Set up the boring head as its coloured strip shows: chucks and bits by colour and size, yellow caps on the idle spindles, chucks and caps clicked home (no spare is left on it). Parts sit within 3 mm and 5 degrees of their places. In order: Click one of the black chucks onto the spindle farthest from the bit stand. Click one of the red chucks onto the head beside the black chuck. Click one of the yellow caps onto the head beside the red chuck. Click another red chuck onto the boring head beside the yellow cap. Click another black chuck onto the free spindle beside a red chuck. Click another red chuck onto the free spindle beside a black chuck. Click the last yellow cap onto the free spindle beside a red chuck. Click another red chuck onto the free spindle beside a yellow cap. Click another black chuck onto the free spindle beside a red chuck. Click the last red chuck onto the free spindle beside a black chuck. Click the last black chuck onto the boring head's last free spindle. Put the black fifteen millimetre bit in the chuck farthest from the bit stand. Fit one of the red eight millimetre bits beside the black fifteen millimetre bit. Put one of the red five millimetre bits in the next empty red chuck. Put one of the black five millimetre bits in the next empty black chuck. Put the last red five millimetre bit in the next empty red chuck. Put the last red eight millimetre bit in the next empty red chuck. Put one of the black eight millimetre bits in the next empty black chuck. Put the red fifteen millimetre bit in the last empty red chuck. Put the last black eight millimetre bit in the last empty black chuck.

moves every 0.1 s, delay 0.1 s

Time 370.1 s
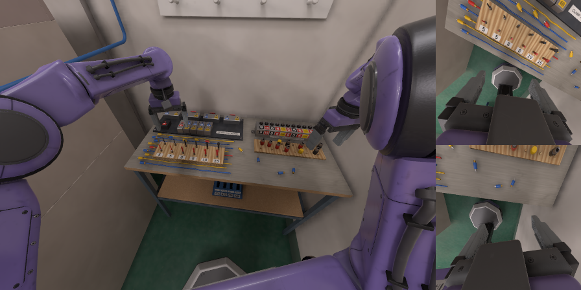C546 R591590336500600500598500519094e541511273 L457591361500600500598500519094e437529280 E489546

hold
R500497500 L500497500
R500490500e500491500 L500490500e500491500
R500480500e500482499 L500480500e500482500
R500472500e500474499 L500472500e500474500
R500469499e500472499 L500469499e500472500
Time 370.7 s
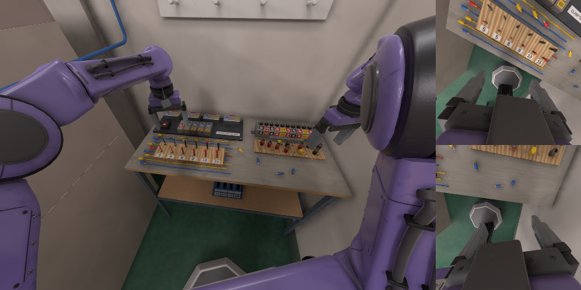C546 R591590336500600500598500519094e541510273 L457590361500600500598500519094e437529280 E489546

R500470499e500472499 L500470499e500472500
R500476500e500473501 L500475500e500473500
R500485500e500480502 L500485500e500480501
hold
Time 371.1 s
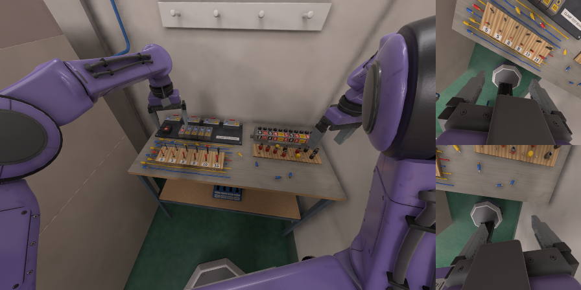C546 R591589337500600500598500519094e541510273 L457589361500600500598500519094e437529280 E489546

hold
hold
hold
hold
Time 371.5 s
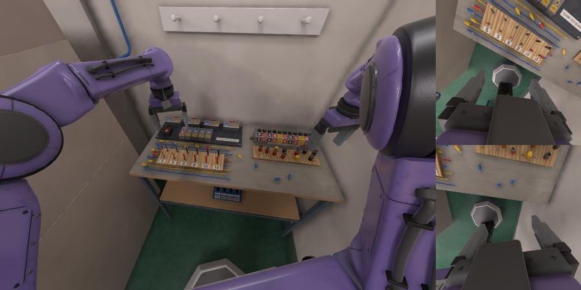C546 R591590336500600500598500519094e541510273 L457591361500600500598500519094e437529280 E489546

B502500500
B510500501
B523500502
B537500503
B549500504
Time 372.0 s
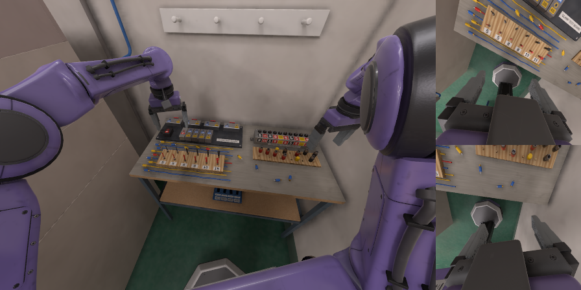C546 R591590337500600501598500519094e541511275 L457590362500600501598500519094e437529282 E489546

B558500506
B564500506
B566501506
B565501506
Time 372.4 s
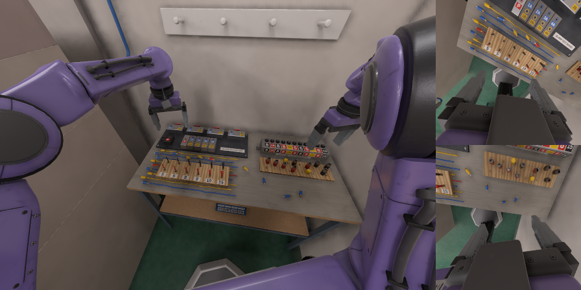C546 R591590336500600500598500519094e541510273 L457591361500600500598500519094e437529280 E489546

B561500505
B555500503
B545500504
B533500504
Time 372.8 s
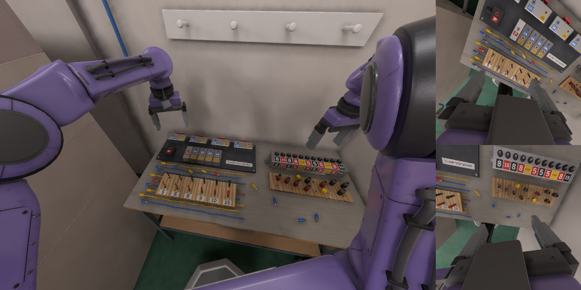C546 R591590336500600500598500519094e542510273 L457591361500600500598500519094e437529279 E489546

B519500501
hold
hold
hold
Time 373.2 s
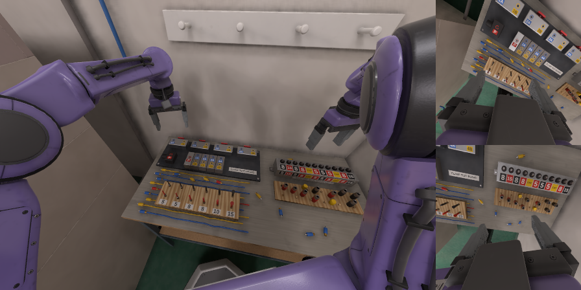C547 R591590336500600500598500519094e542510272 L457591361500600499598500519094e437529279 E489546

hold
hold
R499501503
hold
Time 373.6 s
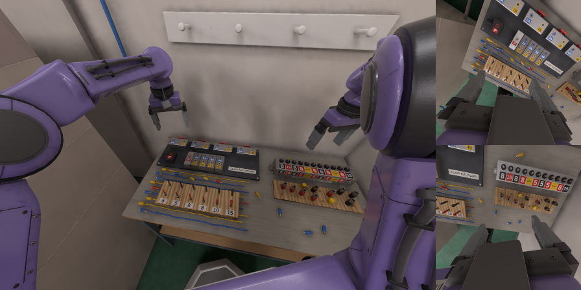C546 R591590336500600500598500519094e541511273 L457591361500600500598500519094e437529280 E489546

hold
hold
hold
hold
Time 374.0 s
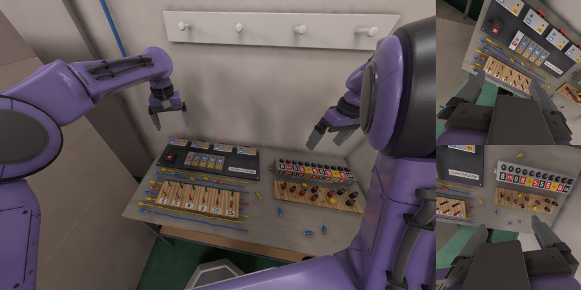C546 R591590337500600500598500519094e541511274 L457591361500600500598500519094e437529280 E489546

R508505502500507500460 L495505493
R516510502500514500460 L489511483
R524514502500520500460 L480518469
R527515502500522500474 L475524460
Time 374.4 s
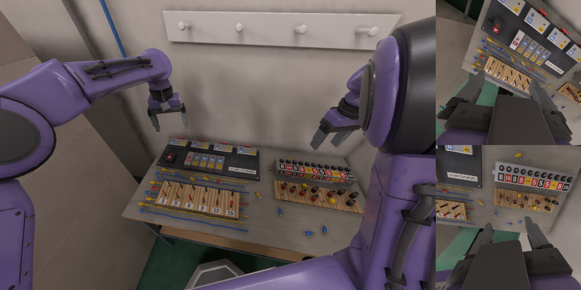C546 R593591337500600500599500513054e542511275 L456592359500600500598500519094e436527278 E489546

R528516503500523500500 L470528454
R527516503500524500500 L469530451
R527517504500524499500 L468530451
R528517504500524499500e512511522 L469530450
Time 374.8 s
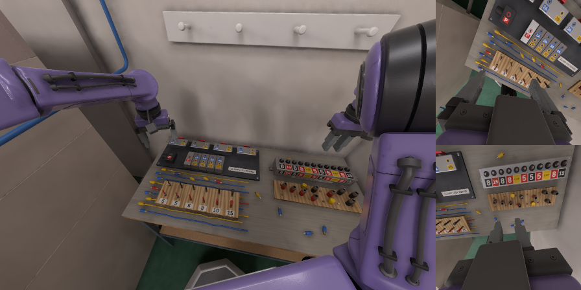C546 R602597338499600500599501486028e547513282 L447601345500600501598500519094e427519268 E489546

R528517504500524499500e512512522 L469530450
R528516503500523500500e514512521 L470530450
R528516503501523500500 L470530451e476495473
R528516503501524499500 L470530451e477497474
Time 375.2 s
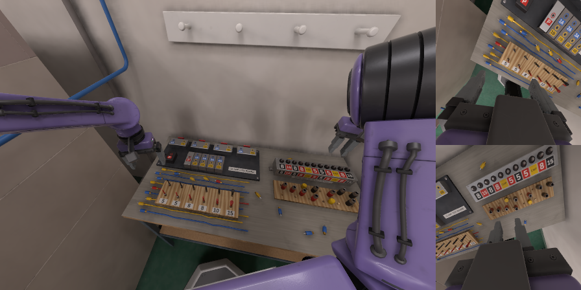C546 R610602339500600499593500462028e552517289 L438610330500600501598500519094e419514257 E489546

R528517504500524499500 L469530452e478498475
R528516504500524499500 L470529453
R528517504500523500500 L475525461
R528517503500523500500 L482518470
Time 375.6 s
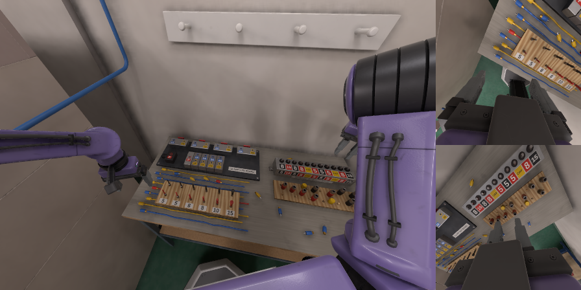C546 R621608341500600500576500435028e558521296 L426622312500600501598500519094e411513248 E489546

R528517503500524500500 L490510483
R528517504500524499500
R528517504501524499500 L499501498
R528517504501523499500
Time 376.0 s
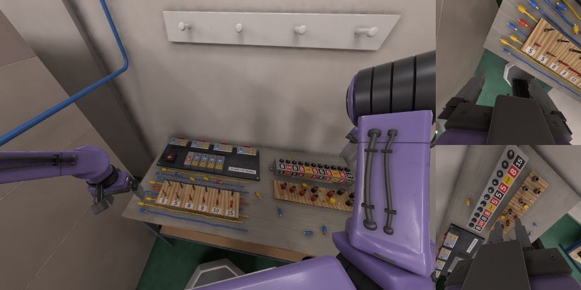C546 R631614342500600499555500417028e565526301 L422626304500600500598500519094e409513245 E489546

R528516504501523500500
R528516503500523500500
R528516503500524500500e521522511
R528517504500524500500 L500500500
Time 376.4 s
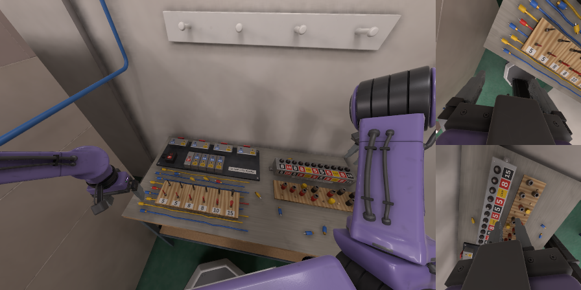C546 R640620343500600500530500405028e573532304 L422626304500600500598500519094e409513245 E489546

R528517504500524499500
R528516504500523499500
R526515503500522499500
R523513503501520500500
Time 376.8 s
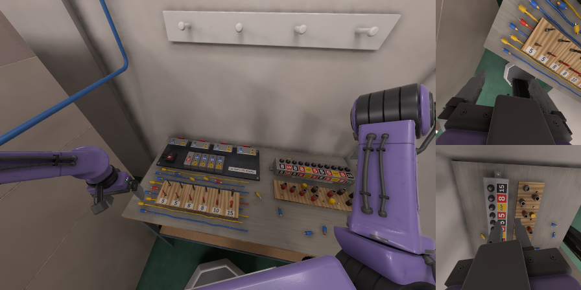C546 R650625344500600499503499400028e581540307 L421626304500600500598500519094e409513244 E489546

R516509502501513500500
R508505501
R502502500500502499500
hold
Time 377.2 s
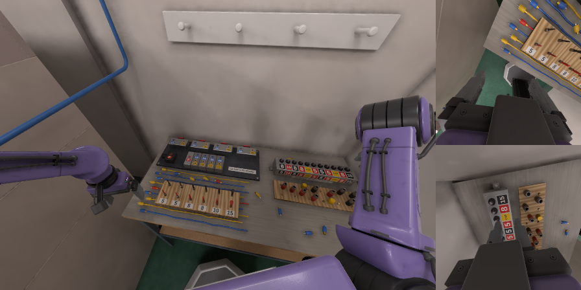C546 R656629345499600500484500401028e587545308 L421626304500600500598500519094e409513245 E489546

R499499500
R500500499
R502508493
R504518486
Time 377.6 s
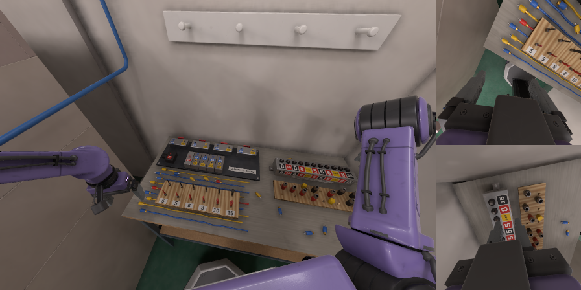C546 R656629345500600500484500401028e587545308 L422626304500600500598500519094e409513245 E489546

R506532476
R508541468e508511502
R510547463e512516502
R511548462e514517501
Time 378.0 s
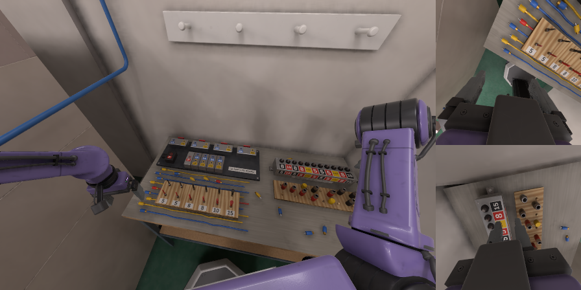C546 R658638339500600500484500401028e588547308 L422626304500600500598500519094e409513245 E489546

R509541468e514516500
R507531475e512512499
R504518485e507507499
Re504503499
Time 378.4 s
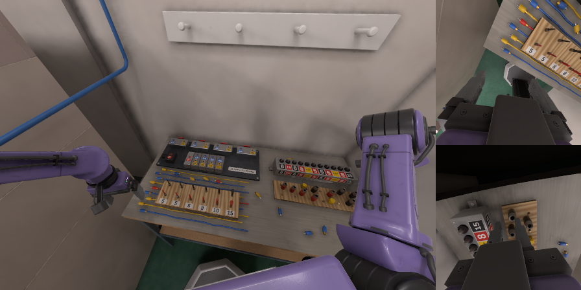C546 R661652328500600500484500401028e592552308 L421626304500600500598500519094e409513245 E489546

hold
hold
hold
R498510501
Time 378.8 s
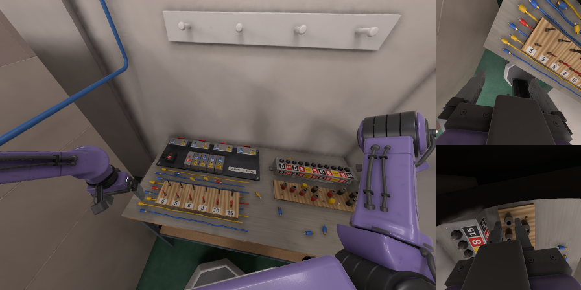C546 R662654326500600500484500401028e594553308 L422626304500600500598500519094e409513245 E489546

R496520501
R496525501
R498521500
R500513501501500500500
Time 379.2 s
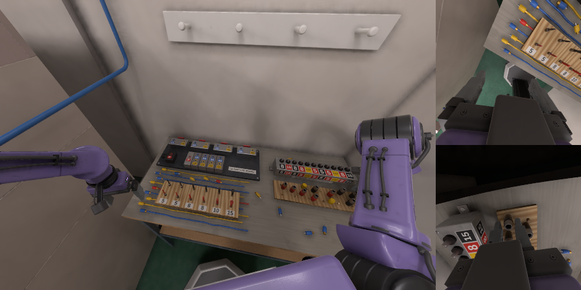C546 R660660326500600499484500401028e594556309 L421626304500600500598500519094e409513245 E489546

hold
hold
R499500500500500500472
hold
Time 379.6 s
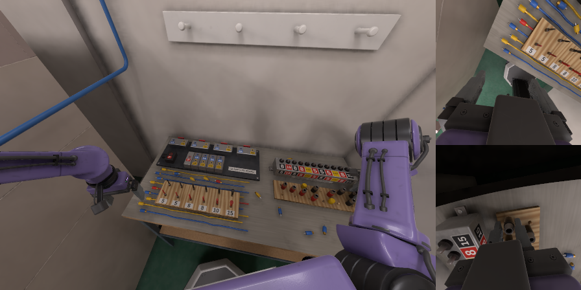C546 R661663326500600500484500401028e595557309 L421626304500600500598500519094e409513245 E489546

hold
hold
R500498500
R500488500
R500476501e493487500
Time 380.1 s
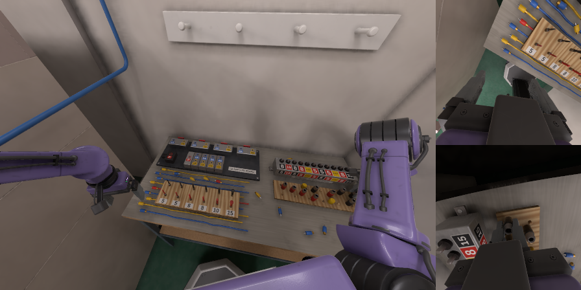C546 R660662326500600500484500401019e595557309 L421626304500600500598500519094e409513245 E489546

R501463505e490481499
R502457513e489482499
R505461529e497492499
R507470545e503506501
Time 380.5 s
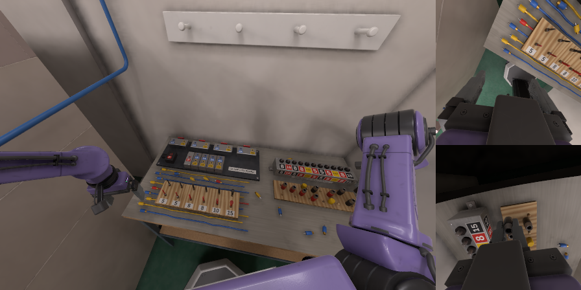C546 R661651329500600500484500401019e593552309 L422627304500600500598500519094e409513245 E489546

R510479557e511519501
R511486561e518531501
R510490554
R507494542
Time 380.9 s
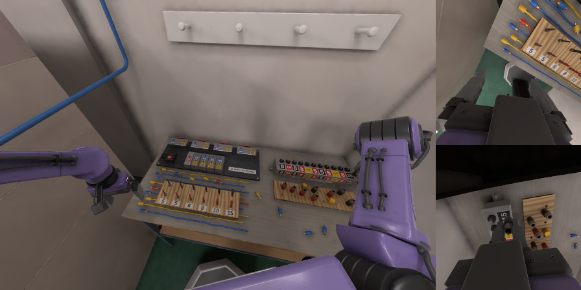C546 R664643347500600499484499401019e595557308 L421626304500600500598500519094e409513244 E489546

R504497525
hold
hold
hold
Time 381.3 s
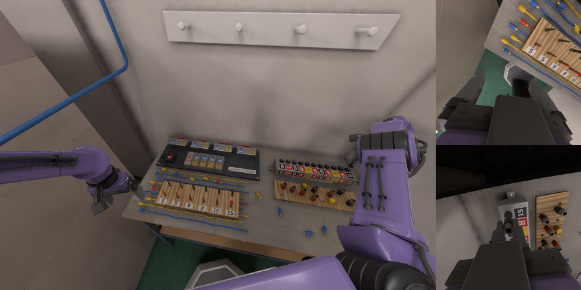C546 R665642356500600500484500401019e600565307 L421626304500600500598500519094e409513245 E489546

hold
R499504500
R499508500
R499512500
R500513500
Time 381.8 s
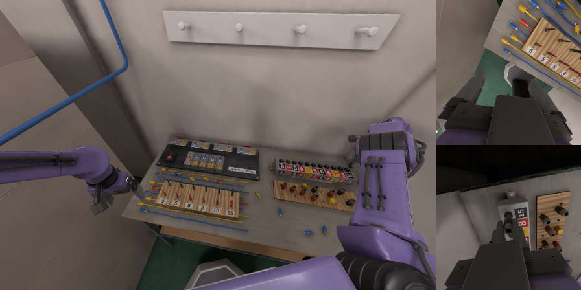C546 R665644356500600500484500401019e600565308 L421626304500600500598500519094e409513245 E489546

R500512500
R500511499
R500510500
R500511500
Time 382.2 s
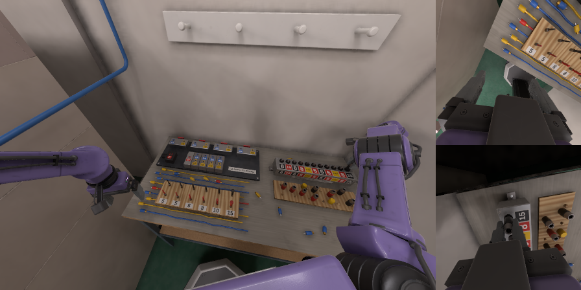C546 R665648356500600500484500401019e601568308 L421626304500600500598500519094e409513245 E489546

R500514500
R500518500
R501518500
hold
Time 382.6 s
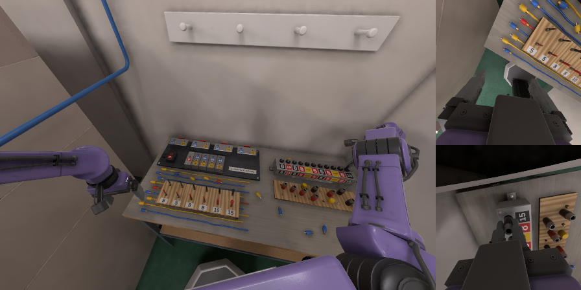C546 R666649357501600501484501401018e602570308 L422627304500600500598500519094e410513246 E489546

hold
hold
R501506500
R501498500
R501497500
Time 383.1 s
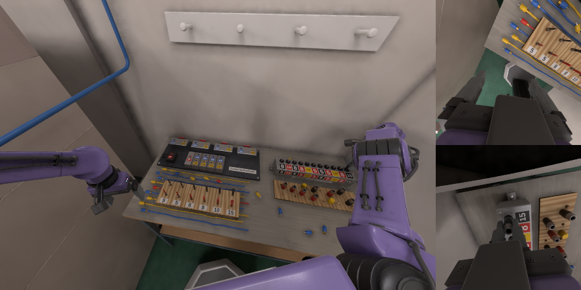C546 R666649357501600500484501401018e603570308 L422627304500600500598500519094e410513246 E489546

R500497500500501501510
R500498500
R500501500
hold
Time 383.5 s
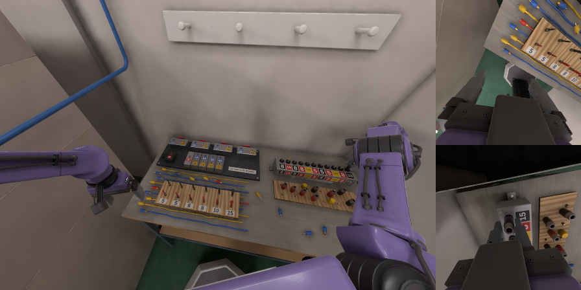C546 R665649356500600500484500401028e601568307 L422626304500600500598500519094e409513245 E489546

R500502500
hold
hold
hold
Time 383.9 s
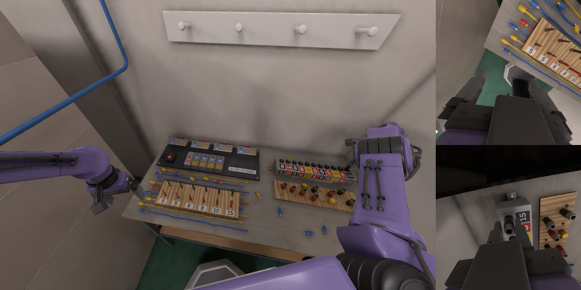C546 R665649356500600500484500401028e601569307 L421626304500600500598500519094e409513244 E489546

hold
hold
R500489500
R499478500
R495471497
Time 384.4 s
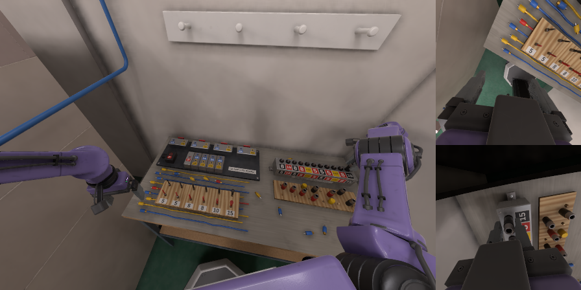C546 R665648356500600500483500401028e601569307 L421626304500600500598500519094e409513245 E489546

R489473492
R476486484e469465510
R465499476e459463511
R456509469e452465511
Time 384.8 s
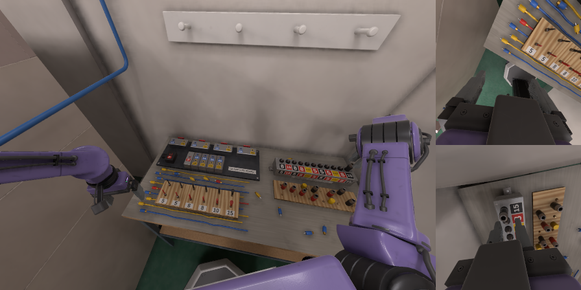C546 R660641353500600501484500401028e596559309 L421626304500600500598500519094e409513245 E489546

R451513465
R448515462
R447516461
R446517462e461478498
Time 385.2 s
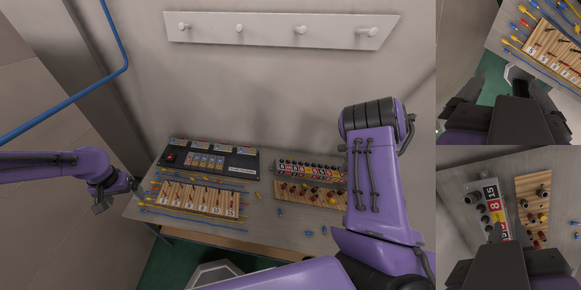C546 R644645341500600501483501401028e581547311 L422627304500600500598500519094e409513245 E489546

R446517463e464481497
R447517463e466483495
R449516464e472484494
R457514469e478487494
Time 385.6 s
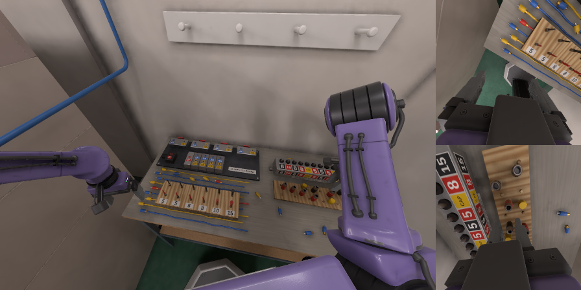C546 R627650329500600501483501401028e568540310 L422627304500600500598500519094e409513245 E489546

R467510477
R481506486
hold
hold
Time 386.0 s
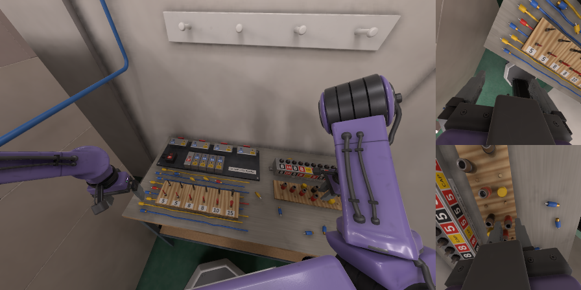C546 R616654321500600500483500401028e562536308 L422627304500600500598500519094e409513245 E489546

hold
hold
R495505503
R490510506
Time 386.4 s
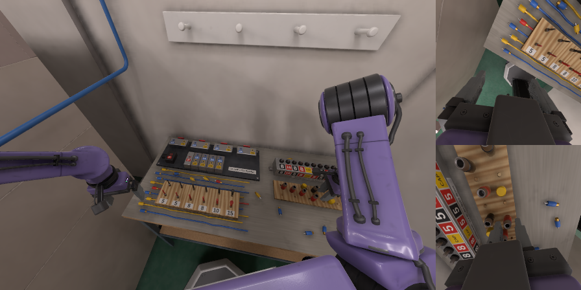C546 R616654321500600500483500401028e562536308 L421627304500600500598500519094e409513245 E489546

R490517506
R493521504
R497521502
R499517501
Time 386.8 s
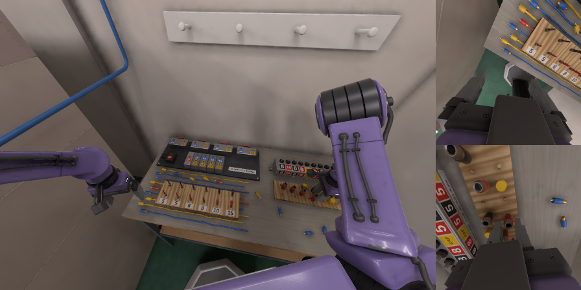C546 R613660323500600500483500401028e562538309 L422627304500600500598500519094e409513245 E489546

R500510500
hold
hold
R500500500500500500472
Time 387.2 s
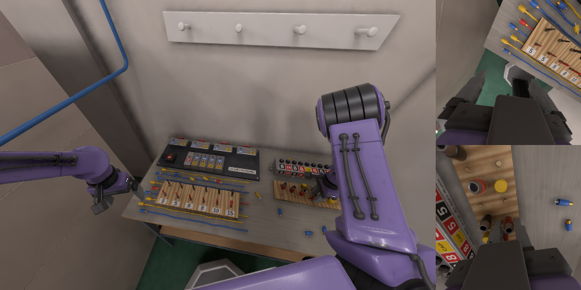C546 R613663323500600500483500401028e564541311 L421627304500600500598500519094e409513245 E489546

hold
hold
hold
R500498500
R500487500
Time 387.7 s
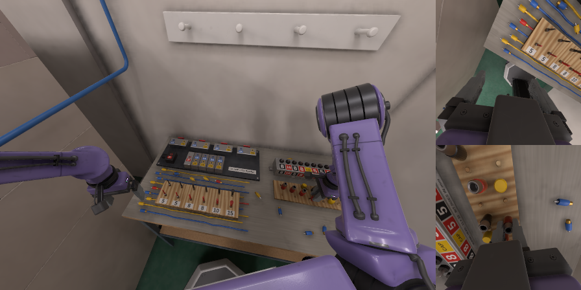C546 R613663323500600500484500401019e564541311 L422627304500600500598500519094e409513245 E489546

R501474500e486487492
R505463503
R511460508
R525467519
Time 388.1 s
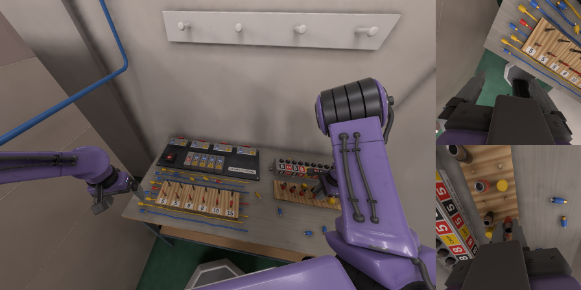C546 R613656323500600500484500401018e561537309 L421626304500600500598500519094e409513245 E489546

R539477530
R550487538e528519511
R556491542e534525512
R557492543e539529511
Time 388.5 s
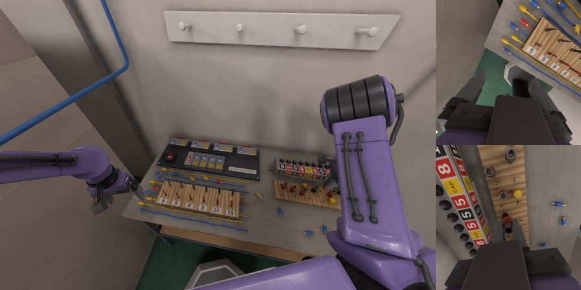C546 R624647332499600500483500401018e565537309 L422626304500600500598500519094e409513245 E489546

R557491543
R556491543
R555493542
R548495537
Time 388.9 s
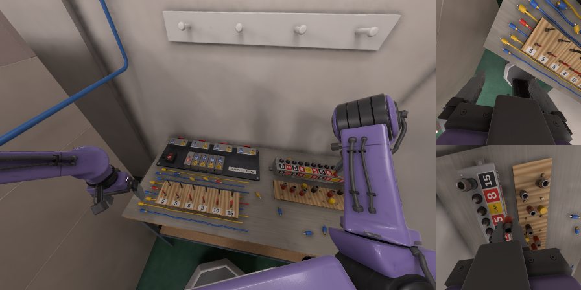C546 R643644346499600499484499401018e579548312 L422626304500600500598500519094e409513245 E489546

R538497528
R522498517
R509499508
hold
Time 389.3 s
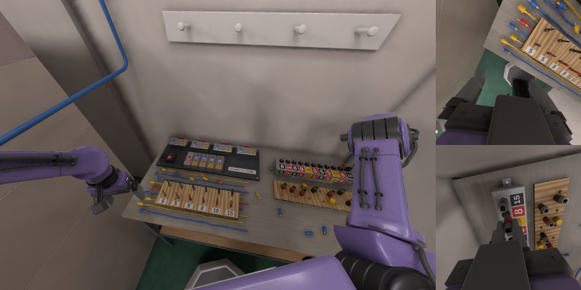C546 R656643356499600499484499401018e592559310 L421626304500600500598500519094e408513244 E489546

hold
hold
R500504500
R500509500
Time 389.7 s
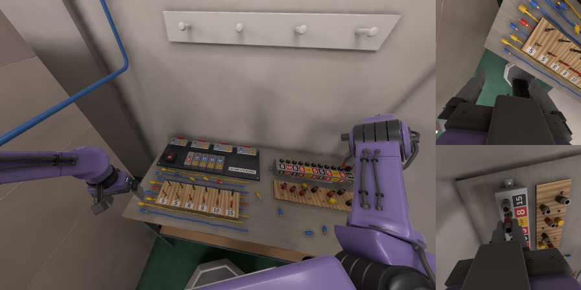C546 R657643357500600500483500401018e594560310 L422627304500600500598500519094e409513245 E489546

R499513500
R499513500
R499512500
R500510500
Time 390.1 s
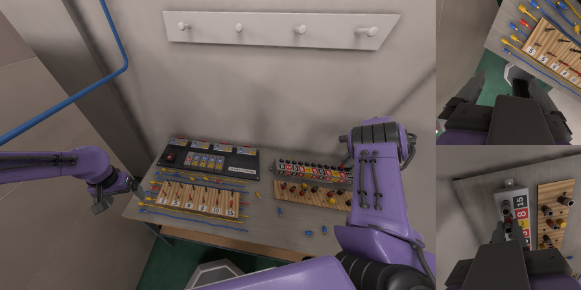C546 R657646357500600500484500401018e594562310 L421626304500600500598500519094e409513245 E489546

R500511500
R500511500
R500514500
R500518500
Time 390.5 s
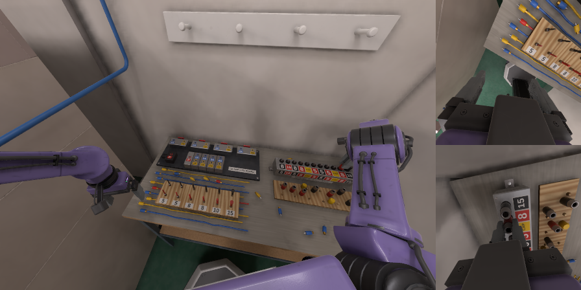C546 R657649358500600500484500401018e595563311 L422627304500600500598500519094e409513245 E489546

R500518500
R500517500
R500508500e496504503
R501499500500500501500e495498503
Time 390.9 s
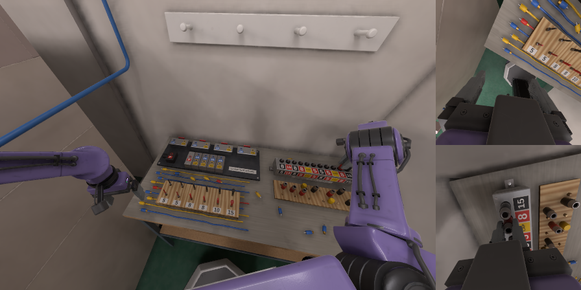C546 R658650358501600500484500401019e596565312 L422627304500600500598499519094e410513246 E489546

R501498500e496496501
R500498500500500501510
R500499500
R500501499
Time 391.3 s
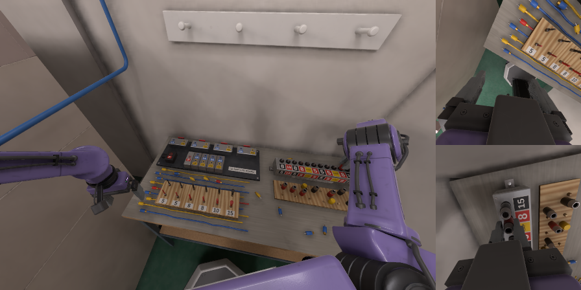C546 R657649357500600500484500401028e593563311 L422626304500600500598500519094e409513244 E489546

R500502500
hold
hold
hold
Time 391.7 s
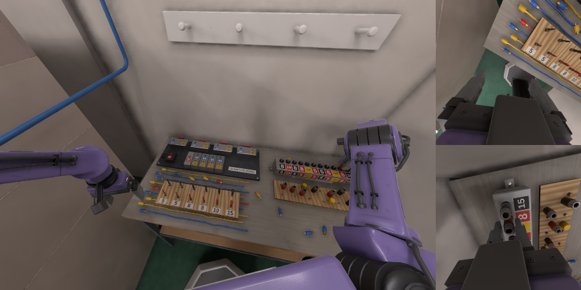C546 R657649357500600500484500401028e594564311 L421626304500600500598500519094e409513245 E489546

hold
R500488499
R499476498500499500500
R496470494500498500500
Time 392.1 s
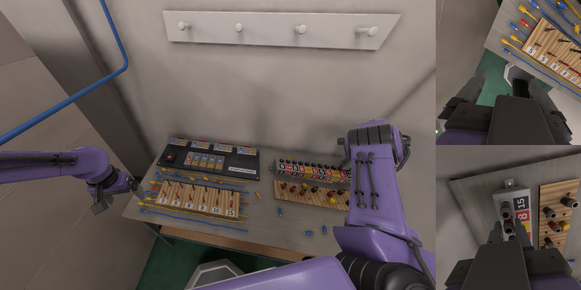C546 R657648357500600500484500401028e594564311 L421626304500600500598500519094e409513245 E489546

R491474487500495500500
R484488475500489500500
R478502465500482500500
R474513459499478500500
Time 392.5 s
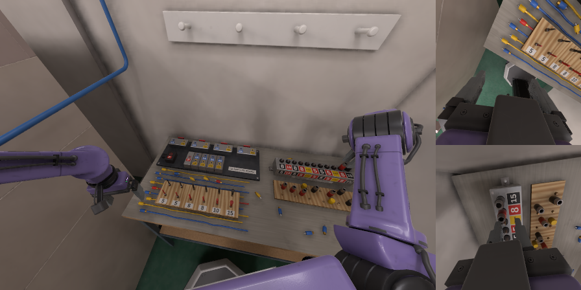C546 R654641352500600501492501400028e590554310 L422626304500600500598500519094e409513245 E489546

R473517458499476500500e475478500
R473519458499476500500
R473520458500476500500
R473521458500476500500
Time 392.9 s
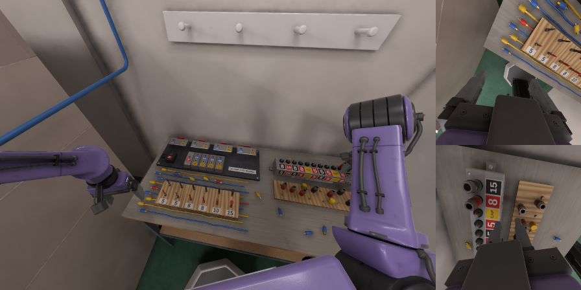C546 R645646338500600500519500402028e582545310 L422626304500600500598500519094e409513245 E489546

R474520459500476500500
R477518463499478500500
R480515470499481500500
R487510481499488500500
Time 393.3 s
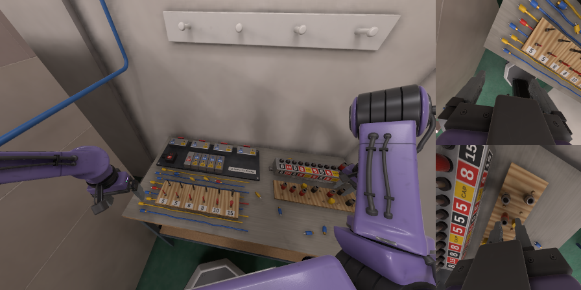C546 R637652326500600501542501409028e579539308 L422626304500600500598500519094e409513245 E489546

hold
R498501497
hold
hold
R496504496
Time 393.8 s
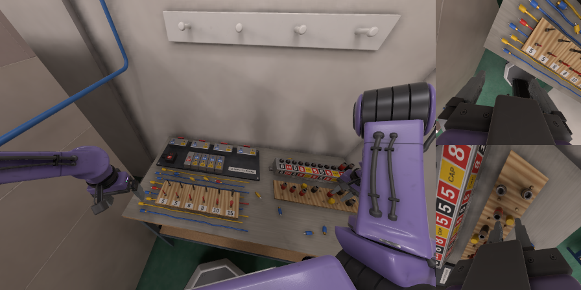C546 R634655321500600500551500414028e579538307 L421626304500600500598500519094e409513245 E489546

R492510493
R491520493
R494526496e508514506
R498526499e509517507
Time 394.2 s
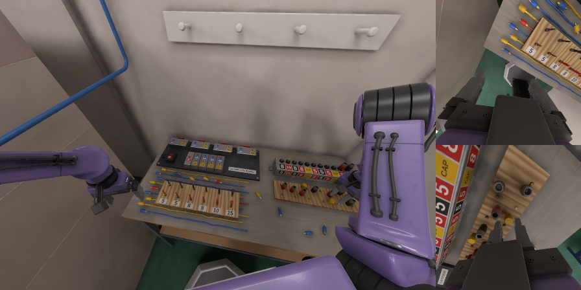C546 R632658320500600500551500414028e580538307 L422626304500600500598500519094e409513245 E489546

R500521501e508514505
R500512500e506508502
R500505500e504503500
Re501501500
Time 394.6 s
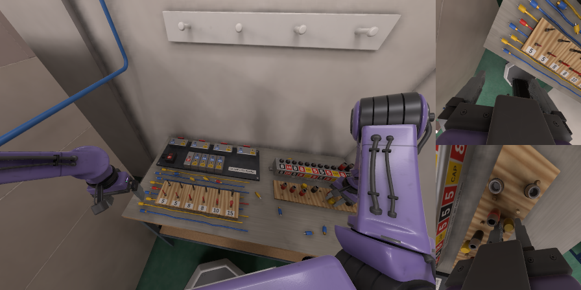C546 R631665319500600500551500414028e582543308 L421627304500600500598500519094e409513245 E489546

R500499499500500500472
hold
R500500500
hold
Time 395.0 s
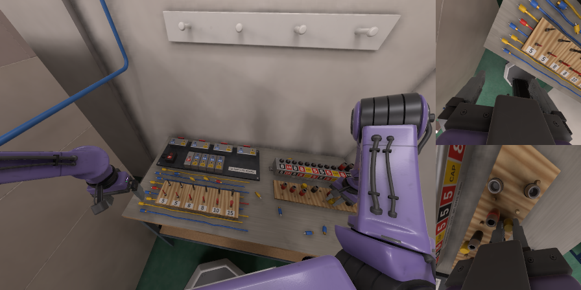C546 R632665319500600500551500414020e583543309 L422626304500600500598500519094e409513245 E489546

R500498500
R500487500
R501475501
R503463506500504500500
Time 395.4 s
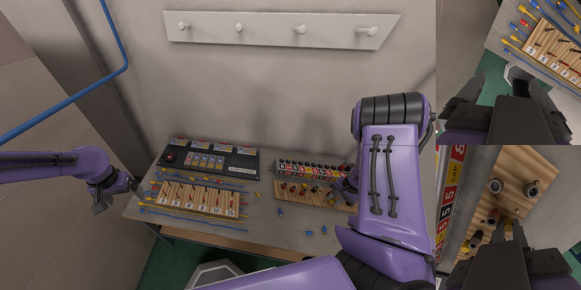C546 R632664319500600500551500414020e582542308 L421626304500600500598500519094e409513245 E489546

R505460512500509500500
R511466524500515500500e485496502
R516477535500520500500e492509508
R520487543500523500500e499519512
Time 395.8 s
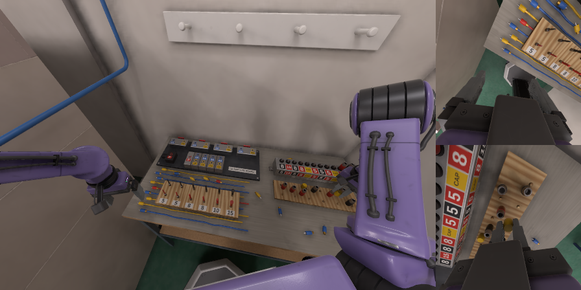C546 R634651324500600500541500409020e577537307 L422626304500600500598500519094e409513245 E489546

R521492546500524500500e505523511
R521493546500524500500e509524510
R521492546501524500500e513525508
R521491546501525500500
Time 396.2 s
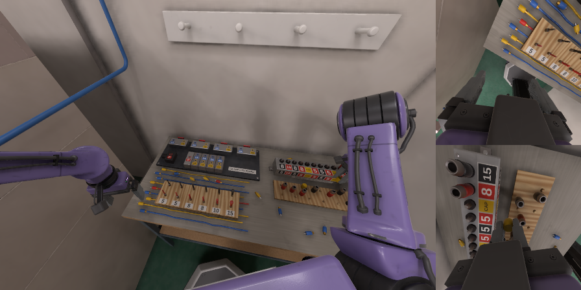C546 R641648339500600499514499401020e577544310 L421626304500600500598500519094e409513244 E489546

R521493545501524500500
R519495541501519500500
R516497535501514500500
R510498522
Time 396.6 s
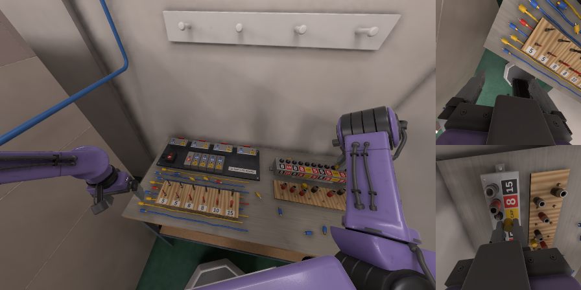C546 R648645354499600500489499401020e584553312 L421626304500600500598500519094e409513245 E489546

R505499511
R501499502500501499500
hold
hold
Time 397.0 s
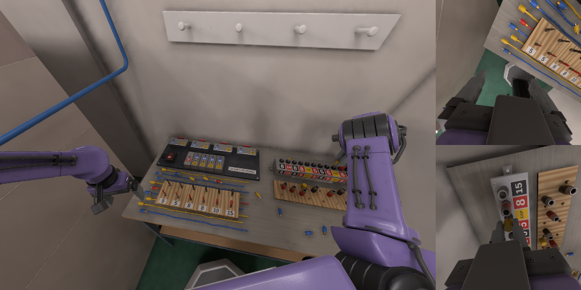C546 R650645359500600500484500401020e587558313 L421626304500600500598500519094e409513245 E489546

R500505500
R499509500
R499513500
R499513500
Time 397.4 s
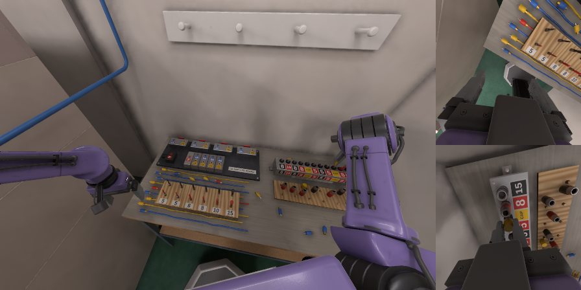C546 R649647358500600500484500401020e587558313 L421626304500600500598500519094e409513245 E489546

R500513499
R500511500
R500511500
R500512500
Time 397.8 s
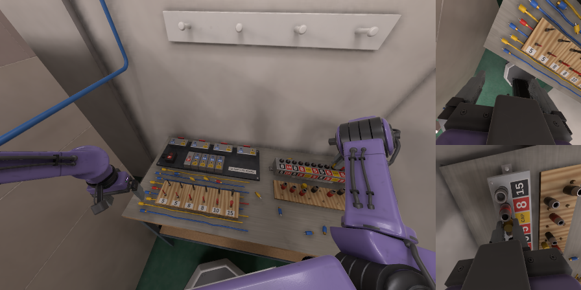C546 R649651358500600500484500401020e588561313 L422626304500600500598500519094e409513245 E489546

R500515499
R500518499
R501519499
hold
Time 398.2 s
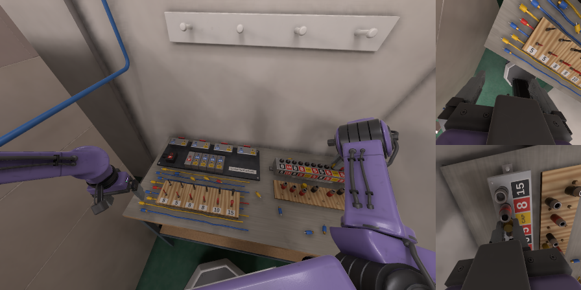C546 R650652360501600501484501401021e589562314 L422627304500600500598500519094e410513246 E489546

hold
hold
hold
R501506500
R501499500
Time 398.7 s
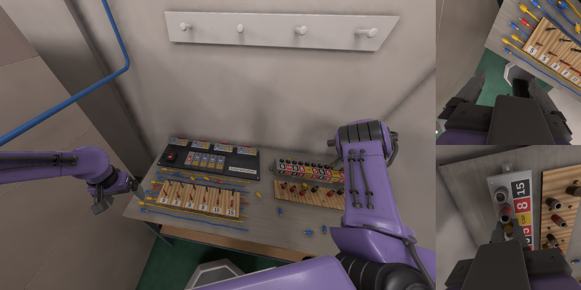C546 R650653360501600501484501401020e590563314 L422627304500600500598500519094e410513246 E489546

R501497500e497497501
R501497500500500501510
R501498500
R501500500
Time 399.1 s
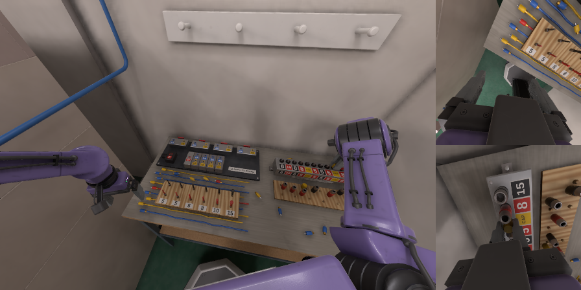C546 R649652358500600500484500401022e587562313 L421626304500600500598500519094e409513244 E489546

R500502499
hold
hold
hold
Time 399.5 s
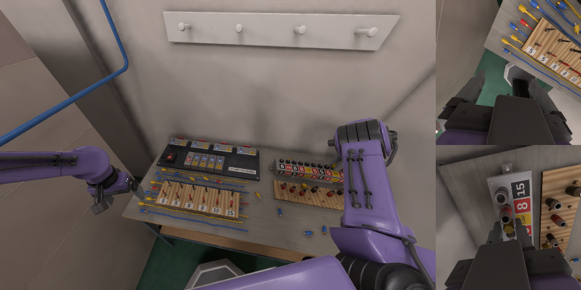C546 R649653359500600500484500401030e588562313 L421627304500600500598500519094e409513245 E489546

hold
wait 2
R500490500
R499480499
R498470495
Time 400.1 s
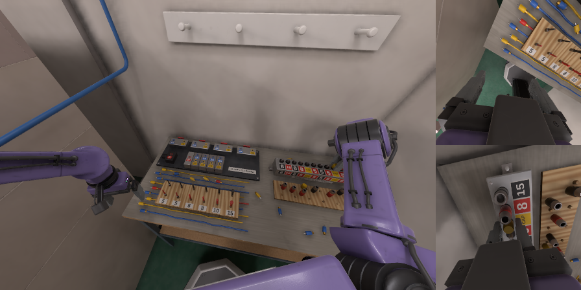C546 R649652358500600500484500401030e588562313 L421627304500600500598500519094e409513245 E489546

R495470489500500500497
R491480478
R487495467
R484511456e479480499
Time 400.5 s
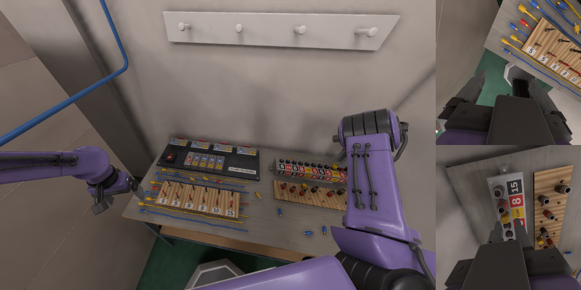C546 R648643355500600501484501401027e585553312 L422627304500600500598500519094e409513245 E489546

R482520451
R481525448
R481525450
R484522458
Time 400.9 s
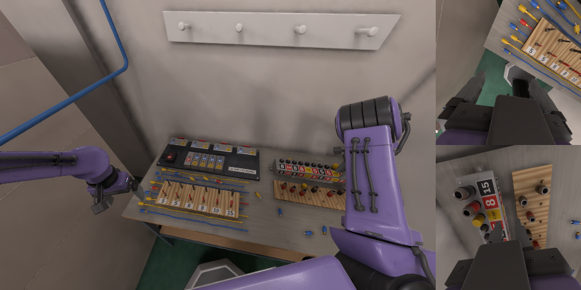C546 R643648340500600501484501401027e578546311 L422626304500600500598500519094e409513245 E489546

R488517468
R493510482
hold
hold
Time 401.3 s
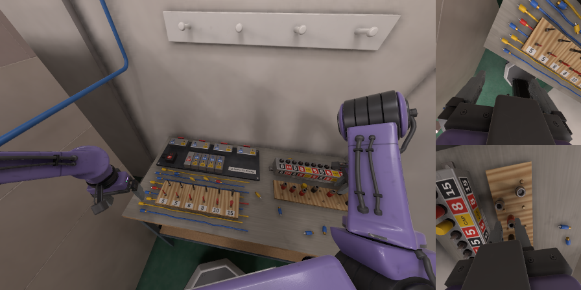C546 R638654329500600501484501401027e577544311 L422626304500600500598500519094e409513245 E489546

hold
R494503501
R490508502
R489515502e493509506
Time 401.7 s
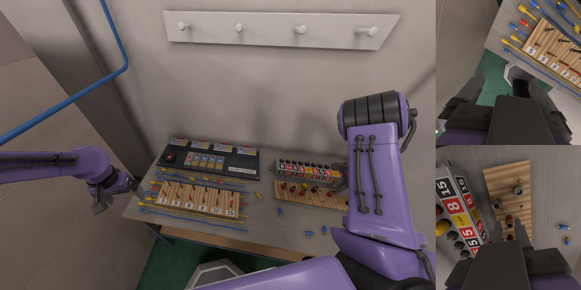C546 R637655328500600500484500401027e577544310 L421626304500600500598500519094e409513245 E489546

R493519501e499513506
R497520500
R500516500
R501510499
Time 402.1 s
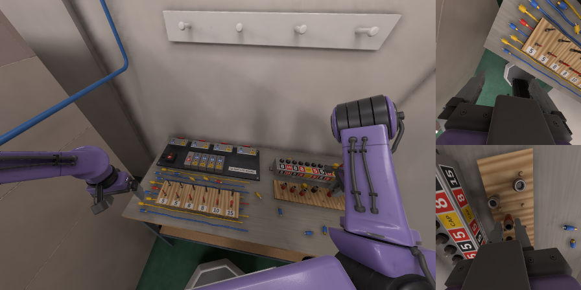C546 R635661328500600500484500401027e576547312 L422626304500600500598500519094e409513244 E489546

R500504500
hold
R499500500500500500473
hold
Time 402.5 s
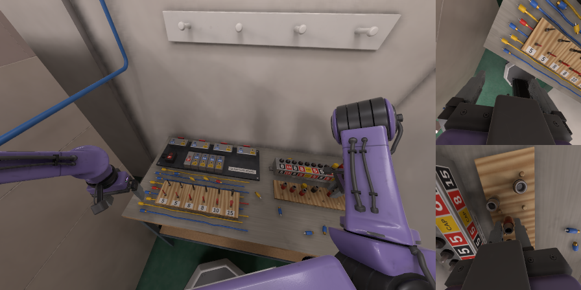C546 R635663328500600500484500401025e577548313 L422626304500600500598500519094e409513245 E489546

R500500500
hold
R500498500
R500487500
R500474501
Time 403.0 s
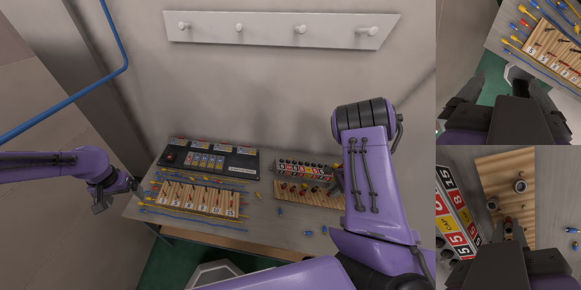C546 R635663328500600500484500401019e577548313 L421626304500600500598500519094e409513245 E489546

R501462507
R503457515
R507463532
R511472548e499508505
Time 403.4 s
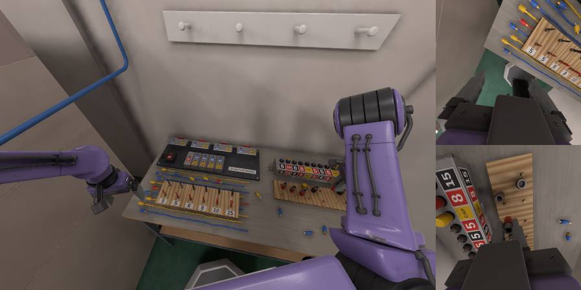C546 R635650331500600500484500401019e574542311 L422626304500600500598500519094e409513245 E489546

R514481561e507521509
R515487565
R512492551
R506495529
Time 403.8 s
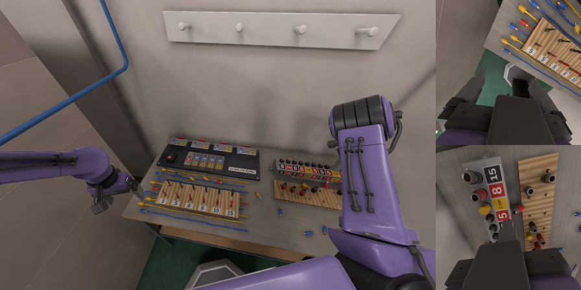C546 R639644350500600499484499401000e576547312 L421626304500600500598500519094e409513244 E489546

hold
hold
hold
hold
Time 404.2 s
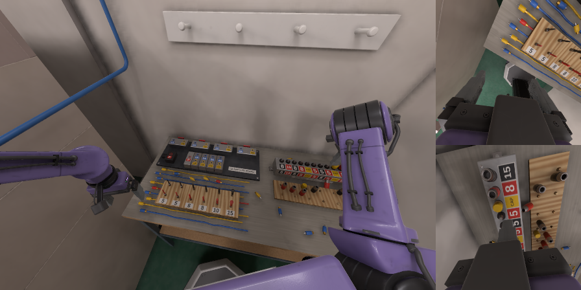C546 R640643355500600500484500401000e578550313 L422626304500600500598500519094e409513245 E489546

R500501498500492500533
R499501494500485500500
R498501491500479500500
R497501490500477500500
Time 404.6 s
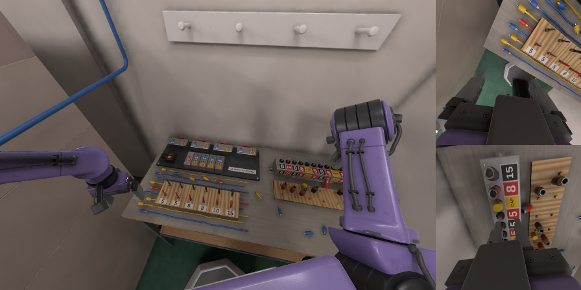C546 R640643354500600500494500400033e578550313 L421626304500600500598500519094e409513244 E489546

R497501490500477500500
R498501491500477500500
R498502491500477500500
R498502491500477500500e499496499
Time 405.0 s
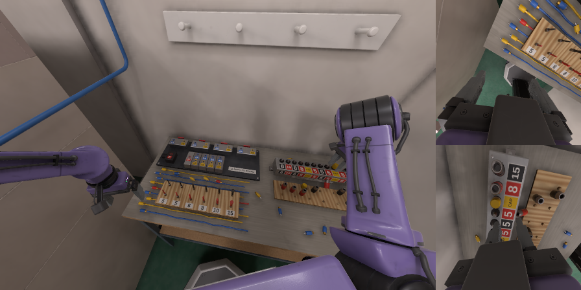C546 R639643351500600500521500402033e578547312 L422626304500600500598500519094e409513245 E489546

R498502491500477500500
R498501491500477500500
R498502491500477500500
R498502491500477500500
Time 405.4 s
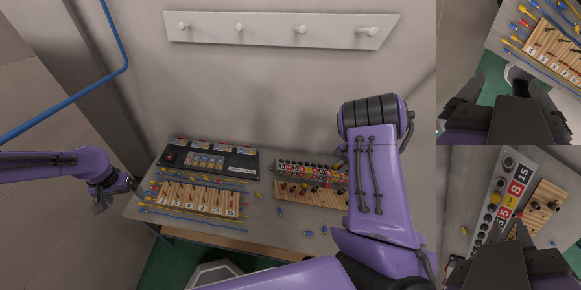C546 R639644348500600500547500412033e578545311 L422626304500600500598500519094e409513245 E489546

R498503492500478500500
R498503491500477500500
R498504491500477500500
R498504492500477500500
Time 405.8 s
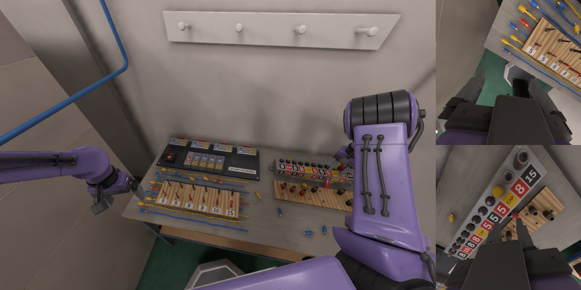C546 R638645345500600500569500427033e579543309 L421626304500600500598500519094e409513245 E489546

R498505493500477500500e501498498
R498505493500477500500
R499506494500477500500
R499507495500478500500
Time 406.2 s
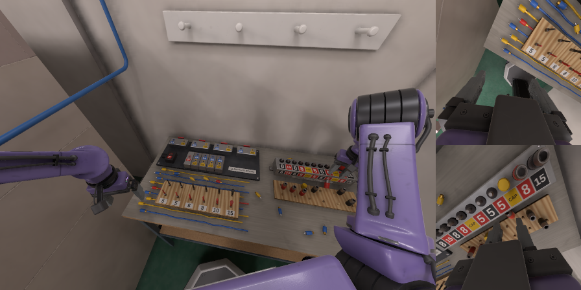C546 R638646343500600500584500446033e580541308 L421626304500600500598500519094e409513245 E489546

R499508496500478500500
R499509496500478500500
R499511496500481500500
R499512496500485500500
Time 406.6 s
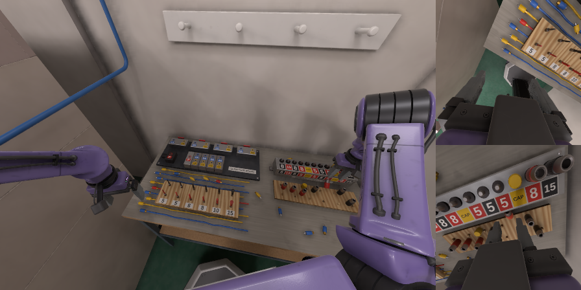C546 R637649341500600500596500473033e582541307 L421626304500600500598500519094e409513245 E489546

R500509497500491500500
hold
hold
hold
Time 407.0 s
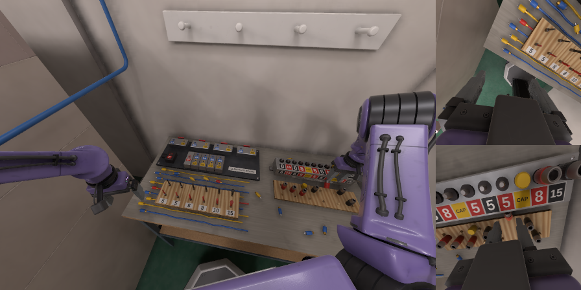C546 R637652340500600500599500483033e584541307 L421626304500600500598500519094e409513244 E489546

R499511500
R499522499
R499532499
R500533500
R500528500e504520508
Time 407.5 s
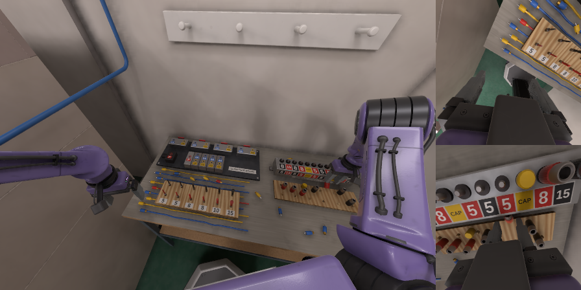C546 R637658340500600500599500483033e586545308 L422626304500600500598500519094e409513245 E489546

R500521499e501516507
R500511500500500499500e500509504
R499505500
hold
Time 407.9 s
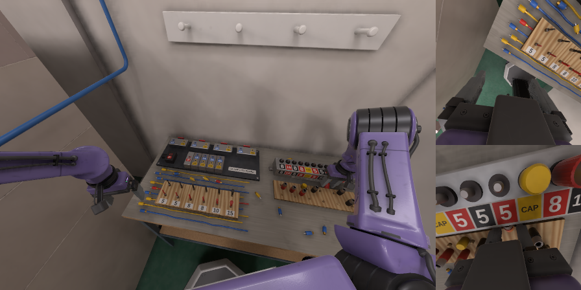C546 R637667340500600500599500483033e587551311 L421627304500600500598500519094e409513245 E489546

R500500500500500500467
hold
R500500500
hold
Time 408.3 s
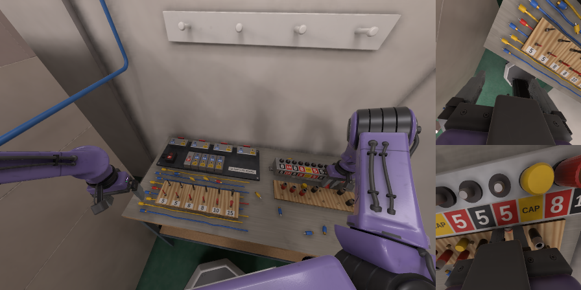C546 R637667340500600500599500483021e587551311 L421626304500600500598500519094e409513245 E489546

hold
Re510495494
Re520491487
Re527489482
Re530491480
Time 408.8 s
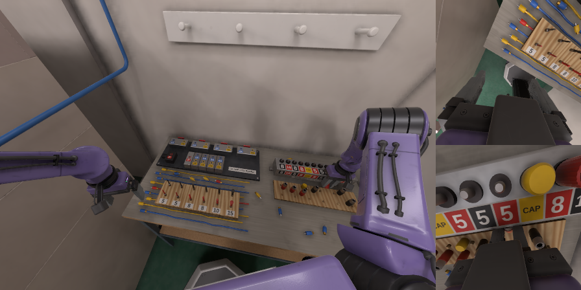C546 R637667340500600500599500483021e590550309 L422627304500600500598500519094e409513245 E489546

Re530493479
Re529495478
Re529498478
Re528500477
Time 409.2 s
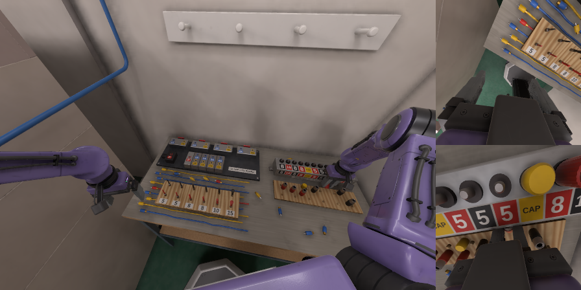C546 R637667340500600500599500483021e599547302 L421626304500600500598500519094e409513245 E489546

Re528502477
Re527504476
Re527506476
R500496499e523504476
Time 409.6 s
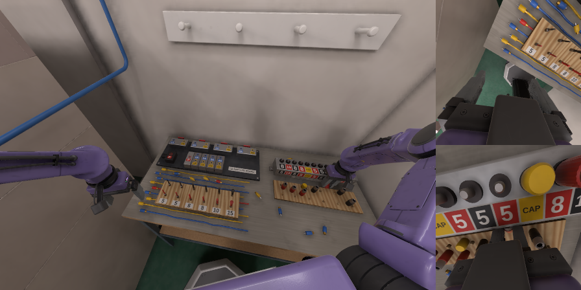C546 R637667340500600500599500483021e608547295 L422626304500600500598500519094e409513245 E489546

R500488498502500500500
R499483496506500499500
R498481494512500498500
R497485491517500497500
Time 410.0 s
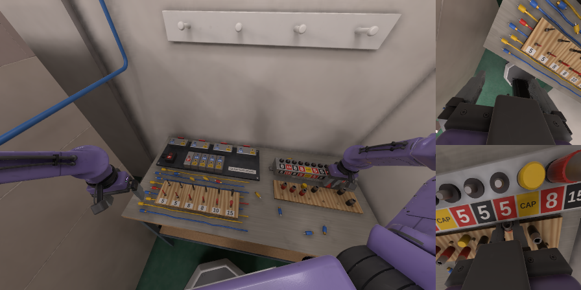C546 R637663339501600504599500483021e614546287 L421626304500600500598500519094e409513244 E489546

R497490488521500496500
R497495486522500496500
R496498486522500496500
R497499486521500496500
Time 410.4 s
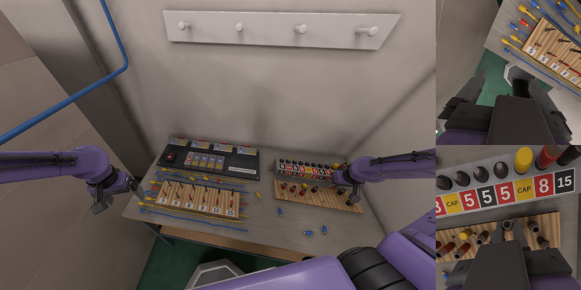C546 R636660336505596527599500483021e615538278 L422626304500600500598500519094e409513245 E489546

R498500486521501495500e506496482
R496500486522500496500e498496499
R493501487523500497500e493498513
R492503487521499498500e494503518
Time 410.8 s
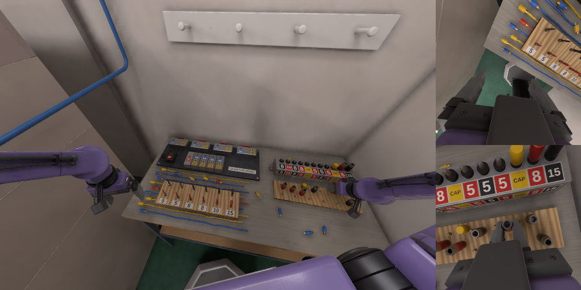C546 R635660331510586550598499482021e617536271 L421626304500600500598500519094e409513245 E489546

R495506487517500498500e498510518
R498507489511500498500e501512514
R500505493506500499500e501509508
hold
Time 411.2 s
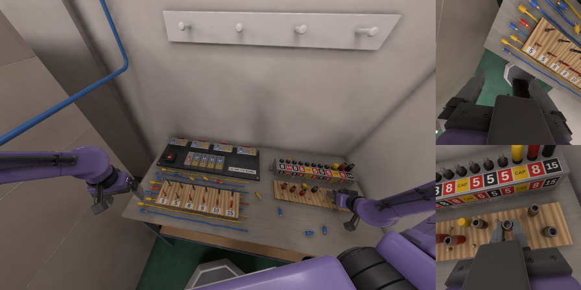C546 R633662326511575565598500483021e616538277 L422627304500600500598500519094e409513245 E489546

R500500500
hold
hold
hold
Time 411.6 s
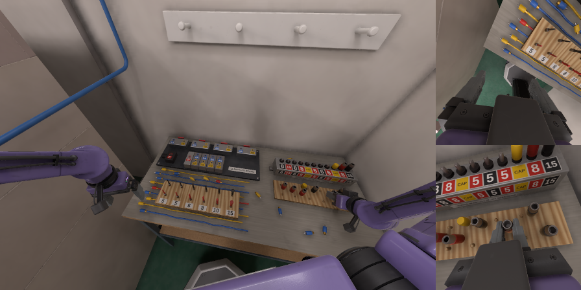C546 R633662326511574566599500483021e616539278 L422626304500600500598500519094e409513245 E489546

R500503500
R500507500e500506507
R500509500e500508510
R500508500e498507511
hold
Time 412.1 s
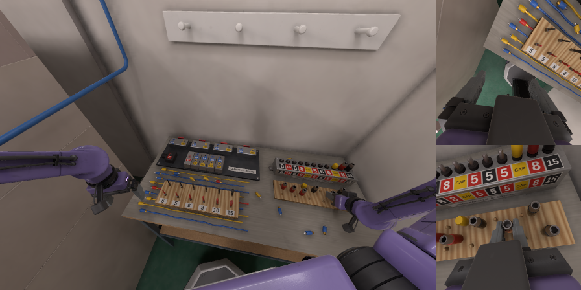C546 R633664326511574566599500483021e616541280 L421626304500600500598500519094e409513245 E489546

hold
R500502499500500500500
hold
hold
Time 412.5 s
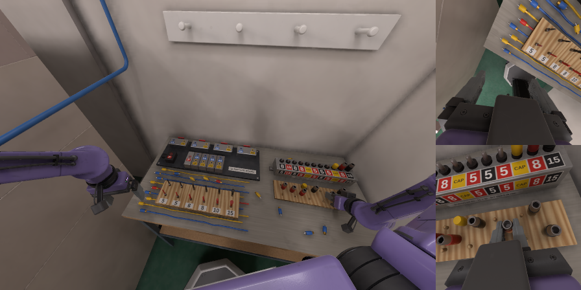C546 R633665327512574566599500483021e616542281 L422626304500600500598500519094e409513245 E489546

R500500500500500500500
hold
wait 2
R500500500500500500510
hold
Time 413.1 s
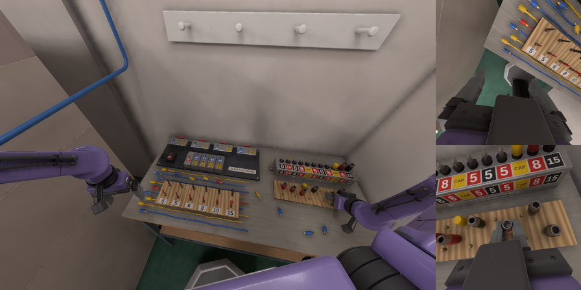C546 R633665327512573567599500483021e616542281 L422626304500600500598500519094e409513245 E489546

hold
hold
R500500500
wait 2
R500496499494500501500
R499492498489500502500e482482509
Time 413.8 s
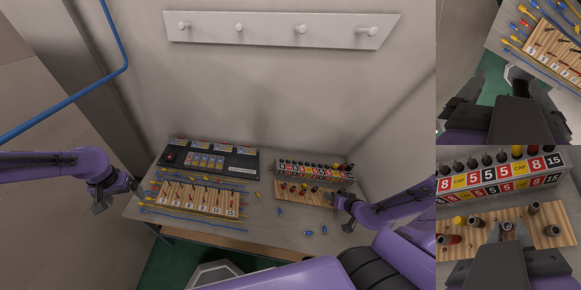C546 R633665327512573567599500483031e616542281 L422626304500600500598500519094e409513245 E489546

R499489498483500503500e474476513
R498489497480500504500e477477507
R499491499480500504500e485481498
R499492500481500504500e492486494
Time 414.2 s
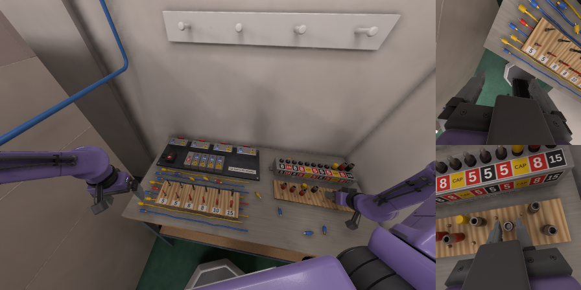C546 R633662326509584554599500483031e609535284 L422626304500600500598500519094e409513245 E489546

R504491501482501502500e483489507
R506490502481501502500e456494539
R504490503479501503500e431506564
R498492503477500505500
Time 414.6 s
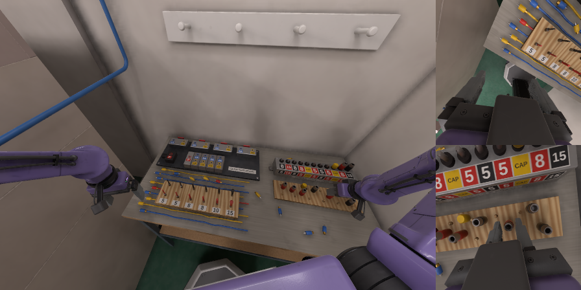C546 R634659327506593535599500483031e603531287 L421626304500600500598500519094e408513245 E489546

R495493503476500505500
R498492503478500504500
R500492502482500503500
R501494501
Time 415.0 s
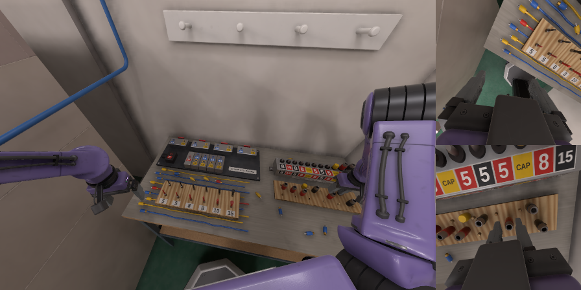C546 R634656327502600509599500483031e580538306 L422627304500600500598500519094e410513244 E489546

hold
hold
hold
hold
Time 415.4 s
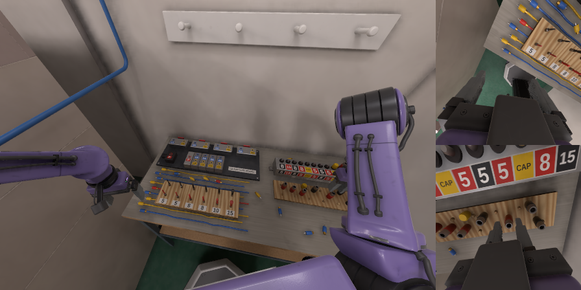C546 R633655328500600500599500483031e575542310 L421626304500600500598500519094e409513245 E489546

R499504495500501500497
R498508491
R498515490
R498519494
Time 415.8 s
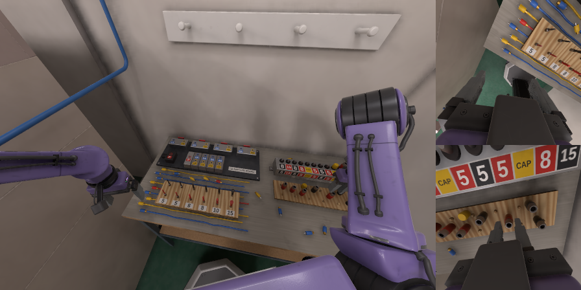C546 R633656327500600500598500483028e575542310 L421626304500600500598500519094e409513245 E489546

R499519497e510509502
R500515499
R500509501
R500504500
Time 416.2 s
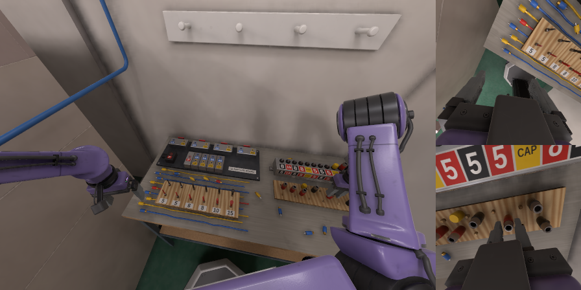C546 R633662325500600500598500482028e578545311 L421626304500600500598500519094e409513244 E489546

hold
R500500499500500500472
hold
hold
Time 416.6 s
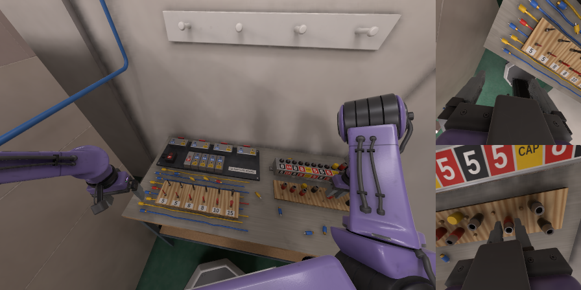C546 R633663325500600500598500482020e578545311 L422626304500600500598500519094e409513245 E489546

hold
R500498500
R500487500
R500475501
R501467502500503500500
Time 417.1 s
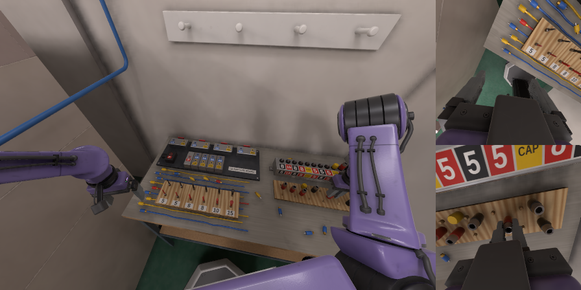C546 R633662325500600500598500482018e578545311 L421626304500600500598500519094e409513244 E489546

R500466505500507500500e484486496
R501472507500514500500e486493499
R503479511500520500500e487500502
R504487514500523500500e489507506
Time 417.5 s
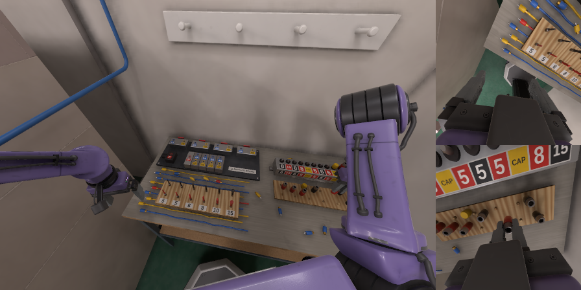C546 R633651326500600500597500476018e573540310 L422626304500600500598500519094e409513245 E489546

R505492516500524500500e491512508
R504494518500524500500e492514508
R504495517500524500500e494515508
R504495518500524500500e495514507
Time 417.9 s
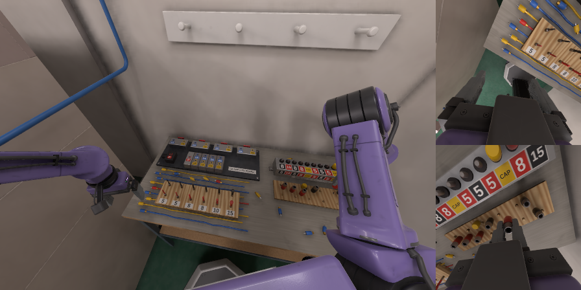C546 R635647331500600500587500450018e569543312 L421626304500600500598500519094e409513245 E489546

R505495518500524500500
R505496518500524500500
R505496518500524500500
R505496518501524500500
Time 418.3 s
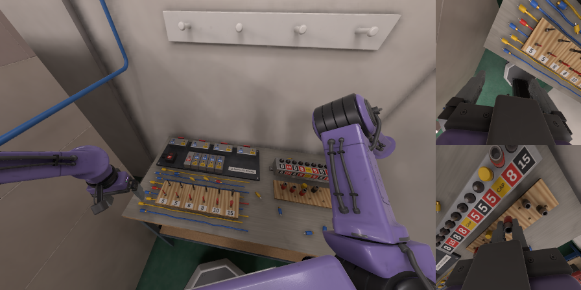C546 R636646338500600500569500428018e567548314 L422626304500600500598500519094e409513245 E489546

R504496518501524500500
R504496518501524500500
R505496518500524500500
R505496518500524500500e497523506
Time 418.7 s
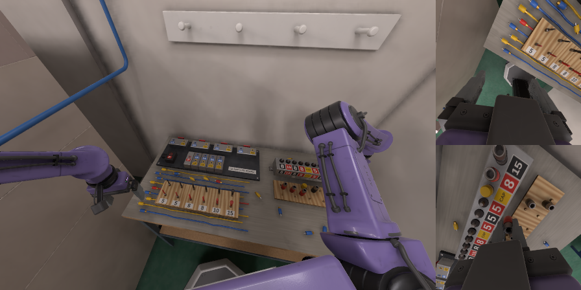C546 R638644344500600500546500411018e567554316 L421626304500600500598500519094e409513245 E489546

R505496518500525500500e496529507
R504497518500525500500e496533507
R504497518500524500500e497536506
R505497517500524499500e498547505 Le500499500
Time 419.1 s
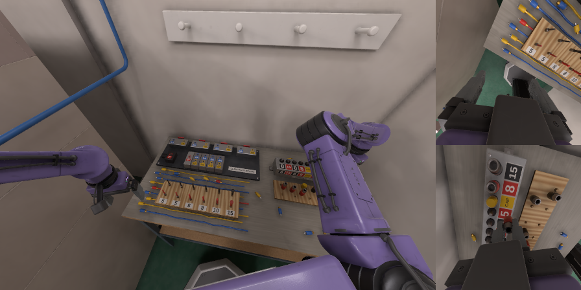C546 R639643350500600500518500402018e566562318 L421626304500600500598500519094e409513244 E489546

R507497517501524499500e500574501
R508497519501520499500e511593492
R505499521501514500500e527598480
R500502517e527570479
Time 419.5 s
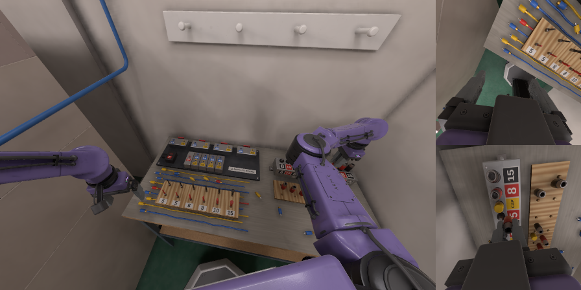C546 R642642356501600500489500401018e566584319 L422626304500600500598500519094e409513245 E489546

R497503509e518539485
Re506512495
hold
hold
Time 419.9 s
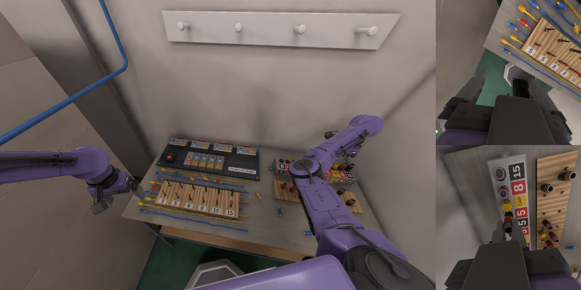C546 R641643360500600500484500401018e572602314 L421626304500600500598500519094e408513244 E489546

hold
hold
R502500499
hold
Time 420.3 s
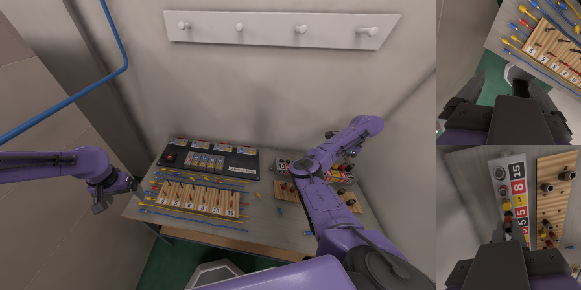C546 R641642360500600500484500401018e573602314 L421626304500600500598500519094e409513245 E489546

R501499499
hold
hold
R500504500e505510495
R499507500e509519490
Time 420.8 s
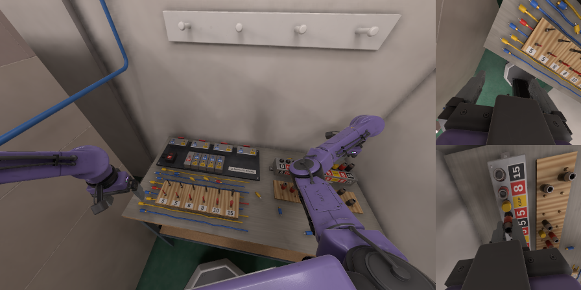C546 R642642360500600500484500401018e573602314 L422626304500600500598500519094e409513245 E489546

R499509499e516528483
R499508499e520529480
R499506499e517522483
hold
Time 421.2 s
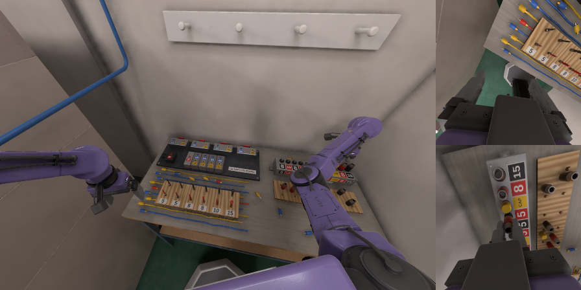C546 R642645360501600500484500401018e577609309 L422626304500600500598500519094e409513245 E489546

hold
hold
hold
hold
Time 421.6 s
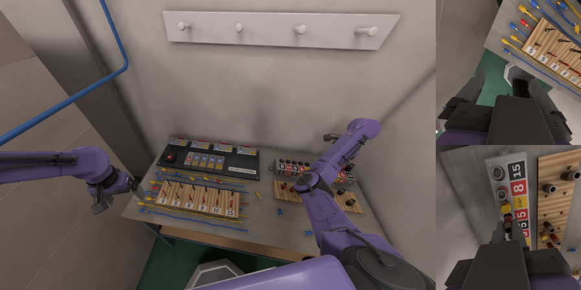C546 R641646360500600500484500401018e580612307 L422626304500600500598500519094e409513245 E489546

hold
R499499500
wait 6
R499500499
R499501499
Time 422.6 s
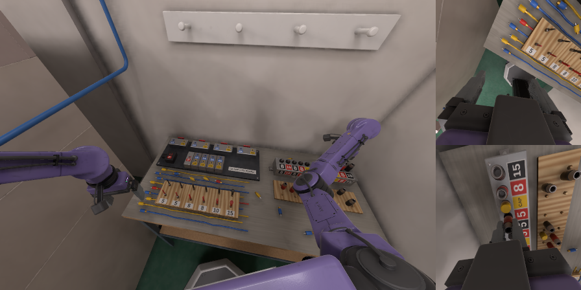C546 R641646360500600500484500401018e579613307 L421626304500600500598500519094e409513245 E489546

hold
R500501500
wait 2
R500500500499480501500e492490508
R500501500499464501500
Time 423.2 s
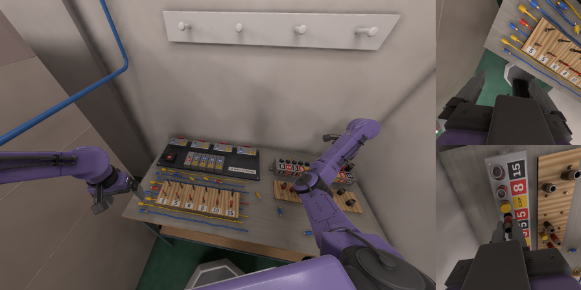C546 R641646360500600500484500401018e579613307 L422626304500600500598500519094e409513245 E489546

R500503500499465501500
R500504500500480500500
R501506500
R501508500
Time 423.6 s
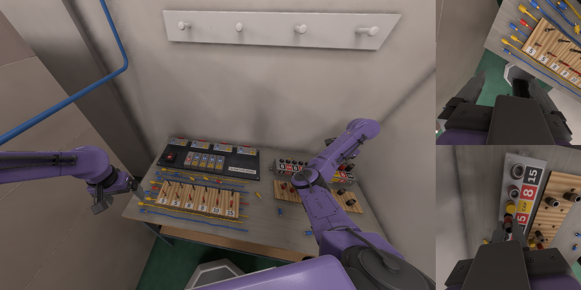C546 R641647360500600499518500402018e577610309 L422626304500600500598500519094e409513244 E489546

R500510500
R500511500500500500500
R500514500
R500518500
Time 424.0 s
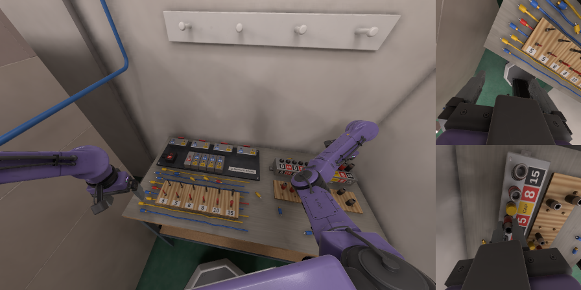C546 R642648360500600500519500402018e578611309 L422626304500600500598500519094e409513245 E489546

R500519500
hold
hold
hold
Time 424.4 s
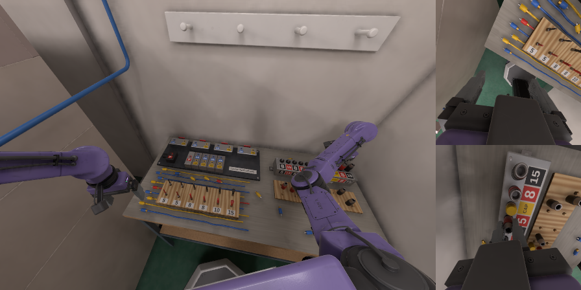C546 R642649361501600501519501402019e579611310 L422627304500600500598499519094e410513246 E489546

hold
R500507500
R500500500
R500498500
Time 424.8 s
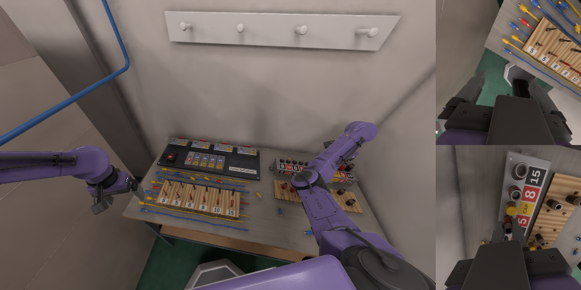C546 R642649360500600500519500402018e578611309 L422626304500600500598500519094e410513245 E489546

R500498500499500501510
R501499500
R500501500
R500502500
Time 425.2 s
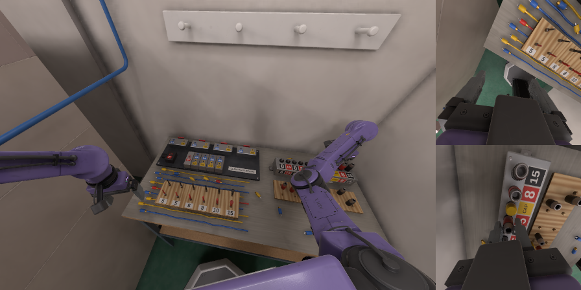C546 R641649360500600499519499402028e577610309 L422626304500600500598500519094e409513245 E489546

hold
hold
hold
hold
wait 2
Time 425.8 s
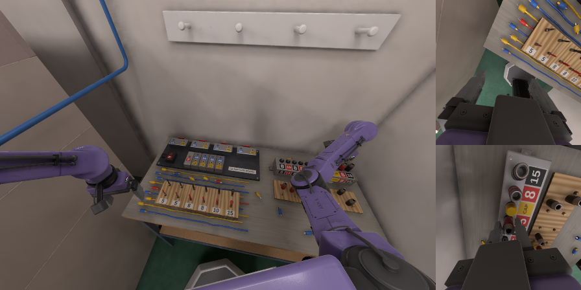C546 R641649360499600499519499402028e577610309 L422626304500600500598500519094e409513245 E489546

R500489500
R499476499
R494462494500496500500e486484511
R486455487500492500500e471475517
R476456478500486500500e454469520
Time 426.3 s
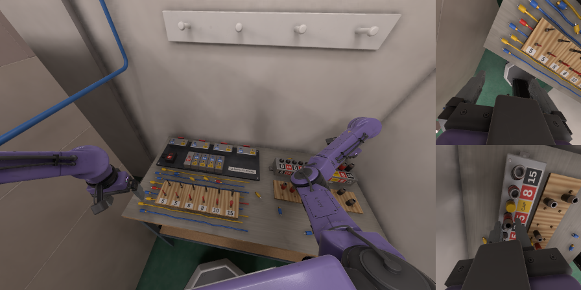C546 R641643359499600499520500402028e576608310 L421626304500600500598500519094e409513244 E489546

R468459471500481500500
R464463467499478500500
R463464466499477501500
R463465466499477501500
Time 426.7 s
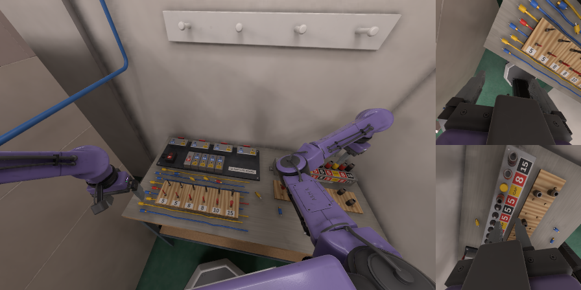C546 R632629351500600501538501408028e559598316 L422626304500600500598500519094e409513245 E489546

R464466466499477501500
R469470470498480500500
R475476476498484500500
R484486485498490500500
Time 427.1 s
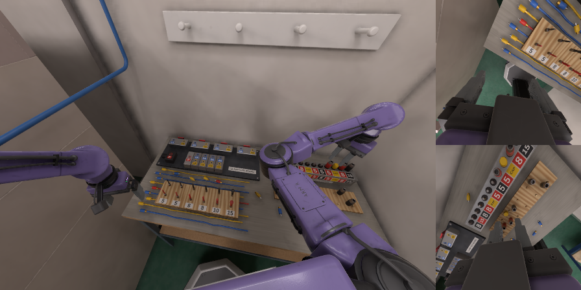C546 R620617340500600501561501421028e543586317 L422626304500600500598500519094e409513245 E489546

hold
hold
hold
hold
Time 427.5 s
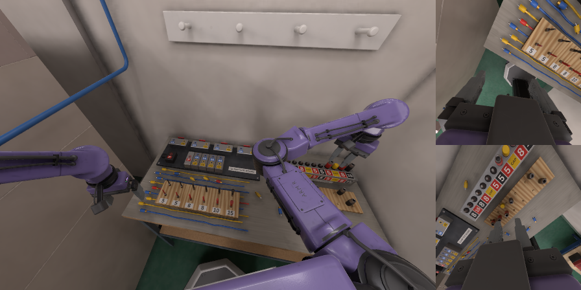C546 R616614336500600499567500426028e538582316 L422626304500600500598500519094e409513245 E489546

R500499500
R500499500501499501500
R501501500501496501500
R503503500502493501500
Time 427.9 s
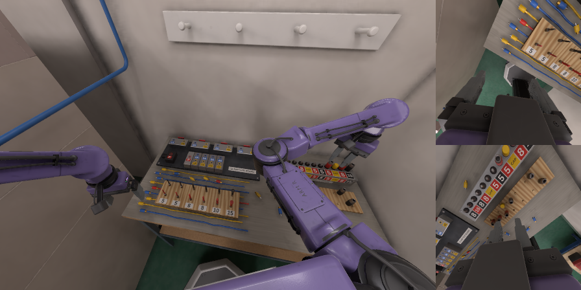C546 R616614336500600499568500426028e539581316 L422626304500600500598500519094e409513245 E489546

R505506499503488501500
R506508499504484502500e504488502
R507510500506479502500e503481501
R507513502508475501500e502476501
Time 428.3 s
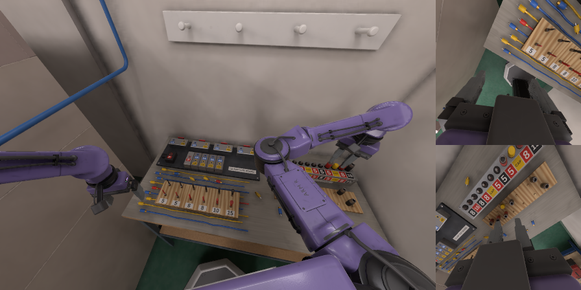C546 R618615336498600502576503435028e539580316 L421626304500600500598500519094e409513244 E489546

R507515504510471500500e502474500
R507519506512468499500e504472500 Le500499501
R505520510514465497500e505469499
R502522515516462495500e504464497
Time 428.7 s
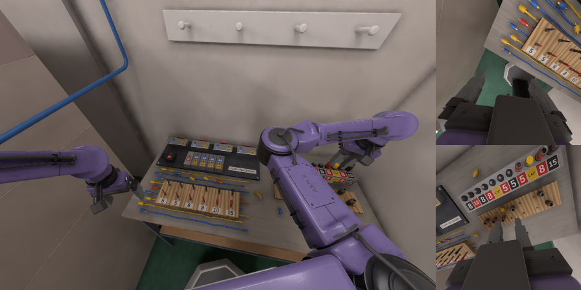C546 R620620337494599512592509463028e540570317 L422626304500600500598500519094e409513244 E489546

R498524520518460492500e505462495
R493524525519460489500e506461493
R487522531520460485500e505459490
R481519535521461482500e505456487
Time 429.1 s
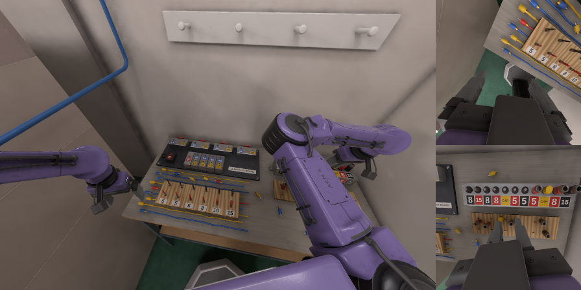C546 R620628343492596529599505510028e543559315 L421626304500600500598500519094e409513245 E489546

R474515539521461479500e506454483
R467510542520463476500e507452479
R460503542518466474500e507452476
R455496541515470472500e507453472
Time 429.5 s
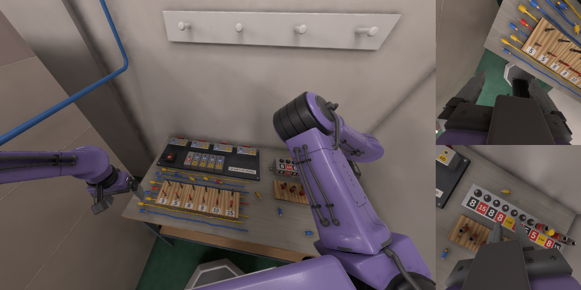C546 R612634356495587549583476550028e545544310 L421626304500600500598500519094e409513245 E489546

R456488536512477472500e507456470
R466483528508489474500e506461469
R484480514504506480500e504468472
R507483498501523488500e501477478
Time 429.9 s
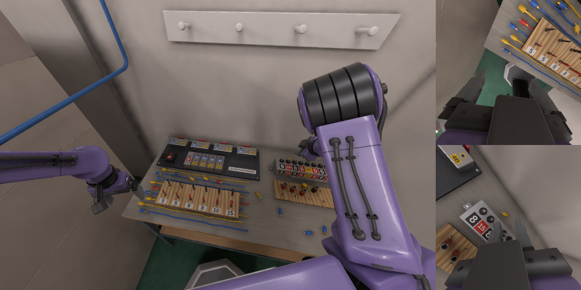C546 R598632369506578562553445564028e547528301 L422626304500600500598500519094e409513244 E489546

R526489481500538497500e499485485
R539495468501549505500
R543499458502557510500
R541502451504560513500
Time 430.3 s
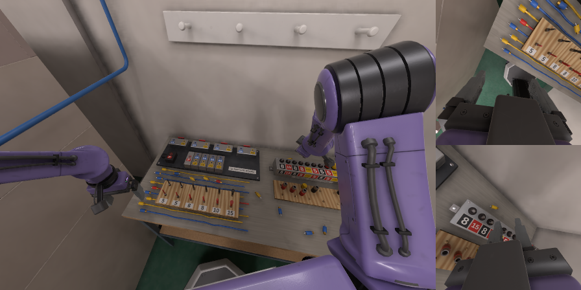C546 R603627366533576556567439542028e547522295 L422626304500600500598500519094e409513245 E489546

R534503447505562514500
R525505445506561515500e493502500
R514507447507559515500
R503509451507557516500
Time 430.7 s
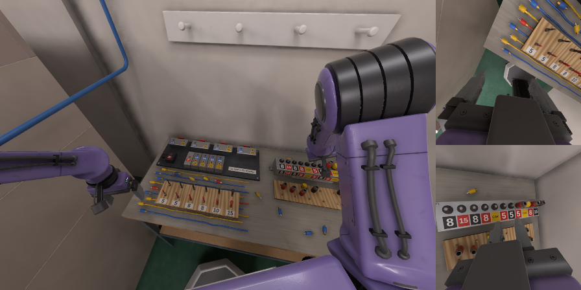C546 R615628349551581529586452483028e546521294 L422626304500600500598500519094e409513245 E489546

R494510456507554517500e494503501
R488509462507551517500e494503501
R482509469508548517500e494503501
R478507476508544516500e495502501
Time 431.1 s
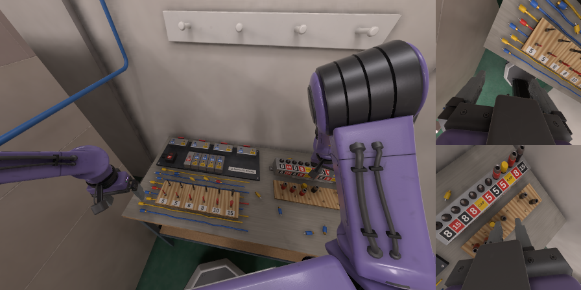C546 R614631333544590504565471430028e544522294 L422626304500600500598500519094e409513245 E489546

R475506483507540516500e496502501
R475505489507536516500e496502501
R475504494507532515500e497502501
R477502498506528514500e498501500
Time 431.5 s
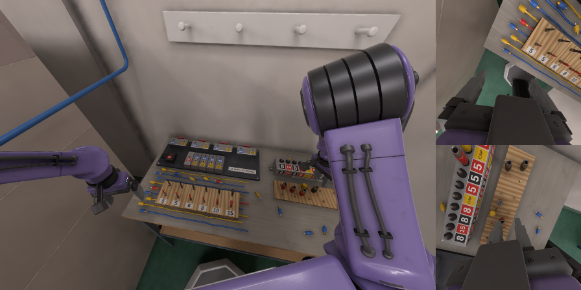C546 R606633327526596495528487405028e542523294 L422626304500600500598500519094e409513245 E489546

R479501500506525513500e498501500
R481500502505521512500e499501500
R484499503505517510500e499501500
R487499504504513508500e499500500
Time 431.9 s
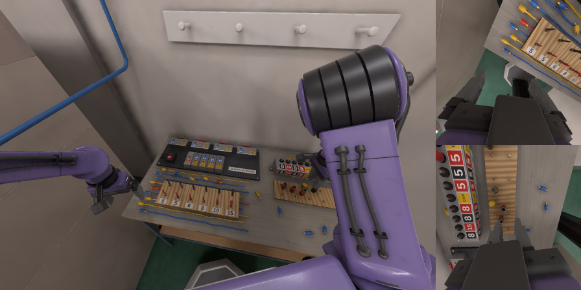C546 R599634326509600497498497400028e541523294 L422626304500600500598500519094e409513245 E489546

R490499503503510506500e499500500
R493499502502507504500
hold
hold
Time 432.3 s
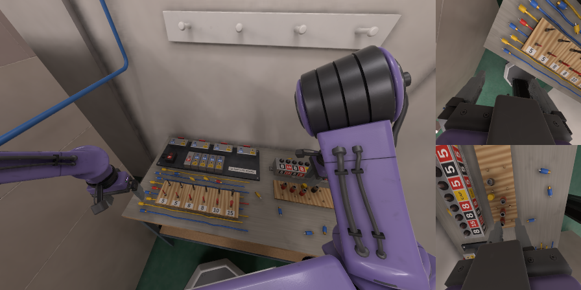C546 R595634327501600500485500401028e541523294 L422626304500600500598500519094e409513245 E489546

R500500500
hold
hold
R510504498
R521507496
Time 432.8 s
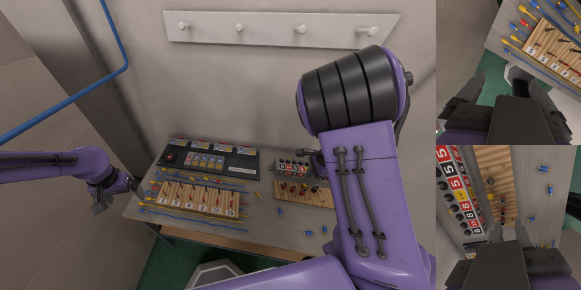C546 R594634327500600500484500401028e541523293 L422626304500600500598500519094e409513245 E489546

R537513493
R549517492e540510520
R557520490e547514522
R560521489500500500500e550517520
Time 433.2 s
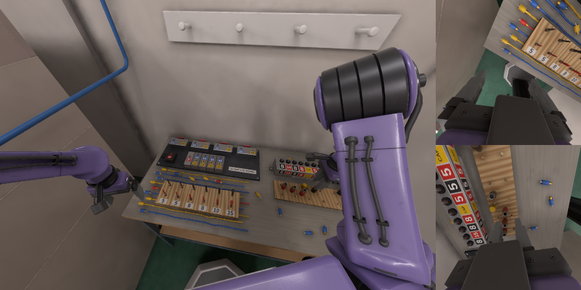C546 R607638325500600500484500401028e550525298 L422626304500600500598500519094e409513245 E489546

R560521489
R560521489
R560520489
R560521489
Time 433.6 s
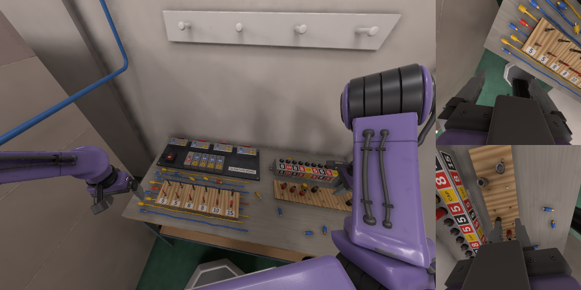C546 R627645322499600500484500401028e567531304 L422626304500600500598500519094e409513244 E489546

R560520489
R557520490e545528502
R548516491
R536512493
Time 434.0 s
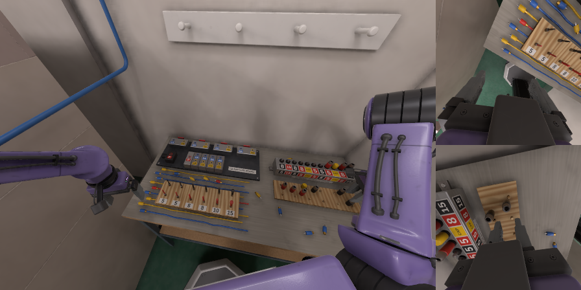C546 R647652318499600500484500401028e585539306 L421626304500600500598500519094e409513244 E489546

R521507497
hold
R502500500
hold
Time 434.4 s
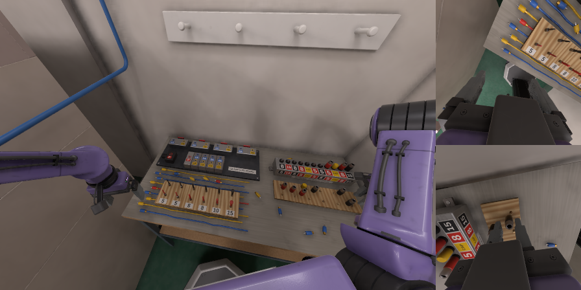C546 R654655317500600500484500401028e592544305 L421626304500600500598500519094e409513245 E489546

hold
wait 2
R500500501
hold
hold
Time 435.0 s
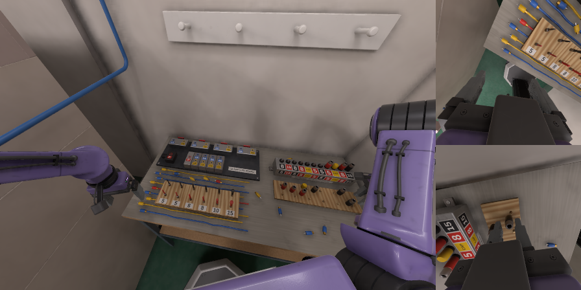C546 R654655317500600500484500401028e592544305 L421626304500600500598500519094e409513245 E489546

hold
R494503501
R490507502
R489514502
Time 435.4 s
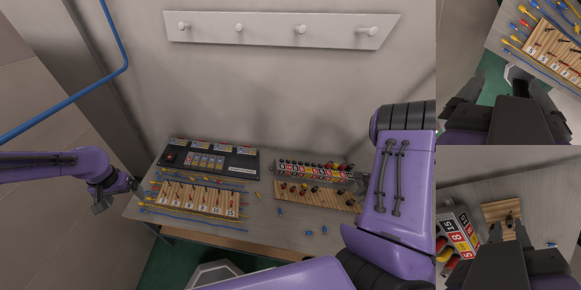C546 R653655317500600500484500401028e592544305 L421626304500600500598500519094e409513245 E489546

R493518501
R497519500
R500516500
R500510500
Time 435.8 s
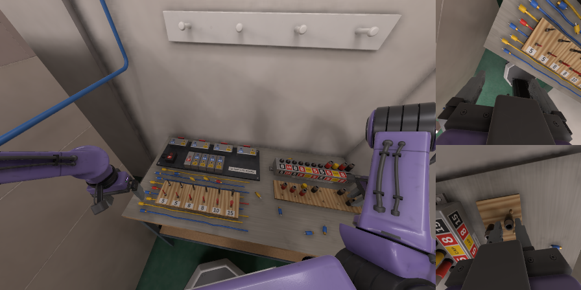C546 R651661318500600500484500401028e592546306 L422626304500600500598500519094e409513245 E489546

R500504500
hold
R500499500500500500472
hold
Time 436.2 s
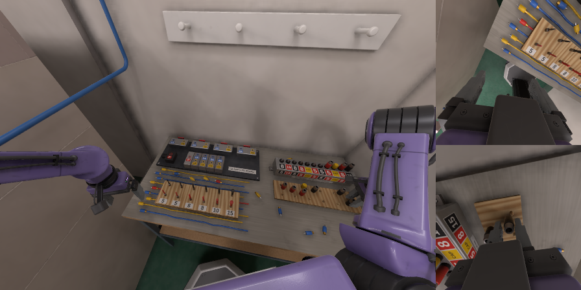C546 R651663318500600500484500401028e593548307 L422626304500600500598500519094e409513245 E489546

R500500500
hold
R500498500
R500488500
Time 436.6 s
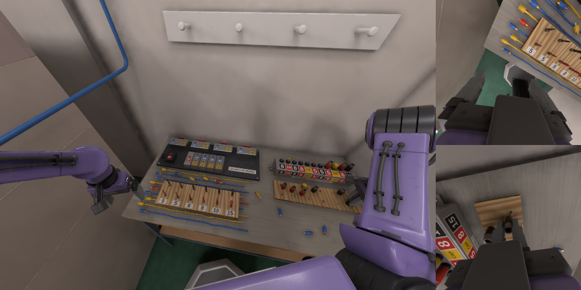C546 R651663318500600500484500401019e593548306 L421626304500600500598500519094e409513245 E489546

R500475501
R497461507e482480499
R493455515
R487458531
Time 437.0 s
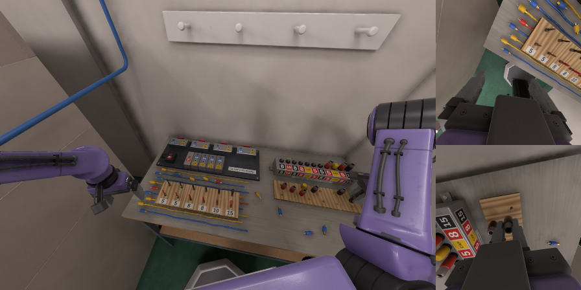C546 R650654319500600500484500401019e590544306 L421626304500600500598500519094e409513245 E489546

R481466547
R478473558
R476477563e477505510
R475479564e480508510
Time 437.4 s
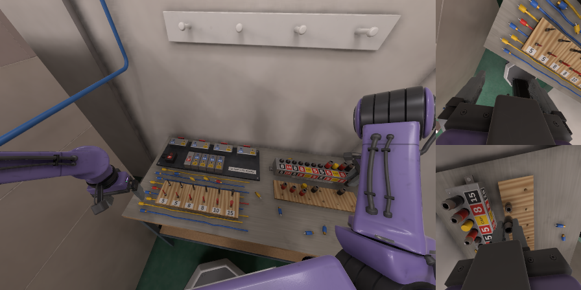C546 R645642334500600500484500401019e582540307 L422626304500600500598500519094e409513245 E489546

R475481563e484511510
R476489557e490515510
R480498549
R487512533
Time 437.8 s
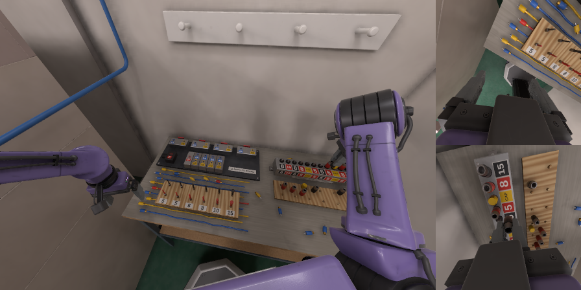C546 R636637355500600499484499401019e576543311 L422626304500600500598500519094e409513245 E489546

R494519518
R498518506
hold
hold
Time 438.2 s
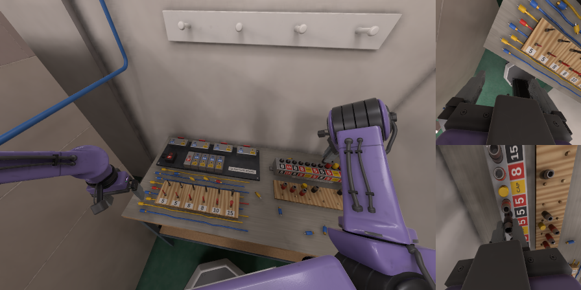C546 R633642361500600500484500401019e576549313 L421626304500600500598500519094e409513244 E489546

hold
hold
R500503500
R500507499
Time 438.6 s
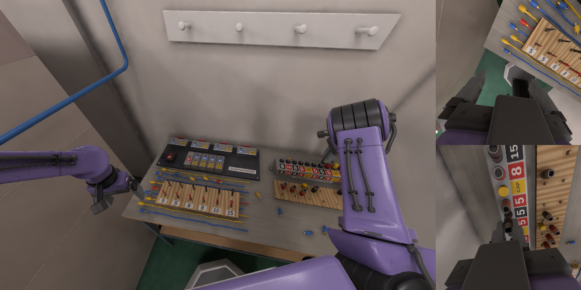C546 R634642361500600500484500401019e576549313 L422626304500600500598500519094e409513244 E489546

R500512499
R500513499
R500512500
R500510500
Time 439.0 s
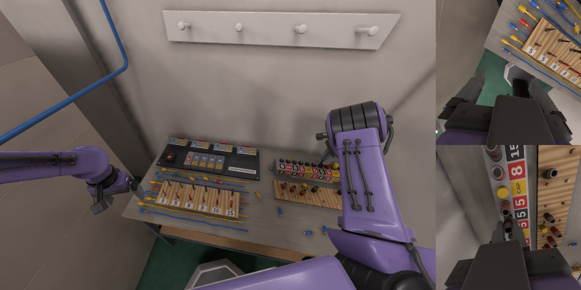C546 R634646361500600500484500401019e576551314 L421626304500600500598500519094e409513244 E489546

R500510500
R500511500
R500513500
R500517500
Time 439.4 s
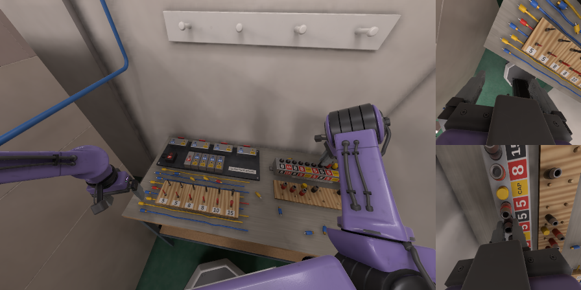C546 R634648362500600500484500401019e578553315 L422626304500600500598500519094e409513245 E489546

R501516500
R501514500
R501507500
R501500500
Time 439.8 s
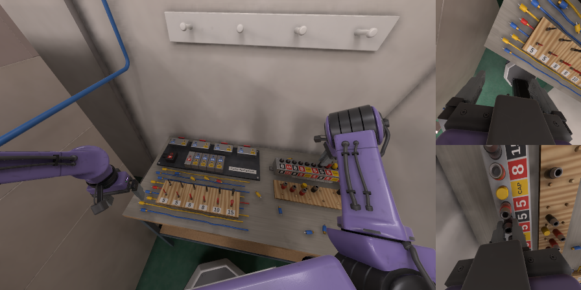C546 R634649362501600501484501401018e579554316 L422626304500600500598500519094e410513246 E489546

R501498500
R500498500499500500510
R500499500
R500501499
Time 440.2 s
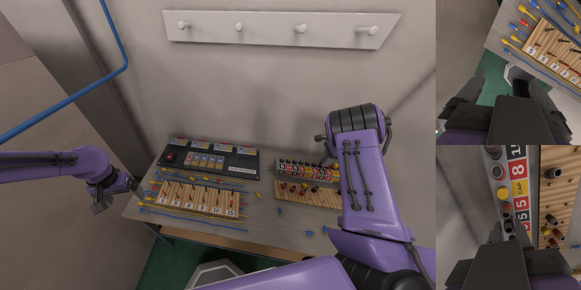C546 R633648361500600500484500401028e577552314 L421626304500600500598500519094e409513244 E489546

R500502499
hold
hold
hold
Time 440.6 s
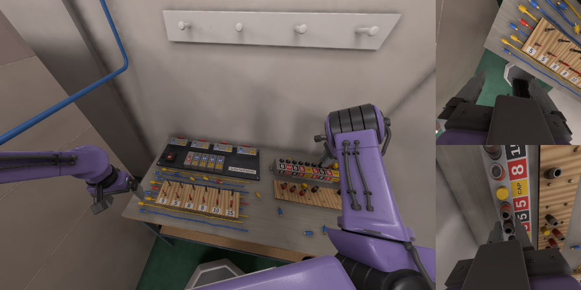C546 R633649361500600499484499401028e577553314 L421626304500600500598500519094e409513244 E489546

R500500500
R500498500
R500488500
R499476499e493487497
R495471494
R487475486
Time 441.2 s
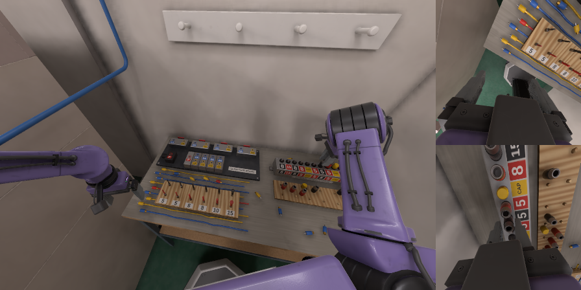C546 R633646361500600500484500401028e576551314 L421626304500600500598500519094e409513244 E489546

R476490474
R466506463
R459519454
R456524450e467481492
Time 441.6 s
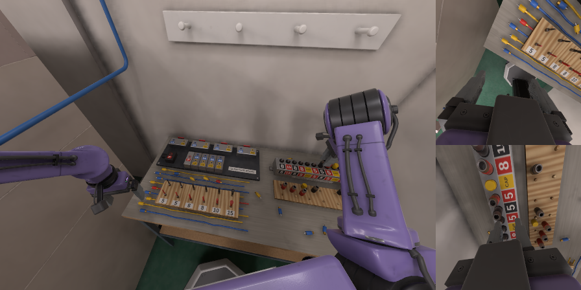C546 R627641354500600500484500401028e569543311 L422626304500600500598500519094e409513245 E489546

R456526449e471484492
R457526450e476487492
R463523458e484489492
R471518467e490492494
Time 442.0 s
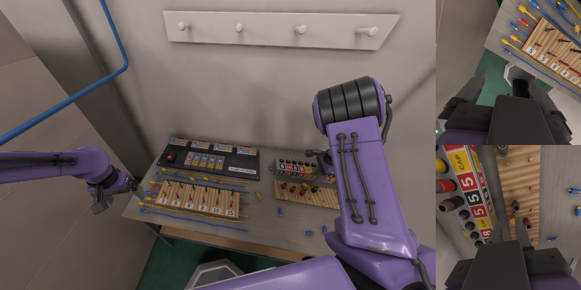C546 R613650337500600500484500401028e559536308 L422626304500600500598500519094e409513245 E489546

R483511480e495496497
Re498498499
hold
hold
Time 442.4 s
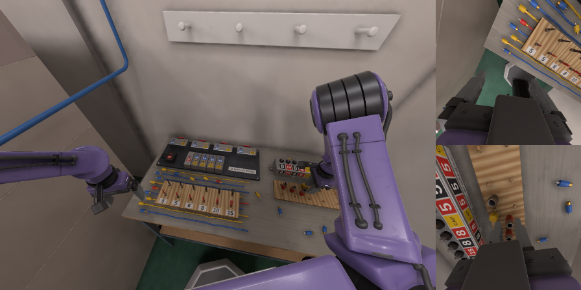C546 R605654329500600500484500401028e556534307 L422626304500600500598500519094e409513245 E489546

hold
R495503501
R491508502
R490515502
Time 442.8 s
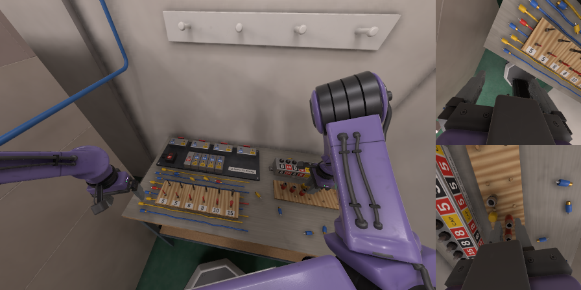C546 R604655329500600499484500401028e556534307 L421626304500600500598500519094e409513245 E489546

R494520502
R498520501
R500516500
R500509500
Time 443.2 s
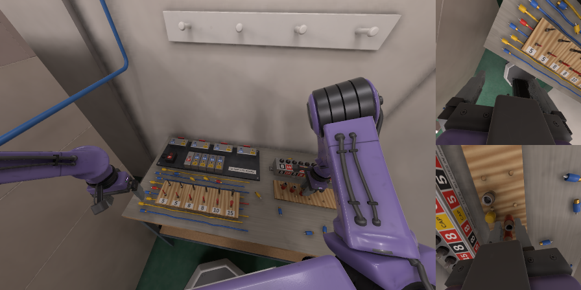C546 R602661329500600499484499401028e557537309 L422626304500600500598500519094e409513245 E489546

R500504500501500500500
hold
R499500500500500500472
R500500500500500500500
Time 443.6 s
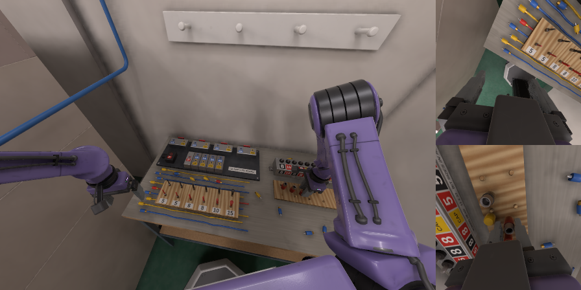C546 R602663329500600500484500401028e559539310 L422626304500600500598500519094e409513245 E489546

R500500500
hold
R500498500
R500488500e492495496
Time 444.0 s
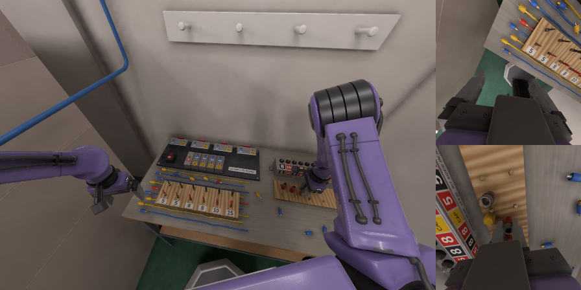C546 R602663329500600500484500401018e559539310 L422626304500600500598500519094e409513245 E489546

R501476501e487488492
R503464504e484483488
R507459509e487484488
R516465522
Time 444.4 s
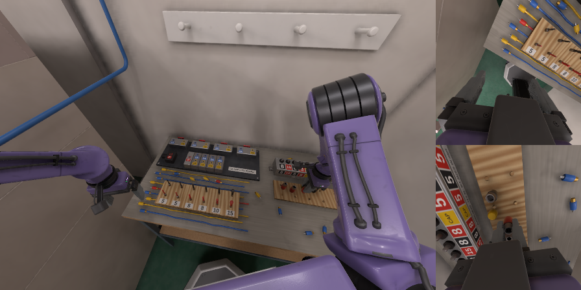C546 R603655330500600500484500401018e555535307 L422626304500600500598500519094e409513245 E489546

R526474536
R534484547
R539488553
R540489554
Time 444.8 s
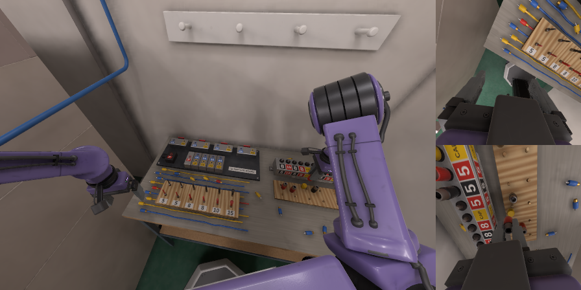C546 R611646342500600499484499401018e556535308 L422626304500600500598500519094e409513245 E489546

R538490552
R533492544e528527512
R525495534
R515498521
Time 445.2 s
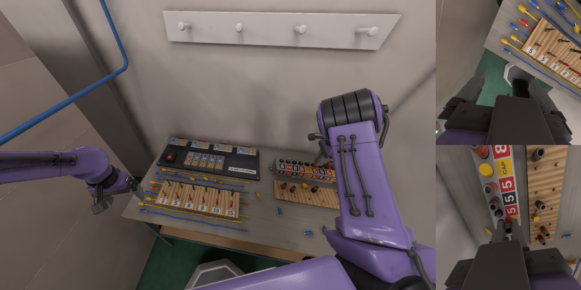C546 R623643359500600499484499401018e567544312 L421626304500600500598500519094e409513245 E489546

hold
hold
hold
hold
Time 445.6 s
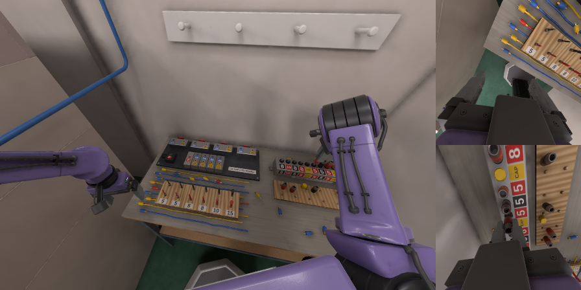C546 R626642362500600500484500401018e570548314 L421626304500600500598500519094e409513245 E489546

R499504500
R499509500
R499513500
R499514500
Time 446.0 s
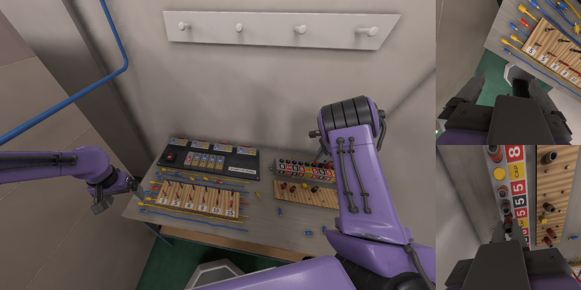C546 R626644363500600500484500401018e570548314 L421626304500600500598500519094e409513245 E489546

R500512500
R500510500
R500510500
R500511500
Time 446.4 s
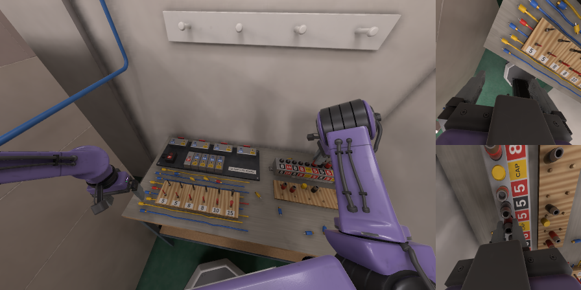C546 R626648363500600500484500401018e571551315 L421626304500600500598500519094e409513245 E489546

R500513500
R500517500
R500517500
R500515500
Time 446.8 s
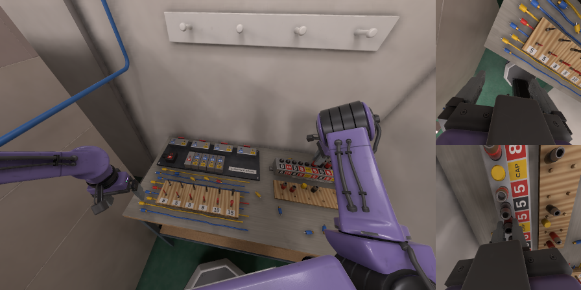C546 R627649364501600501484501401018e573552316 L422627304500600500598500519094e410513246 E489546

R500508500
R500501500
R500499500
R499500500500500501510
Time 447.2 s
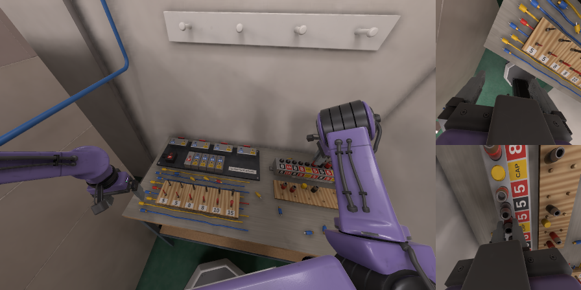C546 R626649363501600500484500401018e572551315 L422627304500600500598500519094e409513245 E489546

R499501500
R499502500
hold
hold
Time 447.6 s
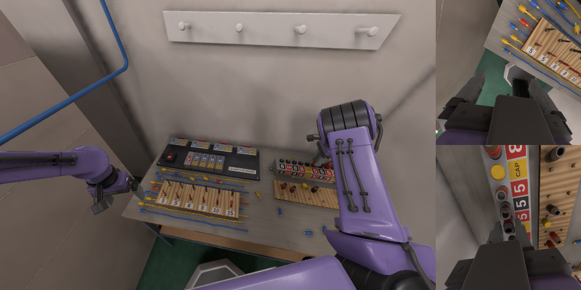C546 R626649363500600500484500401028e572551315 L422626304500600500598500519094e409513245 E489546

hold
R500500500
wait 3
R500488500
R500476499e494488496
R496470493
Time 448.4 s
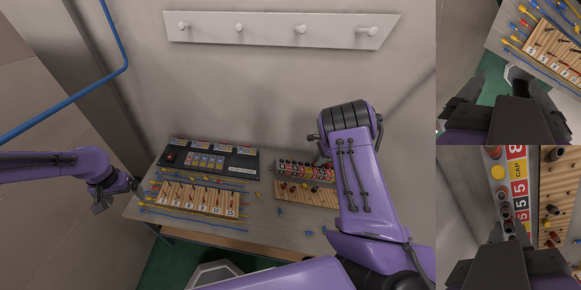C546 R626648363500600500484500401028e572551314 L421626304500600500598500519094e409513244 E489546

R490475484
R481492470
R475509459
R470526452
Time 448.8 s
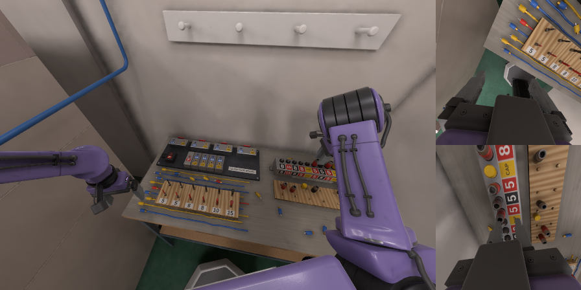C546 R622641357500600501484501401028e567543312 L422626304500600500598500519094e409513245 E489546

R470534452499500500500
R474533459e486497499
R481527468
R489517481
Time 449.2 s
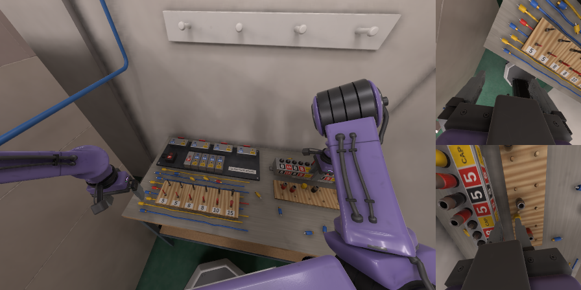C546 R612651341500600500484500401028e560539310 L422626304500600500598500519094e409513245 E489546

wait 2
R500500499
hold
R499500500
R495505500
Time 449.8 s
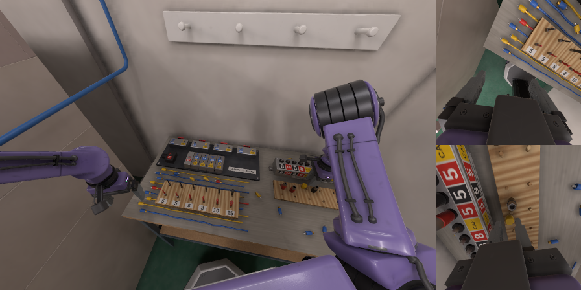C546 R610655338500600500484500401028e559539310 L421626304500600500598500519094e409513245 E489546

R491511501
R491520500
R494527500
R498526500
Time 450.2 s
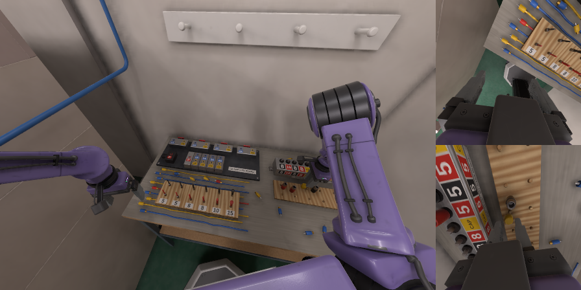C546 R608658338500600500484500401028e559540311 L422626304500600500598500519094e409513245 E489546

R500521500
hold
R500505500
hold
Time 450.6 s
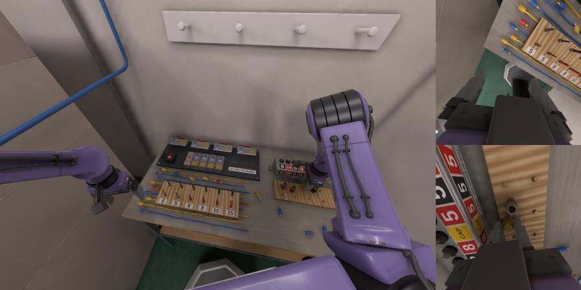C546 R608665338500600500484500401028e561545313 L421626304500600500598500519094e409513245 E489546

R499500500500500500472
hold
hold
hold
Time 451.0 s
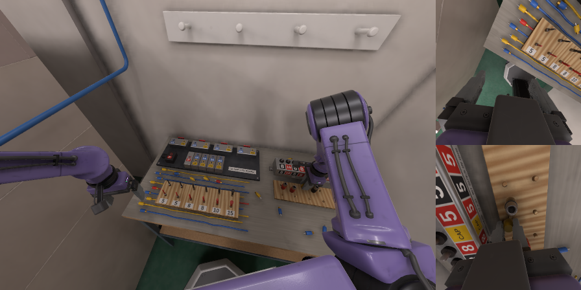C546 R608665338500600500484500401020e562545313 L422626304500600500598500519094e409513245 E489546

R500498500
R500489500
R501477501e491487493
R502465504e487482490
R504458510e487483490
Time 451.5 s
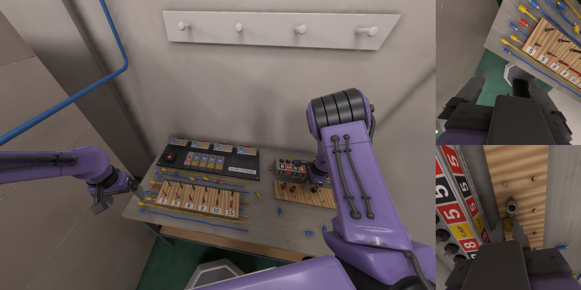C546 R608662338500600500484500401020e560543312 L421626304500600500598500519094e409513245 E489546

R509461525e494491495
R516469539e503503502
R521479550e512514508
R523485554e519521511
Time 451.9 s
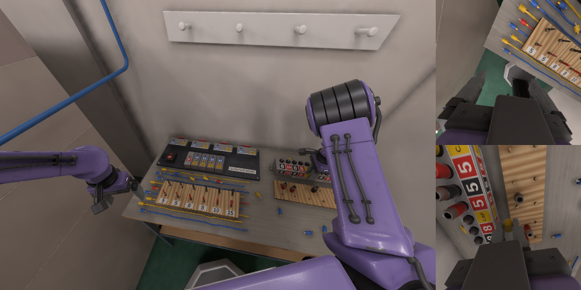C546 R610649345500600500484500401020e558539310 L422626304500600500598500519094e409513245 E489546

R520490548e519521510
R515494537
R508497521
R503499510
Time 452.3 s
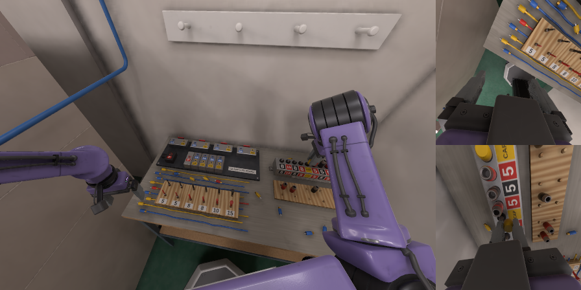C546 R617645361500600499484499401020e564546313 L421626304500600500598500519094e409513244 E489546

hold
hold
R500500500
R500501500
R500505500
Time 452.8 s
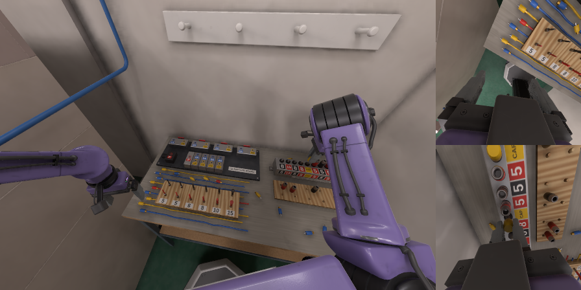C546 R618645364500600500484500401020e565548314 L422626304500600500598500519094e409513245 E489546

R500510500
R501513500
R501514500
R501512500
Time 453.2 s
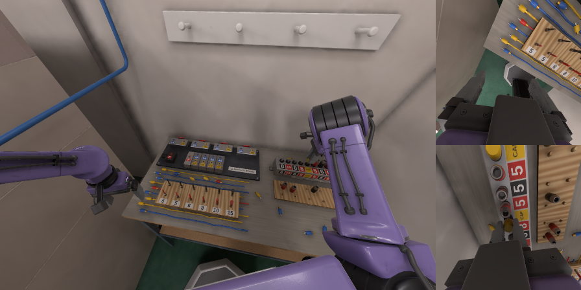C546 R618647364500600500484500401020e566549315 L422626304500600500598500519094e409513245 E489546

R500511500
R500510500
R500511500
R500514500
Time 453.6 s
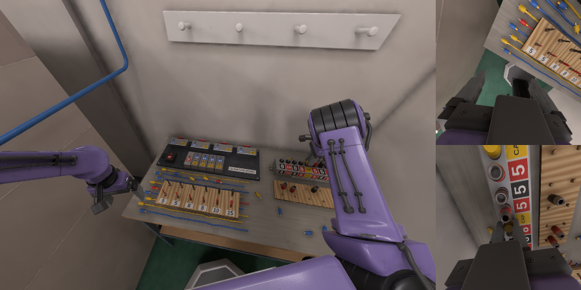C546 R618651364500600500484500401020e567551316 L422626304500600500598500519094e409513245 E489546

R500518500
hold
hold
hold
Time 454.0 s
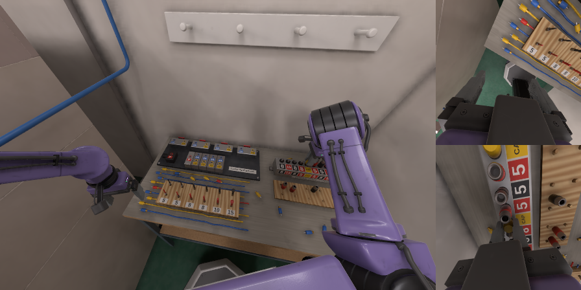C546 R619652365501600501484501401021e568552317 L422626304500600500598500519094e410513246 E489546

hold
R501507500
R501499500
R501498500
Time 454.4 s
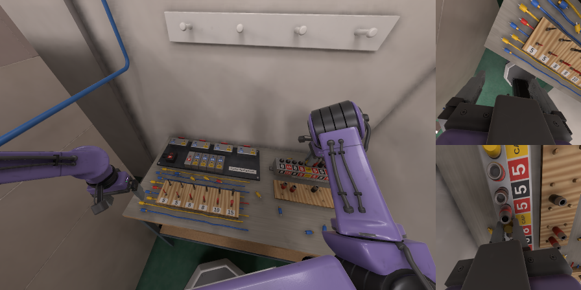C546 R619652365500600501484501401020e568552317 L422626304500600500598500519094e410513246 E489546

R500498500500500500510
R500499500500500500500
R500500500
hold
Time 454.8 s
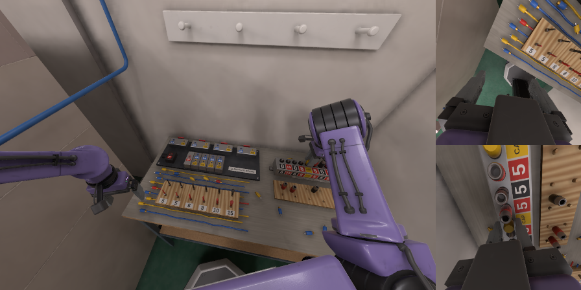C546 R618651364500600500484500401030e567551315 L422626304500600500598500519094e409513245 E489546

hold
hold
R500500500
hold
hold
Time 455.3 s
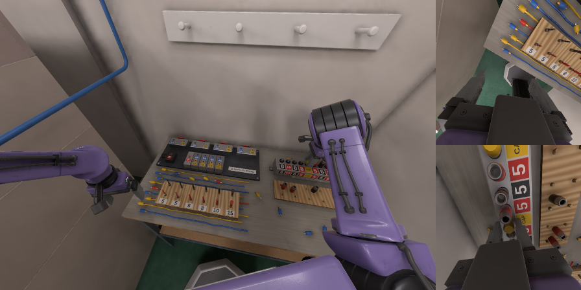C546 R618652364500600500484500401030e567551315 L421626304500600500598500519094e409513244 E489546

hold
R500489500
R499478499e494488496
R496470495e489481493
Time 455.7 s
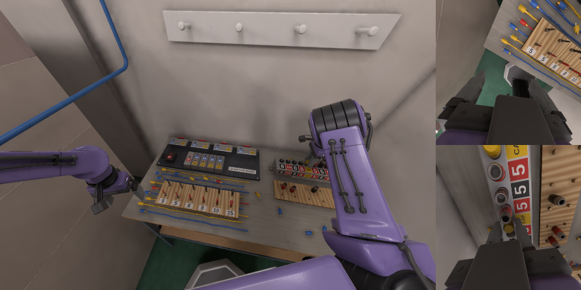C546 R618650364500600500484500401030e567551315 L421626304500600500598500519094e409513244 E489546

R491472488500500500497
R483485477
R475501466
R467515456
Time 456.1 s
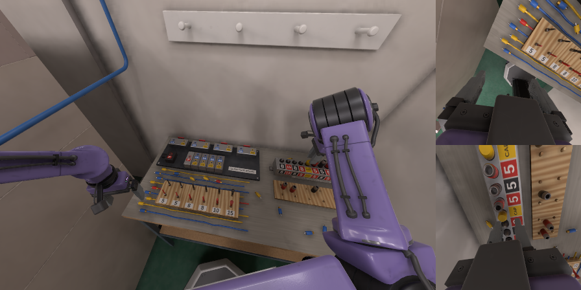C546 R615642359500600500484500401027e562544312 L422626304500600500598500519094e409513245 E489546

R464521452
R463523450e474486489
R464523451e478489490
R469520458e483491492
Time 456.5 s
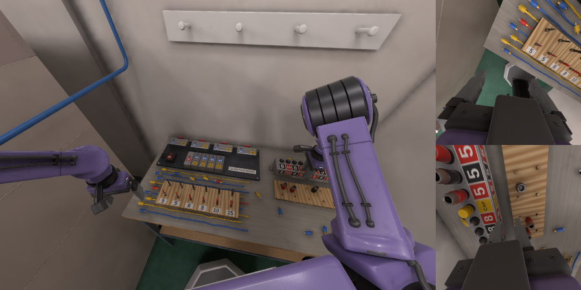C546 R603649343500600501484501401027e554537308 L422626304500600500598500519094e409513245 E489546

R476515468e490493494
R486509481
hold
hold
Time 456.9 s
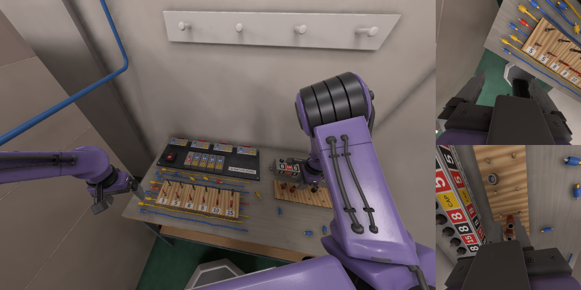C546 R595654333500600500484500401027e549534306 L422626304500600500598500519094e409513245 E489546

hold
R495504501
R490508502
R489515502
R493519501
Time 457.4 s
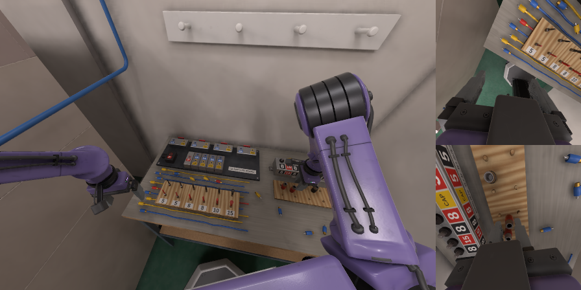C546 R594656333500600500484500401027e549535306 L421626304500600500598500519094e409513245 E489546

R497520500
R499516500
R500510500
hold
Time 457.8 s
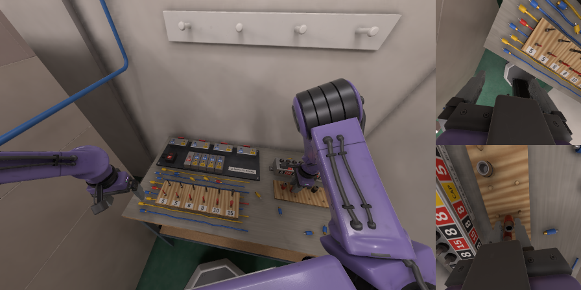C546 R592662333500600500484500401027e550538308 L422626304500600500598500519094e409513244 E489546

hold
R500500500500500500473
hold
hold
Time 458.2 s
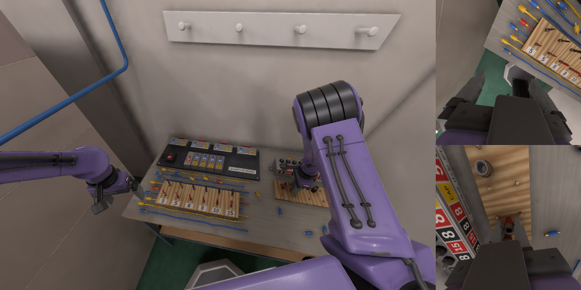C546 R592663333500600500484500401018e551539309 L422626304500600500598500519094e409513245 E489546

hold
R500498500
R500489500
R500478500
R502466503e487483486
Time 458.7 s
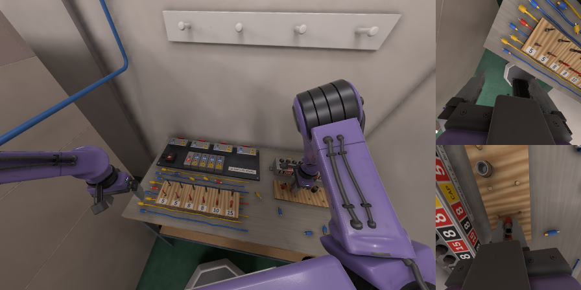C546 R592661333500600500484500401018e550538308 L421626304500600500598500519094e409513244 E489546

R505460507e486484486
R512464520e493492493
R519472533e503502502
R526482545e514512511
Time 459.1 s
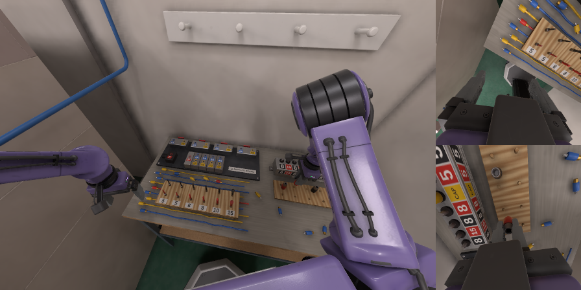C546 R594649337500600500484500401018e547533305 L422626304500600500598500519094e409513245 E489546

R530487552e520518516
R532489554e525522518
R531490552
R526492544
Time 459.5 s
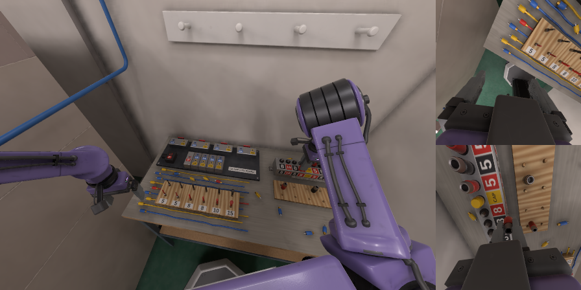C546 R604644354500600499484499401018e552538309 L421626304500600500598500519094e409513244 E489546

R519495534
R511498520
hold
hold
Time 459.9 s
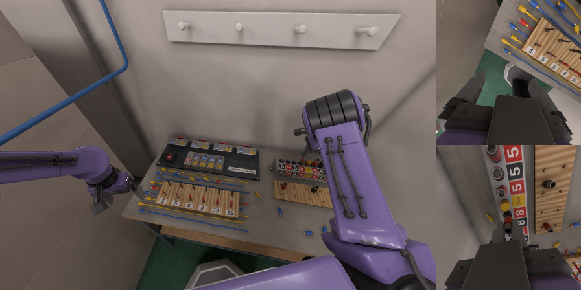C546 R610643365500600499484499401018e560545313 L421626304500600500598500519094e409513244 E489546

hold
hold
hold
R500504500
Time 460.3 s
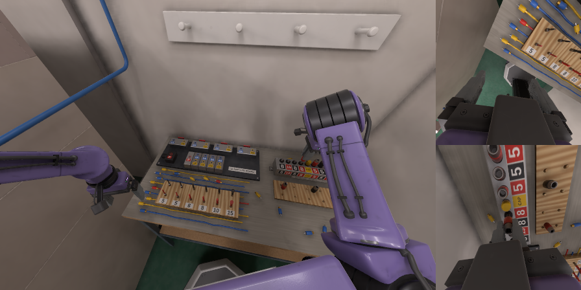C546 R610643365500600500484500401018e560545313 L422626304500600500598500519094e409513245 E489546

R499507500
R499511500
R499513500
R500512500
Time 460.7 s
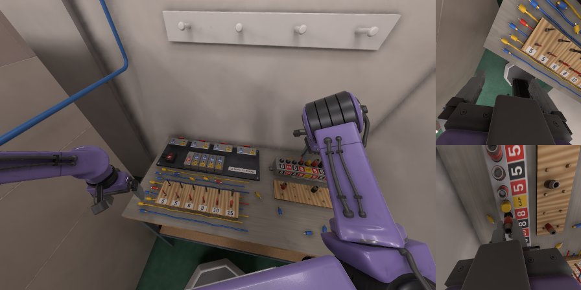C546 R610645365500600500484500401018e560546314 L421626304500600500598500519094e409513245 E489546

R500511500
R500510500
R500511500
R500512500
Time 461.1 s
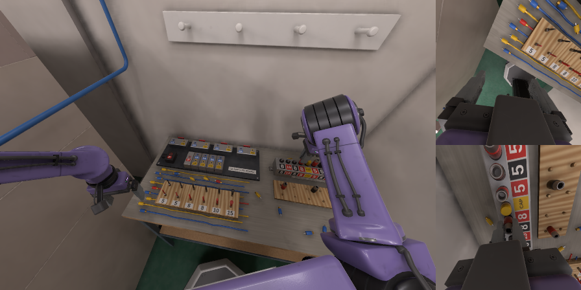C546 R610649366500600500484500401018e561548315 L422626304500600500598500519094e409513245 E489546

R500515500
R500516500
R500515500
R499507500
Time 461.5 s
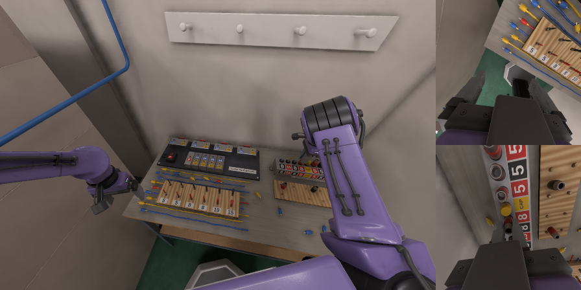C546 R611649367501600501484501401018e562549316 L422627304500600500598500519094e410513246 E489546

R499500500
R499498500
R499499500500500501510
R499500500
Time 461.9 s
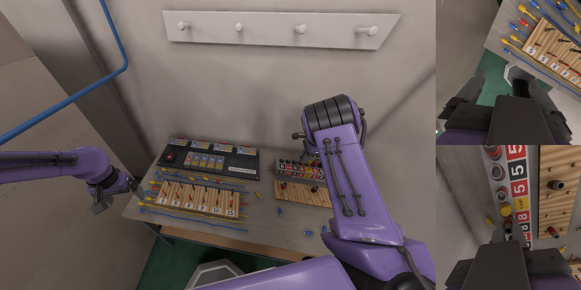C546 R610649365500600500484500401018e561548314 L421626304500600500598500519094e409513244 E489546

R499501500e499504502
hold
hold
R501500500
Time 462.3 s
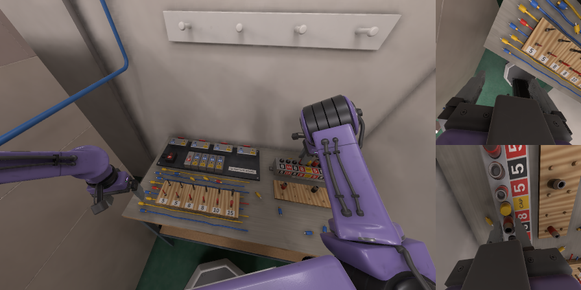C546 R610649365500600500484500401028e561549315 L422626304500600500598500519094e409513245 E489546

hold
hold
hold
hold
R500488500
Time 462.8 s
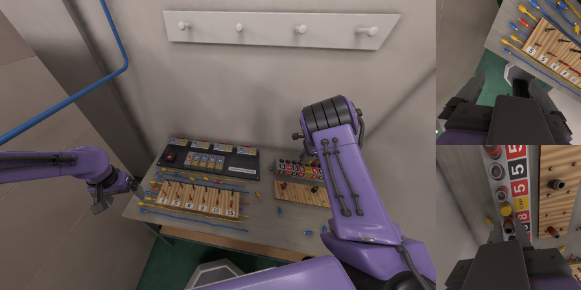C546 R610649365500600500484500401028e561549315 L422626304500600500598500519094e409513245 E489546

R501477499
R506469495
R513473487
R527485476
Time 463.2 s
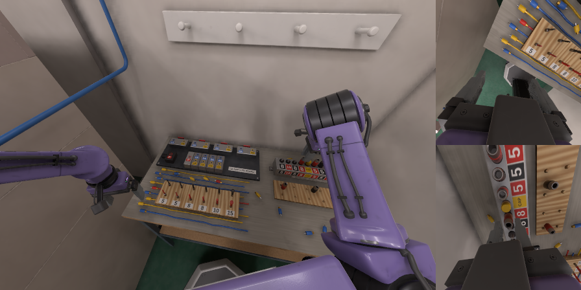C546 R611642364500600500484500401028e560545313 L422626304500600500598500519094e409513244 E489546

R539497466
R548509459
R552515455e530501498
R552519455
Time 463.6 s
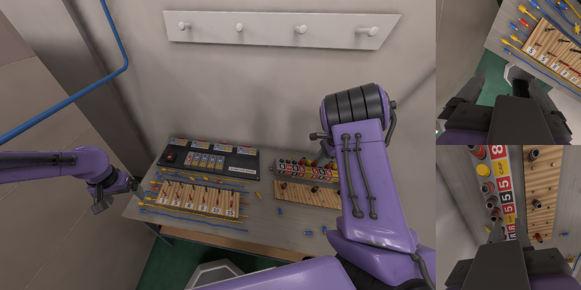C546 R624641353500600500484500401028e566541311 L422626304500600500598500519094e409513245 E489546

R550522455
R549525456
R547526458
R541523464
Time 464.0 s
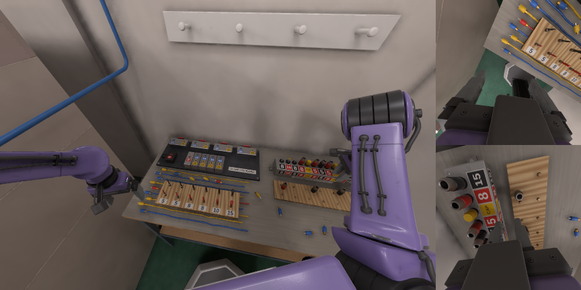C546 R641649339499600500484500401028e579543310 L422627304500600500598500519094e409513245 E489546

R532518473
R518511484
hold
R501500498
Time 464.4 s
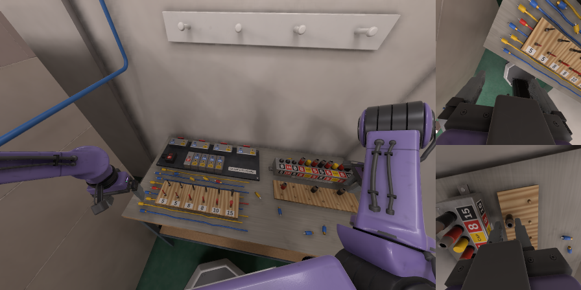C546 R651655330499600500484500401028e589547308 L421626304500600500598500519094e408513245 E489546

hold
hold
R495503501
R491508503
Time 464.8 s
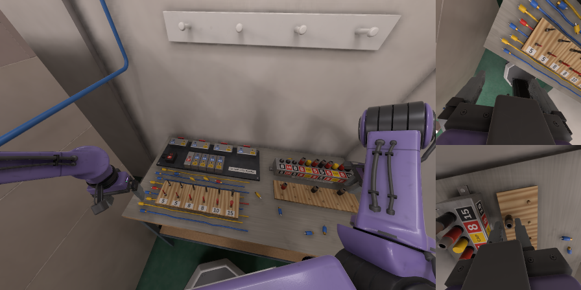C546 R651655329500600500484500401028e589547308 L422627304500600500598500519094e409513245 E489546

R490514503e494508506
R493519501
R497519500
R499516500
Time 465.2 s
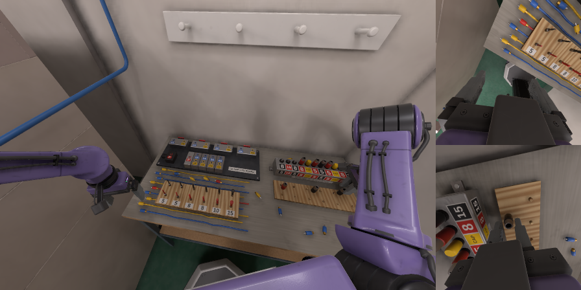C546 R648659330500600500484500401028e588549309 L422627304500600500598500519094e409513245 E489546

hold
R500504500
R500501500
R500500500500500500472
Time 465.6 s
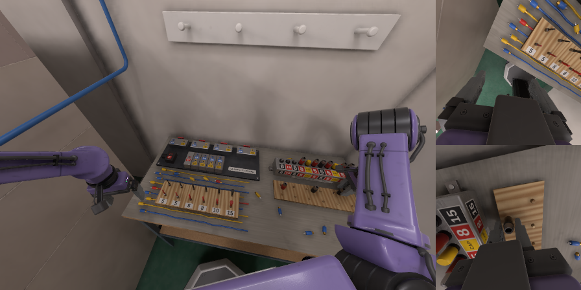C546 R648663330500600500484500401028e589552310 L421626304500600500598500519094e409513245 E489546

hold
hold
hold
R500498500
R500488500
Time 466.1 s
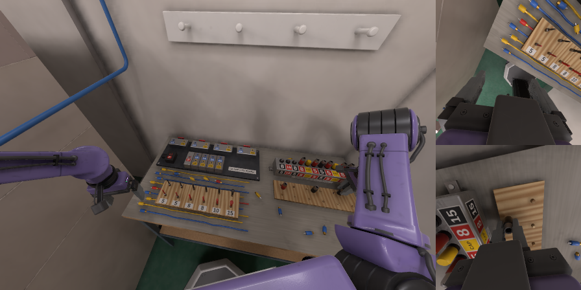C546 R648663330500600500484500401019e589552310 L421626304500600500598500519094e409513245 E489546

R499475501
R494462504
R487456509
R474460521
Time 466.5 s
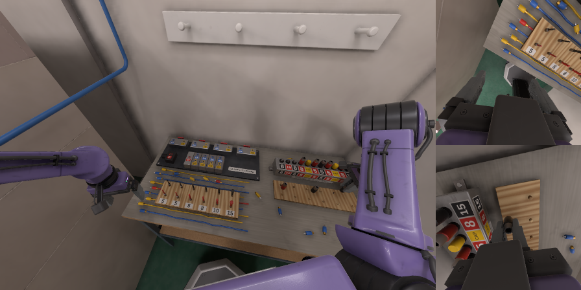C546 R647654331500600501484501401019e587547309 L421626304500600500598500519094e409513245 E489546

R461468531
R452475539e457489505
R447479542
R446480543
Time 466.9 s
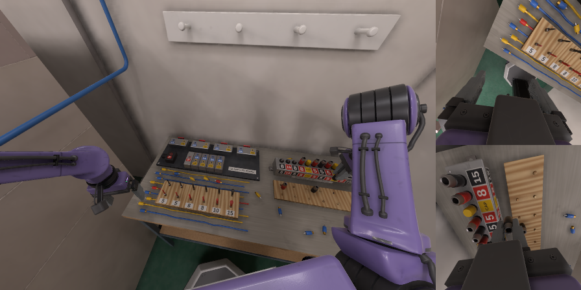C546 R635643341500600500484500401019e576540309 L421626304500600500598500519094e409513245 E489546

R446481543
R446484543
R446488542
R450495539
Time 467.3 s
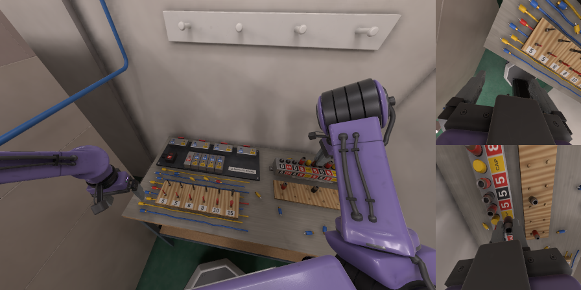C546 R616637356500600500484500401019e563538310 L422626304500600500598500519094e409513245 E489546

R457503534e478512506
R472513523
R485520512500500500500
R495518504
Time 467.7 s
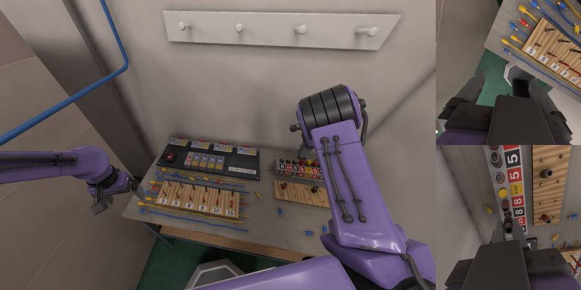C546 R603639366500600500484500401019e555542311 L422627304500600500598500519094e409513245 E489546

hold
hold
hold
hold
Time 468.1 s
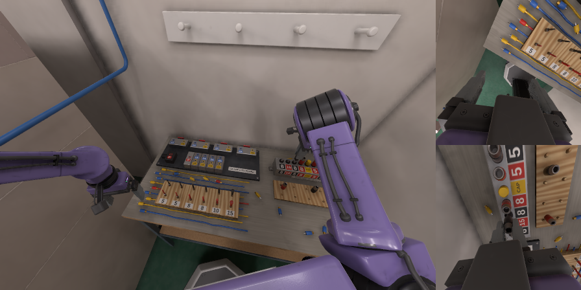C546 R602643367500600500484500401019e554544312 L421626304500600500598500519094e409513245 E489546

hold
R501504499
R501509499
R500513499
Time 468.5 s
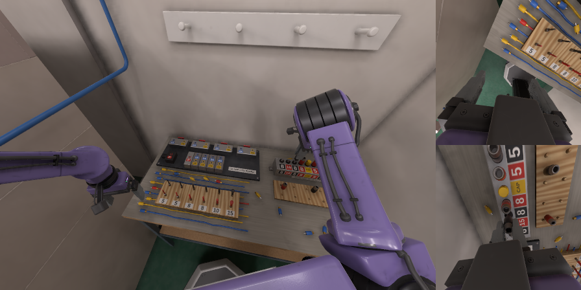C546 R602643367500600500484500401019e555544313 L422627304500600500598500519094e409513245 E489546

R500514499
R500512500
R500511500
R500510500
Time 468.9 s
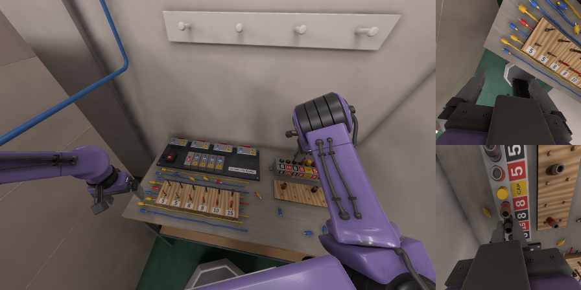C546 R602648366500600500484500401019e556547314 L422627304500600500598500519094e409513245 E489546

R499511500
R500513500
R500516500
R500516500
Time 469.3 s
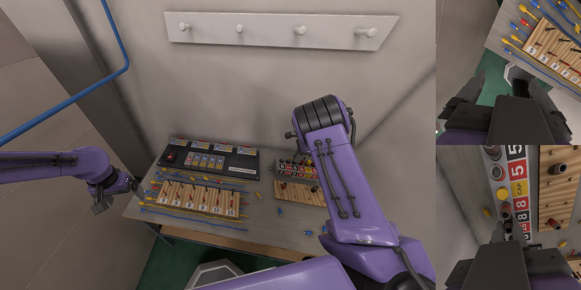C546 R603649368501600500484501401020e556548315 L422627304500600500598500519094e410513246 E489546

R500513500
R501505500
R501499500
R501497500
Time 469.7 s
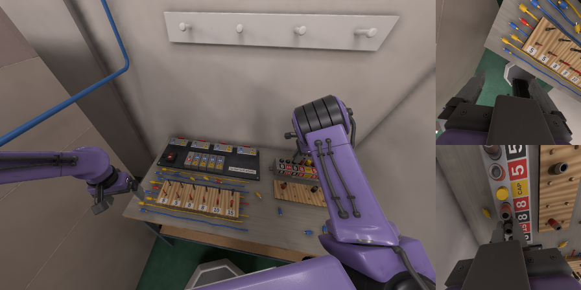C546 R603649367500600500484500401019e557549315 L422627304500600500598500519094e409513246 E489546

R501498500500500500510
R500499500500500500509
R500501499
hold
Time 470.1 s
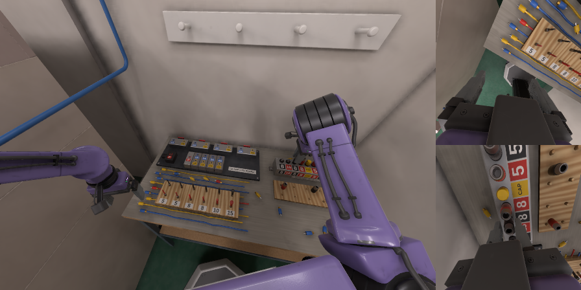C546 R602649367500600500484500401028e556547314 L421626304500600500598500519094e409513245 E489546

hold
hold
hold
hold
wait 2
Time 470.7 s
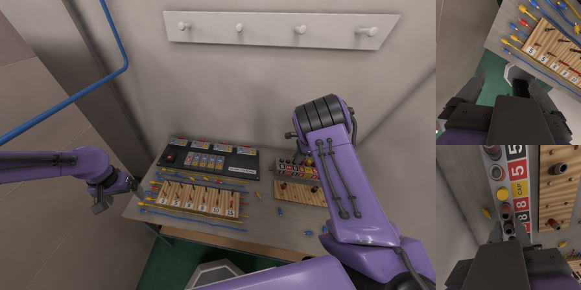C546 R602649367500600500484500401028e556548314 L422626304500600500598500519094e409513245 E489546

R500490500
R499480499
R497472495e492484492
R494473489e488481489
R488485478e482482488
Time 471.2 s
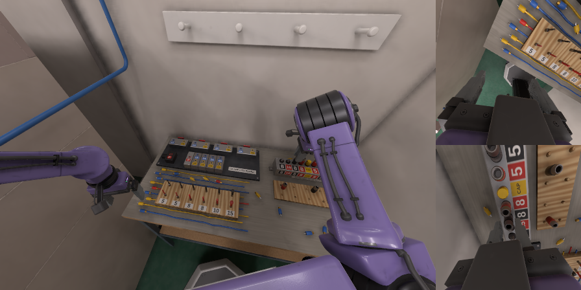C546 R602644366500600500484500401028e555544312 L421626304500600500598500519094e409513245 E489546

R481499467
R476515457
R473523452
R473529451
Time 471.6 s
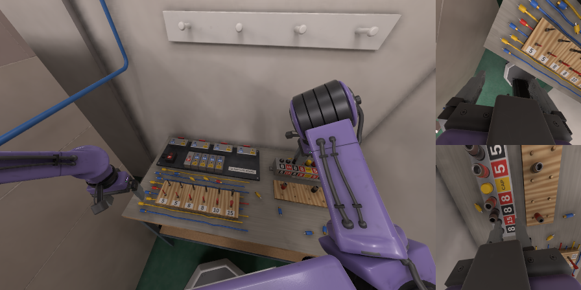C546 R597642357500600501484501401028e548538308 L422626304500600500598500519094e409513245 E489546

R474529453
R478526461e489497495
R484520470e492499497
R491512483
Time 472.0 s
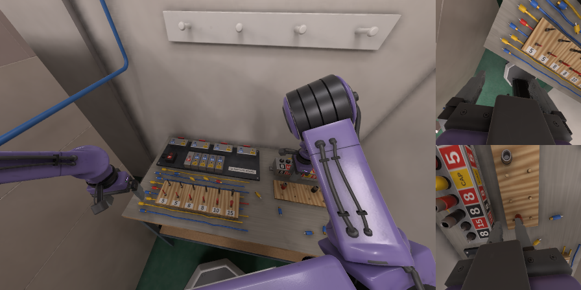C546 R588651341500600500484500401028e543535305 L422626304500600500598500519094e409513245 E489546

hold
R499501498
hold
hold
R494503501
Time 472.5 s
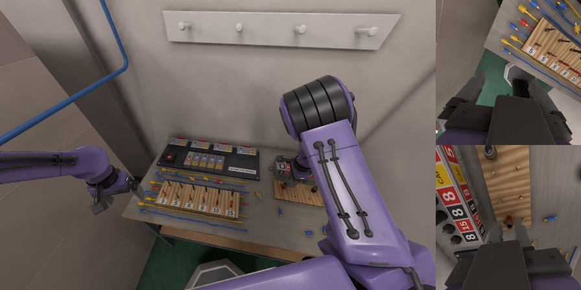C546 R586654337500600500484500401028e542535305 L421626304500600500598500519094e409513245 E489546

R489507502
R489515502
R493520501
R497520500
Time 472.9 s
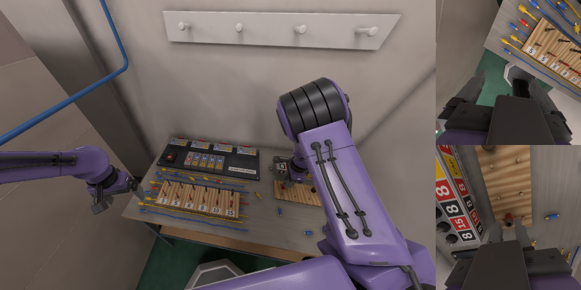C546 R583657337500600500484500401028e541536305 L422626304500600500598500519094e409513245 E489546

R500516500
R500509500
hold
hold
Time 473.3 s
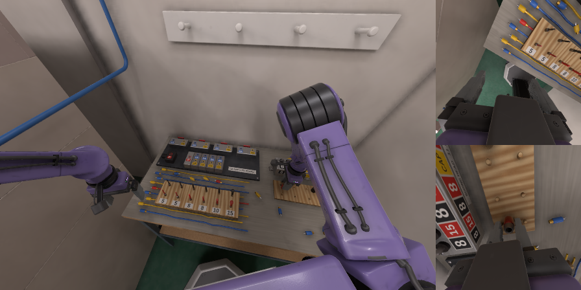C546 R582663337500600500484500401028e542540307 L421626304500600500598500519094e409513244 E489546

R500500499500500500472
hold
hold
hold
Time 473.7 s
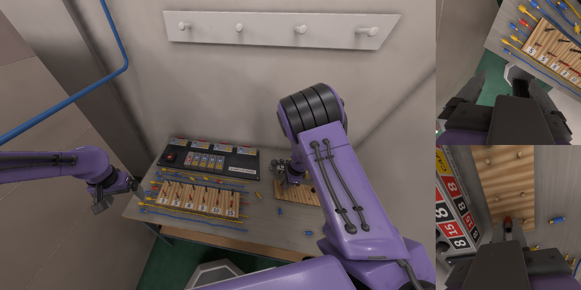C546 R582662337500600500484500401018e543540308 L422626304500600500598500519094e409513245 E489546

R500498500
R500488500
R501475501e490487489
R503462507e488483485
R506457515e490485486
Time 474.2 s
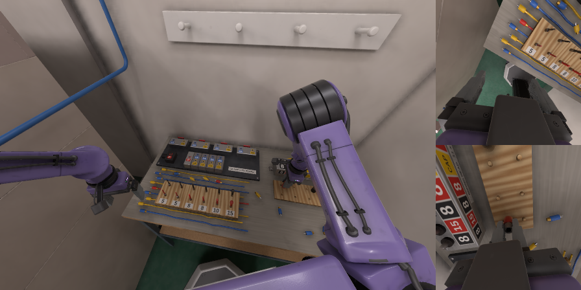C546 R582658337500600500484500401018e542538306 L421626304500600500598500519094e409513244 E489546

R512462531e500495496
R518472547e510507508
R523481559e519517518
R525486563e525522521
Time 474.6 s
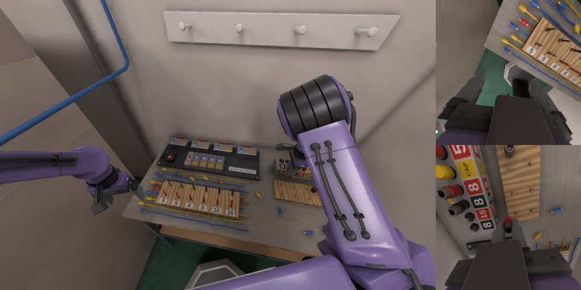C546 R587646349500600500484500401018e541535304 L422626304500600500598500519094e409513245 E489546

R523490555e525522519
R518494542e521519515
R510497525
hold
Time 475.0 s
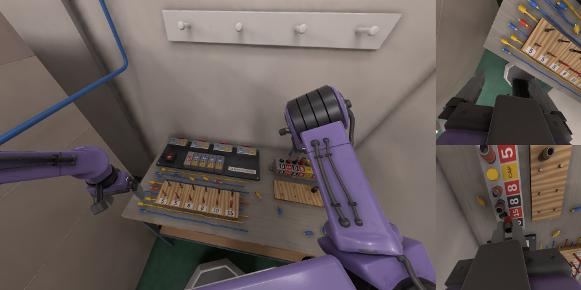C546 R594642366500600499484499401018e548542310 L421626304500600500598500519094e409513244 E489546

hold
hold
hold
R499504501
R499508501
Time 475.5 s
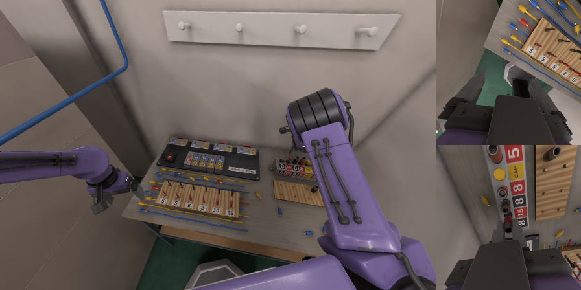C546 R594642368500600500484500401018e550544311 L422626304500600500598500519094e409513245 E489546

R499512501
R500513501
R500513500
R500511500
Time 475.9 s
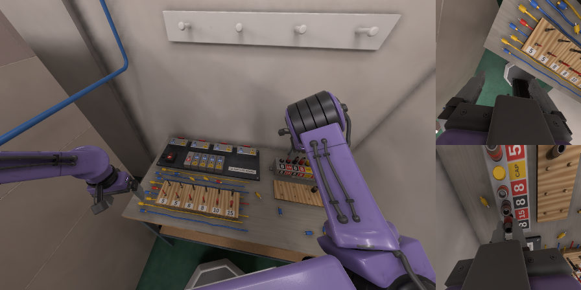C546 R594646368500600499484499401018e551545312 L422626304500600500598500519094e409513245 E489546

R500512500
R500511500
R500513500
R500516500
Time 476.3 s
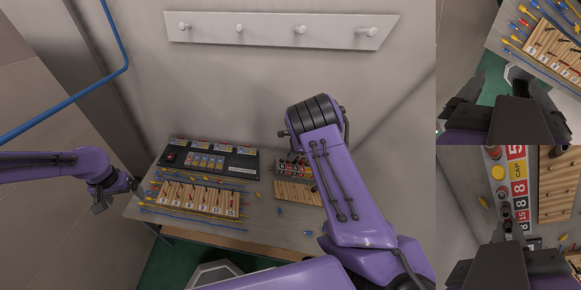C546 R594648369500600501484501401018e551547314 L422626304500600500598500519094e409513245 E489546

R500517501
R500515501
R500508501
R500502501
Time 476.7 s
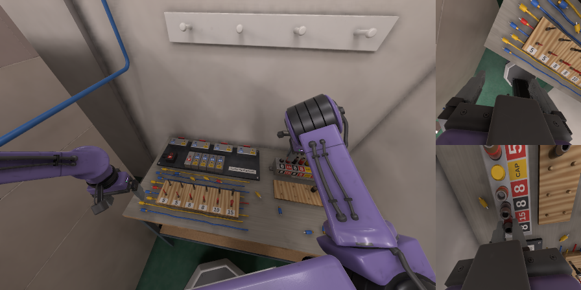C546 R595649370501600501484501401018e552548315 L422626304500600500598500519094e410513246 E489546

R500500501
R500500501500500501510
R500501501
R500502500
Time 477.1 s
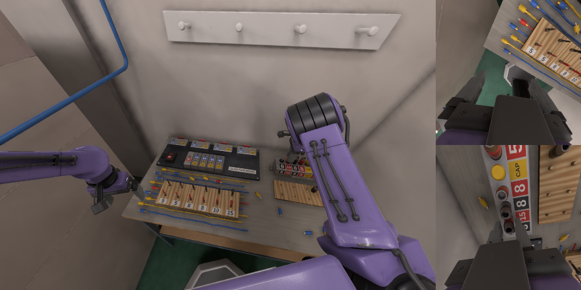C546 R594648368500600500484500401028e551547313 L422626304500600500598500519094e409513245 E489546

R500502499
hold
hold
hold
R500490500
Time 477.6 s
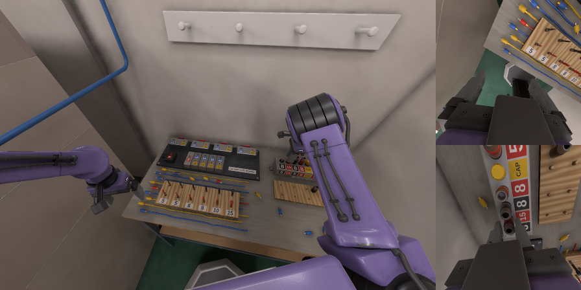C546 R594649368500600500484500401028e552547313 L422626304500600500598500519094e409513245 E489546

R501480499e495491495
R503471496
R507472491
R515481480
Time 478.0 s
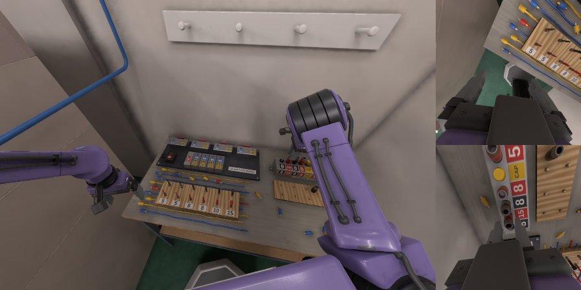C546 R595643367500600500484500401028e550544312 L422626304500600500598500519094e409513244 E489546

R523494469
R531506459
R534513455e514492497
R536519453
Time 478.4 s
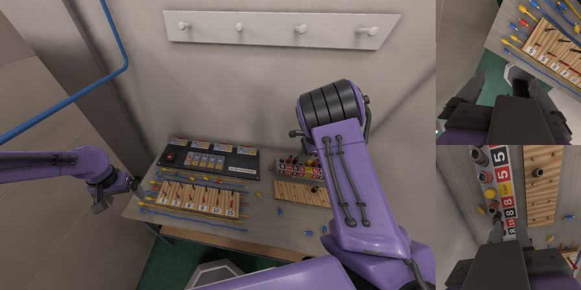C546 R601640359500600501484501401028e553538309 L422626304500600500598500519094e409513245 E489546

R535523453
R533526454
R532527457
R526523464
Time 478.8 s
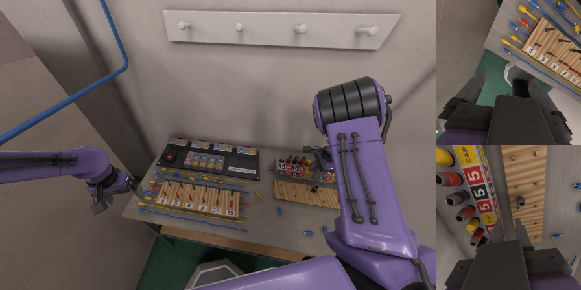C546 R614648342499600501484500401028e560537309 L422626304500600500598500519094e409513244 E489546

R520518473
R511510484
R505505493
R501501498
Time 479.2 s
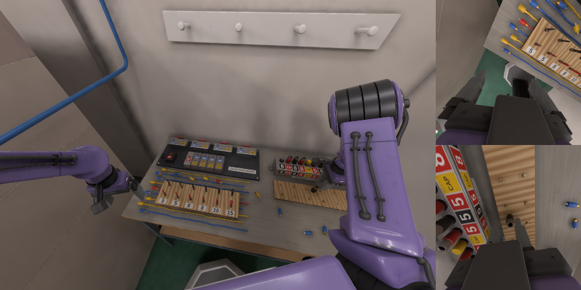C546 R621654333499600500484500401028e568538309 L421626304500600500598500519094e409513244 E489546

hold
hold
R495504501
R490508502e492505504
R490515502
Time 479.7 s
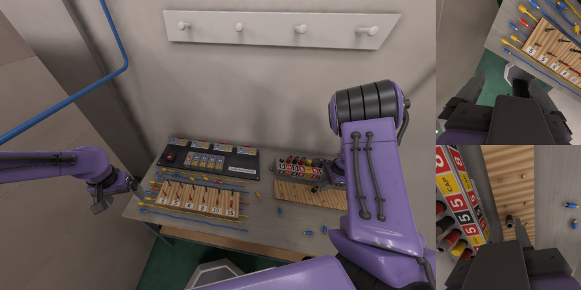C546 R621654333500600500484500401028e568538309 L421626304500600500598500519094e409513244 E489546

R493519501
R498519500
R500516500
R500509500
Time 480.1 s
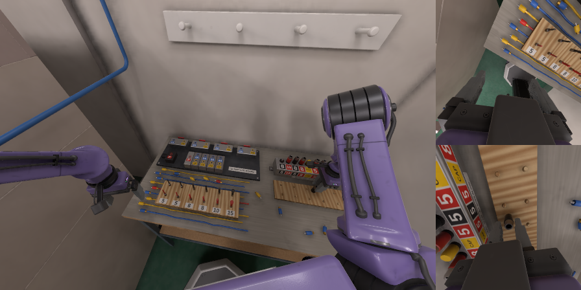C546 R618660333500600500484500401028e568542311 L422626304500600500598500519094e409513244 E489546

R500504500
hold
R499500500500500500472
R500500500
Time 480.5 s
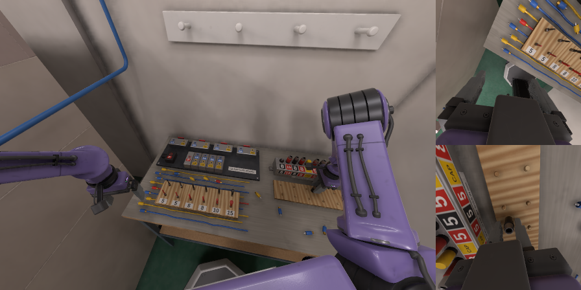C546 R618663333500600500484500401028e568543312 L421626304500600500598500519094e409513245 E489546

hold
hold
R500498500
R500487500
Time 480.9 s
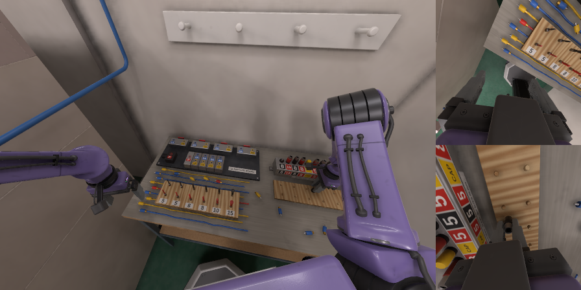C546 R618663333500600500484500401018e569543312 L422626304500600500598500519094e409513245 E489546

R499474501
R495461506
R488454512
R477457526e467485491
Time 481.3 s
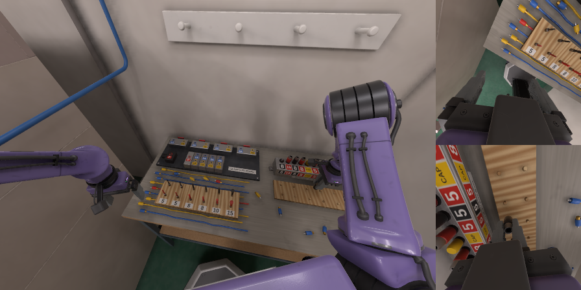C546 R617654334500600501484500401018e566539310 L421626304500600500598500519094e409513245 E489546

R467465538
R459473548
R455476552
R454478552
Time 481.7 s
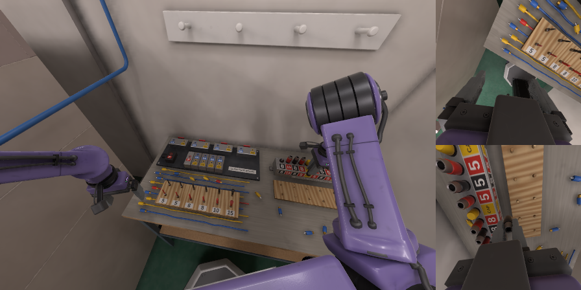C546 R606642347500600500484500401018e555535307 L422626304500600500598500519094e409513245 E489546

R455482551
R458490547e482514505
R464500542
R475513528
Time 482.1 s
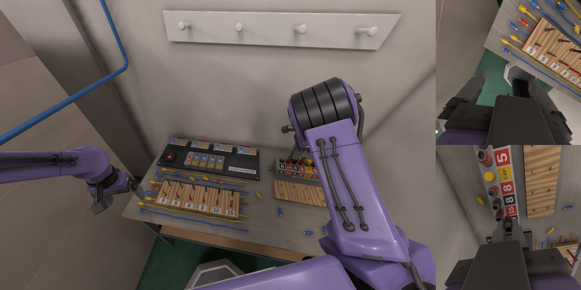C546 R593636362500600500484500401018e547537307 L422626304500600500598500519094e409513245 E489546

R487520516
R496518505
hold
hold
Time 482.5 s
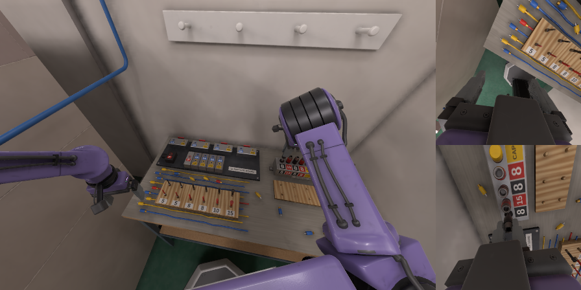C546 R586642369500600500484500401018e546543310 L421626304500600500598500519094e409513244 E489546

hold
hold
R500504500
R500508499
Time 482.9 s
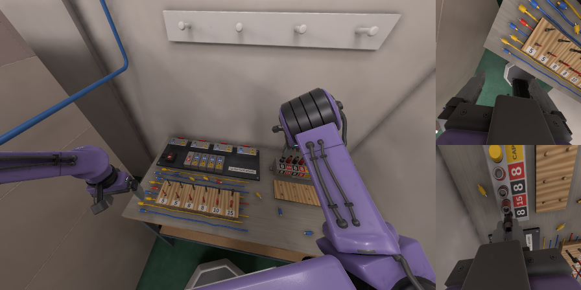C546 R586642369500600500484500401018e546543310 L422626304500600500598500519094e409513244 E489546

R500513499
R500513499
R499512500
R499511500
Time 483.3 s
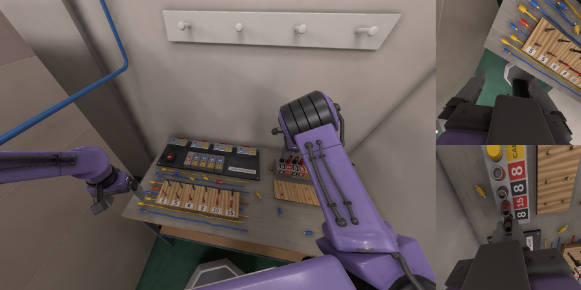C546 R586646369500600500484500401018e546545311 L422626304500600500598500519094e409513244 E489546

R499510500
R500510500
R500514500
R500517500499500500500
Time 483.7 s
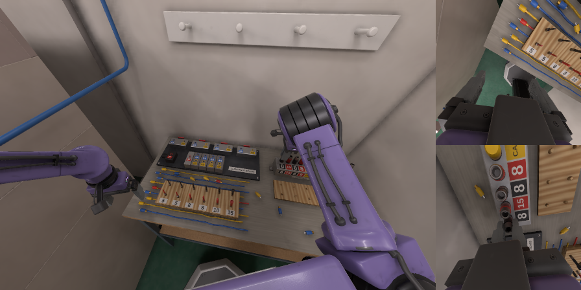C546 R587648370500600501484501401018e547546313 L422626304500600500598500519094e409513245 E489546

R500517500
R500516500
R500510500
R500503499
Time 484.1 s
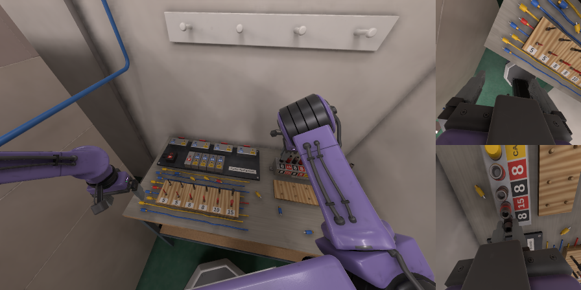C546 R587648371501600501484501401018e548547314 L422626304500600500598500519094e410513246 E489546

R500501499
R500502499499500501510
hold
R500504500
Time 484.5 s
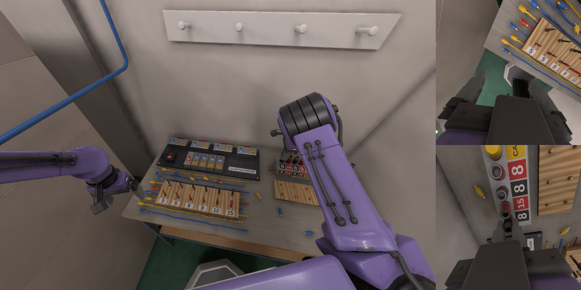C546 R586648369500600500484500401028e546546312 L422626304500600500598500519094e409513244 E489546

hold
hold
hold
hold
hold
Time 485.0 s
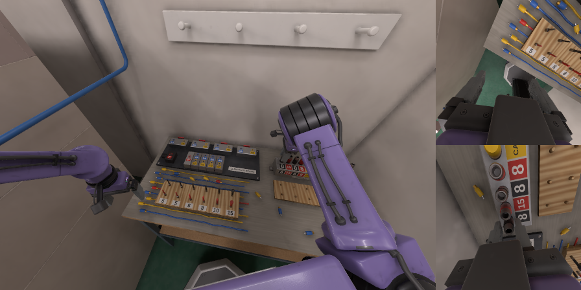C546 R586649369500600500484500401028e547547312 L422626304500600500598500519094e409513244 E489546

hold
R500488499e495495497
R500476498
R499466492500503500500
R498465482500508500500
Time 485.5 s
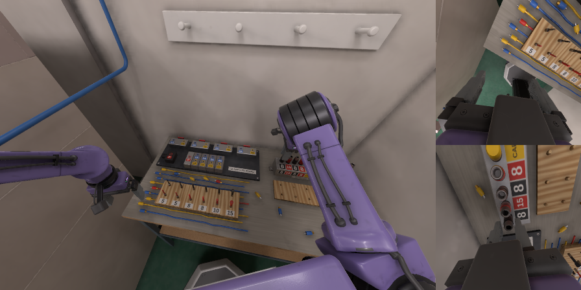C546 R586645369500600500484500401028e546545311 L421626304500600500598500519094e409513244 E489546

R497471472500514500500
R496478466500519500500
R496484462500523500500e486475478
R496486461499524500500e493472476
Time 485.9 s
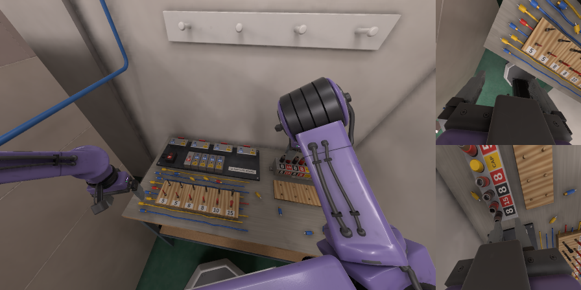C546 R585635360500600500468500405028e542536305 L422626304500600500598500519094e409513245 E489546

R495487460499524500500e499469474
R495487460499524500500e504469472
R495487460500524500500e505470470
R495487461500523500500e506472470
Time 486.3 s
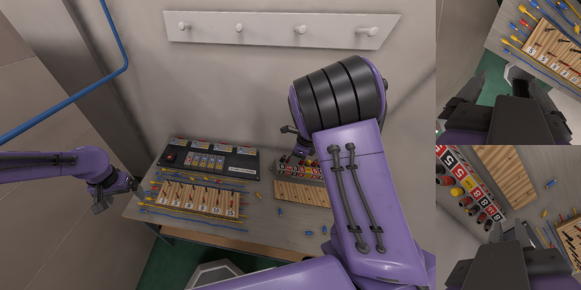C546 R584631347500600500442500418028e540526297 L422626304500600500598500519094e409513245 E489546

R496488464499521500500e504476472
R496490469499519500500e500482476
R498494480499513500500e497491485
R499497490
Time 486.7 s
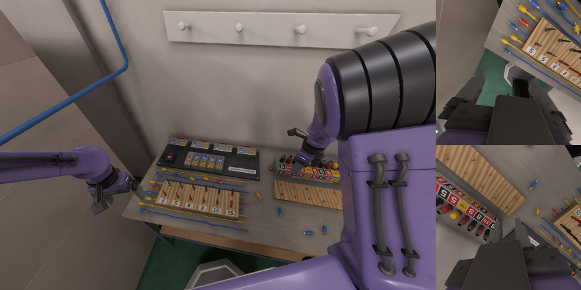C546 R582627335500600500424500435028e541518287 L422626304500600500598500519094e409513245 E489546

hold
R500500500
hold
hold
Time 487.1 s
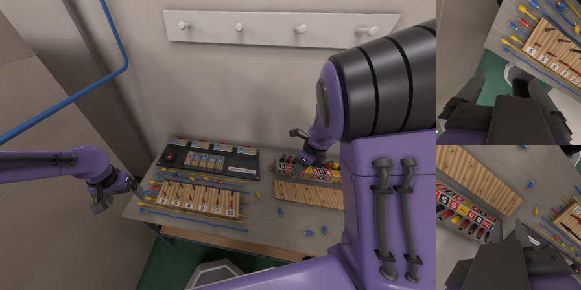C546 R582626333500600500422500438028e541517285 L422626304500600500598500519094e409513244 E489546

B499500504
B497500511
B495500521
B492500530
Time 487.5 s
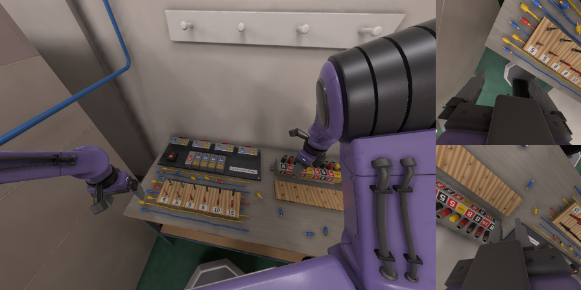C546 R582626333500600500422500437028e541517284 L421626304500600500598500519094e409513245 E489546

R499499499 L499500498 B490500538
R498499499 B488500546
B486499553
R499500500 B484499560
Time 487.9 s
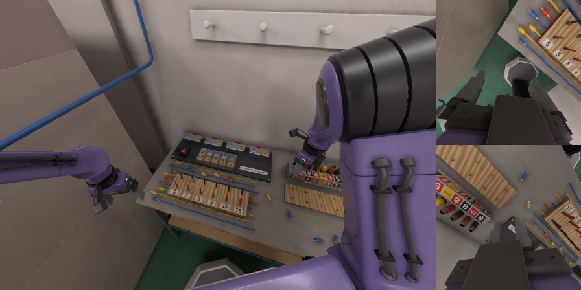C546 R582626334500600500422500437028e542517285 L421626304500600500598500519094e409513247 E489546

L499500499 B483499566
B481499571
R500500500 B480499576
L500499499 B479498580
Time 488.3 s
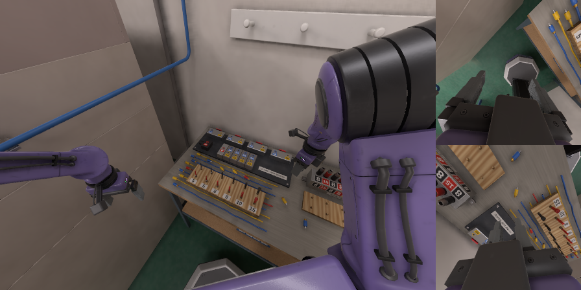C546 R582626334500600500422500437028e542517285 L421626304500600500598500519094e409513248 E489546

B478498584
R499500500 B477498586
B477498587
B477498588
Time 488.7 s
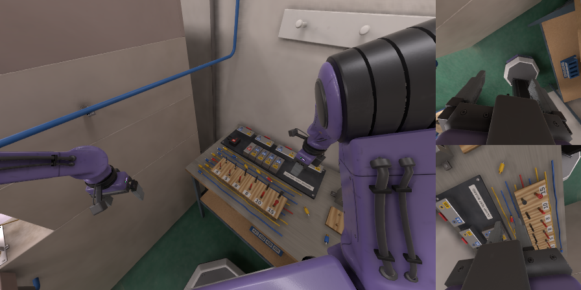C546 R582626334500600500422500437028e543517285 L421626304500600500598500519094e410513248 E489546

B476498588
B477498587
B477498586
B478498582
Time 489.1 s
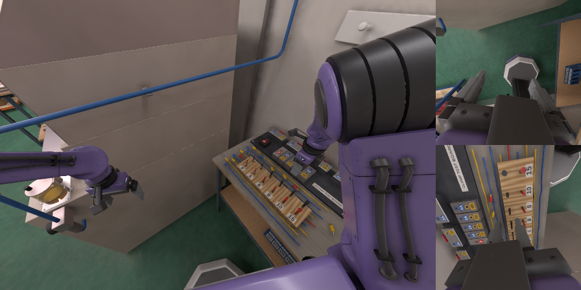C546 R582626334500600500422500437028e542517285 L421626304500600500598500519094e410513248 E489546

R501500500 B479498578
B481498574
B482498569
B483499563
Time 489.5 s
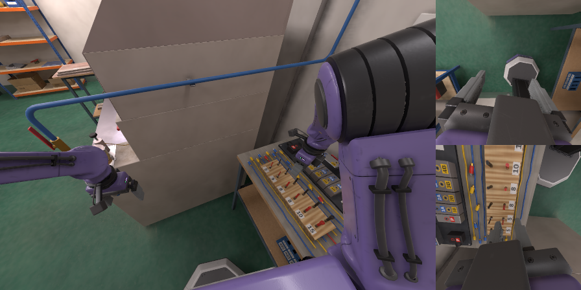C546 R582626334500600500422500437028e542517285 L421626304500600500598500519094e409513248 E489546

R501500500 B485499556
B487499550
L501500501 B489499543
R501500500 B491499534
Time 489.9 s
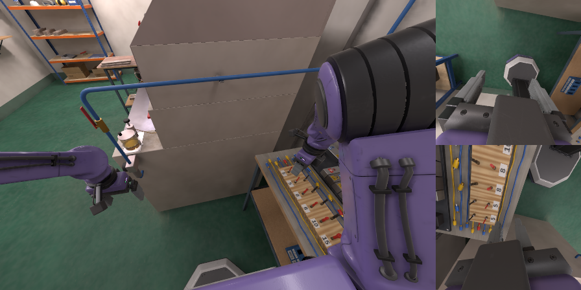C546 R582626334500600500422500437028e541517285 L421626304500600500598500519094e409513246 E489546

B493499526
L501500501 B496499518
R502501500 L501500501
B500499498
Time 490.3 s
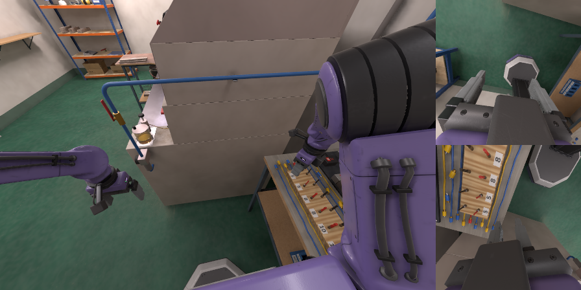C546 R582626334500600500422500437028e541517285 L421626304500600500598500519094e409513245 E489546

B500499485
B500499469
R502500499 L502499500 B500499453
B500499441
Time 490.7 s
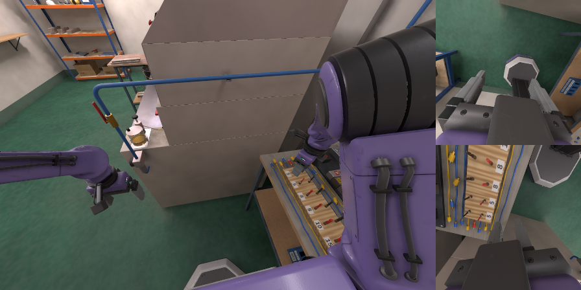C546 R582626334500600500422500437028e540517285 L422626304500600500598500519094e409513243 E489546

R502500499 L503499501 B500499432
B500499425
R501500499 B499499422
L500500500 B499499423
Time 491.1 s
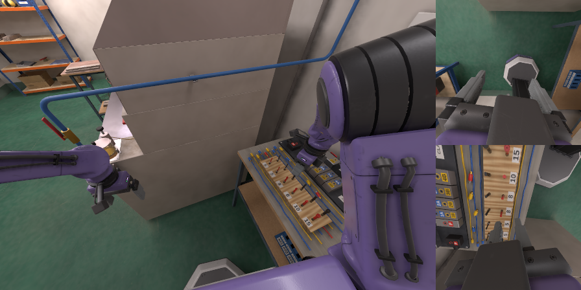C546 R582626333500600500422500437028e539517286 L422626304500600500598500519094e408513242 E489546

B499499427
B500499433
B500499443
R499500501 B499499456
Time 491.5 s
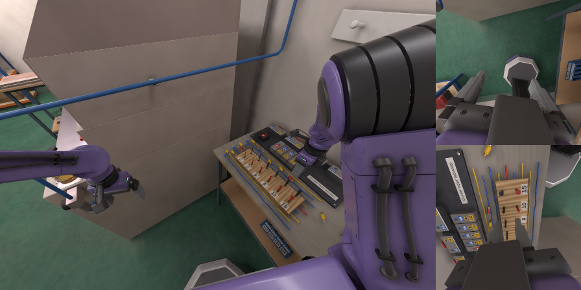C546 R583626333500600500422500437028e539517286 L422626304500600500598500519094e408513243 E489546

R498499501 B499499471
L498500498 B499499486
R497499500
hold
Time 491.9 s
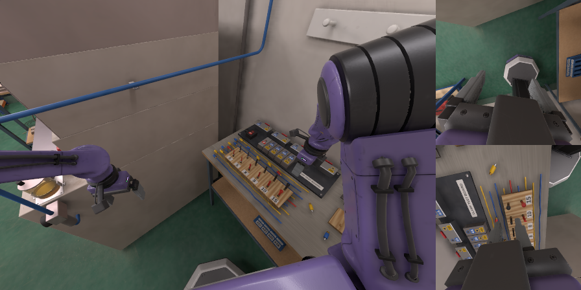C546 R582626333500600500422500437028e541517285 L422626304500600500598500519094e409513245 E489546

hold
R500500500
L500500500
hold
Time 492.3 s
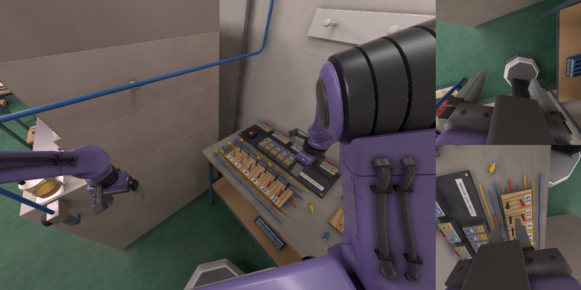C546 R582626334500600500422500437028e541517285 L422626304500600500598500519094e409513245 E489546

hold
hold
hold
hold
B500500500 E495500
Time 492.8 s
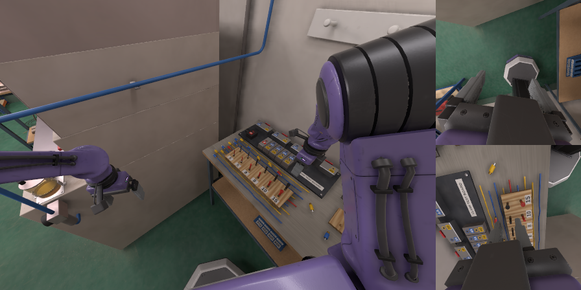C546 R582626333500600500422500437028e541517285 L421626304500600500598500519094e409513245 E489546

E475500
E443501
E408501
E380501
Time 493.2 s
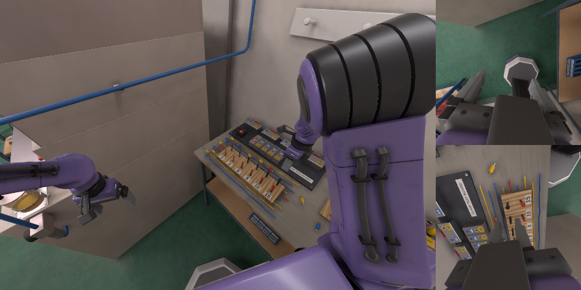C546 R569626343500600500430500428028e534517289 L413626294500600500595500531094e408513233 E482546

E366501
E368501
E388501
E422501
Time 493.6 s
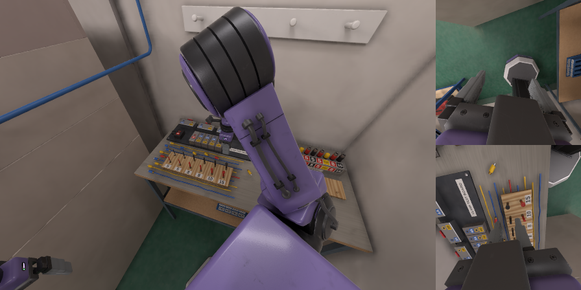C547 R503626361500600500476500403028e500517297 L393626240500600500567500575094e419513185 E452547

hold
hold
hold
hold
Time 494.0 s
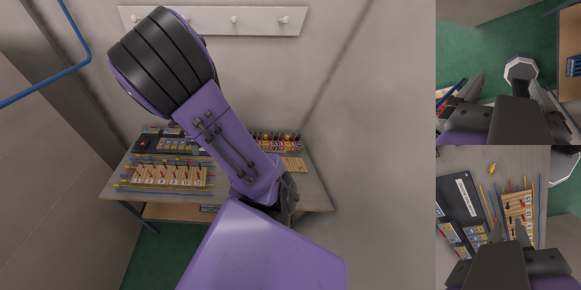C547 R477626359500600500496500400028e486517296 L394626218500600500550500587094e430513170 E440547

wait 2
R500502500500500500497
R501511500
R502524500
R504541501
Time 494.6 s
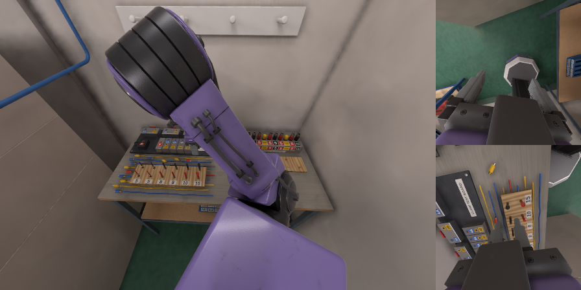C547 R476627359500600500496500400025e486517296 L394626218500600500550500587094e430513170 E440547

R505551501
R505550501
R504540501
R503524500
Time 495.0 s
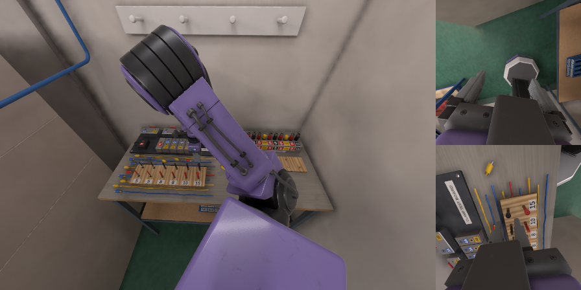C547 R478642359500600499496499400025e483522306 L394626218500600500550500587094e431513169 E440547

hold
hold
hold
hold
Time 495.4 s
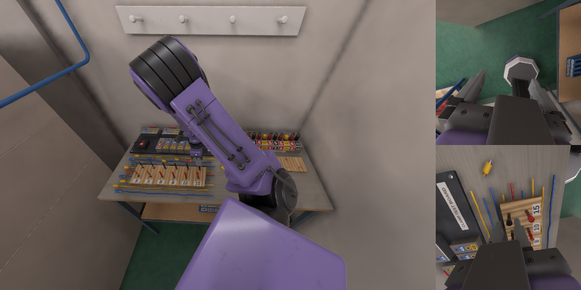C547 R478648359500600500496500400025e482525311 L394626218500600500550500587094e430513170 E440547

R497508500
R495517500
R495525500
R497528501
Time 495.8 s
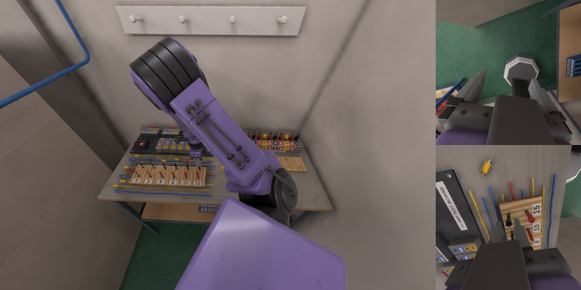C547 R478650359500600500496500400025e481526312 L394626218500600500550500587094e430513170 E440547

R498524501
R500519500
R500510500
hold
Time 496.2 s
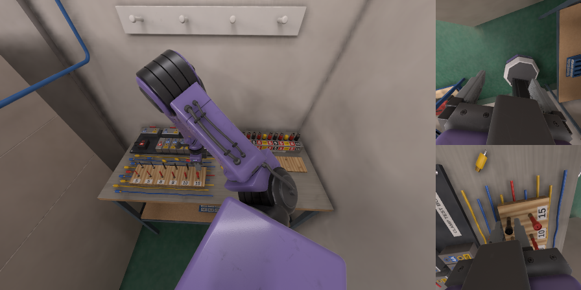C547 R477659359500600500496500400025e479531317 L394626218500600500550500587094e431513169 E440547

hold
R500500499500500501475
hold
R500500500
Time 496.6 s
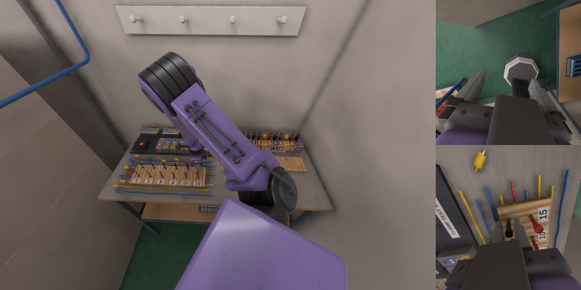C547 R477660359500600500496500400017e479531318 L394626218500600500550500587094e431513170 E440547

hold
R500498500
R500488500
R501476501
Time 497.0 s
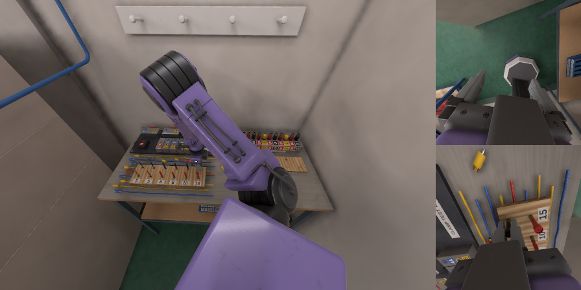C547 R477660359499600500496500400014e480531319 L394626218500600500550500587094e430513170 E440547

R508464503
R518459505e511477478
R534461511
R548468516
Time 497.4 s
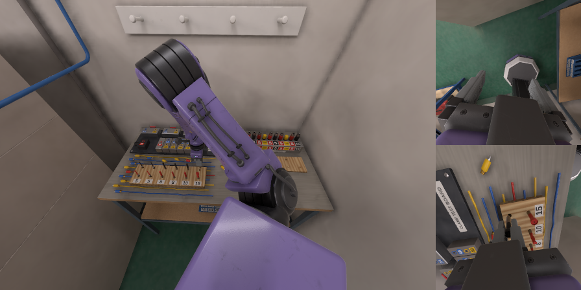C547 R479650360499600500496500400014e483525313 L394626218500600500550500587094e431513170 E440547

R558475520
R563480521
R565484522
R565487522
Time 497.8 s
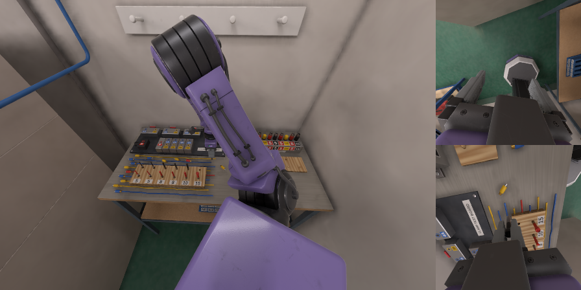C547 R496640366499600500496500400014e492519314 L394626218500600500550500587094e431513170 E440547

R566491522
R566493522
R567496522
R567497523
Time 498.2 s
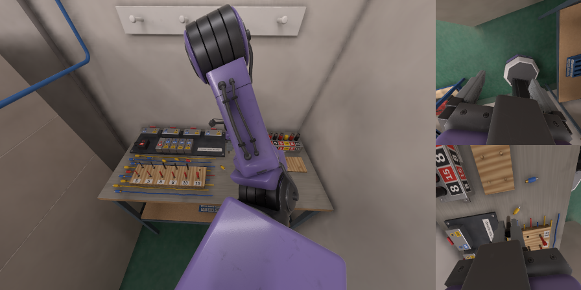C547 R518636373499600500496499400014e503517322 L394626218500600500550500587094e431513170 E440547

R567498523
R567497523
R567497522
R567497522
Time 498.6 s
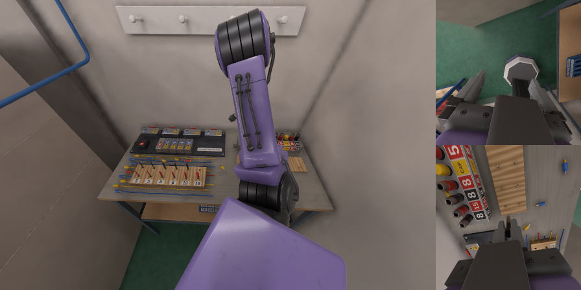C547 R541635381499600499496499400014e514519330 L394626218500600500550500587094e430513169 E440547

R567497523
R567497523
R567497523e531522521
R566497522e528526522
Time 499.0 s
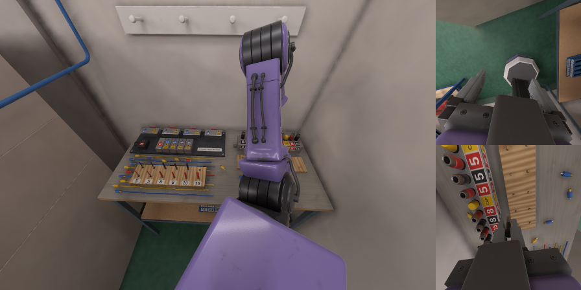C547 R563634389499600499496499400014e527524338 L394626218500600500550500587094e430513169 E440547

R566497522e525531523
R566497523e529533521
R566497523e531538520
R566497523e536542517
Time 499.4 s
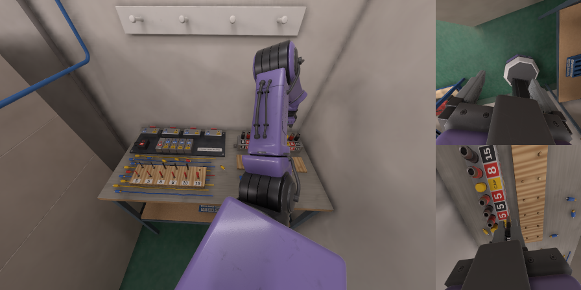C547 R586633396499600499496499400014e537533345 L394626218500600500550500587094e431513169 E440547

R566497523e539548514
R564497522501500499500e542554510
R554498519e539553506
R541499514e534546501
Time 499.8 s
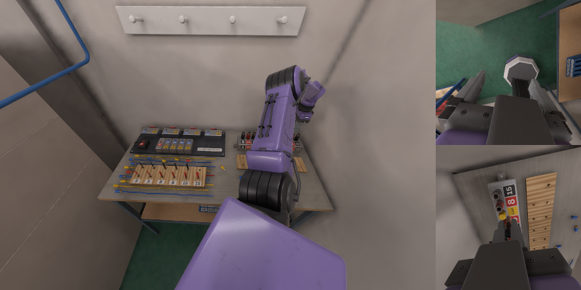C547 R608632404499600499496499400014e550549351 L394626218500600500550500587094e430513169 E440547

R524499509e520531499
Re510515499
hold
hold
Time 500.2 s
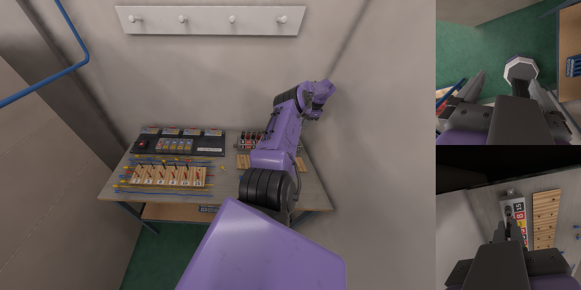C547 R619632407500600500496500400014e559562351 L394626218500600500550500587094e430513169 E440547

hold
R500503499
R500506499
R499509499
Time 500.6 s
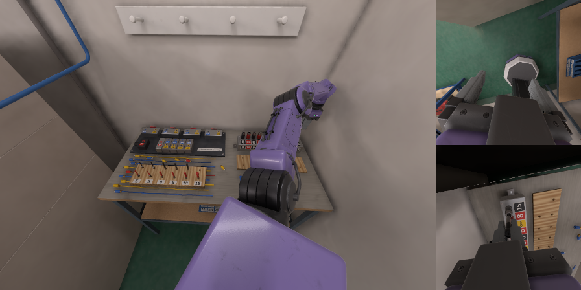C547 R619632408500600500496500400014e559562351 L394626218500600500550500587094e430513170 E440547

R499510499
R499512499
R500514499
R500514500
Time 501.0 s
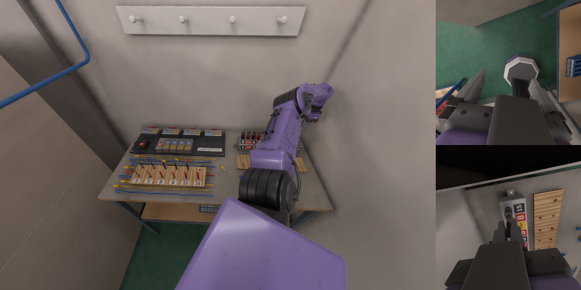C547 R619636407500600500496500400014e559563351 L394626218500600500550500587094e430513170 E440547

R500512500
hold
R500503500
hold
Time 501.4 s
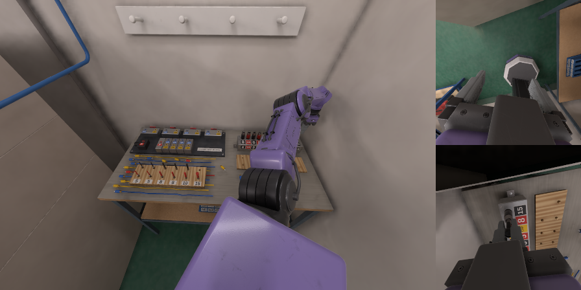C547 R619640407500600500496500400014e560565351 L394626218500600500550500587094e430513170 E440547

hold
hold
R500501500500500500512
hold
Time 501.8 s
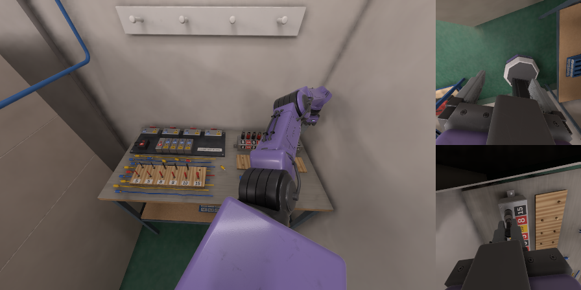C547 R619640407500600500496500400019e560565351 L394626218500600500550500587094e430513170 E440547

hold
hold
hold
hold
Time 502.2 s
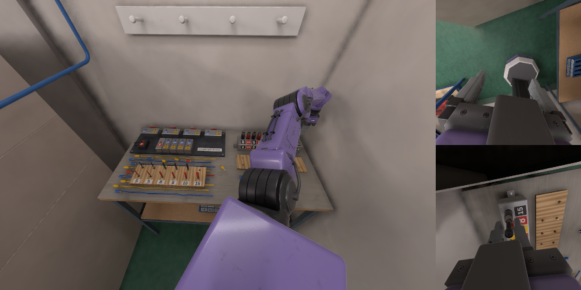C547 R619640407500600500496500400026e560565351 L394626218500600500550500587094e430513170 E440547

hold
R500488500
R499476500
R496465498
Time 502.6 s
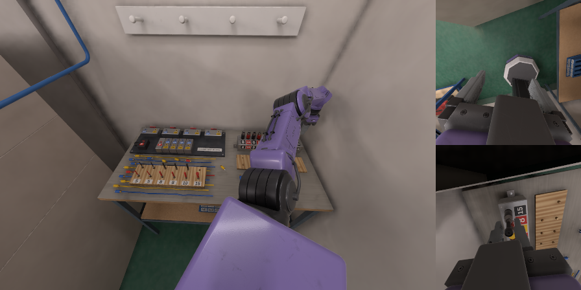C547 R619639407500600500496500400026e560565351 L394626218500600500550500587094e430513170 E440547

R489464495500500500493
R476474491
R460488486
R446500482
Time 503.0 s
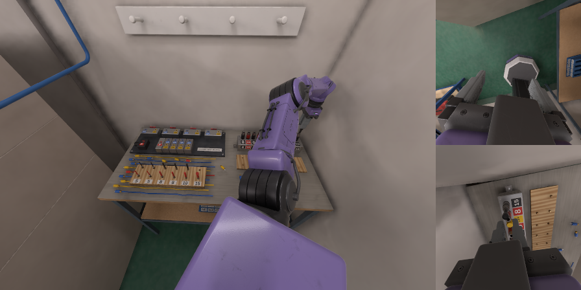C547 R614628406500600501496501400019e554556352 L394626218500600500550500587094e430513170 E440547

R437506479
R434508477
R433509476e443474491
R434508476
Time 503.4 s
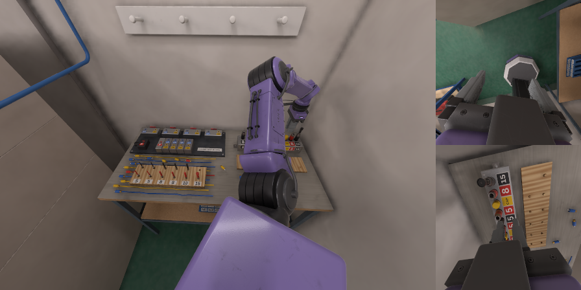C547 R594630399500600501496501400019e536542351 L394626218500600500550500587094e431513170 E440547

R434508476
R434508477
R434509477
R434508477e454487478
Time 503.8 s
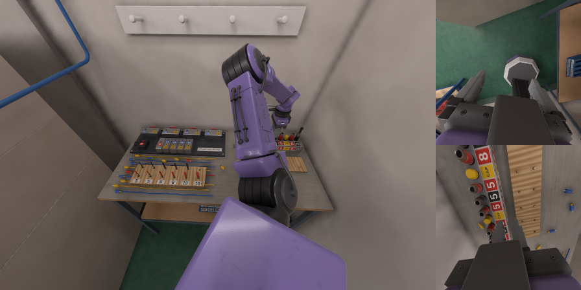C547 R572632391500600501496501400019e518535346 L394626218500600500550500587094e431513170 E440547

R434508477
R434508477
R434508477
R434508477
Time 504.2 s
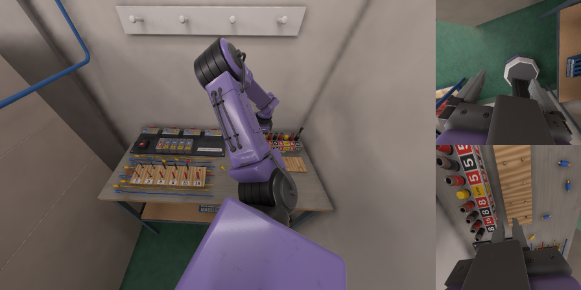C547 R549635383501600501496501400019e502530338 L394626218500600500550500587094e431513170 E440547

R434508478e463496467
R434508478e464498466
R434508477e467499464
R434508477e470499463
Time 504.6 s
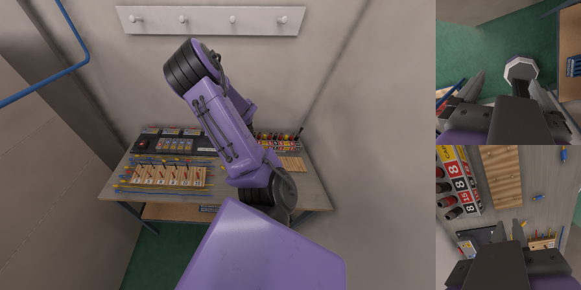C547 R527638375501600500496500400019e489528326 L394626218500600500550500587094e430513170 E440547

R435508477e473501463
R435508478e475503463
R434508478e477504463
R434508478e484501466
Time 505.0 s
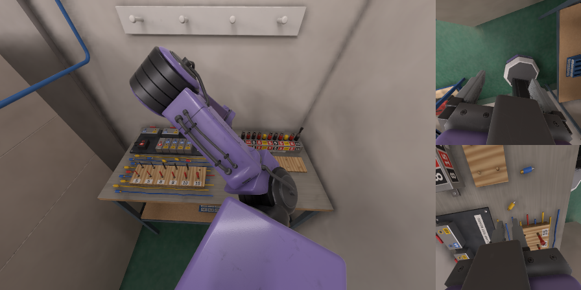C547 R505641368501600500496500400019e479529313 L394626218500600500550500587094e431513170 E440547

R434508478e494495473
R434508478e502491482
R433507478e505490488
R434507478e504493492
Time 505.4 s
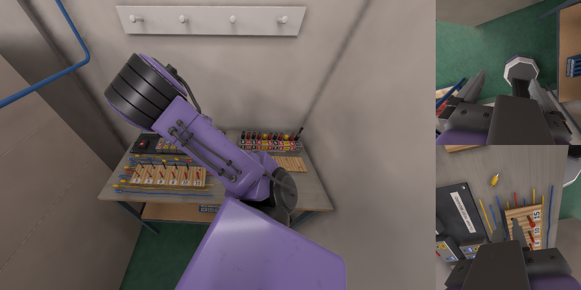C547 R483644360501600500496500400019e475528303 L394626218500600500550500587094e431513170 E440547

R433507478e502496495
R434508478e500500498
R436507479e497503501
R446506482e496505502
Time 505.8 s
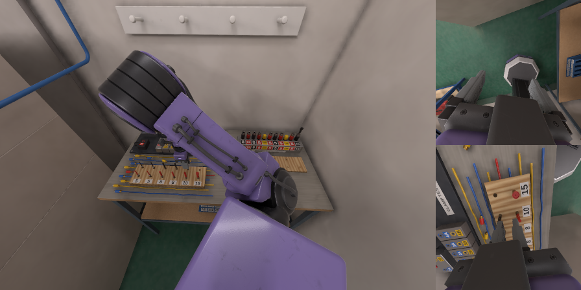C547 R460646352501600500496500400019e476527300 L394626218500600500550500587094e431513170 E440547

R458504486e497505503
R475503491e498503503
hold
hold
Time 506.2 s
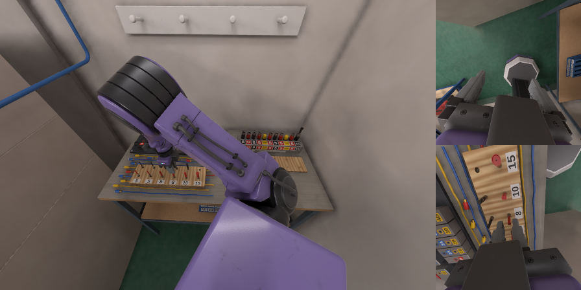C547 R447648347500600500496500400019e474528301 L394626218500600500550500587094e431513170 E440547

hold
hold
R498508501
R496516502
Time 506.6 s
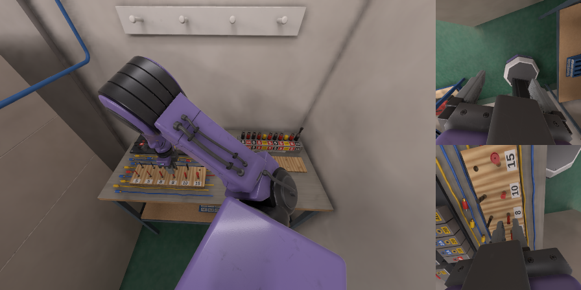C547 R447648347500600500496500400019e474529301 L394626218500600500550500587094e430513170 E440547

R496525502
R497528501
R499525501
R500519500
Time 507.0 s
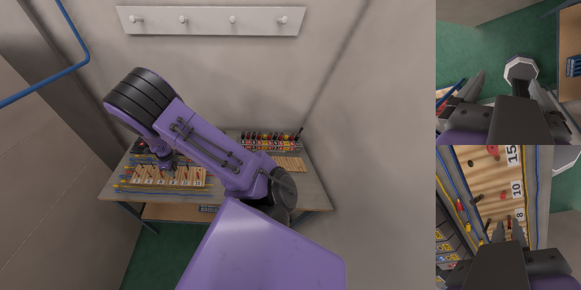C547 R445656348500600500496500400019e472533304 L394626218500600500550500587094e431513170 E440547

hold
R500504499
hold
R500500500500500500481
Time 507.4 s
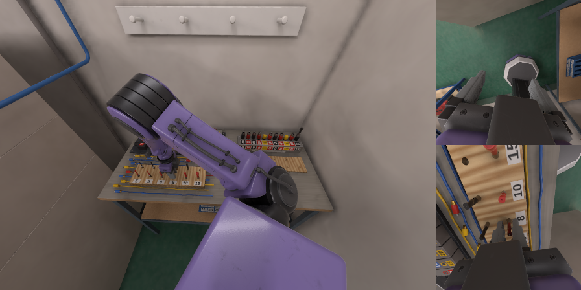C547 R445660348500600500496500400019e470536306 L394626218500600500550500587094e430513170 E440547

hold
hold
hold
R500498500
R500488500
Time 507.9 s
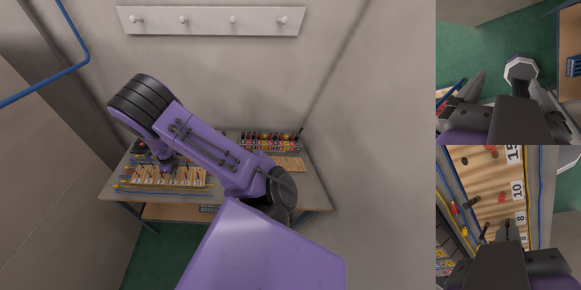C547 R445660348500600500496500400007e470536306 L394626218500600500550500587094e430513170 E440547

R502475501
R508460503
R518452507
R534455511
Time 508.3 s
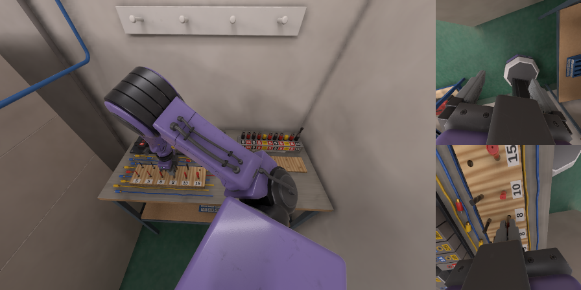C547 R446653348500600500496500400007e473532304 L394626218500600500550500587094e431513170 E440547

R548463517
R559475521
R564483523
R566489524
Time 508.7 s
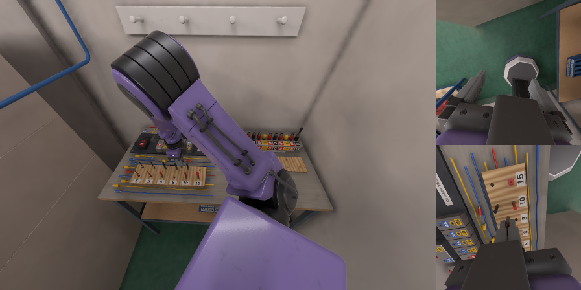C547 R460640353499600500496500400007e482521303 L394626218500600500550500587094e430513170 E440547

R566492523
R567495523
R567497523
R567498524
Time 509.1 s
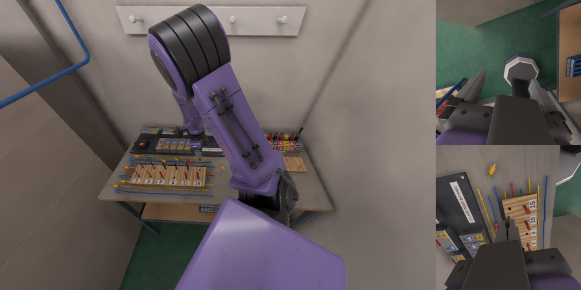C547 R479636360499600500496500400007e493516310 L394626218500600500550500587094e430513170 E440547

R567497524
R568498524
R568497524
R567498525
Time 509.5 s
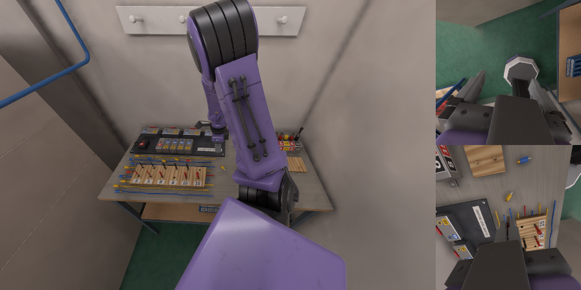C547 R504635369499600500496500400007e504514318 L394626218500600500550500587094e430513170 E440547

R567497525
R567497525
R568497525e528508520
R568498524e523512521
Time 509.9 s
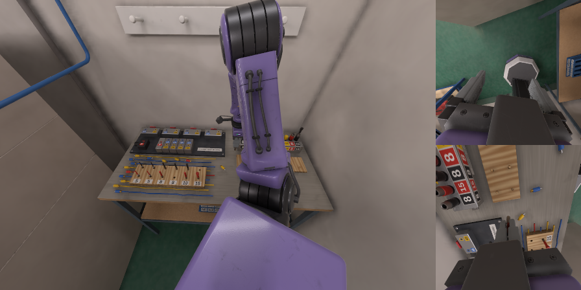C547 R527635377499600500496500400007e516515325 L394626218500600500550500587094e430513170 E440547

R568497524e517515523
R567497524e514518524
R567497525e516520525
R567497525e523522524
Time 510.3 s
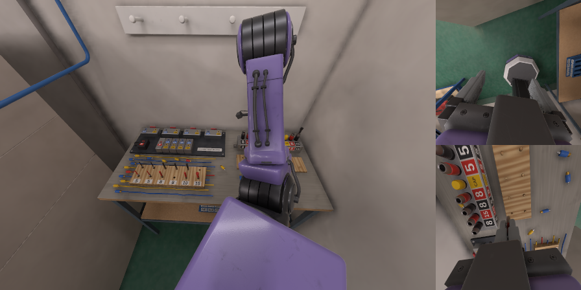C547 R549634385499600500496500400007e523519333 L394626218500600500550500587094e430513170 E440547

R567497525e524525524
R567497524e527527523
R567497524e526531524
R567497524e531533522
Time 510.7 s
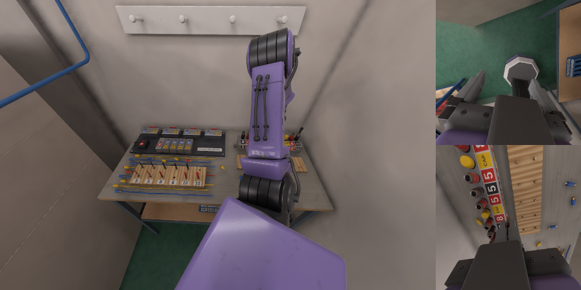C547 R572633394499600500496500400007e531527341 L394626218500600500550500587094e431513169 E440547

R567498524e533537521
R567498524e536542518
R565498523e537548516
R555498520e535545511
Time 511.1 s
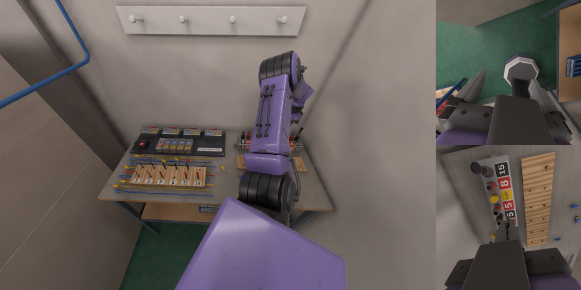C547 R595632402500600499496499400007e542540348 L394626218500600500550500587094e430513170 E440547

R541499515e529537506
R524499509e518524503
hold
hold
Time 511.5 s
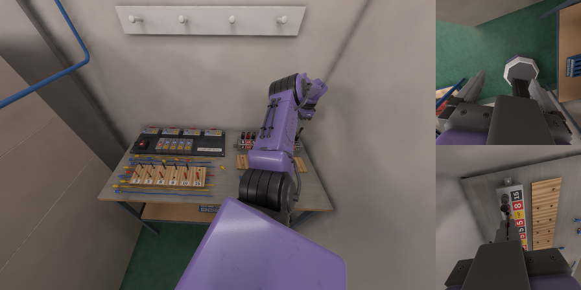C547 R610632407500600500496500400007e553553351 L394626218500600500550500587094e430513169 E440547

hold
hold
R500504500
R500508500
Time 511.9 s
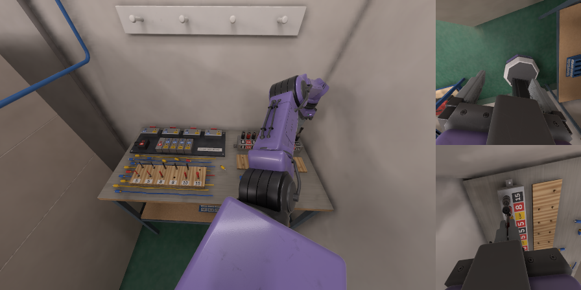C547 R611631408500600500496500400007e553554351 L394626218500600500550500587094e431513170 E440547

R500511499
R500511499
R500513499
R499514500
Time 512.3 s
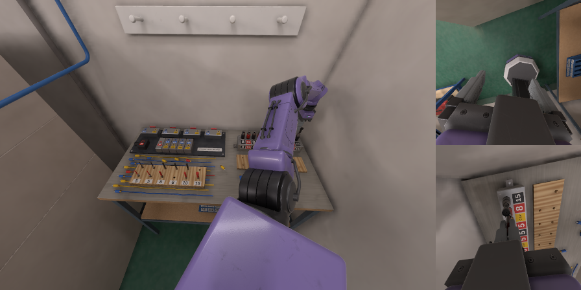C547 R611634408500600500496500400007e554555351 L394626218500600500550500587094e431513169 E440547

R499514501
R500511500
R500507500
hold
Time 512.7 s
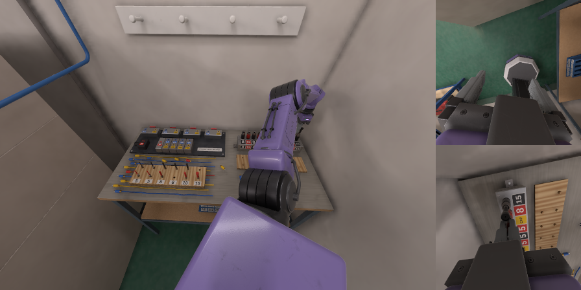C547 R611639408500600500496500400007e554557352 L394626218500600500550500587094e430513170 E440547

R500501500
hold
hold
R500501500500500500512
hold
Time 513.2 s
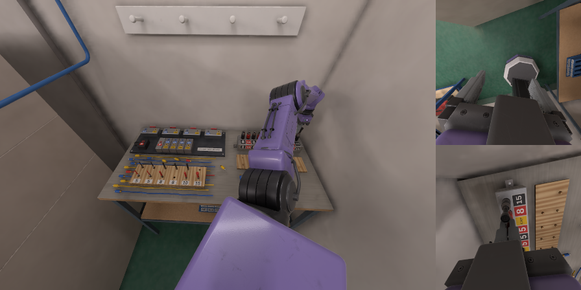C547 R611640408500600500496500400007e554557352 L394626218500600500550500587094e431513170 E440547

hold
hold
hold
hold
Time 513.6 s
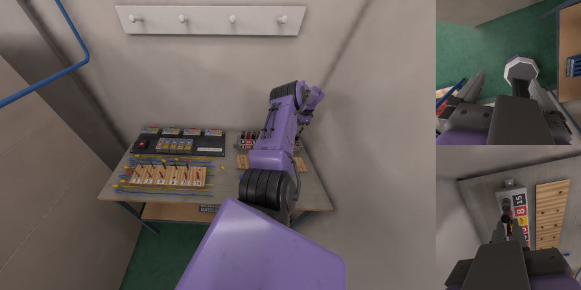C547 R611640408500600500496500400019e554557352 L394626218500600500550500587094e431513169 E440547

hold
R500487500
R499475500
R495464499
R487464495500500500497
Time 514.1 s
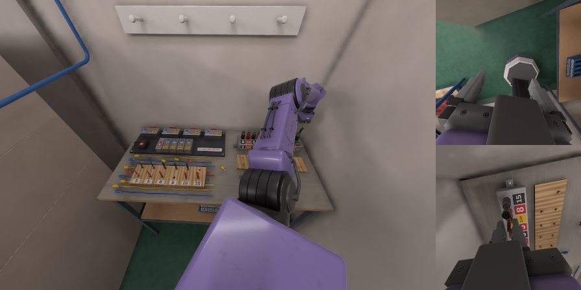C547 R611635408500600500496500400019e554556351 L394626218500600500550500587094e430513169 E440547

R471475491
R455489486
R440501483
R433506480
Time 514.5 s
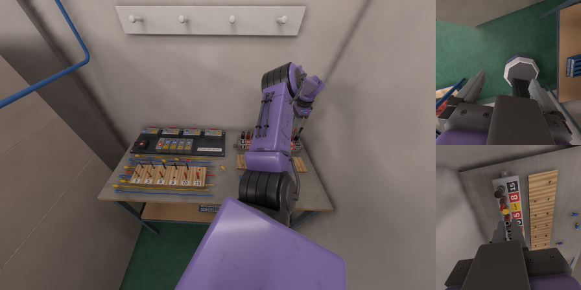C547 R601628405500600501496501400016e545545351 L394626218500600500550500587094e430513170 E440547

R430508479
R430508478e448476487
R430508478e449480485
R430508478e451483482
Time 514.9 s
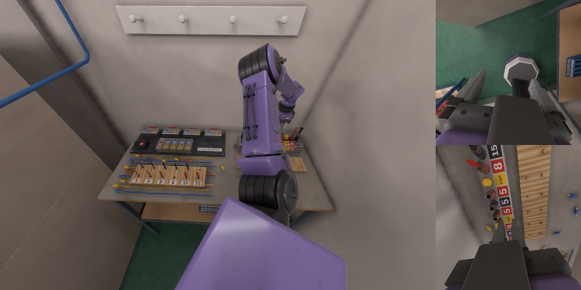C547 R578630398501600501496501400016e527535347 L394626218500600500550500587094e431513170 E440547

R430508479e454485479
R430507479e456487477
R430507479e458489476
R430507479e460491474
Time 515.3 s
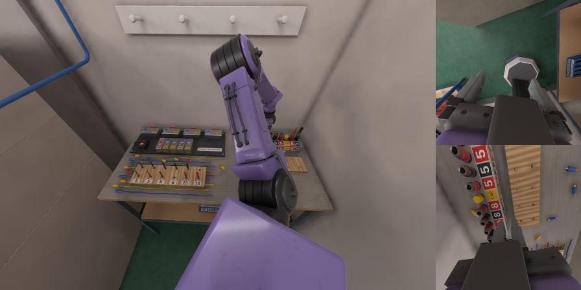C547 R554633391501600501496501400016e511529340 L394626218500600500550500587094e431513170 E440547

R430508479e462493473
R430508479e463495471
R431507479e465497470
R431507480e467499469
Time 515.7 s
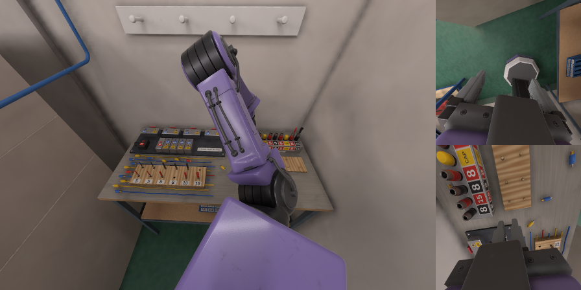C547 R530635383501600500496500400016e497526330 L394626218500600500550500587094e431513170 E440547

R431507479e468501469
R431507479e470502469
R430507479e472504468
R430508480e474506469
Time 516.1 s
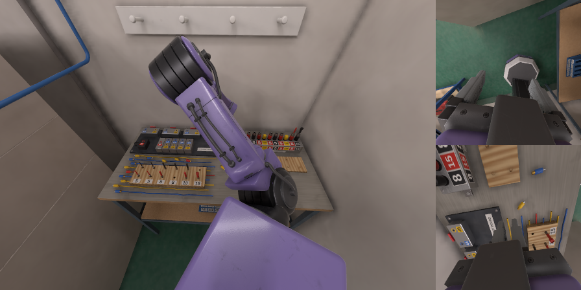C547 R507638376501600500496500400016e485526319 L394626218500600500550500587094e431513170 E440547

R430508480e476508469
R430507480e477509470
R431507479e483507474
R431507479e491502482
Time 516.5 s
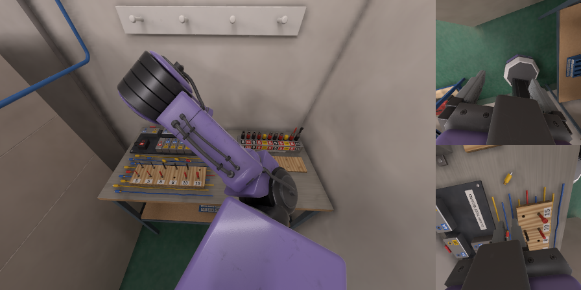C547 R483640369501600500496500400016e476529308 L394626218500600500550500587094e431513170 E440547

R431508479e498499491
R430507480e500499497
R430507480e499502501
R430506480e495507501
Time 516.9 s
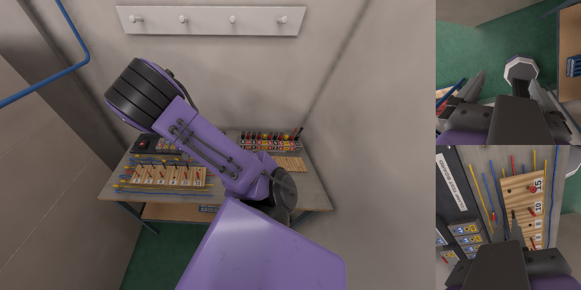C547 R460643362501600500496500400016e474530303 L394626218500600500550500587094e430513170 E440547

R430507480e492511502
R430507480e489515502
R431507479e486520502
R433507480
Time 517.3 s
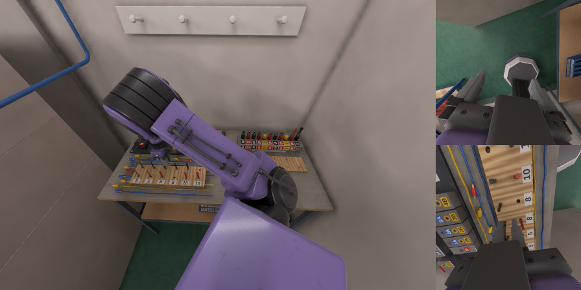C547 R436646355501600500496500400016e471533304 L394626218500600500550500587094e431513170 E440547

R443506483
R456505486
R474503492
hold
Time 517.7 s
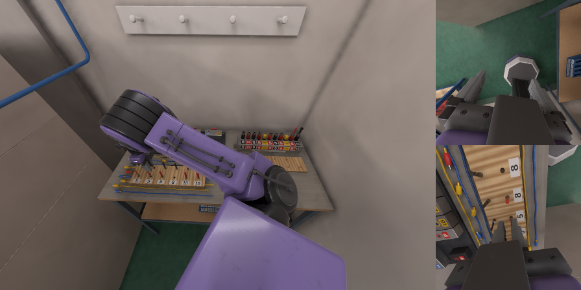C547 R418648349501600500496500400016e466541303 L394626218500600500550500587094e431513170 E440547

hold
hold
hold
hold
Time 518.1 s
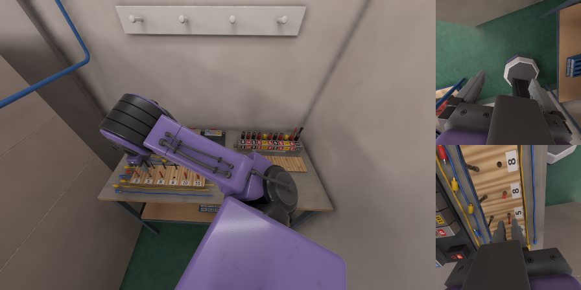C547 R416648349500600500496500400016e465543302 L394626218500600500550500587094e430513170 E440547

hold
R497508500
R495516500
R494525500
R496528500
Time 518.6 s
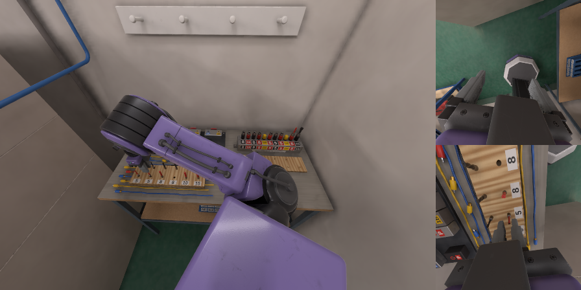C547 R415650349500600500496500400016e464544303 L394626218500600500550500587094e430513170 E440547

R498526500
R500519500
R501510500
R500504500
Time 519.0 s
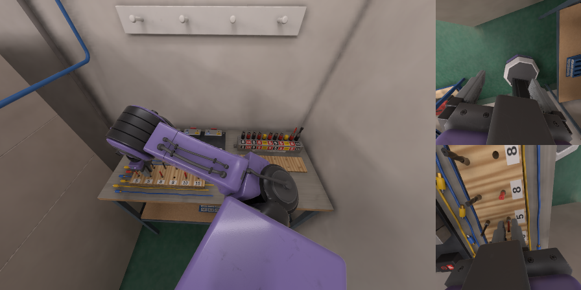C547 R414659349500600500496500400016e462550305 L394626218500600500550500587094e431513169 E440547

R500501500
R500500500500500500484
R500500500
hold
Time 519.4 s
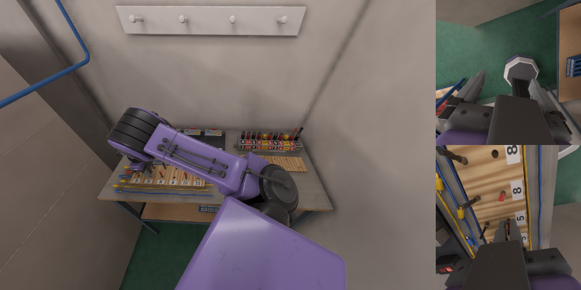C547 R414660349500600500496500400004e462551305 L394626218500600500550500587094e431513170 E440547

hold
R500498500
R500488500
R501474500
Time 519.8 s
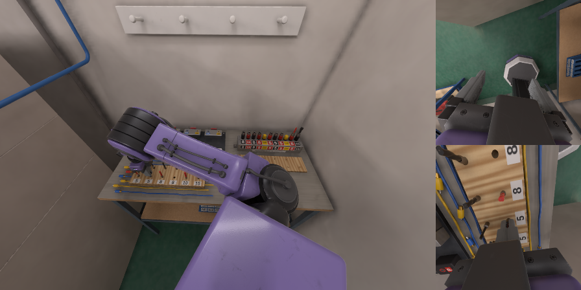C547 R414659349500600500496500400004e462551305 L394626218500600500550500587094e431513170 E440547

R508459502
R518452506
R535455511
R549463516
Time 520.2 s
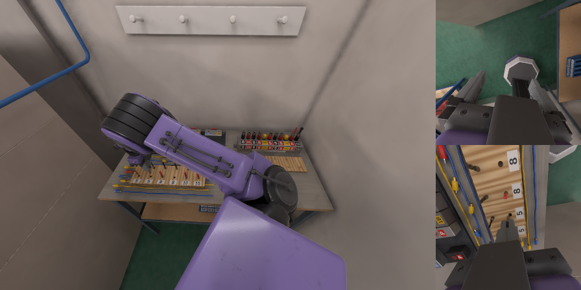C547 R418646350500600500496500400004e465543303 L394626218500600500550500587094e431513170 E440547

R561475519
R566483521
R568490522
R568493522
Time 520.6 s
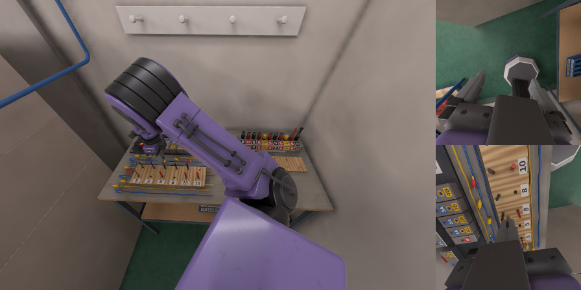C547 R437638356500600500496500400004e474530304 L394626218500600500550500587094e430513170 E440547

R568495522
R568496522
R569497522
R569498522
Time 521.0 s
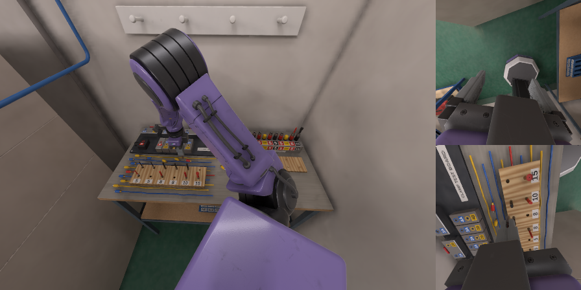C547 R460636364500600500496500400004e484522309 L394626218500600500550500587094e431513170 E440547

R568498522
R568498521
R568498521
R568497522
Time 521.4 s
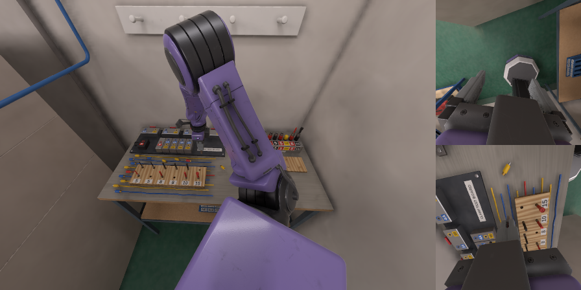C547 R483635372500600500496500400004e494518316 L394626218500600500550500587094e431513169 E440547

R568497522
R568497522
R568498522
R568498522
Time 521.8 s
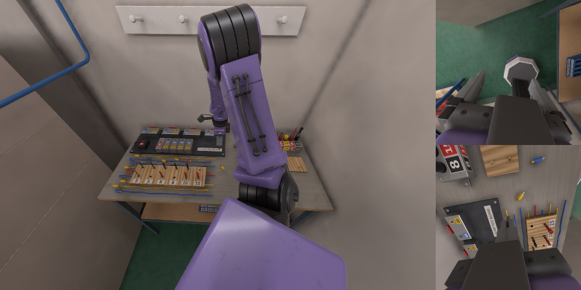C547 R506634379500600500496500400004e506516323 L394626218500600500550500587094e430513169 E440547

R568497523
R568497523
R568497523
R568498522e526511518
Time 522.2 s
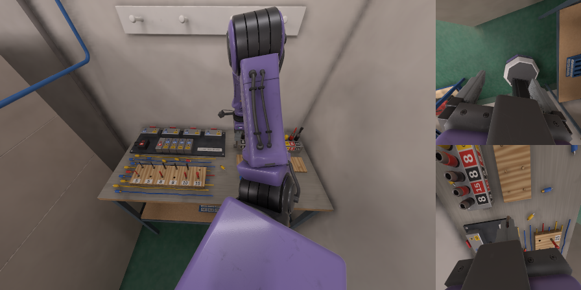C547 R529634387500600500496500400004e518517329 L394626218500600500550500587094e431513169 E440547

R568498522e519515520
R568497522e516518521
R568497522e516521522
R568497522e520523522
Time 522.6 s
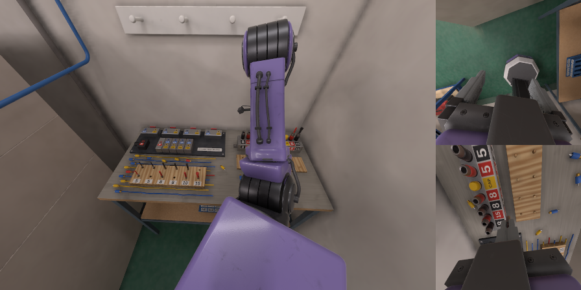C547 R552633394500600500496500400004e526522336 L394626218500600500550500587094e430513169 E440547

R568497522e522526523
R568497522e528528522
R568498522e530532521
R565498522e532535519
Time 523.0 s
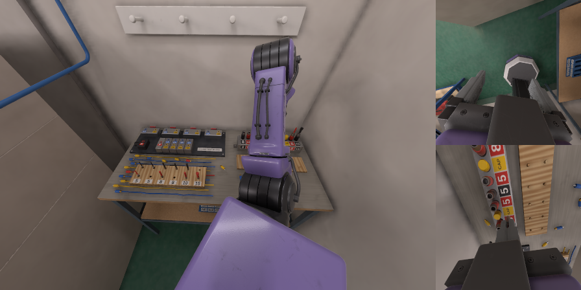C547 R575632402500600500496500400004e533530343 L394626218500600500550500587094e430513169 E440547

R555499518e529533515
R543499514e522528511
R525499508e513518508
hold
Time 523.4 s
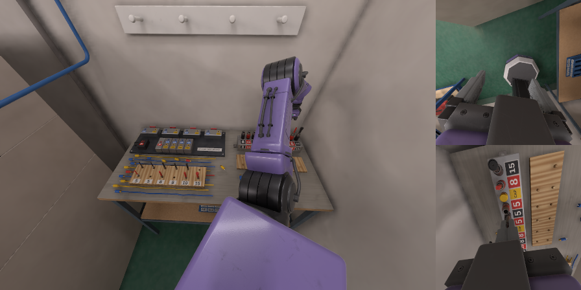C547 R593632408500600500496500400004e543541349 L394626218500600500550500587094e430513169 E440547

R502499501
hold
hold
R500503500
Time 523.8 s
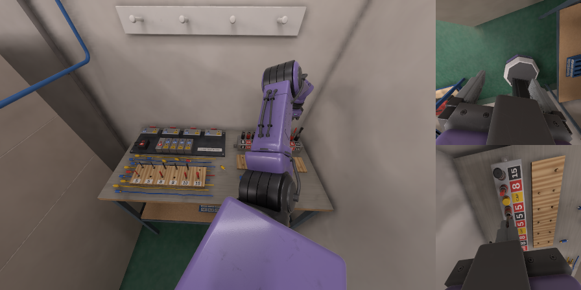C547 R595632408500600500496500400004e545543350 L394626218500600500550500587094e431513170 E440547

R500507501
R500511501
R499512501
R500513500
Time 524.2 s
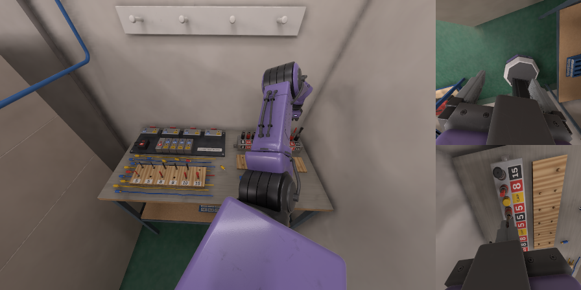C547 R595634409500600500496500400004e545544350 L394626218500600500550500587094e430513170 E440547

R500513500
R500514500
R500512500
R500508500
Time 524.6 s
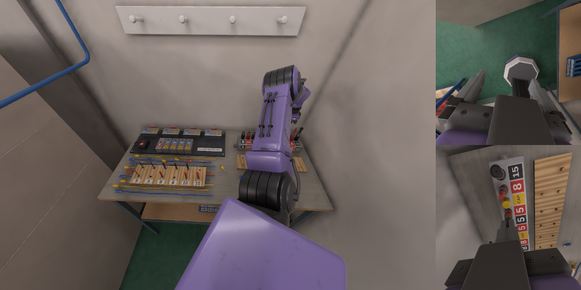C547 R595638409500600500496500400004e546547351 L394626218500600500550500587094e430513170 E440547

hold
hold
R500501500500500501512
hold
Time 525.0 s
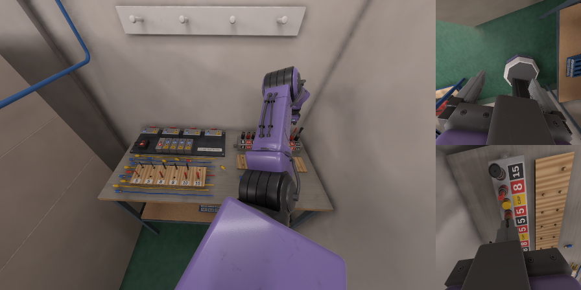C547 R595640409500600500496500400006e546547351 L394626218500600500550500587094e431513170 E440547

hold
hold
hold
hold
hold
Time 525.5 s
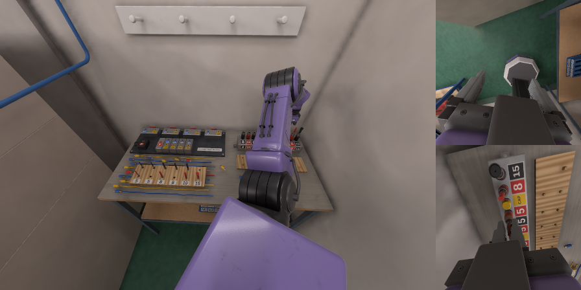C547 R595640409499600500496500400016e547548351 L394626218500600500550500587094e430513170 E440547

R500488500
R499475500
R495464499
R488464496
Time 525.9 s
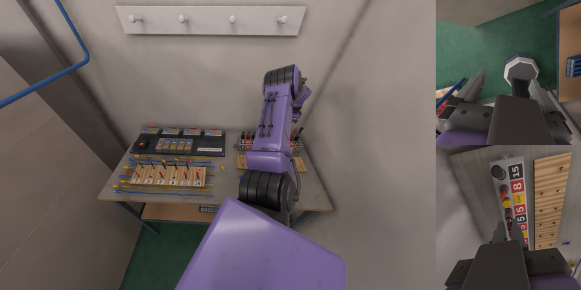C547 R595635408499600500496500400016e546546350 L394626218500600500550500587094e430513169 E440547

R474475493
R458489489
R444501486
R436506484
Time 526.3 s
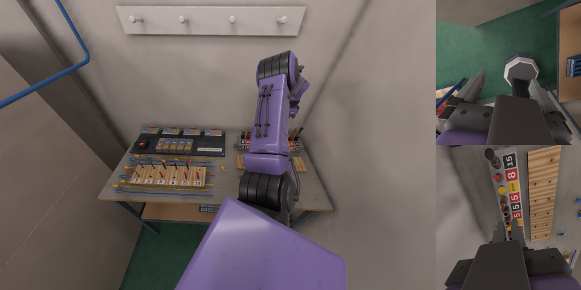C547 R585628406500600500496500400016e539538348 L394626218500600500550500587094e430513170 E440547

R433507482
R432508482
R432508482
R432508482
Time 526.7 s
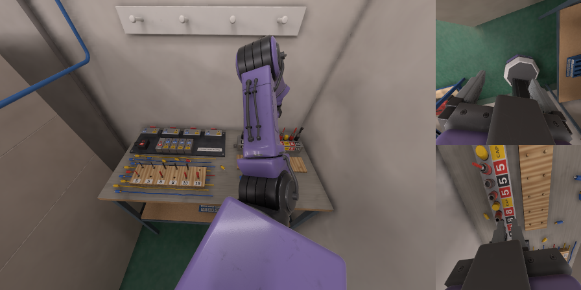C547 R563630400500600500496500400016e525530343 L394626218500600500550500587094e431513170 E440547

R432508482
R432508482
R432508482
R432508482e461497479
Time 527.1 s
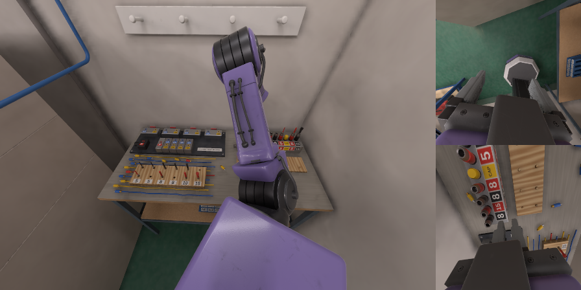C547 R540633394500600500496500400016e512525337 L394626218500600500550500587094e431513170 E440547

R432508482
R432508482
R432508483
R433508483
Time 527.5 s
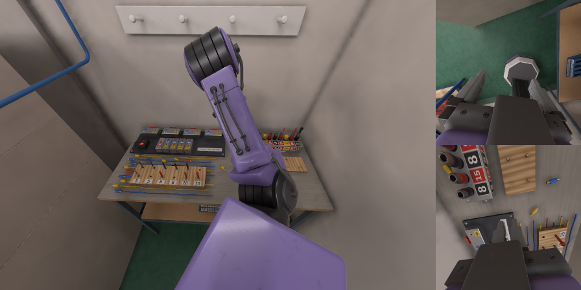C547 R517636388500600500496500400016e499525330 L394626218500600500550500587094e431513170 E440547

R433508482
R433508482
R432507482
R432507483
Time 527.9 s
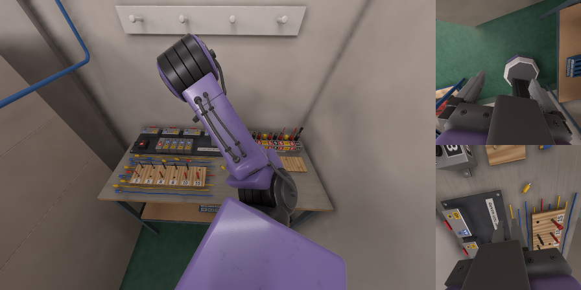C547 R494638382500600500496500400016e488526322 L394626218500600500550500587094e431513170 E440547

R432508482
R432508483
R432508482e473517479
R432508482500500500500
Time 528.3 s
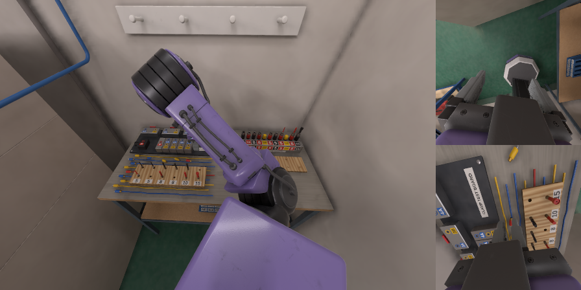C547 R471641376500600500496500400016e479530315 L394626218500600500550500587094e431513170 E440547

R432508482
R432508482
R432508483e486518493
R433508483e487519496
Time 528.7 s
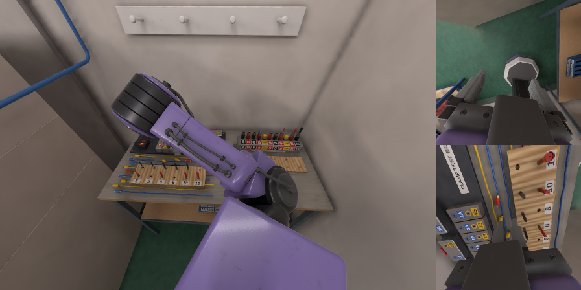C547 R448644370501600500496500400016e470537308 L394626218500600500550500587094e431513170 E440547

R433508483
R435507483
R444507485
R457505489
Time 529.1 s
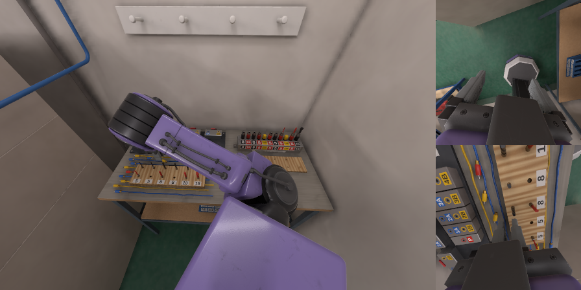C547 R425647364501600500496500400016e465544306 L394626218500600500550500587094e430513170 E440547

R475503494
R489501497
hold
hold
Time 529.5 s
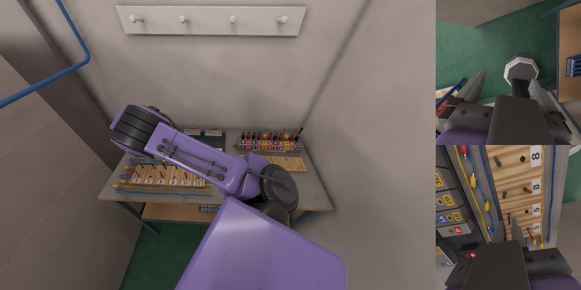C547 R417648362500600500496500400016e463550306 L394626218500600500550500587094e431513170 E440547

hold
R497508500
R494516501
R495525501
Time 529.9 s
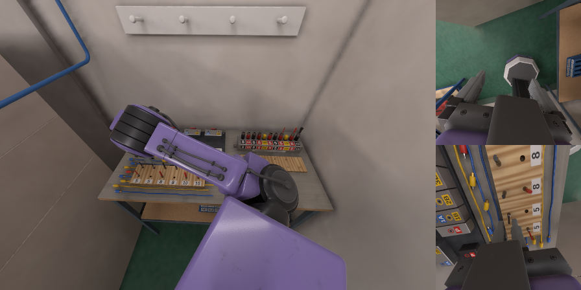C547 R416649362500600500496500400016e463550307 L394626218500600500550500587094e430513170 E440547

R497528501
R499525500
R499519500
R500511500
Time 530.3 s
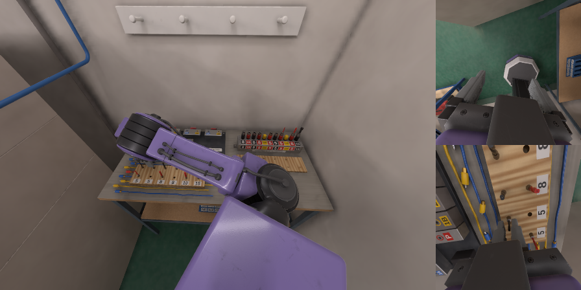C547 R415658362500600500496500400016e462556309 L394626218500600500550500587094e431513169 E440547

hold
hold
R500499500500500500484
hold
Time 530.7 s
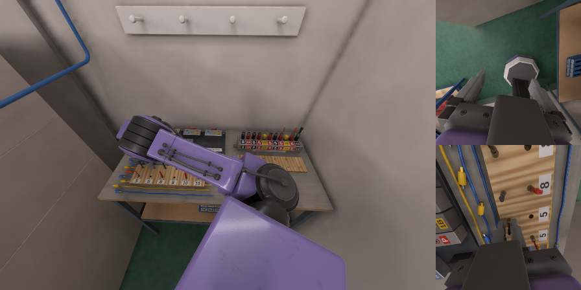C547 R415660362500600500496500400015e461558309 L394626218500600500550500587094e431513170 E440547

hold
R500500500
R500498500
R500488500
R502474500
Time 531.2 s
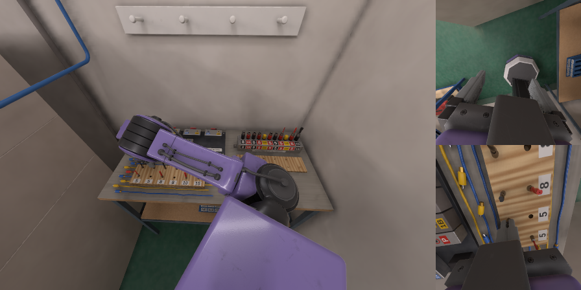C547 R415660362500600500496500400004e461558309 L394626218500600500550500587094e431513170 E440547

R508459502
R518451504e510463488
R535454509e516458493
R550464513e522456500
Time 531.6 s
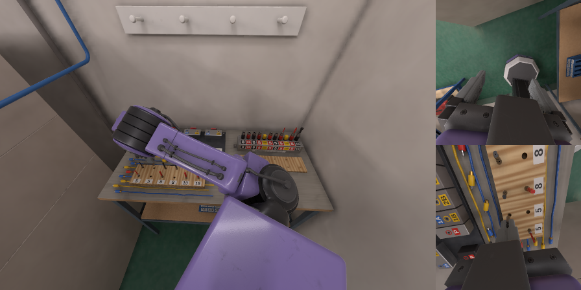C547 R417648362500600500496500400004e463550307 L394626218500600500550500587094e431513170 E440547

R562476516
R566484518
R569490518
R569493518
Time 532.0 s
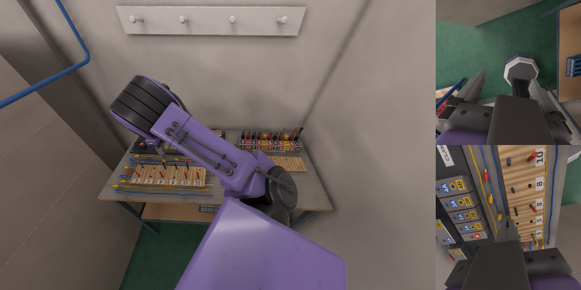C547 R435638367499600500496500400004e471536308 L394626218500600500550500587094e430513170 E440547

R570495518
R570496518
R570497519
R569497519
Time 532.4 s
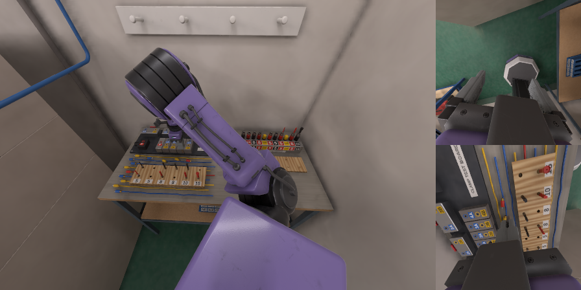C547 R458636374500600500496500400004e479528312 L394626218500600500550500587094e431513170 E440547

R569497519
R569497518
R569497518
R569497518e527495519
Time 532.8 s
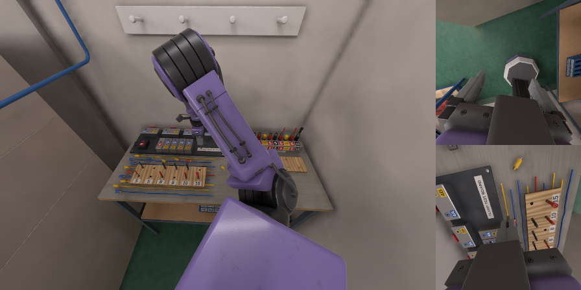C547 R482635380500600500496500400004e489523319 L394626218500600500550500587094e430513170 E440547

R569497518e525498519
R569498518e526500520
R569497519e529501521
R569497519e532502521
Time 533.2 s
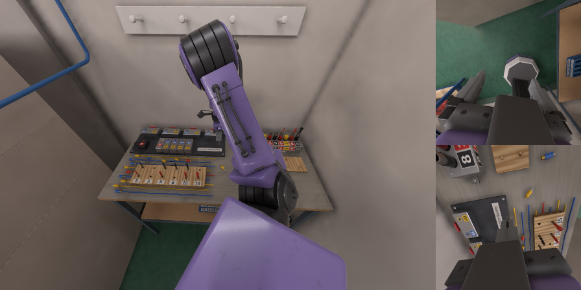C547 R505634387500600500496500400004e499522326 L394626218500600500550500587094e430513170 E440547

R569497519e534503521
R569497518e535505521
R570497518e536507520
R569497518e536509520
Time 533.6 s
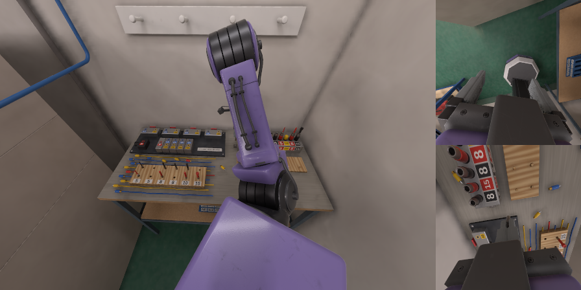C547 R529633393500600500496500400004e510522333 L394626218500600500550500587094e430513169 E440547

R569498518e537512519
R569497519e538514518
R569498519e539517517
R569498519e539520516
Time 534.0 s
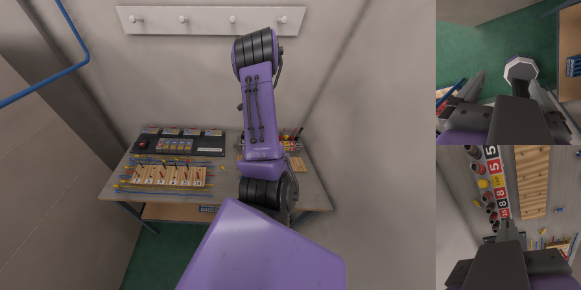C547 R552632399500600500496500400004e523526340 L394626218500600500550500587094e430513170 E440547

R569498518e538524517
R566499518e535527516
R557499515e526527515
R543499512e518524512
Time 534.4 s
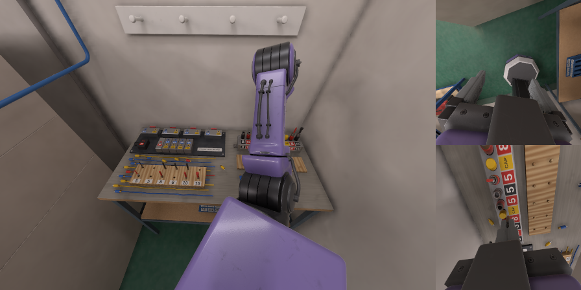C547 R575632406500600500496500400004e536534346 L394626218500600500550500587094e430513169 E440547

R525499507e509516508
R511499503e503508504
hold
hold
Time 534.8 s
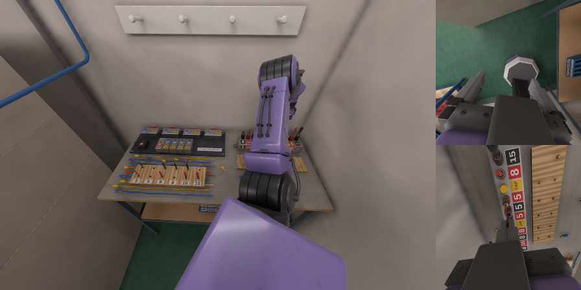C547 R587632409500600500496500400004e541540349 L394626218500600500550500587094e430513169 E440547

hold
R500503500
R500506500
R500509500
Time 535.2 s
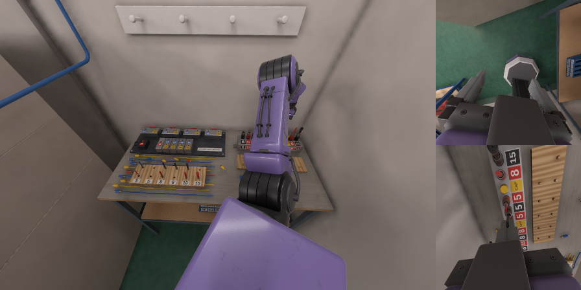C547 R587632409500600500496500400004e541540349 L394626218500600500550500587094e431513170 E440547

R500511500
R500513500
R500514500
R500514500
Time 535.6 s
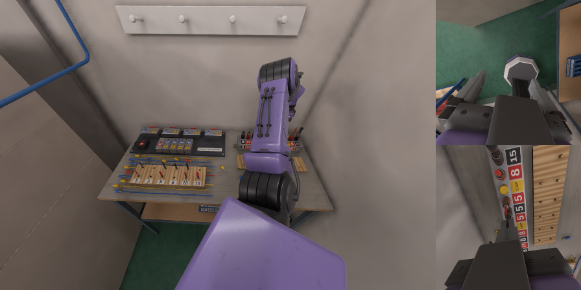C547 R587635409500600500496500400004e541542350 L394626218500600500550500587094e431513170 E440547

R500512500
R500508500
hold
hold
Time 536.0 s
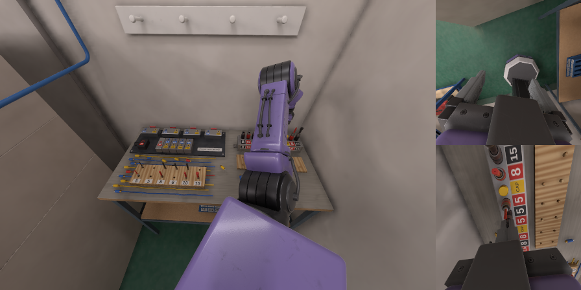C547 R587639409500600500496500400004e542544351 L394626218500600500550500587094e431513170 E440547

hold
R500500500500500500512
hold
hold
hold
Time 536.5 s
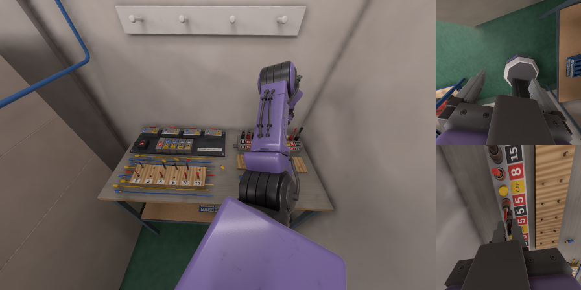C547 R587640409500600500496500400016e542544351 L394626218500600500550500587094e431513169 E440547

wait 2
R500488500
R499476500
R495465499
R489464496
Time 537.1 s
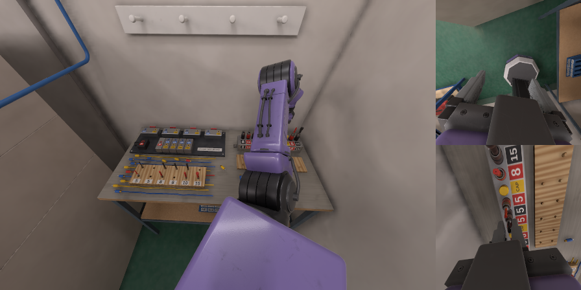C547 R587637409500600500496500400016e542542350 L394626218500600500550500587094e430513169 E440547

R474474491
R459488487
R445500483
R437505481
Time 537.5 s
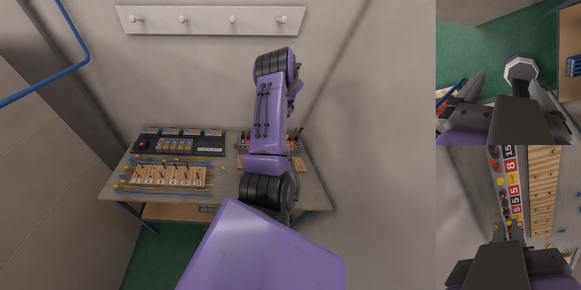C547 R580627407500600500496500400016e535534346 L394626218500600500550500587094e430513170 E440547

R434507479
R433507478
R433508478
R433508478
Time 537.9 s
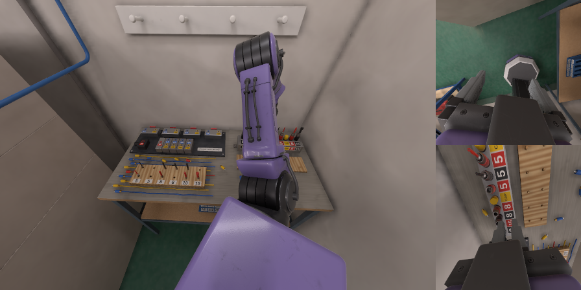C547 R558629400501600500496500400016e522527341 L394626218500600500550500587094e431513170 E440547

R433508479
R433507479
R434507479
R434507479
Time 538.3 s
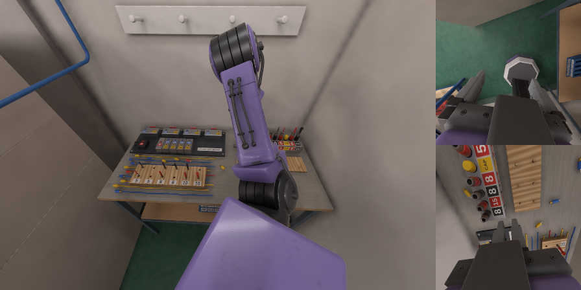C547 R536632393501600500496500400016e508523334 L394626218500600500550500587094e431513170 E440547

R434507479e465499477
R433507479e466501477
R433508479e467502476
R433508479e469504476
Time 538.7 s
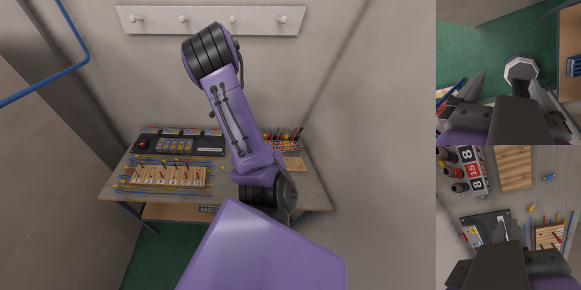C547 R513634386501600500496500400016e496523326 L394626218500600500550500587094e431513170 E440547

R434507479e471505476
R433507479e472507476
R433507479e473508476
R433508479e474511477
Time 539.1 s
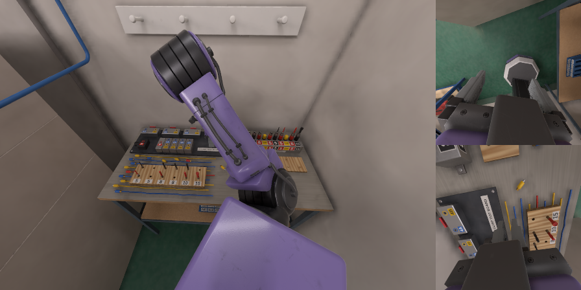C547 R491637378501600500496500400016e486525317 L394626218500600500550500587094e431513170 E440547

R434507479e475512477
R433507479
R433507479
R433508479e482514485
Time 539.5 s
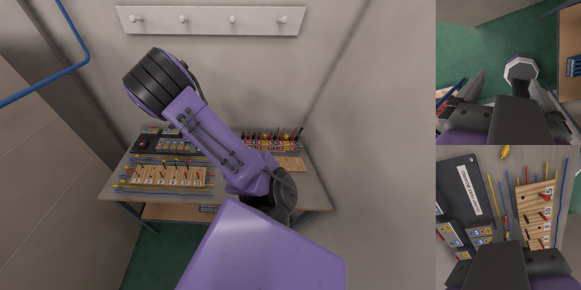C547 R468640371501600500496500400016e477529309 L394626218500600500550500587094e431513170 E440547

R433508479e486513491
R433507479e490512497
R434507479e491513501
R434507480e490517501
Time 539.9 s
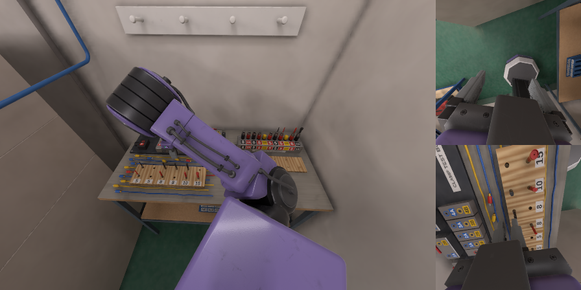C547 R445643364501600500496500400016e471534305 L394626218500600500550500587094e431513170 E440547

R434507479
R433507479
R433507479
R436507480
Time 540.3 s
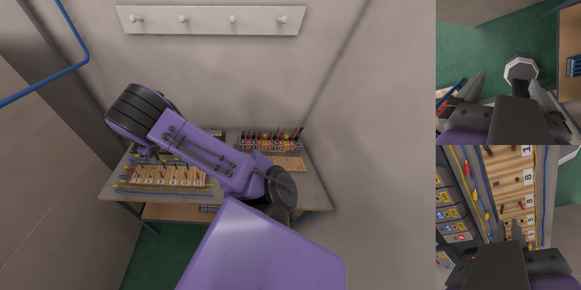C547 R423645357501600500496500400016e466541305 L394626218500600500550500587094e431513169 E440547

R446506483
R459505487
R476503493
R489501497
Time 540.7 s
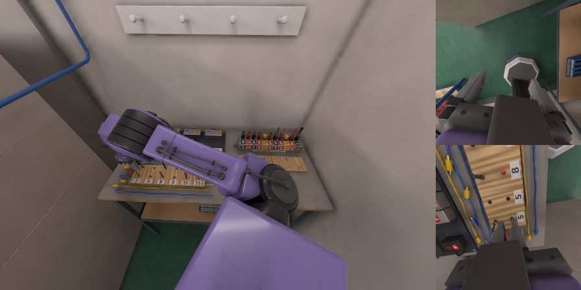C547 R403647350501600500496500400016e462552305 L394626218500600500550500587094e431513170 E440547

hold
hold
hold
R498509500
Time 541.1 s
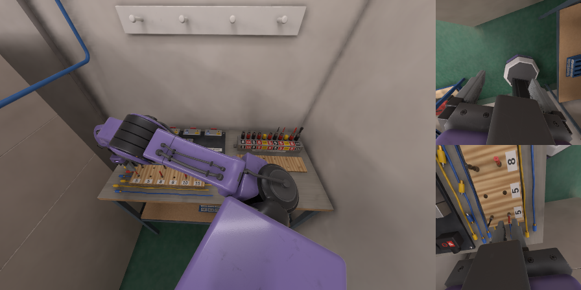C547 R400647350500600500496500400016e461555305 L394626218500600500550500587094e431513170 E440547

R495518500
R496527500
R497530501
R499526501
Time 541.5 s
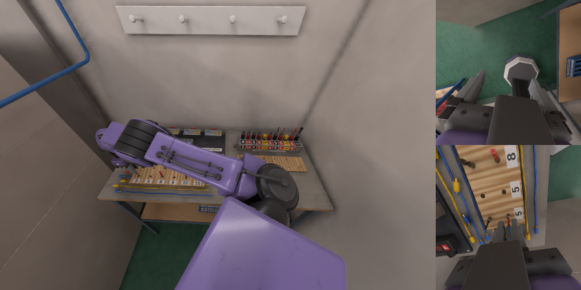C547 R399653349500600500496500400016e460559306 L394626218500600500550500587094e431513170 E440547

R500520500
hold
hold
R500501500
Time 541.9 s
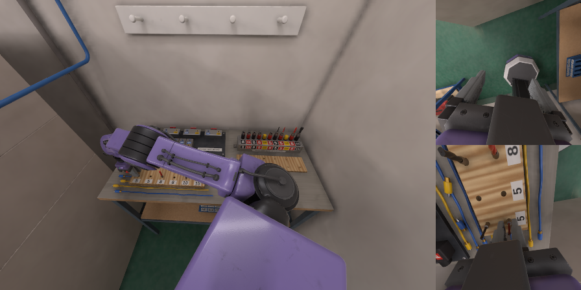C547 R399659350500600500496500400016e459564308 L394626218500600500550500587094e431513169 E440547

R500501500500500500484
hold
R500500500
hold
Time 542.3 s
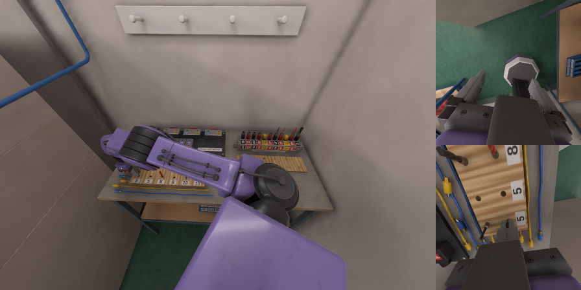C547 R399660350500600500496500400004e459564308 L394626218500600500550500587094e431513170 E440547

R500498500
R500487500
R501475500
R509463503
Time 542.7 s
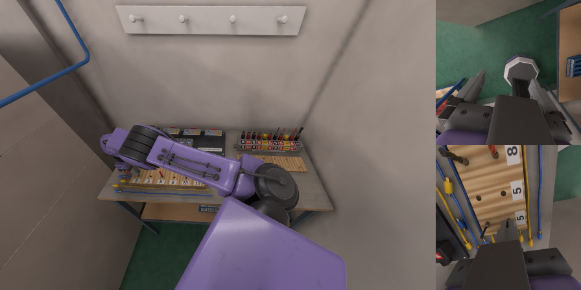C547 R399658349500600500496500400004e460564307 L394626218500600500550500587094e431513169 E440547

R519458506
R536460511
R550467516500500500500
R561474520
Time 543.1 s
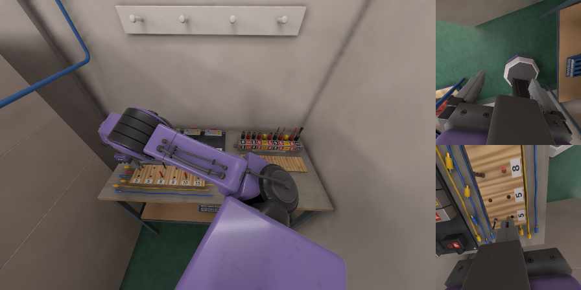C547 R406645352500600500496500400004e462551305 L394626218500600500550500587094e431513170 E440547

R565479521e521459498
R567484521
R567488521
R568492522
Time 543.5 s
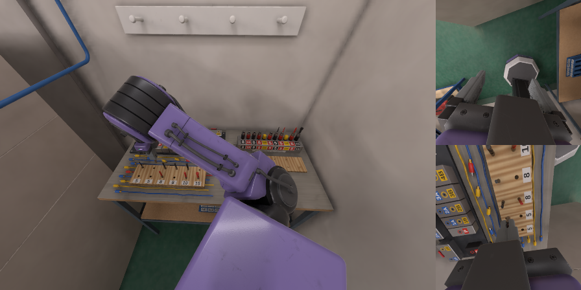C547 R427638359499600500496500400004e469536304 L394626218500600500550500587094e430513170 E440547

R568495522
R569496523
R569497522
R569497522
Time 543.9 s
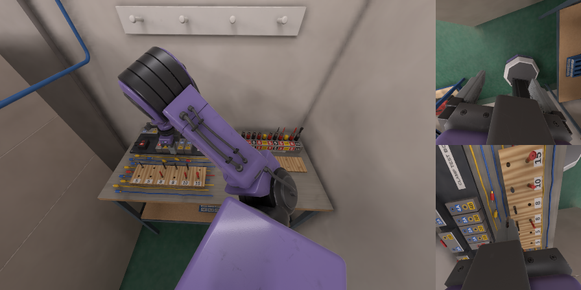C547 R450636367499600500496500400004e478528308 L394626218500600500550500587094e430513170 E440547

R568498522
R568498522
R567498522
R568497522
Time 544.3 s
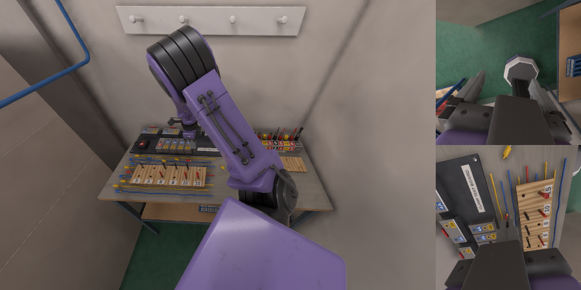C547 R474635375499600500496500400004e487522315 L394626218500600500550500587094e430513170 E440547

R568497522
R568497522
R567498522
R567498522
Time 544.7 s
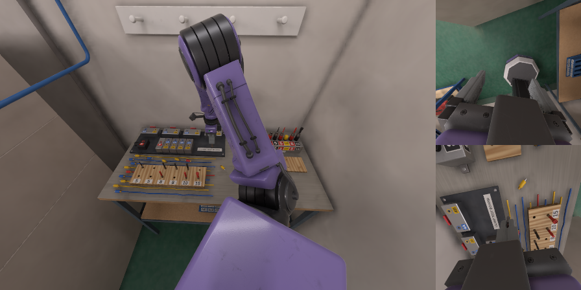C547 R496634382499600500496500400004e498519322 L394626218500600500550500587094e430513170 E440547

R567497522
R568497522
R568497522
R568498522
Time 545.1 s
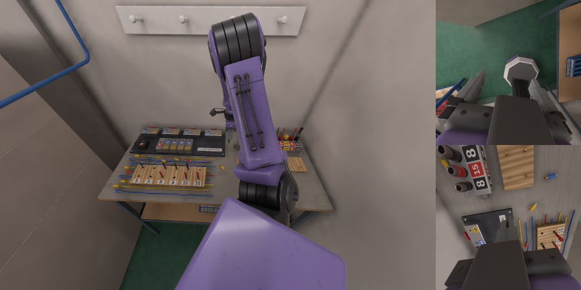C547 R519633389499600500496500400004e510519329 L394626218500600500550500587094e430513170 E440547

R568497522
R567498522
R567497522
R567498522e529518519
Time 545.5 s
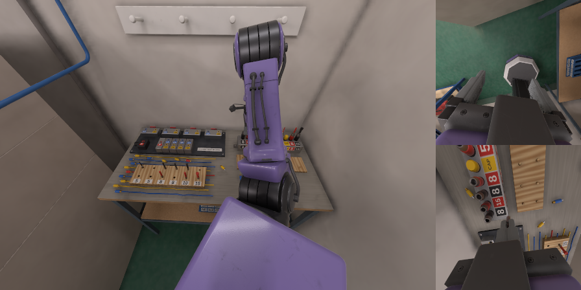C547 R542633397499600500496500400004e522522336 L394626218500600500550500587094e430513170 E440547

R568498522e526521519
R568498522e526524519
R565498521e525527519
R555498518e522525516
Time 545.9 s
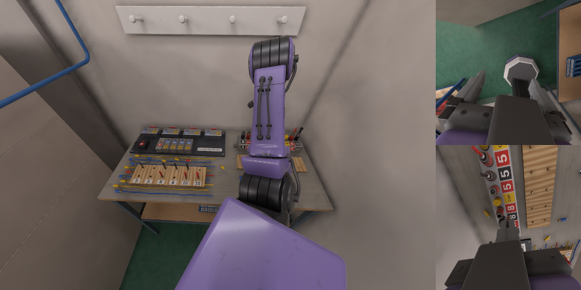C547 R565632405499600500496500400004e532529342 L394626218500600500550500587094e430513169 E440547

R543499514
R525499508
hold
hold
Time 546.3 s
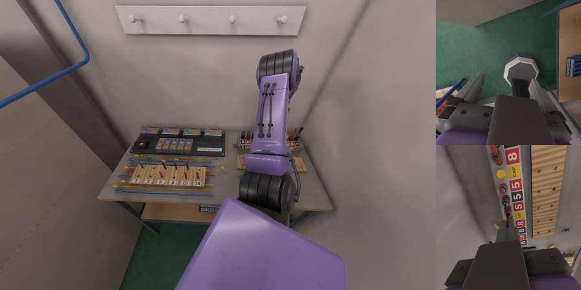C547 R579632409500600500496500400004e539536347 L394626218500600500550500587094e430513169 E440547

hold
hold
R500503500
R501507501
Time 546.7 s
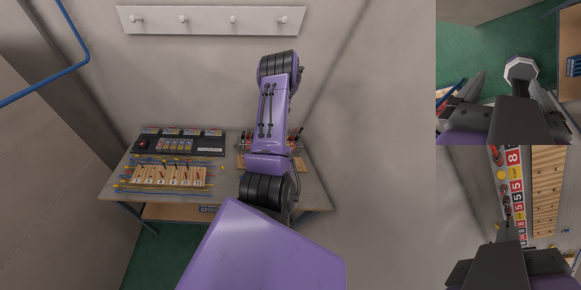C547 R579631409500600500496500400004e539536347 L394626218500600500550500587094e431513170 E440547

R501510500
R500511500
R500513500
R499514500
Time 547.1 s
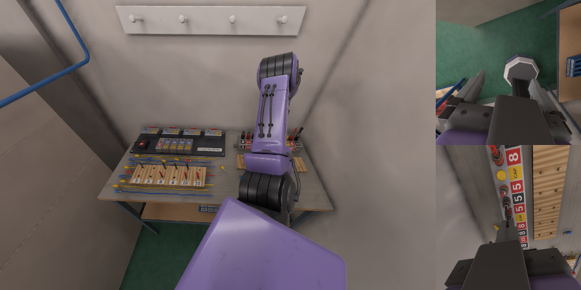C547 R579635409500600500496500400004e540538348 L394626218500600500550500587094e431513169 E440547

R500514500
R500512500
hold
hold
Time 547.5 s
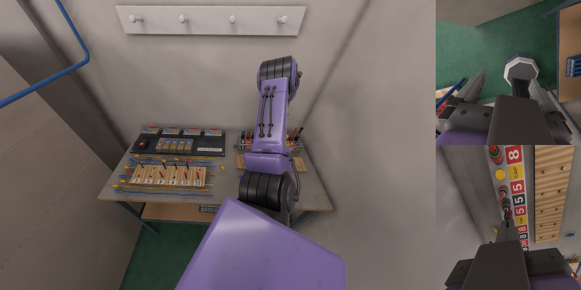C547 R579639409500600500496500400004e540540349 L394626218500600500550500587094e431513169 E440547

hold
R500501500500500500512
hold
hold
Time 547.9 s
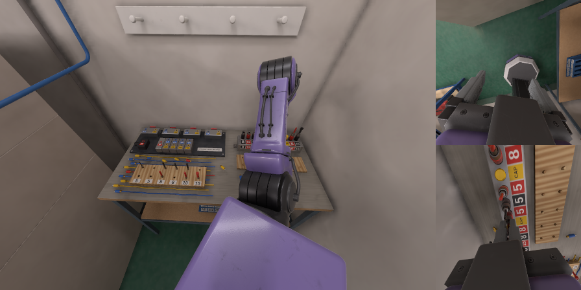C547 R579640409500600500496500400016e540540349 L394626218500600500550500587094e431513170 E440547

hold
R500500500
hold
hold
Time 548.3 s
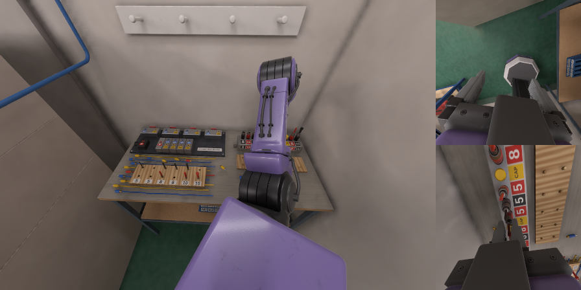C547 R579640409500600500496500400016e540541349 L394626218500600500550500587094e431513170 E440547

hold
R500488500
R499475499
R495464498
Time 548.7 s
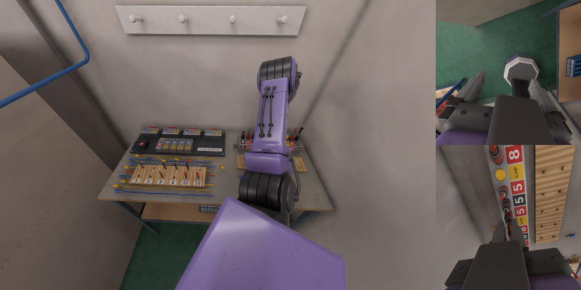C547 R579638409500600500496500400016e540540349 L394626218500600500550500587094e430513169 E440547

R489464495500500500503
R475476490
R461490484
R447502478
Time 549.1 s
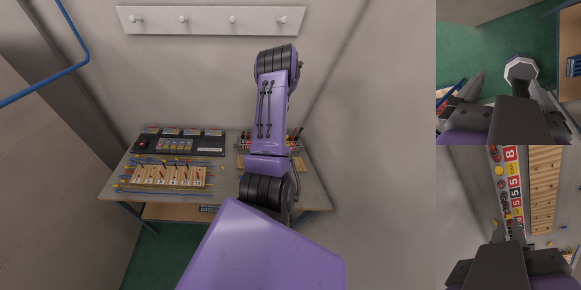C547 R574628408500600501496501400019e536533345 L394626218500600500550500587094e430513170 E440547

R439507475
R436509473
R435509473
R435509473
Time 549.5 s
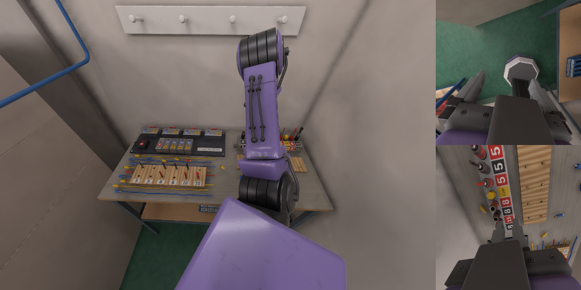C547 R557630400500600501496501400019e524526340 L394626218500600500550500587094e431513169 E440547

R435509473
R436509473
R436509473
R435509473
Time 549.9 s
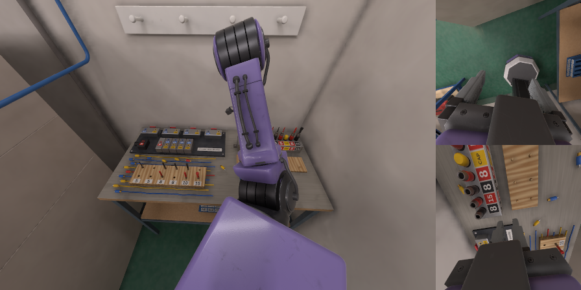C547 R532633390500600500496501400019e512521333 L394626218500600500550500587094e431513170 E440547

R435509473
R435509473
R436509474
R436509474
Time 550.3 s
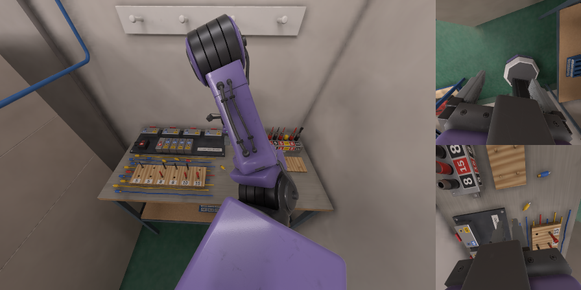C547 R513636382500600500496500400019e501520325 L394626218500600500550500587094e431513170 E440547

R435509474
R435509473
R435509473
R435509474
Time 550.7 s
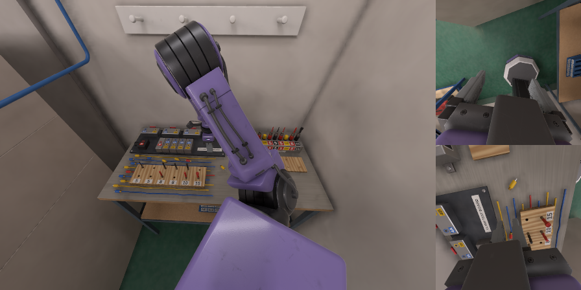C547 R488639372501600500496500400019e490521317 L394626218500600500550500587094e431513170 E440547

R435509474
R435509474
R435509474
R435509473
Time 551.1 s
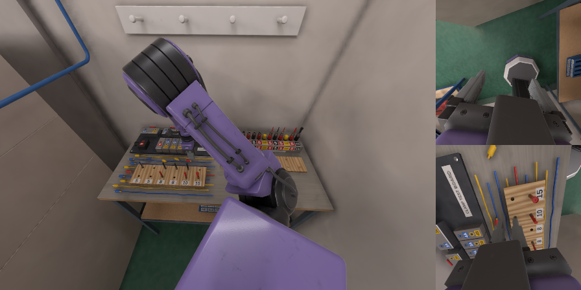C547 R467643363500600500496500400019e480525308 L394626218500600500550500587094e431513170 E440547

R435510473e484513488
R436510473e487512494
R438509475e490512500
R447507479e489513498
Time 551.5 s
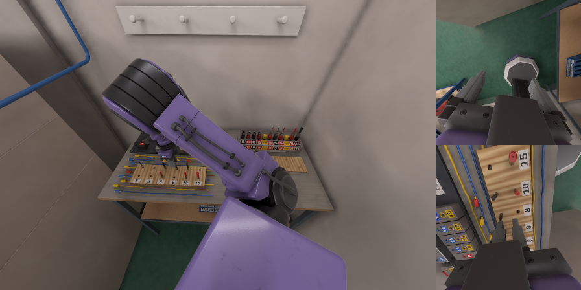C547 R445646354501600500496500400019e474530303 L394626218500600500550500587094e431513170 E440547

R459505484
R476503490
R489501495
hold
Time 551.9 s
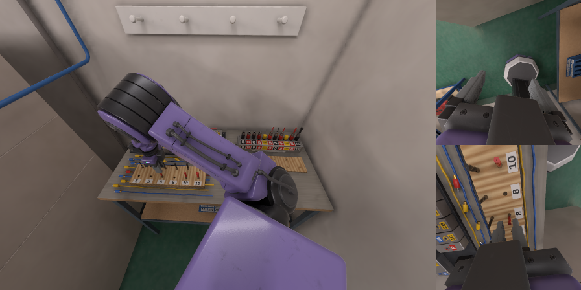C547 R432648348500600500496500400019e470534302 L394626218500600500550500587094e431513170 E440547

hold
hold
hold
hold
R498508501
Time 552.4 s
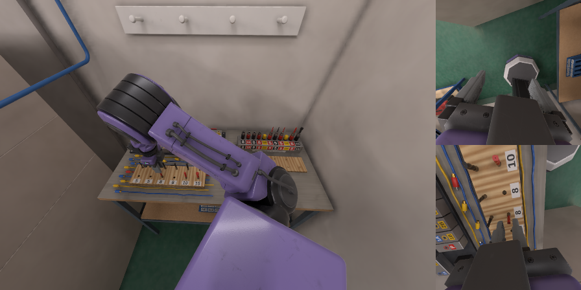C547 R431648348500600500496500400019e470534301 L394626218500600500550500587094e430513170 E440547

R496517501
R496526501
R497529501
R499525500
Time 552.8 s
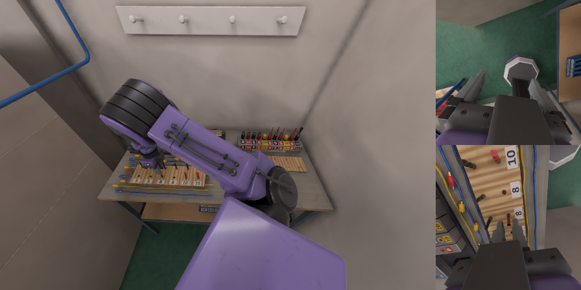C547 R430652348500600500496500400019e468538303 L394626218500600500550500587094e430513170 E440547

R500518500
R500510500
hold
hold
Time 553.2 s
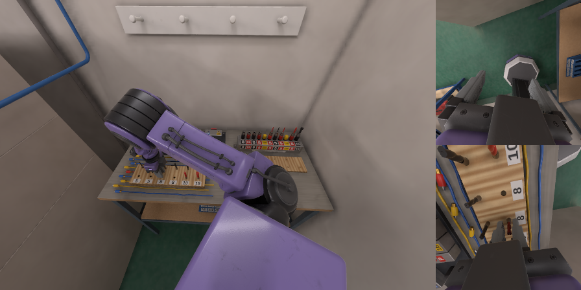C547 R430659348500600500496500400019e466542305 L394626218500600500550500587094e431513170 E440547

R500500500500500500481
hold
hold
hold
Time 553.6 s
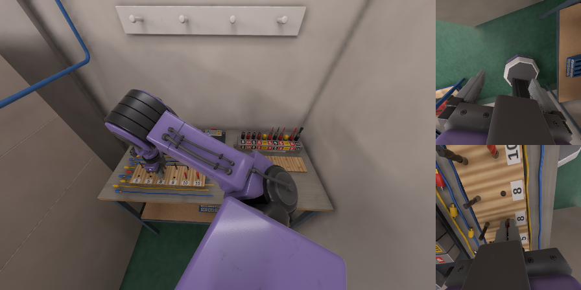C547 R430660348500600500496500400007e466542305 L394626218500600500550500587094e431513170 E440547

R500498500
R500487500
R502473501
R510459504
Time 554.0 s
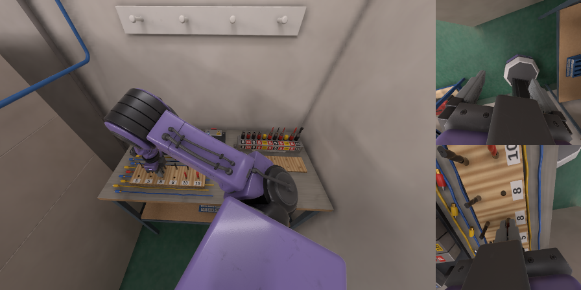C547 R430658348500600500496500400007e466542305 L394626218500600500550500587094e431513169 E440547

R521453510
R537456516
R550464523
R560475527
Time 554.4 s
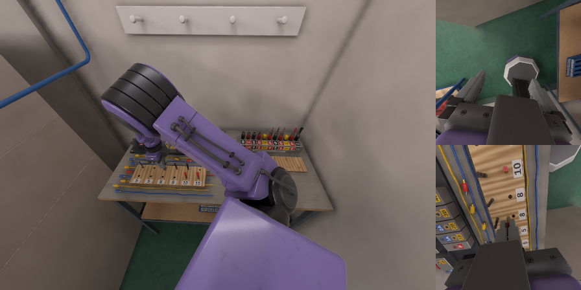C547 R438643352500600500496500400007e472531303 L394626218500600500550500587094e431513170 E440547

R564482530
R566488530
R567492530
R567494530
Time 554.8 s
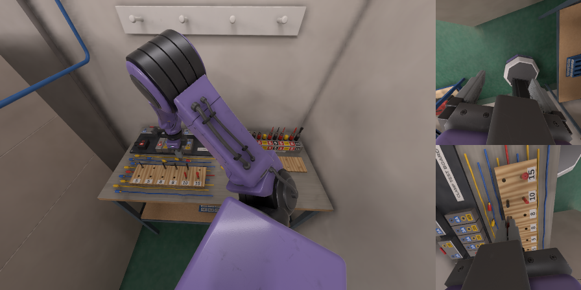C547 R459637362499600500496500400007e483522308 L394626218500600500550500587094e430513169 E440547

R567496530
R567497530
R567497531
R567497530
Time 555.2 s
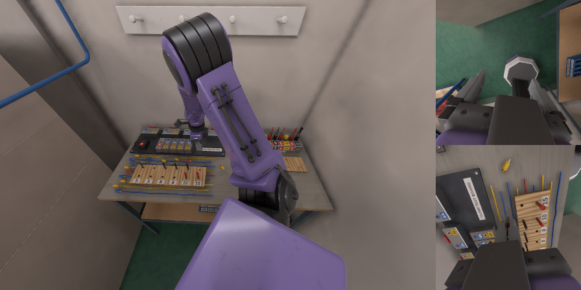C547 R481635372499600500496500400007e493519316 L394626218500600500550500587094e430513170 E440547

R567496531
R567496531
R567496531
R567496530
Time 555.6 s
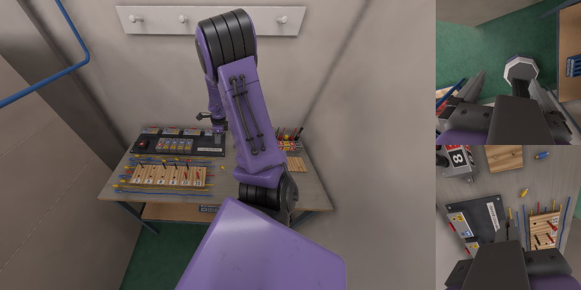C547 R504634383499600500496500400007e505518324 L394626218500600500550500587094e430513170 E440547

R567496531
R567496531
R567496531
R567497531
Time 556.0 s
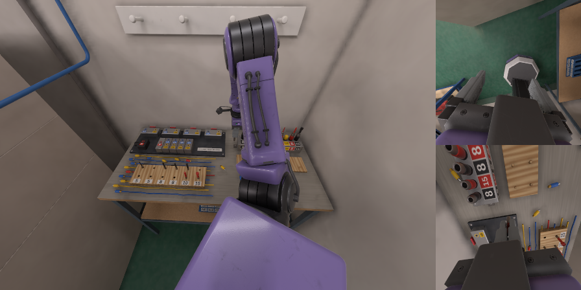C547 R527633393499600500496500400007e516520332 L394626218500600500550500587094e430513170 E440547

R567497530
R566497530e529520521
R564497529e527522520
R555498526e522522518
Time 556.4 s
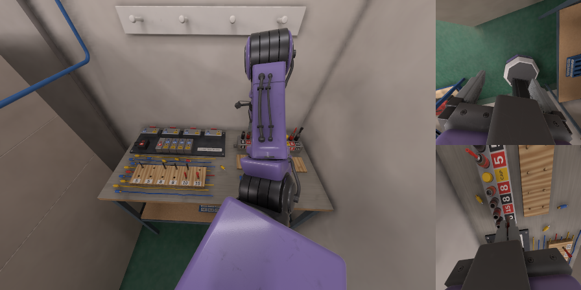C547 R549632403500600499496499400007e528525339 L394626218500600500550500587094e430513169 E440547

R543498520e517519514
R525499512e508512509
R511499505
hold
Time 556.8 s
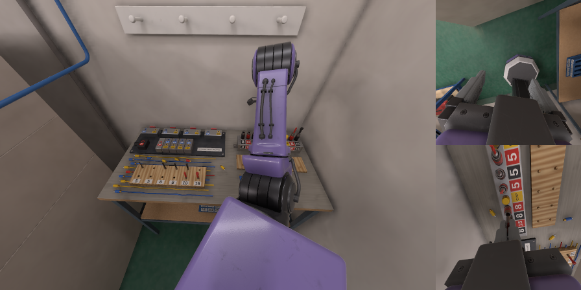C547 R563632410500600500496500400007e534532344 L394626218500600500550500587094e430513169 E440547

hold
hold
R500503500
R499507500
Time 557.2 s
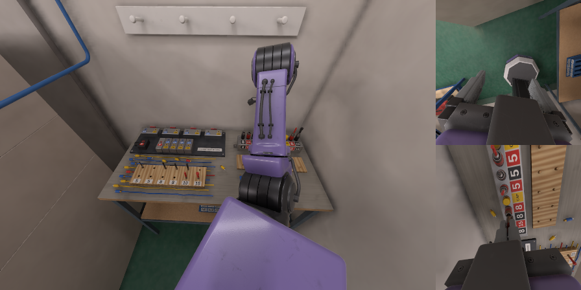C547 R563632410500600500496500400007e534532345 L394626218500600500550500587094e430513170 E440547

R499510500
R499512500
R500513500
R500514499
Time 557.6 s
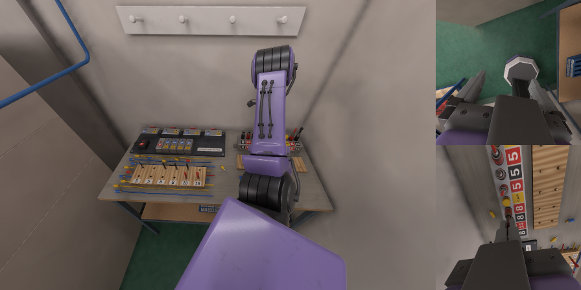C547 R563635410500600500496500400007e534534346 L394626218500600500550500587094e430513170 E440547

R500514500
R500512500
hold
R499503500
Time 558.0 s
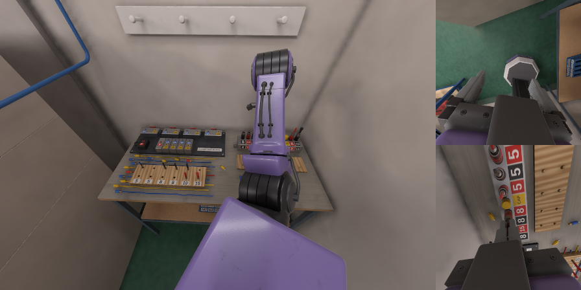C547 R563640410500600500496500400007e535536347 L394626218500600500550500587094e430513170 E440547

hold
hold
hold
R500500500500500500512
hold
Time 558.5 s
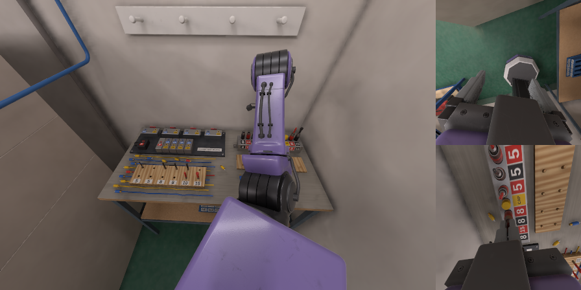C547 R563640410500600500496500400007e535536348 L394626218500600500550500587094e430513170 E440547

R500500500
hold
hold
hold
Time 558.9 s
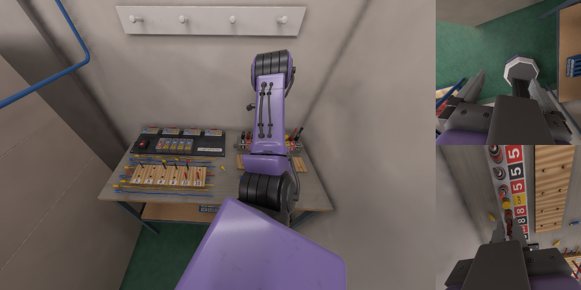C547 R563640410500600500496500400019e535536347 L394626218500600500550500587094e430513170 E440547

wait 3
R500487500
R499475499
R496465498
R489465494
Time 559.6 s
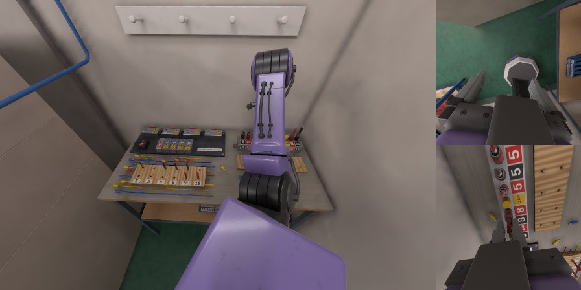C547 R563637410500600500496500400019e534534346 L394626218500600500550500587094e430513169 E440547

R475477489
R460491483
R446505478
R439510474
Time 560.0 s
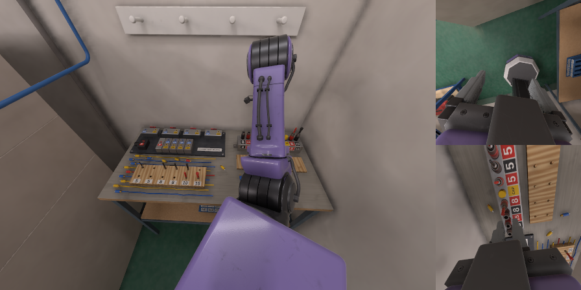C547 R556628407500600500496500400019e529528342 L394626218500600500550500587094e430513170 E440547

R436512473
R435511472
R435511472
R435512472
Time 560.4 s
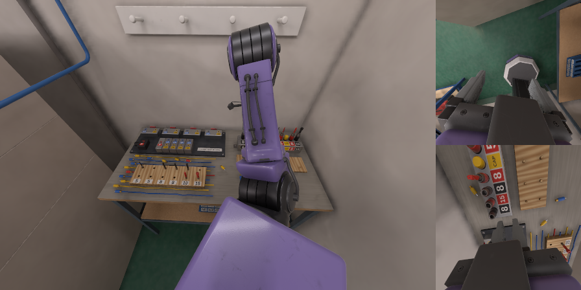C547 R538631399501600500496500400019e517523336 L394626218500600500550500587094e431513170 E440547

R435512472
R435512472
R435512472
R435512472
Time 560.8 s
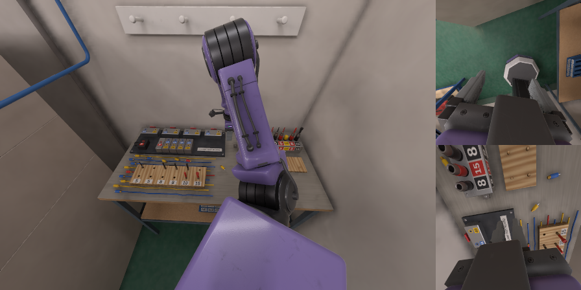C547 R513636389501600500496500400019e505521330 L394626218500600500550500587094e430513170 E440547

R436512472
R436512472
R435512472
R435512472
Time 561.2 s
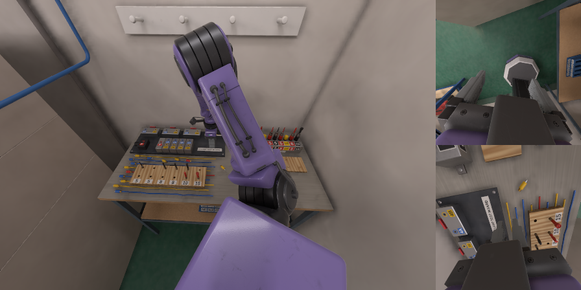C547 R491640379501600500496500400019e494522323 L394626218500600500550500587094e430513170 E440547

R435511473
R435511473
R435512473
R437511473
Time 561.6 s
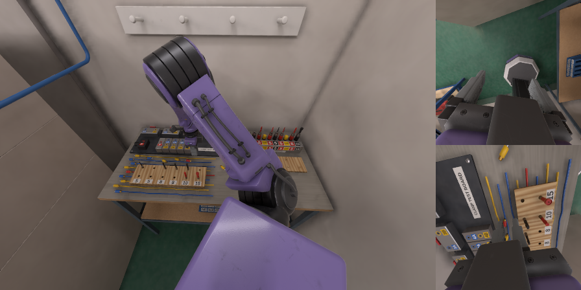C547 R469644370501600500496500400019e483526316 L394626218500600500550500587094e431513170 E440547

R447510477
R459507482
R476505490
R489502495
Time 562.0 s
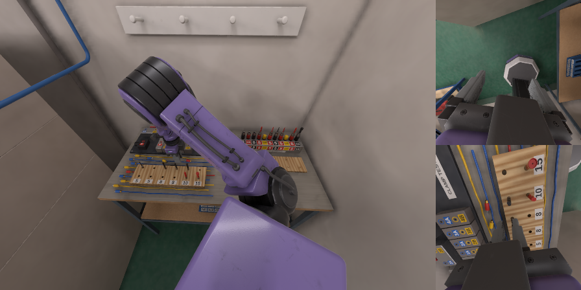C547 R450647362501600500496500400019e475532309 L394626218500600500550500587094e431513170 E440547

hold
hold
hold
hold
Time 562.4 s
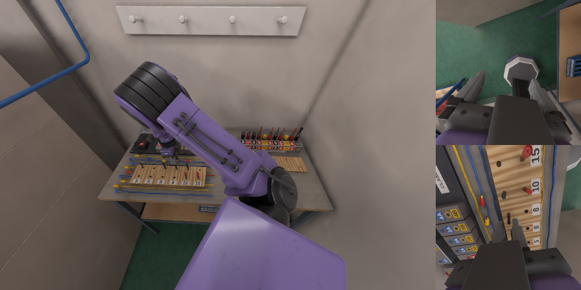C547 R447648360500600500496500400019e473532308 L394626218500600500550500587094e430513170 E440547

hold
R498508501
R496517501
R495526501
R496528501
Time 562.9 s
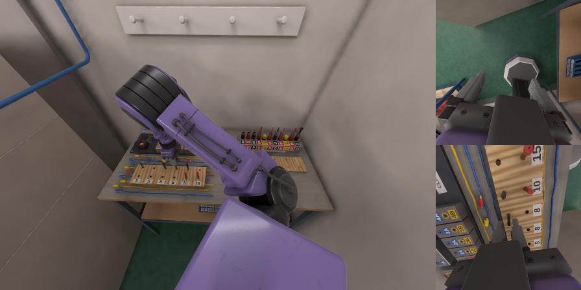C547 R447651361500600500496500400019e473534310 L394626218500600500550500587094e430513170 E440547

R498525500
R500518499
R500510499
hold
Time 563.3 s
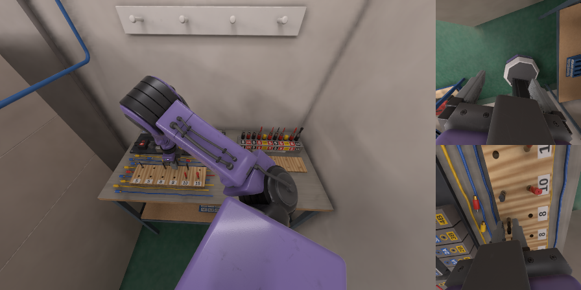C547 R446659360500600500496500400019e470539312 L394626218500600500550500587094e431513170 E440547

R500501500
R500500500500500500481
hold
hold
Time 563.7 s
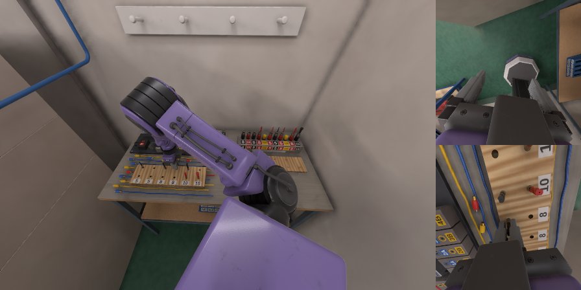C547 R446660360500600500496500400007e470540313 L394626218500600500550500587094e430513170 E440547

hold
R501498500
R501487500
R502474501
R509463504
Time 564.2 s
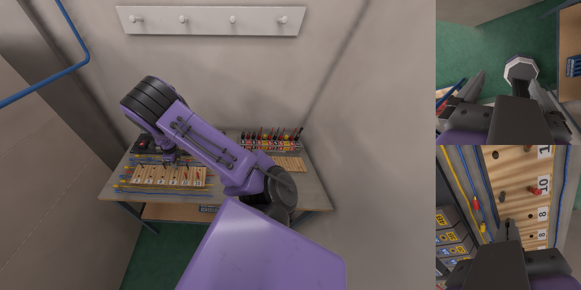C547 R446658360500600500496500400007e470539312 L394626218500600500550500587094e431513170 E440547

R519458509
R536461516
R550467522
R559475526
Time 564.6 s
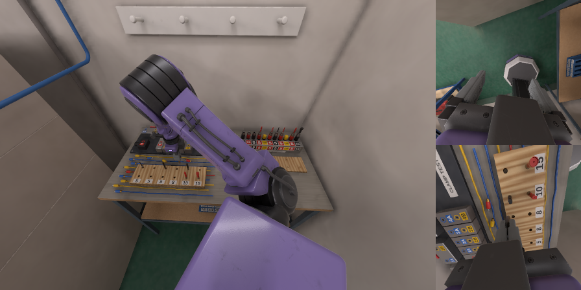C547 R453644364500600500496500400007e476531310 L394626218500600500550500587094e431513170 E440547

R563480528500500500500
R564484529
R565487529
R566490529
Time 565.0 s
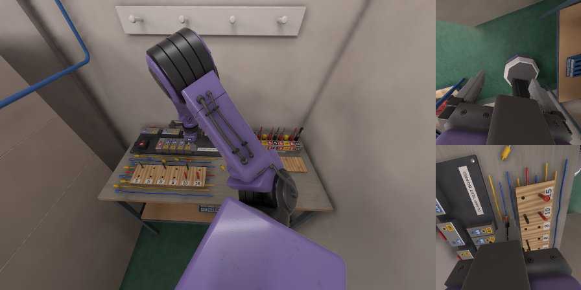C547 R474638374499600500496500400007e487523315 L394626218500600500550500587094e430513170 E440547

R566492529
R566494530
R566495530
R566495530
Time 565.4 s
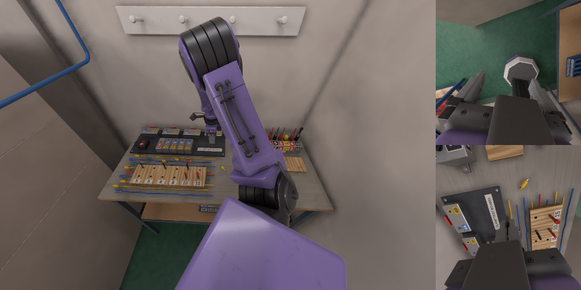C547 R497635384500600500496500400007e498520323 L394626218500600500550500587094e430513170 E440547

R566495530
R566495530
R566495530
R566496530
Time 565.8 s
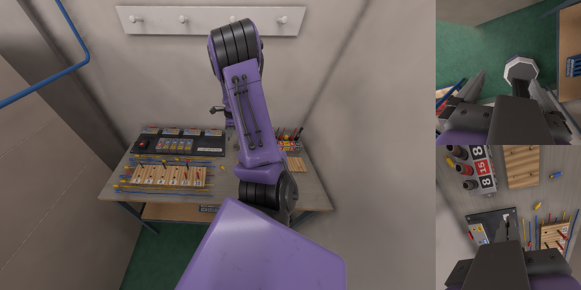C547 R519633394500600500496500400007e509521332 L394626218500600500550500587094e430513170 E440547

R566496530
R566497529
R564497528
R555498524
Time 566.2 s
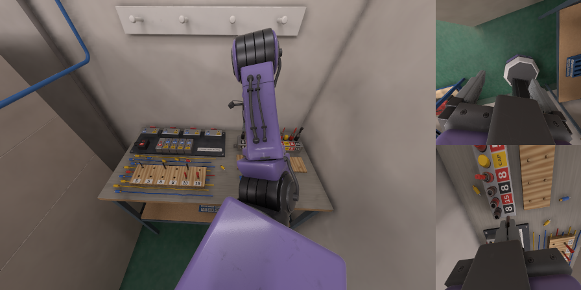C547 R541632404500600500496500400007e521526339 L394626218500600500550500587094e430513170 E440547

R542498519
R525499511
hold
hold
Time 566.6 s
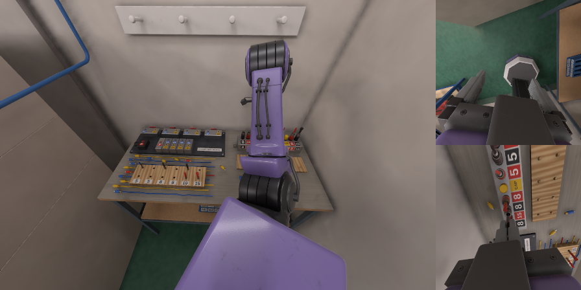C547 R555632410500600500496500400007e530531344 L394626218500600500550500587094e430513169 E440547

hold
hold
R499503500
R499507500
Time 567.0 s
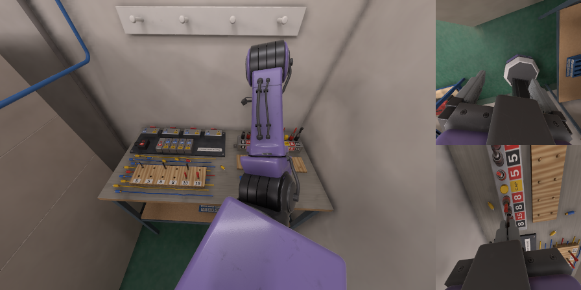C547 R555632410500600500496500400007e530531344 L394626218500600500550500587094e430513170 E440547

R499511500
R499512500
R500513500
R500514500
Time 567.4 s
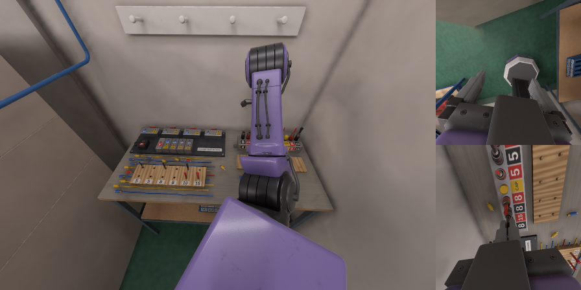C547 R555635410500600500496500400007e530532345 L394626218500600500550500587094e430513170 E440547

R500514500
R500512500
R500507500
hold
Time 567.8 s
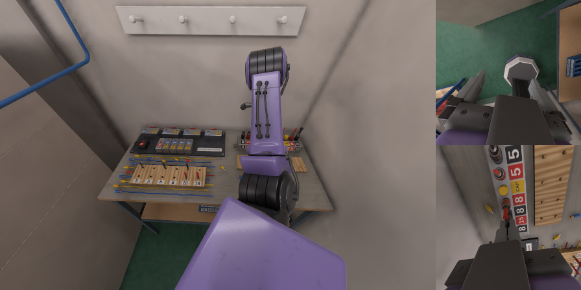C547 R555640410500600500496500400007e531535347 L394626218500600500550500587094e430513170 E440547

hold
R500501500500500500512
hold
hold
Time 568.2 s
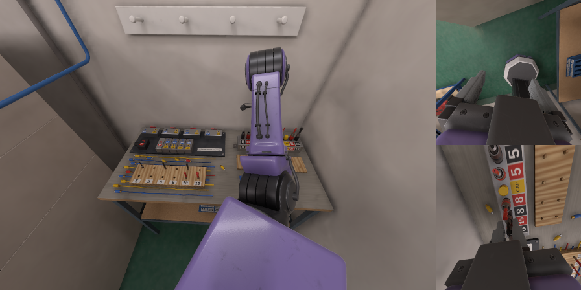C547 R555640410500600500496500400019e531535347 L394626218500600500550500587094e430513170 E440547

hold
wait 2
R500487500
R499475499
R496465497
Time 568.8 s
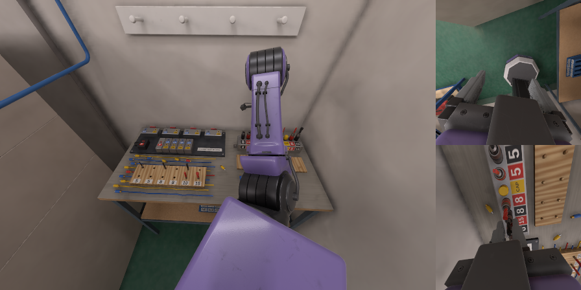C547 R555638410500600500496500400019e531535347 L394626218500600500550500587094e430513169 E440547

R491465492500500500507
R479478483
R467493473
R456507464
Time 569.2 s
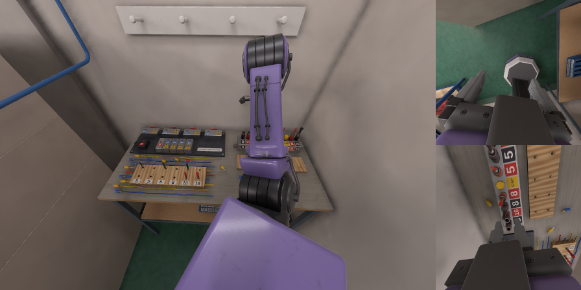C547 R551628407500600501496501400026e528528342 L394626218500600500550500587094e430513170 E440547

R450512459
R447514456
R446514455
R447515454
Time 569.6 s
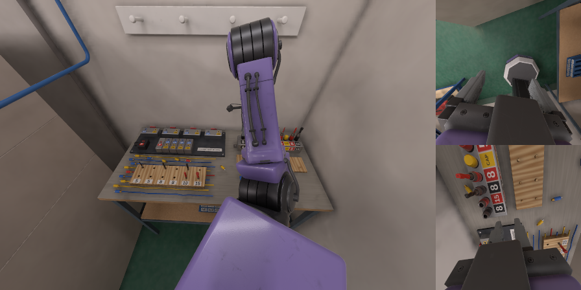C547 R534632393500600501496501400026e518521334 L394626218500600500550500587094e431513170 E440547

R447515455
R446515455
R446515457
R445515458
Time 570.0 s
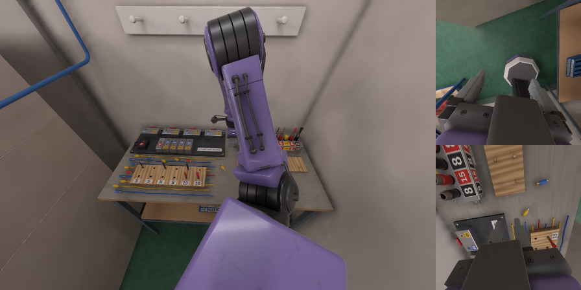C547 R516637378501600501496501400026e508518326 L394626218500600500550500587094e430513170 E440547

R444515459
R443515459
R444515458
R446514456
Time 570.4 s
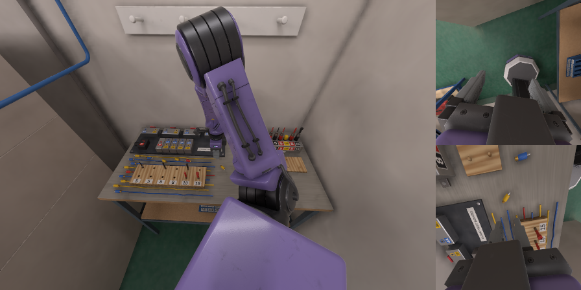C547 R497643364501600501496501400026e498517319 L394626218500600500550500587094e430513170 E440547

R450514455
R459511460
R469509468
R481505481
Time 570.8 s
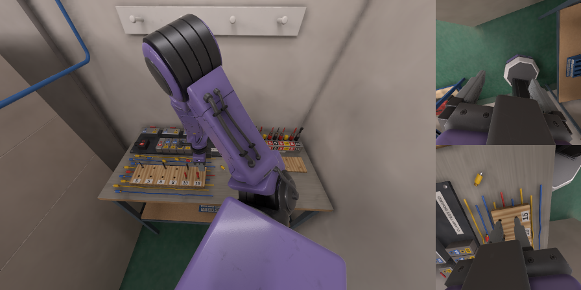C547 R481647350501600501496501400026e489519310 L394626218500600500550500587094e431513170 E440547

hold
hold
hold
hold
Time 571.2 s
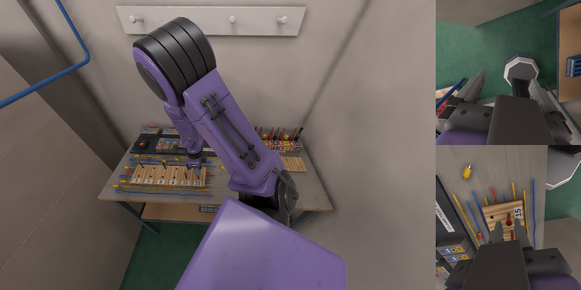C547 R478648346500600500496500400026e487519307 L394626218500600500550500587094e430513170 E440547

R497508501
R495516501
R495525501
R497528501
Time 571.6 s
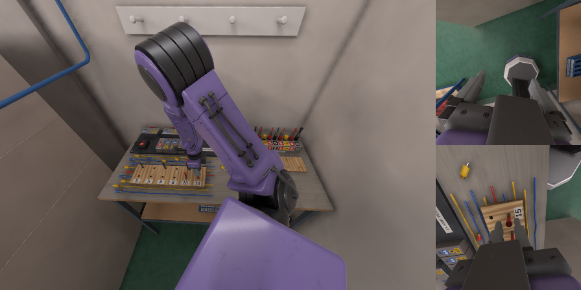C547 R477651346500600500496500400026e486520309 L394626218500600500550500587094e430513170 E440547

R499525501
R500518500
R500510500
hold
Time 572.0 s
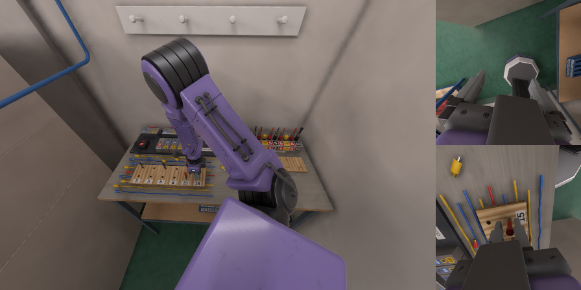C547 R476659346500600500496500400026e484526316 L394626218500600500550500587094e430513169 E440547

hold
R500500500500500500474
hold
hold
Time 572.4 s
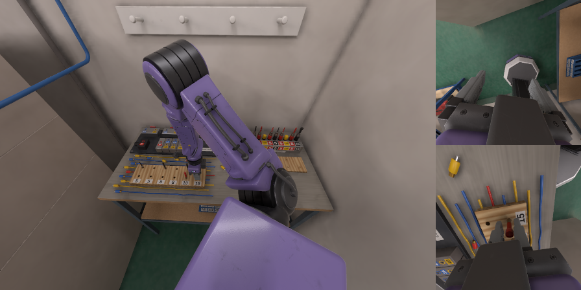C547 R476660346500600500496500400014e483527317 L394626218500600500550500587094e430513170 E440547

hold
R500498500
R500487500
R501474501
R507462506
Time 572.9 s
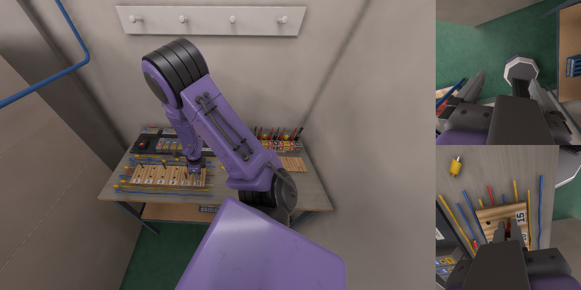C547 R476658346500600500496500400014e484526316 L394626218500600500550500587094e431513169 E440547

R516458514
R530461526
R541468536
R548475544
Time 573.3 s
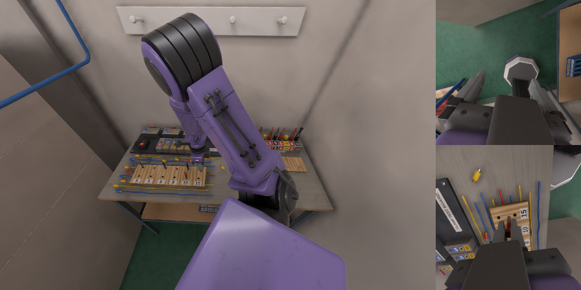C547 R483644352500600500496500400014e489518310 L394626218500600500550500587094e431513170 E440547

R551479547
R553483548
R554486547
R554489548
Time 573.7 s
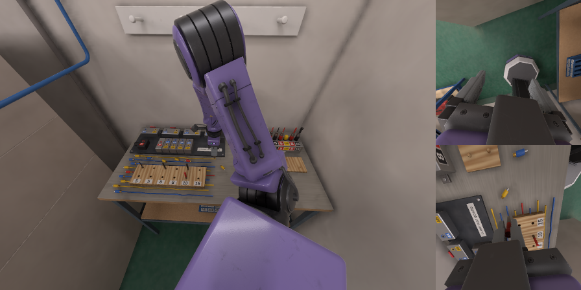C547 R499637367500600500496500400014e498516315 L394626218500600500550500587094e430513169 E440547

R554491549
R554493550
R555494549
R555494549
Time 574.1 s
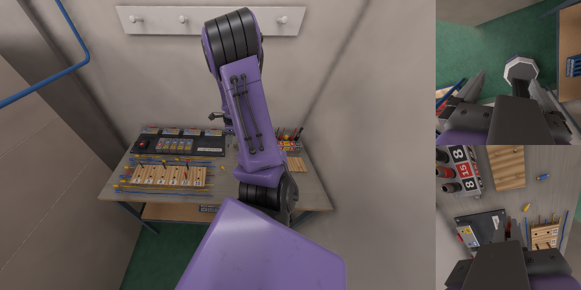C547 R517634384500600499496499400014e507518326 L394626218500600500550500587094e430513170 E440547

R554494548
R554495548
R552496547
R545497541
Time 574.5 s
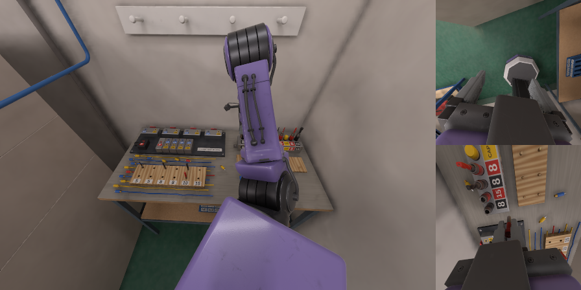C547 R536632400500600499496499400014e517523336 L394626218500600500550500587094e430513170 E440547

R535498532
R521498519
hold
hold
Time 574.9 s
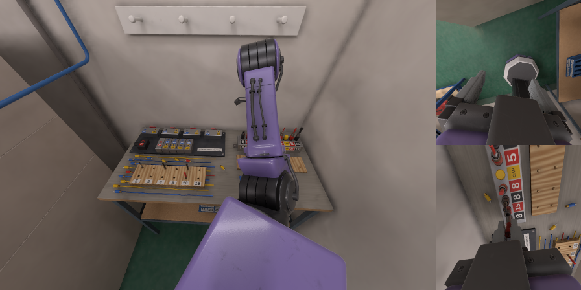C547 R547632410500600500496500400014e525530343 L394626218500600500550500587094e430513169 E440547

hold
hold
R499504500
R499508500
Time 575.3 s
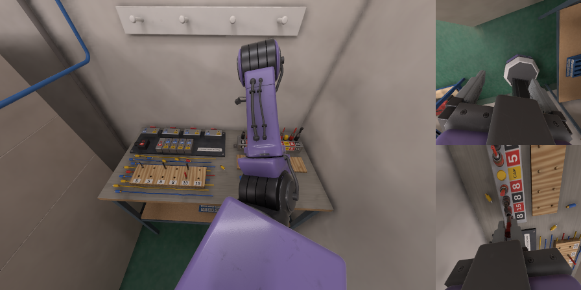C547 R547631411500600500496500400014e525531344 L394626218500600500550500587094e431513170 E440547

R499512500
R499512500
R500513500
R500514500
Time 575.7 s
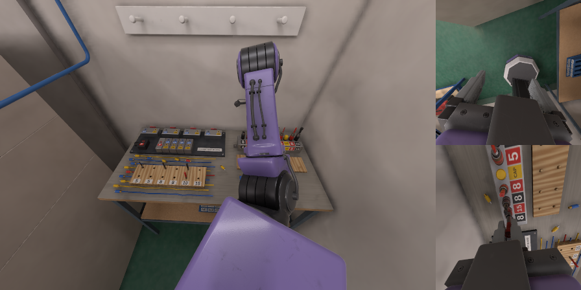C547 R547635411500600500496500400014e525532345 L394626218500600500550500587094e430513170 E440547

R500514500
R500512500
hold
hold
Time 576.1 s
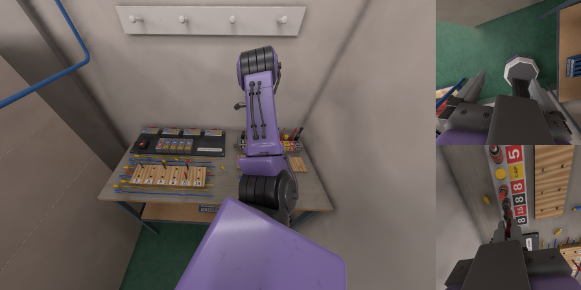C547 R547640411500600500496500400014e525534347 L394626218500600500550500587094e430513170 E440547

hold
R500501500500500500512
hold
hold
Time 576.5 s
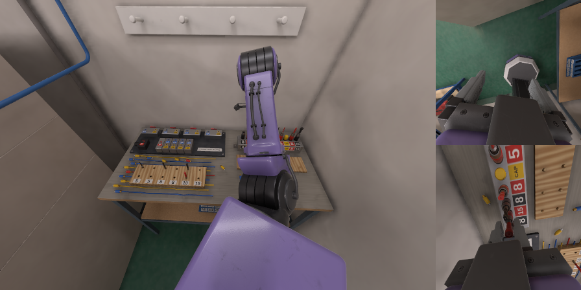C547 R547640411500600500496500400026e526535347 L394626218500600500550500587094e430513170 E440547

hold
hold
hold
hold
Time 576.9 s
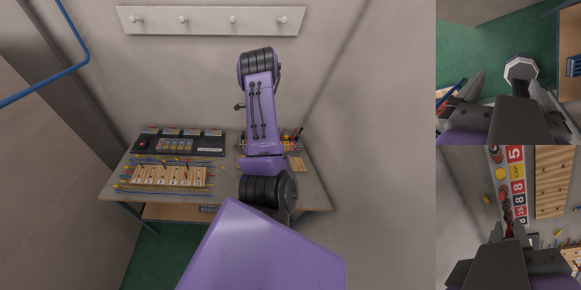C547 R547640411500600500496500400026e526535347 L394626218500600500550500587094e430513170 E440547

R500488500
R499475499
R495465498
R489465494500500500493
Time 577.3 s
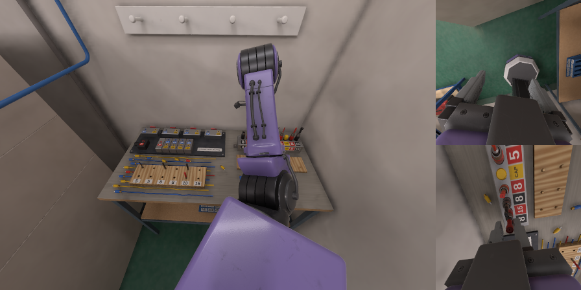C547 R547636411500600500496500400026e525533345 L394626218500600500550500587094e430513169 E440547

R475477488
R460491483
R447504477
R439510475
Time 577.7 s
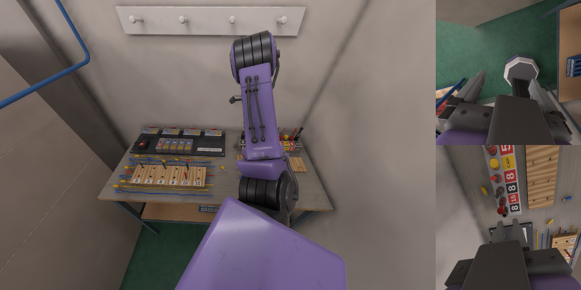C547 R538628407500600501496501400019e520527340 L394626218500600500550500587094e430513170 E440547

R436512472
R435512472
R436512471
R436512472
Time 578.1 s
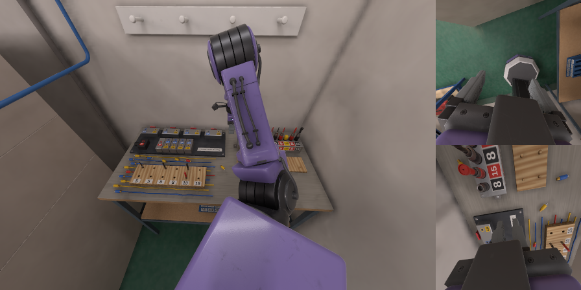C547 R516632398501600501496501400019e509524334 L394626218500600500550500587094e431513170 E440547

R436512472
R435512472
R435511472
R435512472
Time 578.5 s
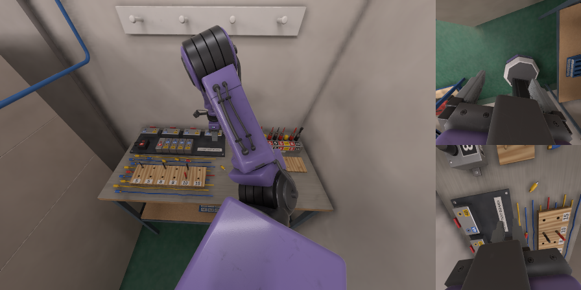C547 R494636388501600500496500400019e497524328 L394626218500600500550500587094e430513170 E440547

R436511472
R436512472
R436512472
R436512472
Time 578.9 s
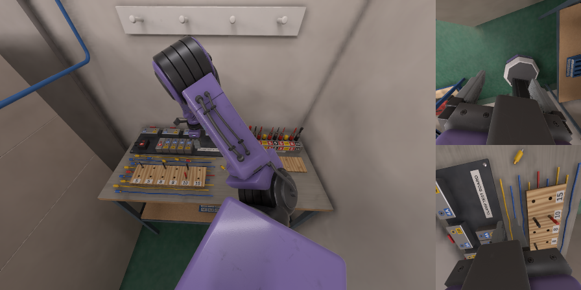C547 R473640379501600500496501400019e486526321 L394626218500600500550500587094e430513170 E440547

R435512472
R436512472
R435512473
R438511474
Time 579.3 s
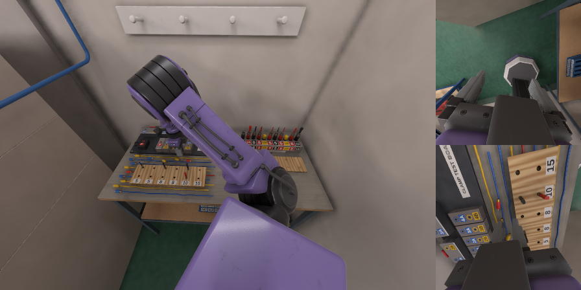C547 R451645369501600500496500400019e477532314 L394626218500600500550500587094e431513170 E440547

R447510477
R459507482
R476504489
hold
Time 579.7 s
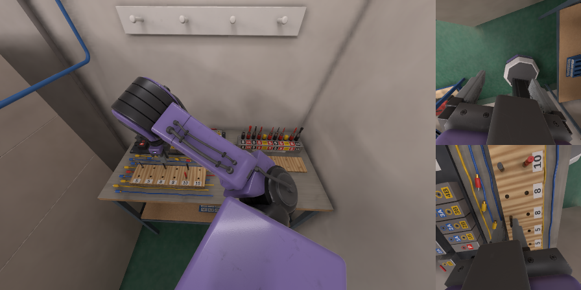C547 R434648362501600500496500400019e470538308 L394626218500600500550500587094e431513170 E440547

hold
R500500500
hold
R499501500
R498508501
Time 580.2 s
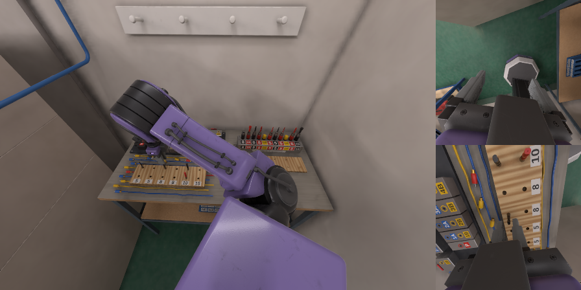C547 R432648361500600500496500400019e468539308 L394626218500600500550500587094e430513170 E440547

R496516501
R496525501
R497529501
R499525501
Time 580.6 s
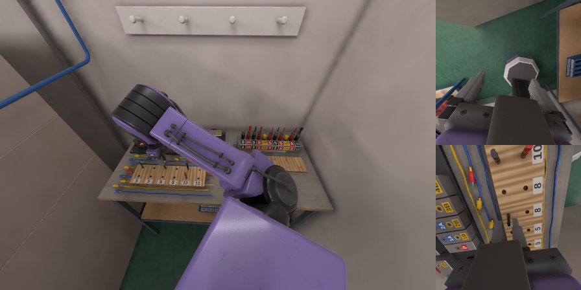C547 R431652361500600500496500400019e467542309 L394626218500600500550500587094e430513170 E440547

R500519500
R500510500500500501500
hold
hold
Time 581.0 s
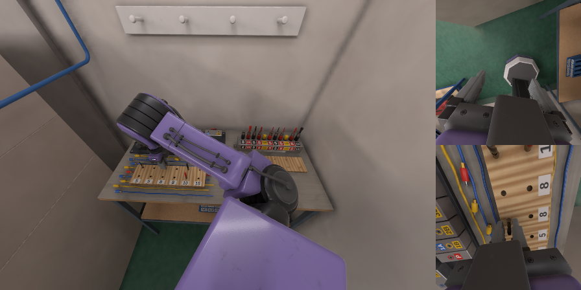C547 R431660361500600500496500400019e466547311 L394626218500600500550500587094e431513170 E440547

R500500500500500500481
hold
hold
hold
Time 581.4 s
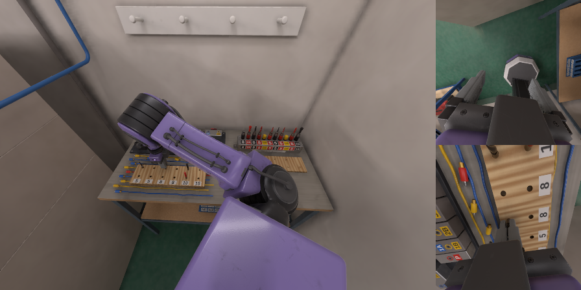C547 R430660361500600500496500400007e466547312 L394626218500600500550500587094e430513170 E440547

R500498500
R500487500
R502474501
R509462504
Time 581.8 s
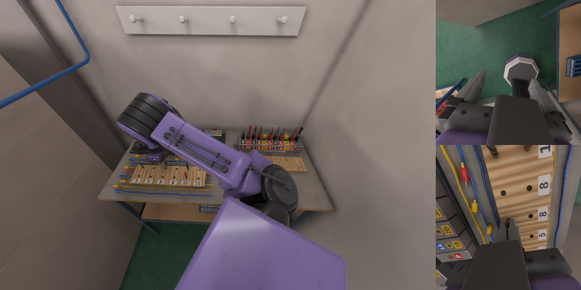C547 R430658361500600500496500400007e466547311 L394626218500600500550500587094e431513170 E440547

R520458509
R536461515
R549468522
R559475527
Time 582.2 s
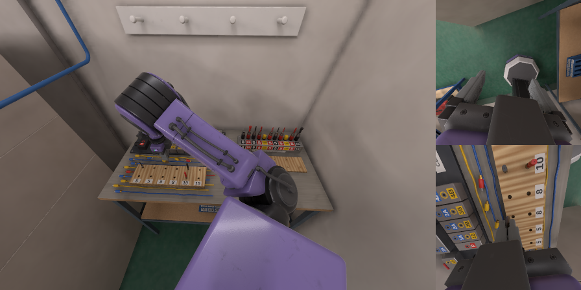C547 R438645365500600500497500400007e471537310 L394626218500600500550500587094e431513170 E440547

R563479529
R564483529
R564487529
R565491529
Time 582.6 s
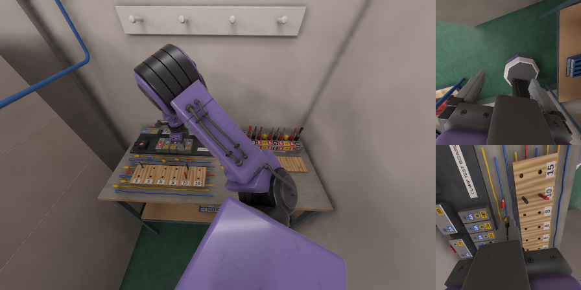C547 R459638374499600500496500400007e480528314 L394626218500600500550500587094e430513170 E440547

R566493529
R566495530
R566496530
R566496530
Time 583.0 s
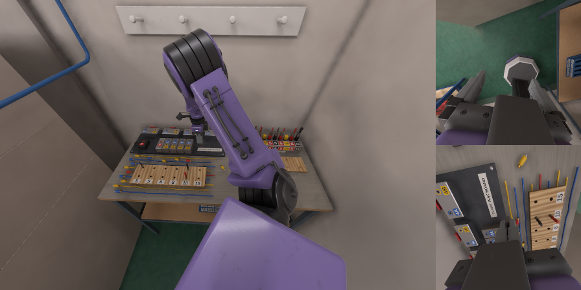C547 R481635385499600500497500400007e491524322 L394626218500600500550500587094e430513170 E440547

R566496529
R566495529
R566496529
R565496530
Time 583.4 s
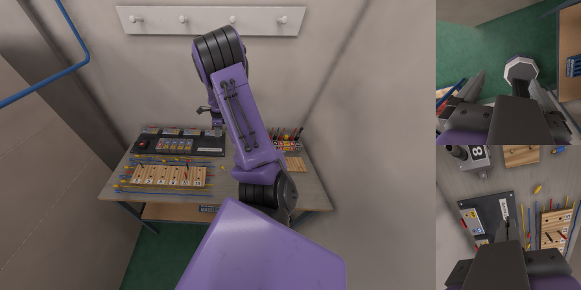C547 R503634395500600500496500400007e502524330 L394626218500600500550500587094e430513170 E440547

R565496530
R565496530
R563496529
R554497524
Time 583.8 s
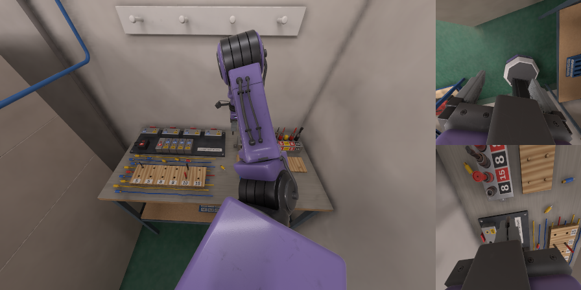C547 R525633405500600500496500400007e513526338 L394626218500600500550500587094e430513169 E440547

R542497518
R525498511
hold
R503499501
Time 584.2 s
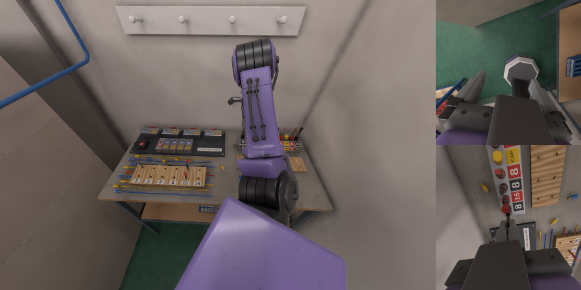C547 R539632411500600500496500400007e522530343 L394626218500600500550500587094e430513169 E440547

hold
hold
R500503499
R499506499
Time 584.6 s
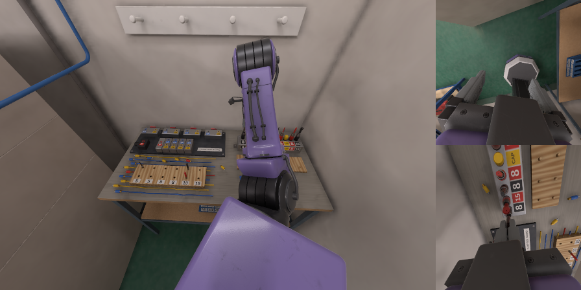C547 R539632411500600500496500400007e522530343 L394626218500600500550500587094e430513170 E440547

R499510499
R499511500
R500513500
R500514500
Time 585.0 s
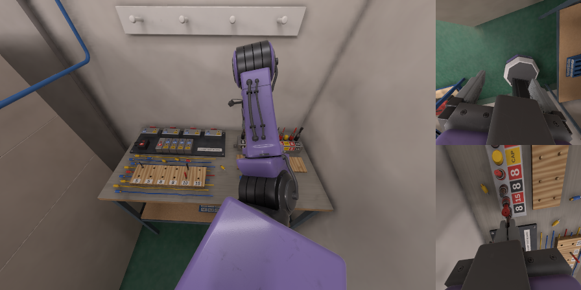C547 R539635411500600500496500400007e522531344 L394626218500600500550500587094e430513170 E440547

R500514499
R500512500
hold
hold
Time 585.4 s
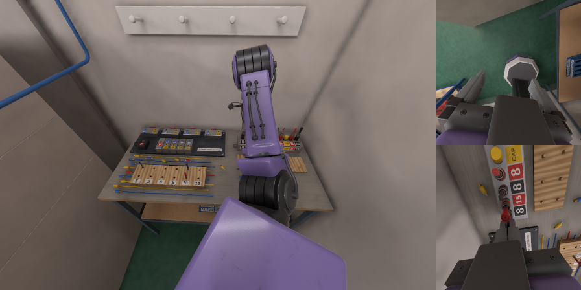C547 R539640411500600500496500400007e522534346 L394626218500600500550500587094e430513170 E440547

hold
R500500499
hold
R500500500500500500512
R500500500
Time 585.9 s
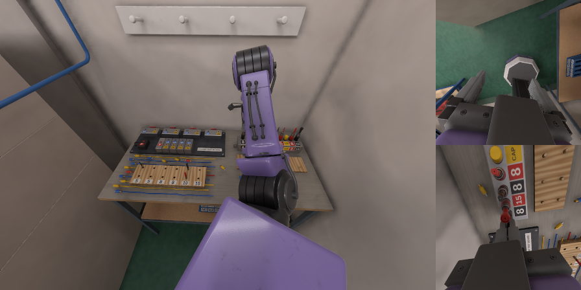C547 R539640411500600500496500400007e522534346 L394626218500600500550500587094e430513170 E440547

hold
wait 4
R500488500
R500475499
R499457493
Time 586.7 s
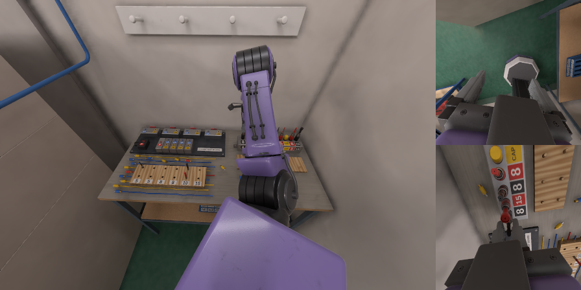C547 R539640411500600500496500400019e522534346 L394626218500600500550500587094e430513170 E440547

R499447484
R499443471
R499445461
R498448454e479465452
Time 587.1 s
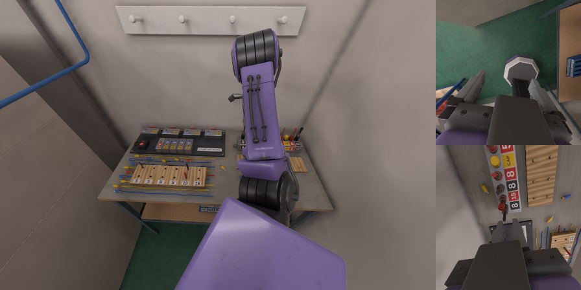C547 R539626408500600500496500400019e521524337 L394626218500600500550500587094e430513169 E440547

R498450452e468472450
R497451451e462479450
R497451451e459485450
R497451451e464489450
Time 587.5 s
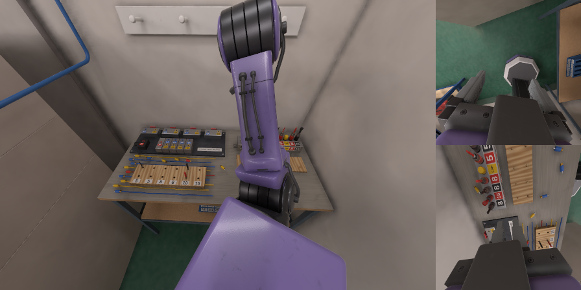C547 R538606391500600501496501400019e512513321 L394626218500600500550500587094e430513170 E440547

R498453453e468493451
R498461460e474498459
R498470469e482499469
R499483481e490500482
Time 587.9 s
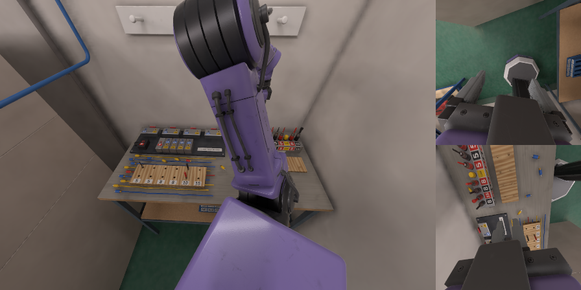C547 R538590376500600501496501400019e501510304 L394626218500600500550500587094e431513170 E440547

R499492492e496500492
hold
hold
R500500500
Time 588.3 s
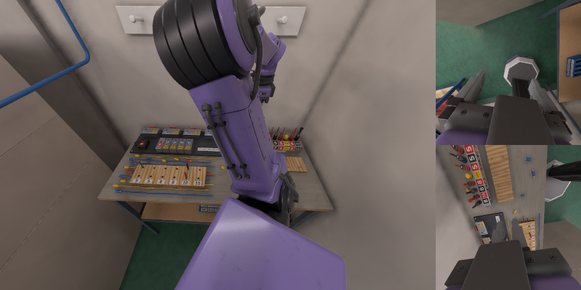C547 R537586371500600500496500400019e499510299 L394626218500600500550500587094e431513170 E440547

hold
hold
hold
hold
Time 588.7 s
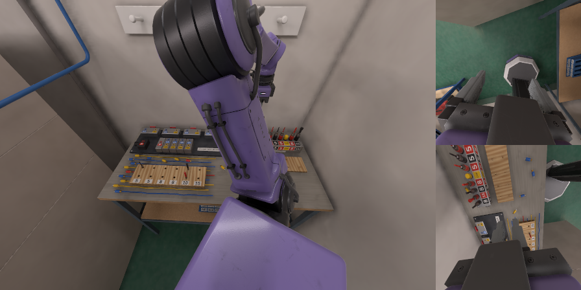C547 R537586371500600500496500400019e499510299 L394626218500600500550500587094e431513170 E440547

hold
hold
hold
hold
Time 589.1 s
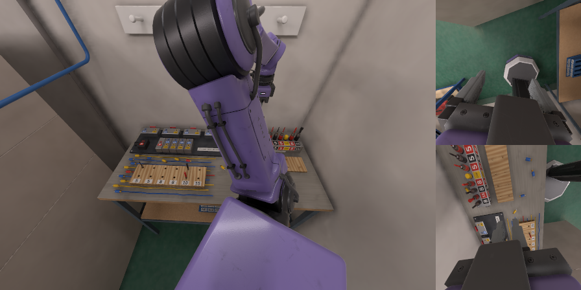C547 R537586371500600500496500400019e499510299 L394626218500600500550500587094e431513169 E440547

hold
hold
hold
hold
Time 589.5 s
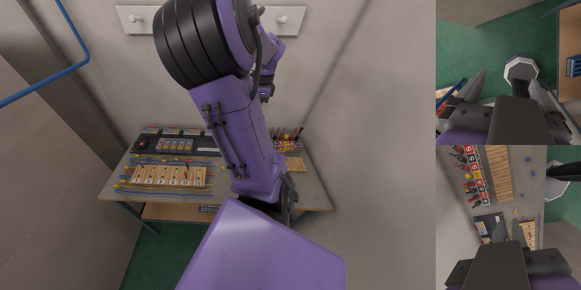C547 R537586371500600500496500400019e499510299 L394626218500600500550500587094e431513170 E440547

done
